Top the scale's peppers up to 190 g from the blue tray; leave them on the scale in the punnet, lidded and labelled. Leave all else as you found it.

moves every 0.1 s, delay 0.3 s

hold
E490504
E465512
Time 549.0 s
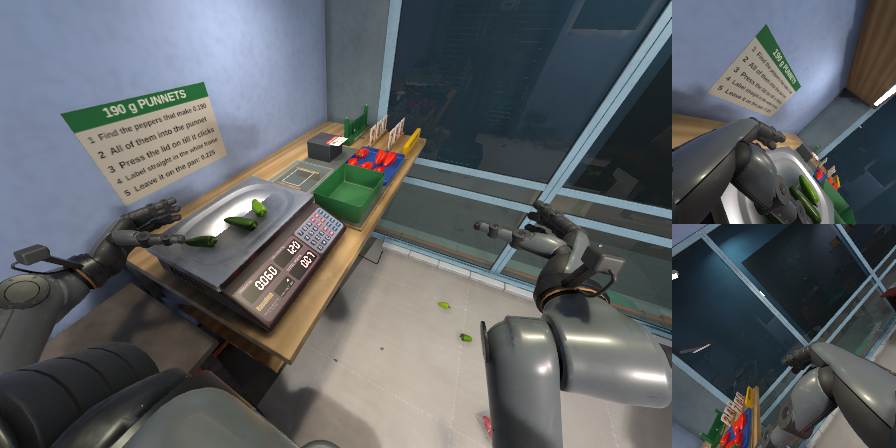C542 R572567318471514595596499529096t517487622i529606624m506607625r482607621e552629208 L415582337585510551551504414096t517513622i529394624m506393625r482393621e410599207 E529541

E434522
E412530
E409531
E429524
hold
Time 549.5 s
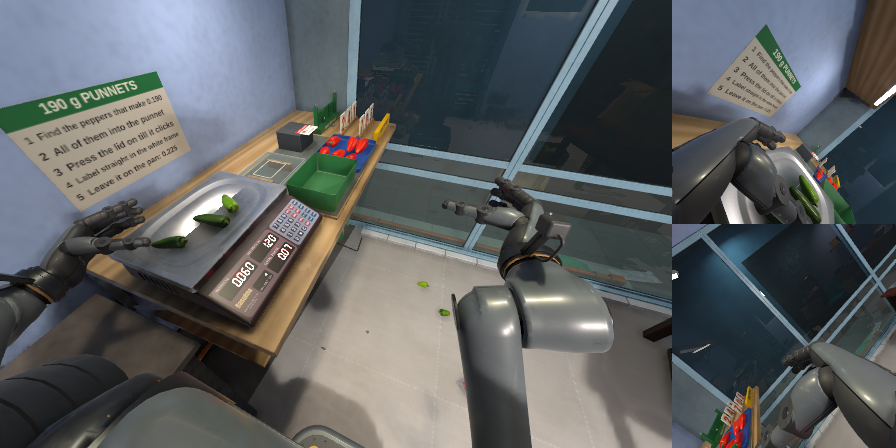C545 R555565329456514589590499544096t517487622i529606624m506607625r482607621e554628218 L397581323576510565565504424096t517513622i529394624m506393625r482393621e413598194 E520544

hold
hold
hold
hold
hold
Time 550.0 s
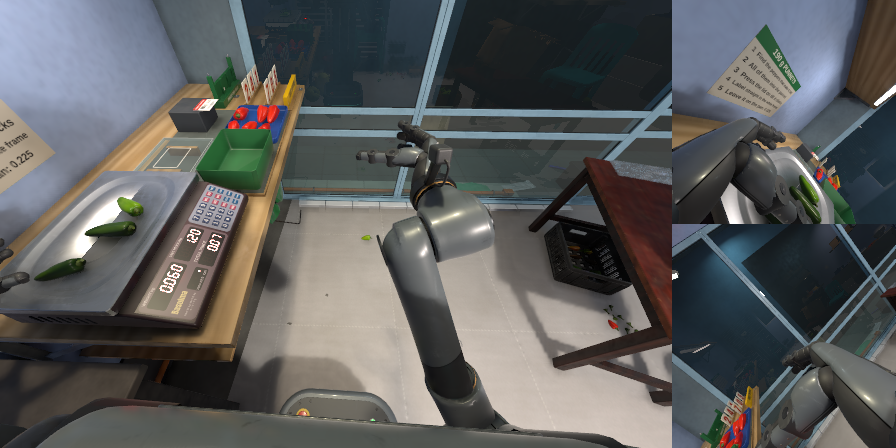C551 R521562343432514572573499569096t517487622i529606624m506607625r482607621e552625235 L371578290554510584584504446096t517513622i529394624m506393625r482393621e425595172 E503550

hold
R497505503497495506500e514499503
R493511505493489513500e529498506
R492513506491485518500e538496507
R492511505490483521500e529496504
R494507502489482523500e518497501
R495503500490481524500
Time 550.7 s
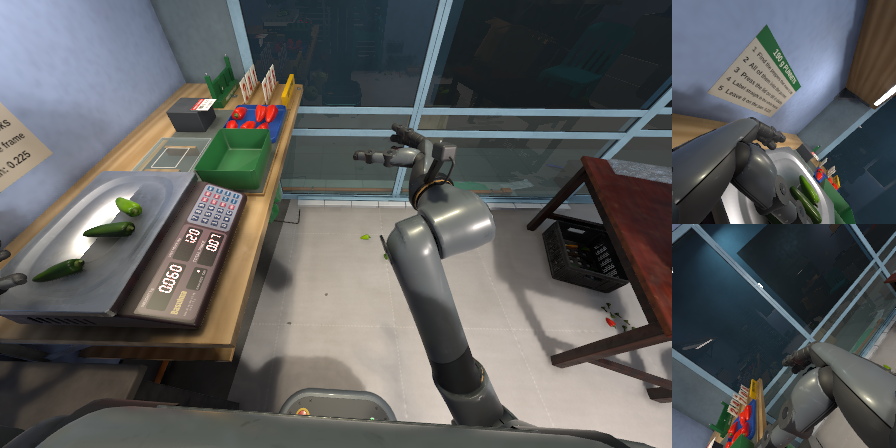C551 R519564344425510566566509574096t517487622i529606623m506607625r482607621e558624237 L371578290553510584584504446096t517513622i529394624m506393625r482393621e426595171 E503550

R494499496492481524500
R494495494493482523500
R494492492494484520500
R494491491496488515500
R497494494498493508500
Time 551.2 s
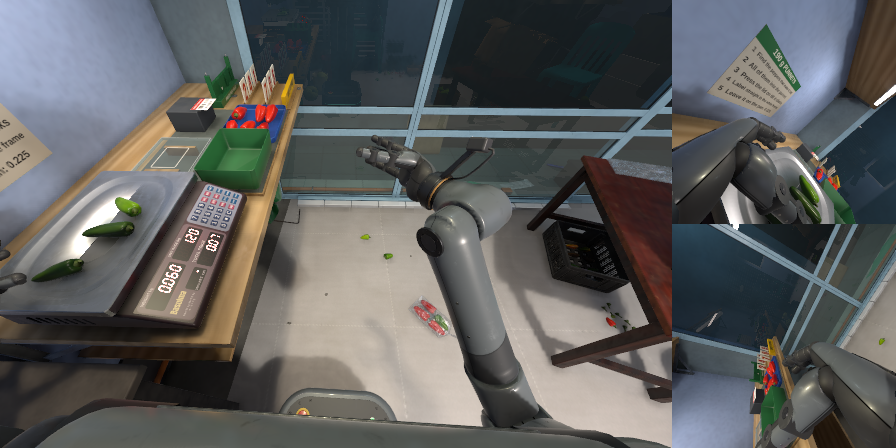C551 R514566344409483538527543586096t517487622i529606623m506607625r482607621e568623237 L371578290553510584584504446096t517513622i529394624m506393625r482393621e425595171 E503550

hold
R500500500
hold
hold
hold
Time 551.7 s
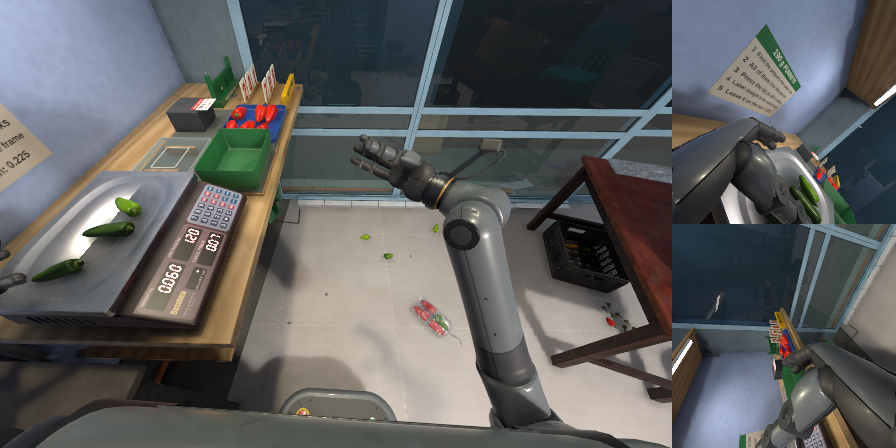C551 R512562340409464522500551586096t517487622i529606623m506607625r482607621e570622237 L371578290553510584584504446096t517513622i529394624m506393625r482393621e425595171 E503550

R500499500 L500499500
R500496500e501495499 L500495500e500495500
R500491500e501490499 L500491500e500490500
R500486500e501485499 L500486500e501486500
R500483500e500482499 L500483500e501482500
R500478500e500479500 L500478500e500478500
R500475500e500478502 L500475500e499477499
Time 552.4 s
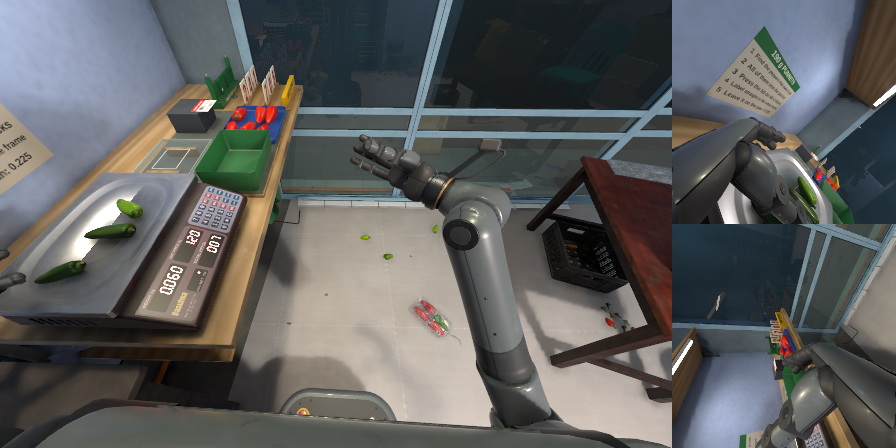C551 R512562340409464522501551586096t517487622i529606623m506607625r482607621e571622237 L371578290553510584584504446096t517513622i529394624m506393625r482393621e425595171 E503550

R500472500e500478504 L500472500e498476499
R500475500e500478502 L500475500e499478499
R500479500e500479499 L501478500e500479500
R500480500e500479499 L501480500e501480500
R500479500e500479499 L500479500e500479500
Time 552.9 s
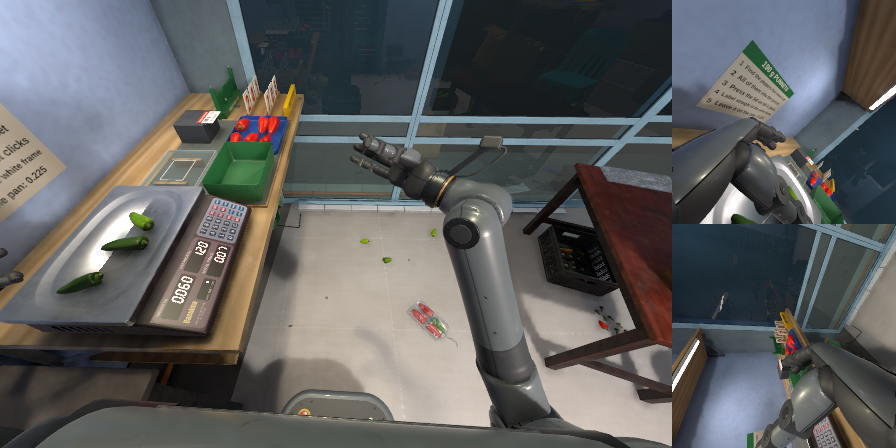C551 R512561340409464522501551586096t517487622i529606623m506607625r482607621e571622238 L371576290553510584584504446096t517513622i529394624m506393625r482393621e425594171 E503550

R500478500e500479500 L500478500e500478500
R500479500e500479499 L500479500e500479500
R500479500e500479499 L500479500e500479500
R500479500e500479499 L500479500e500479500
R500479500e500479499 L500479500e500479500
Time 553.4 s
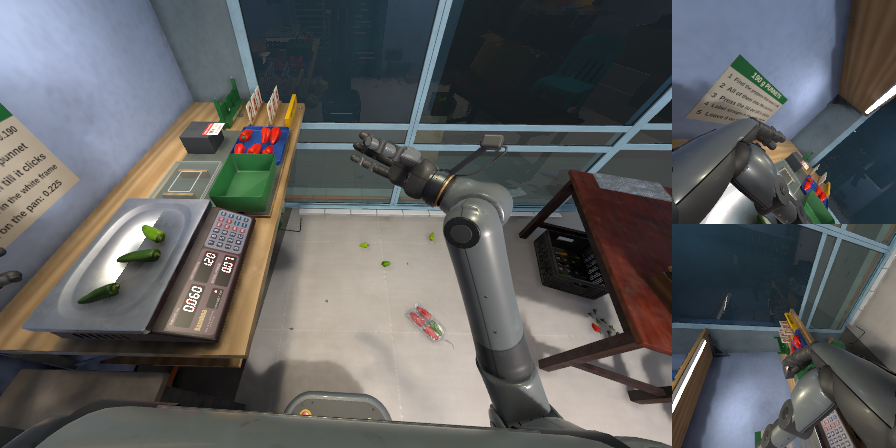C551 R512561340409464522501551586096t517487622i529606623m506607625r482607621e571622238 L371576290553510584584504446096t517513622i529394624m506393625r482393621e425594171 E503550

R500478500e500478500 L500478500e500478500
R501477500e500478500 L500477500e500478500
R501478500e500478500 L500478500e500478500
R500479499e500479499 L500479500e500479500
R500479500e500479499 L500479500e500479500
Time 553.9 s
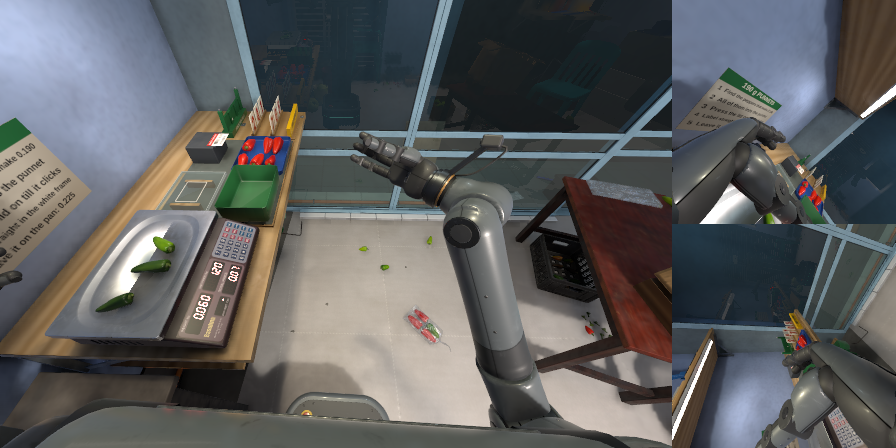C551 R512561340409464522501551586096t517487622i529606623m506607625r482607621e571622238 L371576290553510584584504446096t517513622i529394624m506393625r482393621e425594171 E503550

R500480500e500479499 L500480500e501480500
R500479500e500479499 L500479500e501479500
R500479500e500479500 L500478500e500479500
R500478500e500479500 L500478500e500478500
R500479500e500479499 L500479500e500479500
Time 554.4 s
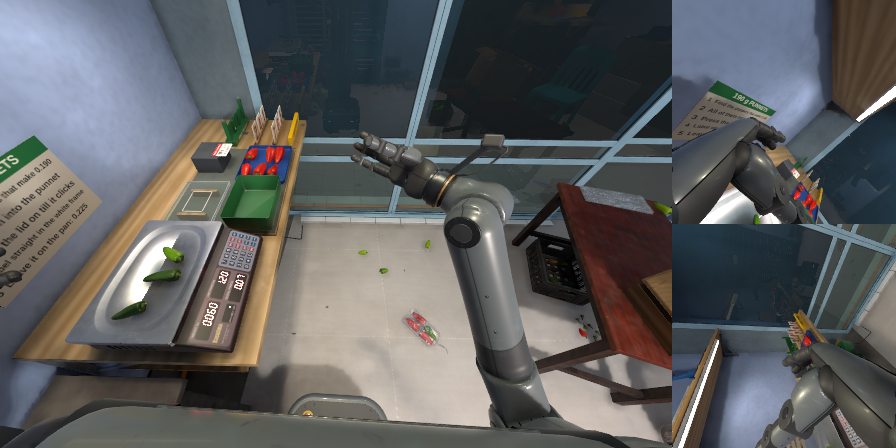C551 R512561340409464522501551586096t517487622i529606623m506607625r482607621e571622238 L371576290553510584584504446096t517513622i529394624m506393625r482393621e425594171 E503550

R500480500e500479499 L500480500e501479500
R500483500e500480497 L500483500e502481501
R500488500e500482496 L500488500e503484501
R500493500e501489497 L500493500e502490500
hold
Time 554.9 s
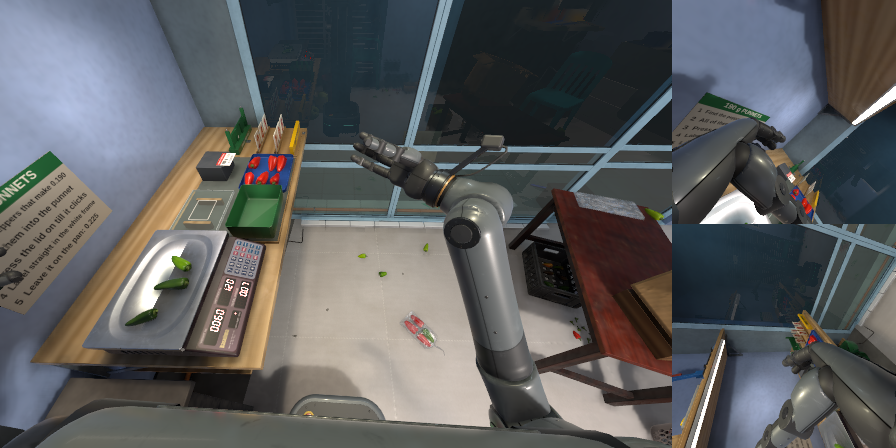C551 R512561340409464522501551586096t517487622i529606623m506607625r482607621e570622238 L371576290553510584584504446096t517513622i529394624m506393625r482393621e425594171 E503550

L500499500
hold
hold
hold
B503500499
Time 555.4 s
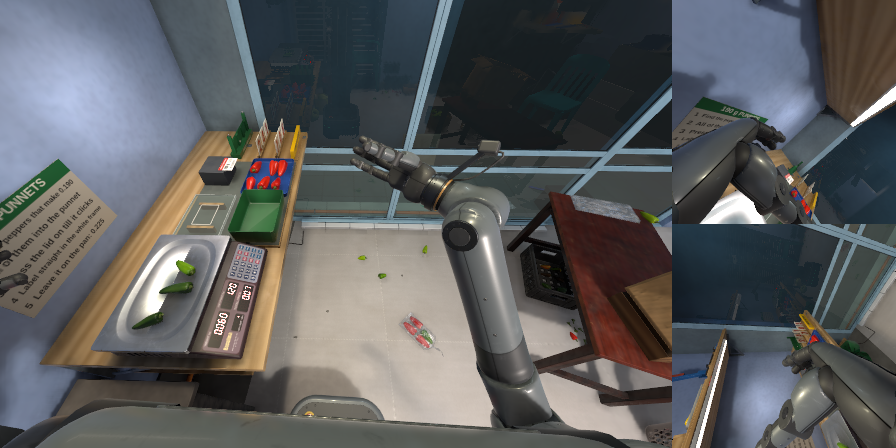C551 R512563340409464522501551586096t517487622i529606623m506607625r482607621e571622237 L371578290553510584584504446096t517513622i529394624m506393625r482393621e425595171 E503550

B510500497
B519500494
B529500491
B539500488
B547499486
B553499483
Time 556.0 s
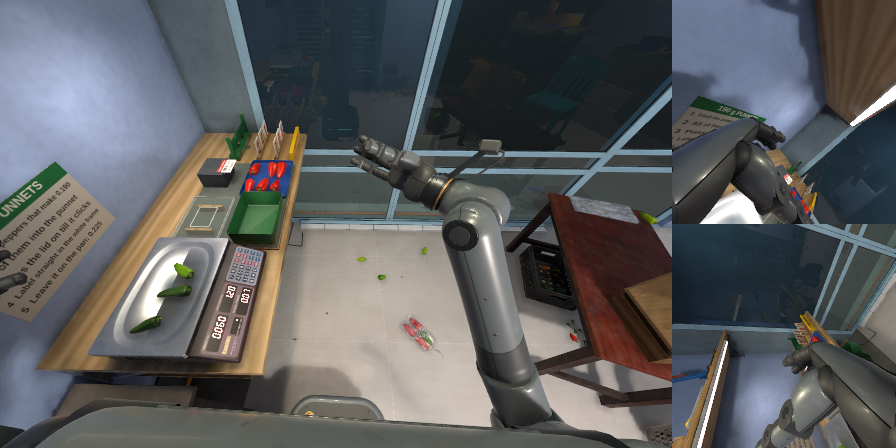C551 R512562340409464522501551586096t517487622i529606623m506607625r482607621e571623238 L371578290553509584584504446096t517513622i529394624m506393625r482393621e425595173 E503550

B560499483
B564499483
B568499481
B570499480
R501500502 L501500502 B570499480
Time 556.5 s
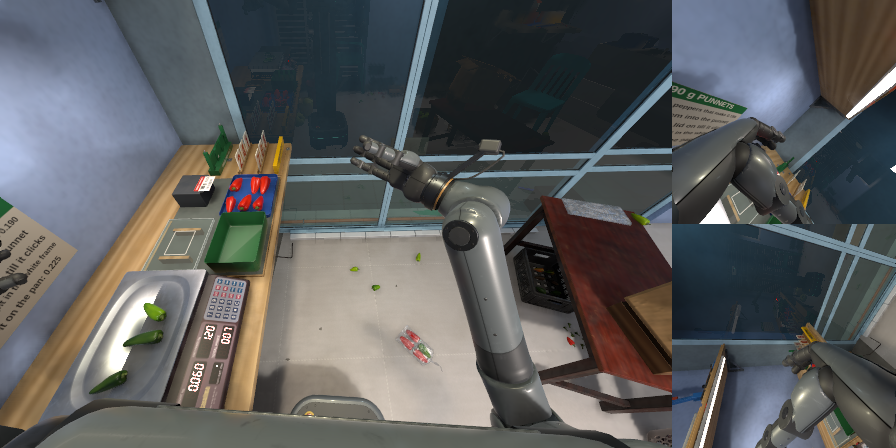C551 R512562340409464522501551586096t517487622i529606623m506607625r482607621e571622237 L371578290553509584584504446096t517513622i529394624m506393625r482393621e425595172 E503550

B569499480
B567499480
B562499482
L500499498 B557499484
B551499486
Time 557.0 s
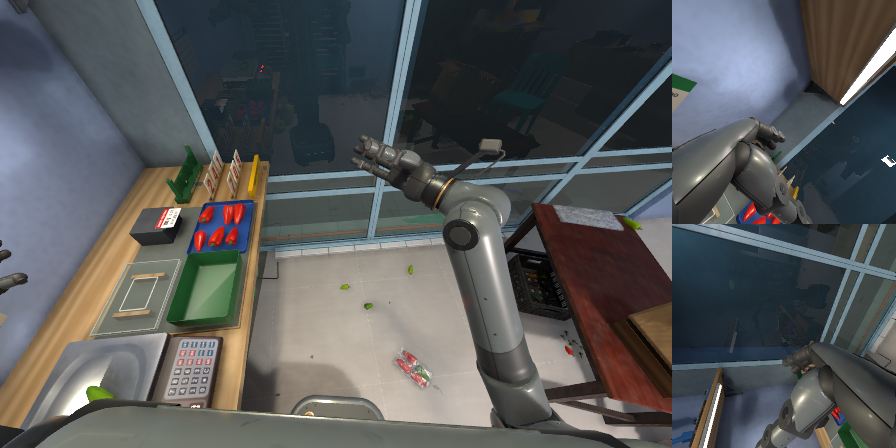C551 R512562340409464522501551586096t517487622i529606623m506607625r482607621e571622236 L371578290553510584584504446096t517513622i529394624m506393625r482393621e425595171 E503550

B543499488
B534499491
B525500494
B516500497
B507500500
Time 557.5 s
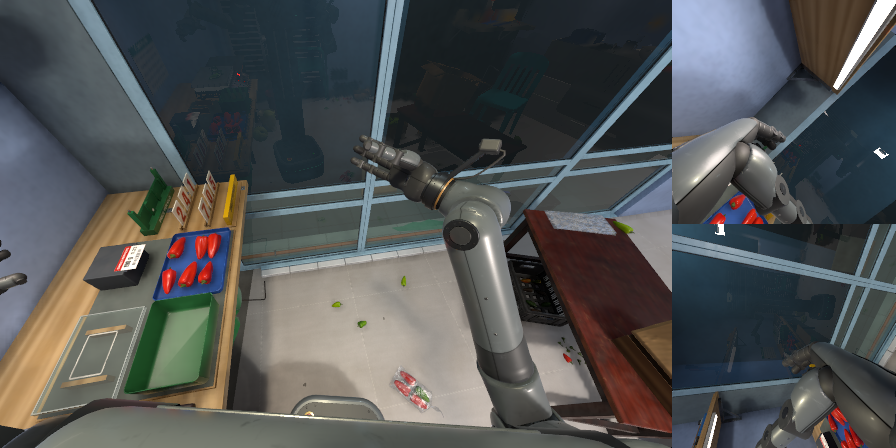C551 R512563340409464522501552586096t517487622i529606623m506607625r482607621e571622236 L371578290553510584584504446096t517513622i529394624m506393625r482393621e425595170 E503550

B508500507
B517500521
R499500501 B530501537
L499502506 B541502551
R498504509 B551503560
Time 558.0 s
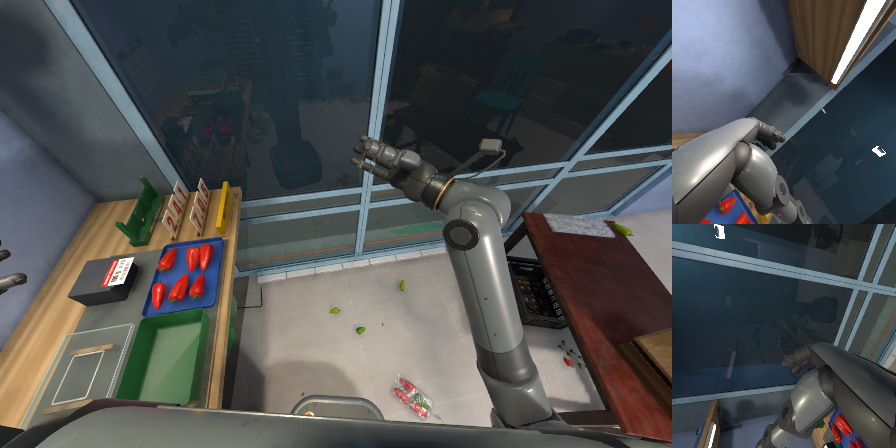C551 R512562340409464522501551586096t517487622i529606623m506607625r482607621e571622237 L371578290553509584584504446096t517513622i529394624m506393625r482393621e425595172 E503550

B558503566
L499500499 B564504572
B565504576
R496503504 L496504503 B565505579
B564505575
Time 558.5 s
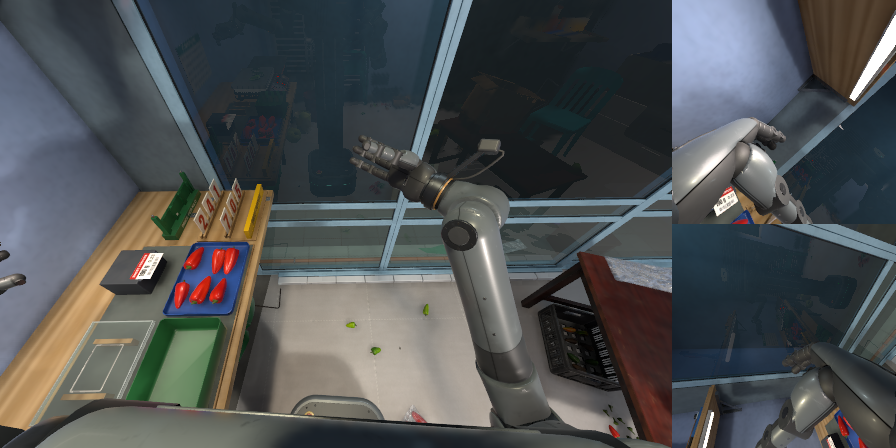C551 R511562340409464522501551586096t517487622i529606623m506607625r482607621e570622237 L371578290553510584584504446096t517513622i529394624m506393625r482393621e425595171 E503550

B559504568
B551503557
L502497493 B542503547
R502498494 B532502536
L500500499 B521501522
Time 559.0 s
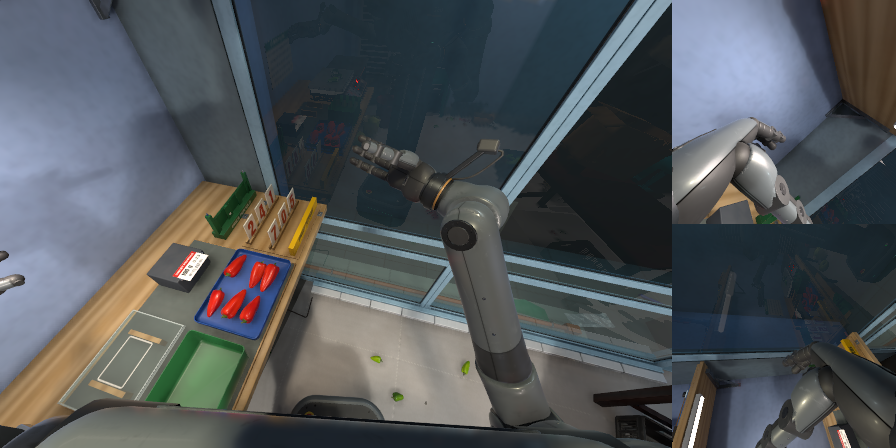C551 R511563340409464522501552586096t517487622i529606623m506607625r482607621e571622235 L371578289553510584584503446096t517513622i529394623m506393625r482393621e426595169 E503550

R500500500 B509501507
L501499499 B501501505
B497501513
B495501525
L499500498 B494501537
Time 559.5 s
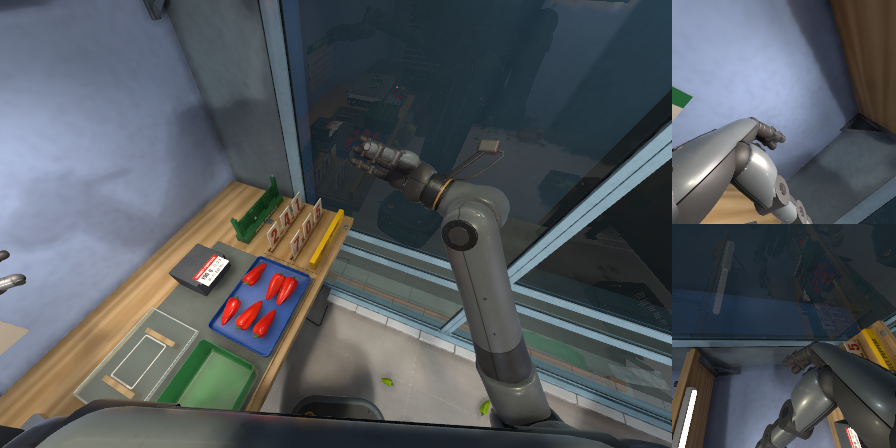C551 R512563340409464522501552586096t517487622i529606623m506607625r482607621e571622235 L371578289553510584584504446096t517513622i529394623m506393625r482393621e426595170 E503550

B493501546
L498501500 B492500553
R499499499 B491500560
B490500566
B488500572
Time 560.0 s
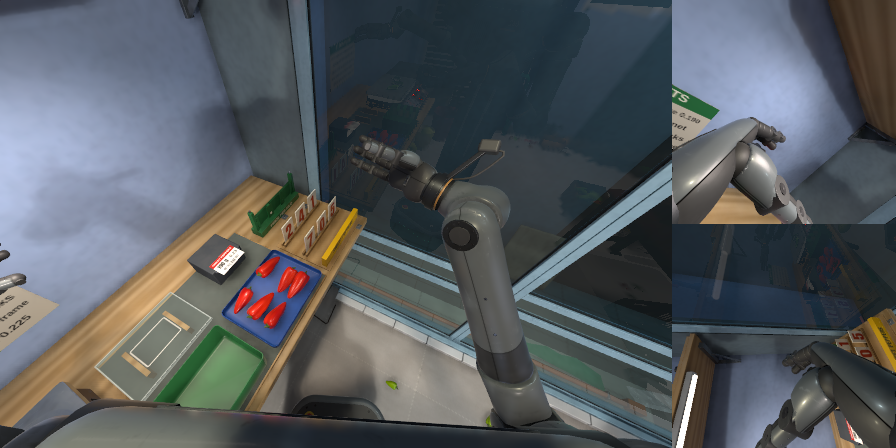C551 R512562340409464522501551586096t517487622i529606623m506607625r482607621e571622237 L371578290553510584584504446096t517513622i529394623m506393625r482393621e425595171 E503550

B487500578
R499500501 B487500583
R499500500 L499500499 B487500586
B486499588
B486499588
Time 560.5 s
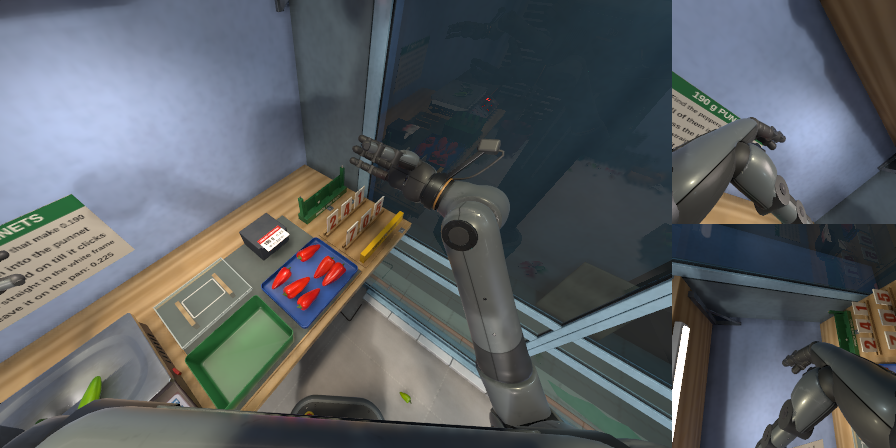C551 R511562340409464522501551586096t517487622i529606623m506607625r482607621e570622237 L371578290553510584584504446096t517513622i529394623m506393625r482393621e425595171 E503550

B486499586
B486499584
B487499581
B488500576
B489500570
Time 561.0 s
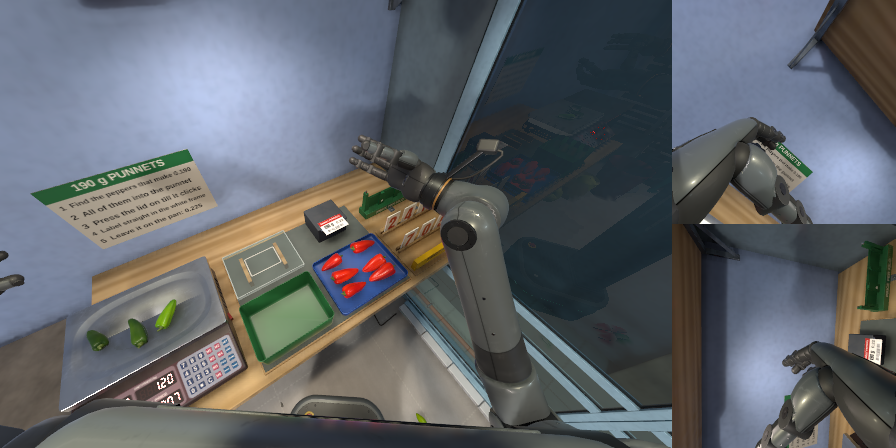C551 R511562340409464522501551586096t517487622i529606623m506607625r482607621e571622237 L371578290553509584584504446096t517513622i529394623m506393625r482393621e426595171 E503550

R501500500 B490500563
B491500556
L502500501 B492500548
B493500538
R502500501 B495500529
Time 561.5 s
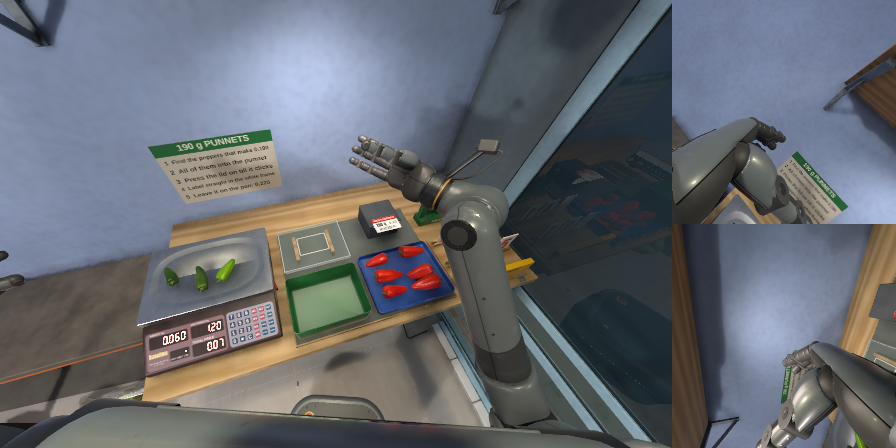C551 R511562340409464522501551586096t517487622i529606623m506607625r482607621e570622237 L371578290553510584584504446096t517513622i529394623m506393625r482393621e426595171 E503550

B497500518
B498500508
R501501501 L501500502
hold
hold
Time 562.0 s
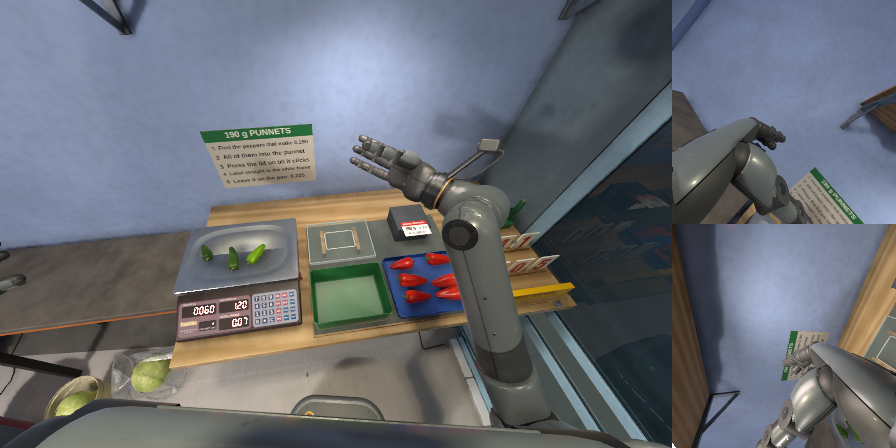C551 R512562340409464522501551586096t517487622i529606623m506607625r482607621e571622237 L371578290553509584584504446096t517513622i529394623m506393625r482393621e426595172 E503550

hold
hold
B500500500
R500502501500500499500
R501508503500500497500
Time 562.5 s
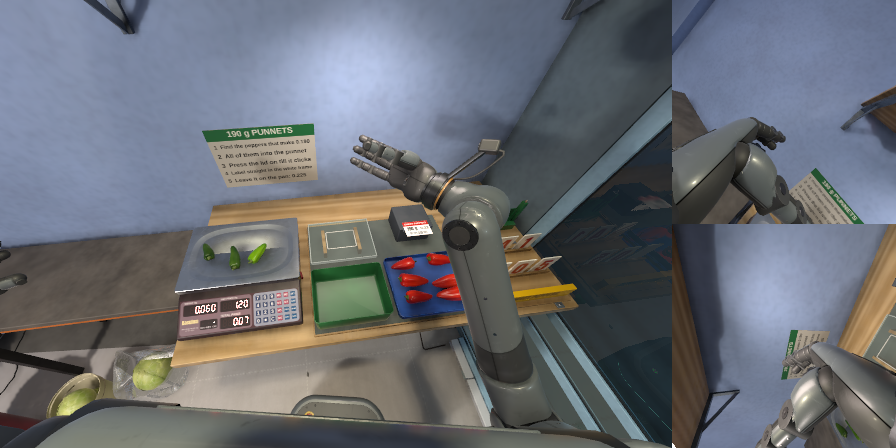C551 R512562340409464522501551586096t517487622i529606623m506607625r482607621e571622237 L371578290553510584584504446096t517513622i529394623m506393625r482393621e425595171 E503550

R502516507501499493500e505499501
R504526511501499489500e507498502
R508536514502498485500e510496503
R512545516502497481500e513495503
R517553517502495478500e516494504
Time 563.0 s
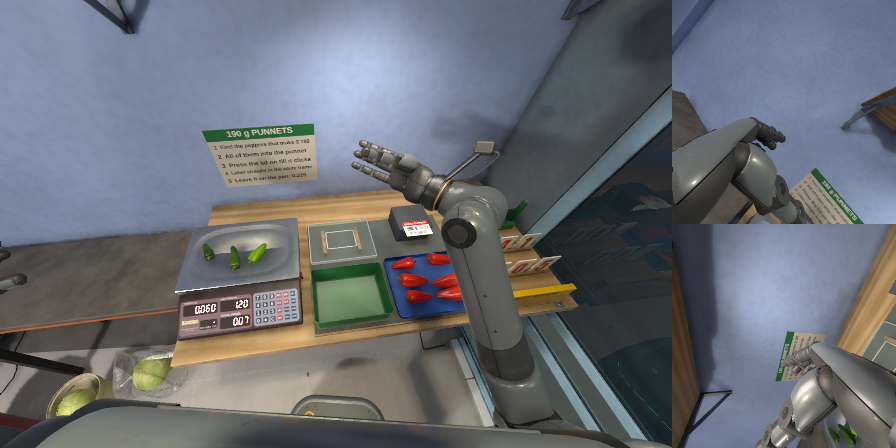C551 R512567342407471521504550586096t517487622i529606623m506607625r482607621e572622237 L371578290553510584584504446096t517513622i529394623m506393625r482393621e426595171 E503550

R524558516503494476500e518492505
R532561515503492475500e519491505
R540564512503491474500e521489506
R548563509504489474500e522488505
R555560505504487475500e523487505
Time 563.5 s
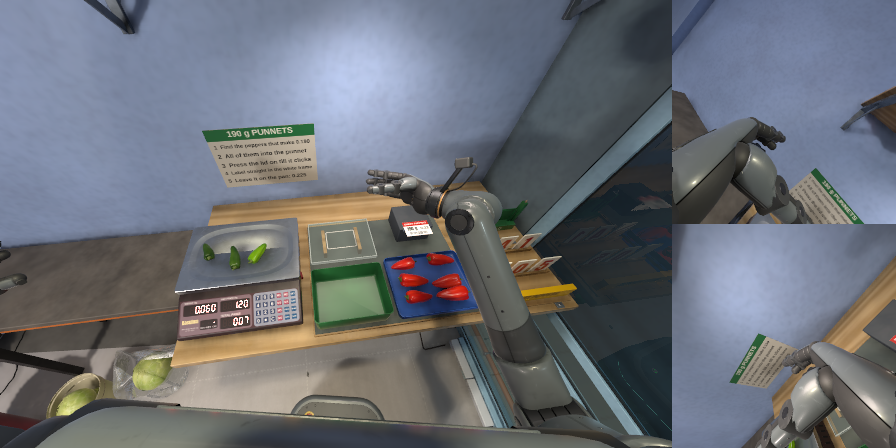C551 R521596350401507513514543589096t517487622i529606623m506607625r482607621e579619239 L371578290553510584584504446096t517513622i529394623m506393625r482393621e426595171 E503550

R562554501505486477500e523485506
R566549496505485479500e522484505
R569541492505485481500
R568533489506485483500
R568525487507485485500
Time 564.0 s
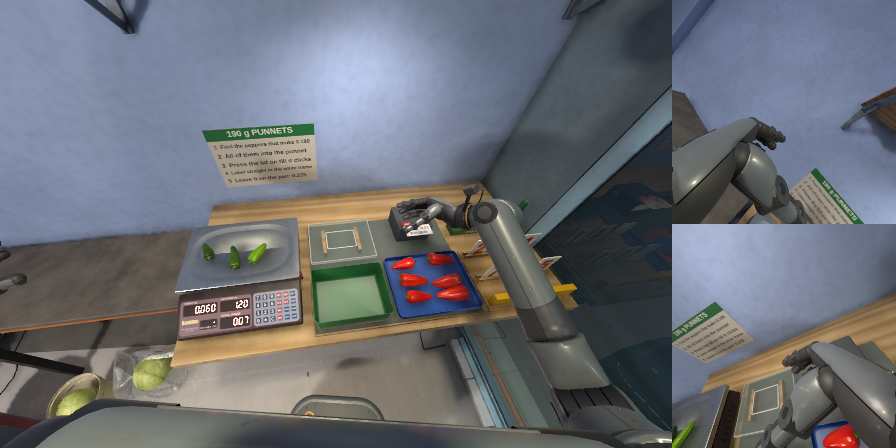C551 R550629352413549493510530595096t517487622i529606623m506607625r482607621e591613242 L371578290553510584584504446096t517513622i529394623m506393625r482393621e425595171 E503550

R564518486507486488500
R559512485507487490500
R553507485507488492500e515484503
R548504486507489493500e514484502
R541501488507491494500e512486502
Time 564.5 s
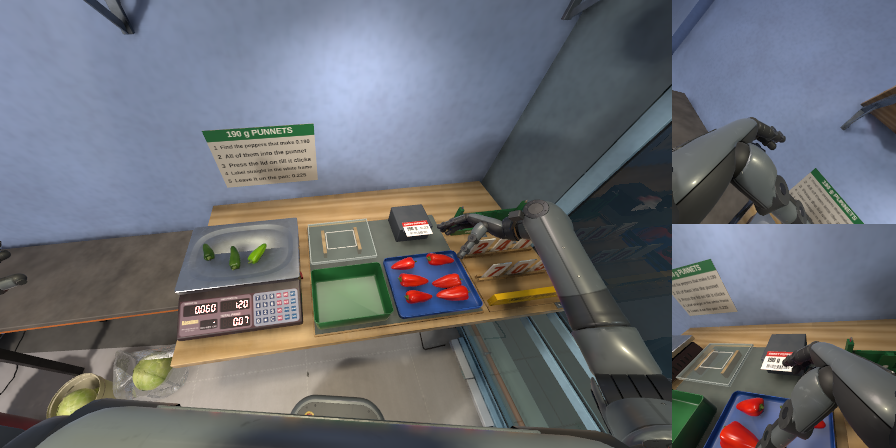C551 R586645345433571480491519598096t517487622i529606623m506607625r482607621e601604244 L371578290553510584584504446096t517513622i529394623m506393625r482393621e425595171 E503550

R532499490506493496500e508490501
R524498492505495497500e506492500
R515499494503497498500
R508500497
hold
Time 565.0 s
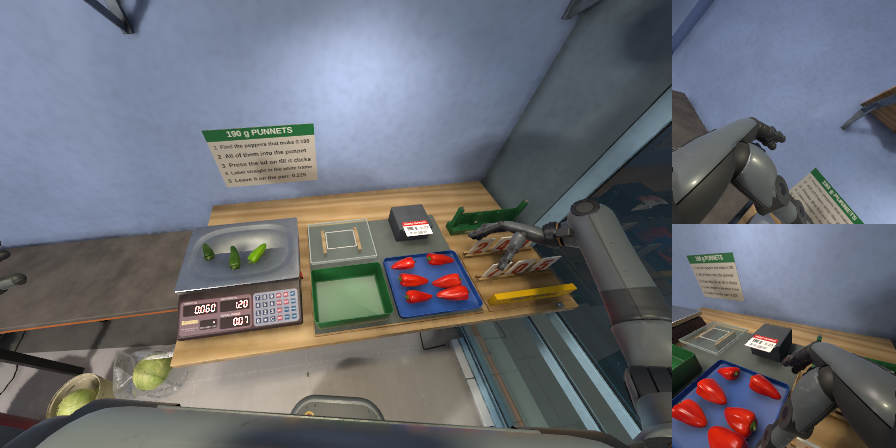C551 R608646338444580479476508597096t517487622i529606623m506607625r482607621e607596245 L371578290553510584584504446096t517513622i529394623m506393625r482393621e425595171 E503550

hold
hold
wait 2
Rm500487500r500495501
Rm500461491r502473499
Ri500499500m500444469r505441478
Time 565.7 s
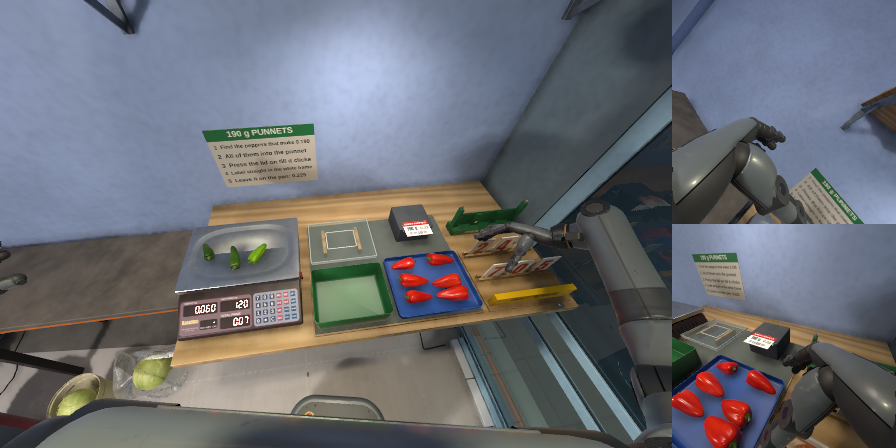C551 R611646337446581479474507596096t517487622i529606623m506607625r482607621e608595244 L371578290553510584584504446096t517513622i529394623m506393625r482393621e425595171 E503550

Rm500454455r504442453
Rm500477461r502466449
hold
Rm500498493
Rm500499498r500500497
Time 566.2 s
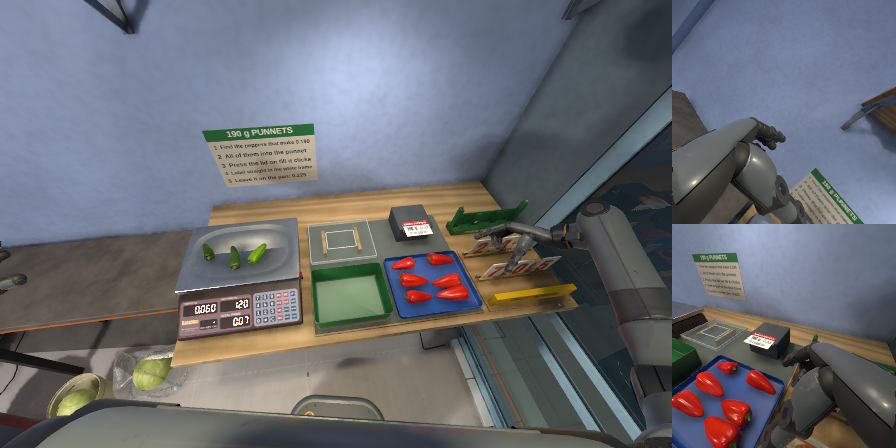C551 R611646337446581479474507596072t517487622i529605624m506547588r487543588e608595244 L371578290553510584584504446096t517513622i529394623m506393625r482393621e425595171 E503550

R495501500t500504501i499491501
R483504502501502502500t500510502i499485502
R469507503503504504500t500511501i499485501
R458510504503505505500t500512500i499487500
R452512504503505506500t500512500i499489500
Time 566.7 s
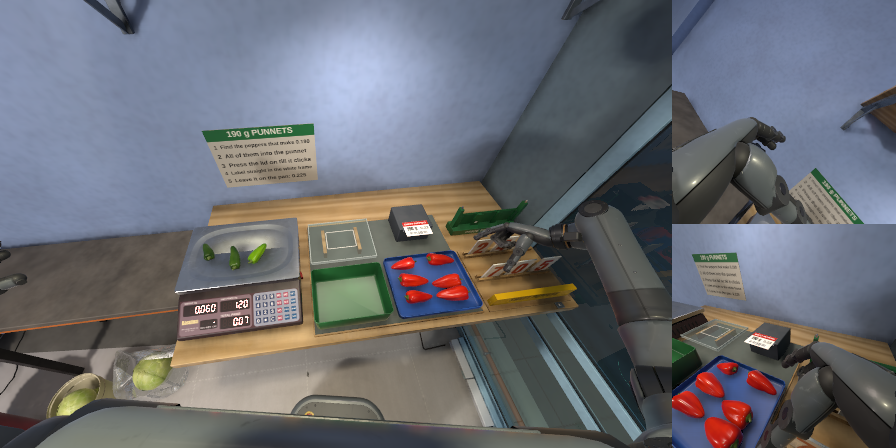C551 R610647337446581480474507596065t517489623i528599624m506543575r487541567e608595244 L371578290553510584584504446096t517513622i529394623m506393625r482393621e425595171 E503550

R450513504504506507500t500513500i499488500
R450513504504506507500t500514500i499489500
R451512504504506506500t500512500i500495500
R454511504504506506500t499500500i500498500
R461510503503505505500t500508499i499488498m500500498r500500498
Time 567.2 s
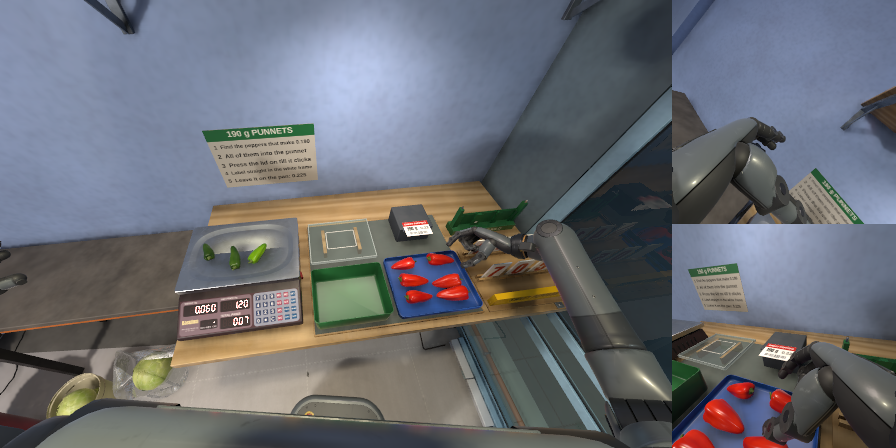C551 R586653340436576490484499599035t517509624i526578625m506543575r487541567e602605236 L371578290553510584584504446096t517513622i529394623m506393625r482393621e426595171 E503550

R474507503502503503500t500499500i500498500m500501500r500500499
R488503501t500504500m500500501
R497501500501501501500m500500501r500500501
hold
R500500500500500500500
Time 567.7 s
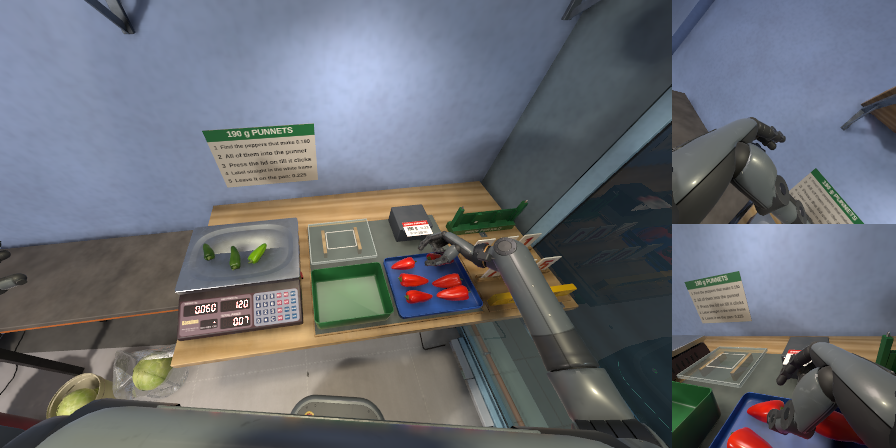C551 R566657342429571500492493599022t517518623i526569625m506544574r487541566e593613231 L371578290553510584584504446096t517513622i529394623m506393625r482393621e426595171 E503550

R499502500500500499500
R494511500501500496500
R490519500501499494500
R489523500501499493500
R489522501502500494500
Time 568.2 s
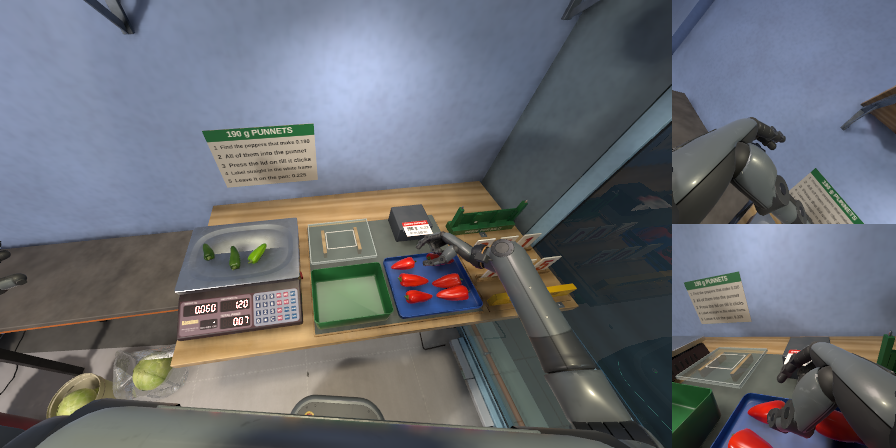C551 R565658342430571501493492599022t517519624i526573625m506544575r487541567e592614231 L371578290553510584584504446096t517513622i529394623m506393625r482393621e425595171 E503550

R491520500501500496500
R495518500501500497500
R497516500
R498513500
R499509499499500500500
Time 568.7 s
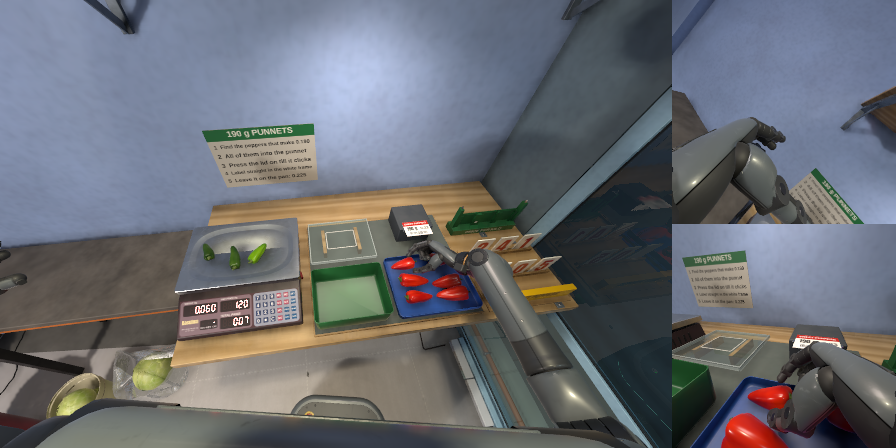C551 R560670343437578501491491599022t517519624i526573625m506544575r487541567e589616231 L371578290553510584584504446096t517513622i529394623m506393625r482393621e426595171 E503550

hold
hold
hold
hold
Rt500505500i499495500
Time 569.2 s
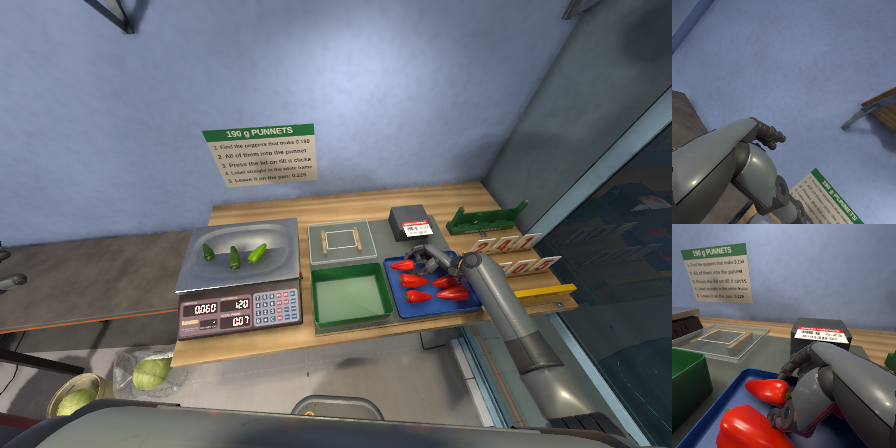C551 R560674343438578502491491599023t517519624i526573625m506544575r487541567e587616232 L371578290553510584584504446096t517513622i529394623m506393625r482393621e425595171 E503550

hold
Rt500505500i499494500
Rt501500500i500498500
Rt501504499i500495498m500500499r500500499
Rt501508498i500491497m500500497r500500497
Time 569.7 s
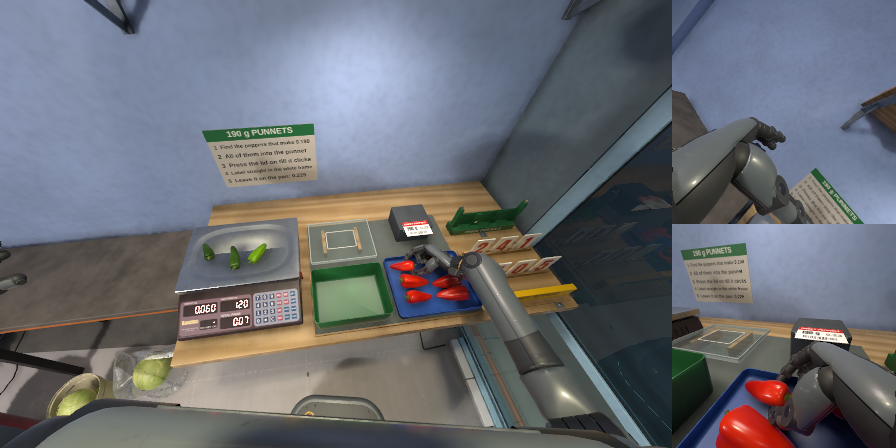C551 R560674343438578502491491599018t517523624i526570625m506544575r487541567e587616232 L371578290553510584584504446096t517513622i529394623m506393625r482393621e425595171 E503550

Rt500511498i499490497
Rm500500497r500500497
Rt501510498m500500497r500500497
Rt502509498m500500497r500500497
Rm500500497r500500497
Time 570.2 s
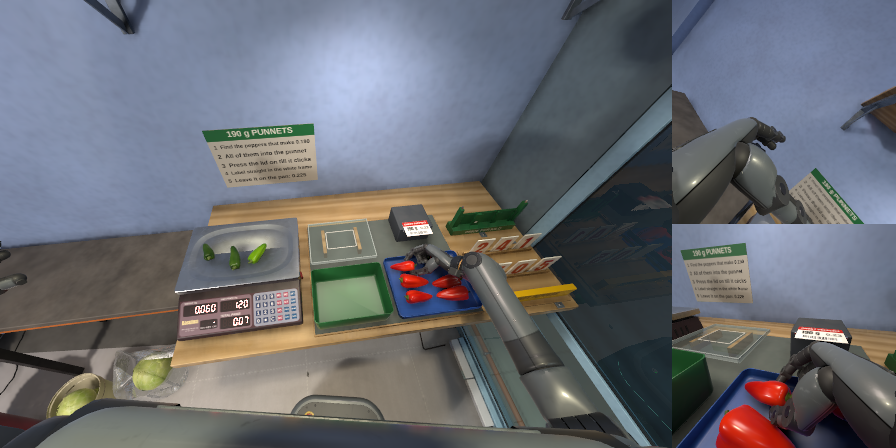C551 R560674343438578502491491599015t516524623i525568624m506544572r487541564e587616232 L371578290553510584584504446096t517513622i529394623m506393625r482393621e425595171 E503550

R498495500
R494484500m500500497r500501497
R489473499
R483467499m500500497r500501498
R476466499500499500500
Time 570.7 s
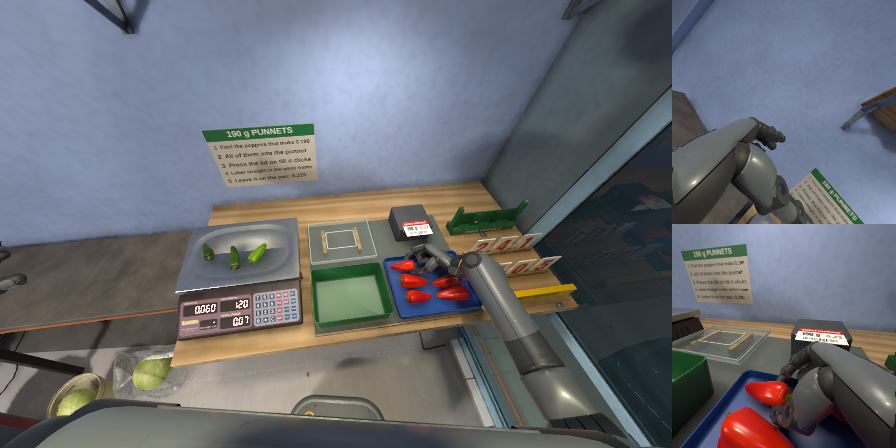C551 R559672343438578502491491599015t516525623i525568624m506544568r487541560e587616232 L371578290553510584584504446096t517513622i529394623m506393625r482393621e425595171 E503550

R467470499500496500500t503509499m500501498r500501498
R459476499500493500500
R453483500500492501500
R451489499500492501500
R449492499500491500500
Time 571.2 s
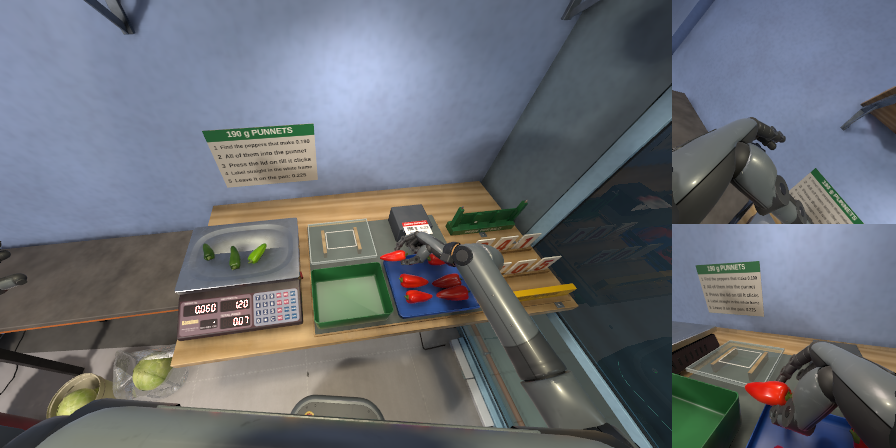C551 R546656342438579500487491599015t516524623i525568624m506544564r486542557e588616229 L371578290553510584584504446096t517513622i529394623m506393625r482393621e425595172 E503550

R449493499500491500500
R449493499500492500500
R449493499500492500500
R449493499500492501500
R449493498500492501500
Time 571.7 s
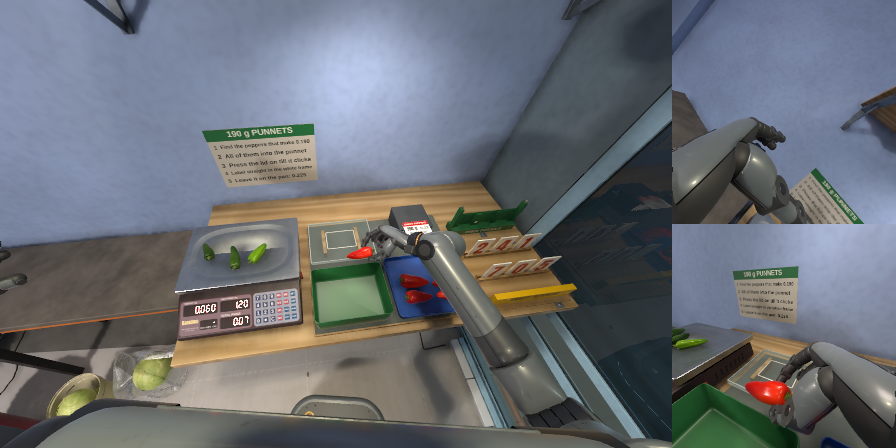C551 R520651342439578490472491596015t517524624i525568624m506545564r486543556e582618237 L371578290553510584584504446096t517513622i529394623m506393625r482393621e425595171 E503550

R449493498500492500500
R449493499500491500500
R450494499500492500500
R449494499501492500500e479495524
R449495499501492500500e485490529
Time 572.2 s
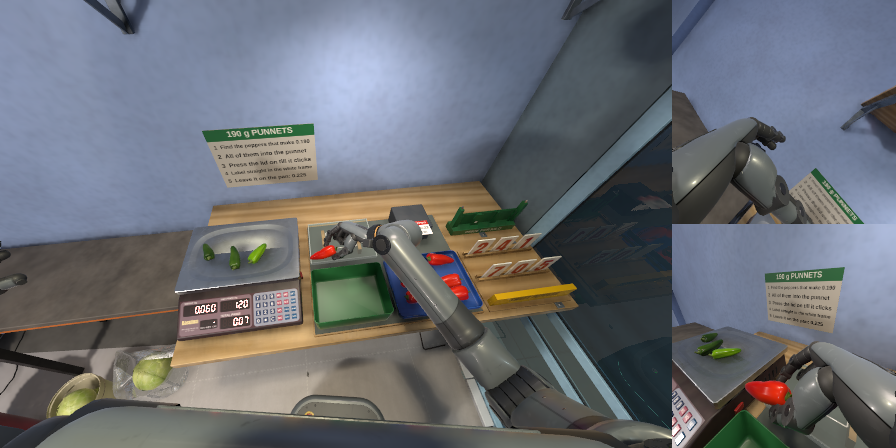C551 R492647341441578480458491590015t517524624i525568624m506545564r486543556e572620247 L371578290553510584584504446096t517513622i529394623m506393625r482393621e425595171 E503550

R452498499500493500500e490485532
R459505499500494500500e492484531
R469512500500496500500e494485525
R478517500500498501500e495489518
R488515500e497493510
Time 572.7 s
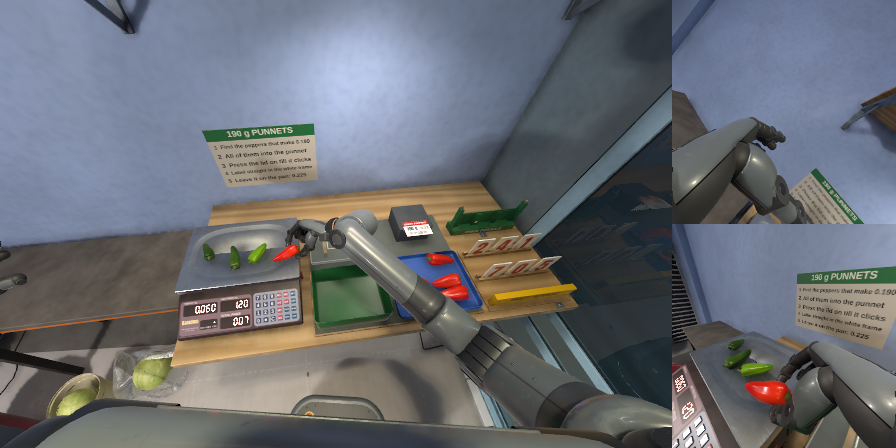C551 R466645340445578472445491583015t517524624i525568624m506545564r486543556e563615262 L371578290553510584584504446096t517513622i529394623m506393625r482393621e426595171 E503550

R496509499e499497504
R499502500
hold
hold
Rt501506499i500494499
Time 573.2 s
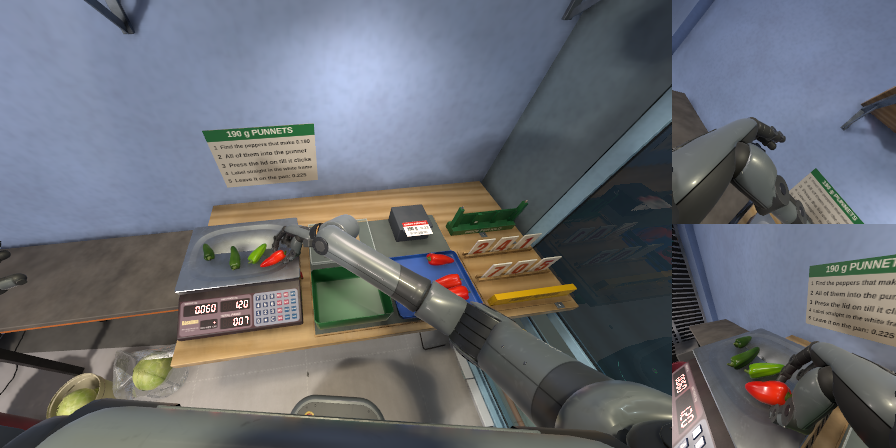C551 R457652340445578470442491581015t517524624i525568624m506545564r486543556e560610270 L371578290553510584584504446096t517513622i529394623m506393625r482393621e426595171 E503550

Rt500501500i500499500
Rt500499500i500501500
Rt500498500i500501500
Rt500498500i500502500
Rt500498500i500502500
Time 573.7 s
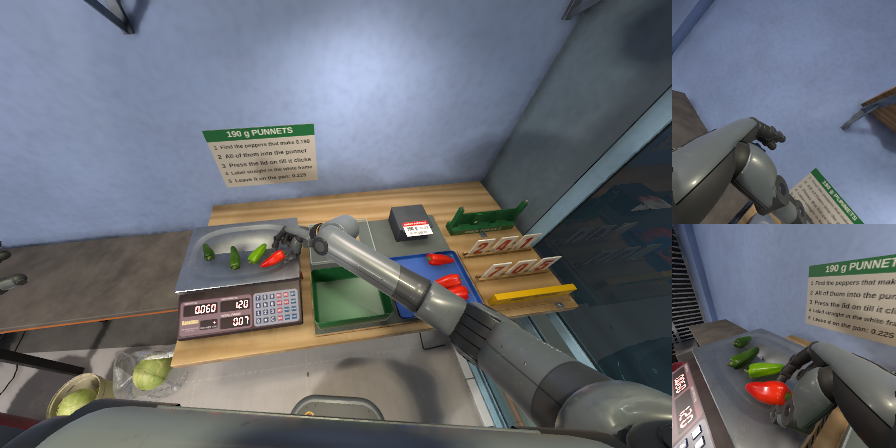C551 R457652340445578470443490581017t516524624i525569625m506545564r486543556e560610270 L371578290553510584584504446096t517513622i529394623m506393625r482393621e426595171 E503550

Rt501494500i501506500m500499503r500499503
Rm500499507r500499505
Rt500496500m500499507r500500506
Rm500500506r500499506
Ri500501500m500500504r500499505
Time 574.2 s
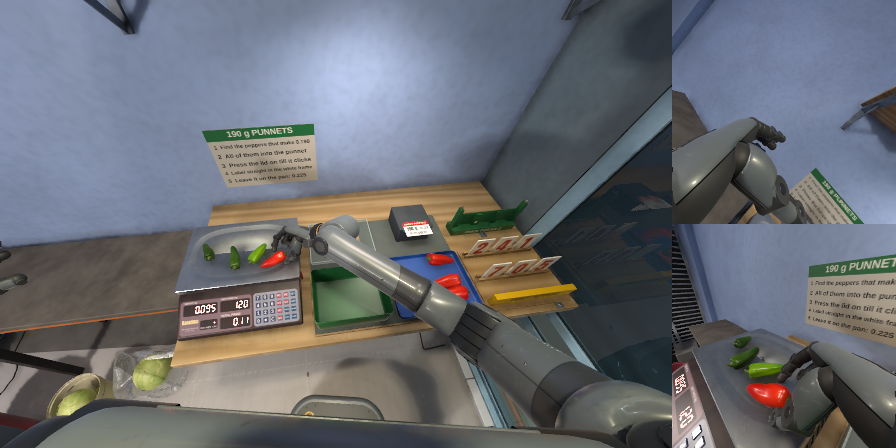C551 R457652340445578470443490581023t517519624i526574625m506544566r487542558e560610270 L371578290553510584584504446096t517513622i529394623m506393625r482393621e426595171 E503550

Rm500500503r500499504
R503496499m500500502r500499502
R511486497
R522479495500501500500
R536481492499505500500
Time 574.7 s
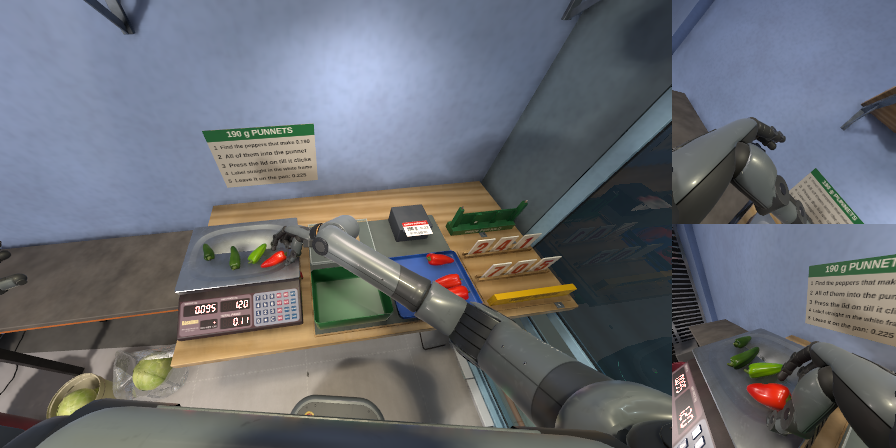C551 R457652340445578470443490581027t517516624i526576625m506544574r487541566e560610270 L371578290553510584584504446096t517513622i529394623m506393625r482393621e426595171 E503550

R546489489498508501500
R551498488498509501500
R553504488498509501500
R552508488497509501500
R551509488497509501500
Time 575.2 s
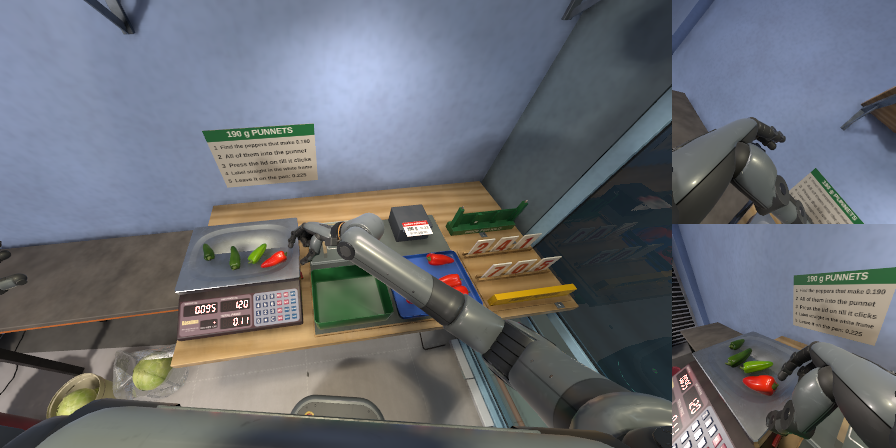C551 R474644336442577474450491586027t517516624i526577625m506544575r487540566e573612263 L371578290553510584584504446096t517513622i529394623m506393625r482393621e426595171 E503550

R552508488497509501500
R552508488498509501500
R552508488498510501500
R552508488498510501500
R552508488498509501500
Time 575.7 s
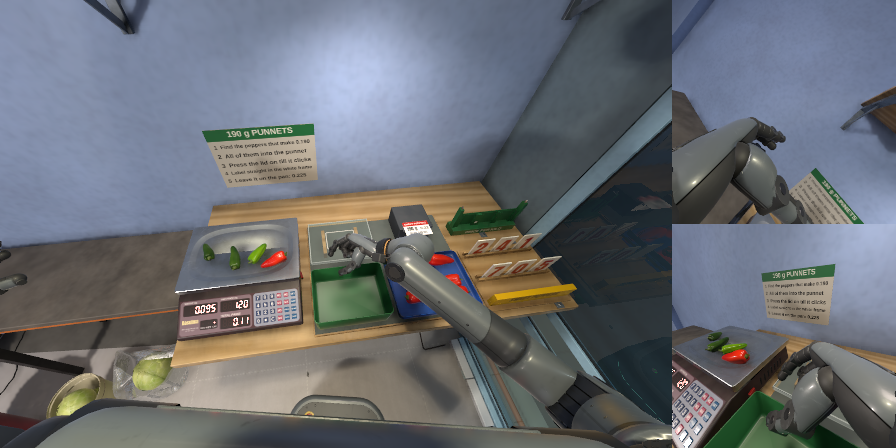C551 R502648330437575482466494594027t517516624i526577625m506544575r487540566e590612243 L371578290553510584584504446096t517513622i529394623m506393625r482393621e426595171 E503550

R552508488497509501500
R551508488497509501500
R551508488498509501500
R552508488498510501500
R553507488498510501500
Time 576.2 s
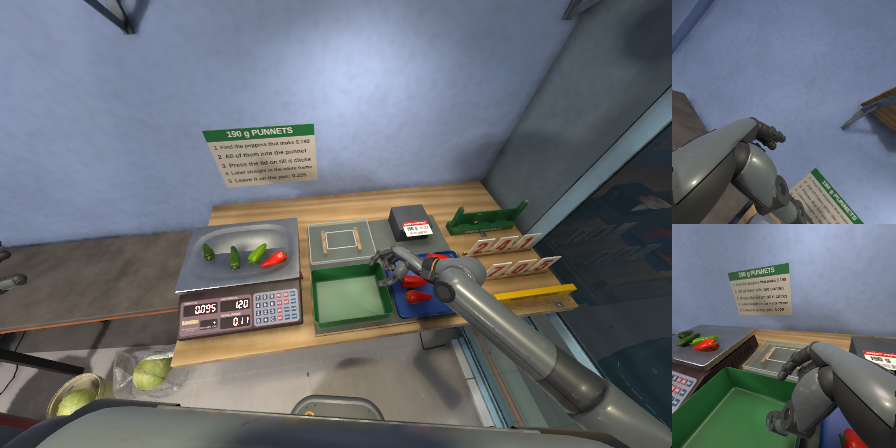C551 R530652324433573491483497599027t517516624i526577625m506544575r487540566e603605225 L371578290553510584584504446096t517513622i529394623m506393625r482393621e425595171 E503550

R552507488498509501500
R548507490498509501500
R540506492498508500500
R527505494498505500500
R513502497
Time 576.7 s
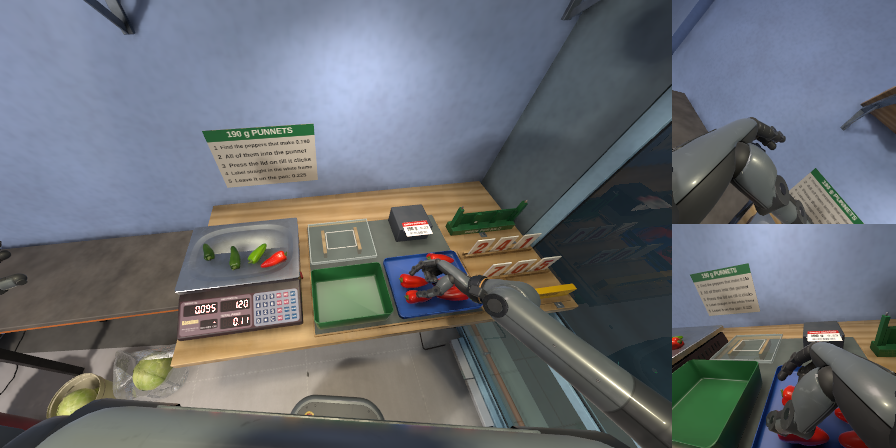C551 R557656317430572500501501600027t517516624i526577625m506544575r487540566e612593212 L371578290553509584584504446096t517513622i529394623m506393625r482393621e425595172 E503550

hold
R500500500
hold
R499504500t500501500i500499500
R494512499t501505499i500495499m500500499
R489520498501500500500t500501500i500499500m500500501
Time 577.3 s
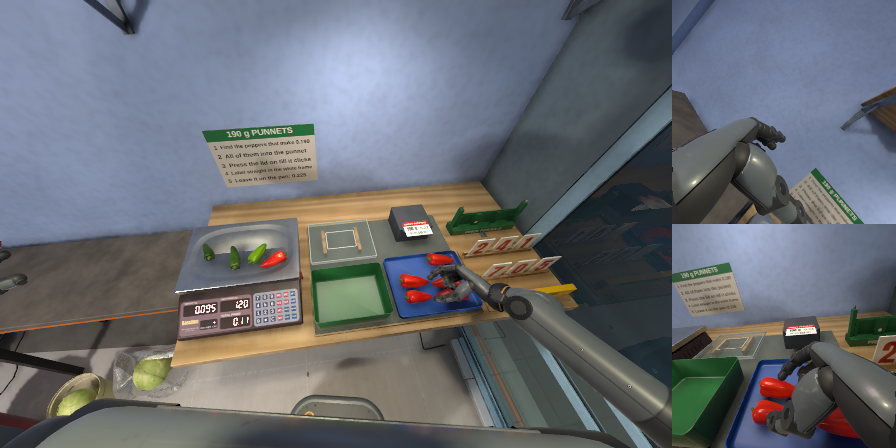C551 R567657315430572503507503600027t517516624i526577625m506544575r487540566e614588208 L371578290553510584584504446096t517513622i529394623m506393625r482393621e426595171 E503550

R487524497t500504500i500497500m500500499
R489524498t500500501i500501500m500500501
R491522498t500502500i500498500
R494520499t500499500i500501500
R496518499
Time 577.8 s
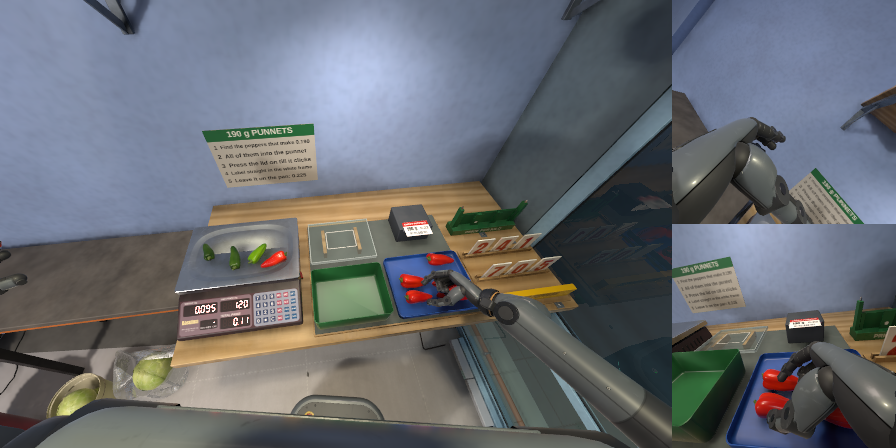C551 R563665314430572504507502600024t517519623i526574625m506544575r487540566e611593209 L371578290553510584584504446096t517513622i529394623m506393625r482393621e425595171 E503550

R498514500i500501500
R499508500
R500502500
hold
hold
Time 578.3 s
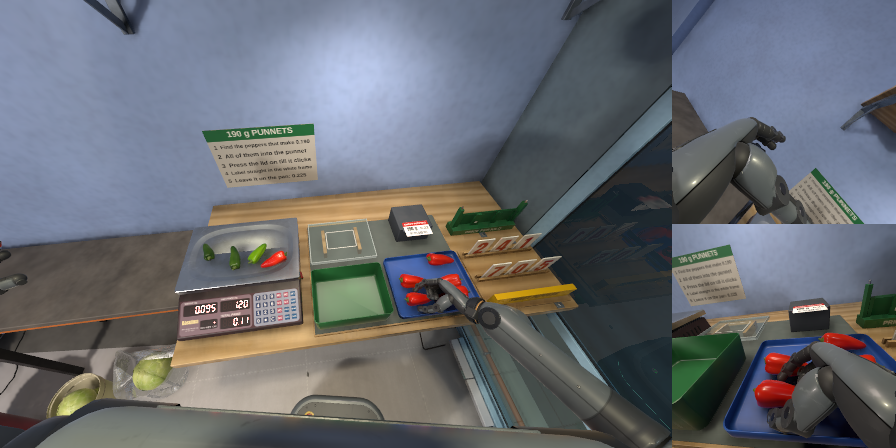C551 R560675314430572504507502600023t517519624i526574625m506544575r487540566e608598210 L371578290553510584584504446096t517513622i529394623m506393625r482393621e425595171 E503550

hold
Rt500505500i500497500
Ri500496500
Rt500505500i500496500
Rt500504500i500496500
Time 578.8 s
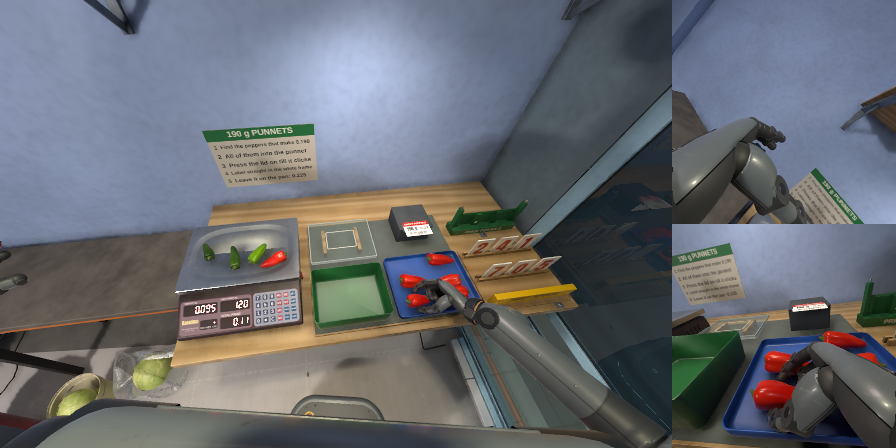C551 R560675314430572504507502600023t517519624i526574625m506544575r487540566e607599211 L371578290553510584584504446096t517513622i529394623m506393625r482393621e426595171 E503550

Rt500504500i500496500
Rt499500500i500501500
Rt500504499i500497499m500500499
Rt501508498i500493498m500500497r500500498
Rt501510498i499490498r500500497
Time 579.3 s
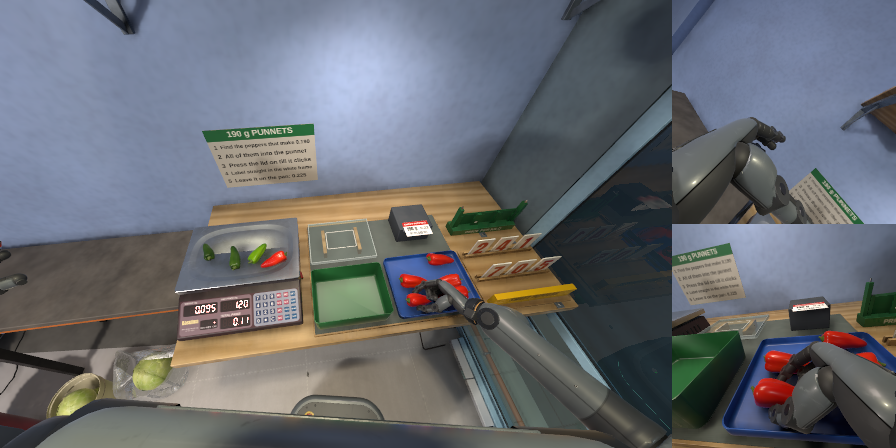C551 R560675314430572504507502600015t517524624i526569625m506544575r487540566e607599211 L371578290553510584584504446096t517513622i529394623m506393625r482393621e426595171 E503550

Rt501509498m500500497
Rt501506499i500494499m500500497r500500497
Rt501503499i500497499m500500497r500500497
Rm500500497
Rm500500497r500501498
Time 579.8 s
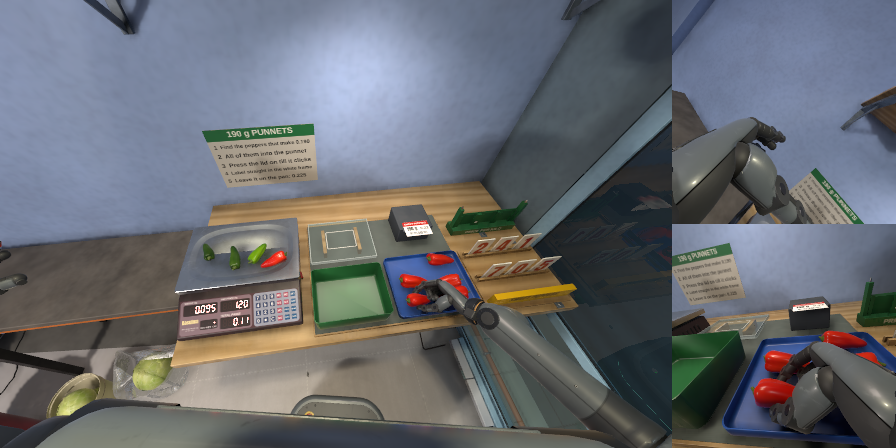C551 R560675314430572504507502600013t517526623i525568625m506544572r487540563e607599211 L371578290553510584584504446096t517513622i529394623m506393625r482393621e426595171 E503550

hold
Rt500502500i500498500m500500499
Rt500501500i500499500m500500501r500499501
Rt500499500i500501500
Rt500498500i500501500
Rt500498500i500502500m500500501
Rt500497500i500503500
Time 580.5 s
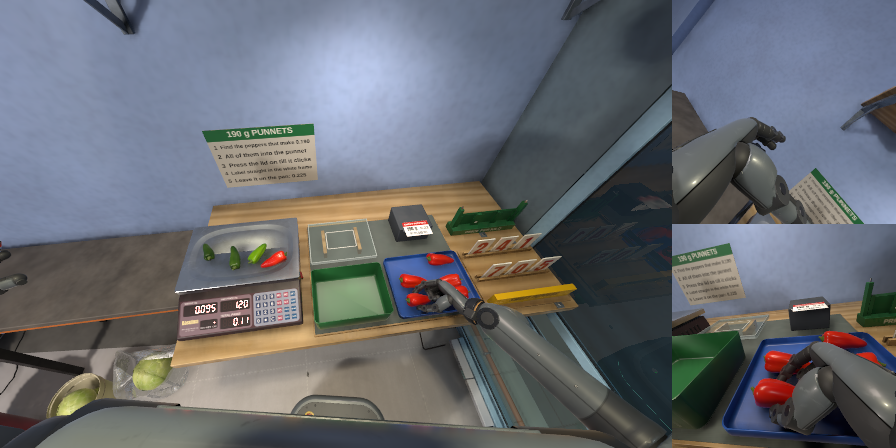C551 R560675314430572504507502600015t517525623i526569625m506544568r487540561e607599211 L371578290553510584584504446096t517513622i529394623m506393625r482393621e426595171 E503550

Rt500496500i500504500
Rt500495500i500502500m500500502r500500501
Ri500502500m500500504r500500503
Rr500500504
Rt500498500
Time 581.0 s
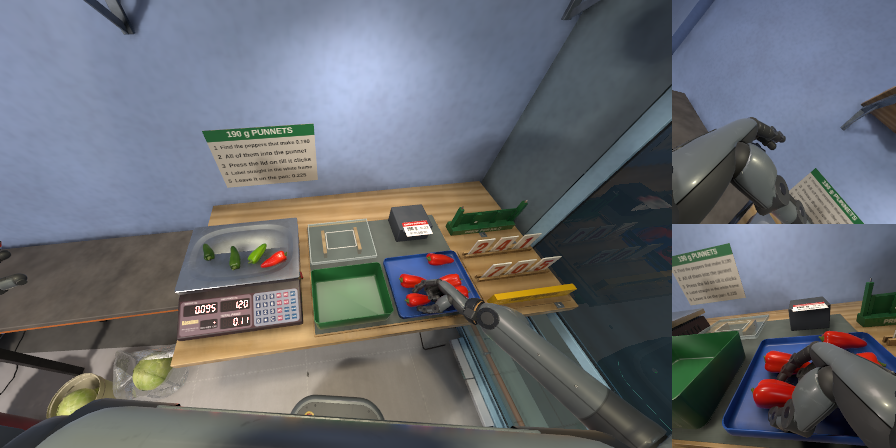C551 R560675314430572504507502600021t517521623i526573625m506544569r487540561e607599211 L371578290553510584584504446096t517513622i529394623m506393625r482393621e426595171 E503550

R500501500t500498500
Rt500497500
hold
hold
Rt499504500i499497500m500500502r500500502
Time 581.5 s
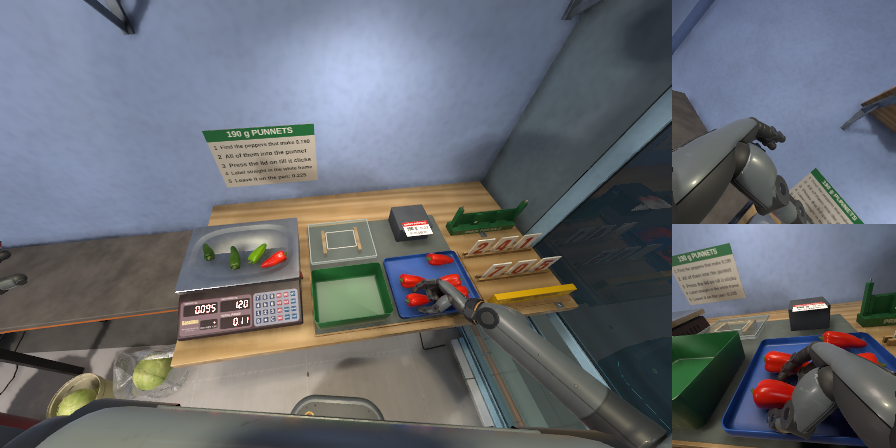C551 R560675314430572504507502600024t517519623i526574625m506544573r487540565e607599211 L371578290553510584584504446096t517513622i529394623m506393625r482393621e426595171 E503550

Ri499496500
Rt499505500
Rt500504500i500496500
Ri500496500
Rt500503500i500496500
Rt500499500i500501500
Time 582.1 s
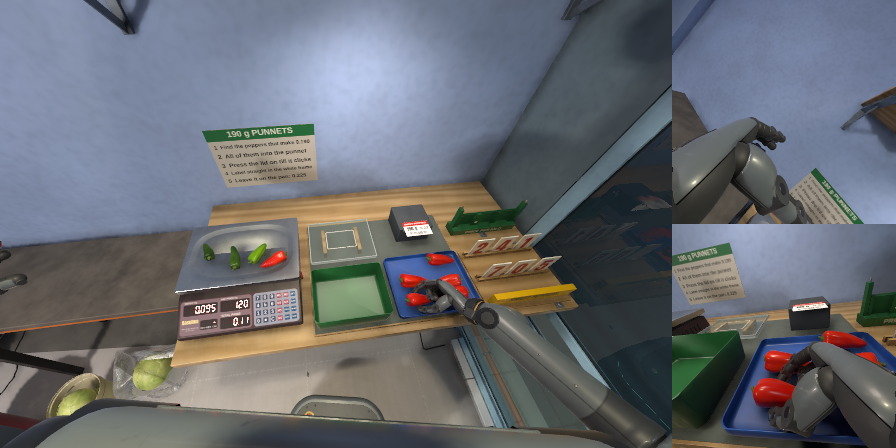C551 R560675314430572504507502600018t517522623i526571625m506544574r487540567e607599211 L371578290553510584584504446096t517513622i529394623m506393625r482393621e426595171 E503550

Rt500503499i500497499r500500499
Rt500507499i499493498m500500497r500500497
Rt500510498i499490497
Rt500506499i499494499m500500497r500500497
Rt500507499i499494499m500500497r500500497
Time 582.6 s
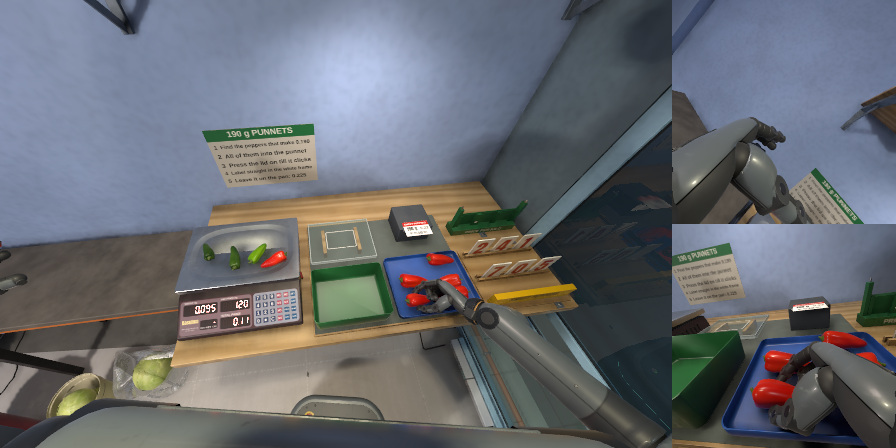C551 R560675314430572504507502600016t517524623i525569625m506544574r487540567e607599211 L371578290553510584584504446096t517513622i529394623m506393625r482393621e426595171 E503550

Rt501506499i500495499m500500497r500500497
Rt501505499i500496499m500500497r500500497
Rt501504499i500497499m500500497r500500497
R499495501t500503500r500501498
R495482502
R491469503r500501500
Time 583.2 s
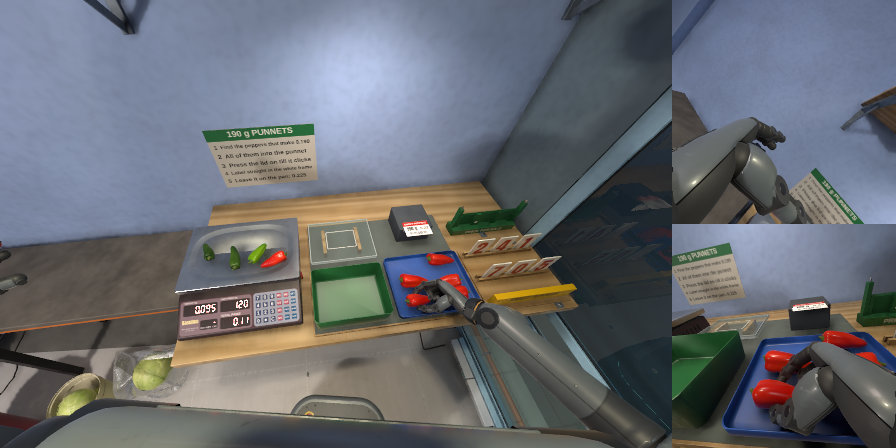C551 R560675314430572504507502600014t517525623i525567624m506544568r487540561e607599211 L371578290553510584584504446096t517513622i529394623m506393625r482393621e426595171 E503550

R487461504t501504499m500500501
R481461505t501506499i500495500
R473463509500499500500t501507498i499494499m500501500r500501500
R464470512500498500500t501507499i499493499m500501498r500501499
R456480516500497501500t501508499i499492498r500501498
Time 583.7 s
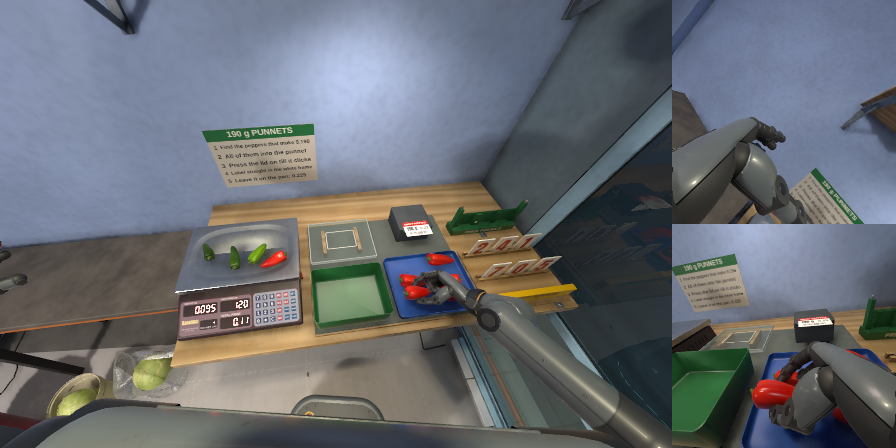C551 R556662315431572504507502600015t517524623i525568624m506544567r487541559e608597208 L371578290553510584584504446096t517513622i529394623m506393625r482393621e425595171 E503550

R451488518500497501500t501509498i499491497m500500497
R449492518500497500500t502510498i499491497
R448495517500496500500t502508498i499492498r500501499
R447495517501496500500t502507499i499493499
R448495518501497500500t502508498i499492498
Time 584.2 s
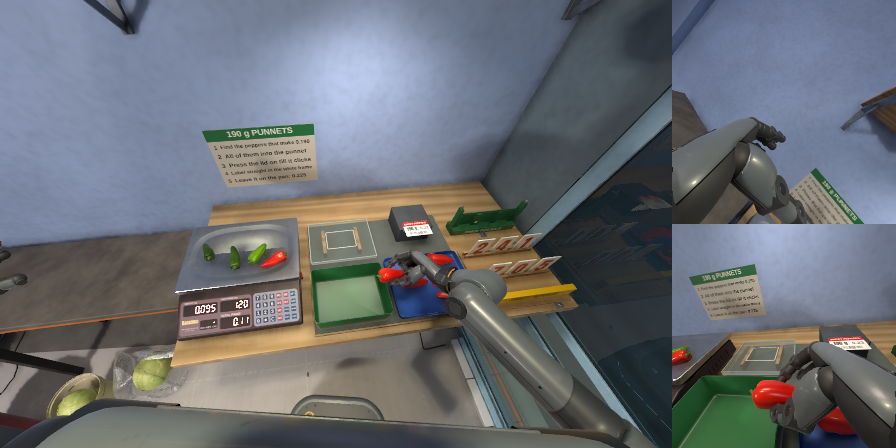C551 R534650323430572501503502600014t516525623i525567625m506545565r487542557e601606213 L371578290553510584584504446096t517513622i529394623m506393625r482393621e425595171 E503550

R448495518500497500500t502509498i499491497
R448495518500497500500
R448495518500497500500
R449495517500497500500i499491498
R449495517501497500500
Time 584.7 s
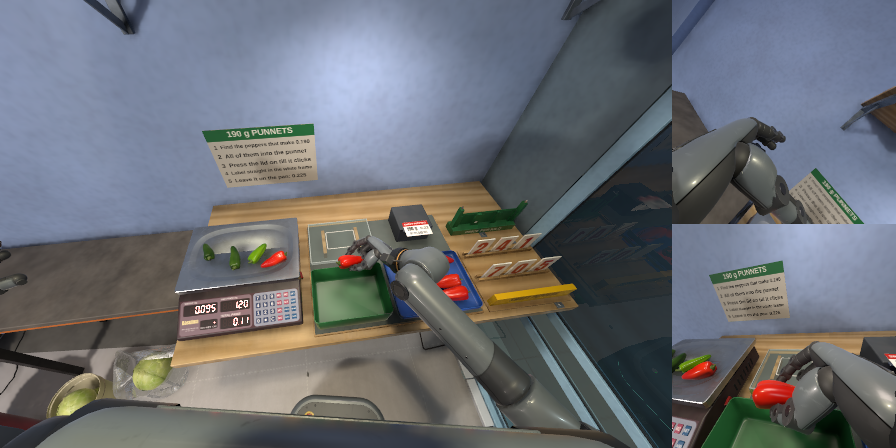C551 R506647333430572496497502600014t516526623i525567624m506545564r486543557e585618228 L371578290553510584584504446096t517513622i529394623m506393625r482393621e426595171 E503550

R449495518501497500500
R449495518500497500500e470496534
R448495518500497500500e479488542
R449495518500497500500e485481547
R450495518500497500500e484476548
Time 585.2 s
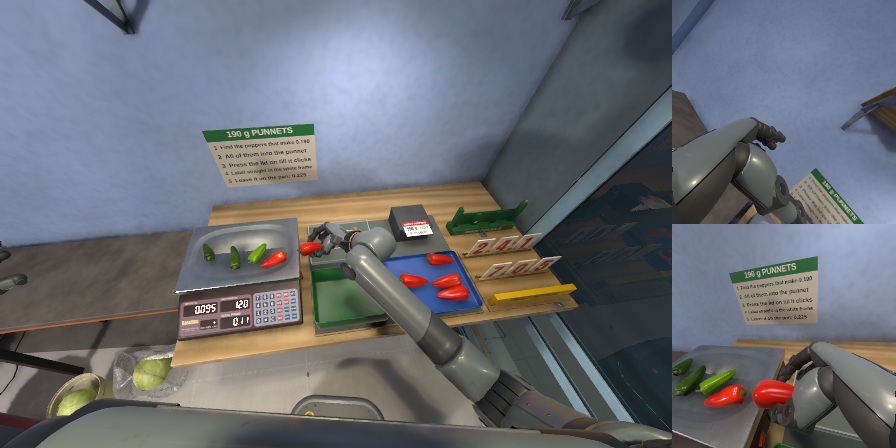C551 R479645342431572492490502600014t516526623i525567625m506545564r486543557e567621245 L371578290553510584584504446096t517513622i529394623m506393625r482393621e426595171 E503550

R450496519500497501500e476474544
R451499518501497501500e466477534
R455505516501498500500
R463512513500498500500
R472518510e470481514
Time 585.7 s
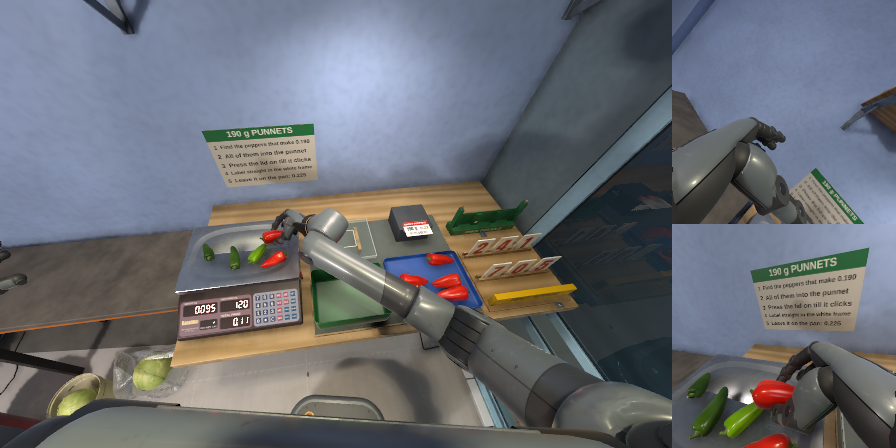C551 R451643352431572487484502599014t516526623i525567625m506545564r486543557e555611269 L371578290553510584584504446096t517513622i529394623m506393625r482393621e425595171 E503550

R482521508e478482513
R488522506e480485509
R492519505e482489504
R497510503e490494501
Rt503507499i499492498e497499500
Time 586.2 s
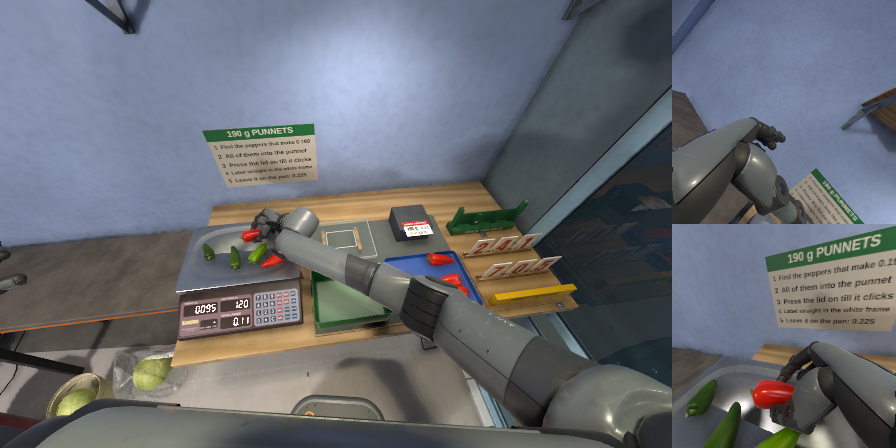C551 R434651358432572485481502598014t516526623i525567625m506545564r486543557e538601279 L371578290553510584584504446096t517513622i529394623m506393625r482393621e426595171 E503550

R501500500t503504499i500496499
Rt503503499i500497499m500500501r500499501
Rt501502500i500498500
Rt499501500i500499500m500500501r500501500
Rt499500500i500500499m500500499r500501499
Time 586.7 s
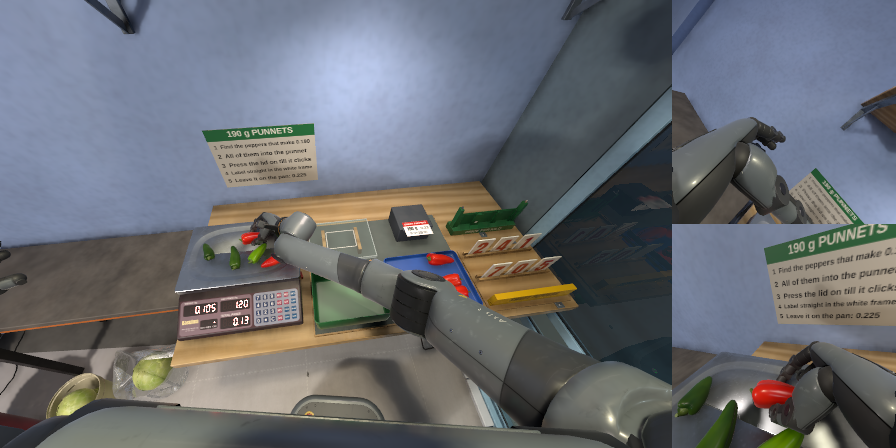C551 R433655358432572485481502598014t518525623i525567625m506545564r486543557e533598281 L371578290553510584584504446096t517513622i529394623m506393625r482393621e426595171 E503550

Rt499499500i500501500m500500499
Rt499498500i500502500
Rt500498500i500502500
Rt500492500i501507500m500499503r500499503
Rt500491500i501508500m500499507r500499505
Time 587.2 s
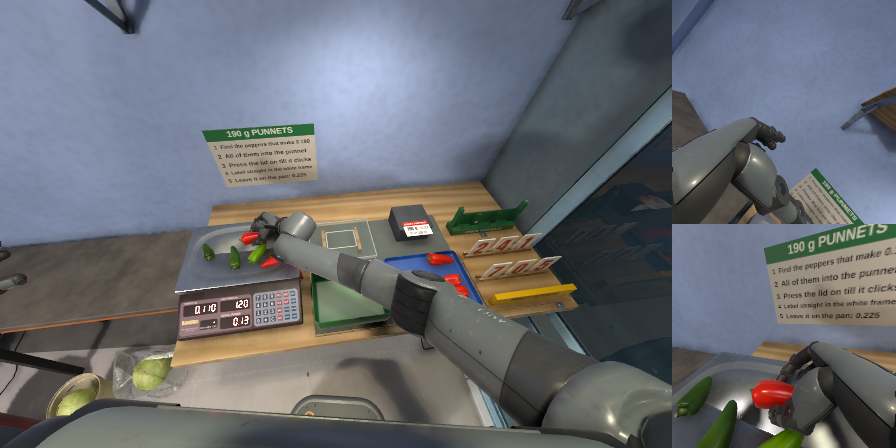C551 R433655358432572485481502598017t517523623i526569625m506545564r486543557e533598280 L371578290553510584584504446096t517513622i529394623m506393625r482393621e426595171 E503550

Rt500493500m500499507r500499505
Ri500503500m500500506r500499505
Rm500500505r500499504
Ri500501500r500499504
R503495500r500499503
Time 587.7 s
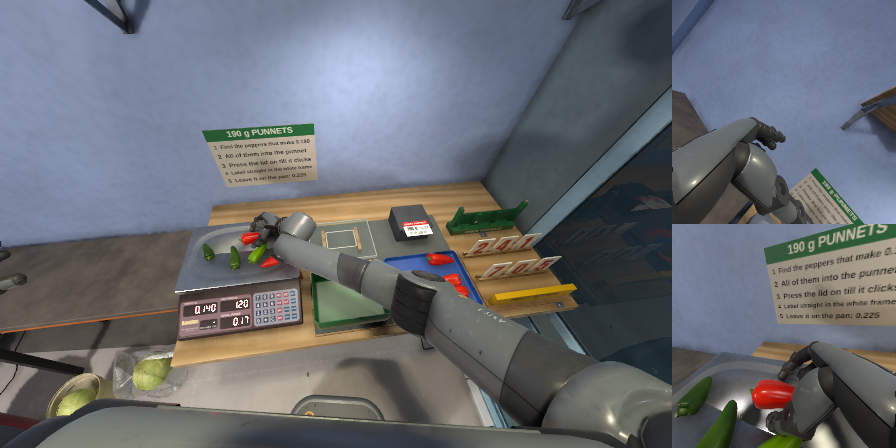C551 R433655358432572485481502598029t517514624i526578625m506543570r487542561e533598280 L371578290553510584584504446096t517513622i529394623m506393625r482393621e426595171 E503550

R508483499m500501501e523499508
R517475497e536500510
R527472495500500499500e544502507
R536475494500501499500e547503502
R544484492500501498500e548506496
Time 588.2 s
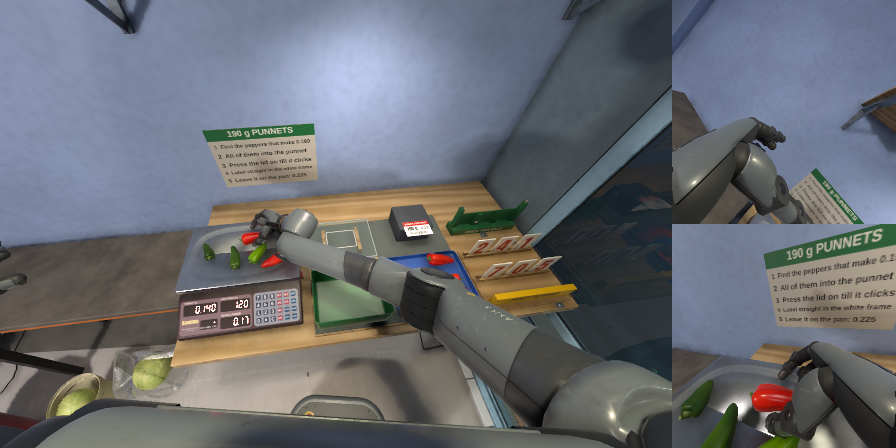C551 R435650358432572486481502598031t517514623i526578625m506544575r487541567e537598282 L371578290553509584584504446096t517513622i529394623m506393625r482393621e426595171 E503550

R549493491499501497500e547507490
R552501491499501496500e546505488
R552504492500501496500e545501487
R553506492500501496500e544498486
R552505491500501496500e542495485
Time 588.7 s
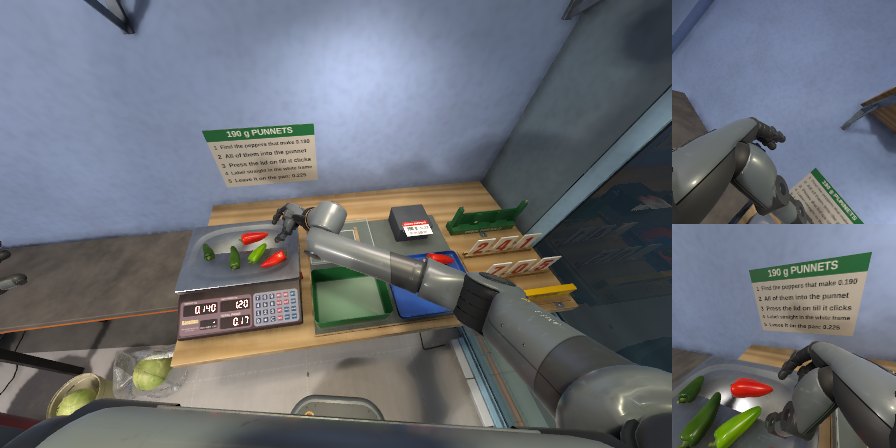C551 R457641354434574487484503599031t517514623i526579625m506544575r487541567e561601281 L371578290553509584584504446096t517513622i529394623m506393625r482393621e426595171 E503550

R553506491499501496500
R552505491499501496500
R552505492500501496500
R553505492500501496500
R552506492499502496500e534482481
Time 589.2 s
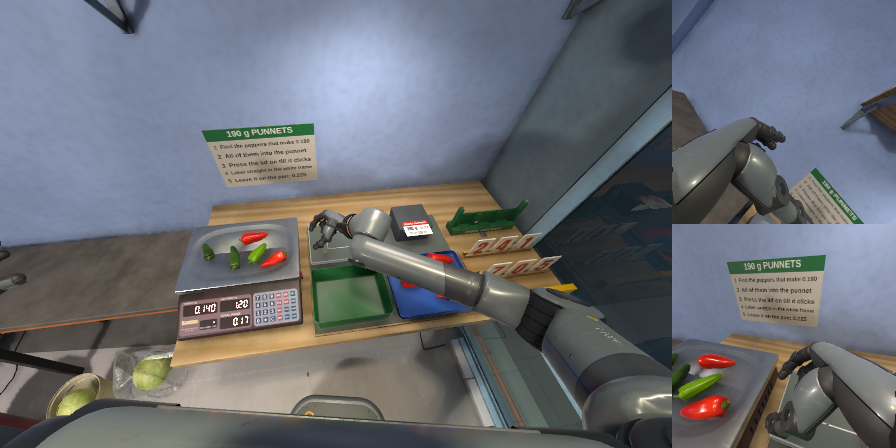C551 R485644350440579489487504599031t517514623i526579625m506544575r487541567e584599272 L371578290553510584584504446096t517513622i529394623m506393625r482393621e425595171 E503550

R552505492499502496500
R552505491500501497500
R553505492500501496500
R552505491499501496500
R552505491499502496500
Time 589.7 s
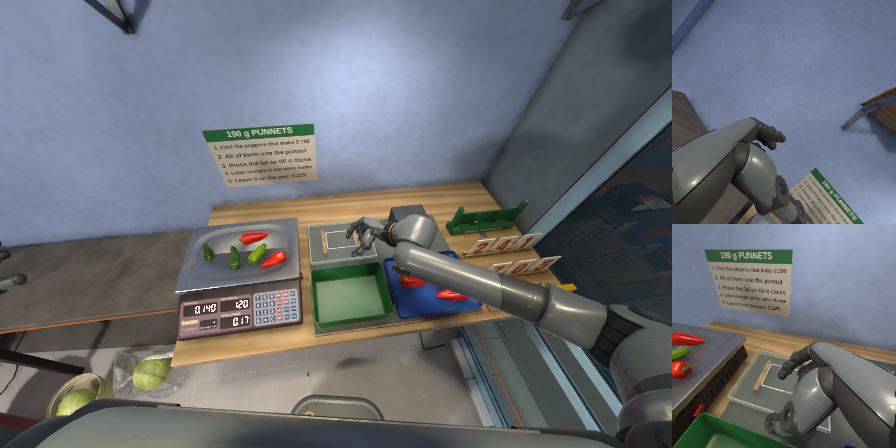C551 R513647345446583491490505599031t517514623i526579625m506544575r487541567e602592262 L371578290553510584584504446096t517513622i529394623m506393625r482393621e425595171 E503550

R553505492500502496500
R552505492500501496500e518471485
R552504492500501496500e516469486
R553505492500502496500e513472487
R552505492500502496500
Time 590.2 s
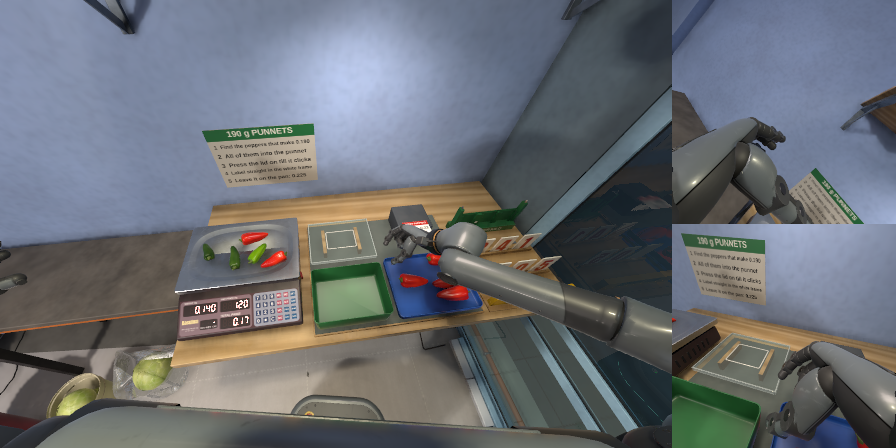C551 R541650340451587492494506600031t517514623i526579625m506544575r487541567e615580250 L371578290553510584584504446096t517513622i529394623m506393625r482393621e425595171 E503550

R553505491500502496500
R552504492500501496500
R553505491499501496500
R552504492500502496500
R548504493500502496500
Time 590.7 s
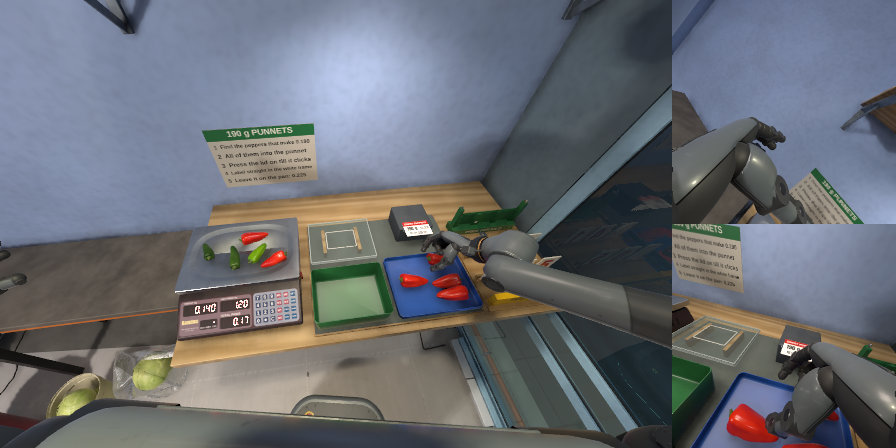C551 R570653335457590494497506600031t517514623i526579625m506544575r487541567e622565243 L371578290553510584584504446096t517513622i529394623m506393625r482393621e425595171 E503550

R540504493
R528502495500501498500
R514501498
hold
hold
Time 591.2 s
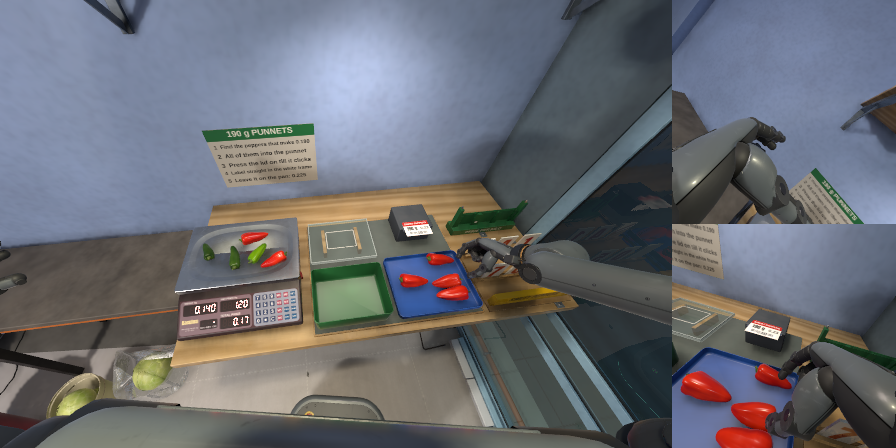C551 R594655331462592495500506600031t517514623i526579625m506544575r487541567e624553241 L371578290553510584584504446096t517513622i529394623m506393625r482393621e425595171 E503550

R496510500497501500500t500502500i500499500
R491521500495503499500t500503500i500498500
R489527500494504499500t501507500i500494500m500500498r500500498
R489527500494504499500t500501500i500499500m500499500r500499500
R492525500496503499500t500505500i499495500m500500499r500500499
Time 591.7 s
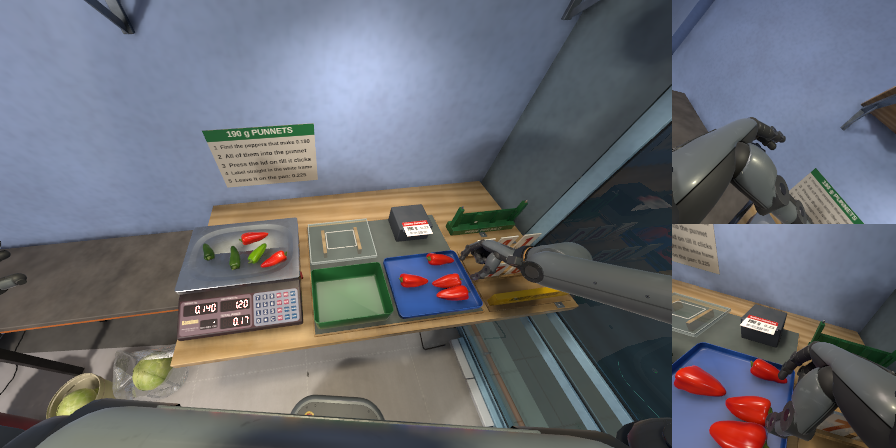C551 R595658331463593493502509600030t517514624i526578625m506544575r487541567e624554241 L371578290553510584584504446096t517513622i529394623m506393625r482393621e426595171 E503550

R494522499497502500500t500499500i500501500m500500501r500500501
R497519499t500499500
R498518500500500500500
R500510500
R500503500
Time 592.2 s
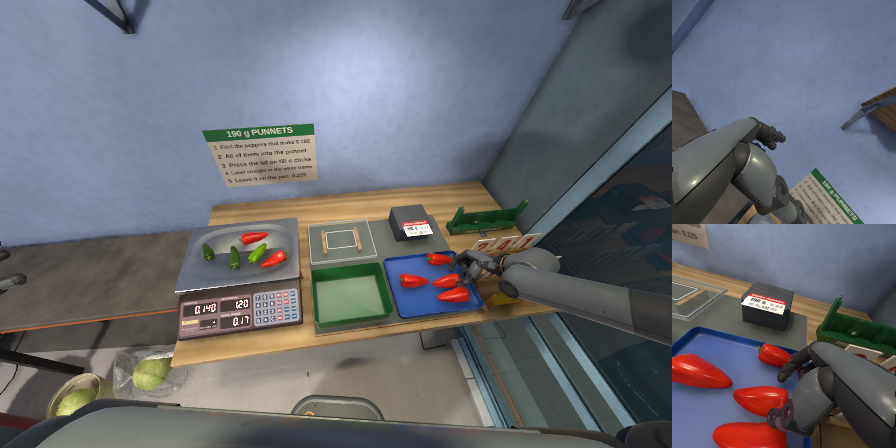C551 R591671331463592487507517598023t517519624i526574625m506544574r487540566e622564245 L371578290553510584584504446096t517513622i529394623m506393625r482393621e426595171 E503550

hold
hold
Rt500505500i500496500
hold
Rt500505500i500496500
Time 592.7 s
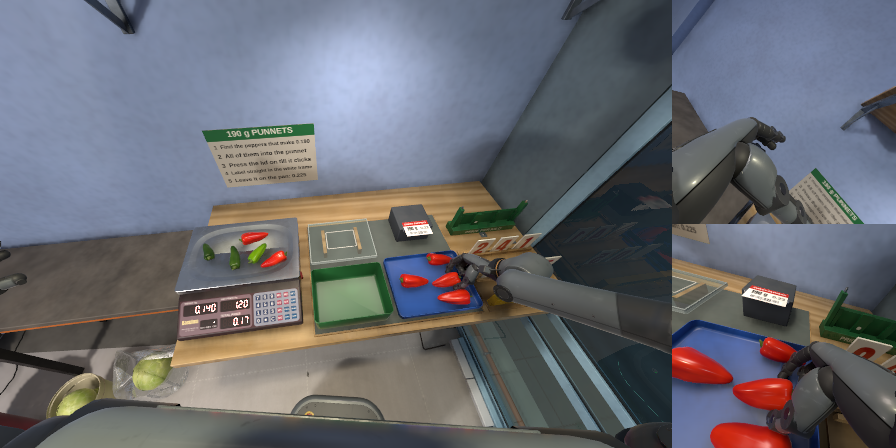C551 R591675331464592487507516598026t517517624i526575625m506544575r487540566e621568246 L371578290553510584584504446096t517513622i529394623m506393625r482393621e426595171 E503550

Rt500504500i500496500
Rt500504500i500496500
Rt500500499i500499500
Rt500504499i500496499m500500499r500500499
Rt501508498i500493498m500500497r500500497
Rt501510498i499491498
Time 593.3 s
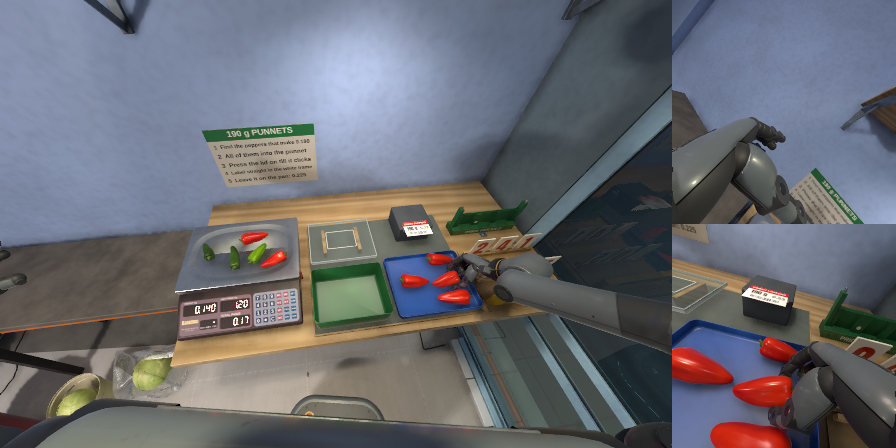C551 R590675330464592487507517598018t517523624i526571625m506544575r487540566e621568246 L371578290553510584584504446096t517513622i529394623m506393625r482393621e425595171 E503550

Rm500500497r500500497
Ri499491498m500500497r500500497
Rt501506500i500494499m500500497r500500497
Rt501503500i500497500m500500497r500500497
Rm500500497r500501498
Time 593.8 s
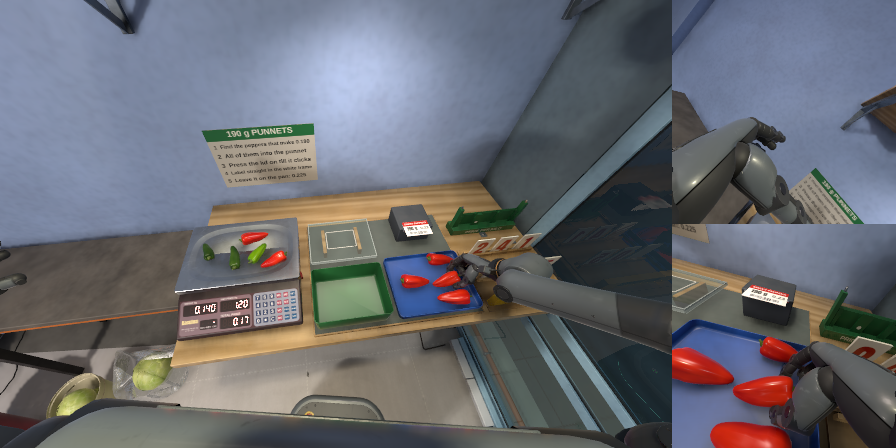C551 R590675330464592487507517598016t516524623i526569624m506544572r487540563e621568246 L371578290553510584584504446096t517513622i529394623m506393625r482393621e425595171 E503550

hold
Rt501502500i500498500m500500499
Rt499500500i500499500m500500502r500499501
Rt500499500i500501500m500500502
Rt500499500i500502500
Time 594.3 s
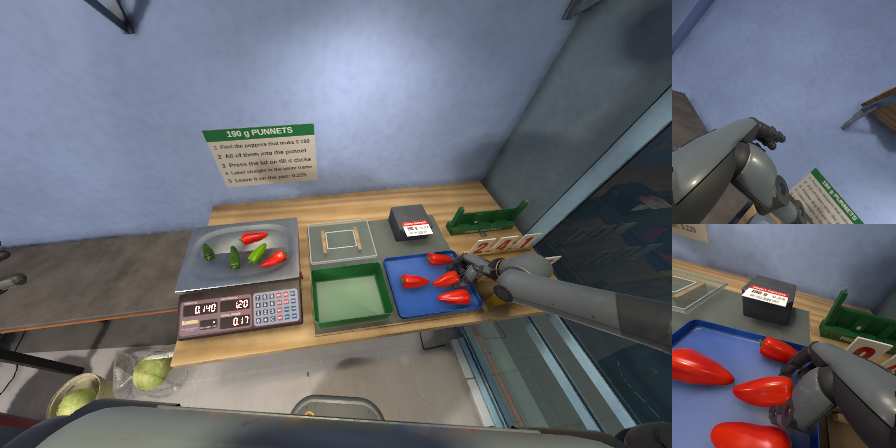C551 R590675330464592487507517598017t517524623i526570625m506544567r487541559e621568246 L371578290553510584584504446096t517513622i529394623m506393625r482393621e425595171 E503550

Rt500498500i500503500
Rt500497500i500503500
Rt500495500i500506500m500500502r500500502
Ri501506500m500500504r500500504
Ri501506500m500500505r500500505
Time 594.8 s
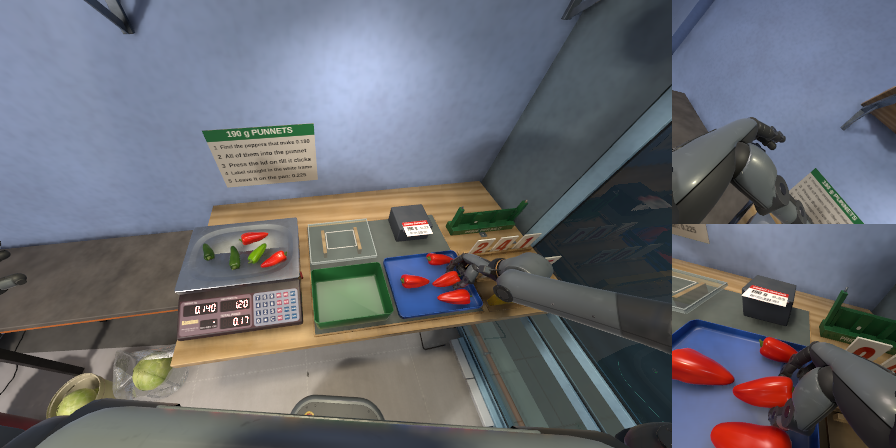C551 R590675330464592487507517598019t516522624i526571625m506544569r487540560e621568246 L371578290553510584584504446096t517513622i529394623m506393625r482393621e425595171 E503550

Rr500500504
R498501500m500500502
R494501500i500503500
R493501500t501500500i500502500
hold
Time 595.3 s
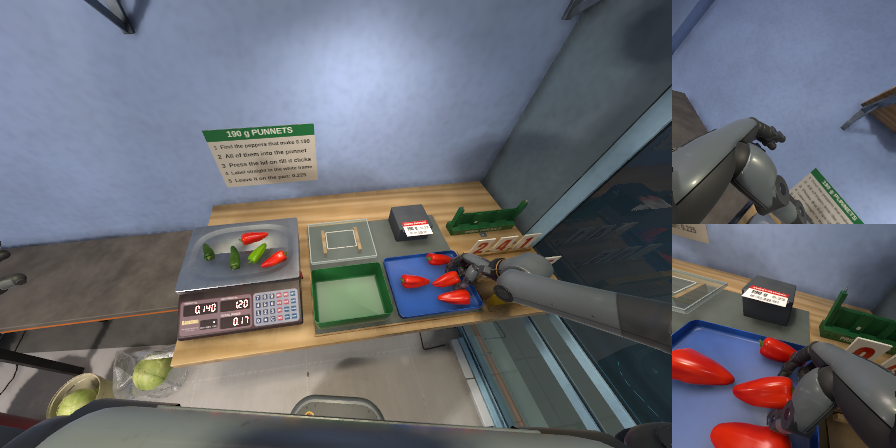C551 R590675331464592487507516598027t516517624i526577625m506544574r487540565e621568246 L371578290553510584584504446096t517513622i529394623m506393625r482393621e425595171 E503550

hold
Ri500500501
Ri500499500
Rt500505500i500496500
R499501499i500495500
hold
Rt500504500i500495500
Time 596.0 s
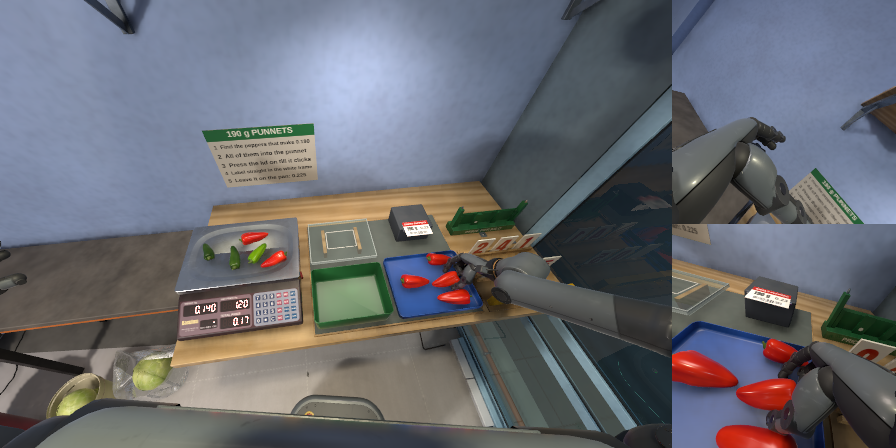C551 R589675331464592487507516598027t517517624i526578625m506544574r487540566e621569245 L371578290553510584584504446096t517513622i529394623m506393625r482393621e425595171 E503550

Rt500504500i500495500
Rt500504500i500495500
Rt500501500i500495500
Rt500502499i500497499
Rt500506498i499494498m500500499r500500499
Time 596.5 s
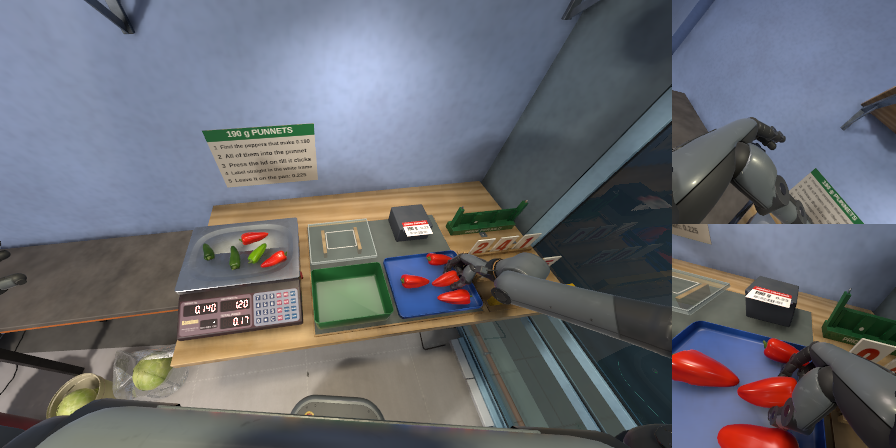C551 R589675330464592487507516598018t517523624i526571625m506544574r487540566e621569245 L371578290553510584584504446096t517513622i529394623m506393625r482393621e425595171 E503550

Rt501511498i499491498m500500497r500500497
Rt501509498i500493498
Rt501507499i500494499m500500497r500500497
Rt501504499i500496499m500500497r500500497
Rm500500497
Rm500500497r500501497
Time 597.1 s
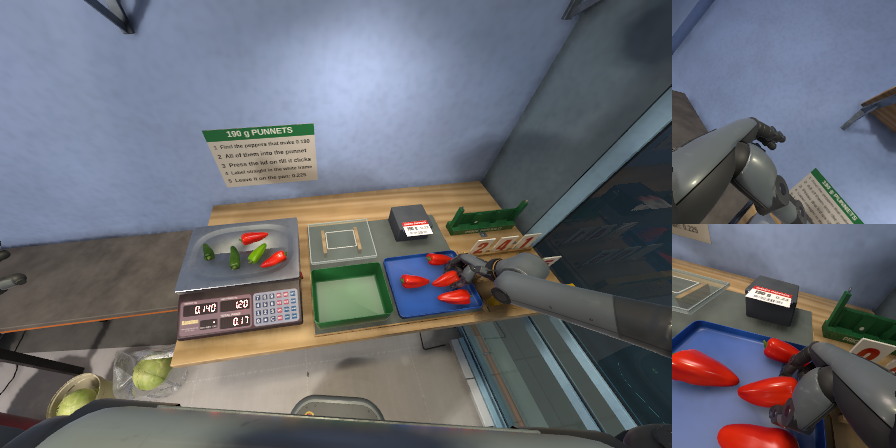C551 R588675330464592487507517598015t516525623i525568625m506544572r487540564e621569245 L371578290553510584584504446096t517513622i529394623m506393625r482393621e425595171 E503550

R496494501m500500497
R490482501
R482473502500499500500
R474470504500498500500
R465472506500496500500t501506499i499494499m500500499r500501499e500492506
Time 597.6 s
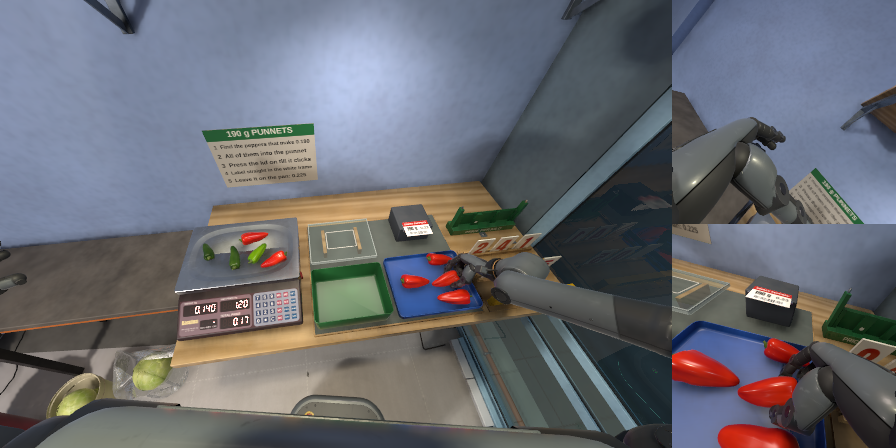C551 R588674330464592487507517598015t516524623i525569625m506544567r487541560e621569245 L371578290553510584584504446096t517513622i529394623m506393625r482393621e425595171 E503550

R457477507500493500500t501507499i499493498m500501498r500501498
R452484508500491500500t501509499i499492498
R449489508499490500500i499491498m500501498
R447491508499490500500t502510498r500501499
R448491508500490501500i499490498
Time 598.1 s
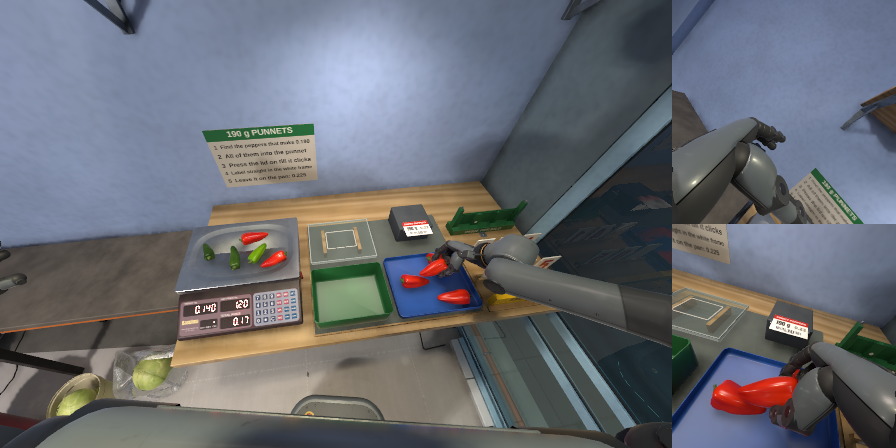C551 R573660333465592485501516599015t516525623i525568625m506544565r487542558e621565246 L371578290553510584584504446096t517513622i529394623m506393625r482393621e425595171 E503550

R448491508500490501500
R448491509500491500500e483511527
R448491509500491500500e481510528
R449490509500491500500e479509528
R449491508500490500500e477509528
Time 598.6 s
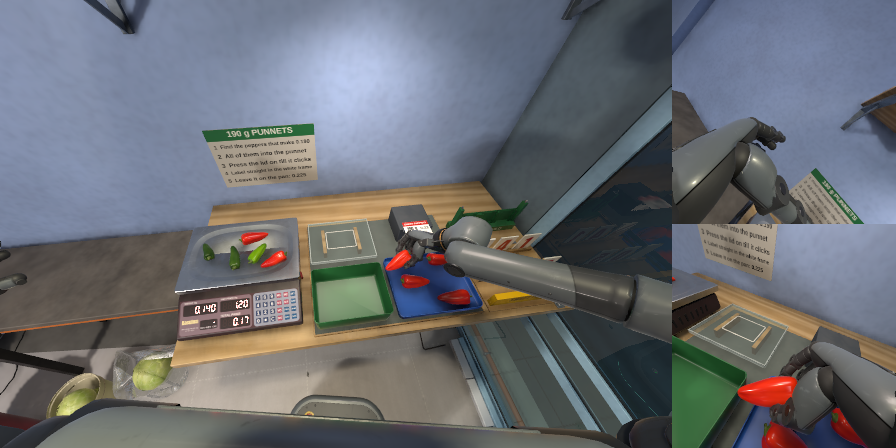C551 R545655337468592478483517597015t516526623i525568625m506545564r486543557e616572257 L371578290553510584584504446096t517513622i529394623m506393625r482393621e425595171 E503550

R449490508501490500500e474508528
R448491508501491500500e471508528
R449491508500491500500e469505528
R448491508500491501500e466503528
R449490509500491501500
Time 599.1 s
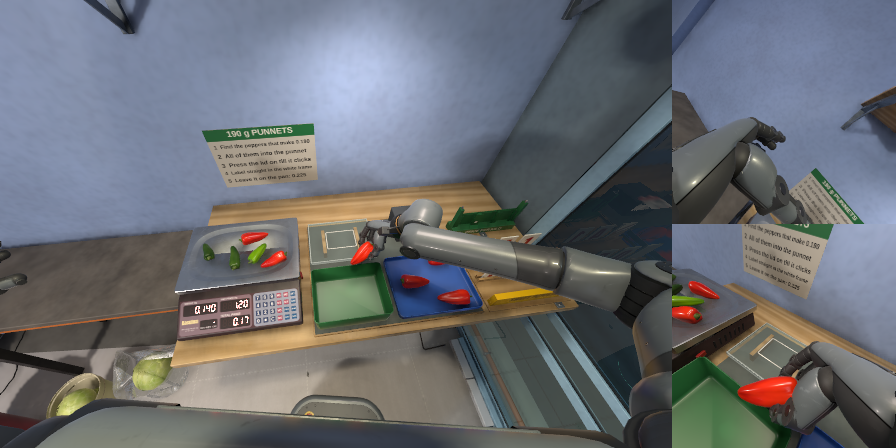C551 R518650342472592473466517593015t516525623i525568625m506545564r486543557e604577272 L371578290553510584584504446096t517513622i529394623m506393625r482393621e425595171 E503550

R449491508500491500500
R449491508501491500500
R449491508501491500500
R449492508500491500500
R452497507500491500500
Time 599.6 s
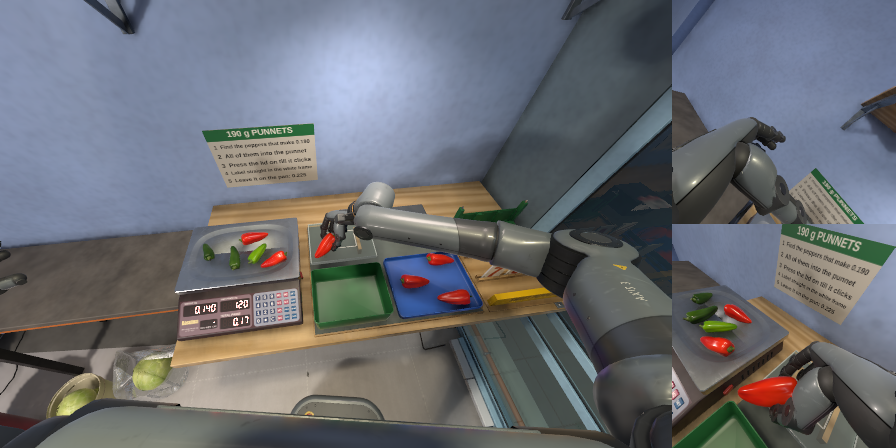C551 R490645346477592468451517585015t516525623i525568625m506545564r486543557e585578287 L371578290553510584584504446096t517513622i529394623m506393625r482393621e425595171 E503550

R456504506501492501500
R466512506501494500500
R475517504e466502501
R482519503
R487521502
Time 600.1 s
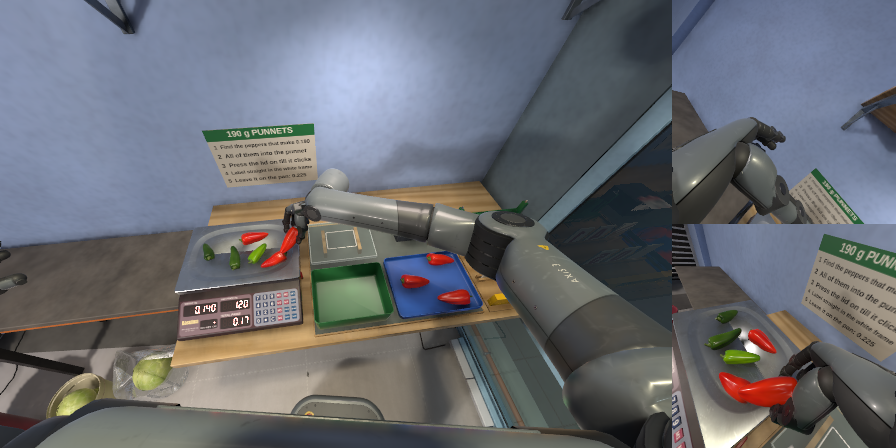C551 R465644350483592465437517576015t516525623i525568625m506545564r486543557e560578295 L371578290553510584584504446096t517513622i529394623m506393625r482393621e426595171 E503550

R492516502
R497508501
hold
hold
hold
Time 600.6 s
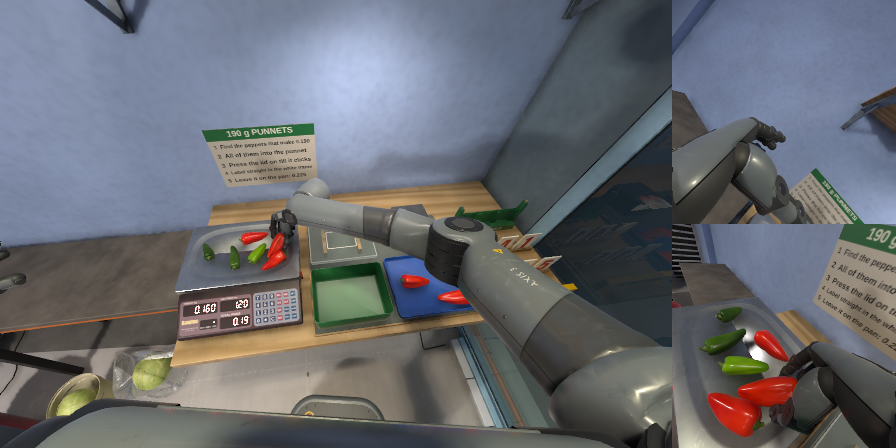C551 R455653352484592465435517574015t517526623i525568625m506545564r486543557e545581294 L371578290553510584584504446096t517513622i529394623m506393625r482393621e425595171 E503550

Rt501505499i500495499
Rt501500500i500499500
Rt500499500i500501500
Rt500499500i500502500
Rt500498500i500502500
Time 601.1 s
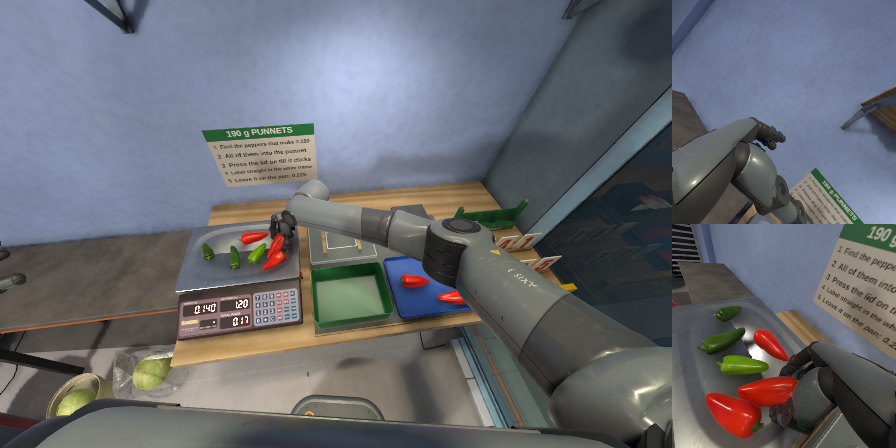C551 R455654352484592465435517574015t517525623i525568625m506545564r486543557e545581294 L371578290553510584584504446096t517513622i529394623m506393625r482393621e425595171 E503550

Rt500497500i500502500
Rt500494500i500504500m500499504r500499504
Rm500498507r500499505
Rt500497500m500498507r500499505
Rm500500506r500499505
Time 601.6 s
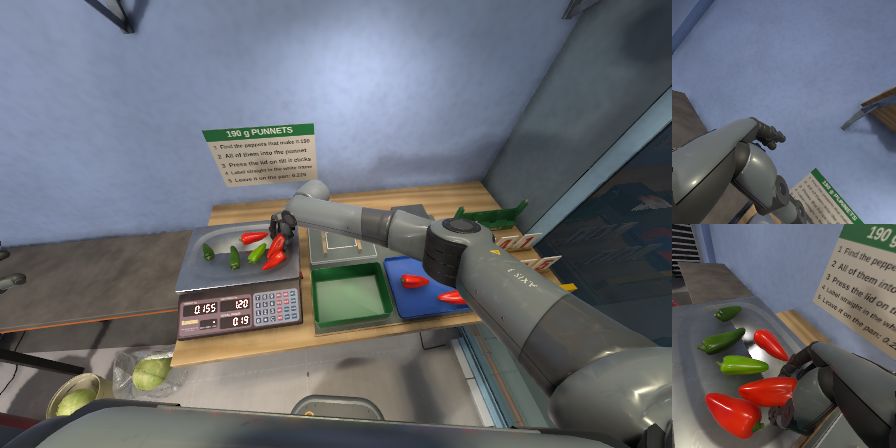C551 R455653352484592465435517574019t517522623i526572625m506545564r486543557e545581294 L371578290553510584584504446096t517513622i529394623m506393625r482393621e425595171 E503550

R503493501m500501505r500499504
R509482502r500499504
R519473504500501500500m500500502
R528471506500502500500
R537476508501505501500
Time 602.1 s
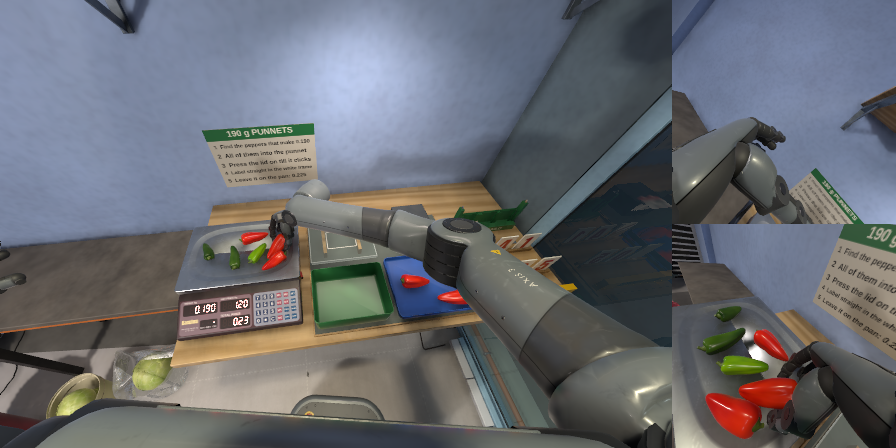C551 R455653352484592465435517574025t517518623i526575625m506544573r487541564e546581294 L371578290553510584584504446096t517513622i529394623m506393625r482393621e426595171 E503550

R545486510502509501500e545493497
R551495511502512500500e545495493
R553501511502512500500e543498489
R552504511502511500500
R552505511502511500500
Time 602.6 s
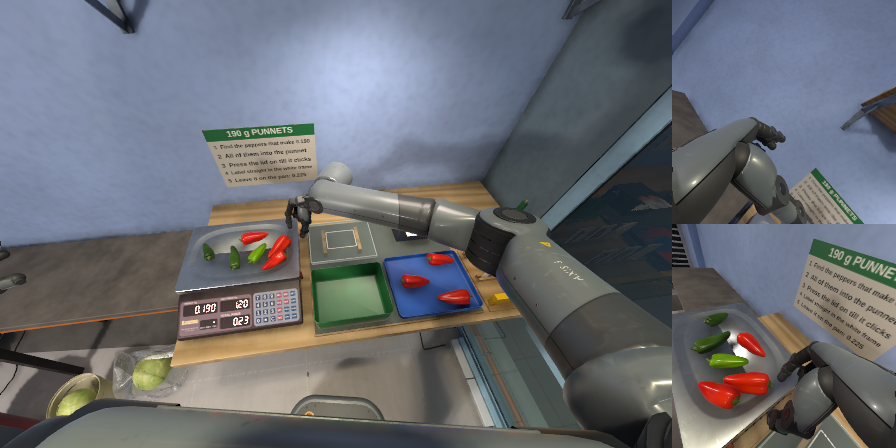C551 R471640356481593469441515580025t517518623i526575625m506544575r487541567e565576295 L371578290553510584584504446096t517513622i529394623m506393625r482393621e425595171 E503550

R552505511502512500500
R552505511502512500500
R552505511502511500500
R551505512503511500500e525497484
R551505512503511500500
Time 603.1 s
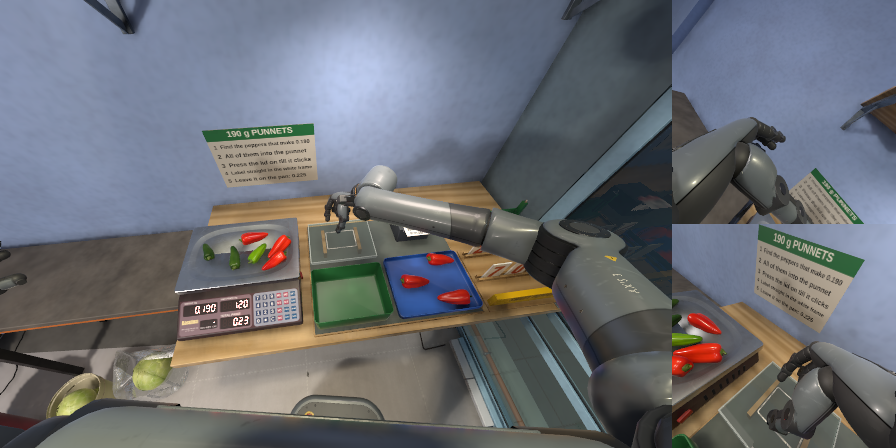C551 R499642362475594478460511591025t517518623i526575625m506544575r487541567e585577288 L371578290553510584584504446096t517513622i529394623m506393625r482393621e425595171 E503550

R552505511502512500500
R551504511502512500500
R552505511503511500500
R547504510503510500500
R537504508502508500500
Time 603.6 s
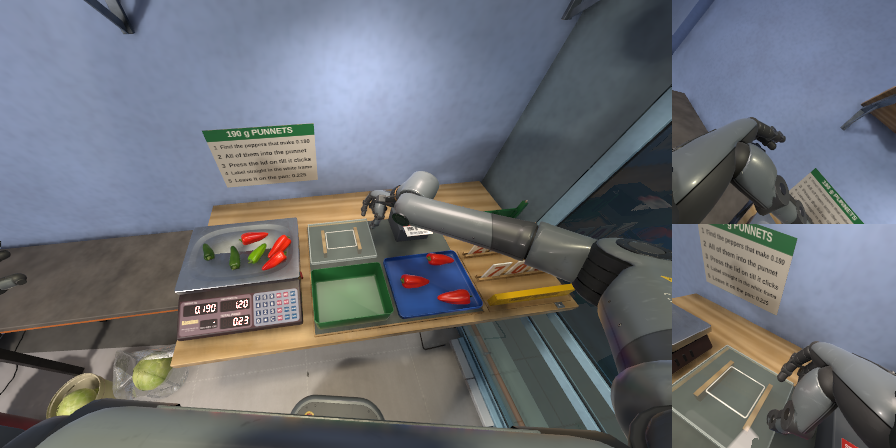C551 R527645368471595488481507598025t517518623i526575625m506544575r487541567e598576279 L371578290553510584584504446096t517513622i529394623m506393625r482393621e425595171 E503550

R524502506501506500500
hold
R501500500
hold
hold
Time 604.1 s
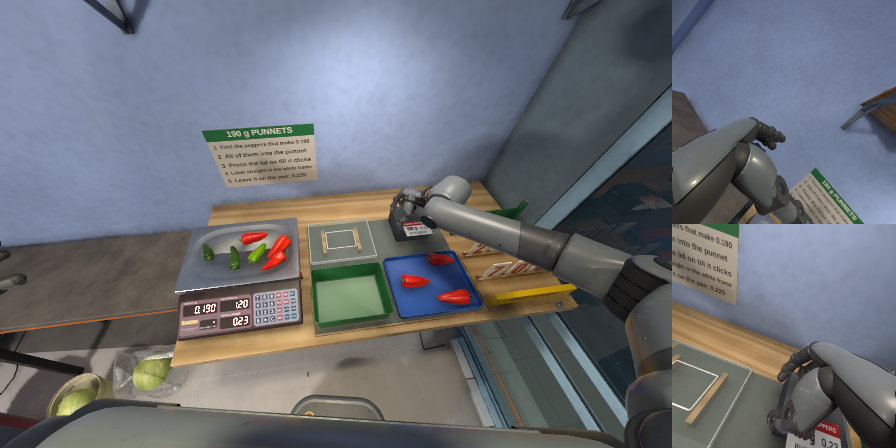C551 R548647373469595497498503600025t517518623i526575625m506544575r487541567e604576272 L371578290553510584584504446096t517513622i529394623m506393625r482393621e425595171 E503550

L501501501
L503505506499502499500
L506513516498504498500e491509510
Re500496502 L510523528496507497500e487516518
L518532541494510497500e482520526
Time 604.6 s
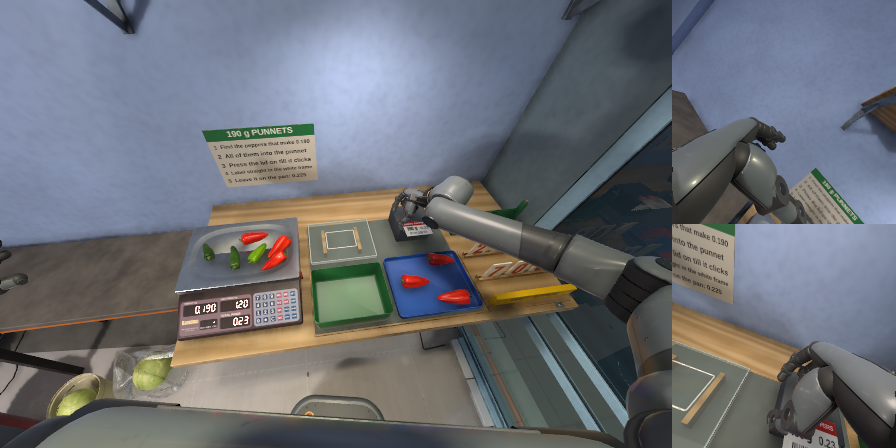C551 R549647373469595497498503600025t517518623i526575625m506544575r487541567e604576272 L371578290553510584584504446096t517513622i529394623m506393625r482393621e425595171 E503550

L526538551491512497500e477522533
L536541559489514499500e475523539
L545541563487516502500e473521546
L552541564485516505500e473518552
L554538562484515509500e475514555
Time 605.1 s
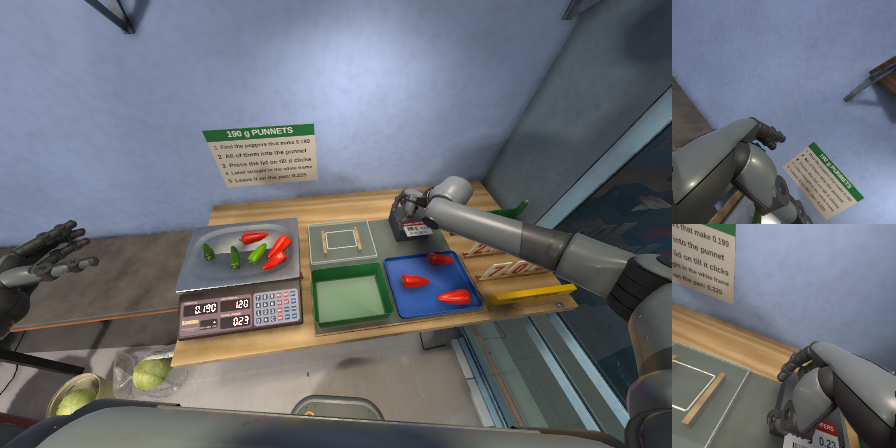C551 R549647373469595497498503600025t517518623i526575625m506544575r487541567e604575273 L382594310568515572573493432096t517513622i529394623m506393625r482393621e418603183 E503550

L554534558485514514500e477510557
L550529551486512517500
L543523542488510519500
L534517535490507520500
L524511527493504518500e489495537
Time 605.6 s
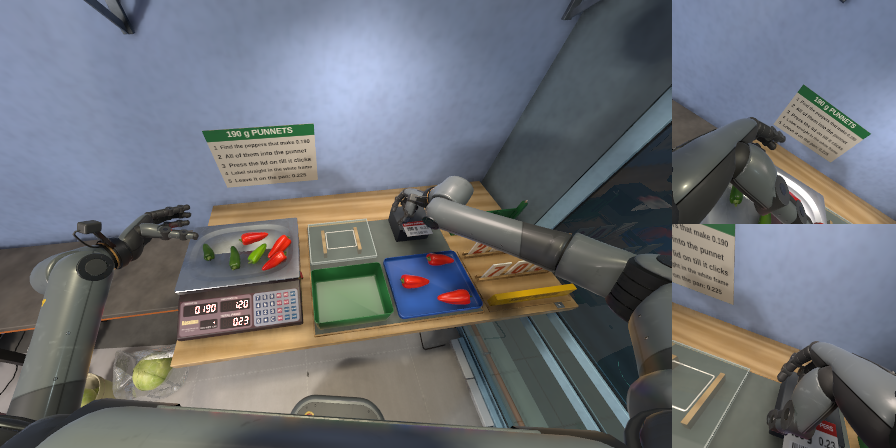C551 R549647373469595497498503600025t517518623i526575625m506544575r487541567e604575272 L410615341580542543554482418096t517513622i529394623m506393625r482393621e404612210 E503550

L516507520496503515500e490494528
L509504513498502510500e494495519
L505501507499500506500e498498510
hold
hold
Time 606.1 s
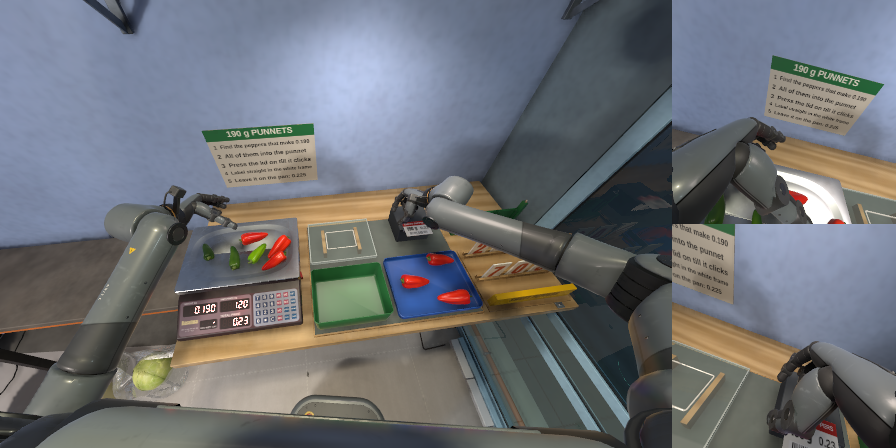C551 R549647373469595497498503600025t517518623i526575625m506544575r487541567e604575272 L424623356566570528550487414096t517513622i529394623m506393625r482393621e397611232 E503550

hold
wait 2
Lm500510501r500504501
Lm500534493r502523500
Li500501500m500555472r505557482
Lm500549458r504559456
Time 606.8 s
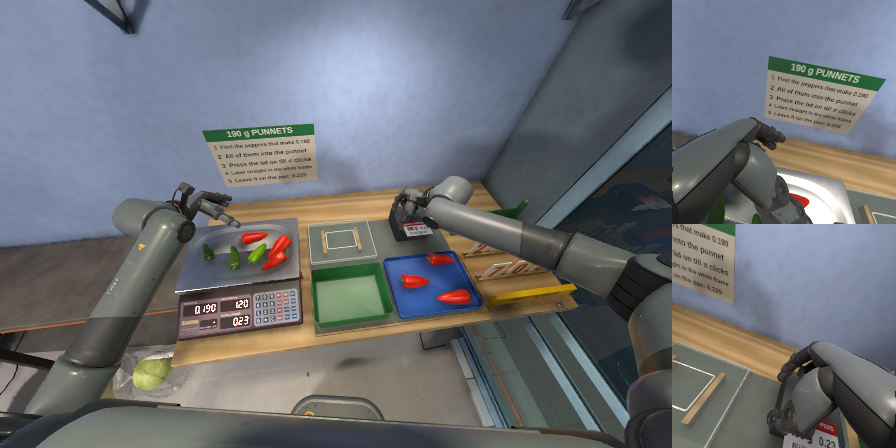C551 R549647373469595497498503600025t517518623i526575625m506544575r487541567e604575272 L425624357564572528551488415096t517513622i529394623m506393625r482393621e397611235 E503550

Lm500527462r502539451
hold
Lm500503492
Lm500500495r500500494
L500504499499500501500t500496501i499509501r500499495
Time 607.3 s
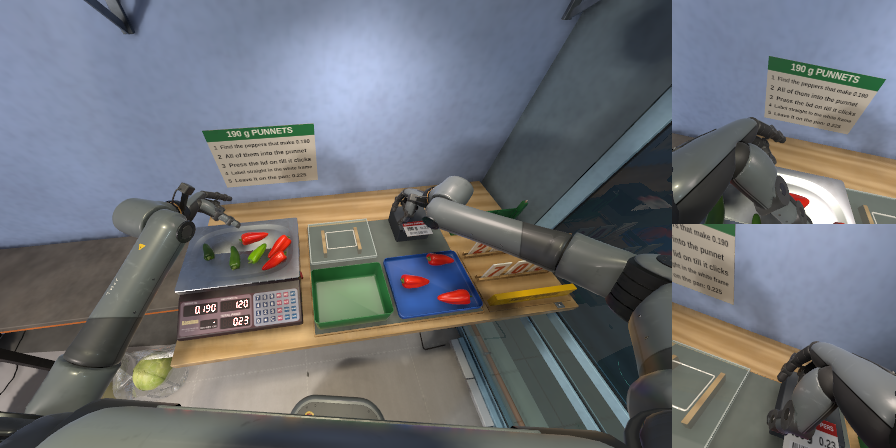C551 R549647373469595497498503600025t517518623i526575625m506544575r487541567e604575272 L424624357564572528551488415072t517513622i529395624m506454586r487459582e397611235 E503550

L501515495498498504500t500491502i499514502
L501526492497495506500t500489501i499515501
L501529491497495507500t500488500i499513500
L501524493497496506500t500488500i499511500
L501513496498497504500t500487500i500505500
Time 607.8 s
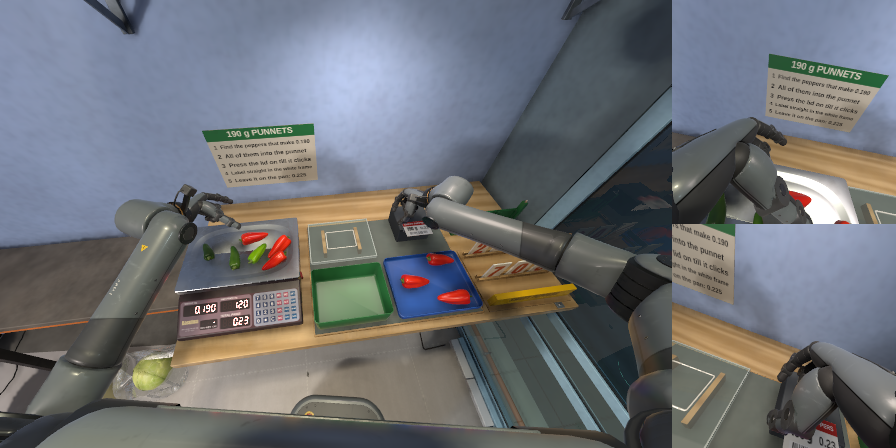C551 R549647373469595497498503600025t517518623i526575625m506544575r487541567e604575272 L424626356562574527552488415063t517509623i528403625m506456575r487460567e398611234 E503550

Lt500493500i500505500
L500500500500500500500t500495500
Lt500497500
Lt500497500
L500503500501501499500t500497500i500505500
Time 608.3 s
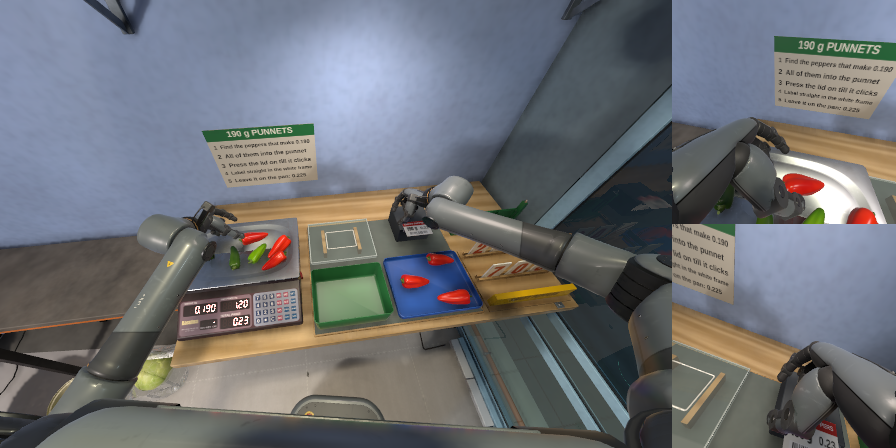C551 R549647373469595497498503600025t517518623i526575625m506544575r487541567e604575272 L424636353553580528558489420037t517491624i527418625m506456575r487460566e401614231 E503550

L502512502502502497500t500499500i500501500
L503521504502504495500i500499500
L505526506502505494500
L504527506503505494500
L504524504503504496500
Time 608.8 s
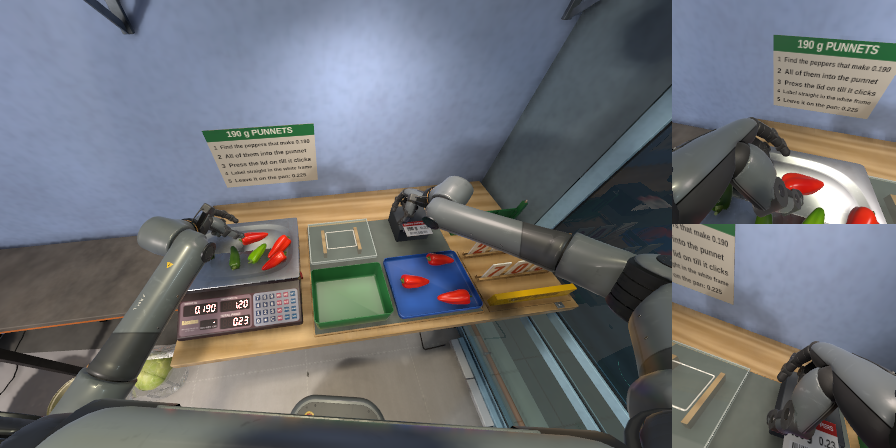C551 R549647373469595497498503600025t517518623i526575625m506544575r487541567e604575273 L425638354555578528557489418031t517487623i526423625m506456575r487460566e401614231 E503550

L503520502502502497500
L503518501
L502515500500500500500
L501508500
hold
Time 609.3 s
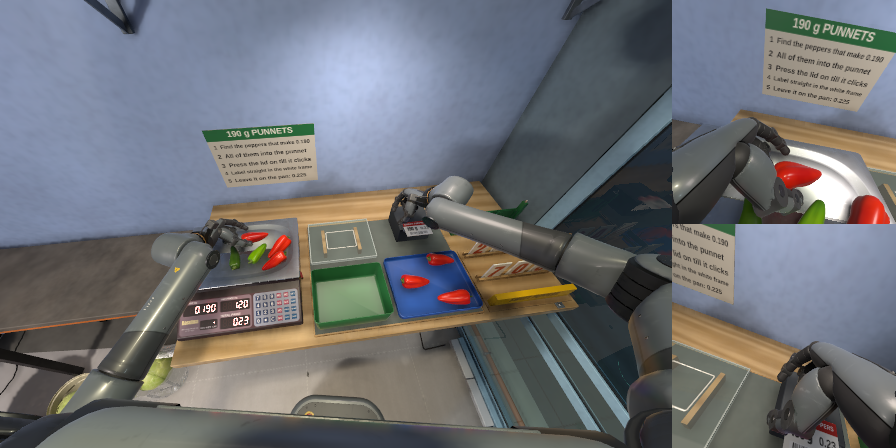C551 R549647373469595497498503600025t517518623i526575625m506544575r487541567e604575272 L427651356564572527549488414032t517487624i526421625m506456575r487460566e403615231 E503550

hold
Lt500499500i500501500
Lt500495500i500505500
hold
Lt500495500i500505500
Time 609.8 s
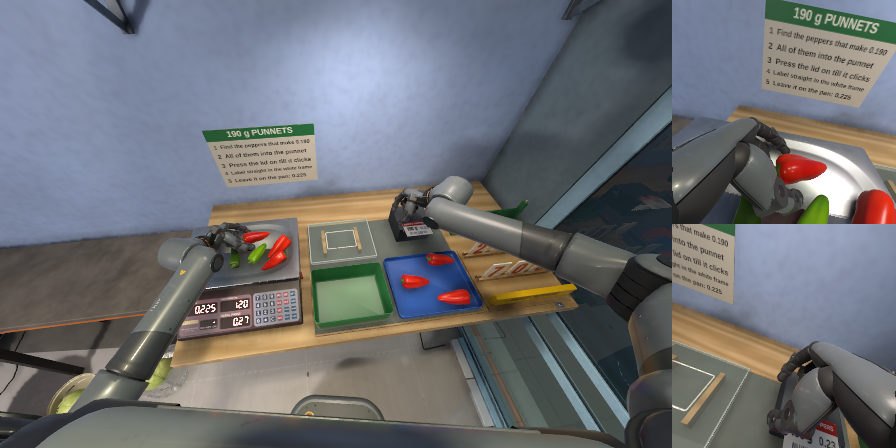C551 R549647373469595497498503600025t517518623i526575625m506544575r487541567e604575272 L428655356564572527549488414032t517487624i526421625m506456575r487460566e404616232 E503550

Lt500496500i500505500
Lt500496500i500505500
Lt500496500i500505500
Lt499496500i499505500
Lt500501500i500501500
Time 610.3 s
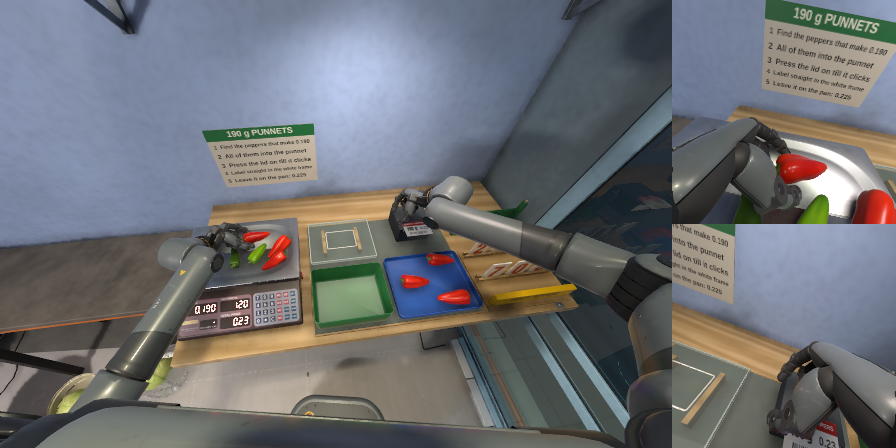C551 R549647373469595497498503600025t517518623i526575625m506544575r487541567e604575272 L428655356564572527549488414024t517481624i526427625m506456575r487460566e404616232 E503550

Lt500497499i500504499m500501499
Lt501492499i499508498m500500497r500500497
Lt501489498i499510497
Lm500500497r500500497
Lt501490498i499511497m500500497r500500497
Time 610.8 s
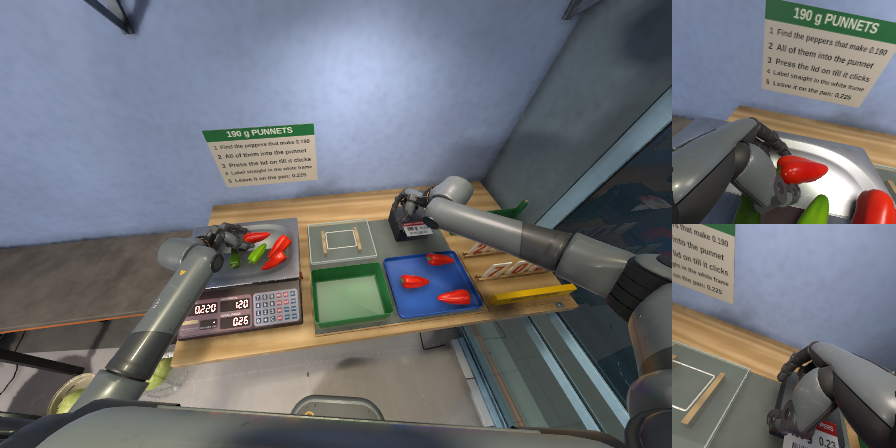C551 R549647373469595497498503600025t517518623i526575625m506544575r487541567e604575272 L428655356564572527549488414020t517480624i526431625m506456575r487460566e404616232 E503550

Lt502490498m500500497r500500497
Lm500500497r500500497
Lm500500497r500500497
hold
Lm500500497r500499498
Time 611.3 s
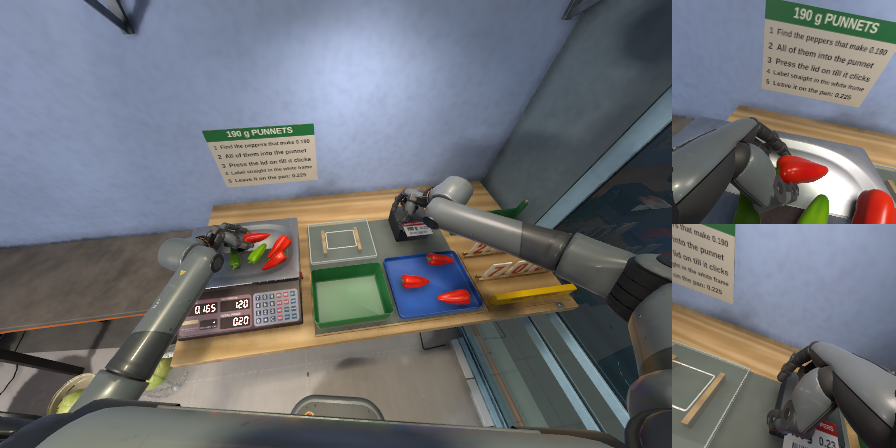C551 R549647373469595497498503600025t517518623i526575625m506544575r487541567e604575272 L428655356564572527549488414016t516477623i525433624m506456570r487460562e404616232 E503550

hold
Lm500500497r500499498
hold
hold
L504486498
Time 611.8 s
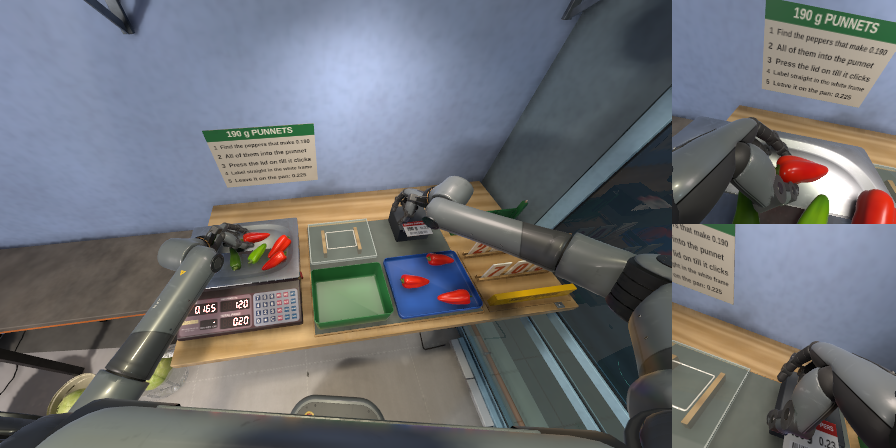C551 R549647373469595497498503600025t517518623i526575625m506544575r487541567e604575272 L428655356564572527549488414016t516477623i525433624m506456566r487459558e404616232 E503550

L510472496
L517465494
L524466491500501500500e500500496
L534472487500503500500e502501495
L543481484500504500500
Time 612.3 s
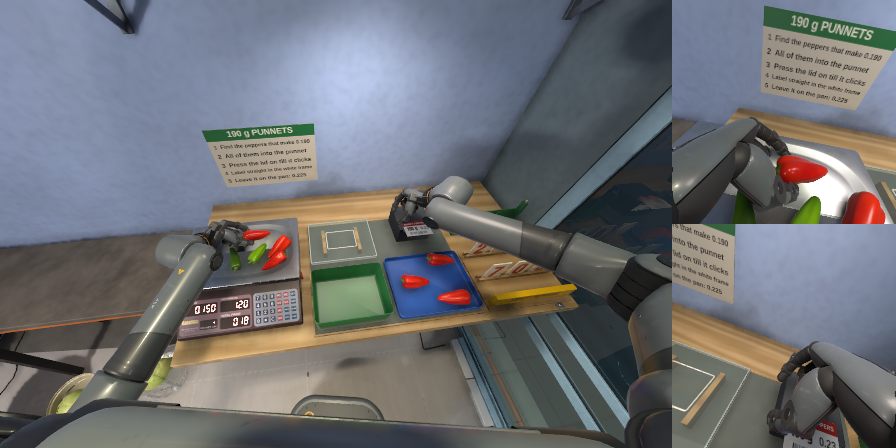C551 R549647373469595497498503600025t517518623i526575625m506544575r487541567e604575272 L430650355564572527549488414016t516477623i525433624m506456564r487458557e404615231 E503550

L548492482500505499500t503491499m500499500r500499500
L550499481500506499500
L551502481500506500500
L551503481500505500500
L551503481500505499500
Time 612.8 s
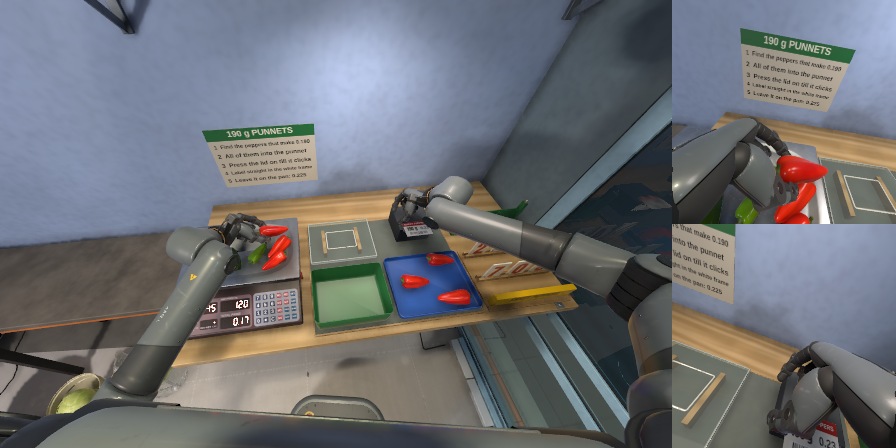C551 R549647373469595497498503600025t517518623i526575625m506544575r487541567e604575272 L449637348565572524545488412016t516477623i525433624m506456564r487458556e408617228 E503550

L550503481500506499500e516506496
L550502480500506500500e516505498
L551503480500506500500e519506498
L551504480500505500500e522505498
L549506481500505500500
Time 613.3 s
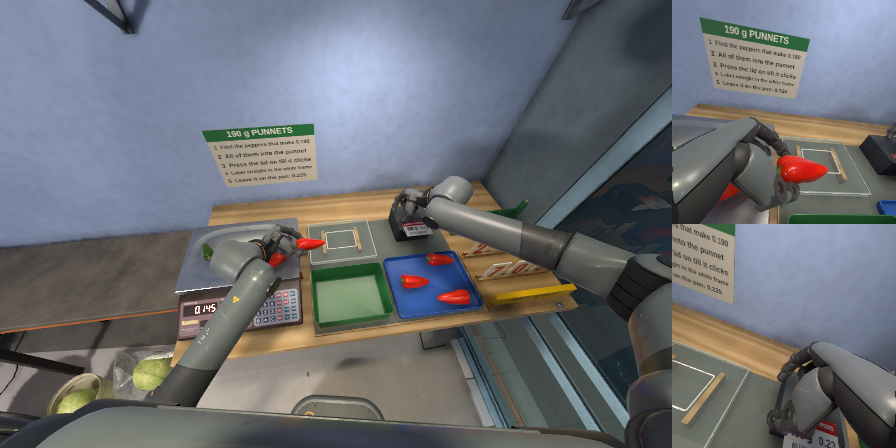C551 R549647373469595497498503600025t517518623i526575625m506544575r487541567e604575272 L476639337568572517536488408017t517477624i525433624m506455564r486457557e418622224 E503550

L543511484500505499500
L536518487500505499500
L526523490e501501503
L517524492e495500505
L510526495e499500500
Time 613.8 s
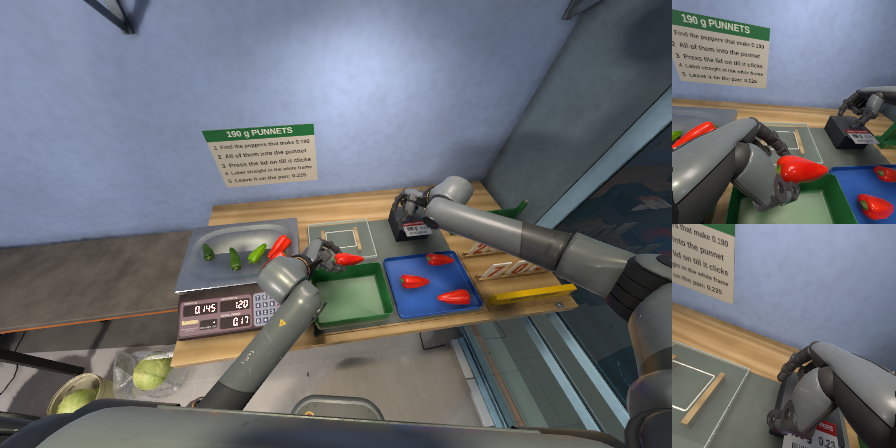C551 R549647373469595497498503600025t517518623i526575625m506544575r487541567e604575273 L501642327569572511527488405017t517477624i525433624m506455564r486457557e428624223 E503550

L507528496e505500497
L506528497e506500497
L505528497e501500502
L505529498e497500506
L504529498t503490498i499510498e500501505
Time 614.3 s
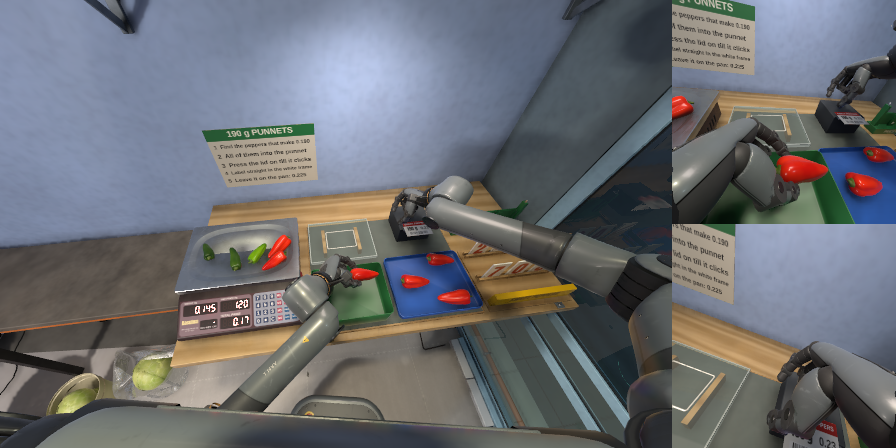C551 R549647373469595497498503600025t517518623i526575625m506544575r487541567e604575272 L511655323569572509525488404017t517477624i525433624m506455564r486457557e430624223 E503550

L504527498e505501501
L504523498e504501503
L502513499
hold
L500500500
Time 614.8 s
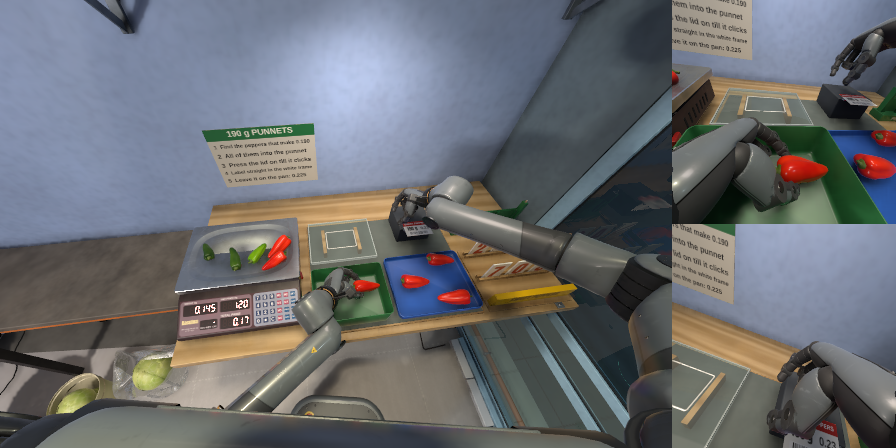C551 R549647373469595497498503600025t517518623i526575625m506544575r487541567e604575272 L514671322569572509525488404017t517477623i525433625m506455564r486457557e431625224 E503550

hold
Lt501493499i499508498
Lt501497500i500503500
Lt500501500i500499500
Lt500501500i500499500
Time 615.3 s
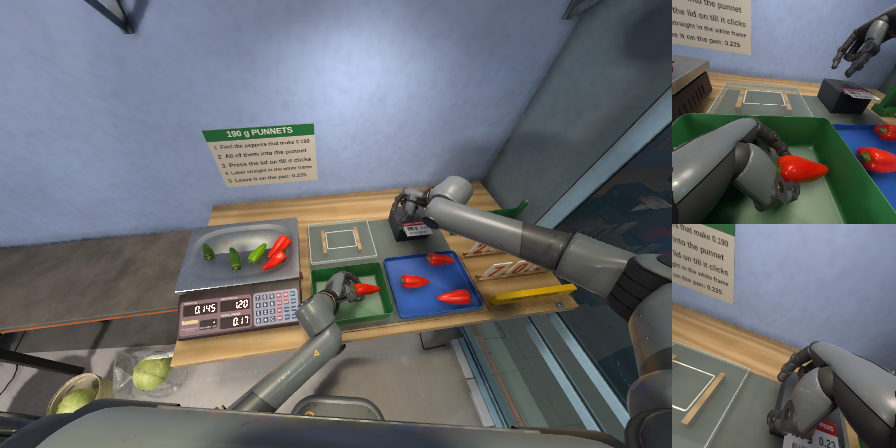C551 R549647373469595497498503600025t517518623i526575625m506544575r487541567e604575272 L514674322569571509525488404017t518477623i525432625m506455564r486457557e431625225 E503550

Lt500502500i500498500
Lt500502500i500498500
Lt500506500i500494500m500500502r500501502
Lt500508500i501491500m500501505r500501505
Lt500506500m500502507r500501505
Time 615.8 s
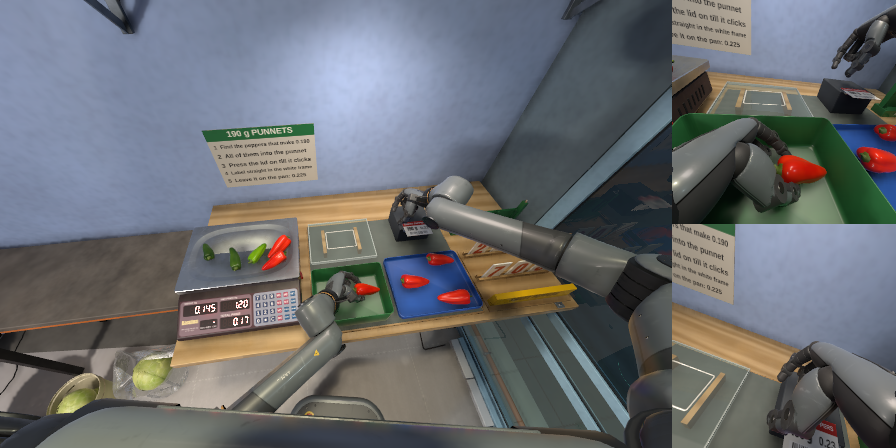C551 R549647373469595497498503600025t517518623i526575625m506544575r487541567e604575272 L514674322569572509525488404020t517479624i526430625m506455564r486457557e431625225 E503550

Lm500501507r500501506
Lm500500506r500501505
Lr500501504
L499498500
L498486501m500500501r500500501
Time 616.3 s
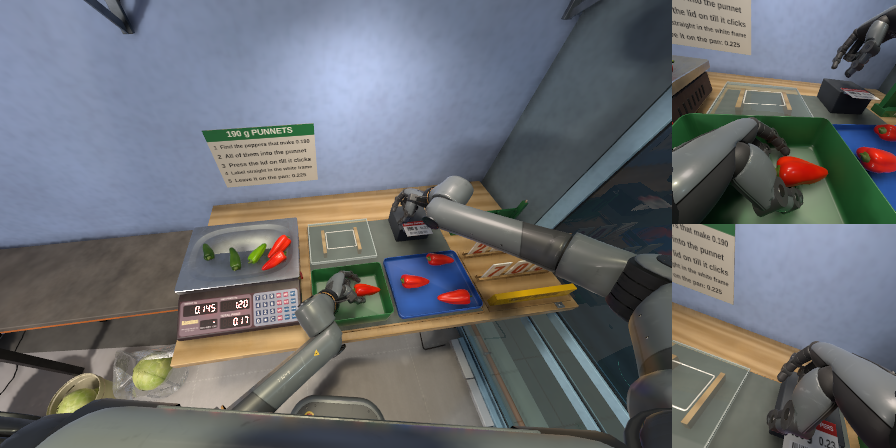C551 R549647373469595497498503600025t517518623i526575625m506544575r487541567e604575272 L514674322569571509525488404031t517487624i526421625m506457571r487459562e431625225 E503550

L496472501
L495462502
L494457502e487498506
L494455502e488498509
L494455502e491498509
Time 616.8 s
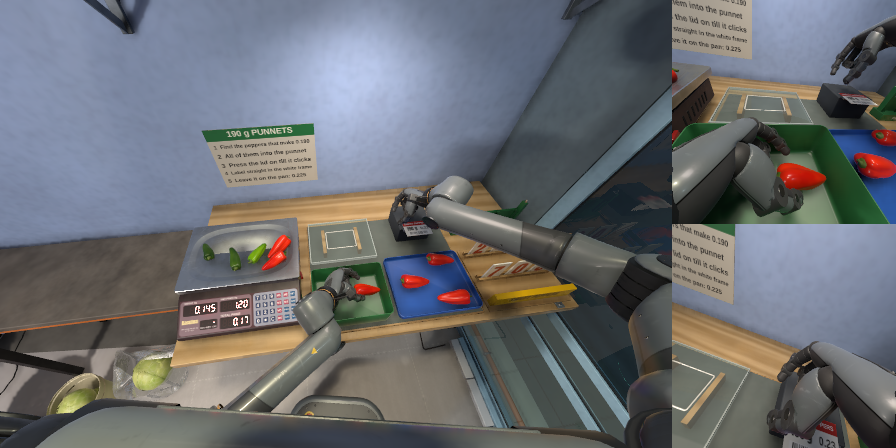C551 R549647373469595497498503600025t517518623i526575625m506544575r487541567e604575272 L513668322569571509525488404032t517487624i526421625m506456575r487460566e429625225 E503550

L494455503e493498510
L491456504500499501500e494499512
L483460506499497501500
L475464509498494501500
L464474512496488502500
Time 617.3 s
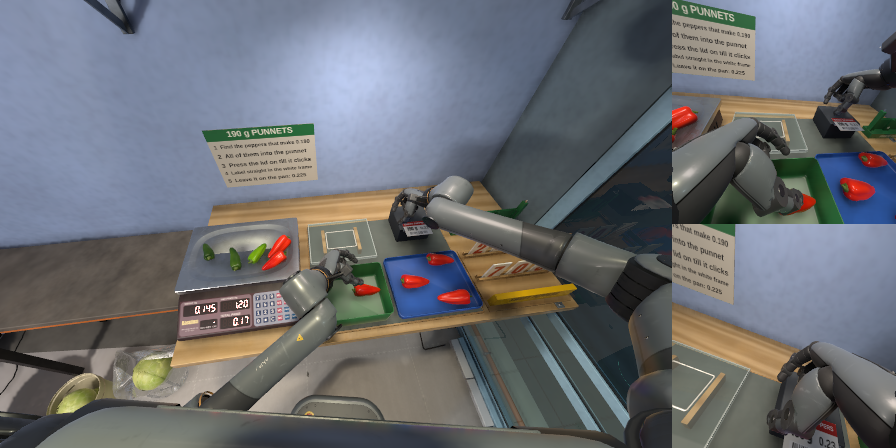C551 R549647373469595497498503600025t517518623i526575625m506544575r487541567e604575272 L510645323569571509525488404032t517487624i526421625m506456575r487460566e424624228 E503550

L455482516495483504500
L451489517495481504500e501500503
L451493517495481504500e500499505
L451495518495481504500e500499507
L450496518495481504500e501500510
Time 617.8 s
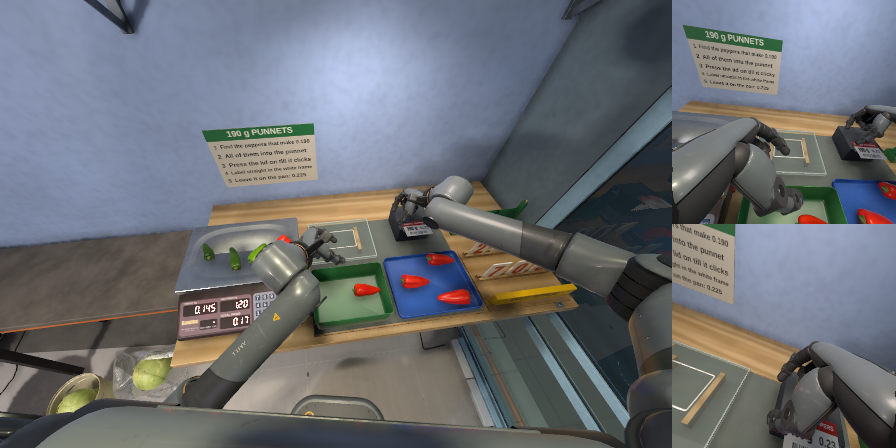C551 R549647373469595497498503600025t517518623i526575625m506544575r487541567e604575273 L494628329565575516541484410032t517487624i526421625m506456575r487460566e423623232 E503550

L450498518495482504500e501500511
L452502517495482504500e501500512
L460508514496483504500e501500510
L469514511496485504500e502500507
L478518508496487504500
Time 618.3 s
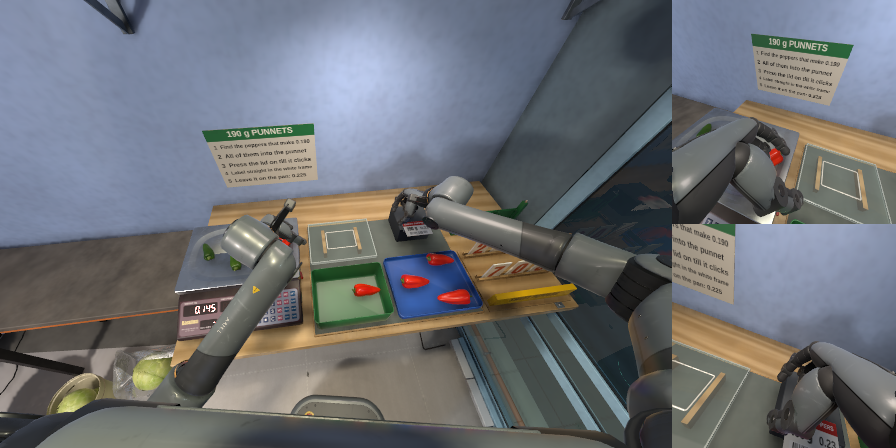C551 R549647373469595497498503600025t517518623i526575625m506544575r487541567e604575272 L467626339552581529570480431032t517487624i526421625m506456575r487460566e423623236 E503550

L486518505497489503500
L493512503499493502500
hold
hold
hold
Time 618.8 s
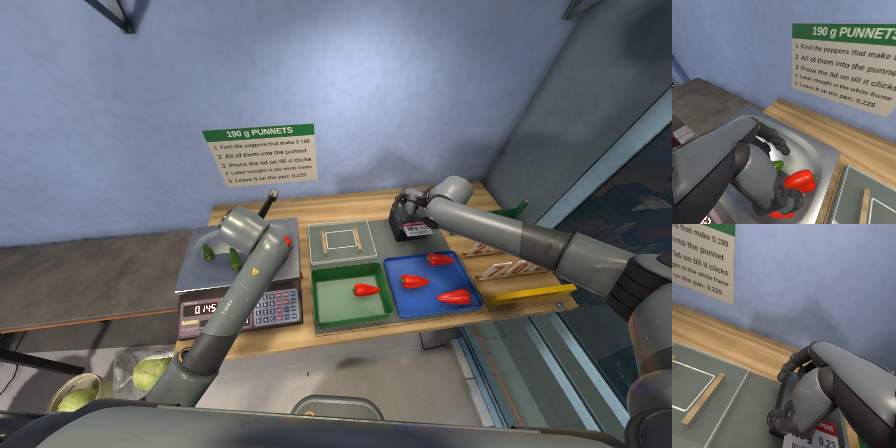C551 R549647373469595497498503600025t517518623i526575625m506544575r487541567e604575272 L452633345538586534586481453032t517487624i526421625m506456575r487460566e424623239 E503550

L503510501500499500500
L505521503500497500500
L506527504500496500500
L507527504500497500500
L505524503500498500500e501500498
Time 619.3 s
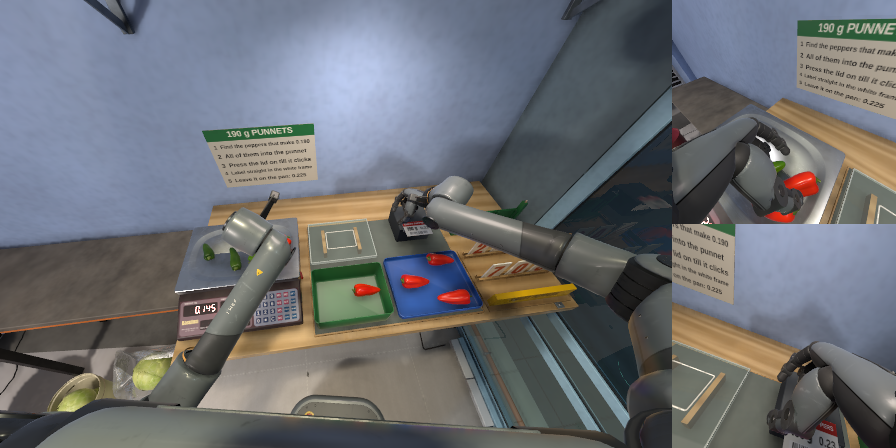C551 R549647373469595497498503600025t517518623i526575625m506544575r487541567e604575273 L451636345536586535588481455032t517487624i526421625m506456575r487460566e425624239 E503550

L503521502
L501519501500499500500
L501516501
L501509500
hold
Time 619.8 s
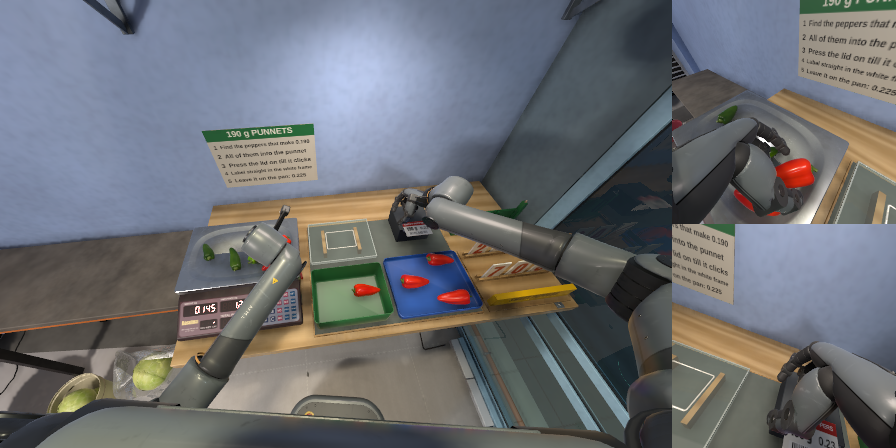C551 R549647373469595497498503600025t517518623i526575625m506544575r487541567e604575272 L454649347535586537590481460032t517487624i526421625m506456575r487460566e427624238 E503550

L500500500
hold
Lt500497500i500503500
Lt500495500i500506500
hold
Lt500496500i500507500
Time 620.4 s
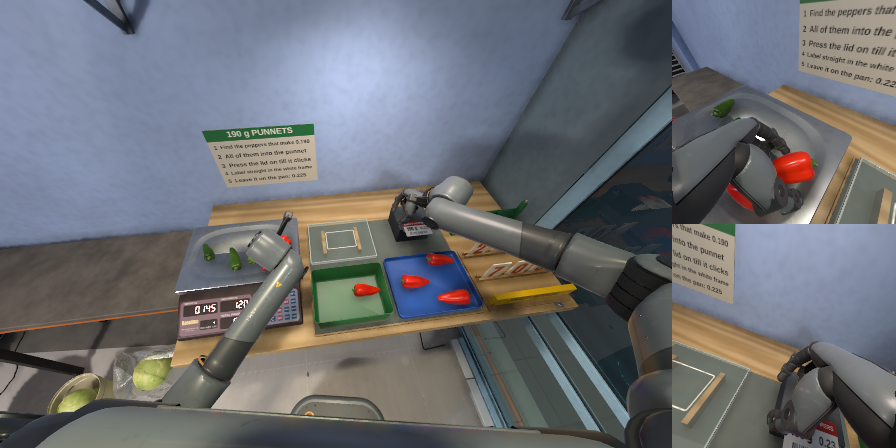C551 R549647373469595497498503600025t517518623i526575625m506544575r487541567e604576273 L454654348534586537590481460032t517487624i526421625m506456575r487460566e428624237 E503550

Lt500496500i500507500
Li499507500
Lt499496500i499507500
Lt499496500i499508499
Lt500498500i500505499
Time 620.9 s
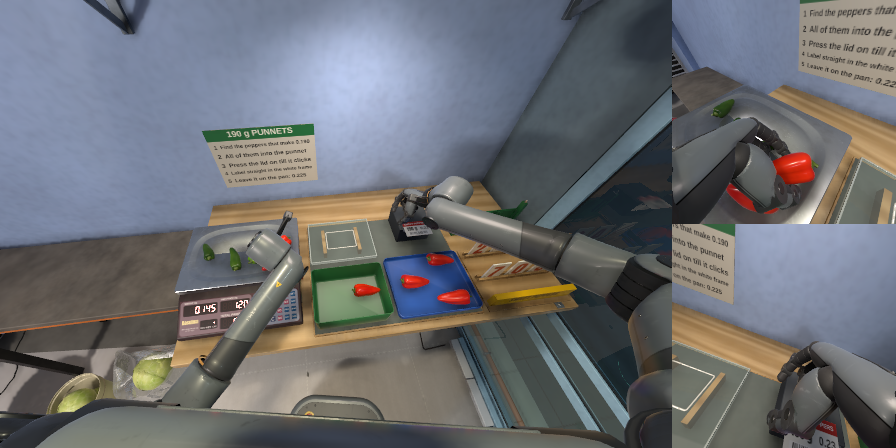C551 R549647373469595497498503600025t517518623i526575625m506544575r487541567e604575272 L454654348535586537590481460021t517481624i526430626m506456575r487460566e428624237 E503550

Lt501494499i499507498m500500499r500500499
Lt502490498i499510497m500500497r500500497
Lt502488497i499511496
Lt502487497i499513496m500500497r500500497
Lm500500497r500500497
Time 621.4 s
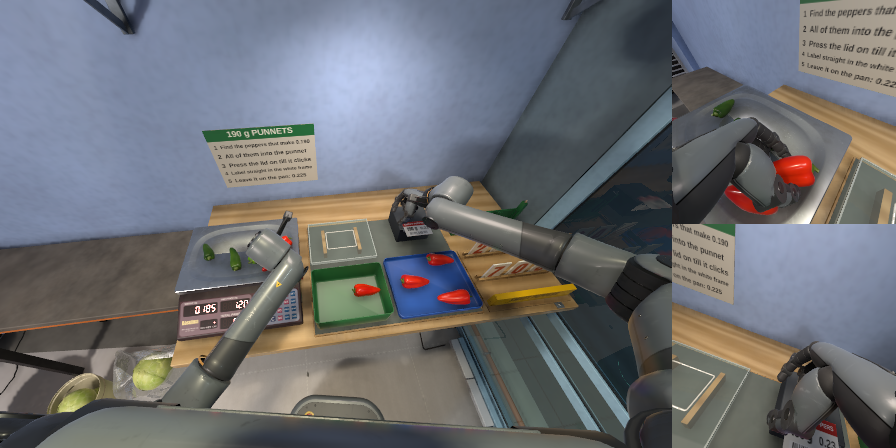C551 R549647373469595497498503600025t517518623i526575625m506544575r487541567e604575272 L454654348535586537590481460018t516479624i525434625m506456574r487460566e428624237 E503550

Lt502488498m500500497
Lm500500497r500500497
hold
L500497499m500500497r500499497
L502486498
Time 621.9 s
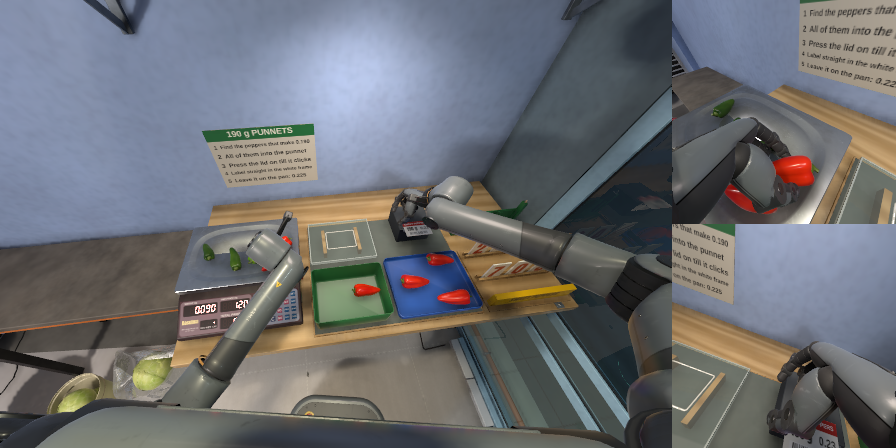C551 R549647373469595497498503600025t517518623i526575625m506544575r487541567e604575272 L454654348534586537590481460016t516478623i525435625m506456569r487460561e428624237 E503550

L504472498m500500497r500499498
L505461497e502500509
L506456496e502500512
L507456496m500499499r500499499e505499514
L508456496e507499516
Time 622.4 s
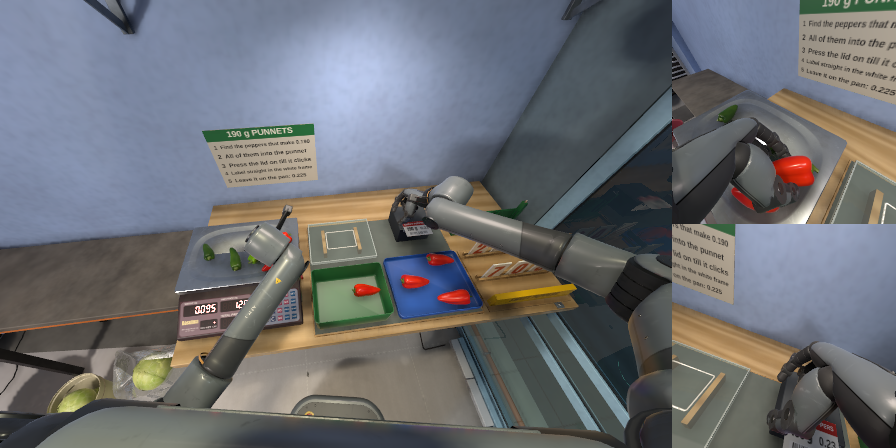C551 R549647373469595497498503600025t517518623i526575625m506544575r487541567e604575272 L455646347535586537590481460016t516478623i525435625m506456565r487458557e428624238 E503550

L512462493500503500500e506499514
L517472489500507500500e498498510
L521489487500516500500e487498498
L523508485500526500500e480499485
L526524483499531499500e478499476
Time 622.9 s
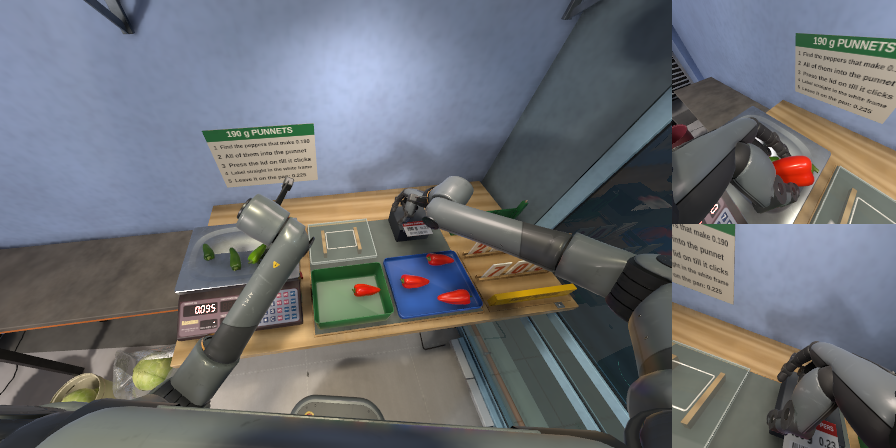C551 R549647373469595497498503600025t517518623i526575625m506544575r487541567e604575272 L460624344536586536589481458017t516478623i525435625m506455564r486457556e431624245 E503550

L528533481499532499500e478497475
L530537481500532500500e478495478
L531538481500531500500e479495484
L532538481500531499500e480494492
L531538481500532499500
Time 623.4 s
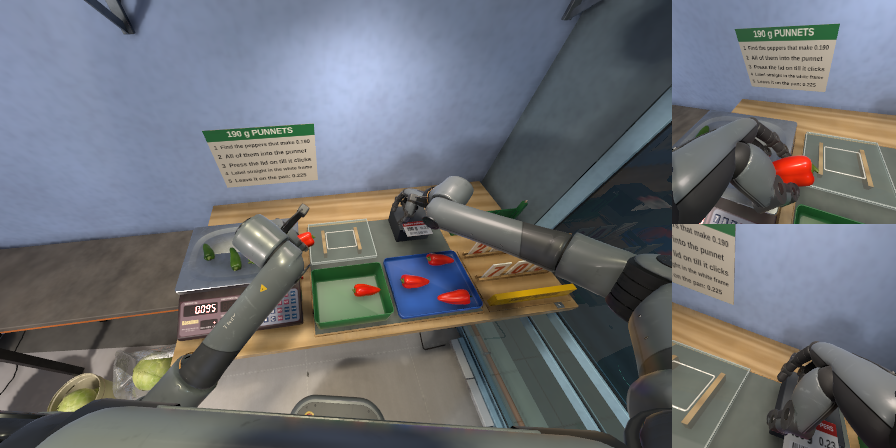C551 R549647373469595497498503600025t517518623i526575625m506544575r487541567e604575273 L475633334548586515558481421017t516478623i525435625m506455564r486457556e422623239 E503550

L530539482500532499500
L529538483499530499500
L525536485499524499500
L520532488500517500500
L516529490500509500500t504488498
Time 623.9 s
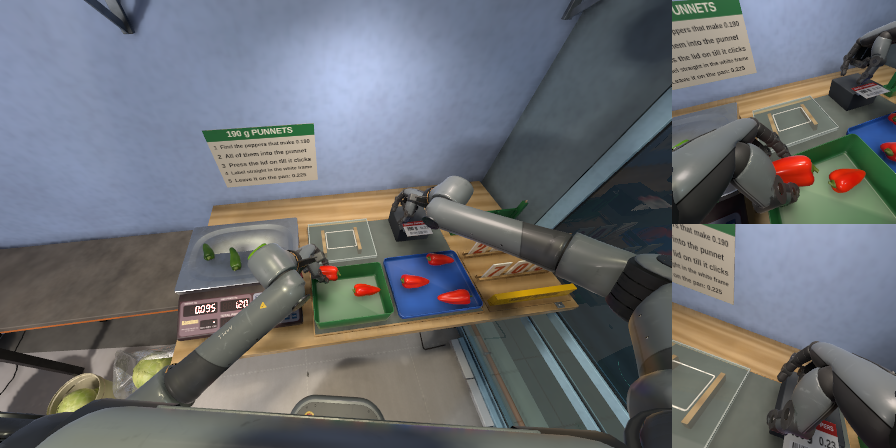C551 R549647373469595497498503600025t517518623i526575625m506544575r487541567e604575273 L491652323549586486506481402017t516478623i525435625m506455564r486457556e412619236 E503550

L513526491
L510524493
L508522494
L505514496
hold
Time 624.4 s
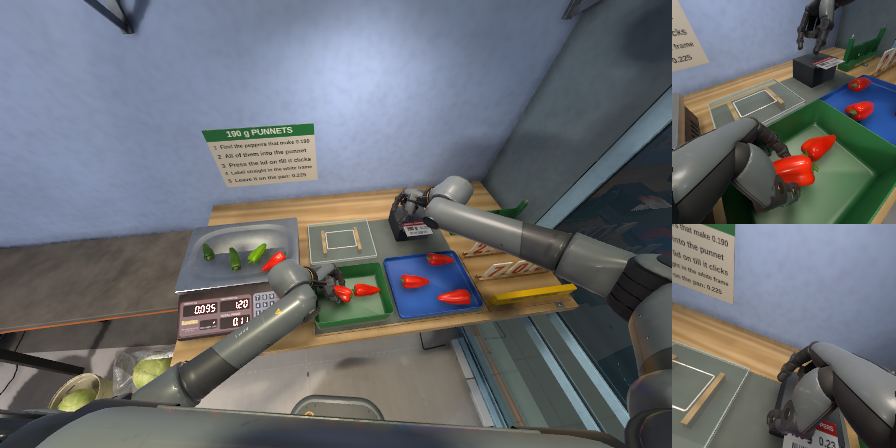C551 R549647373469595497498503600025t517518623i526575625m506544575r487541567e604575272 L501668317545586476485480403017t517479623i525435625m506455564r486457556e412619239 E503550

hold
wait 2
Lt501491499i499509498
Lt500497500i500503500
Lt500501500i500499500
Lt500501500
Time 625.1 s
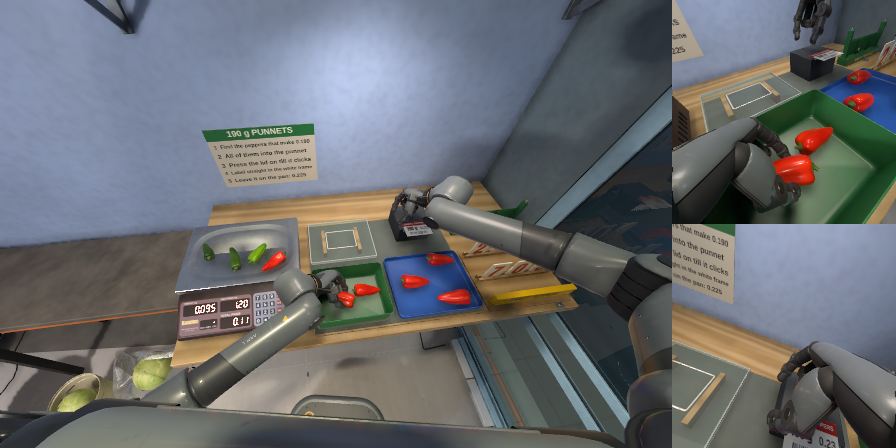C551 R549647373469595497498503600025t517518623i526575625m506544575r487541567e604575272 L502673316545586476485480403017t518479623i525435625m506455564r486457556e415621237 E503550

Lt500502499i500499499
Lt500502500i500498500
Lt501505500i501493500m500500502r500501502
Lt500506500i501490500m500501505r500501505
Lt500503500m500500506r500501505
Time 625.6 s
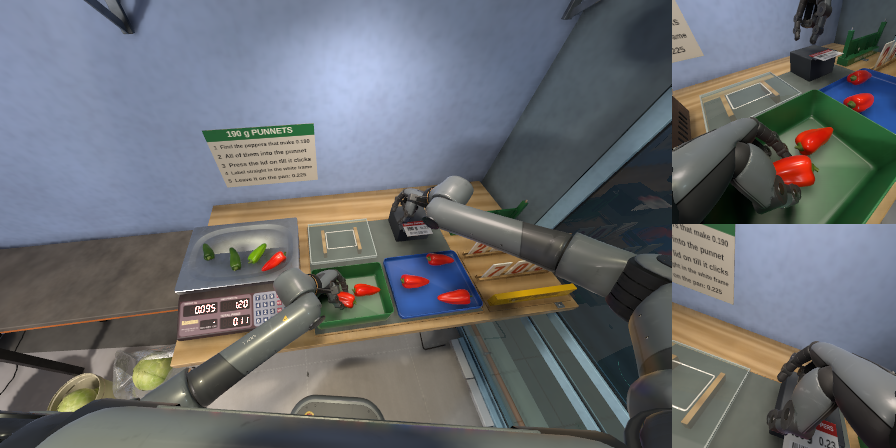C551 R549647373469595497498503600025t517518623i526575625m506544575r487541567e604575272 L502673316545586476485480403020t517481623i525433625m506455564r486457556e415621237 E503550

Lt499500500m500500506r500501506
Lm500500506r500501505
Lr500501504
L499498500
L494487502m500500501r500500501
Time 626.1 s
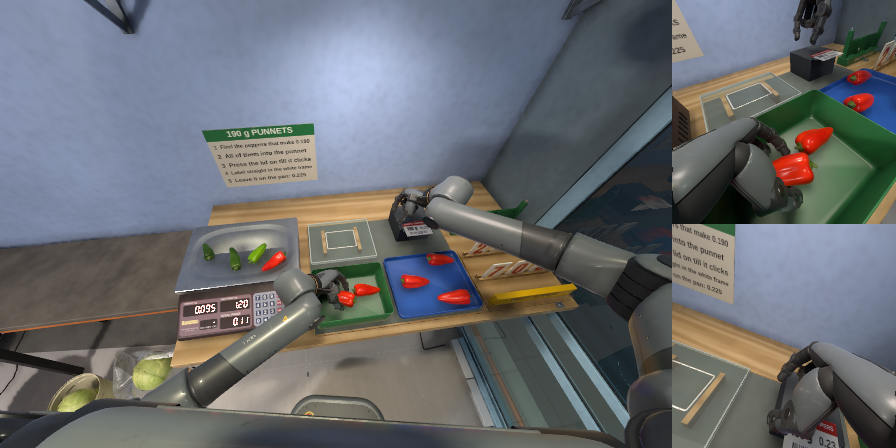C551 R549647373469595497498503600025t517518623i526575625m506544575r487541567e604575272 L502673316545586476485480403030t517485624i526423625m506456571r487459563e415621237 E503550

L488475504m500500501r500500501
L481468507501499500500
L474466509500495499500
L468468509500485498500e487494486
L462470510500475497500
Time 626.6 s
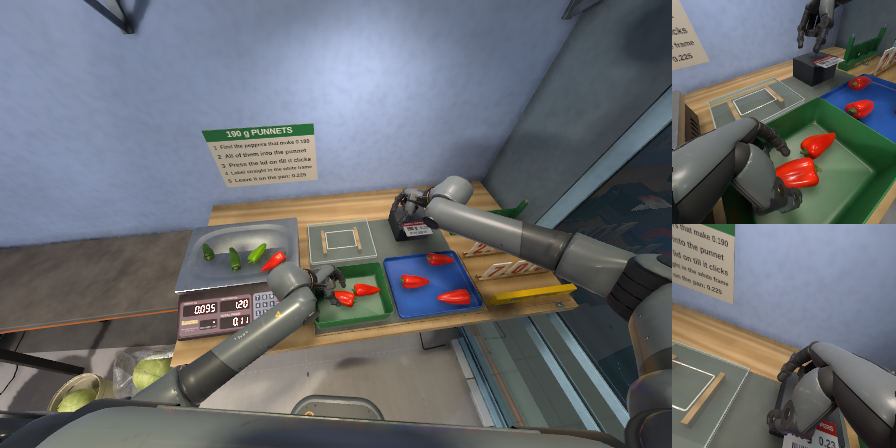C551 R549647373469595497498503600025t517518623i526575625m506544575r487541567e604575272 L499666317545586476486481403029t517485624i526423625m506456575r487460566e412620238 E503550

L458474511501470496500
L455476512501469497500
L455478512501469497500
L454478514501469497500
L454479514500469496500
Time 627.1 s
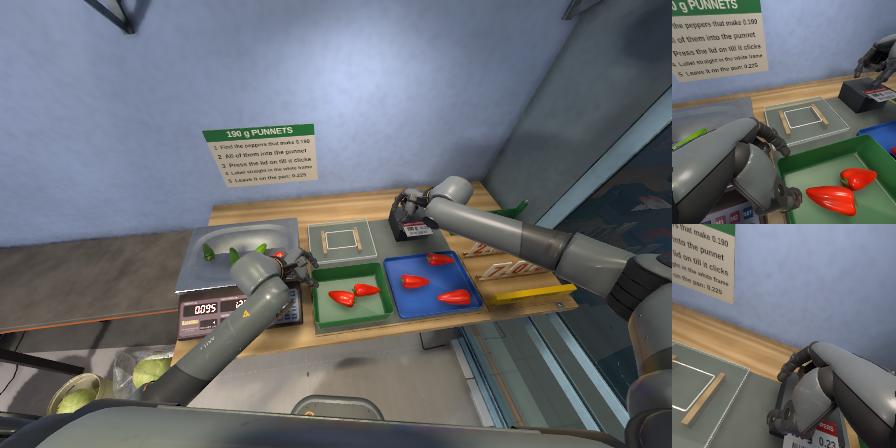C551 R549647373469595497498503600025t517518623i526575625m506544575r487541567e604575273 L480650324555584496521482404029t517485624i526423625m506456575r487460567e408618229 E503550

L456479513500470496500e515506494
L463482511501474498500e513505499
L472486509501480499500e511504502
L484493505500489499500
L495498502500496500500
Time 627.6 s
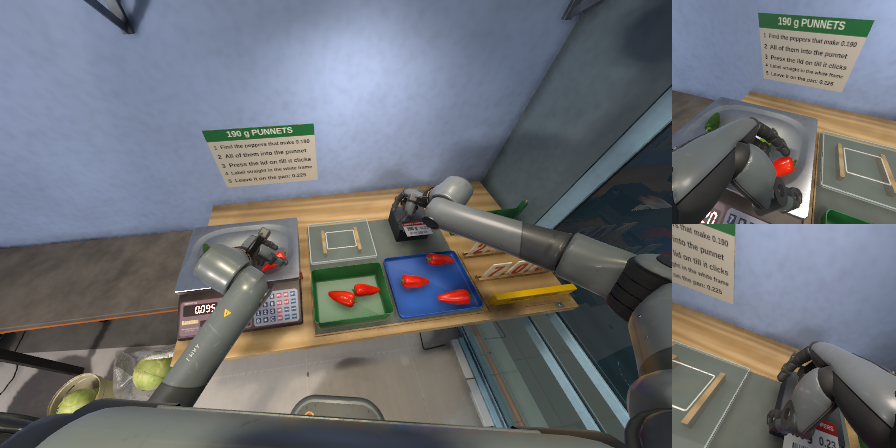C551 R549647373469595497498503600025t517518623i526575625m506544575r487541567e604575272 L456638332554580527567479429029t517485624i526423625m506456575r487460567e415620219 E503550

hold
hold
L502510500500499500500
L504520501
L506525502500499500500
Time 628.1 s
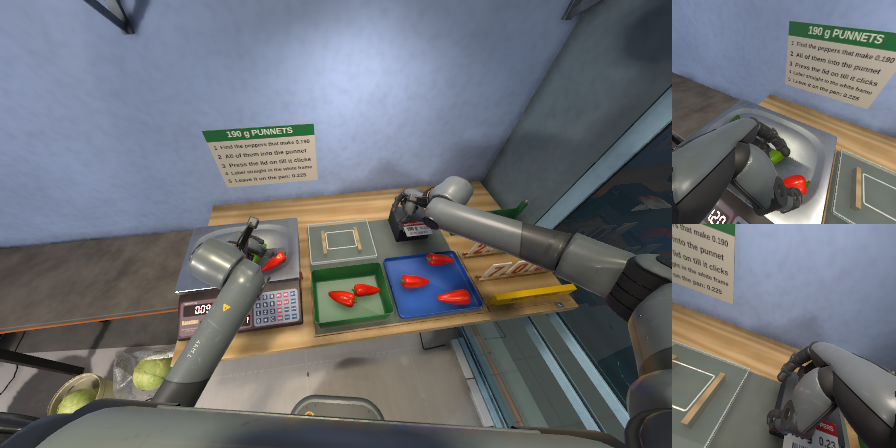C551 R549647373469595497498503600025t517518623i526575625m506544575r487541567e604576272 L450635334550579535576479439029t517485624i526423625m506456575r487460567e418621220 E503550

L506526502500498500500
L505524502
L503521501500499500500
L502517500e500500498
L501515500
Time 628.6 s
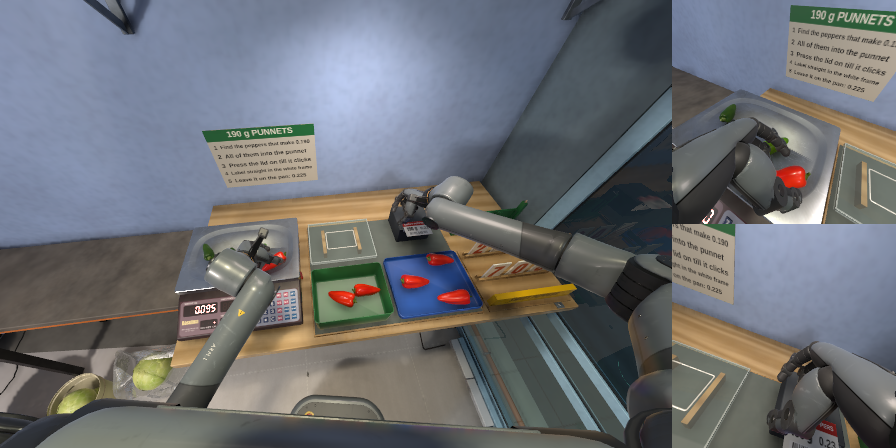C551 R549647373469595497498503600025t517518623i526575625m506544575r487541567e604576272 L452646335549579536578478441029t517485624i526423625m506456575r487460567e421622218 E503550

L501509501
hold
L500500500
hold
hold
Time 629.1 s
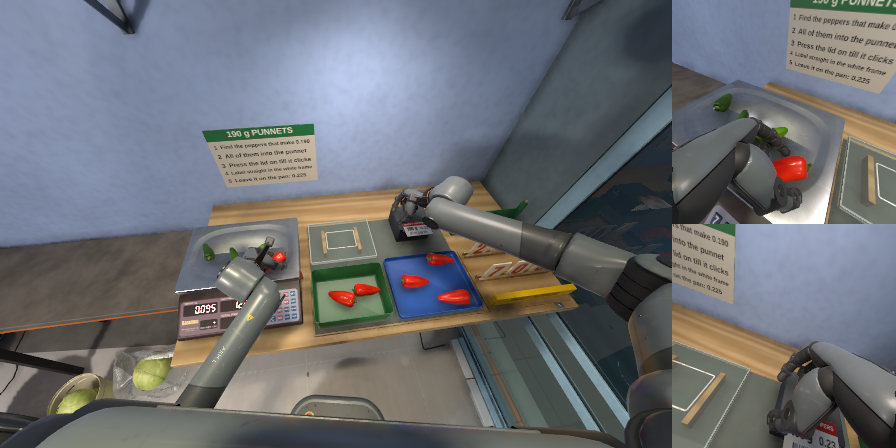C551 R549647373469595497498503600025t517518623i526575625m506544575r487541567e604576272 L453654335549579536578478441029t517485624i526423625m506456575r487460567e422622218 E503550

hold
Lt500495500i499505500
hold
Lt500495500i499506500
Lt500496500i499506500
Lt500496500i499506500
Lt500496500i499506500
Lt500499500i500502500
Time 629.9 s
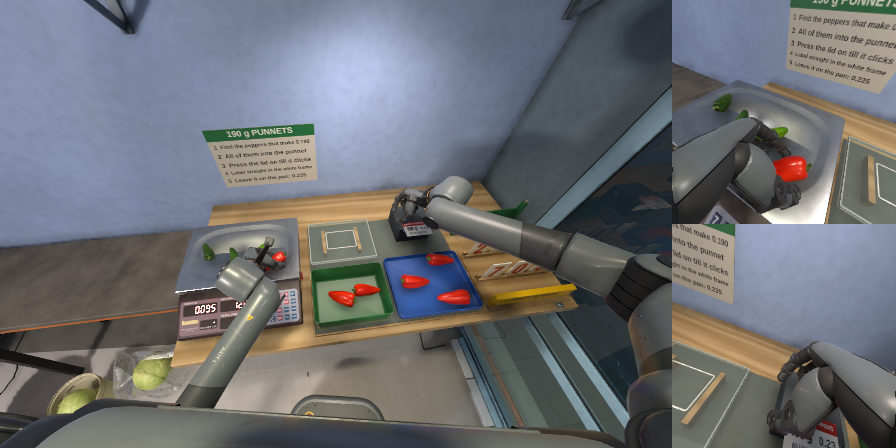C551 R549647373469595497498503600025t517518623i526575625m506544575r487541567e604575272 L453654335549579536578478441022t517480624i526428625m506456575r487460567e422622218 E503550

Lt501496499i500506498m500500499r500500499
Lt501492498i499509497m500500497r500500497
Lt501489498i499511497
Li499509497m500500497r500500497
Lt501489498i499510497m500500497r500500497
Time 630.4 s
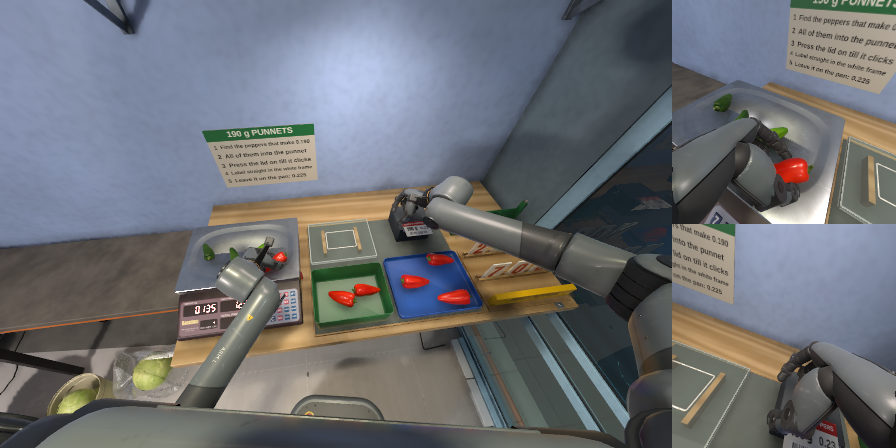C551 R549647373469595497498503600025t517518623i526575625m506544575r487541567e604575272 L453654335549579536578478441018t517478624i525432625m506456575r487460566e422622218 E503550

Lm500500497r500500497
Lm500500497r500500497
hold
L504495498t502490498m500500497r500499497
L512485495
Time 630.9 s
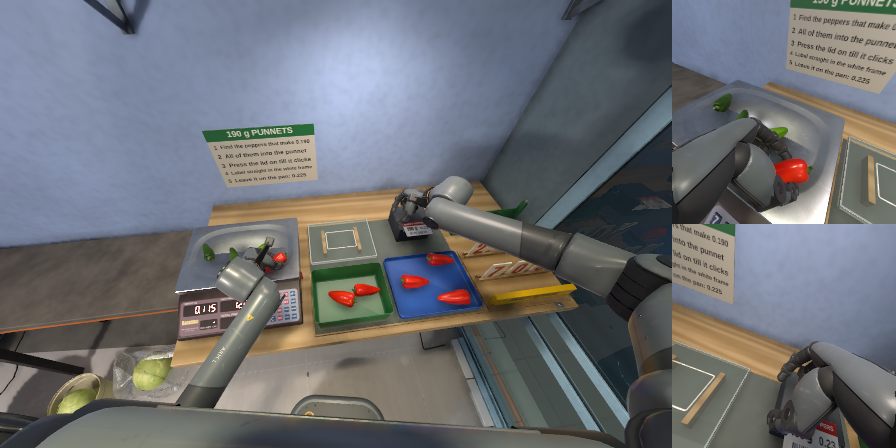C551 R549647373469595497498503600025t517518623i526575625m506544575r487541567e604575273 L453654335549579536578478441016t516477623i525434625m506456570r487460562e422622218 E503550

L519481494500507502500
L522486494500519505500t503490498m500500497r500499499
L524494493500527507500e473493511
L527498492500530507500e471492514
L529502491499530507500e475492517
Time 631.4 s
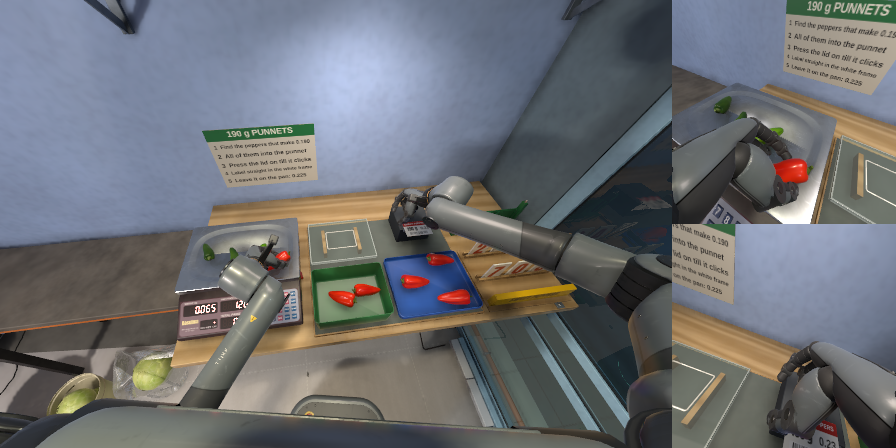C551 R549647373469595497498503600025t517518623i526575625m506544575r487541567e604575272 L458649333549580534576479439015t516477623i525434625m506456566r487459558e422622218 E503550

L531504491499530507500e478492521
L531505491499530507500
L530506491500530507500
L530506491500530507500
L530506491499530507500
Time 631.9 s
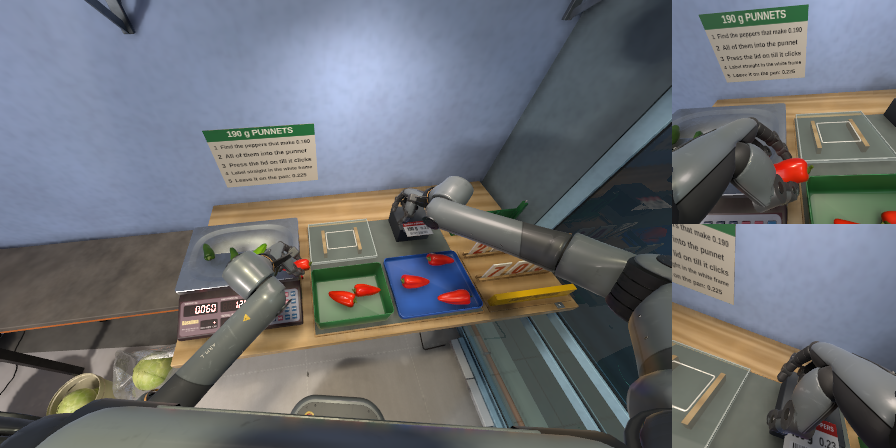C551 R549647373469595497498503600025t517518623i526575625m506544575r487541567e604575272 L473648328549587507537487408015t517477623i525434625m506456563r487458557e410618226 E503550

L530505491499530507500
L531506491499530507500
L531506491500529507500
L531506491500529507500
L531507491499530507500
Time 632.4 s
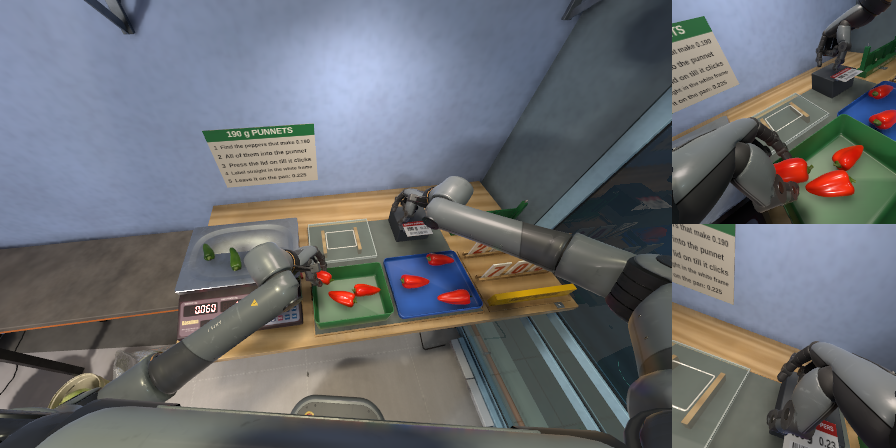C551 R549647373469595497498503600025t517518623i526575625m506544575r487541567e604576272 L488652322534593483485488402015t517477623i525434625m506456563r487458557e404615242 E503550

L529510491499530507500
L526512492500527507500
L522513493500521505500
L520516493500514503500
L518519493
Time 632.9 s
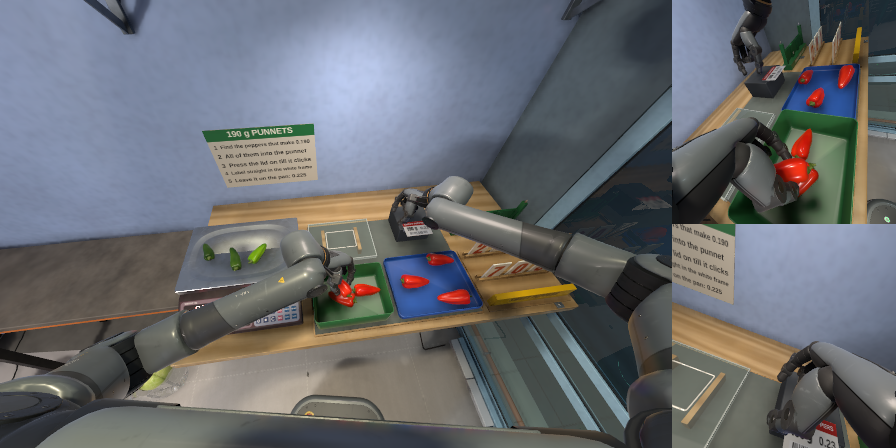C551 R549647373469595497498503600025t517518623i526575625m506544575r487541567e604576272 L504656316507596471437482425015t517477623i525434625m506456563r487458557e409611262 E503550

L515521494500501500500
L512522495
L508517497
L504509498
hold
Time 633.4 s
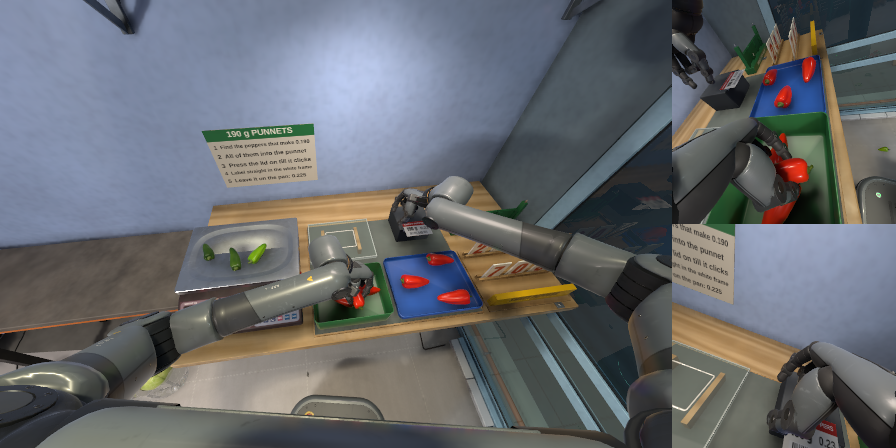C551 R549647373469595497498503600025t517518623i526575625m506544575r487541567e604575272 L514666312495596471423478440015t517477623i525434625m506456563r487458557e418612269 E503550

hold
hold
Lt500495499i499505499
Lt500501500i500501500
Li500499500
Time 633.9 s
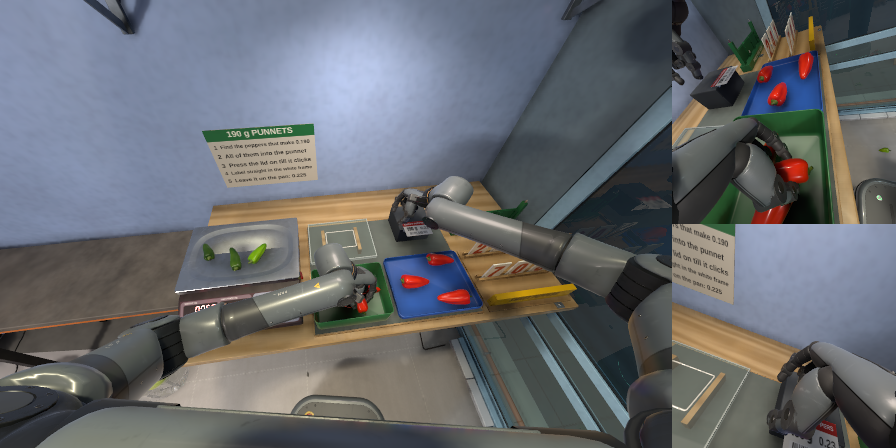C551 R549647373469595497498503600025t517518623i526575625m506544575r487541567e604576273 L516670312496596471423478440016t517477623i525434625m506456563r487458557e420613268 E503550

Lt500501500i500498500
Lt500502500i500498500
Lt500503500i500497500
Lt501507500i501492500m500501504r500501503
Lt500504500m500500506r500501505
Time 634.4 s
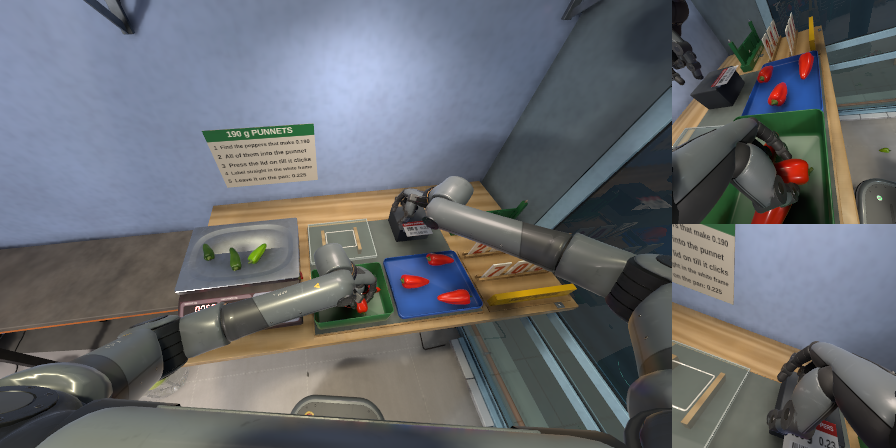C551 R549647373469595497498503600025t517518623i526575625m506544575r487541567e604575272 L516670312496596471423478440018t517479623i525432625m506456563r487458557e420613268 E503550

Lt500503500m500499507r500502506
Li500498500m500500506r500501506
Lm500500505
Lr500500503
L498493500m500500502
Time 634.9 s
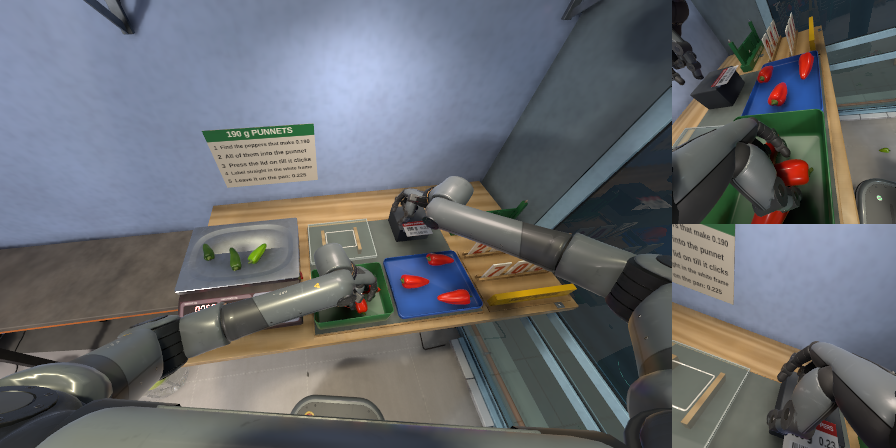C551 R549647373469595497498503600025t517518623i526575625m506544575r487541567e604575272 L516670312496596471423478440028t517484623i526424625m506456569r487459562e420613268 E503550

L495480501
L492468503
L489461503
L485461504500499500500e484488507
L480464505500496500500
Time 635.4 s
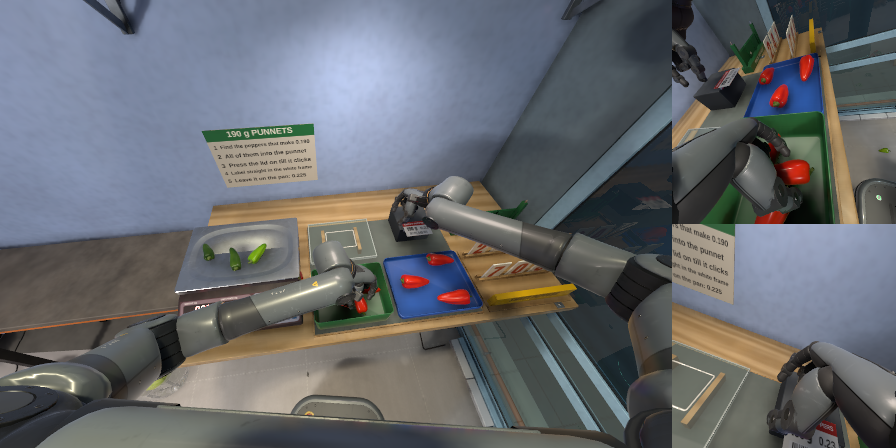C551 R549647373469595497498503600025t517518623i526575625m506544575r487541567e604575272 L515667312496596471423478440028t517485623i526423625m506456574r487460567e419612268 E503550

L475471507500489499500
L473479507502480498500
L470486507503473498500
L466490508503470498500
L464493509503470498500
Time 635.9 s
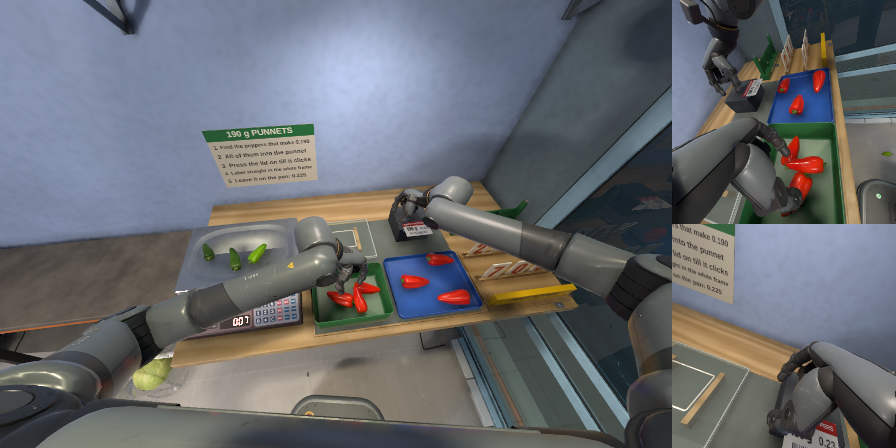C551 R549647373469595497498503600025t517518623i526575625m506544575r487541567e604576272 L506648315499596472428480434028t517485623i526423625m506456575r487460567e410607269 E503550

L463495509503470498500
L463496509503470498500
L464496509503470498500
L464496509503471498500
L463495509503470498500
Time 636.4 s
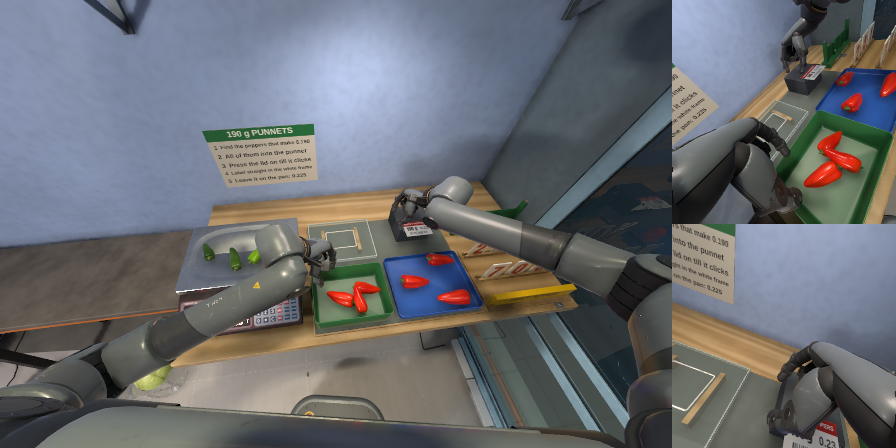C551 R549647373469595497498503600025t517518623i526575625m506544575r487541567e604576273 L488642320516597481471486405028t517485623i526423625m506456575r487460567e401610254 E503550

L463495509503470498500
L464496508503470498500
L465496508503470498500e506506487
L465496509503470498500
L464495510503470499500
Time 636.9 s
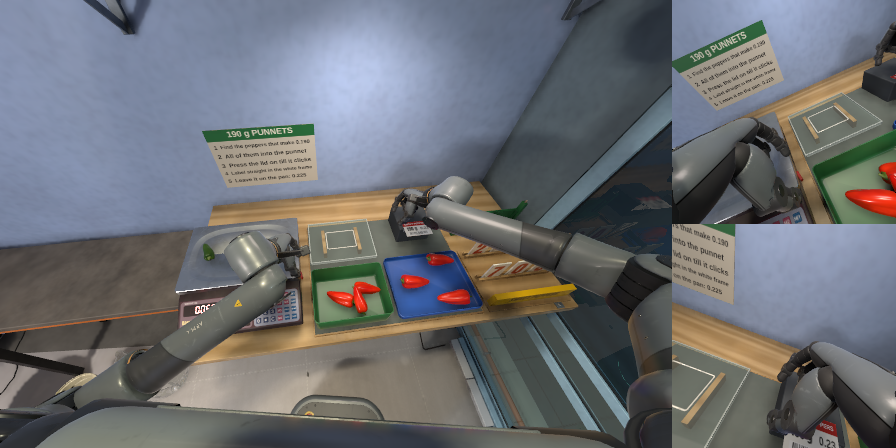C551 R549647373469595497498503600025t517518623i526575625m506544575r487541567e604576273 L469639326527596498525491404028t517485623i526423625m506456575r487460567e400612240 E503550

L465496509503470499500
L465496509503470498500
L466496509503471498500e513507504
L469496508502473498500e511505507
L475496507502478499500
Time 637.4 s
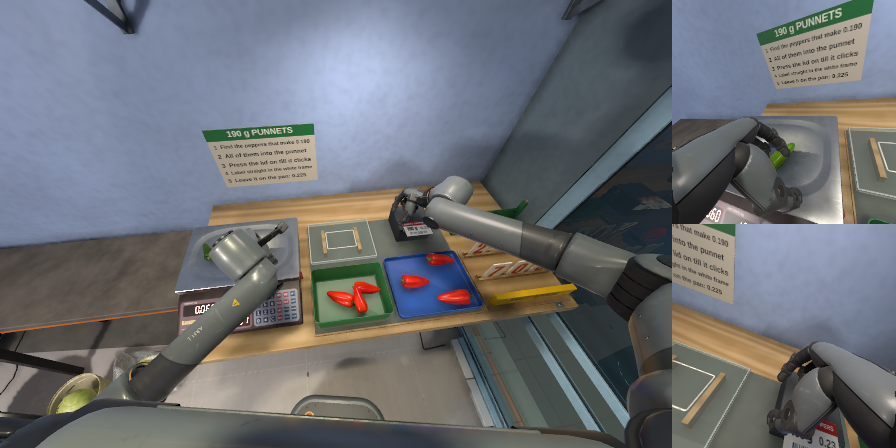C551 R549647373469595497498503600025t517518623i526575625m506544575r487541567e604575272 L450637331526595519572494431029t517485623i526423625m506456575r487460567e405616234 E503550

L484497505502485500500
L493500502
L499500500500499500500
hold
hold
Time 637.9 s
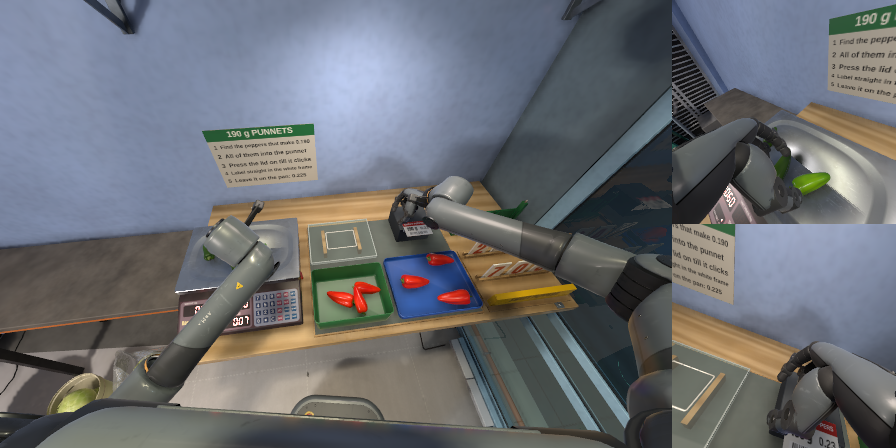C551 R549647373469595497498503600025t517518623i526575625m506544575r487541567e604575272 L435635336518593533594493468029t517485623i526423625m506456575r487460567e411619236 E503550

L502510502503498499500
L504521504505496498500
L504528504507495497500
L505529504507496497500
L504526503506497497500
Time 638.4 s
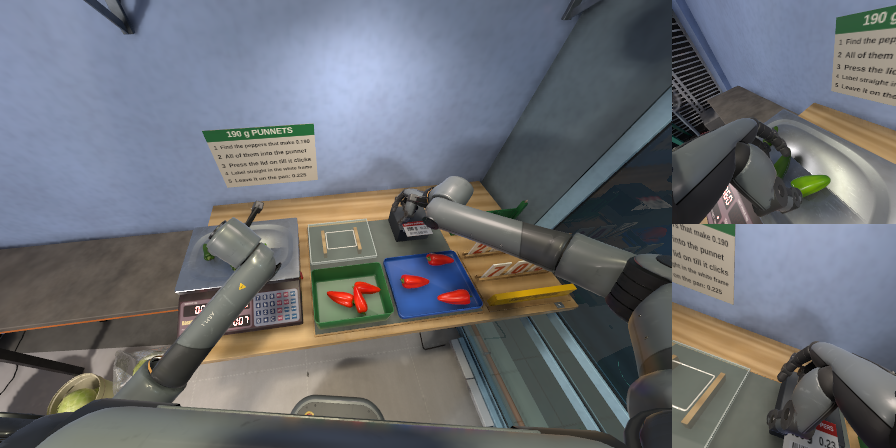C551 R549647373469595497498503600025t517518623i526575625m506544575r487541567e604575272 L435638337518592536595492471029t517485623i526423625m506456575r487460567e411619235 E503550

L502522503504498498500e501501495
L501519502502499499500e499500498
L501517502e500500499
L501509501
L500503500
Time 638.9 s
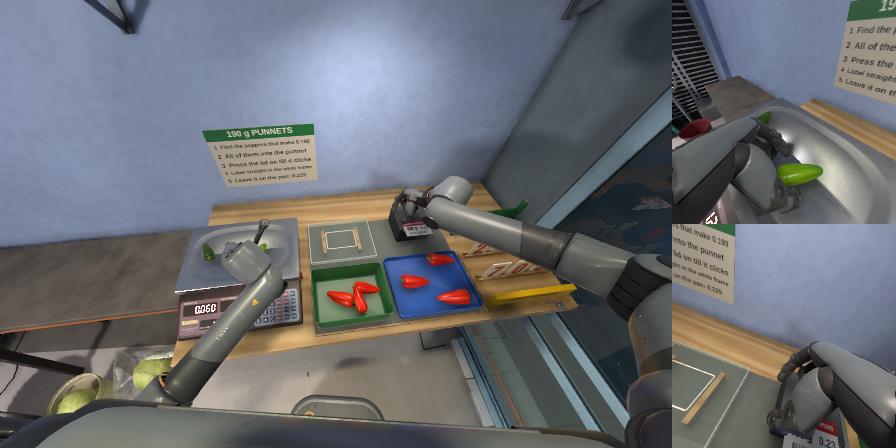C551 R549647373469595497498503600025t517518623i526575625m506544575r487541567e604575273 L437651339520587546597491476029t517485623i526423625m506456575r487460567e414620230 E503550

hold
hold
Lt500495500i500505500
hold
Lt500495500i500505500
Lt500496500i500505500
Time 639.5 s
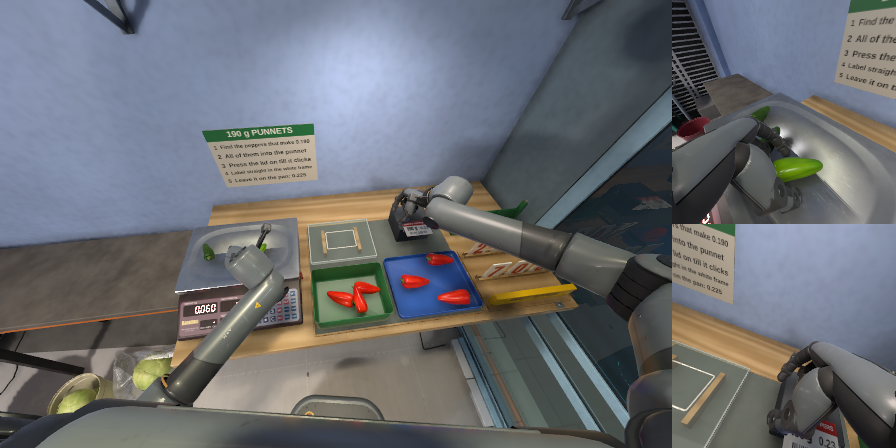C551 R549647373469595497498503600025t517518623i526575625m506544575r487541567e604575273 L437654339520587546597490476029t517485623i526423625m506456575r487460567e414621230 E503550

Lt500496500i500505500
Li500505500
Lt500496500i500505500
Lt500496500i500505500
Lt500501500i500501500
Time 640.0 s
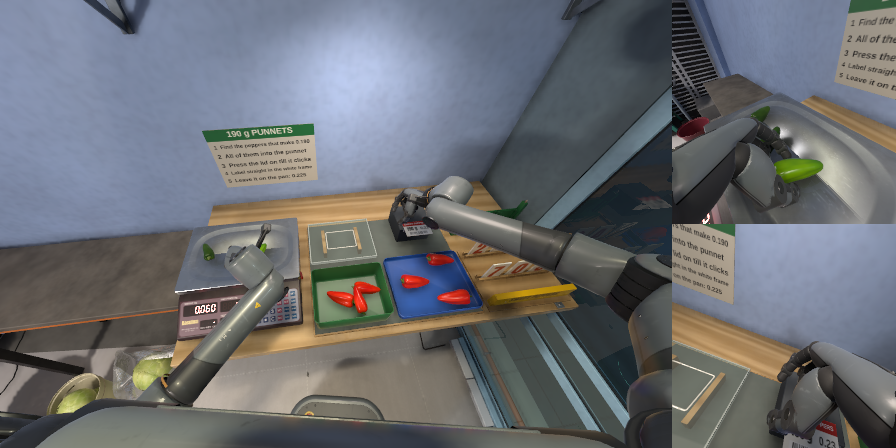C551 R549647373469595497498503600025t517518623i526575625m506544575r487541567e604575273 L437654339520587546597490476018t517478623i526431625m506456575r487460567e414621230 E503550

Lt500497499i499504498r500500499
Lt501492498i500508497m500500497r500500497
Lt501489498i499509497
Lm500500497r500500497
Li499509498m500500497r500500497
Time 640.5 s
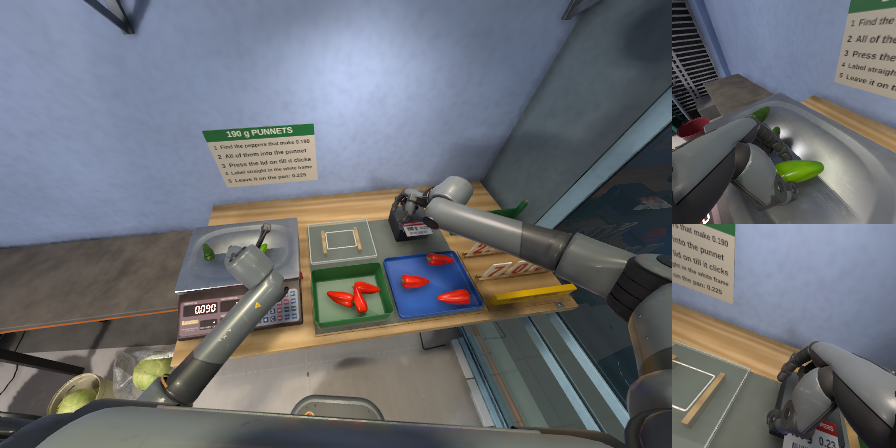C551 R549647373469595497498503600025t517518623i526575625m506544575r487541567e604575273 L437654339520587546597490476015t517477624i525435625m506456575r487460567e414621230 E503550

Lm500500497r500500497
Lm500500497r500500497
hold
L504494498t502491498m500500497r500499497
L511485495
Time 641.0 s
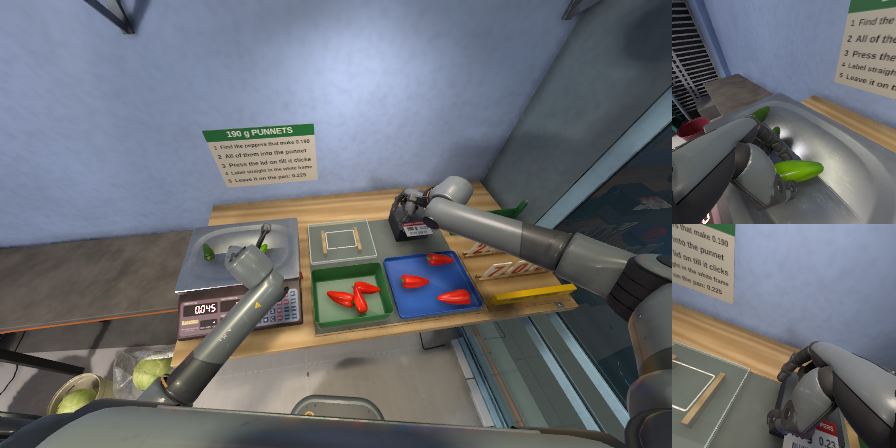C551 R549647373469595497498503600025t517518623i526575625m506544575r487541567e604575272 L437654339520587546597490476012t516475623i525436625m506456570r487460562e414621230 E503550

L517481493499506501500
L519485493498517504500m500500497r500499499
L519491492497524506500e478490498
L520494491497528507500e474488499
L522496491497529506500m500499499r500499499e477488500
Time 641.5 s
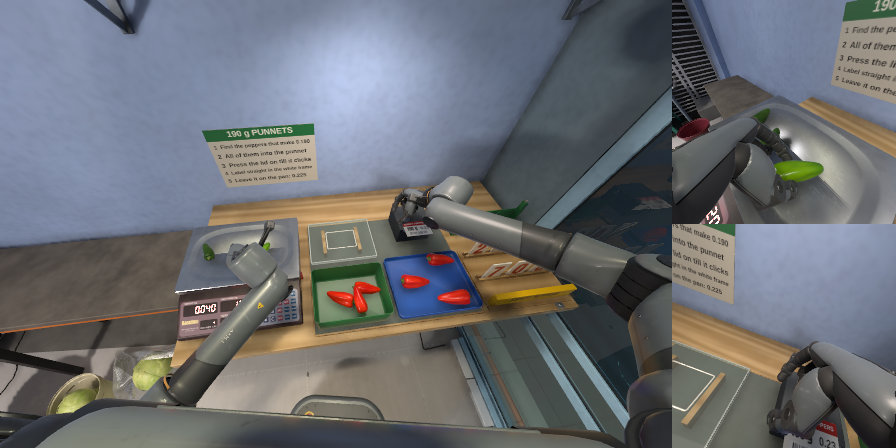C551 R549647373469595497498503600025t517518623i526575625m506544575r487541567e604575272 L441649338521587545596491473012t516475623i525436625m506456566r487459558e415621230 E503550

L525499491497529506500e479488502
L527500491497529506500e481488506
L526501491497528507500e482488509
L525501491496528507500e483488512
L525501491496529506500e484487515
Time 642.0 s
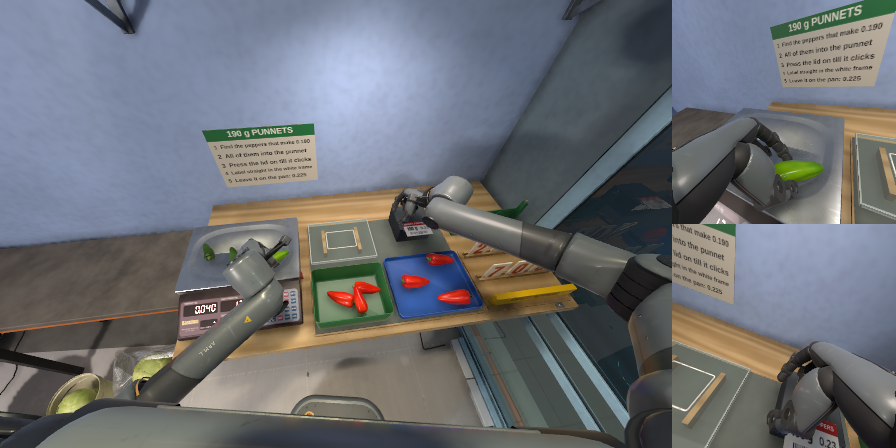C551 R549647373469595497498503600025t517518623i526575625m506544575r487541567e604575272 L453646332528592528572499430012t516475623i525436625m506455563r486458557e404615230 E503550

L524501491496528506500e485487516
L524501491497528506500e488488519
L525501492497529506500e490488522
L525502492496529506500e492489525
L523503492496528506500e495489527
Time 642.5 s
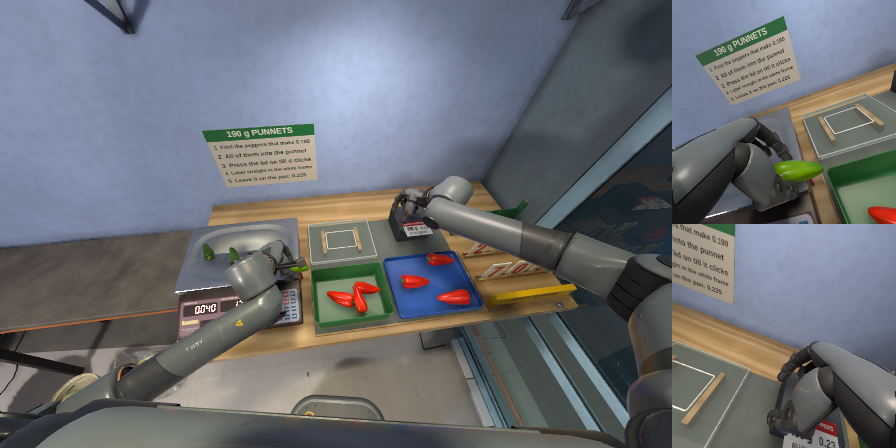C551 R549647373469595497498503600025t517518623i526575625m506544575r487541567e604575272 L467647326525597507527500404012t516475623i525436625m506455563r486457556e395609237 E503550

L522505492497528507500e497489527
L520507493497526506500
L518510494497524505500t503491498
L517513494498517503500
L517517493499508502500
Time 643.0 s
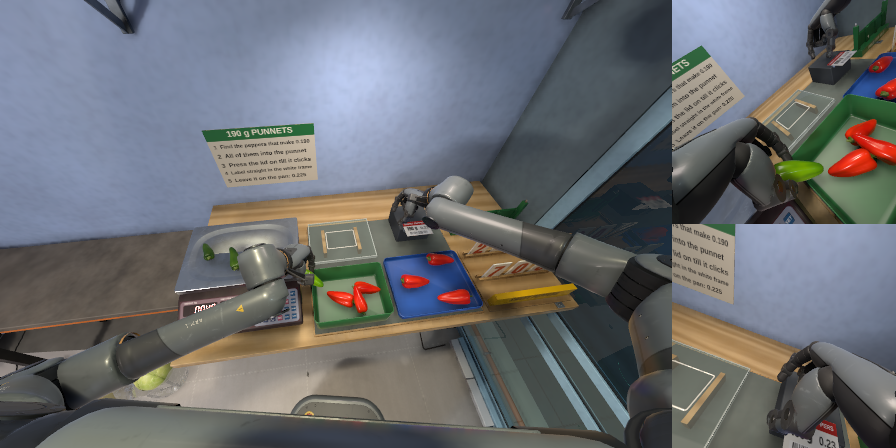C551 R549647373469595497498503600025t517518623i526575625m506544575r487541567e604575272 L479649321512599492475495403012t516475623i525436625m506455563r486457556e392603250 E503550

L515520493
L513523494
L511524495
L508524496
L505518497
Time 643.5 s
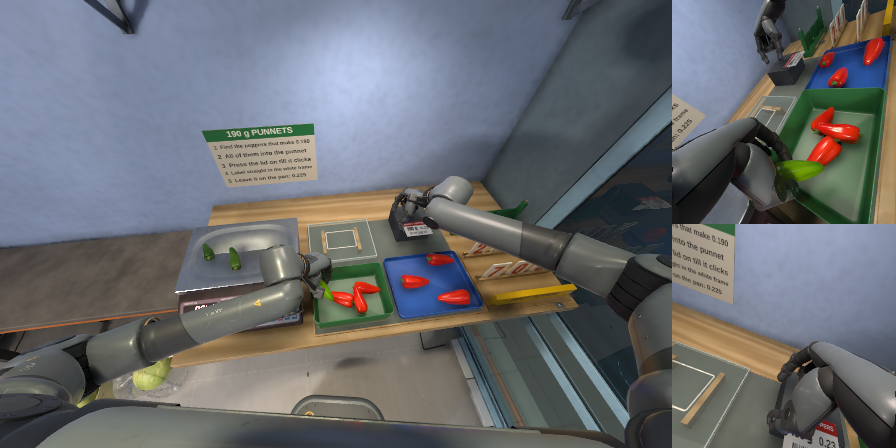C551 R549647373469595497498503600025t517518623i526575625m506544575r487541567e604575272 L488657317503599487451490413012t517475623i525436625m506455563r486457556e396604257 E503550

L502508499
hold
L500500500
hold
Lt501495499i500505499
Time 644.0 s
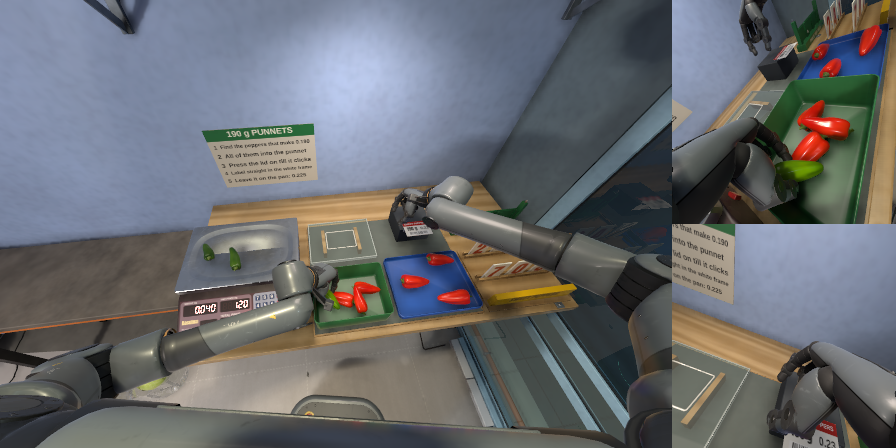C551 R549647373469595497498503600025t517518623i526575625m506544575r487541567e604575272 L492667316503599487452490413012t517475623i525436625m506455563r486457556e400608255 E503550

Lt500499500i500501500
Lt500501500i500499500
Lt500502500i500499500
Lt500502500i500498500
Lt500503500i500498500
Lt500508500i501490500m500501504r500501504
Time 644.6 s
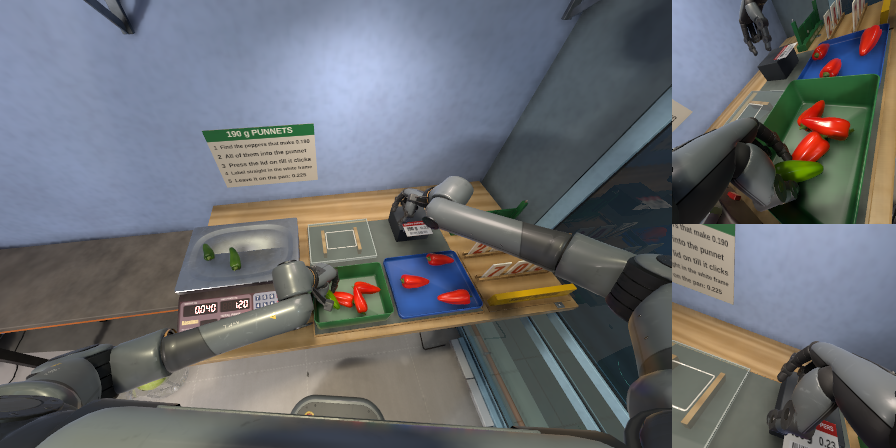C551 R549647373469595497498503600025t517518623i526575625m506544575r487541567e604575272 L492667316503599487452490413015t517476623i525434625m506455563r486457556e400608255 E503550

Lt500507500m500500506r500502506
Lm500499507r500502507
Lm500500506r500501505
Lm500500505r500500504
Lm500501504
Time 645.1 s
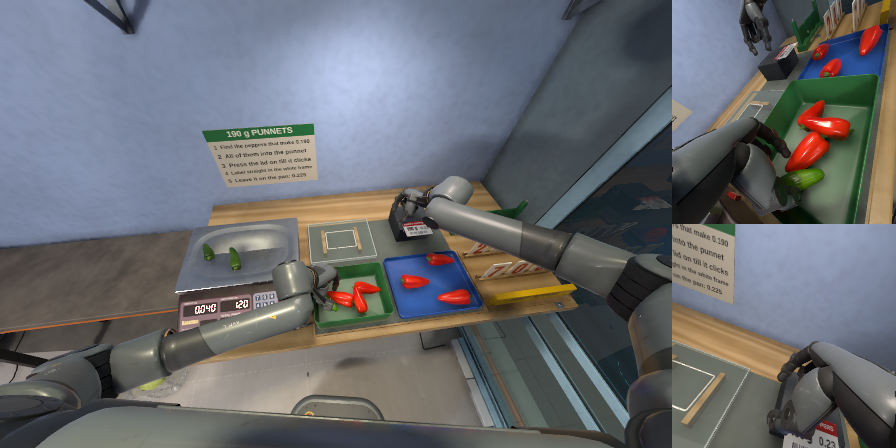C551 R549647373469595497498503600025t517518623i526575625m506544575r487541567e604575272 L492667316503599487452490413027t517484623i526425625m506456568r487459561e400608255 E503550

L499492500r500500502
L496479501
L493467502
L491460503e486485509
L489457503e485482509
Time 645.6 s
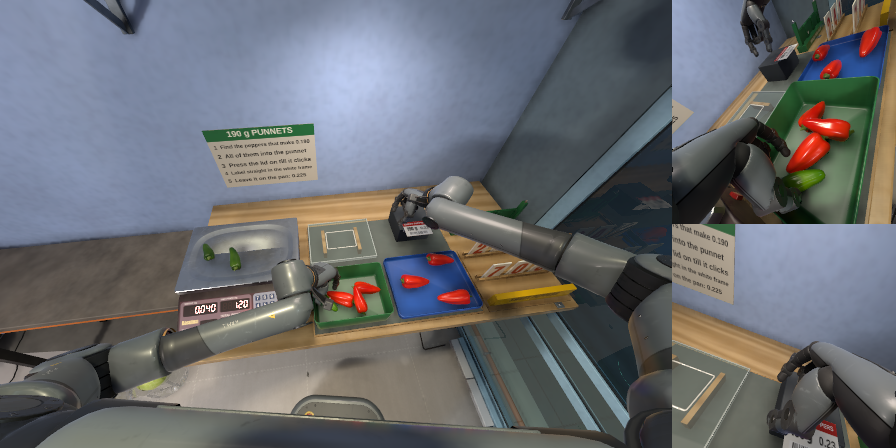C551 R549647373469595497498503600025t517518623i526575625m506544575r487541567e604575272 L491665316504599487452490413028t516485623i526424625m506456574r487460566e400608255 E503550

L485458505e484481507
L477464507502501503500e482479504
L467470510507503508500
L460479511510504512500
L453489512511505514500
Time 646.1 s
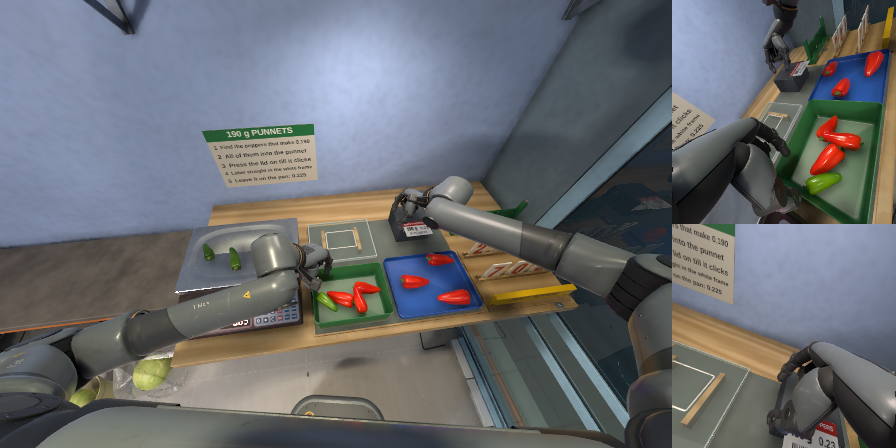C551 R549647373469595497498503600025t517518623i526575625m506544575r487541567e604575272 L485644318503599488452491413028t516485623i526424625m506456574r487460567e393600259 E503550

L451496513512505514500
L450498514512505514500
L451499514512506514500
L451499514512506514500
L450499513512505514500
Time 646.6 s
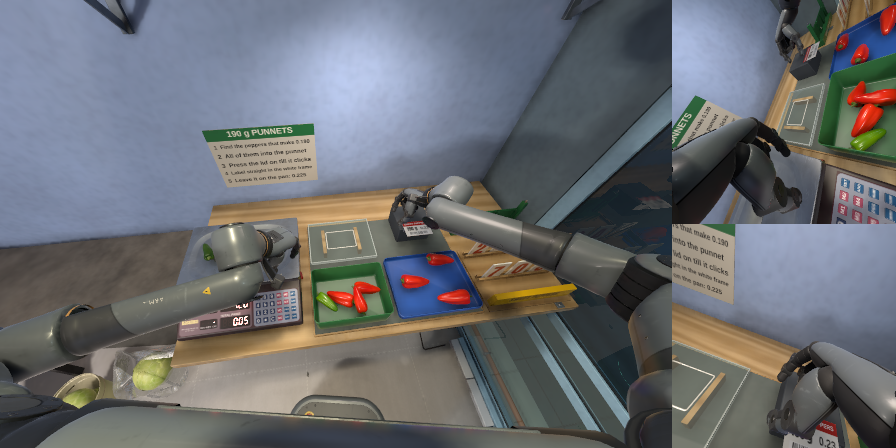C551 R549647373469595497498503600025t517518623i526575625m506544575r487541567e604575272 L461636326481598508446497416028t516485623i526424625m506456574r487460567e381587255 E503550

L450499513512505514500e487469483
L455500512511505513500
L463500510509504510500
L476500506506502507500
L490500503
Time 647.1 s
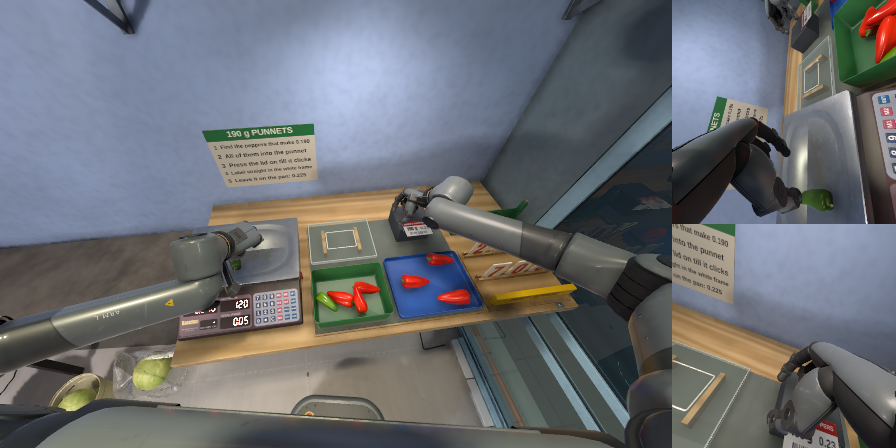C551 R549647373469595497498503600025t517518623i526575625m506544575r487541567e604575273 L434635334459586532438500421028t516485623i526424625m506456574r487460567e372571245 E503550

hold
L501500500
hold
L500505498500505500500
L499514497500512500500
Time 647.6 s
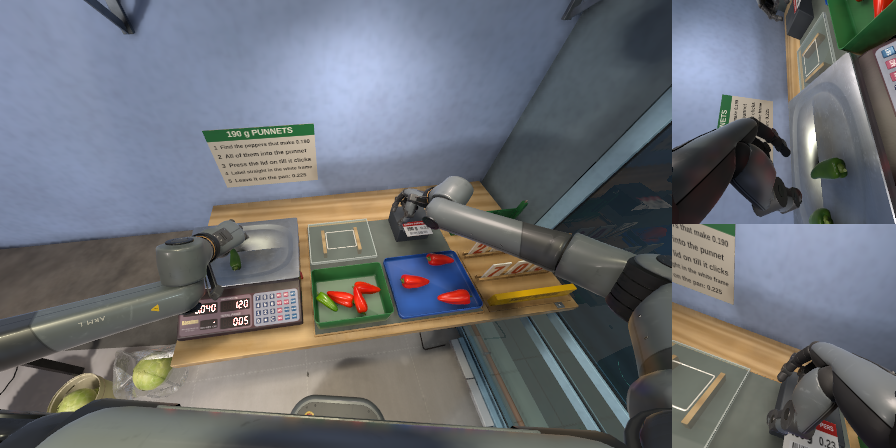C551 R549647373469595497498503600025t517518623i526575625m506544575r487541567e604575272 L425635337453579539436500423028t516485623i526424625m506456574r487460567e370566242 E503550

L497522495500518500500
L497526494500521500500
L497526495500519500500
L498522497499513499500
L499519499
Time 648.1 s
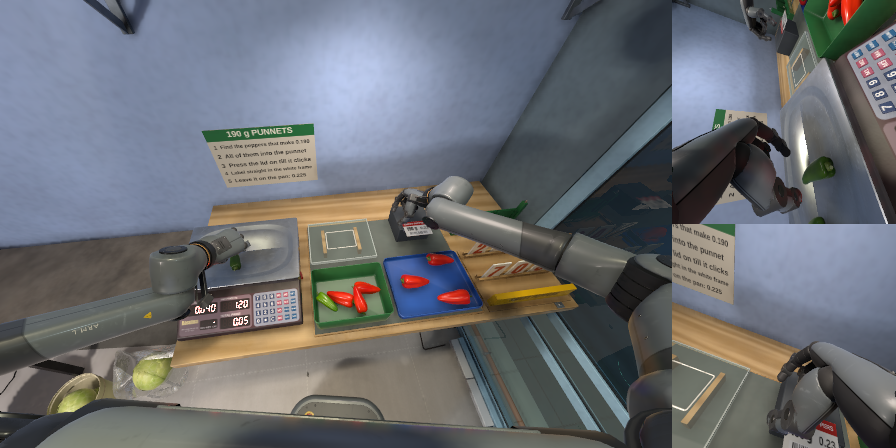C551 R549647373469595497498503600025t517518623i526575625m506544575r487541567e604575272 L425641336462579548422500437028t516485623i526424625m506456574r487460567e370565239 E503550

L500516500500502500500
L500512500
L500506500
hold
hold
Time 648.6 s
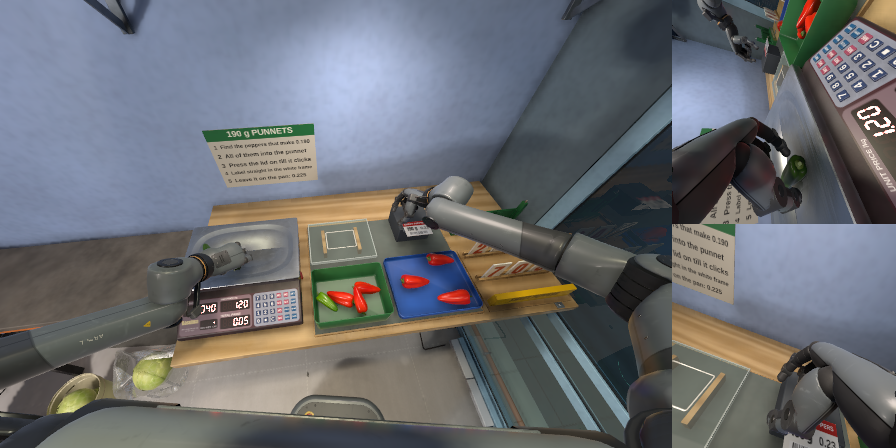C551 R549647373469595497498503600025t517518623i526575625m506544575r487541567e604575272 L425652335470579553413500450028t516485623i526424625m506456574r487460567e371570237 E503550

Lt501497500i500503500
Lt500495500i499506500
Lt500495500
Lt500496500i500506500
Lt500496500i499506500
Li499506500
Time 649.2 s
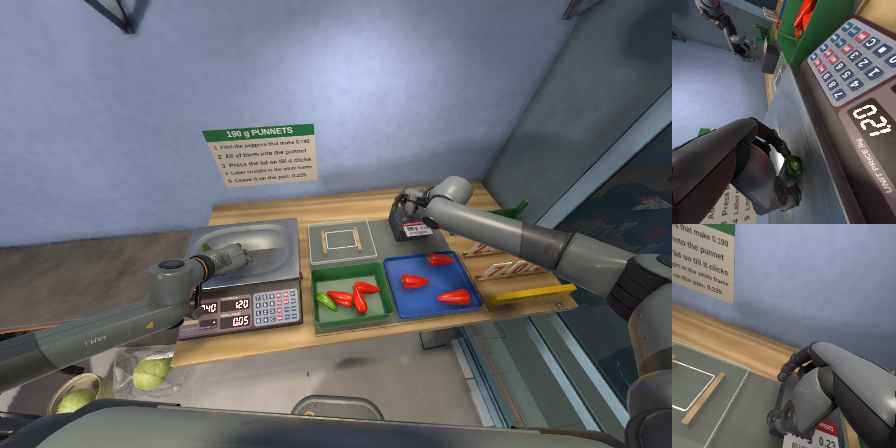C551 R549647373469595497498503600025t517518623i526575625m506544575r487541567e604575272 L425653335470579553413500450023t517482623i526428625m506456574r487460567e371571237 E503550

Lt500496500i499506500
Lt500496500i499506499
Lt500499500i500503499
Lt501496499i500506498m500500499r500500499
Lt501492498i499509497m500500497r500500497
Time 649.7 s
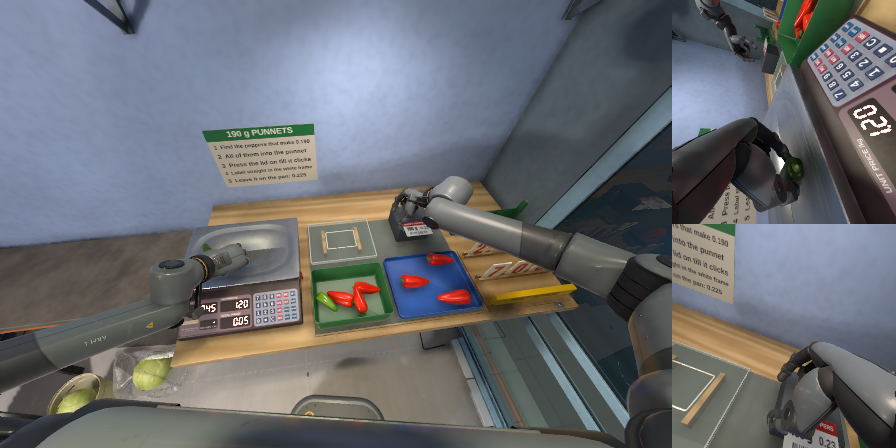C551 R549647373469595497498503600025t517518623i526575625m506544575r487541567e604575272 L425653335470579553413501450015t517477624i525435626m506456574r487460567e371571237 E503550

Lt501489498i499510497
Lm500500497r500500497
Lt502490498i499510497m500500497r500500497
Lm500500497r500500497
Lm500500497r500500497
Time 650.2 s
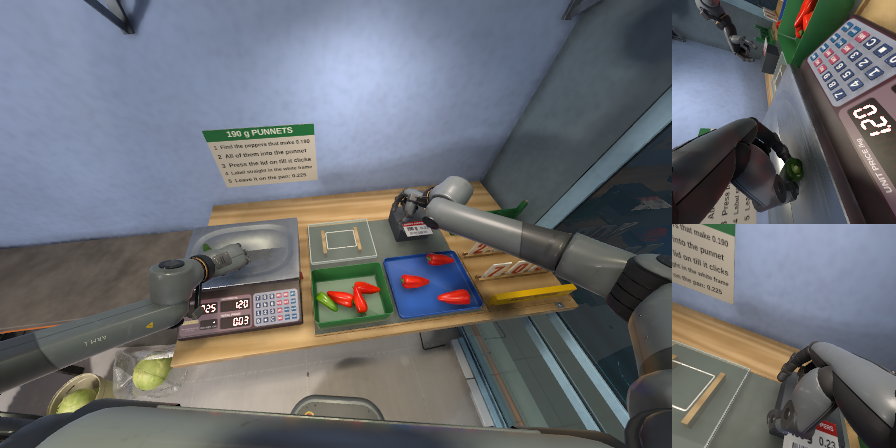C551 R549647373469595497498503600025t517518623i526575625m506544575r487541567e604575272 L425653335470579553413501450013t516476623i525437625m506456572r487460564e371571237 E503550

hold
L501498500m500500497r500499497
L509488499
L519479497499499499500
L533478495497494496500m500499498r500499498
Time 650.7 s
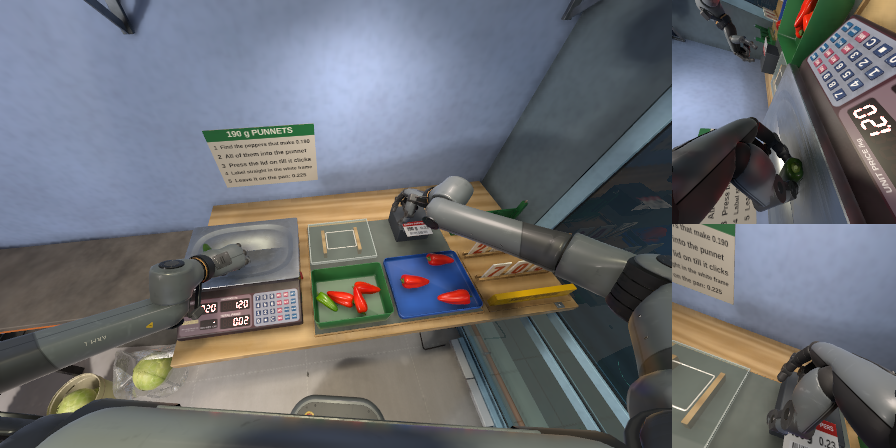C551 R549647373469595497498503600025t517518623i526575625m506544575r487541567e604575272 L425653335470579553413501450012t516475623i525437625m506456568r487460560e371571237 E503550

L546482492494489494500
L553489491493487493500
L555495491493488493500
L556498491493488493500e522544523
L555498490493488493500e527544524
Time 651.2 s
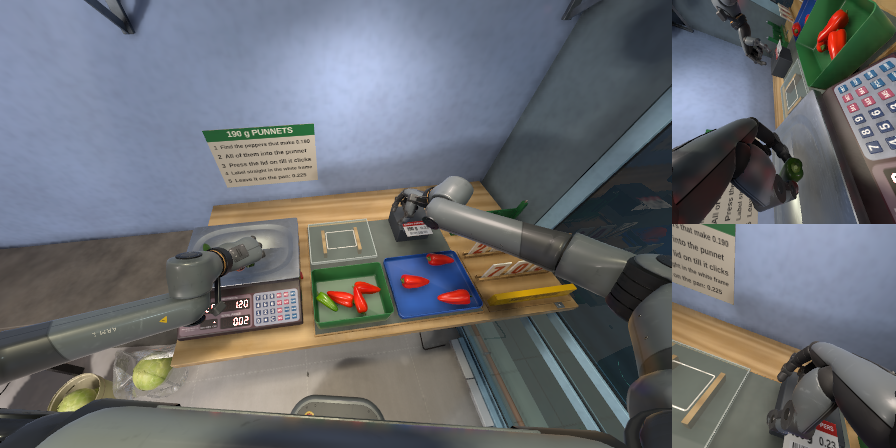C551 R549647373469595497498503600025t517518623i526575625m506544575r487541567e604575273 L441644332470584545419503441012t516475623i525437625m506455564r487458556e371570242 E503550

L554498491493487493500
L555498491492487492500
L554501491492487492500
L551506491493487492500
L541512493495490494500e537525511
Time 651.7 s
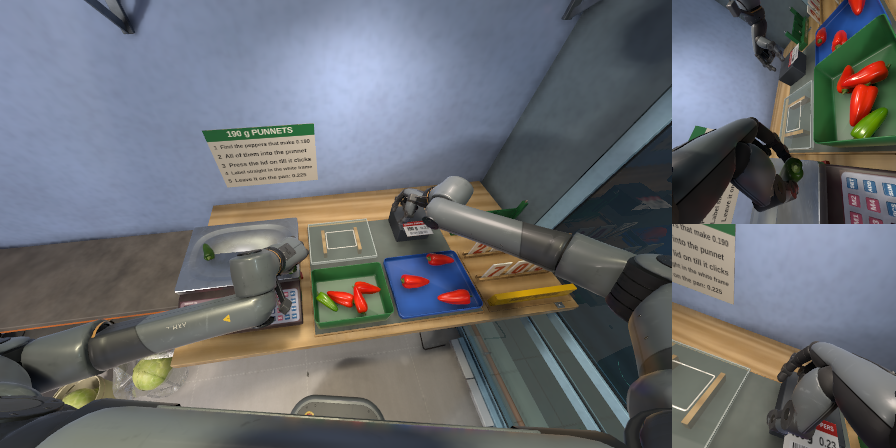C551 R549647373469595497498503600025t517518623i526575625m506544575r487541567e604575272 L470643326474593526435503424012t516475623i525437625m506455564r486458556e384593253 E503550

L530518495497494497500
L521523496
L515526496500500499500
L511527497
L508528498
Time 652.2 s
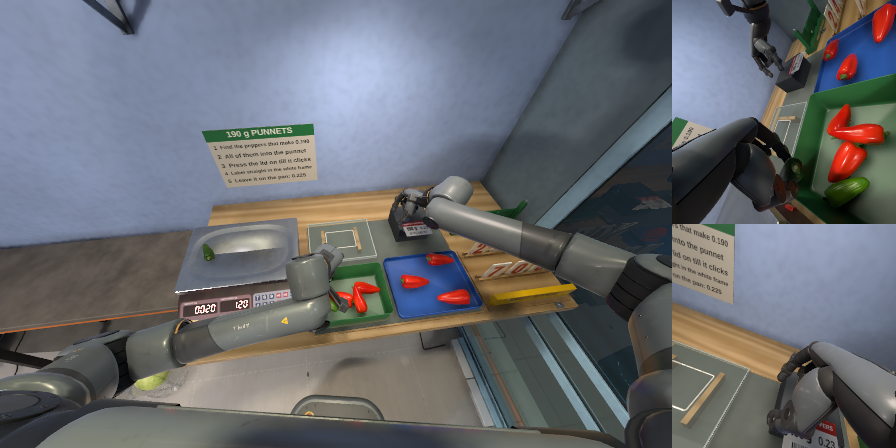C551 R549647373469595497498503600025t517518623i526575625m506544575r487541567e604575272 L492650322479597512450500413012t516475623i525437625m506455564r486458556e405609261 E503550

L507527498
L506524498
L504515499
hold
hold
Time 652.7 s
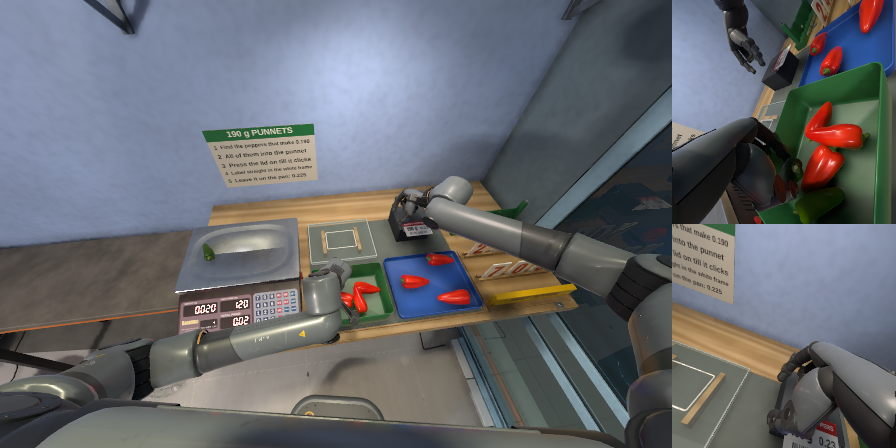C551 R549647373469595497498503600025t517518623i526575625m506544575r487541567e604576272 L498664320480597512450501414012t516475623i525437625m506455564r486458556e411613259 E503550

hold
Lt502495499i500505498
Lt500499500i500501500
Lt500501500i500499500
Lt500502500i500499500
Lt500502500i500498500
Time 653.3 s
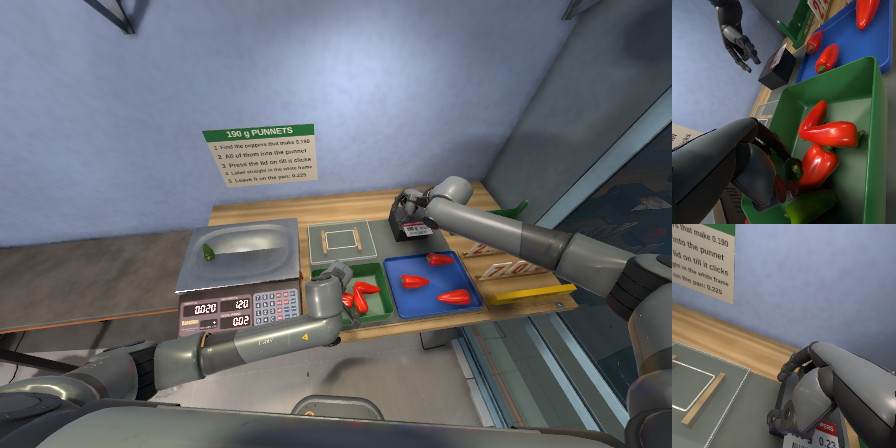C551 R549647373469595497498503600025t517518623i526575625m506544575r487541567e604576272 L498666320480597512450501414013t516475623i525437625m506455564r486458556e412614258 E503550

Lt500503500i500498500
Lt501506500i501491500m500501504r500501504
Lt501505500m500501507r500501505
Lt501502500m500501507r500500506
Lt500499500m500500506r500501506
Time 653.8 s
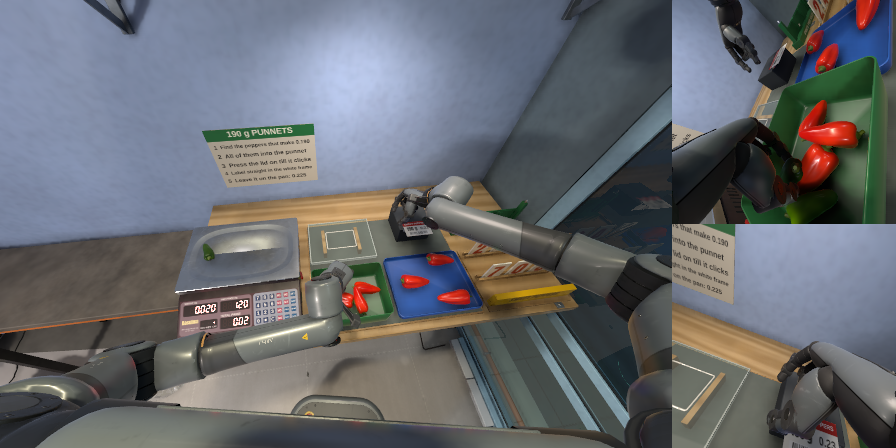C551 R549647373469595497498503600025t517518623i526575625m506544575r487541567e604576272 L498666320480597512450501414017t516478623i525434625m506455564r486458556e412614258 E503550

L496493501m500500504r500501505
L491481502e489493504
L483472503
L475468505m500500501r500500501
L467471506501502502500
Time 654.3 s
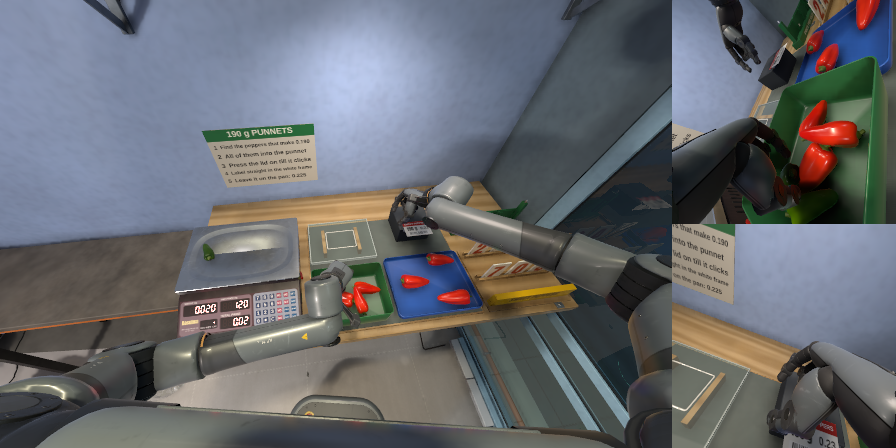C551 R549647373469595497498503600025t517518623i526575625m506544575r487541567e604576272 L498665320480597513450501414024t517481623i526426625m506456573r487460565e411614258 E503550

L459475508503504505500
L453481509504505506500
L451486509505505506500e462469489
L450489509505504506500e464466487
L449490509504504506500e467463485
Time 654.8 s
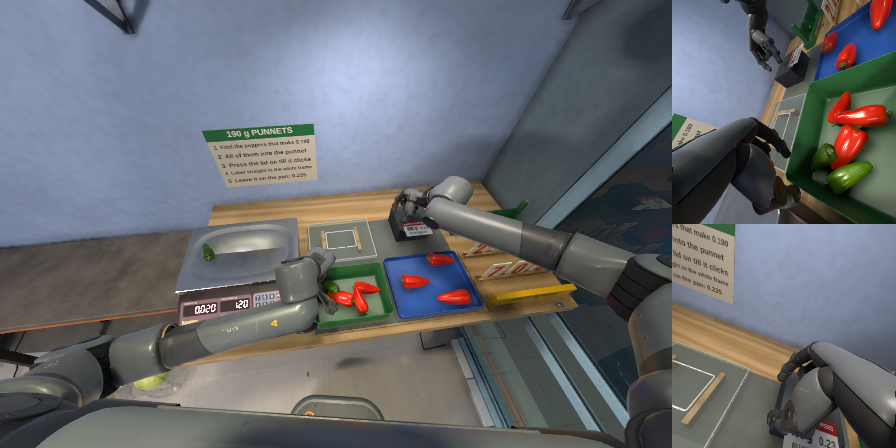C551 R549647373469595497498503600025t517518623i526575625m506544575r487541567e604575272 L483651323478596515447501415023t517481623i526426625m506456575r487460567e398606258 E503550

L449491509504505506500e470461483
L450491509505505506500e473459483
L449490509505505506500
L450490509504505505500
L449490509504505505500
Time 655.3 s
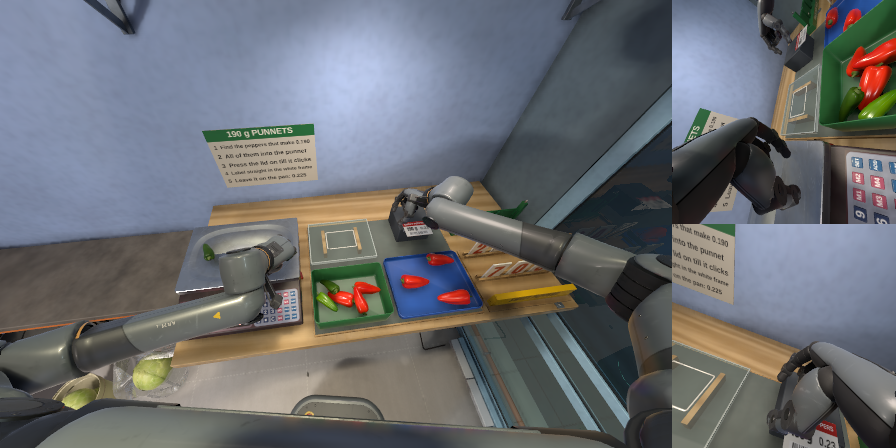C551 R549647373469595497498503600025t517518623i526575625m506544575r487541567e604575272 L456644329470592526439502421023t517481623i526426625m506456575r487460567e380587250 E503550

L449491509505504506500
L448491509505504506500
L450490509504505506500
L454491508504505505500
L463493507503504504500
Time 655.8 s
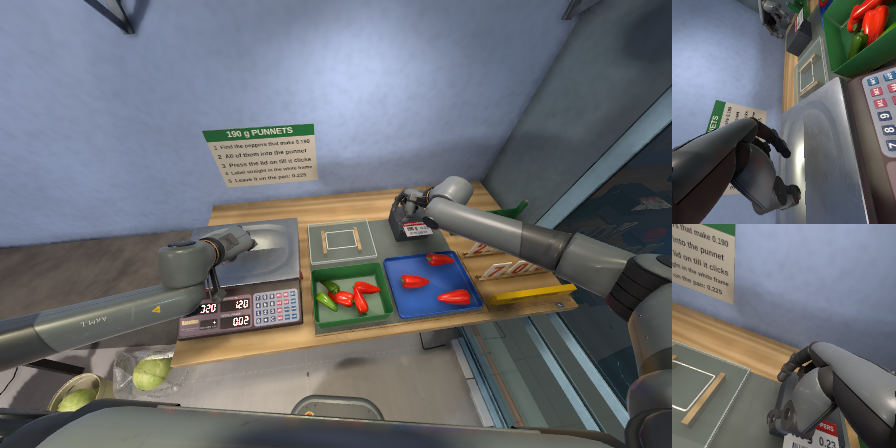C551 R549647373469595497498503600025t517518623i526575625m506544575r487541567e604575272 L428639335464585537432503427023t517481623i526426625m506456575r487460567e370564242 E503550

L476496504502502503500
hold
L498500500
hold
hold
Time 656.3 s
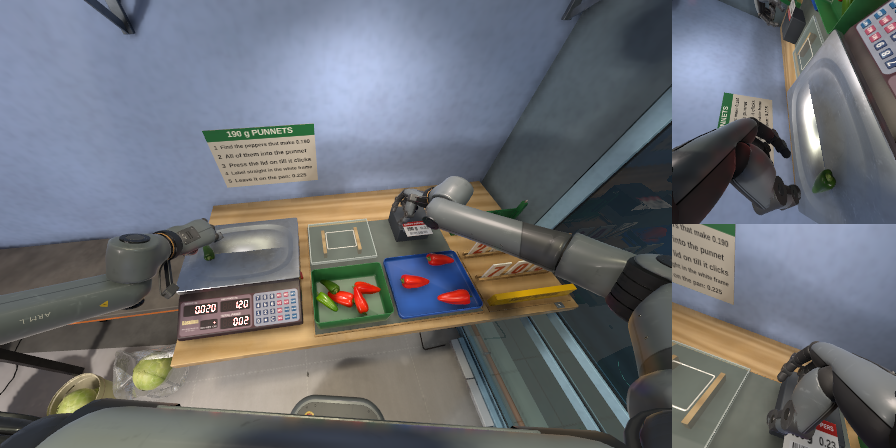C551 R549647373469595497498503600025t517518623i526575625m506544575r487541567e604575273 L407635339460580545426501432023t517481623i526426625m506456575r487460567e369550237 E503550

L497509502500501500500
L494519504500502500500
L493525506500503500500
L493526506500503500500
L495524504500503500500
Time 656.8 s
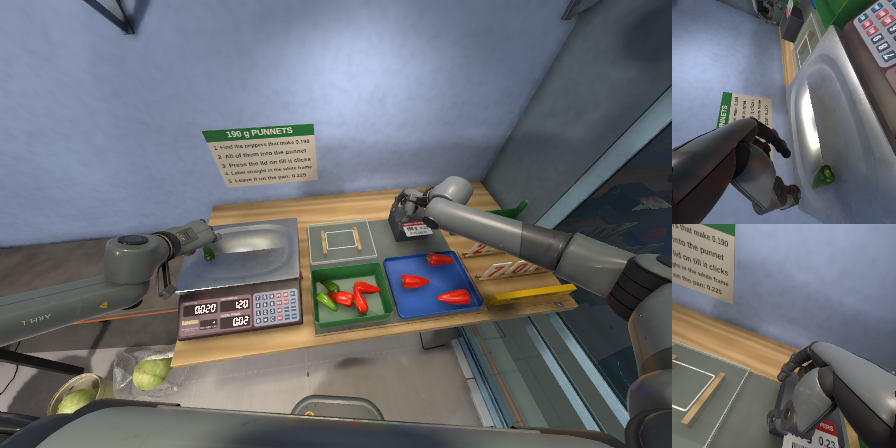C551 R549647373469595497498503600025t517518623i526575625m506544575r487541567e604575273 L406637340460580546426501433023t517481623i526426625m506456575r487460567e369551237 E503550

L496521503
L498518502
L499515501
L499509500
hold
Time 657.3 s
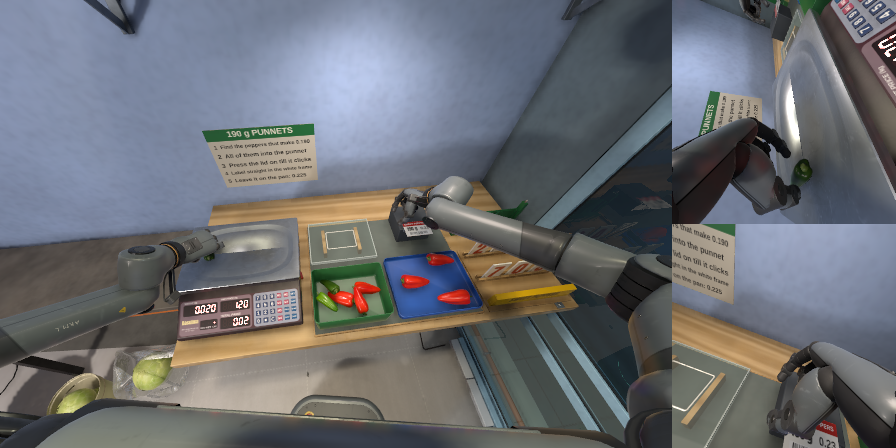C551 R549647373469595497498503600025t517518623i526575625m506544575r487541567e604575272 L403650342462579547423501436023t517481623i526426625m506456575r487460567e370565236 E503550

L500500500
hold
Lt500498500i500503500
Lt500496500i499505500
hold
Lt500496500i499505500
Lt500497500i499505500
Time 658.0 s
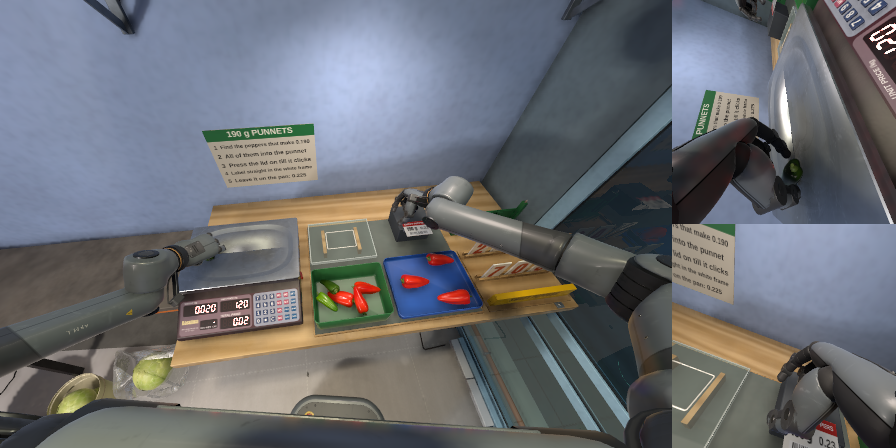C551 R549647373469595497498503600025t517518623i526575625m506544575r487541567e604575273 L403653343462579547423501436022t517480623i526427625m506456575r487460567e370570236 E503550

Lt500497500i499505500
Lt500497500i499506500
Lt500497500i499506500
Lt500496501i500501500
Lt501497500i500504499
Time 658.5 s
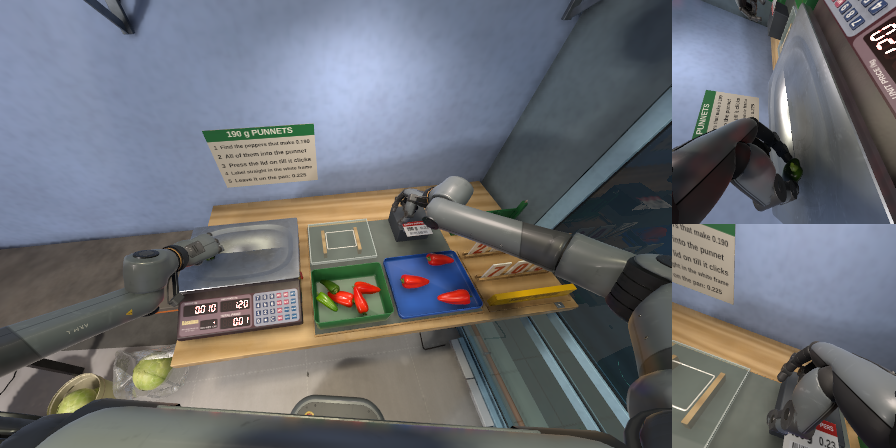C551 R549647373469595497498503600025t517518623i526575625m506544575r487541567e604575273 L403653343462579547423501436013t517475623i525435625m506456575r487460567e371569236 E503550

Lt501493498i499507497m500500497r500500497
Lt501492497i499510496
Lm500500497r500500497
Lt501489498i499510497m500500497r500500497
Lt502489498m500500497r500500497
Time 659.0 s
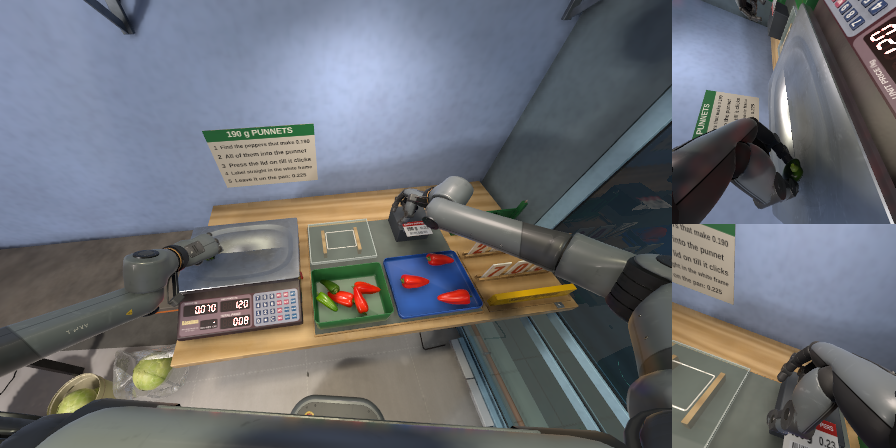C551 R549647373469595497498503600025t517518623i526575625m506544575r487541567e604576273 L403653343462579547423501436010t516474623i525438625m506456573r487460565e371569236 E503550

Lm500500497r500500497
Li499510497m500500497r500500497
L501498500i499511497m500500497
L508489498m500500497r500499497
L518480496
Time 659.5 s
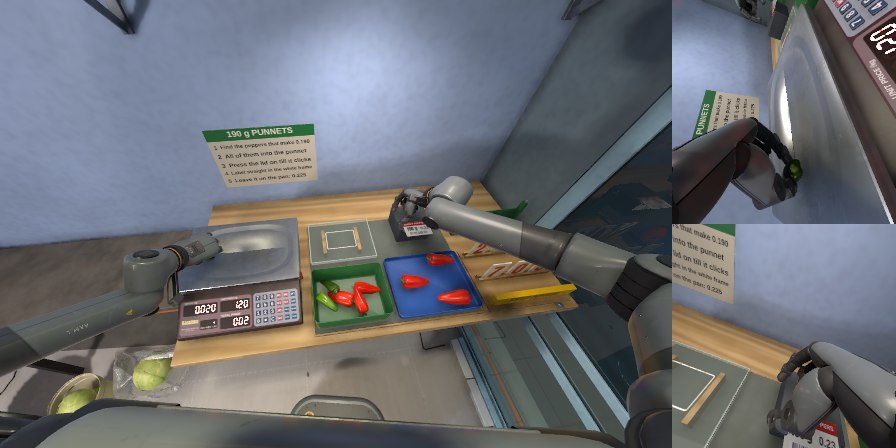C551 R549647373469595497498503600025t517518623i526575625m506544575r487541567e604576273 L403653343462579547423501436009t515473623i525439625m506456569r487460561e371569236 E503550

L532478493498500498500t503489498m500499498e497476512
L543481491495500496500m500499498r500499499
L548488489494500495500
L550495489494500495500
L551498489494500495500
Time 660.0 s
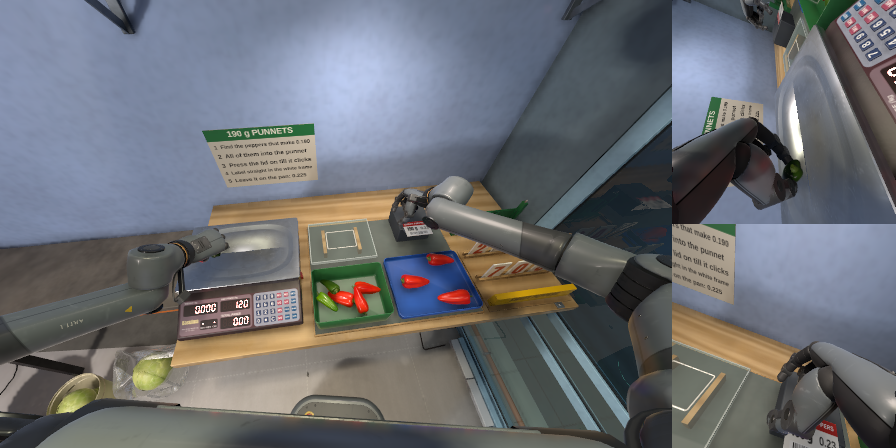C551 R549647373469595497498503600025t517518623i526575625m506544575r487541567e604575273 L413645340464581546423502436009t516473623i525440625m506456565r487459557e370563238 E503550

L551498488494501495500
L552498488494501495500
L552498488494500495500
L552498489494500495500e512526520
L552498489494500494500e515527521
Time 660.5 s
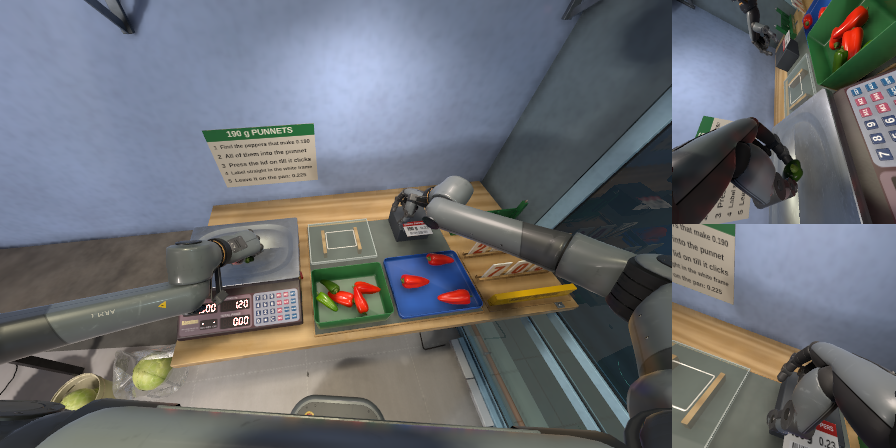C551 R549647373469595497498503600025t517518623i526575625m506544575r487541567e604575272 L440643333471589536423501436009t516473624i525439625m506455564r487458557e371565247 E503550

L552498489494500494500e518529521
L551499489494500495500e521530521
L549502489494500495500e524529521
L546508490494500495500
L538514492496501496500
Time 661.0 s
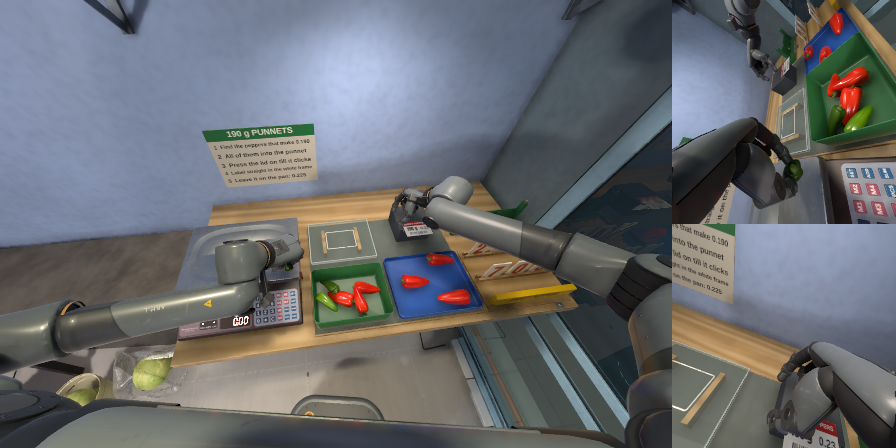C551 R549647373469595497498503600025t517518623i526575625m506544575r487541567e604575272 L468643327480595526423501436009t516473624i525439625m506455564r487458557e379580257 E503550

L527519494
L518522495500500499500
L513524496
L510527497500500499500
L508527498
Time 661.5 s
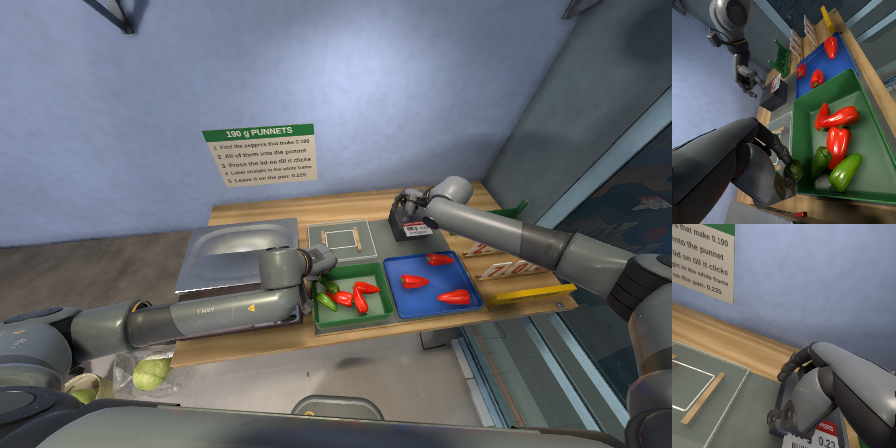C551 R549647373469595497498503600025t517518623i526575625m506544575r487541567e604575272 L488649322486597519423501436009t516473624i525439625m506455564r487458557e391595265 E503550

L507526498
L505522498
L503514498
L501506499
hold
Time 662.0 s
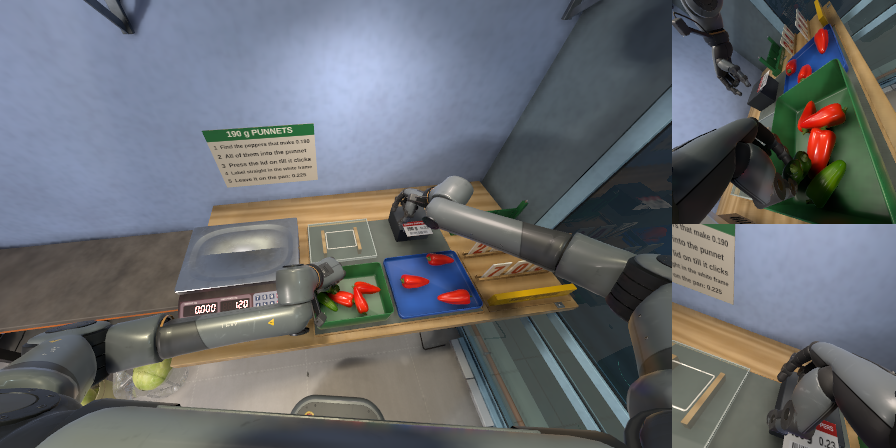C551 R549647373469595497498503600025t517518623i526575625m506544575r487541567e604575272 L493663321486597519423502436009t516473624i525439625m506455564r487458557e398603263 E503550

hold
hold
R499500500500500499500t500498500i500502500 Lt503492498i499508497r500499500
R498501500t500492500i501508500 Lt501497499i500503499r500499500
R497501500500500499500t500487500i501513500 Lt500501500i500499500r500501500
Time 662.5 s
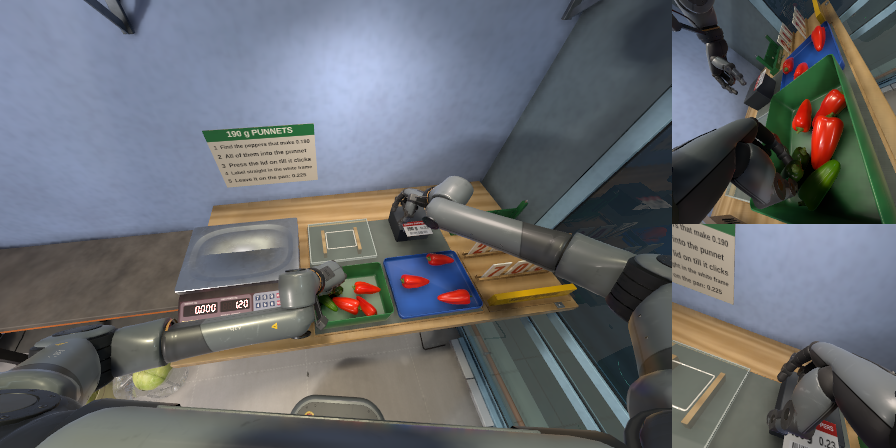C551 R549647373469595497498503600025t517518623i526575625m506544575r487541567e604575272 L493665320487597519423502436009t516473624i525439625m506455564r487458557e399604262 E503550

R498501499500500499500t500483500i501516500 Lt500501500i500499500r500501500
R497501499500500499500 Lt500502500i500498500
R497502499501500498500 L500498501t500502500i500498500
R497502500 L500488507t500505500i501493500m500501502r500500502e498493510
R497502500500500498500 L500478513500499499500t501502500m500500506r500501505
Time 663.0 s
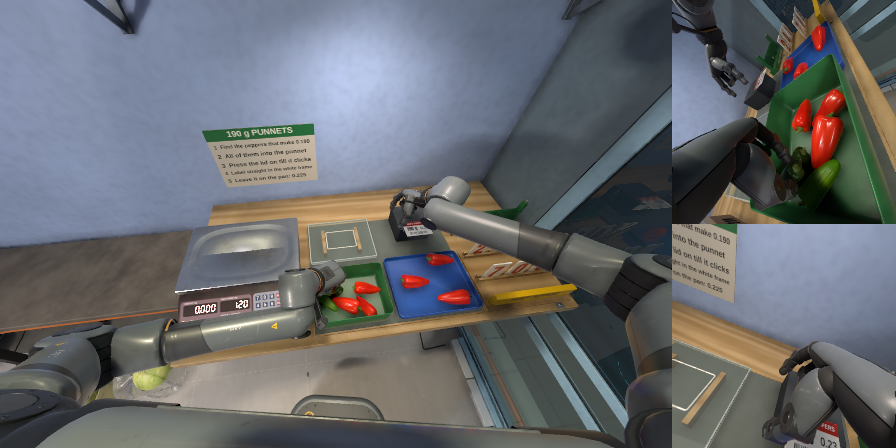C551 R548647373471596497498503600048t517503624i528590625m506544575r487541567e604576273 L493665320487597519423502436012t516475624i525438625m506455564r487458557e399604262 E503550

R497502500500500498500 L500476517498492496500t501500500m500502507r500501505
R496502499500500498500 L499482517495484492500i500499500m500501507r500501506
R495503498500500498500 L498485516493478488500m500500505r500501505
R495503499500500498500 L498488515493475487500m500499504
R495503499501500498500 L498489517493474486500r500500502
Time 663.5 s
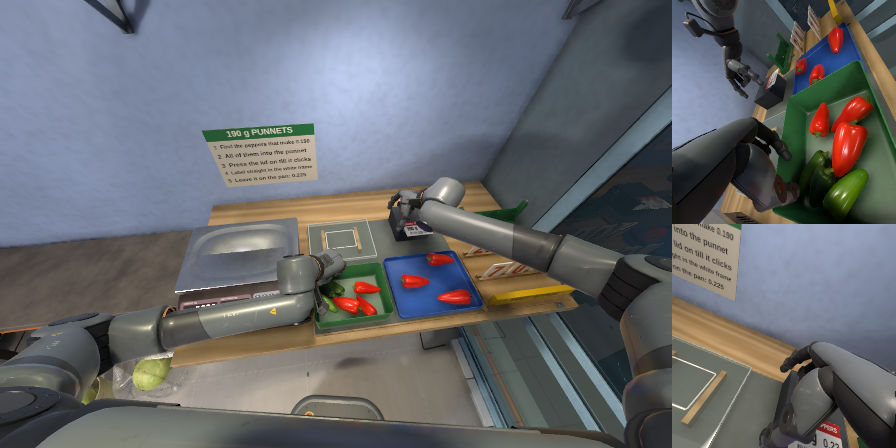C551 R546648373474597497498502600054t516498623i528593625m506544575r487541567e603577273 L493657326489598516428503430017t517477624i526431625m506457570r487459561e398602265 E503550

R495502499501500497500 L498491518493474486500
R495503499 L497492519493474487500r500500501
R494503499500500498500 L497492520494474487500e514511496
R495503499500500497500 L498492519494475486500
R495503499500500497500 L498493518493475486500
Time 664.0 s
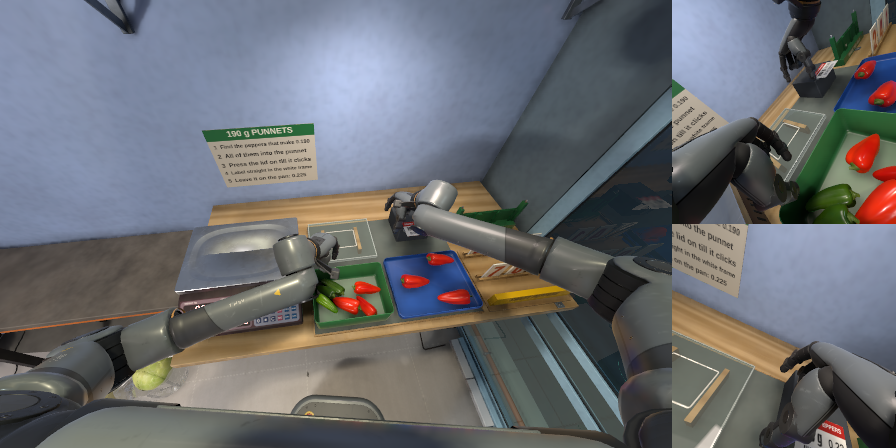C551 R544650373478598498498501600054t516498623i528593625m506544575r487541567e601579274 L493651335510599501468504405016t517477624i525431625m506456575r487460566e403608262 E503550

R495503499501500497500 L497494517493474487500
R495503499 L498494516493474487500
R495502499500500498500 L498494516493474487500
R496502500500500498500 L498493517494475487500
R496502500500500498500 L498494517494475487500e521506501
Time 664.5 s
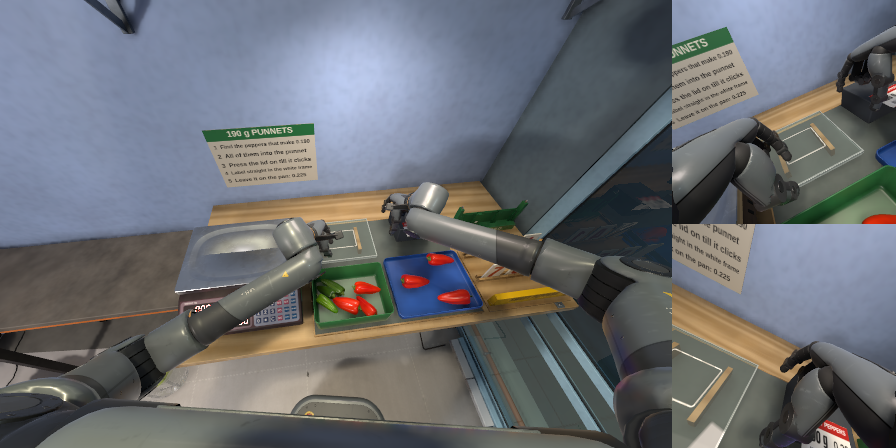C551 R541651372483599499498501600054t516498623i528593625m506544575r487541567e599580275 L492648344536593498515493401016t517477624i525431625m506456575r487460567e412614259 E503550

R497502499500500498500 L498494516493474487500e521505502
R496501499 L499494515493474486500
R496502499501500499500 L499494516493474486500
R497502500501500498500 L499494516493475487500e522502506
R498501500 L499494515493475487500e512497511
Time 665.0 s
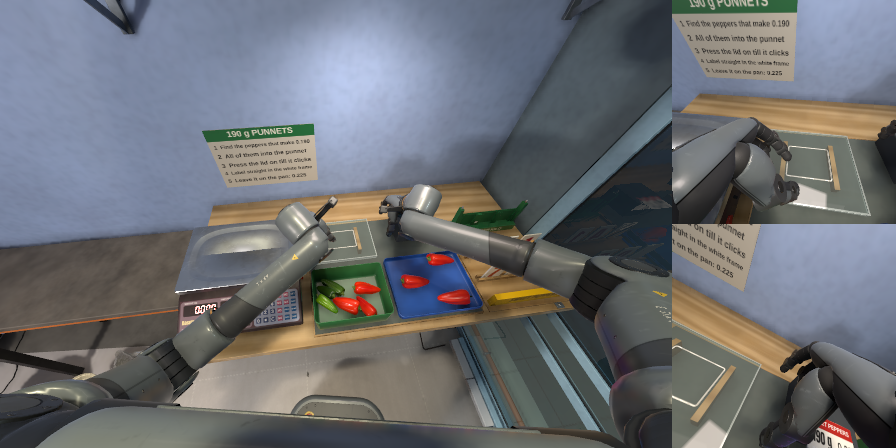C551 R539653372487599499499501600054t516498623i528593625m506544575r487541567e598582276 L492644354557582509554471421016t517477624i525431625m506456575r487460567e424618259 E503550

R498501500500500499500 L499494515493475487500e505494515
R498501499500500499500 L499494515494475487500e504494515
R498501499500500499500 L499495513495479489500e503495513
L500496509496484492500e501495511
R499500500 L500497505497491496500e500496507
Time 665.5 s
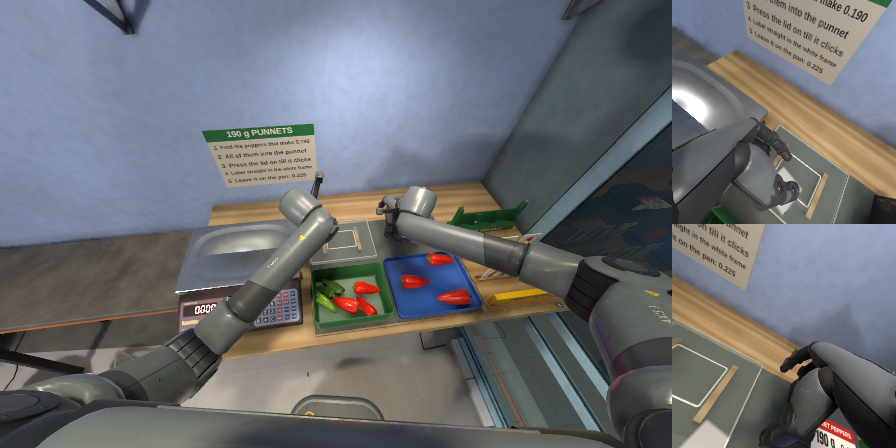C551 R538654372489599500498500600054t516498623i528593625m506544575r487541567e596583276 L492641363567568528573445458016t517477624i525431625m506456575r487460567e433618263 E503550

hold
hold
hold
Lt504498500i500496500m500500501
Lt529485498i502482501m500500515r500501507
Lt548465486i505454492m500471545r500491533
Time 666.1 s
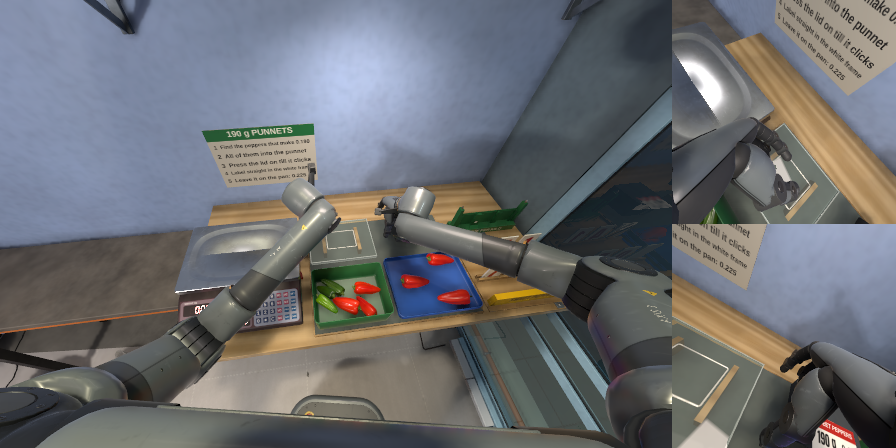C551 R537654372489599500499500600054t516498623i528593625m506544575r487541567e596583277 L492639366567564537573436476016t517477624i525431625m506456575r487460567e434616267 E503550

Lt546448469i507436475m500419542r497450552
Lt520440457i505452476m500399512r492407530
Lt495452464i503475483m500425486r492410499
Lt487473480i501491492m500467482
Lt491490493i501494494m500490491
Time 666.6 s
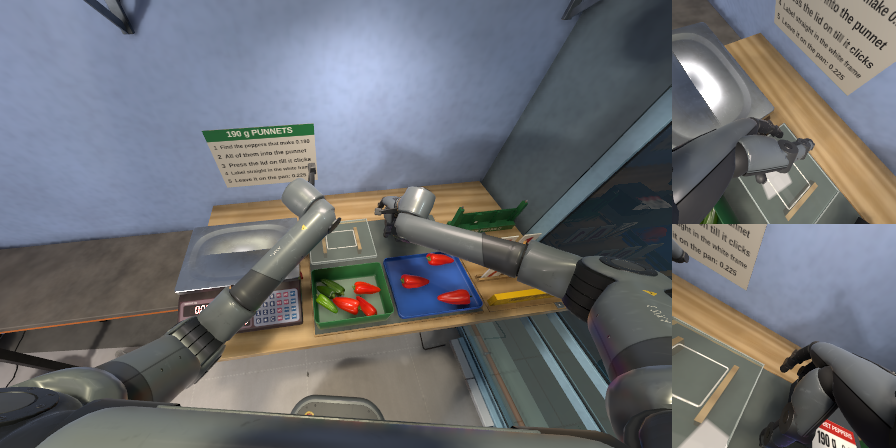C551 R537654372489599500498500600054t516498623i528593625m506544575r487541567e596583277 L492639366567564537573437476029t571436603i531375612m506405626r486434615e434616267 E503550

Lt493495498m500493493r499492492
R498506500 L500507500i500498497
R496517500 L499521501
R494526500 L499531500t498499499
R494529501 L500533500
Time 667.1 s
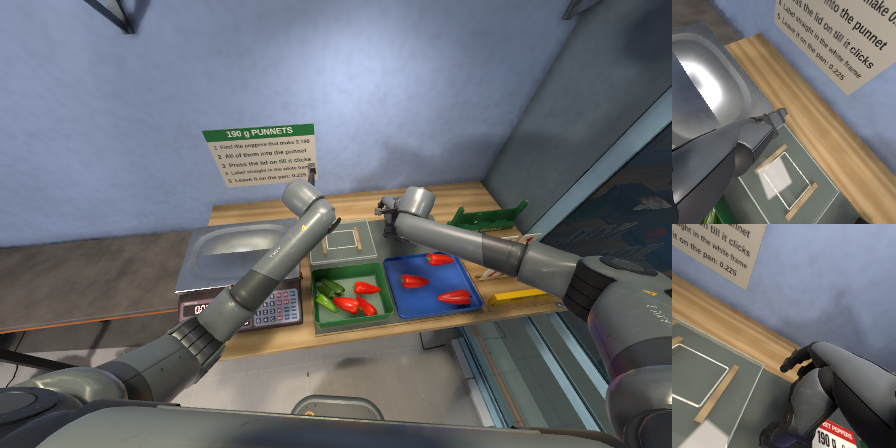C551 R537654372489599500499500600054t516498623i528593625m506544575r487541567e596583277 L492639367567564537573437476029t561398575i533358597m506349603r478358599e434616267 E503550

R496527500 L500530500
R498523499 L500525500e498502497
R498517500 L502517499e499501499
R496512500 L505509500
R495507499 L508503501
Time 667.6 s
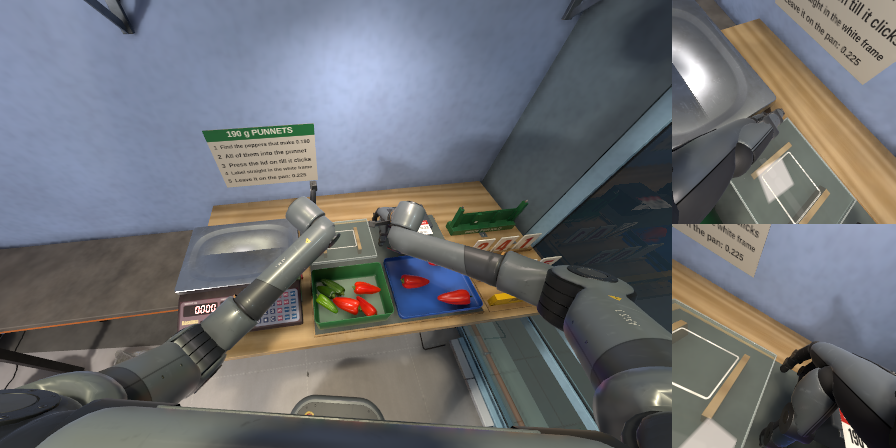C551 R535667372489599499498501600054t516498623i528593625m506544575r487541567e590589277 L492655367568564537573436476028t558397574i533357596m506347601r478356597e434618264 E503550

R494503498 L509501501e501497505
R495501499 L507500501e498497505
Le498498503
hold
Rt502500500 Lm500501501
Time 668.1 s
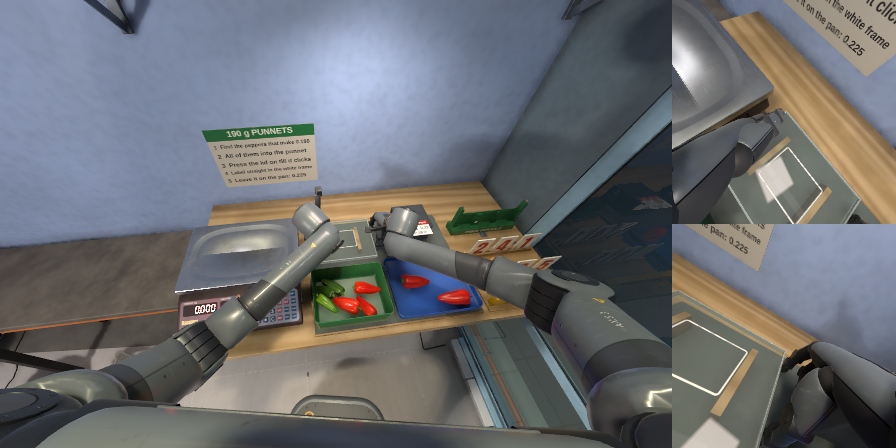C551 R533672372490599500499500600054t516498623i528593625m506544575r487541567e586593277 L495658367567564537574437476028t558397574i533357596m506347601r478355595e435617266 E503550

Ri500501499 Lr500502503
R497500499 Lm500502502
Rt502500501 L502499500r500503504
R497494499i500501500e503495502 L503494500
R497484498e508490502 L503484498r500504505
R498477496t503500500 L503476497
R497473495 L503473495m500502503r501505505
R498473492t503499500 L504473492r501505505
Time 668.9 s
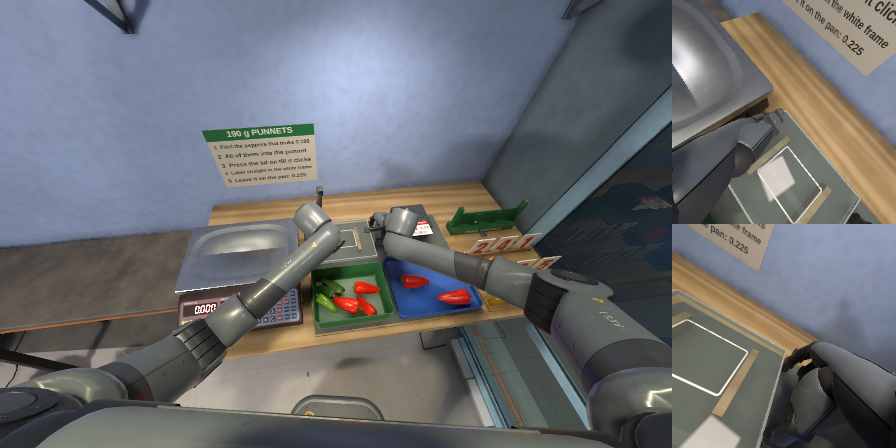C551 R532671372490599500499500600054t516499624i528594624m506544575r487541567e587592277 L495658367567565537574437476028t558397574i533357596m506346600r478354595e435617267 E503550

R498475487 L504476487
R499481477 L505482479m500503503r501505506
R501488467i500500501 L507488468e493508481
R502493459t504499500 L508493460
R502496457e522496478 L508497457m500502502r501506506
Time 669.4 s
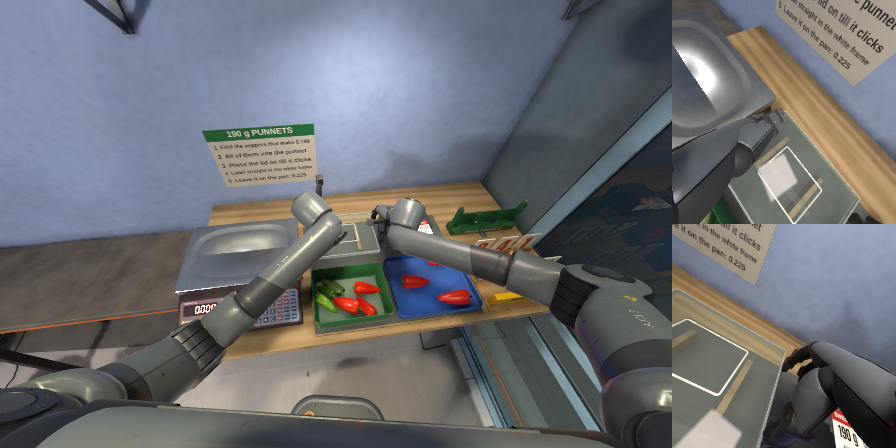C551 R533659368490599500499500600053t516499624i528594625m506544575r487541567e594587275 L496645363566565537574438476028t558397574i533357596m506346601r478355595e434617266 E503550

R502498456t502501500i500497500e520496477 L509499456
R501500456t501506501i500493500m500500498r500500498e518497476 L509500457500501498500r501506506
R501500456499500500500t501510501i499490500m500500497r500500497e517497476 L508500458r501506507
R501500456m500500497 L508499457
R501500458t501505500i500495500m500500497r500500497 L508500459
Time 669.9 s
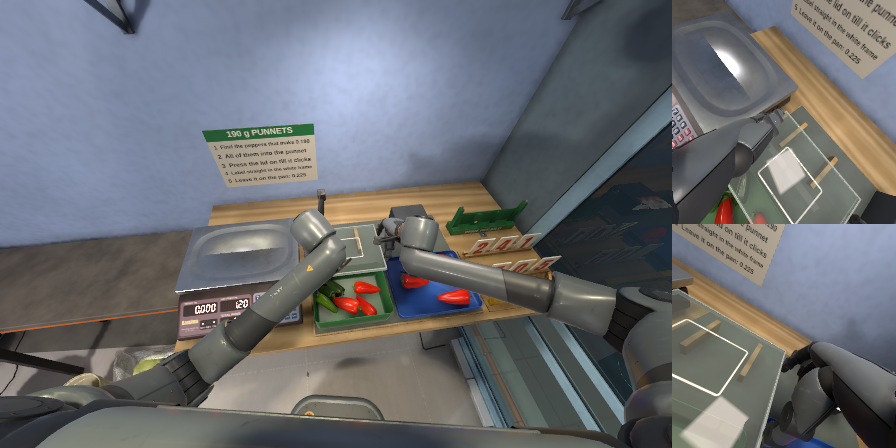C551 R535656349490600500499500600053t516499624i528593626m506544575r487541567e606585264 L498642344566565538575438476028t558397574i533357596m506347601r478355596e430622254 E503550

R501502460t501499500i500499500m500500497r500500497 L508502462r501507508e492502474
R500504467t500497500i500502500m500500497 L507504469
R499506475t500496500i500503500m500500497r500501498 L506506477
R498506483t501496499m500500499r500501500 L505505486r501508508
Rt501496499i500502500m500500501r500500501 L504502494m500502503
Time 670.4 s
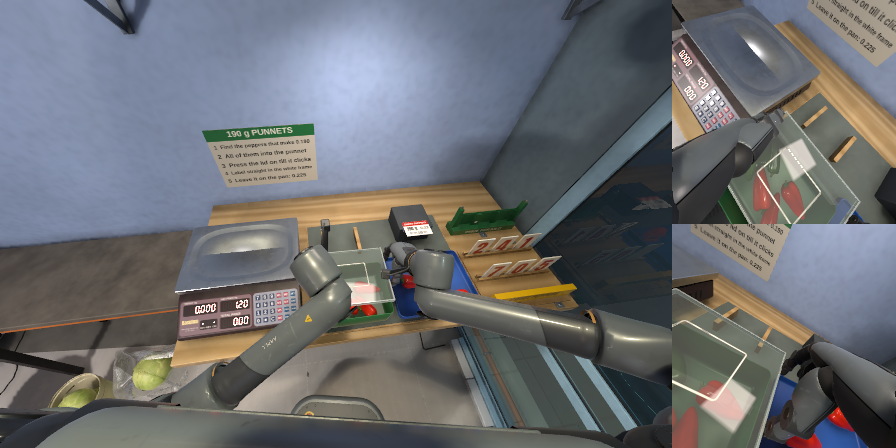C551 R538656327491600500500500600042t516507625i527588625m506544570r487541562e613584251 L500642322566565537575438476028t558397574i533357596m506347601r478354595e427624239 E503550

Rt501496500m500500502r500499502 Lr501508509
Rt501496500i500502500m500500503r500499502 L503500501501501498500
Rt501496500r500500502
Rm500500502r500500502 Lr501507508
R495499501499499500500 L500500503499500497500r501507507
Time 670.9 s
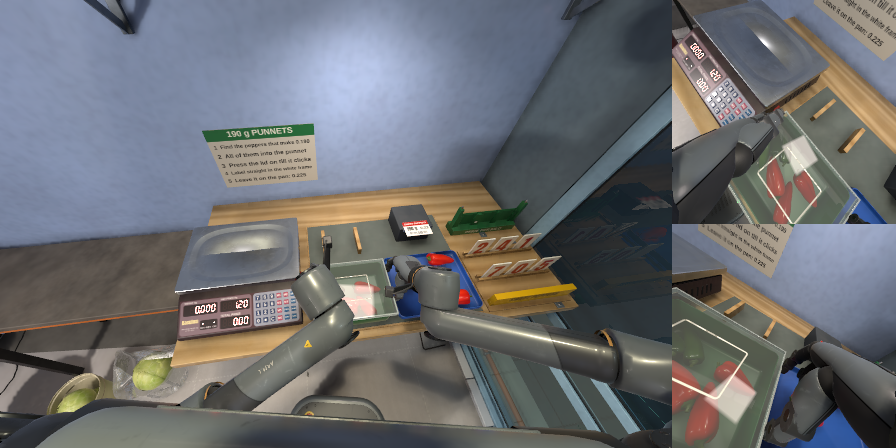C551 R538658320491600500500500600047t515504624i528591625m506544569r487541562e615584246 L501644315566565537575438476028t558397574i533357596m506347601r478355596e425624234 E503550

R493498506497498499500t502497500i500501500m500500502r500500502 L496501508497500495500m500503502
R492499508496498498500t502495500i500503500m500500503r500500502 L494502510497500494500m500503502
R493501505496499498500r500500502 L496504507497500495500m500501501r501508508
R496502500t502495499i500503499 L500504502m500502502
R499501496499499500500t502496499i500503499 L504502498r501507507
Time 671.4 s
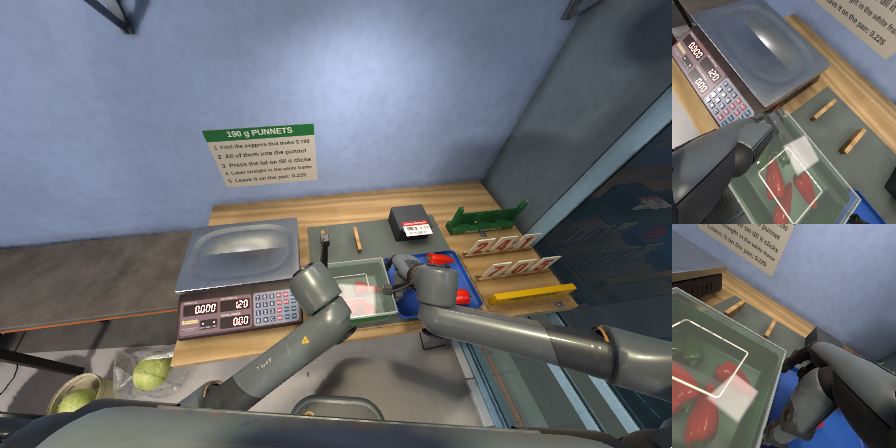C551 R538658321492600498500502600051t515501624i528593625m506544572r487540565e614584248 L500645317567565536573436477028t558397574i533357596m506348602r478356597e425624234 E503550

R501500493t502499500i500499500 L507501494m500501500
R501499493t502505501i500495501m500500497r500500498 L507500494m500501501
R500500495501499501500t502503501i500496501r500500497 L506500495501500499500m500502502r501506506
R499503497502499502500t502501500i500498500m500500497e502499496 L505501497503500500500
R498505498503500503500i500499500m500500497r500500497e501501495 L505502498504500500500
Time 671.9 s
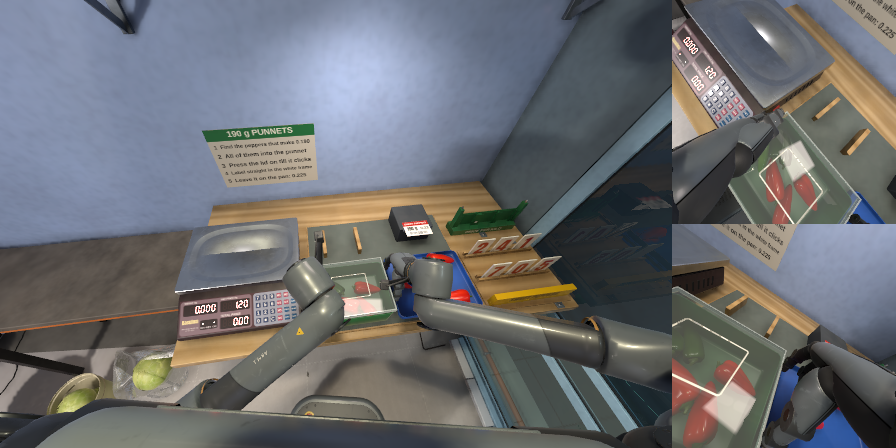C551 R538659321494600494499506600054t515498624i528595625m506544575r487540566e613584250 L499646317569564534572433479027t558397574i533357596m506349602r478357598e425624233 E503550

R497506499504500504500m500500498 L504503498504500501500r501506506
R498505499503499503500t502500500i500501500r500500499 L502502498
R501502499t502499500m500500501r500500501 L498501499m500501502
R506501500 L495500500501500498500
R512501502t501498500m500500502r500500502 L496500500m500498499r501504504e493499499
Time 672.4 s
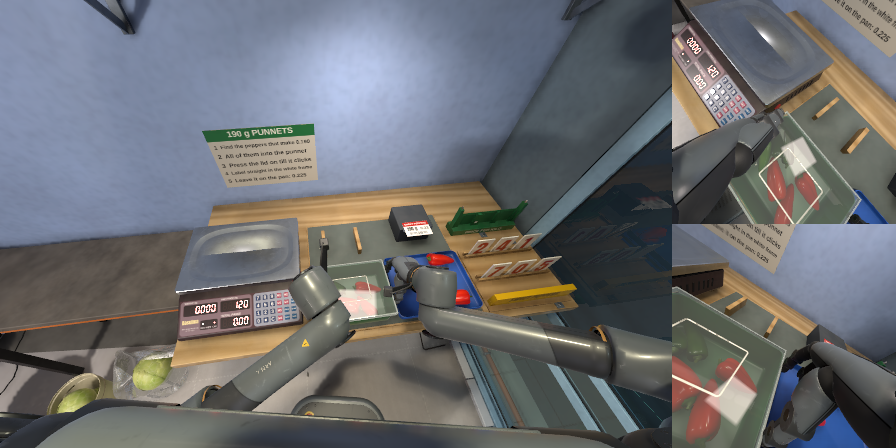C551 R539661320491600498499502600053t515499624i528593625m506544570r487541562e614584247 L500647315567564537574437477027t558397574i533357596m506349603r478357598e425624232 E503550

R514500502i500501500 L498500500m500498498r500502502e495499501
Rt500498500i500502500m500500504r500500503 Lm500498498r500500501e498500500
L500499500500500500500r500499500
R500500500r500500502
Lr500498498
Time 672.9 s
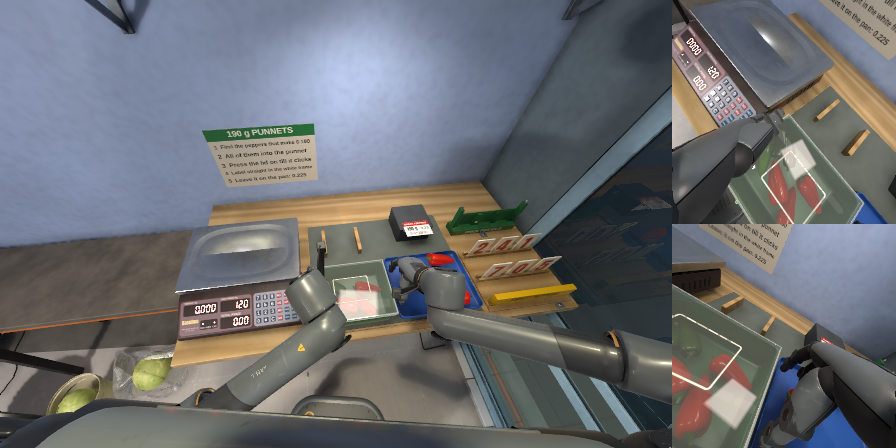C551 R543661320490600499498501600055t517498624i528595625m506544572r487540564e616582245 L499648315568563538573436476028t558397574i533357596m506348603r479361602e423623231 E503550

R500494500500500502500 L499494500r500497496
R501482500500500505500 L498483500m500500499r500497496
R494477499499501507500 L496472499
R483480498499501509500 L492465498m500500499e500500506
R470488497498500511500 L488465499500501500500
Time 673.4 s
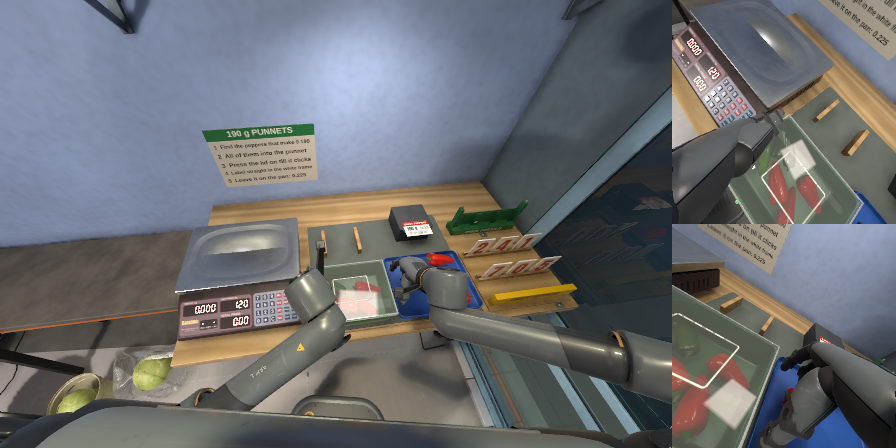C551 R543660320489599499498501600057t517496624i528596625m506544575r487540567e617581244 L498646315568563538573436476028t558397574i533357596m506347602r478358600e423623231 E503550

R461497496498500512500e491516507 L487468499
R457503496499500511500e487523508 L491479499m500500501e507502500
R458505495499500510500 L496490500e507502497
R463506494499500509500
R471507495499501507500
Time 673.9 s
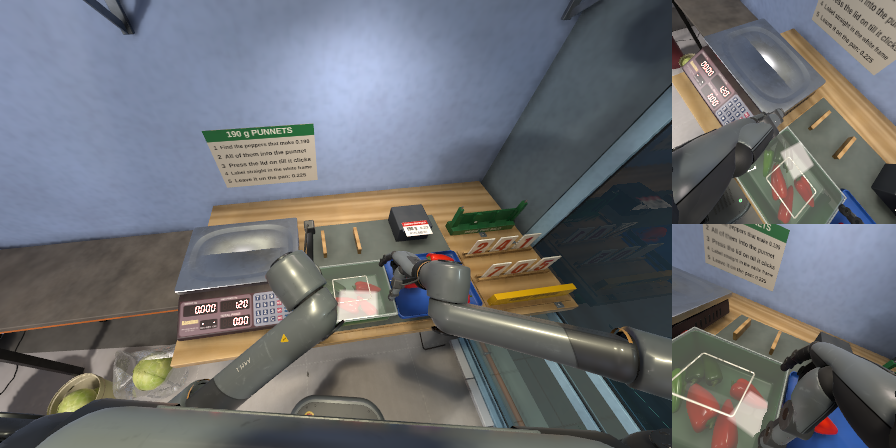C551 R531652319472596497499503600057t517496624i528596625m506544575r487540567e616581245 L494630314568563537573436475028t558397574i533357596m506347601r478356597e423623234 E503550

R479509497499500504500
R486510499500500502500
R491511499
R497511499
R500511499
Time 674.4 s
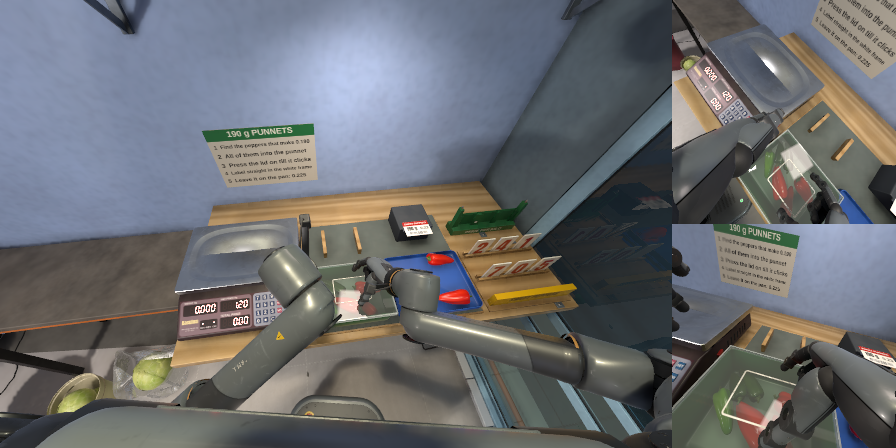C551 R513656317459591496499504600057t517496624i528596625m506544575r487540567e609593248 L493627314568563537573436475028t558397574i533357596m506347602r478356597e425624233 E503550

R500516499
R500517499
R500516498i500501499
R500511498t499502500
R500501498
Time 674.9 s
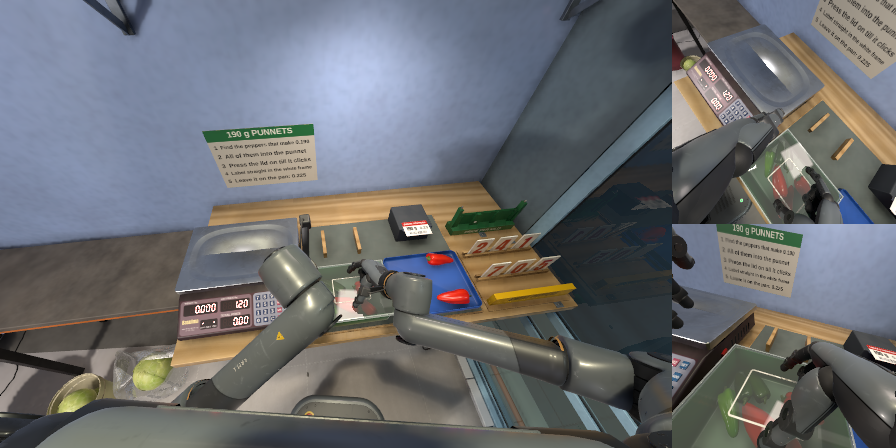C551 R510659318457590496498503600058t517495624i528596625m506544575r487540567e606596248 L493627314568563537573436475028t558397574i533357596m506347602r478356597e425624234 E503550

R500491499t498502500e504494503
R500482500t499502499
R501481500t500500499
R500490499t501499500
R500497499
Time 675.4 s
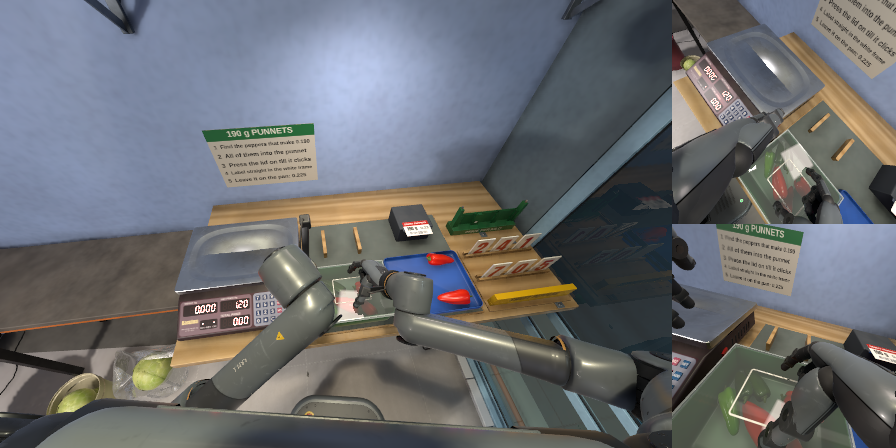C551 R511657317458591495498504600057t517497624i528597624m506544575r487540567e608595248 L493627314568563537573436475028t558397574i533357596m506347602r478356597e425624233 E503550

hold
hold
R511491502503504498500t500507500i499492500
R522482504506509496500t500512500i499487501
R532483509508512495500t500512500i499486501
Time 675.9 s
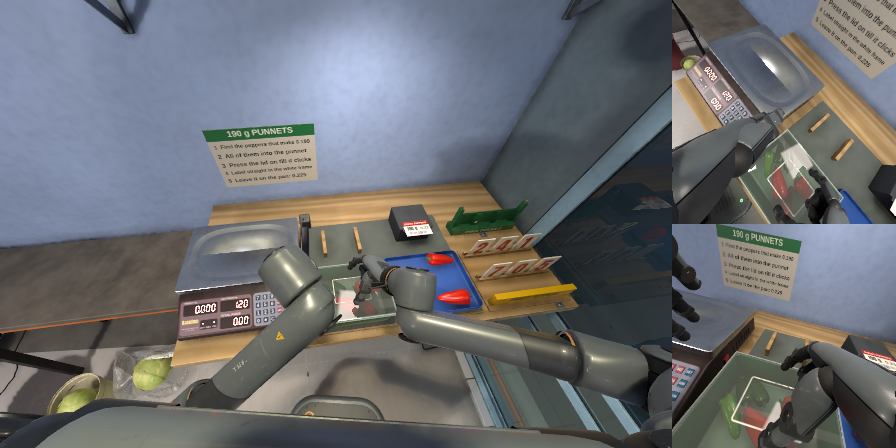C551 R511652317458591496499504600058t517496624i528597624m506544575r487540567e609593249 L493627314568563537573436475028t558397574i533357596m506347602r478356597e425624233 E503550

R539488515510514494500t500511500i499487500
R542496521511515493500t500511500i499489500e506497487
R544502525511516493500t500510500i499489500e503499491
R544504527510516494500t500508500i500495500e500502492
R544504527510516494500t500507500i500494500e498505494
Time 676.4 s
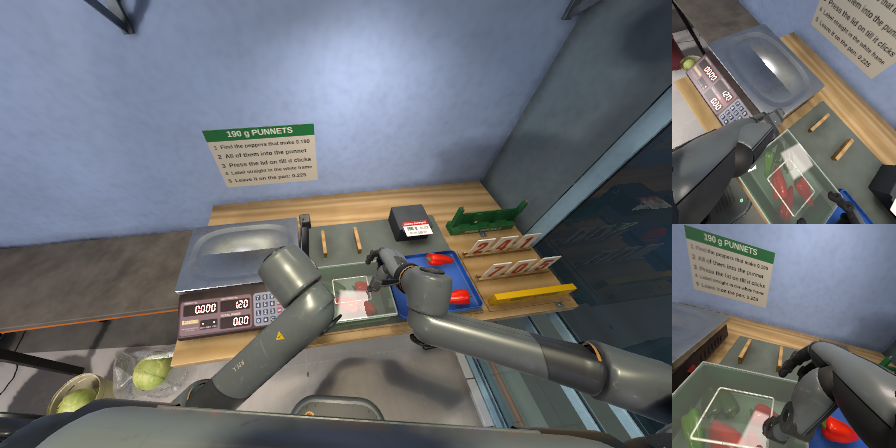C551 R524646321465593512515492599037t517509624i527581625m506544575r487540567e612590242 L493627314568563537573436475028t558397574i533357596m506347602r478356597e425624233 E503550

R543504526511516493500t500498500e496507497
R543505526511516493500t500503499i499490498m500500498r500500499e495508499
R543504527511516493500t500503500i500499500m500500499r500499500e493509501
R543505527511516493500t500505499i500496499r500499500e492511504
R542506528511516493500t500510498i499493498m500500498r500500498e490512507
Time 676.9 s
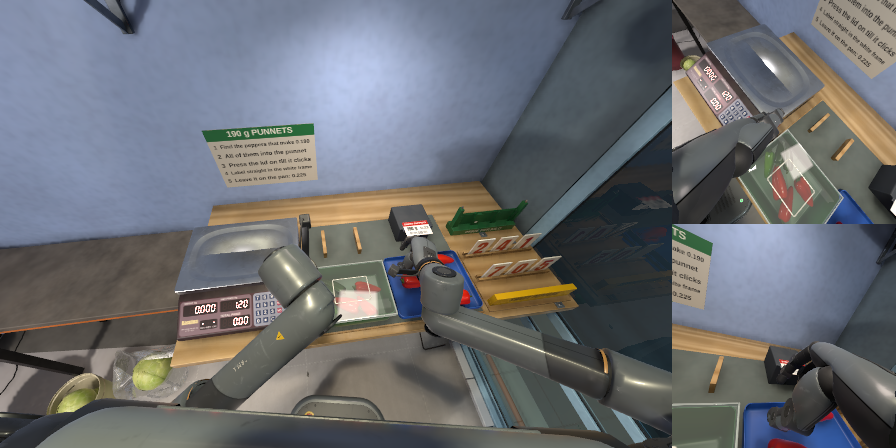C551 R548647336484591538540471587020t517520624i526570625m506544575r487540567e613591238 L493627314568563537573436475028t558397574i533357596m506347602r478356597e425624233 E503550

R540506528510515493500t499500500i500502500m500500501r500501500
R532510526508512495500t500499501
R521515524506508496500t500497501
R511517521503505498500r500500501
R503516516
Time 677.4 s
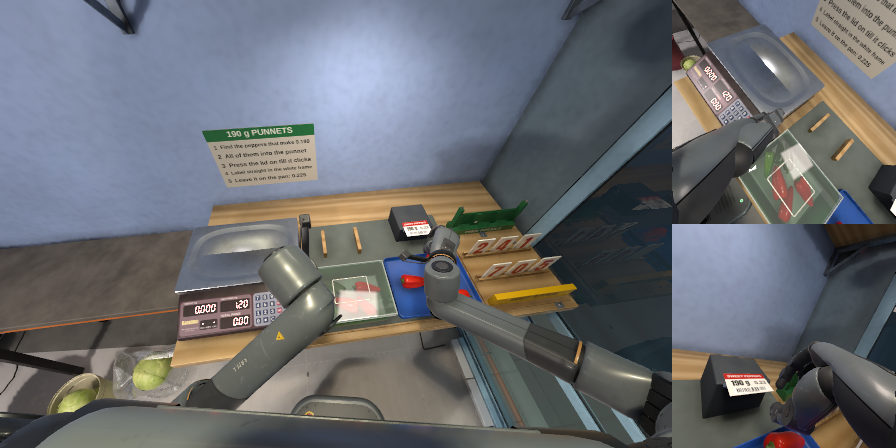C551 R572650351509582556558450565009t517527622i525562623m506544573r487540565e608597241 L493627314568563537573436475028t558397574i533357596m506347602r478356597e425624233 E503550

R500510510
hold
hold
hold
R502503505
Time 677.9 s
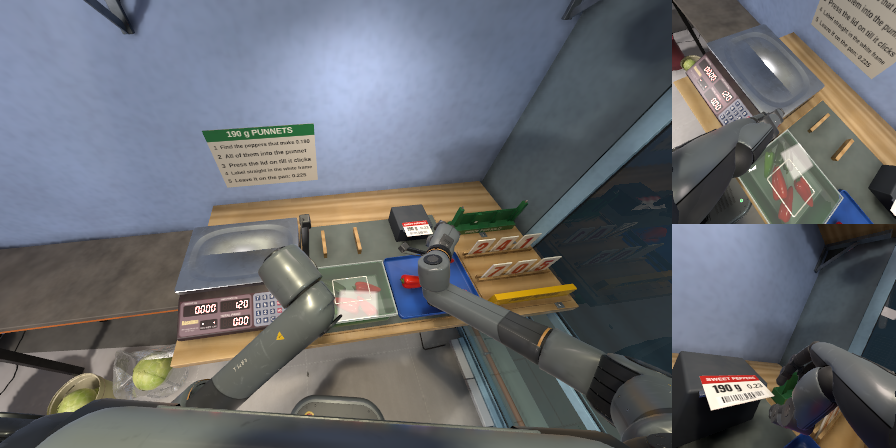C551 R578657361516579559561445557015t517525623i525568625m506544575r487541567e601602247 L493627314568563537573436475028t558397574i533357596m506347602r478356597e425624233 E503550

R504506511
R503506513
R502504512e496499511
R500502512
R499500511
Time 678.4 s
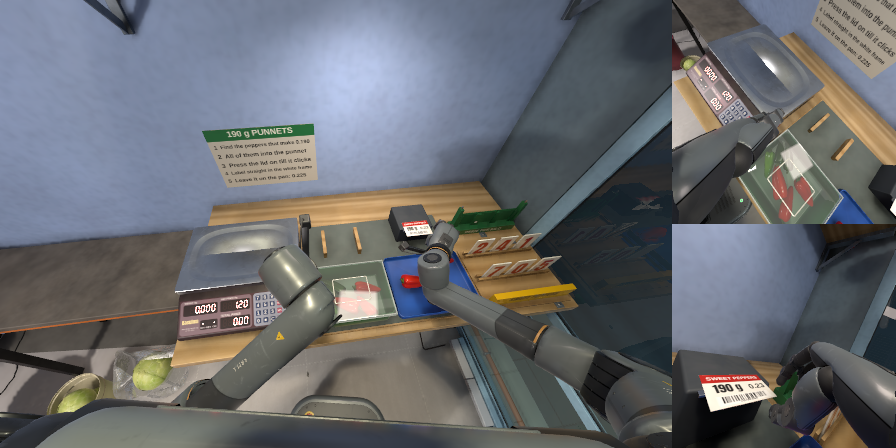C551 R579659363516579559561445557015t517525623i525568625m506544575r487541567e600603249 L493627314568563537573436475028t558397574i533357596m506347602r478356597e425624233 E503550

R499500507
R500500502
hold
hold
hold
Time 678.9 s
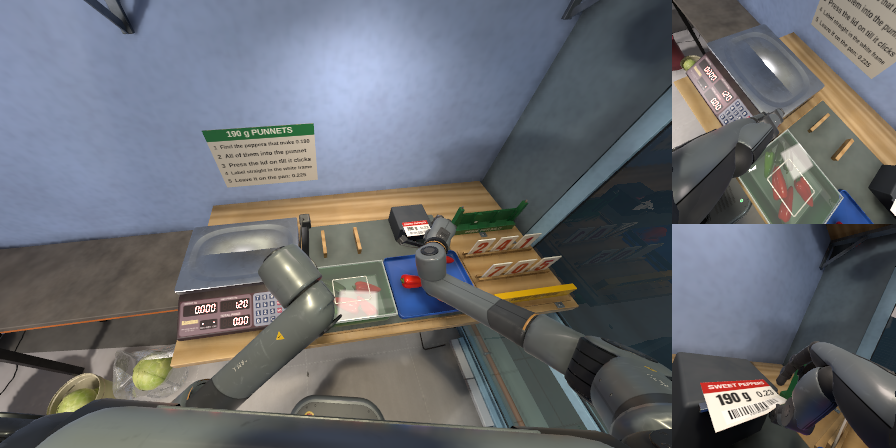C551 R579660369516579559561445557015t517525623i525568625m506544575r487541567e597603254 L493627314568563537573436475028t558397574i533357596m506347602r478356597e425624233 E503550

R499499499t500503500i500498500
R498499499t500505500i500496500
R498499499
R498499499t500504500i500496500
R499499499t500503500i500496500
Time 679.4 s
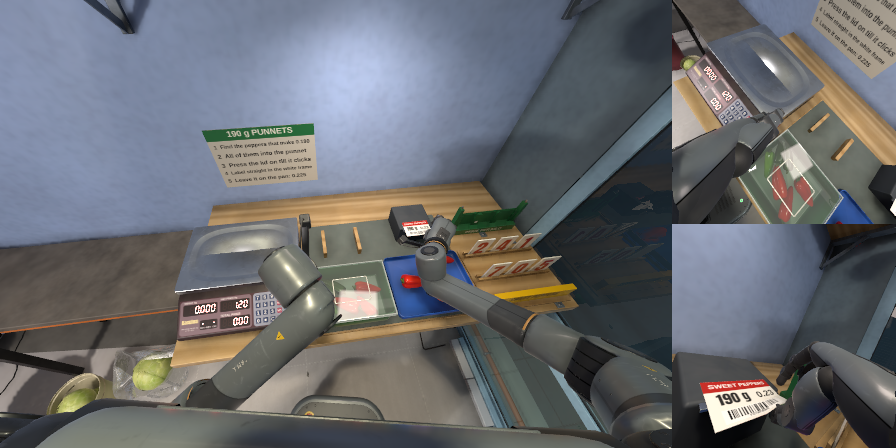C551 R579660369516579559561445557014t517525623i525567625m506544575r487541567e597603254 L493627314568563537573436475028t558397574i533357596m506347602r478356597e425624233 E503550

R499498499t500503500i500496500
R498498498t500503500i500496500
R498498498t500504500i500496500
R498499499i500496500
R498498499t500504500i500496500
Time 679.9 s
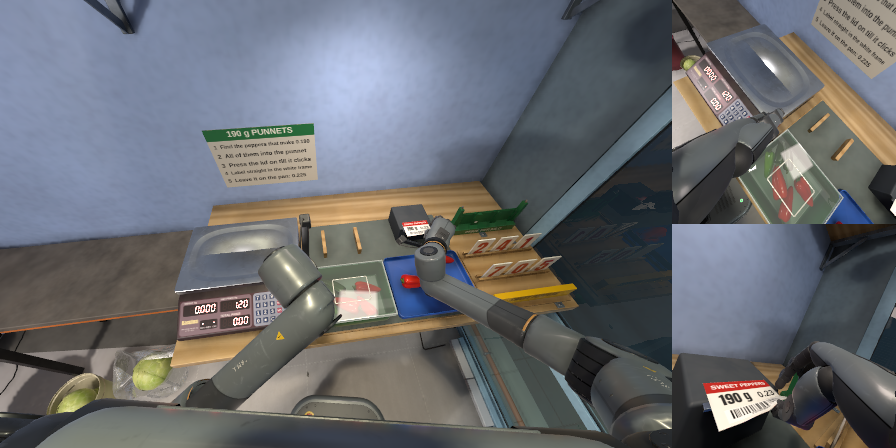C551 R578659368516579559561445557005t517531623i525561625m506544575r487541567e597603253 L493627314568563537573436475028t558397574i533357596m506347602r478356597e425624233 E503550

Rt500504500i500495500
R499499499t500504500i500495500
R499499499t500504500i500495500
Rt500504500
Rt500502500
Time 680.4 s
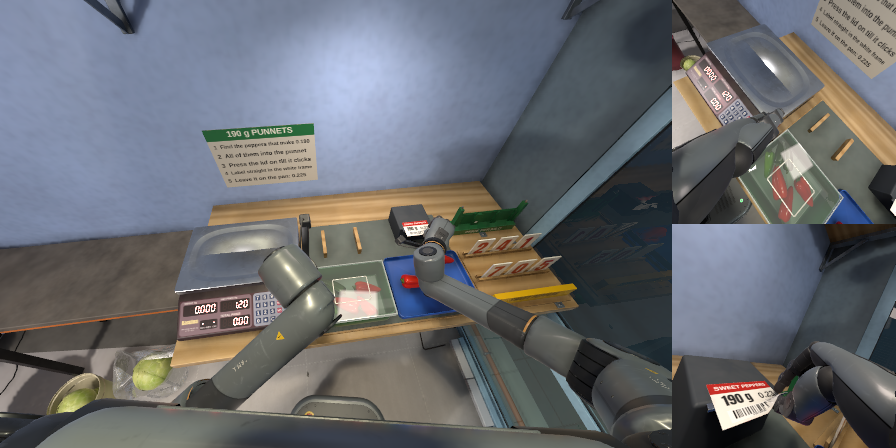C551 R577658368516579559561445557000t517536623i524555625m506544575r487541567e597603253 L493627314568563537573436475028t558397574i533357596m506347602r478356597e425624233 E503550

Rt501505498i500494497m500500499r500500499
Rt501507497i499492496m500500497r500500497
Ri499493497
R500499500t501508498i499493498m500500497r500500497
R498494501m500500497r500500497
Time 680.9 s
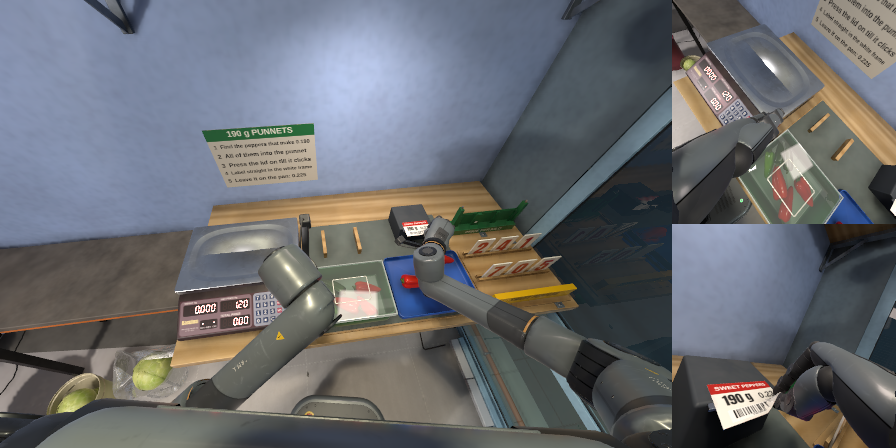C551 R577658367516579559561445557000t516538624i524551625m506544575r487541567e598603253 L493627314568563537573436475028t558397574i533357596m506347602r478356597e425624233 E503550

R496489503t502508498m500500497r500500497
R494487504m500500497r500500497
R493486505t504511497i500494498m500500497r500500497
R490482506t505514496i499494498m500500497
R487479507t505517495i499491496r500501499
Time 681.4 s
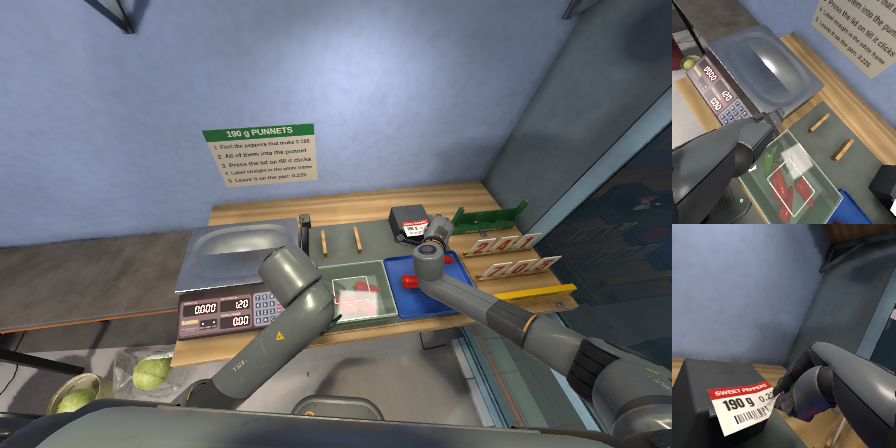C551 R576656368516579559561445557000t515538624i524549624m506544570r487541562e597603253 L493627314568563537573436475028t558397574i533357596m506347602r478356597e425624233 E503550

R486477507t506518495i499490496m500501498r500501499
R484479505501499500500t505517495i499489495r500501499e499496508
R483480503t504501501i500506502m500500501r500500501
R481477501m500499505r500499504
R477477497m500499507r500499506
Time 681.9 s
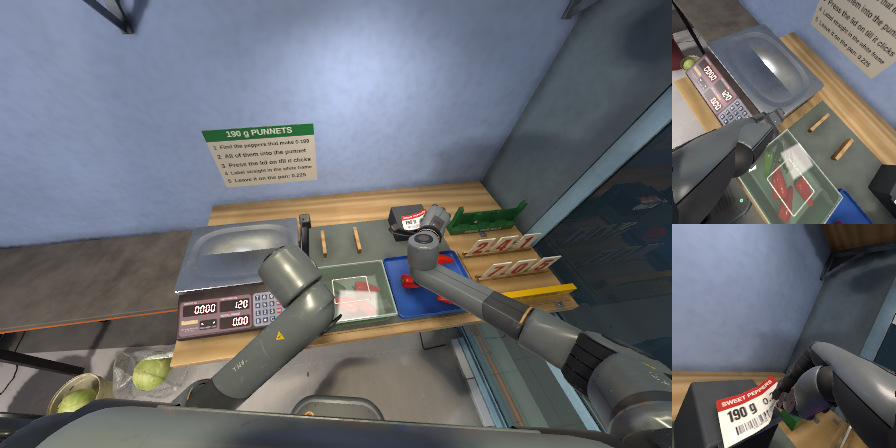C551 R571647371516579559561445557000t513541623i523545623m506544566r487541559e596602256 L493627314568563537573436475028t558397574i533357596m506347602r478356597e425624233 E503550

R474479491500499500500t504504499i500499500
R471487479501496500500t503509497i499489495m500501500r500501500e501502495
R469495467503494500500i499488495m500500497r500500497e505503487
R470500461503493500500t502509497i499488495r500500497e505505483
R470503460503493500500t503511496i499488495m500500497r500500497e504507482
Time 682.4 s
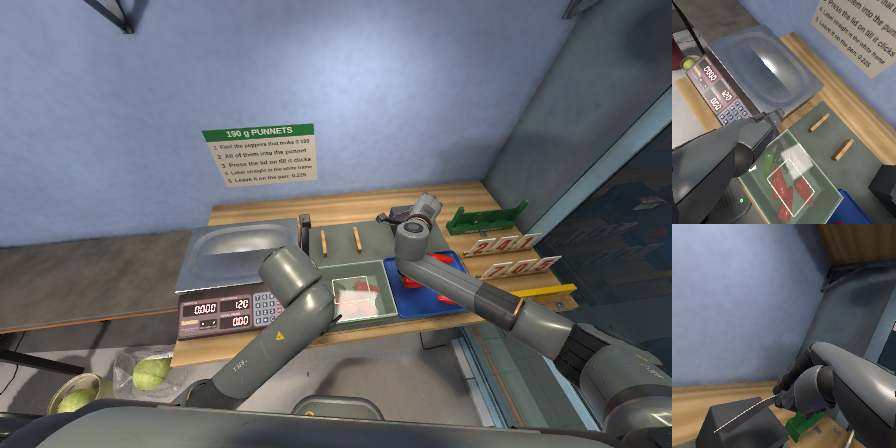C551 R560636370516579560560445558000t515541624i524551625m506544572r487541564e595602258 L493627314568563537573436475028t558397574i533357596m506347602r478356597e425624233 E503550

R470504460503493499500t503513496i499486494m500500497r500500497e502507483
R470503461502493499500t504514495i499485493m500500497e501506484
R469503460502493500500t504516495i499484493m500500497r500501498e500506485
R469503459503493500500t505517494i499484492e499507486
R470503460503493500500t504501500i500502501m500501500r500501500e497507487
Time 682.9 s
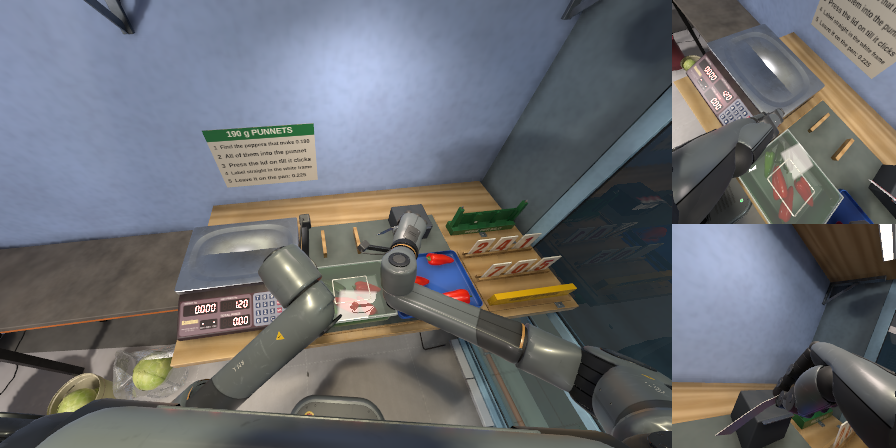C551 R543635351509575565553441561000t514542624i524549624m506544567r487541559e597605250 L493627314568563537573436475028t558397574i533357596m506347602r478356597e425624233 E503550

R470503461502493500500t505498501i500506502m500500504r500499504e496507488
R469503460502493500500m500499507r500499506e495507489
R470503461503493500500t506504499i500498499r500499505e494508490
R474502466503494500500t504509497i499492497m500500502r500500501e494507491
R480502474502495500500t505517494i499481491m500500497r500500497
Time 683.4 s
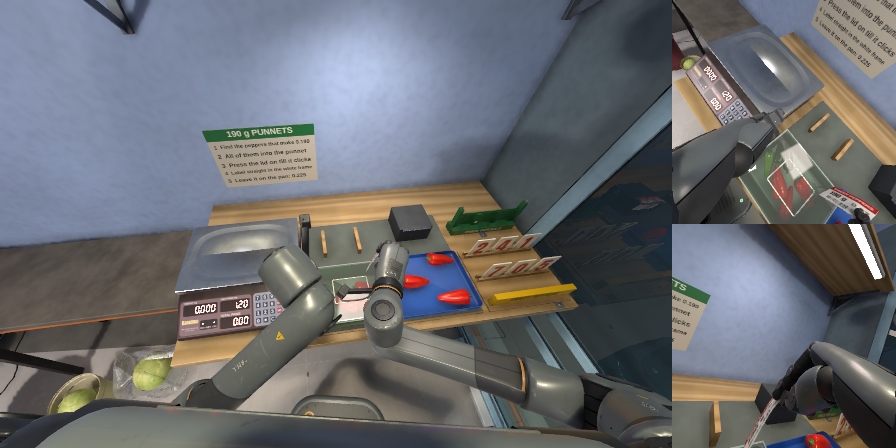C551 R526636330500572569544438565000t511544623i523546623m506545566r487542559e596608242 L493627314568563537573436475028t558397574i533357596m506347602r478356597e425624233 E503550

R489502486
Rt505512496i499487494m500500497r500500497
R500500500t504500500i500501500m500500497r500501497
Rt505501500m500501500r500500501
R501500500500500501500t505503499i500500501m500500503r500500503
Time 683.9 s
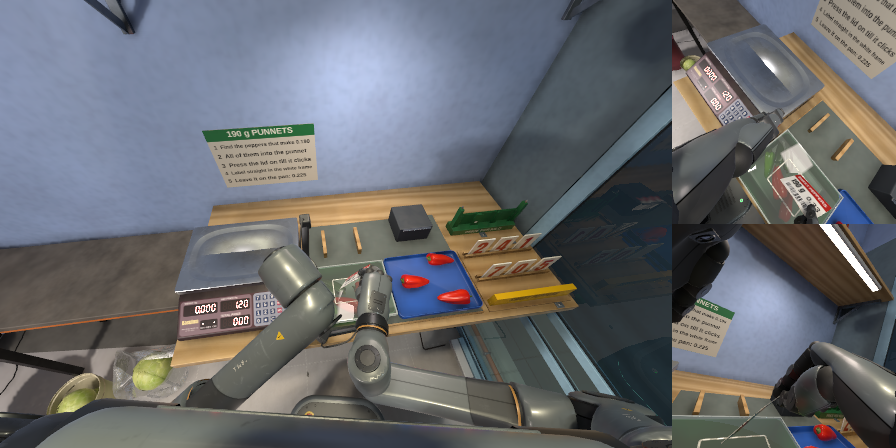C551 R514637314494569572538435566000t512544623i523547624m506544569r487541561e593612238 L493627314568563537573436475028t558397574i533357596m506347602r478356597e425624233 E503550

R503503499502500508500i500499500m500500503
R505505499505501516500t505502500i500499500
R506507499506502521500t505504500i500494498
R507507499507502523500e505498493
R506507499507502521500e504498495
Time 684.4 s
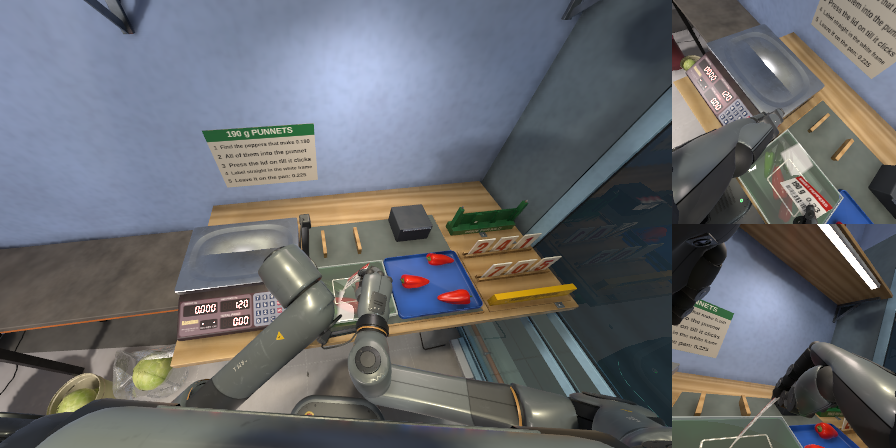C551 R515638314491568573541436565000t512543623i524548624m506544569r487541561e594611237 L493627314568563537573436475028t558397574i533357596m506347602r478356597e425624233 E503550

R505506499505502518500m500500499r500500499e502499495
R503503499503501511500
hold
R500500500
hold
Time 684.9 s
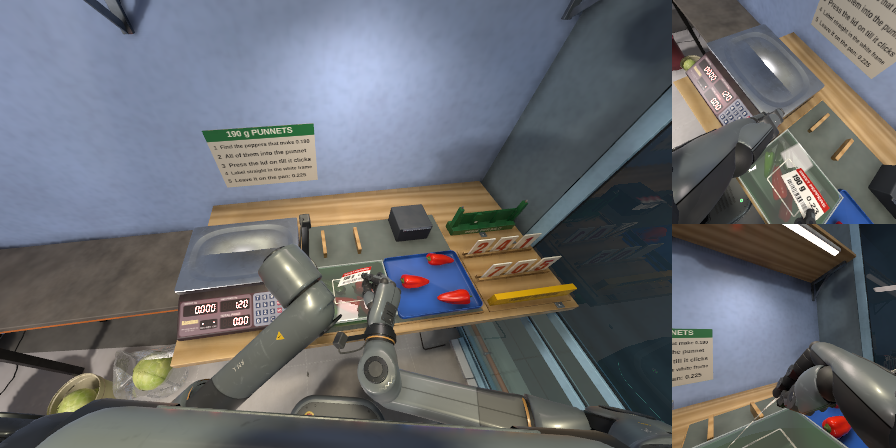C551 R517641314471552580565449556000t513543624i524548624m506544569r487541562e596611233 L493627314568563537573436475028t558397574i533357596m506347602r478356597e425624233 E503550

R499500500499501499500i500495498
R495501497495502498500m500500501r500500501
R490501494491503498500
R487501493490504497500
R487501493490504497500
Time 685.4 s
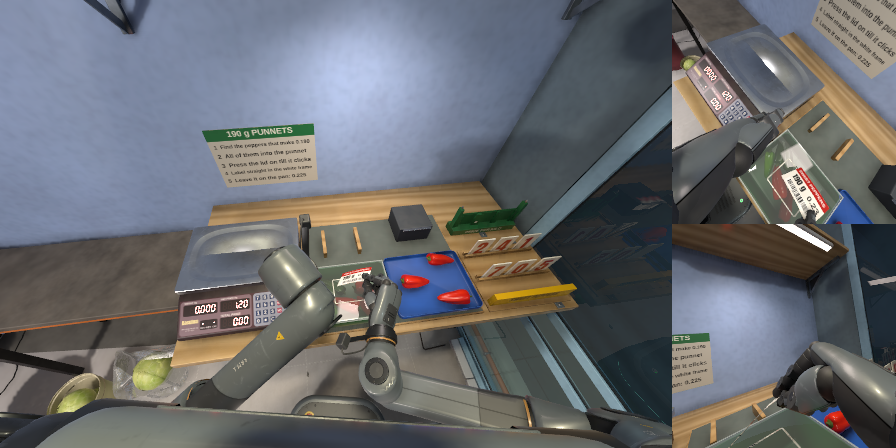C551 R517641314470550581567451555000t512543624i524548624m506544569r487541561e596611233 L493627314568563537573436475028t558397574i533357596m506347602r478356597e425624233 E503550

R487502493490504497500
R489502494490504497500
R493501496494503498500
R497500498498501499500
hold
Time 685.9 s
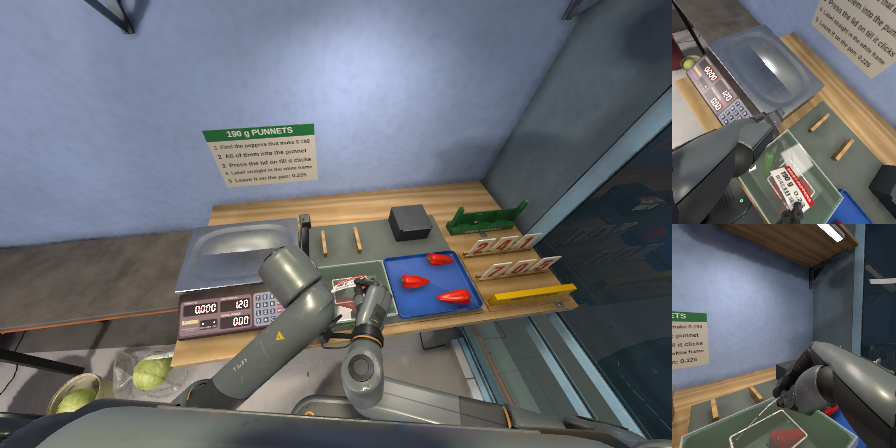C551 R511642310478565573569458559000t513543624i524548624m506544570r487541562e588616231 L493627314568563537573436475028t558397574i533357596m506347602r478356597e425624233 E503550

hold
Rt505503499i500496498
hold
Ri500496499m500500501r500500501
Rt504501500i500501501m500500502r500499502
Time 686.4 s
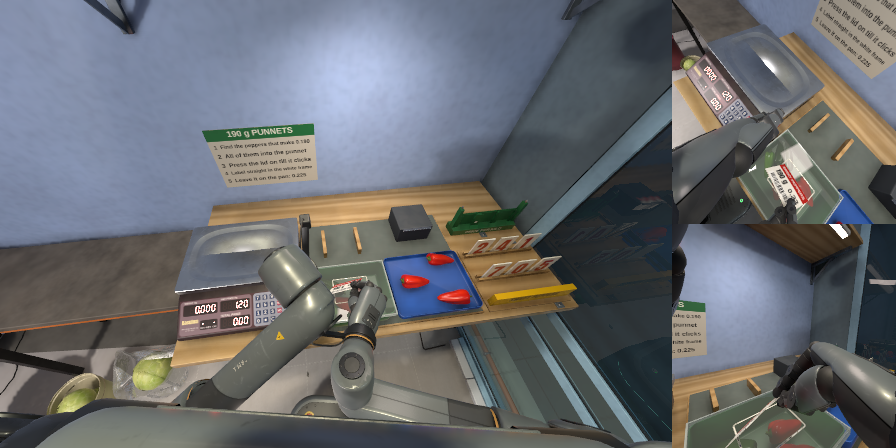C551 R510643309481569569569460560000t513543624i524548624m506544570r487541562e585618230 L493627314568563537573436475028t558397574i533357596m506347602r478356597e425624233 E503550

Rm500500503r500499502
Rt504500500i500501500r500499502
R501500501t504503500i500496499
R502499506r500500501
R504499511t504501500i500503501e502498508
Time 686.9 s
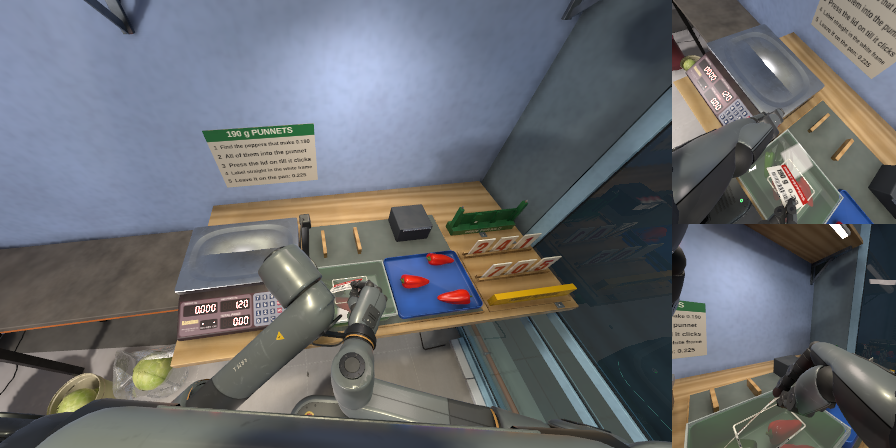C551 R510643309481569569569460560000t513542623i524549624m506544571r487540564e585618230 L493627314568563537573436475028t558397574i533357596m506347602r478356597e425624233 E503550

R507503511499502501500m500500501r500500501
R509507508499503502500m500500502
R509508505t502503499i499494498m500500501
R509509504500502501500
R510510504m500500499r500500499
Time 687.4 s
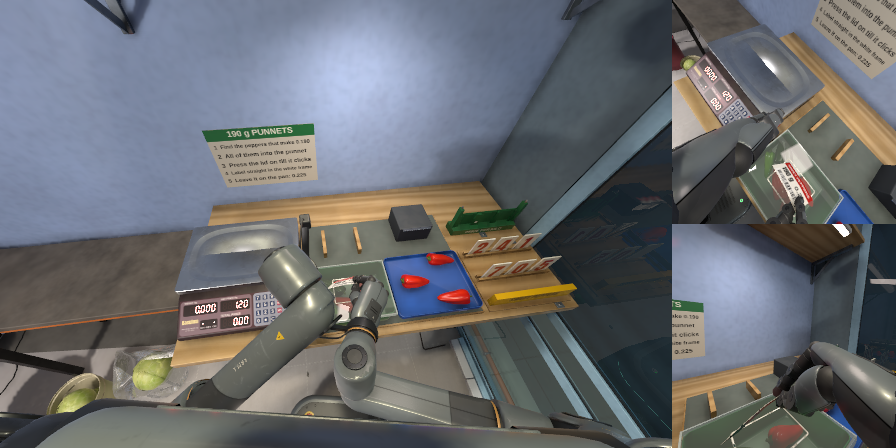C551 R511643313481569569570460559000t514542624i524551625m506544573r487540565e586617232 L493627314568563537573436475028t558397574i533357596m506347602r478356597e425624233 E503550

R509510504
R508511503501500500500
R507512501504500500500
R505512497514500502500
R503511493522500503500e499500502
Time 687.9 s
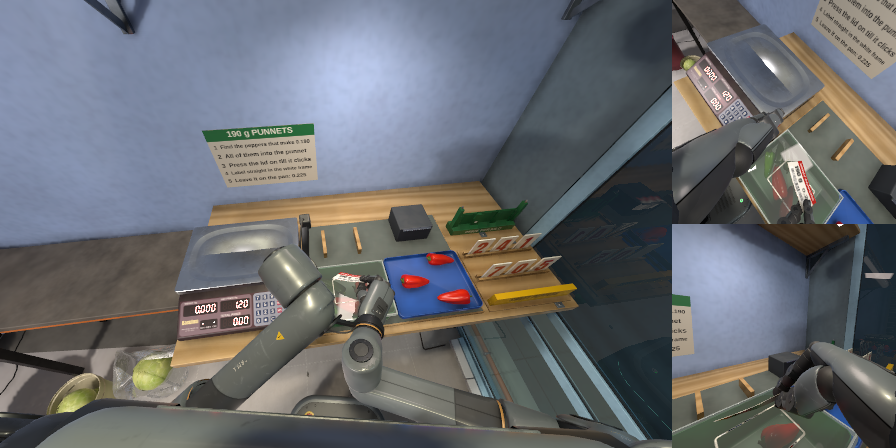C551 R516648315482569570573462557000t514540624i524549625m506544573r487540565e588616231 L493627314568563537573436475028t558397574i533357596m506347602r478356597e425624233 E503550

R501507493516499502500
R499502498506499501500
R499501500501500500500
hold
R500500500
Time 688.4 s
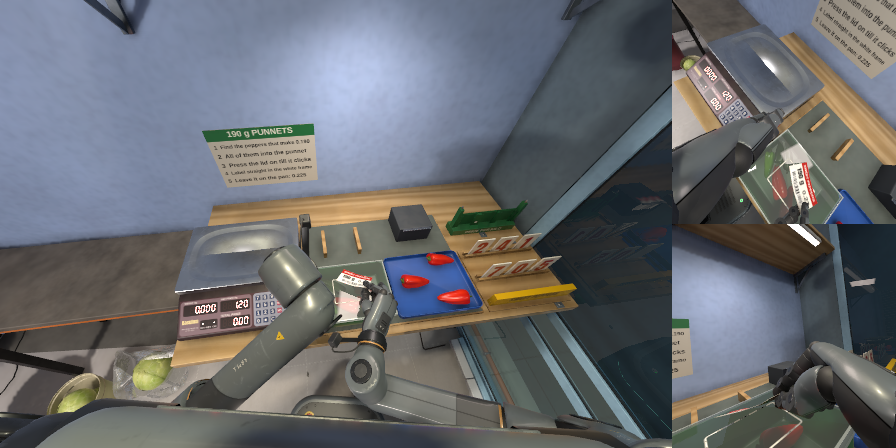C551 R518653314480551584573451547000t514540624i524549625m506544573r487540565e588616232 L493627314568563537573436475028t558397574i533357596m506347602r478356597e425624233 E503550

R501499500499498500500
R502498500498491498500
R502498501496482496500
R503498501495478495500
R503497501495477495500
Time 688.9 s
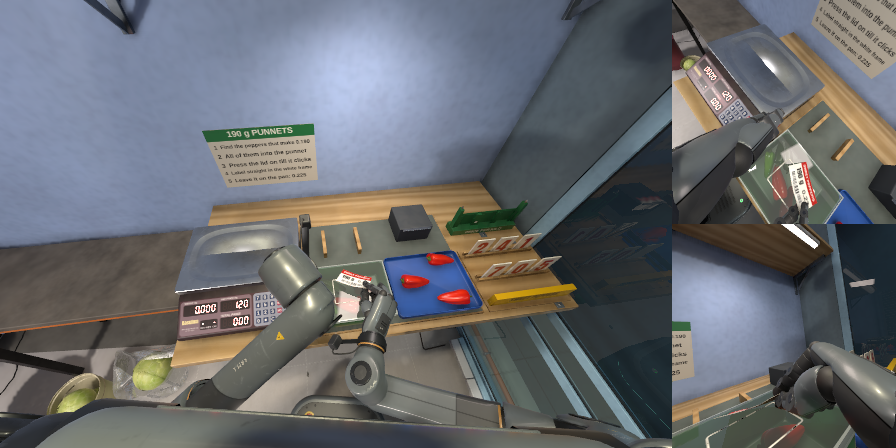C551 R518653314479551584573451548000t514540624i524549625m506544573r487540565e588616232 L493627314568563537573436475028t558397574i533357596m506347602r478356597e425624233 E503550

R503497501495477494500
R502499501495478495500e527467516
R501501501497484497500
R501503501498490498500
R500503500499495499500
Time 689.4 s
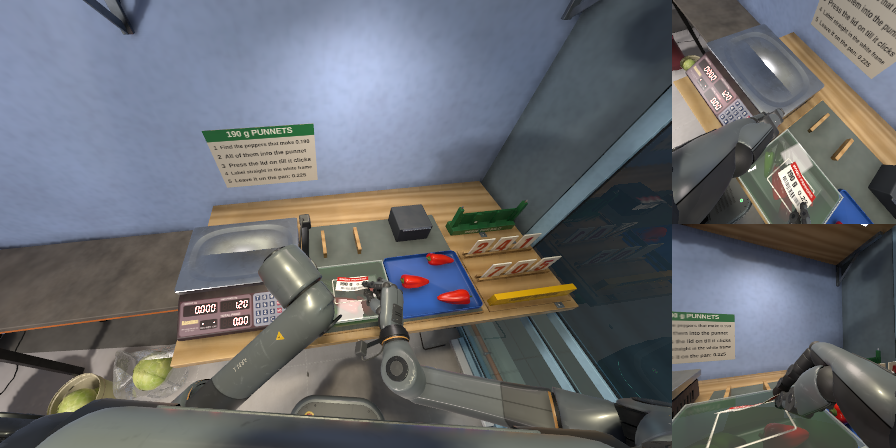C551 R518652314455560567545451574000t514540624i524549625m506544573r487540565e605602236 L493627314568563537573436475028t558397574i533357596m506347602r478356597e425624233 E503550

R500501500
hold
hold
L512500502499500497500
L524501504498500493500
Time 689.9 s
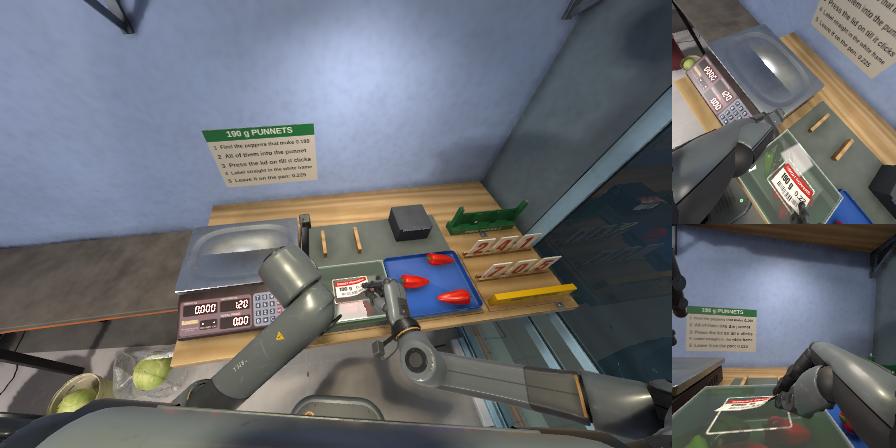C551 R518653314447564556529452583000t514540624i524549625m506544573r487540565e610595240 L493627314568563537573436475028t558397574i533357596m506347602r478356597e425624233 E503550

L534501506497501490500
L539502506496501489500e523502509
L541503506496501488500e523502509
L537504506497500489500e521501505
L527509504498500492500e513500501
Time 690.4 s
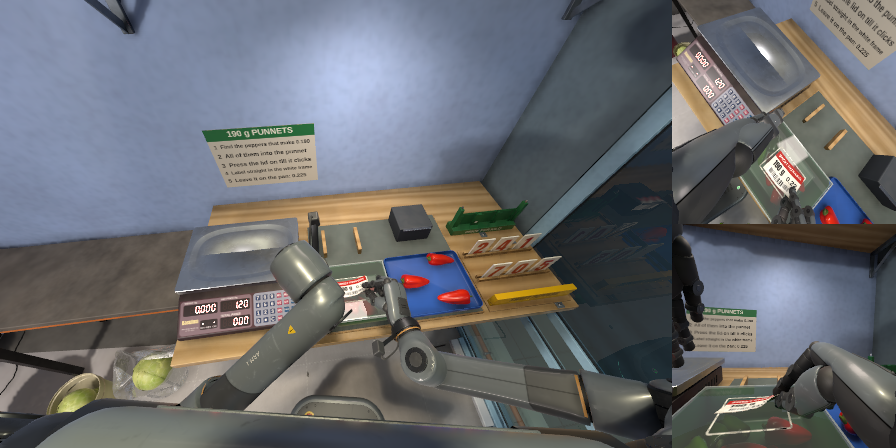C551 R519653314447564556530452583000t514540624i524549625m506544573r487540565e610595240 L502627315573558535567430477028t558397574i533357596m506347602r478356597e431625235 E503550

L516514502499500495500
R498501499 L506518501
R497503499 L501519500
R497503499 L499516499
R498503500 L499512500
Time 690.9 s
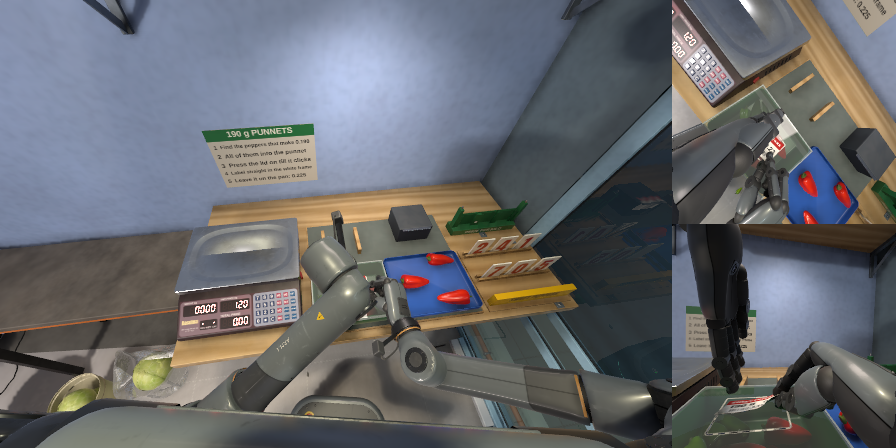C551 R519653314447564556530452583000t514540624i524549625m506544573r487540565e610595240 L519631318582547532554418480028t558397574i533357596m506347602r478356597e439626237 E503550

R499502500 L500506500
hold
hold
R499500499500504500500 L499501502m500499498
R498500499500508500500 L499501503
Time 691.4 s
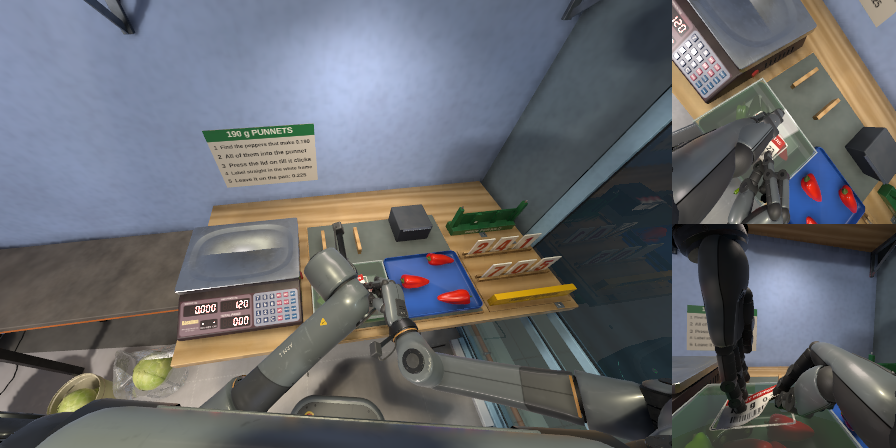C551 R517655314447564556530452583000t514540624i524549625m506544573r487540565e609596240 L519638318582547532554418480028t558397574i533357596m506347602r478356597e438626234 E503550

R497500499500510500500 L498501504
R497500499500510499500 L498502504m500500499
hold
R499500500500502500500 Lm500501501
Lm500498499
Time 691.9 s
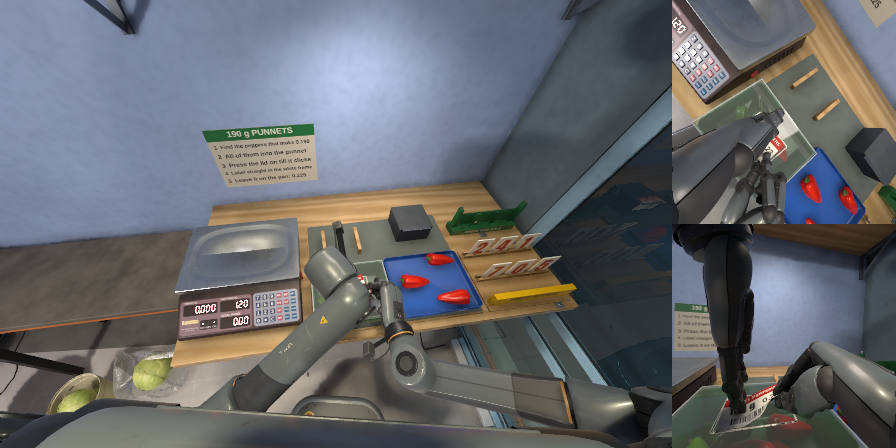C551 R517655313452564561537452579000t514540624i524549625m506544573r487540565e606600238 L519638319582547532554418480028t558397574i533357596m506347601r478356597e438626235 E503550

Lm500498499r500499499
L500501501500501499500m500499499
hold
R499500501
hold
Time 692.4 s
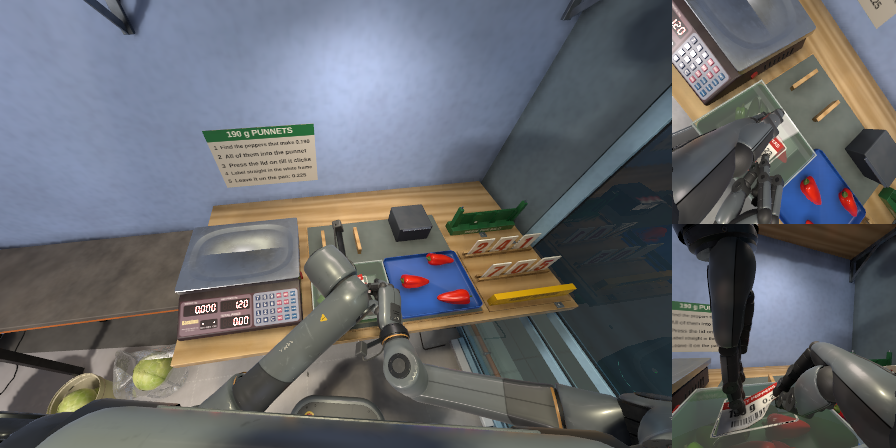C551 R517654313456564563541452577000t514541624i524549625m506544573r487540565e604603237 L519639320582547532555419481028t558397574i533357596m506347602r478356597e438626235 E503550

hold
L500500501
R499500501500501500500 L500499501
R499500501500504500500 L501498501
R500500501500508500500 L502499502
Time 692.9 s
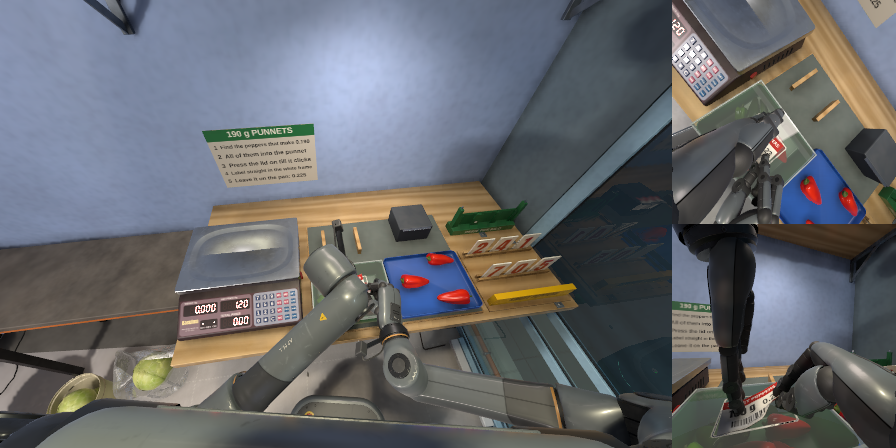C551 R517654313456564563541452577000t514541624i524549625m506544573r487540565e604603237 L518639320582547531555418480028t558397574i533357596m506347601r478355597e438626236 E503550

R500500501
hold
hold
hold
L500500497
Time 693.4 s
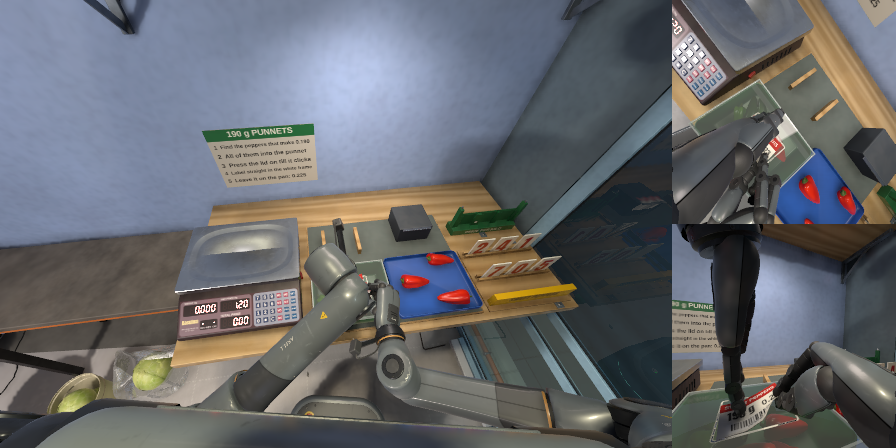C551 R517654314461564566547452574000t514540624i524549624m506544573r487540565e602605236 L519638320583547531554418480028t558397574i533357596m506347601r478355597e439626236 E503550

L499501495
L499503496
L500504498
hold
L500504500
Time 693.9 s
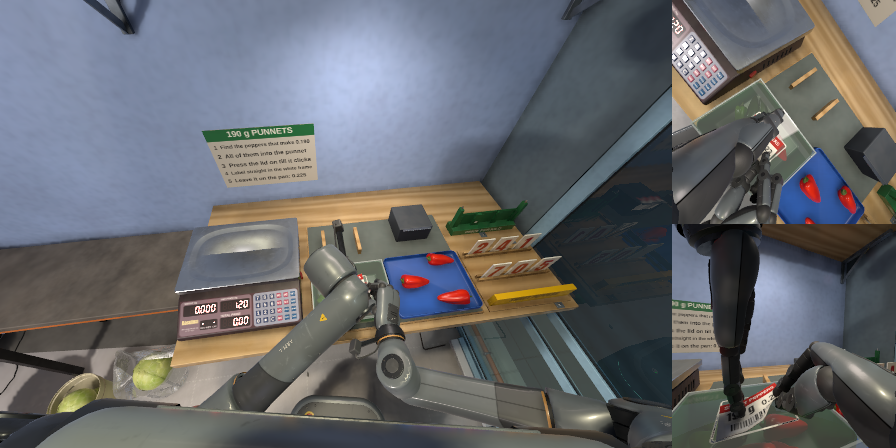C551 R517654314461564566547452574000t514540624i524549624m506544573r487540565e602605236 L519638319583547531554418480028t558397574i533357596m506347601r478355597e438626235 E503550

Lm500499500
hold
Rt502503499i500498499
Rt501501500i500499500 Lm500498497
Rt500499500i500501500 Lm500499498
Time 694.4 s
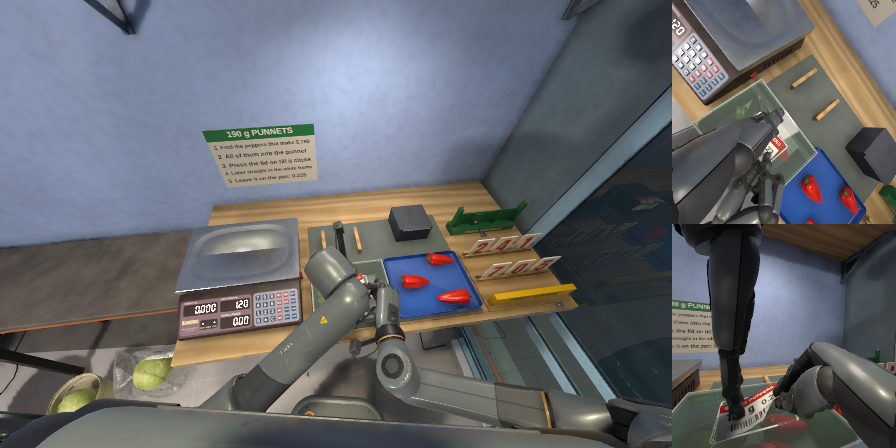C551 R517654314461564566547452574000t514540624i524549624m506544573r487540565e602605236 L519639319582547531555419480028t558397574i533357596m506348602r478356597e438626235 E503550

Rt500499500i500502501 Lm500499499
Rt500498500i500503501 Lm500498498
Rt501498500i501504501 Lm500497496
Rt501494500i501512502 Lm500498498
Rt503490499i502518501m500500501r500500501
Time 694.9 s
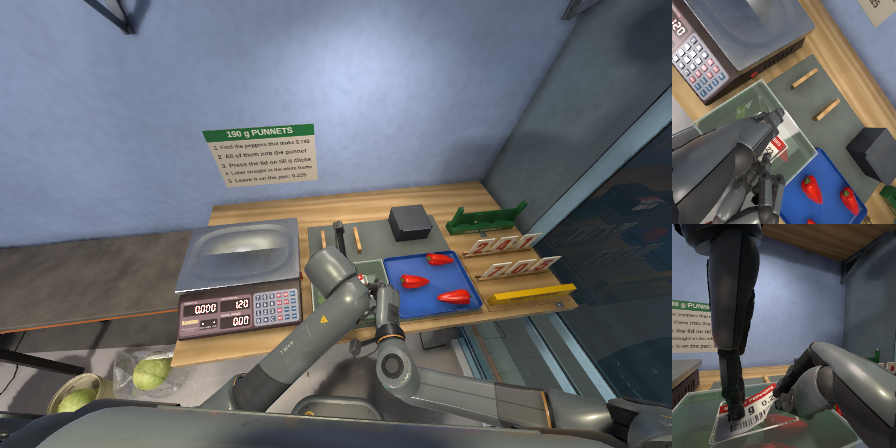C551 R517654314461564566547452574000t513539624i524548624m506544573r487540565e602605236 L519639319582548531555419480027t558397574i533357596m506349604r478356597e438626235 E503550

Rt504490499i502520500r500500502 Lm500498497
Rt504490500i502517498
Rt503491501i501509497m500500501 Lm500498497
Ri500495500 Lm500499497
Ri499490501
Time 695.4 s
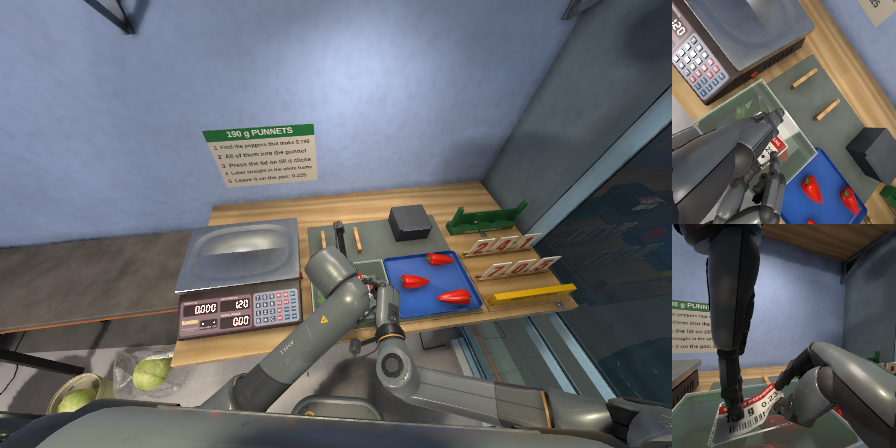C551 R517654314461564566547452574003t516534622i525563626m506544574r487540566e602605236 L519639319582548531555419480028t558397574i533357596m506348603r478356597e438626235 E503550

Rt499496501
Rt498497501i499495500
Rt498499501 Lm500499499
Rt498504500
Rt499505500
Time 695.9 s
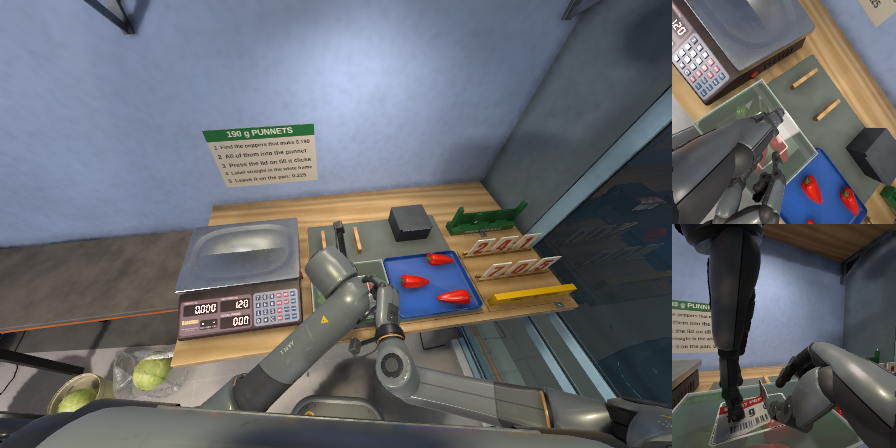C551 R517654314461564566547452574009t519528623i525563625m506544575r487540567e602606236 L519639319582548531555419480028t558397574i533357596m506348601r478356597e439626235 E503550

Rt500502499i500498499 Lm500499500r500500501
Rt500501499m500500499r500500499
hold
R501497500m500500498r500500498 Lm500499500r500499499
R502493499t500500501i500501501m500500501r500500501 Lr500498498
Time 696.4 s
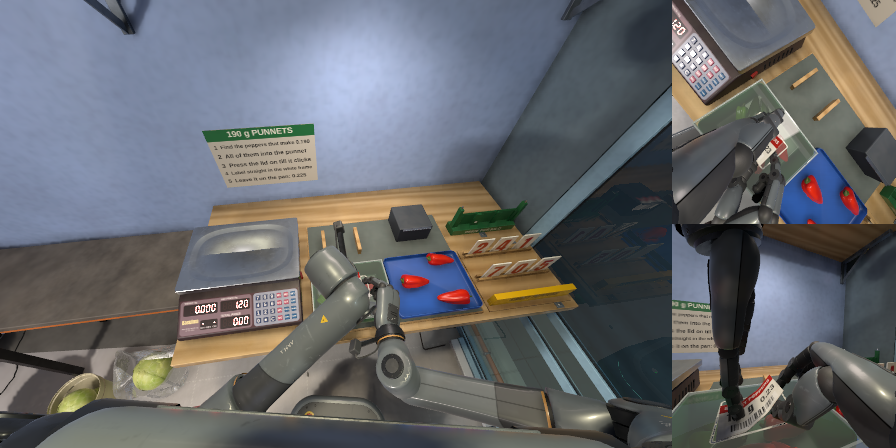C551 R517654314461564566547452574006t517530624i525561625m506544575r487540567e602605236 L519639319582548531555419480028t558397574i533357596m506348601r478356597e439626235 E503550

R509494496i500501500m500500501r500500501e508492499 Lm500499499
R516497492m500500501e513488496 Lm500498497
R520497490t500501500e515486493 Lm500498498
R521496488t500502500i500501501e515484491
R520493489e515482492
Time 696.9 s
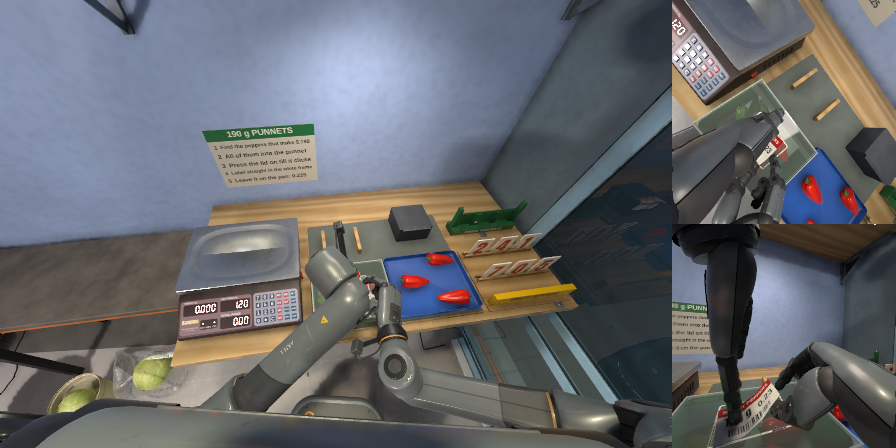C551 R519652313461564566547452574006t517530624i525560625m506544574r487540566e604604235 L519639319582548531555419480028t558397574i533357596m506348602r478355596e439626235 E503550

R519491490 Lm500498497
R511493494 Lm500499498
R504497498 Lm500498497
Lm500499498
hold
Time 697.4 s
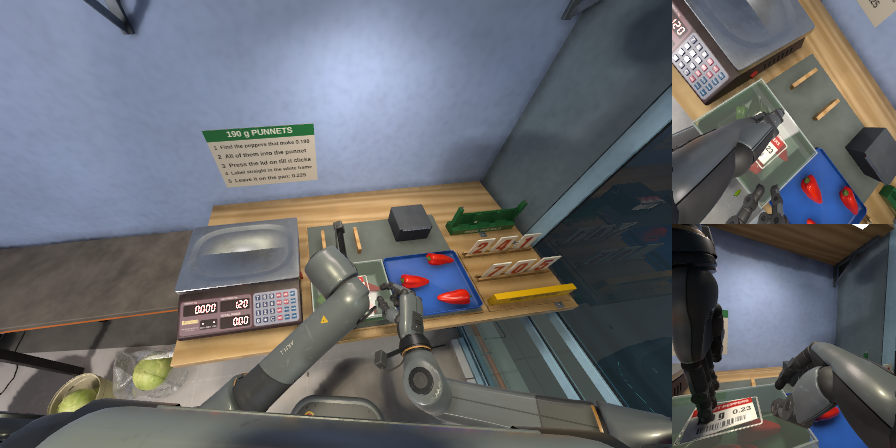C551 R529649307461564566547452574004t517532624i525561625m506544574r487540566e612594231 L519639319582548531555419480028t558397574i533357596m506347602r478355596e438626235 E503550

hold
Lm500500499
Lm500500499
R501501501 Lm500499500
Lr500501500
hold
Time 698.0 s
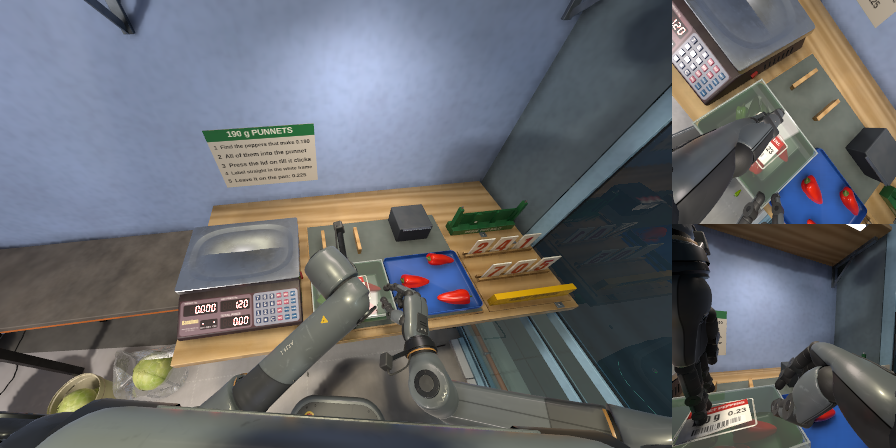C551 R530648306461564566547452574004t517532624i525561625m506544574r487540566e613593230 L519639319582548532555419480028t558397574i533357596m506348601r478355596e439626235 E503550

Lm500498498r500498497
Lr500497496
R503498501498498500500t500495500i501504500 L505503501r500497496
R509493503494495500500t500490500i501510500 L514503503m500498497e506500507
R514491506490491500500t500485500i501515500 L522503504e511499510
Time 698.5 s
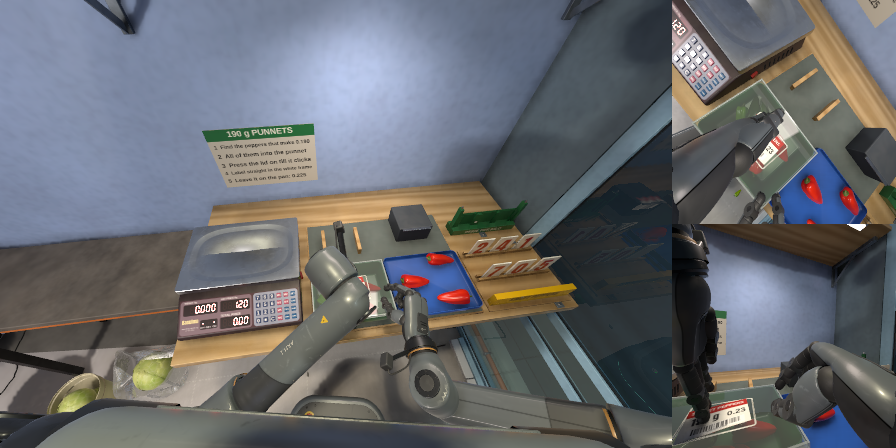C551 R531649306461564566547452574004t517532624i525561625m506544574r487540566e613593230 L519639319582548531555419480028t558397574i533357596m506347602r478358600e439626235 E503550

R517491509486487501500t500483500i502517500 L526503505m500502502e515499510
R517493512485486501500t500482500i502518500 L526503504m500502503e515499508
R515498515485486501500t500482500i502517500 L524503502m500503504e514499506
R512504519484485500500t500483500i502517500 L519502496500499497500m500504505e509499500
R509508522484485500500t500487499e502486507 L512502488m500505506
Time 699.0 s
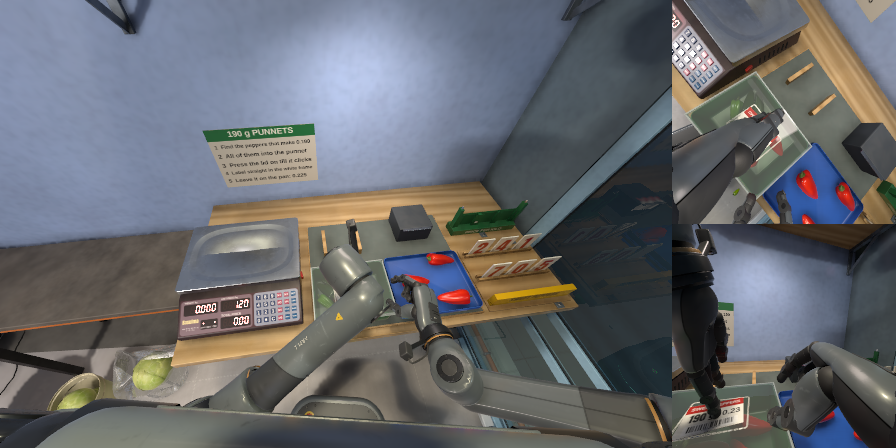C551 R535646308453572552537463585026t517518624i526576625m506544574r487540566e620579232 L526639320582549532556419480031t558397574i533357596m506342594r478358600e444625239 E503550

R507510523485486500500e499498508 L504503483m500506507
R506511522485486501500t500497500e498499515 L496503483m500505506
R505509520487488501500e496496524 L488503486m500505506
R504507517490490501500 L481503491m500504505
R503505511493494500500 L475502494m500502502
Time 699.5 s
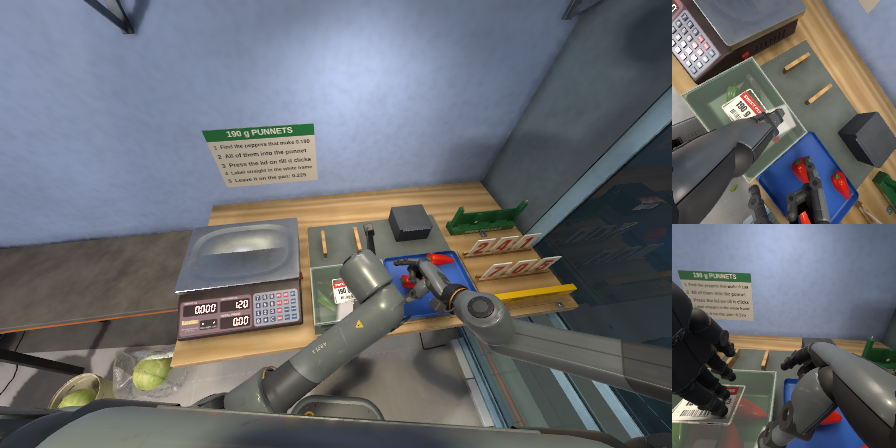C551 R541649316443581516512490599060t517495623i528599625m506544574r487540566e623567236 L533639316581548532556419480029t558397574i533357596m506346599r478358600e447625239 E503550

L473502494499500499500r500497497
L473501494m500496496
L473500495m500497498
L474495497m500497497r500497495e482498492
L475486502m500496496r500498497
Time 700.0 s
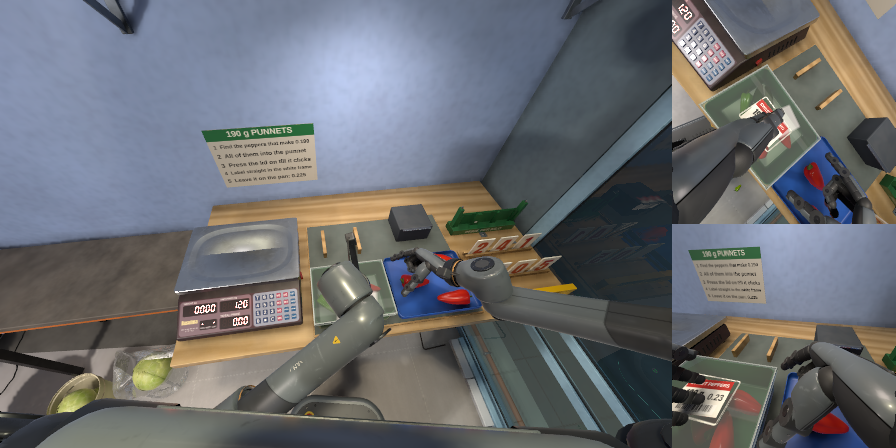C551 R543652322441581494497506600061t517493624i528599625m506544574r487540566e621564246 L524639311582547532554418480024t558397574i533357596m506354609r478359601e439626231 E503550

L473485506501500504500m500495495r500500499
R500500501 L468494509504500512500m500497496
L467501510505500517500m500499499r500501501
R500500500500499500500 L470504510505499517500e484497512
L479505507504499512500
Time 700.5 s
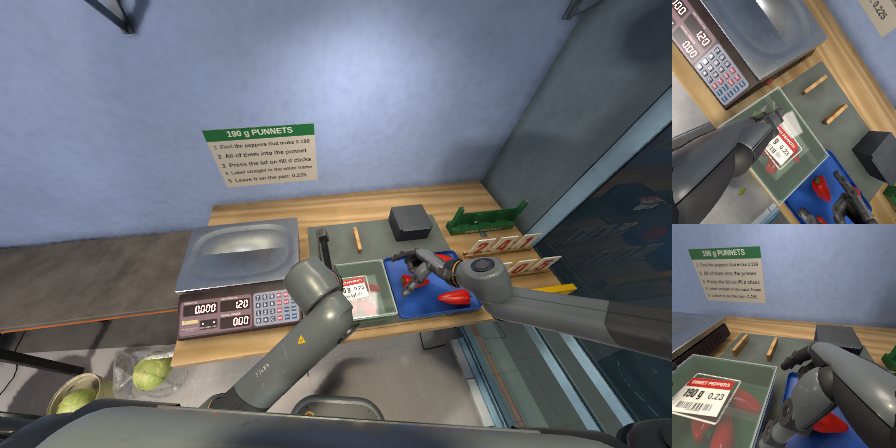C551 R543652322442581494498506600061t517493624i528599625m506544574r487540566e622564246 L510634311581549532556420480028t558397574i533357596m506348603r478355596e431625228 E503550

L490503503
hold
hold
hold
hold
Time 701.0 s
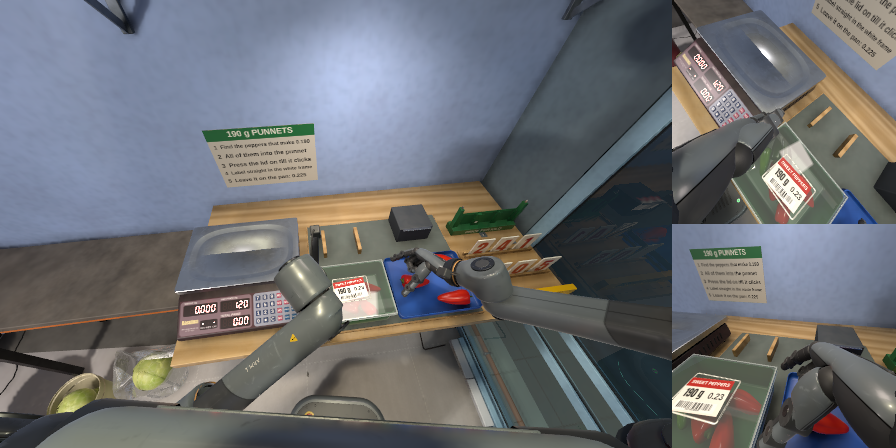C551 R543652323442581493497506600061t517493624i528599625m506544574r487540566e622564246 L497636316568563537573436475028t558397574i533357596m506347601r478356597e425624232 E503550

R498511499 L501510500
R496522498 L502520499
R496526497 L502523499
R498522499 L502520499
R499520499 L502518499e496499499
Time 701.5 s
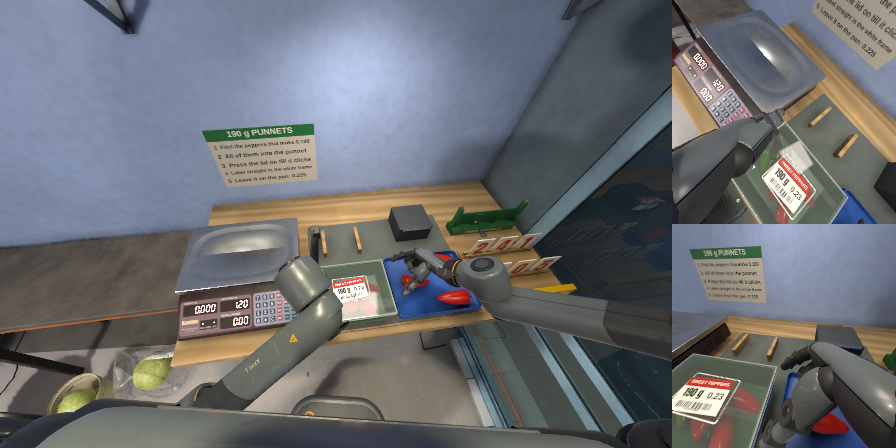C551 R543654323442581493497506600061t517493624i528599625m506544574r487540566e621566246 L497638316568563537573436475028t558397574i533357596m506347602r478356597e425624232 E503550

R498517499 L503514500e497499501
R495510499 L505508501e502500502
R492503499 L507503501
R491501499 L508500501
R491500499 L508500501
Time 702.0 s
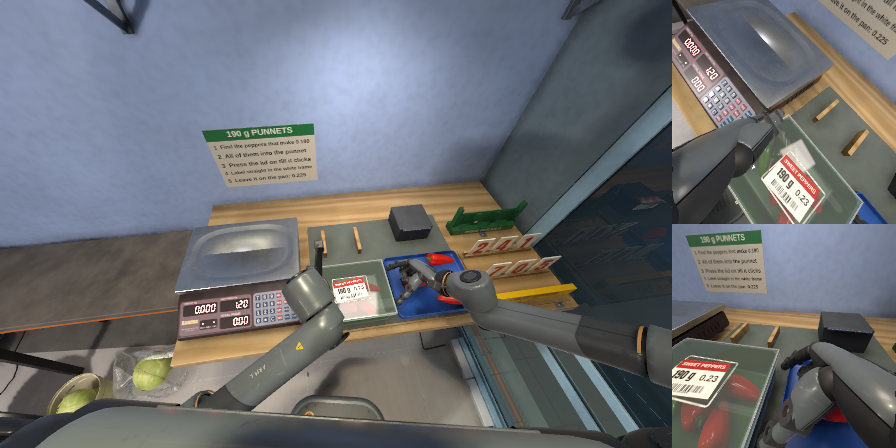C551 R541665322442581493497506600061t517493624i528599625m506544574r487540566e618577244 L498648315568563537573436475028t558397574i533357596m506347602r478356597e423623230 E503550

Lm500499499r500501501
Rt501501500 L503500500500501500500m500499499r500501502
Rm500500499r500500499
R497500499 Lm500501501
Rt502501501i500499500 Lr500503504
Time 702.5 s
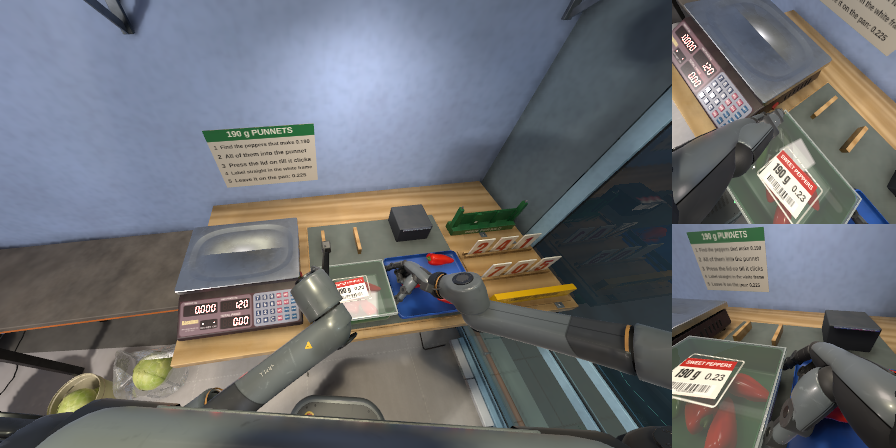C551 R538666322442581494497506600061t515493624i528599626m506544574r487540566e617578246 L501649316568564537573437475029t558397574i533357596m506345599r478354594e426624231 E503550

R496500499 L503499501m500502501
R496497499 L504497501m500502502
R496486499 L504486501m500504503
R496473500 L503473502m500503503r501504505
R496463501 L503463502m500503503r501505506e508501511
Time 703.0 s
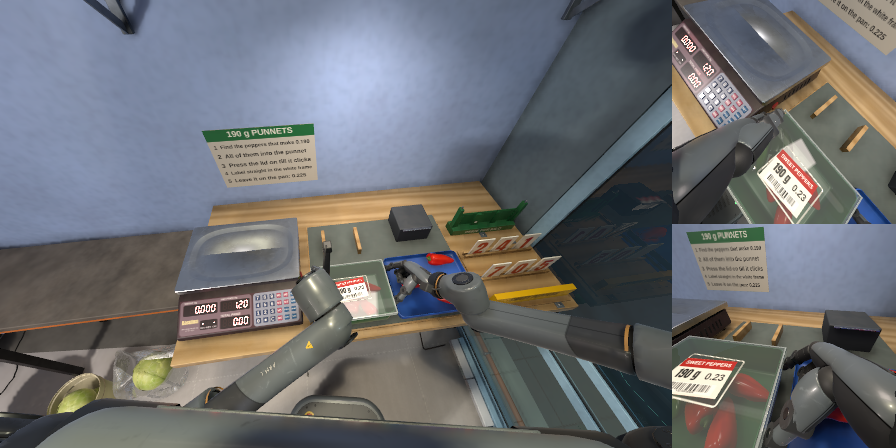C551 R538666322442581494497506600061t515493624i528599625m506544574r487540565e617578246 L501649316567564537574437475029t558397574i533357596m506345599r478353593e426624232 E503550

R496459501500500501500 L503460502m500501501r501505506e510501515
R496459501 L503459502m500501502r501506507e512501516
R496459501 L503459502m500502502r501507508e515501517
R496462501 L503463502m500502503r501508509e515500517
R496468500 L503468502m500504505r501508509e514499515
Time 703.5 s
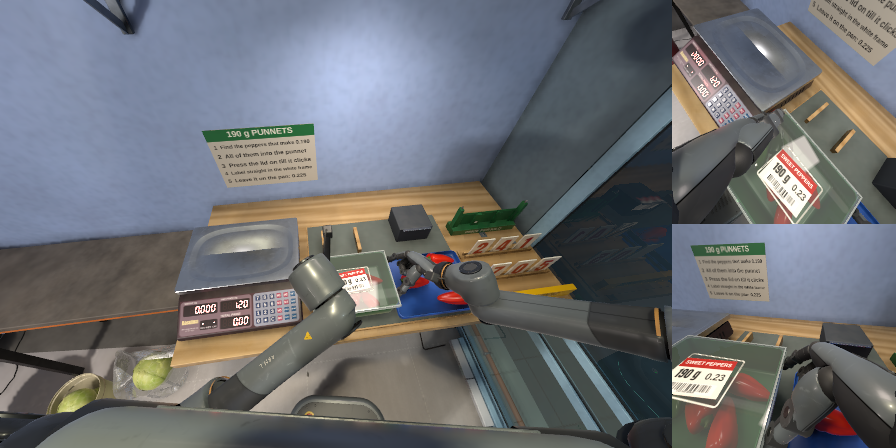C551 R538653322442581494497505600061t514494624i528599625m506544574r487540565e620565249 L501636316567565537574437475029t558397574i533357596m506346599r478353594e429625236 E503550

R495480499 L503480501m500505506r501509509e509499509
hold
Lm500505506r501508509
Lr501508509
R493498499 L502499501
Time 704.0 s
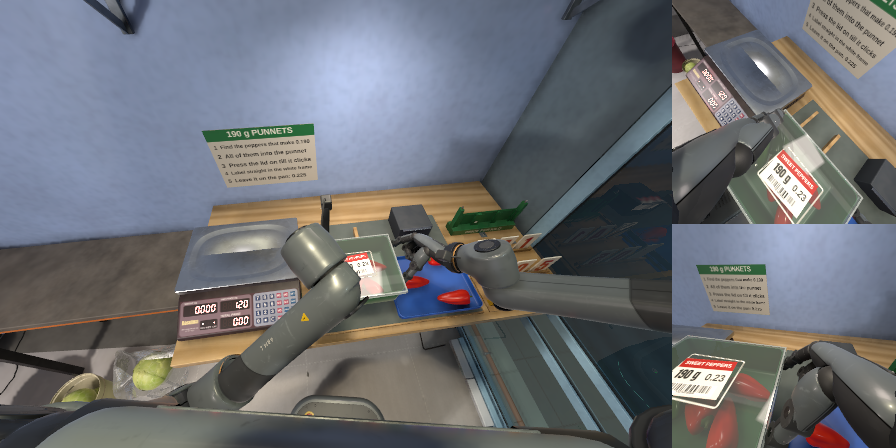C551 R538636323442581494498505600061t513494624i528599625m506544574r487540565e621550249 L501619317567565537574438475028t558397574i533357596m506347600r478355596e436625243 E503550

R482498503 L491499505r501508508
R468499507 L478500509
R457499512e485505538 L466500514
R450499514 L459500516500500497500
R447498515 L457500517m500503504e479497491
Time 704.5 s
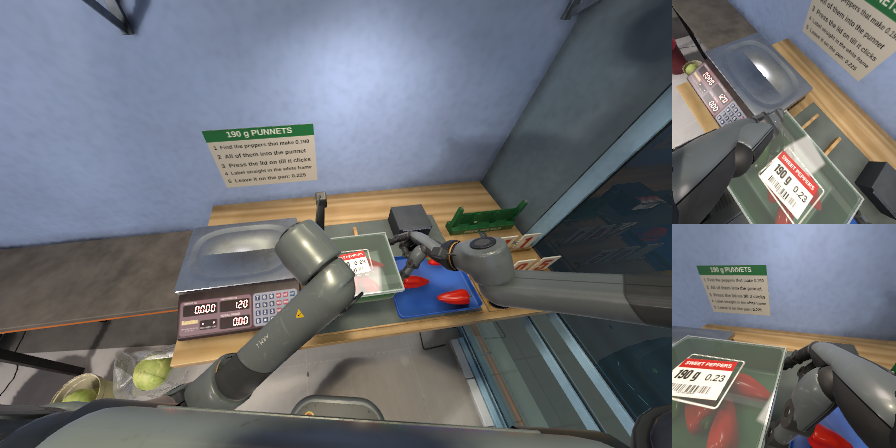C551 R534636325442581494498506600061t513494624i528599625m506544574r487540565e620550252 L497619319567565537574438475028t558397574i533357596m506348602r478356597e434625244 E503550

R448498514 L458499516e480496492
R449498514 L459499515e483496492
R449499514 L459500515m500505505e486497493
R449498514 L458500516m500506506e487497495
R449498514 L458500517m500505505e489497497
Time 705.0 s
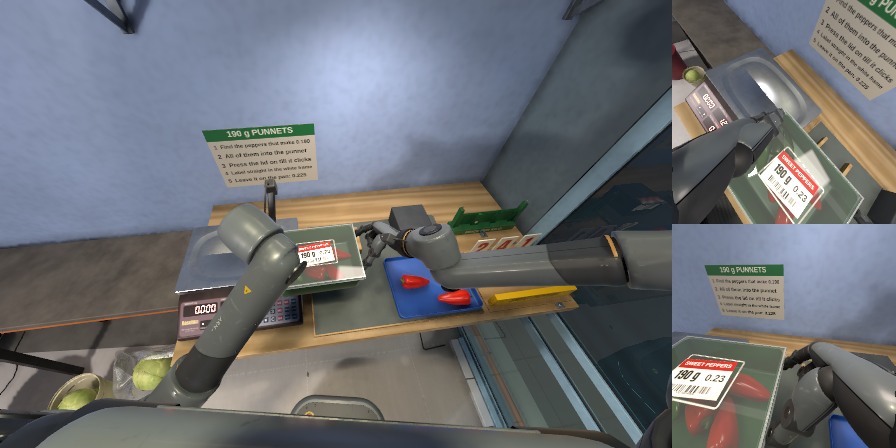C551 R512636333442581494497506600061t513494624i528599625m506544574r487540565e611553271 L475619327567565537574437476028t558397574i533357596m506347601r478356597e425623240 E503550

R448498515 L457500516m500503503e489497499
R449498514 L458499516m500503503e490496500
R449498514 L458499516e490496502
R449497514 L458499516e490495504
R450498513 L459501516e489496505
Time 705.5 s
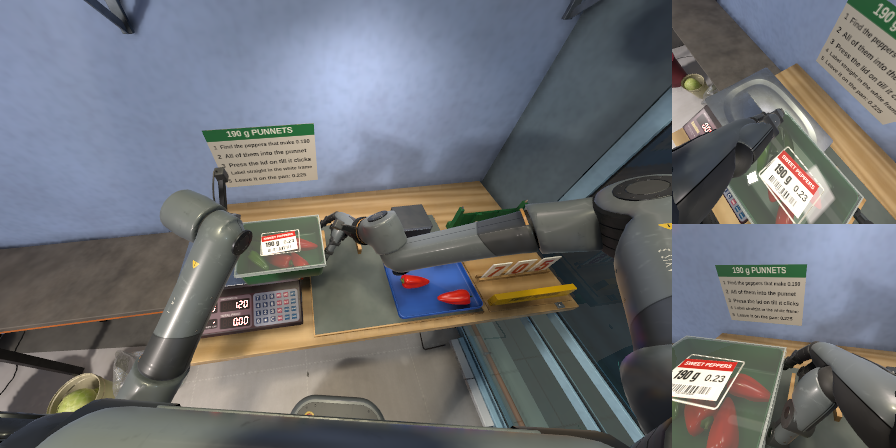C551 R487636342442581493497506600061t513494624i528599625m506544574r487540565e593556288 L450619335567565537574437475028t558397574i533357596m506347602r478356597e417621238 E503550

R452499513 L461502515501499498500e490495506
R461503509 L470505511
R471507505 L480508508
R480510502 L489511504r501507508
R485511501 L494512502
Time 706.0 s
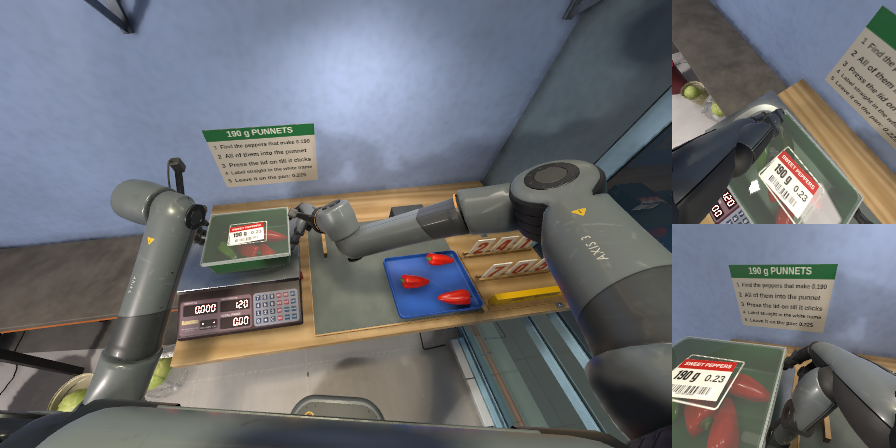C551 R464637350442581493497506600061t512494623i528599625m506544574r487540565e571558298 L427620344567565537574437476028t558397574i533357596m506347602r478356597e411618240 E503550

R487512500 L496514502m500503503r501506507
R488513499 L496514502
R490508498 L499509501
hold
hold
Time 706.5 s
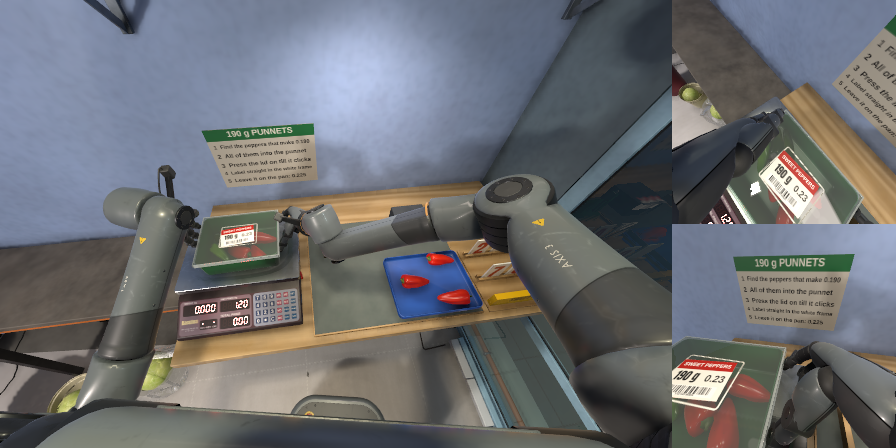C551 R457644352442581493497506600061t512494623i528598625m506544574r487540565e561565299 L420626346567565537574438476028t558397574i533357596m506348602r478356597e409618239 E503550

Lr501506506
R497500497m500500499r500500499 L504501500
R500500498t504500500i500501500e501497500 L498501499m500503504
R505500499t504497500i500503500m500500501r500500501 L491500498
R512500500500500500500t504495499i501505499m500500502r500500502 L486499498m500502502
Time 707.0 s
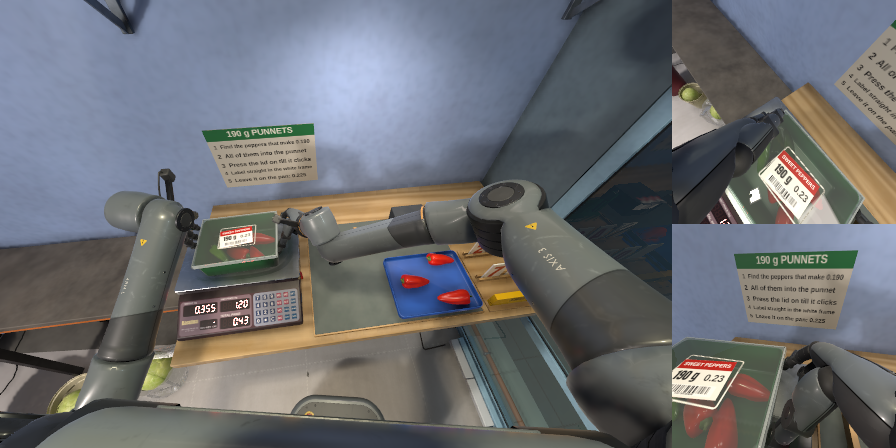C551 R456645352442581493497506600061t512494623i528598625m506544574r487540565e560567299 L419627346566565538574438476028t558397574i533357596m506348602r478356597e409618238 E503550

R519498502 L484496498500500499500m500498498r500501501
R521491503 L484488498m500497496r500496496
R521482503 L485480498m500497497r499495495
R522474501e522475499 L484475496500500499500
R525470498500500501500e526472497 L482473494500500497500r500498498
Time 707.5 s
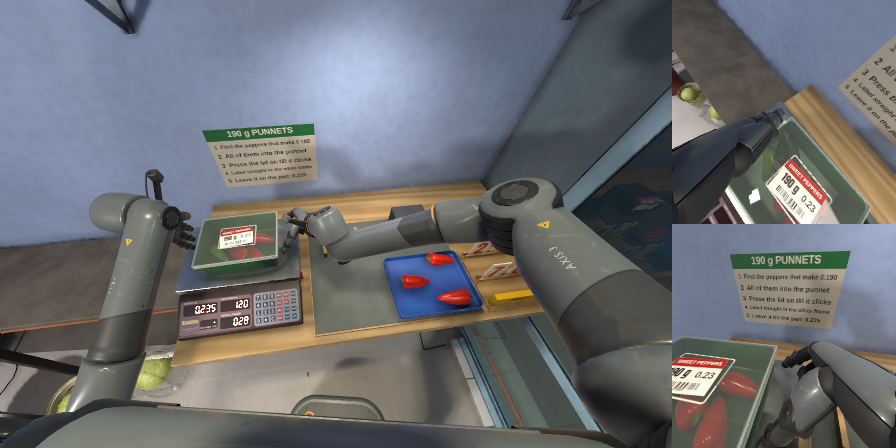C551 R462644353442581493497506600068t517489623i529603624m506544575r487540567e564566299 L413627345568563537573436475027t558397574i533357596m506349604r479361602e408617238 E503550

R531472492500500503500e535477491 L479474490501500492500r500499499
R537476487499500504500 L477475487502500486500
R540479485499500505500 L476476484503500482500e488494494
R540480484499499505500 L476478483503500482500e479488487
R540481483499499505500 L474478483502500482500e476485484
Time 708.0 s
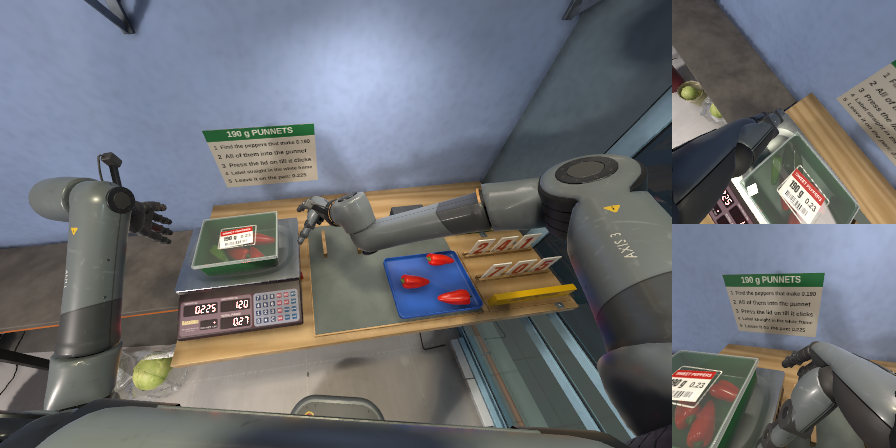C551 R476631351440580494497505600068t517489622i529604624m506544575r487540567e578555296 L403614342573557538567431475028t558397574i533357596m506347602r478356597e404615240 E503550

R538481483499500505500 L475479484502500483500e478484485
R533485486499500504500 L479483487502500486500e482485486
R526488489499499503500 L485487490502500489500e486488488
R515493494499499502500 L493493495501500494500e492493493
hold
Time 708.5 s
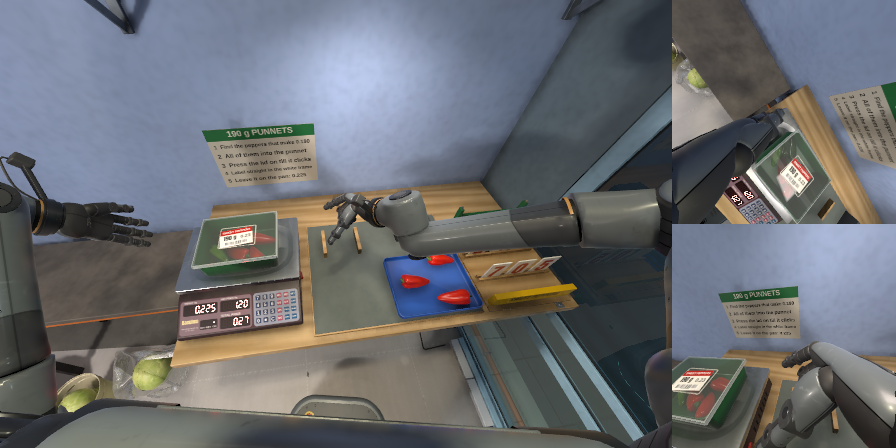C551 R496620342433574493497506600068t517489622i529604624m506544575r487540567e600549283 L391601334587529540542414472028t558397574i533357596m506347602r478356597e395609235 E503550

hold
hold
hold
hold
hold
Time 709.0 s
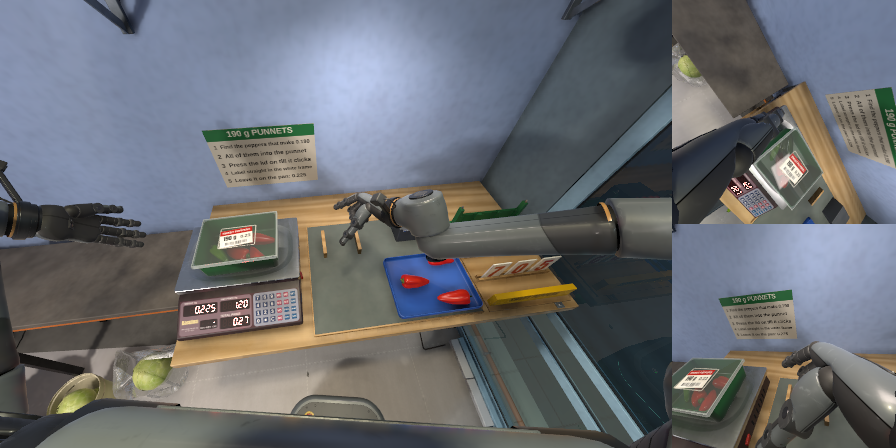C551 R501617340431572492495507600068t517489622i529604624m506544575r487540567e607547276 L388598332589522540535411471028t558397574i533357596m506347602r478356597e391606231 E503550

hold
R500500500 L500500500
hold
L500500499
hold
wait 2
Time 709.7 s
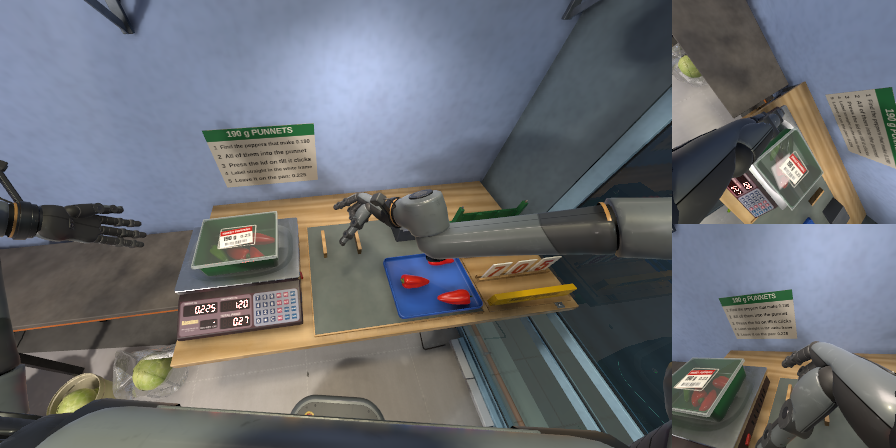C551 R501617340431572492495507600068t517489622i529604624m506544575r487540567e606547277 L388598332589522540535411471028t558397574i533357596m506347602r478356597e391606231 E503550

hold
hold
hold
hold
hold
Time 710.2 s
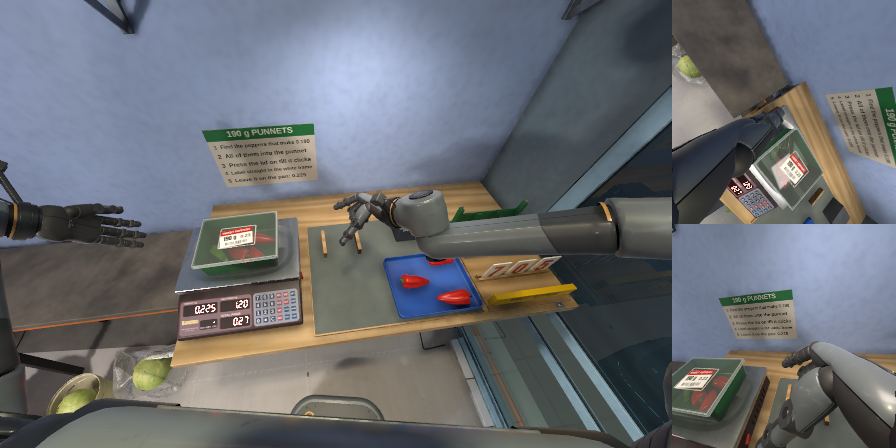C551 R501617340431572492495507600068t517489622i529604624m506544575r487540567e606547277 L388598332589522540535411471028t558397574i533357596m506347602r478356597e391606231 E503550

hold
hold
hold
hold
hold
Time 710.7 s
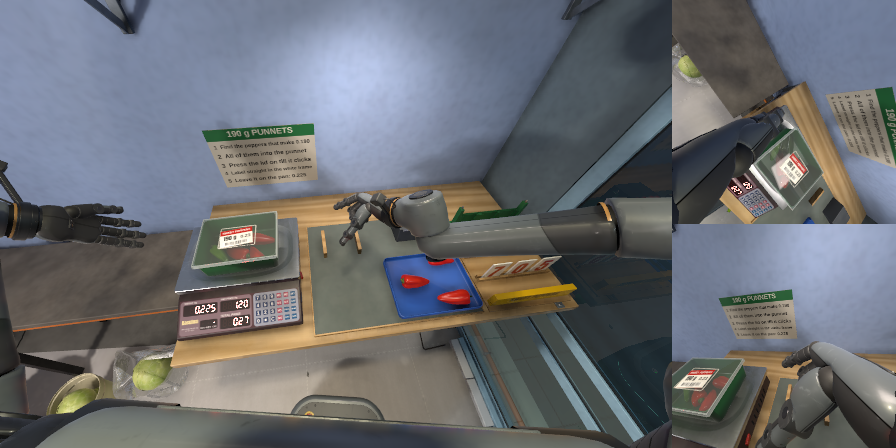C551 R501617340431572492495507600068t517489622i529604624m506544575r487540567e606547277 L388598332589522540535411471028t558397574i533357596m506347602r478356597e391606231 E503550

done
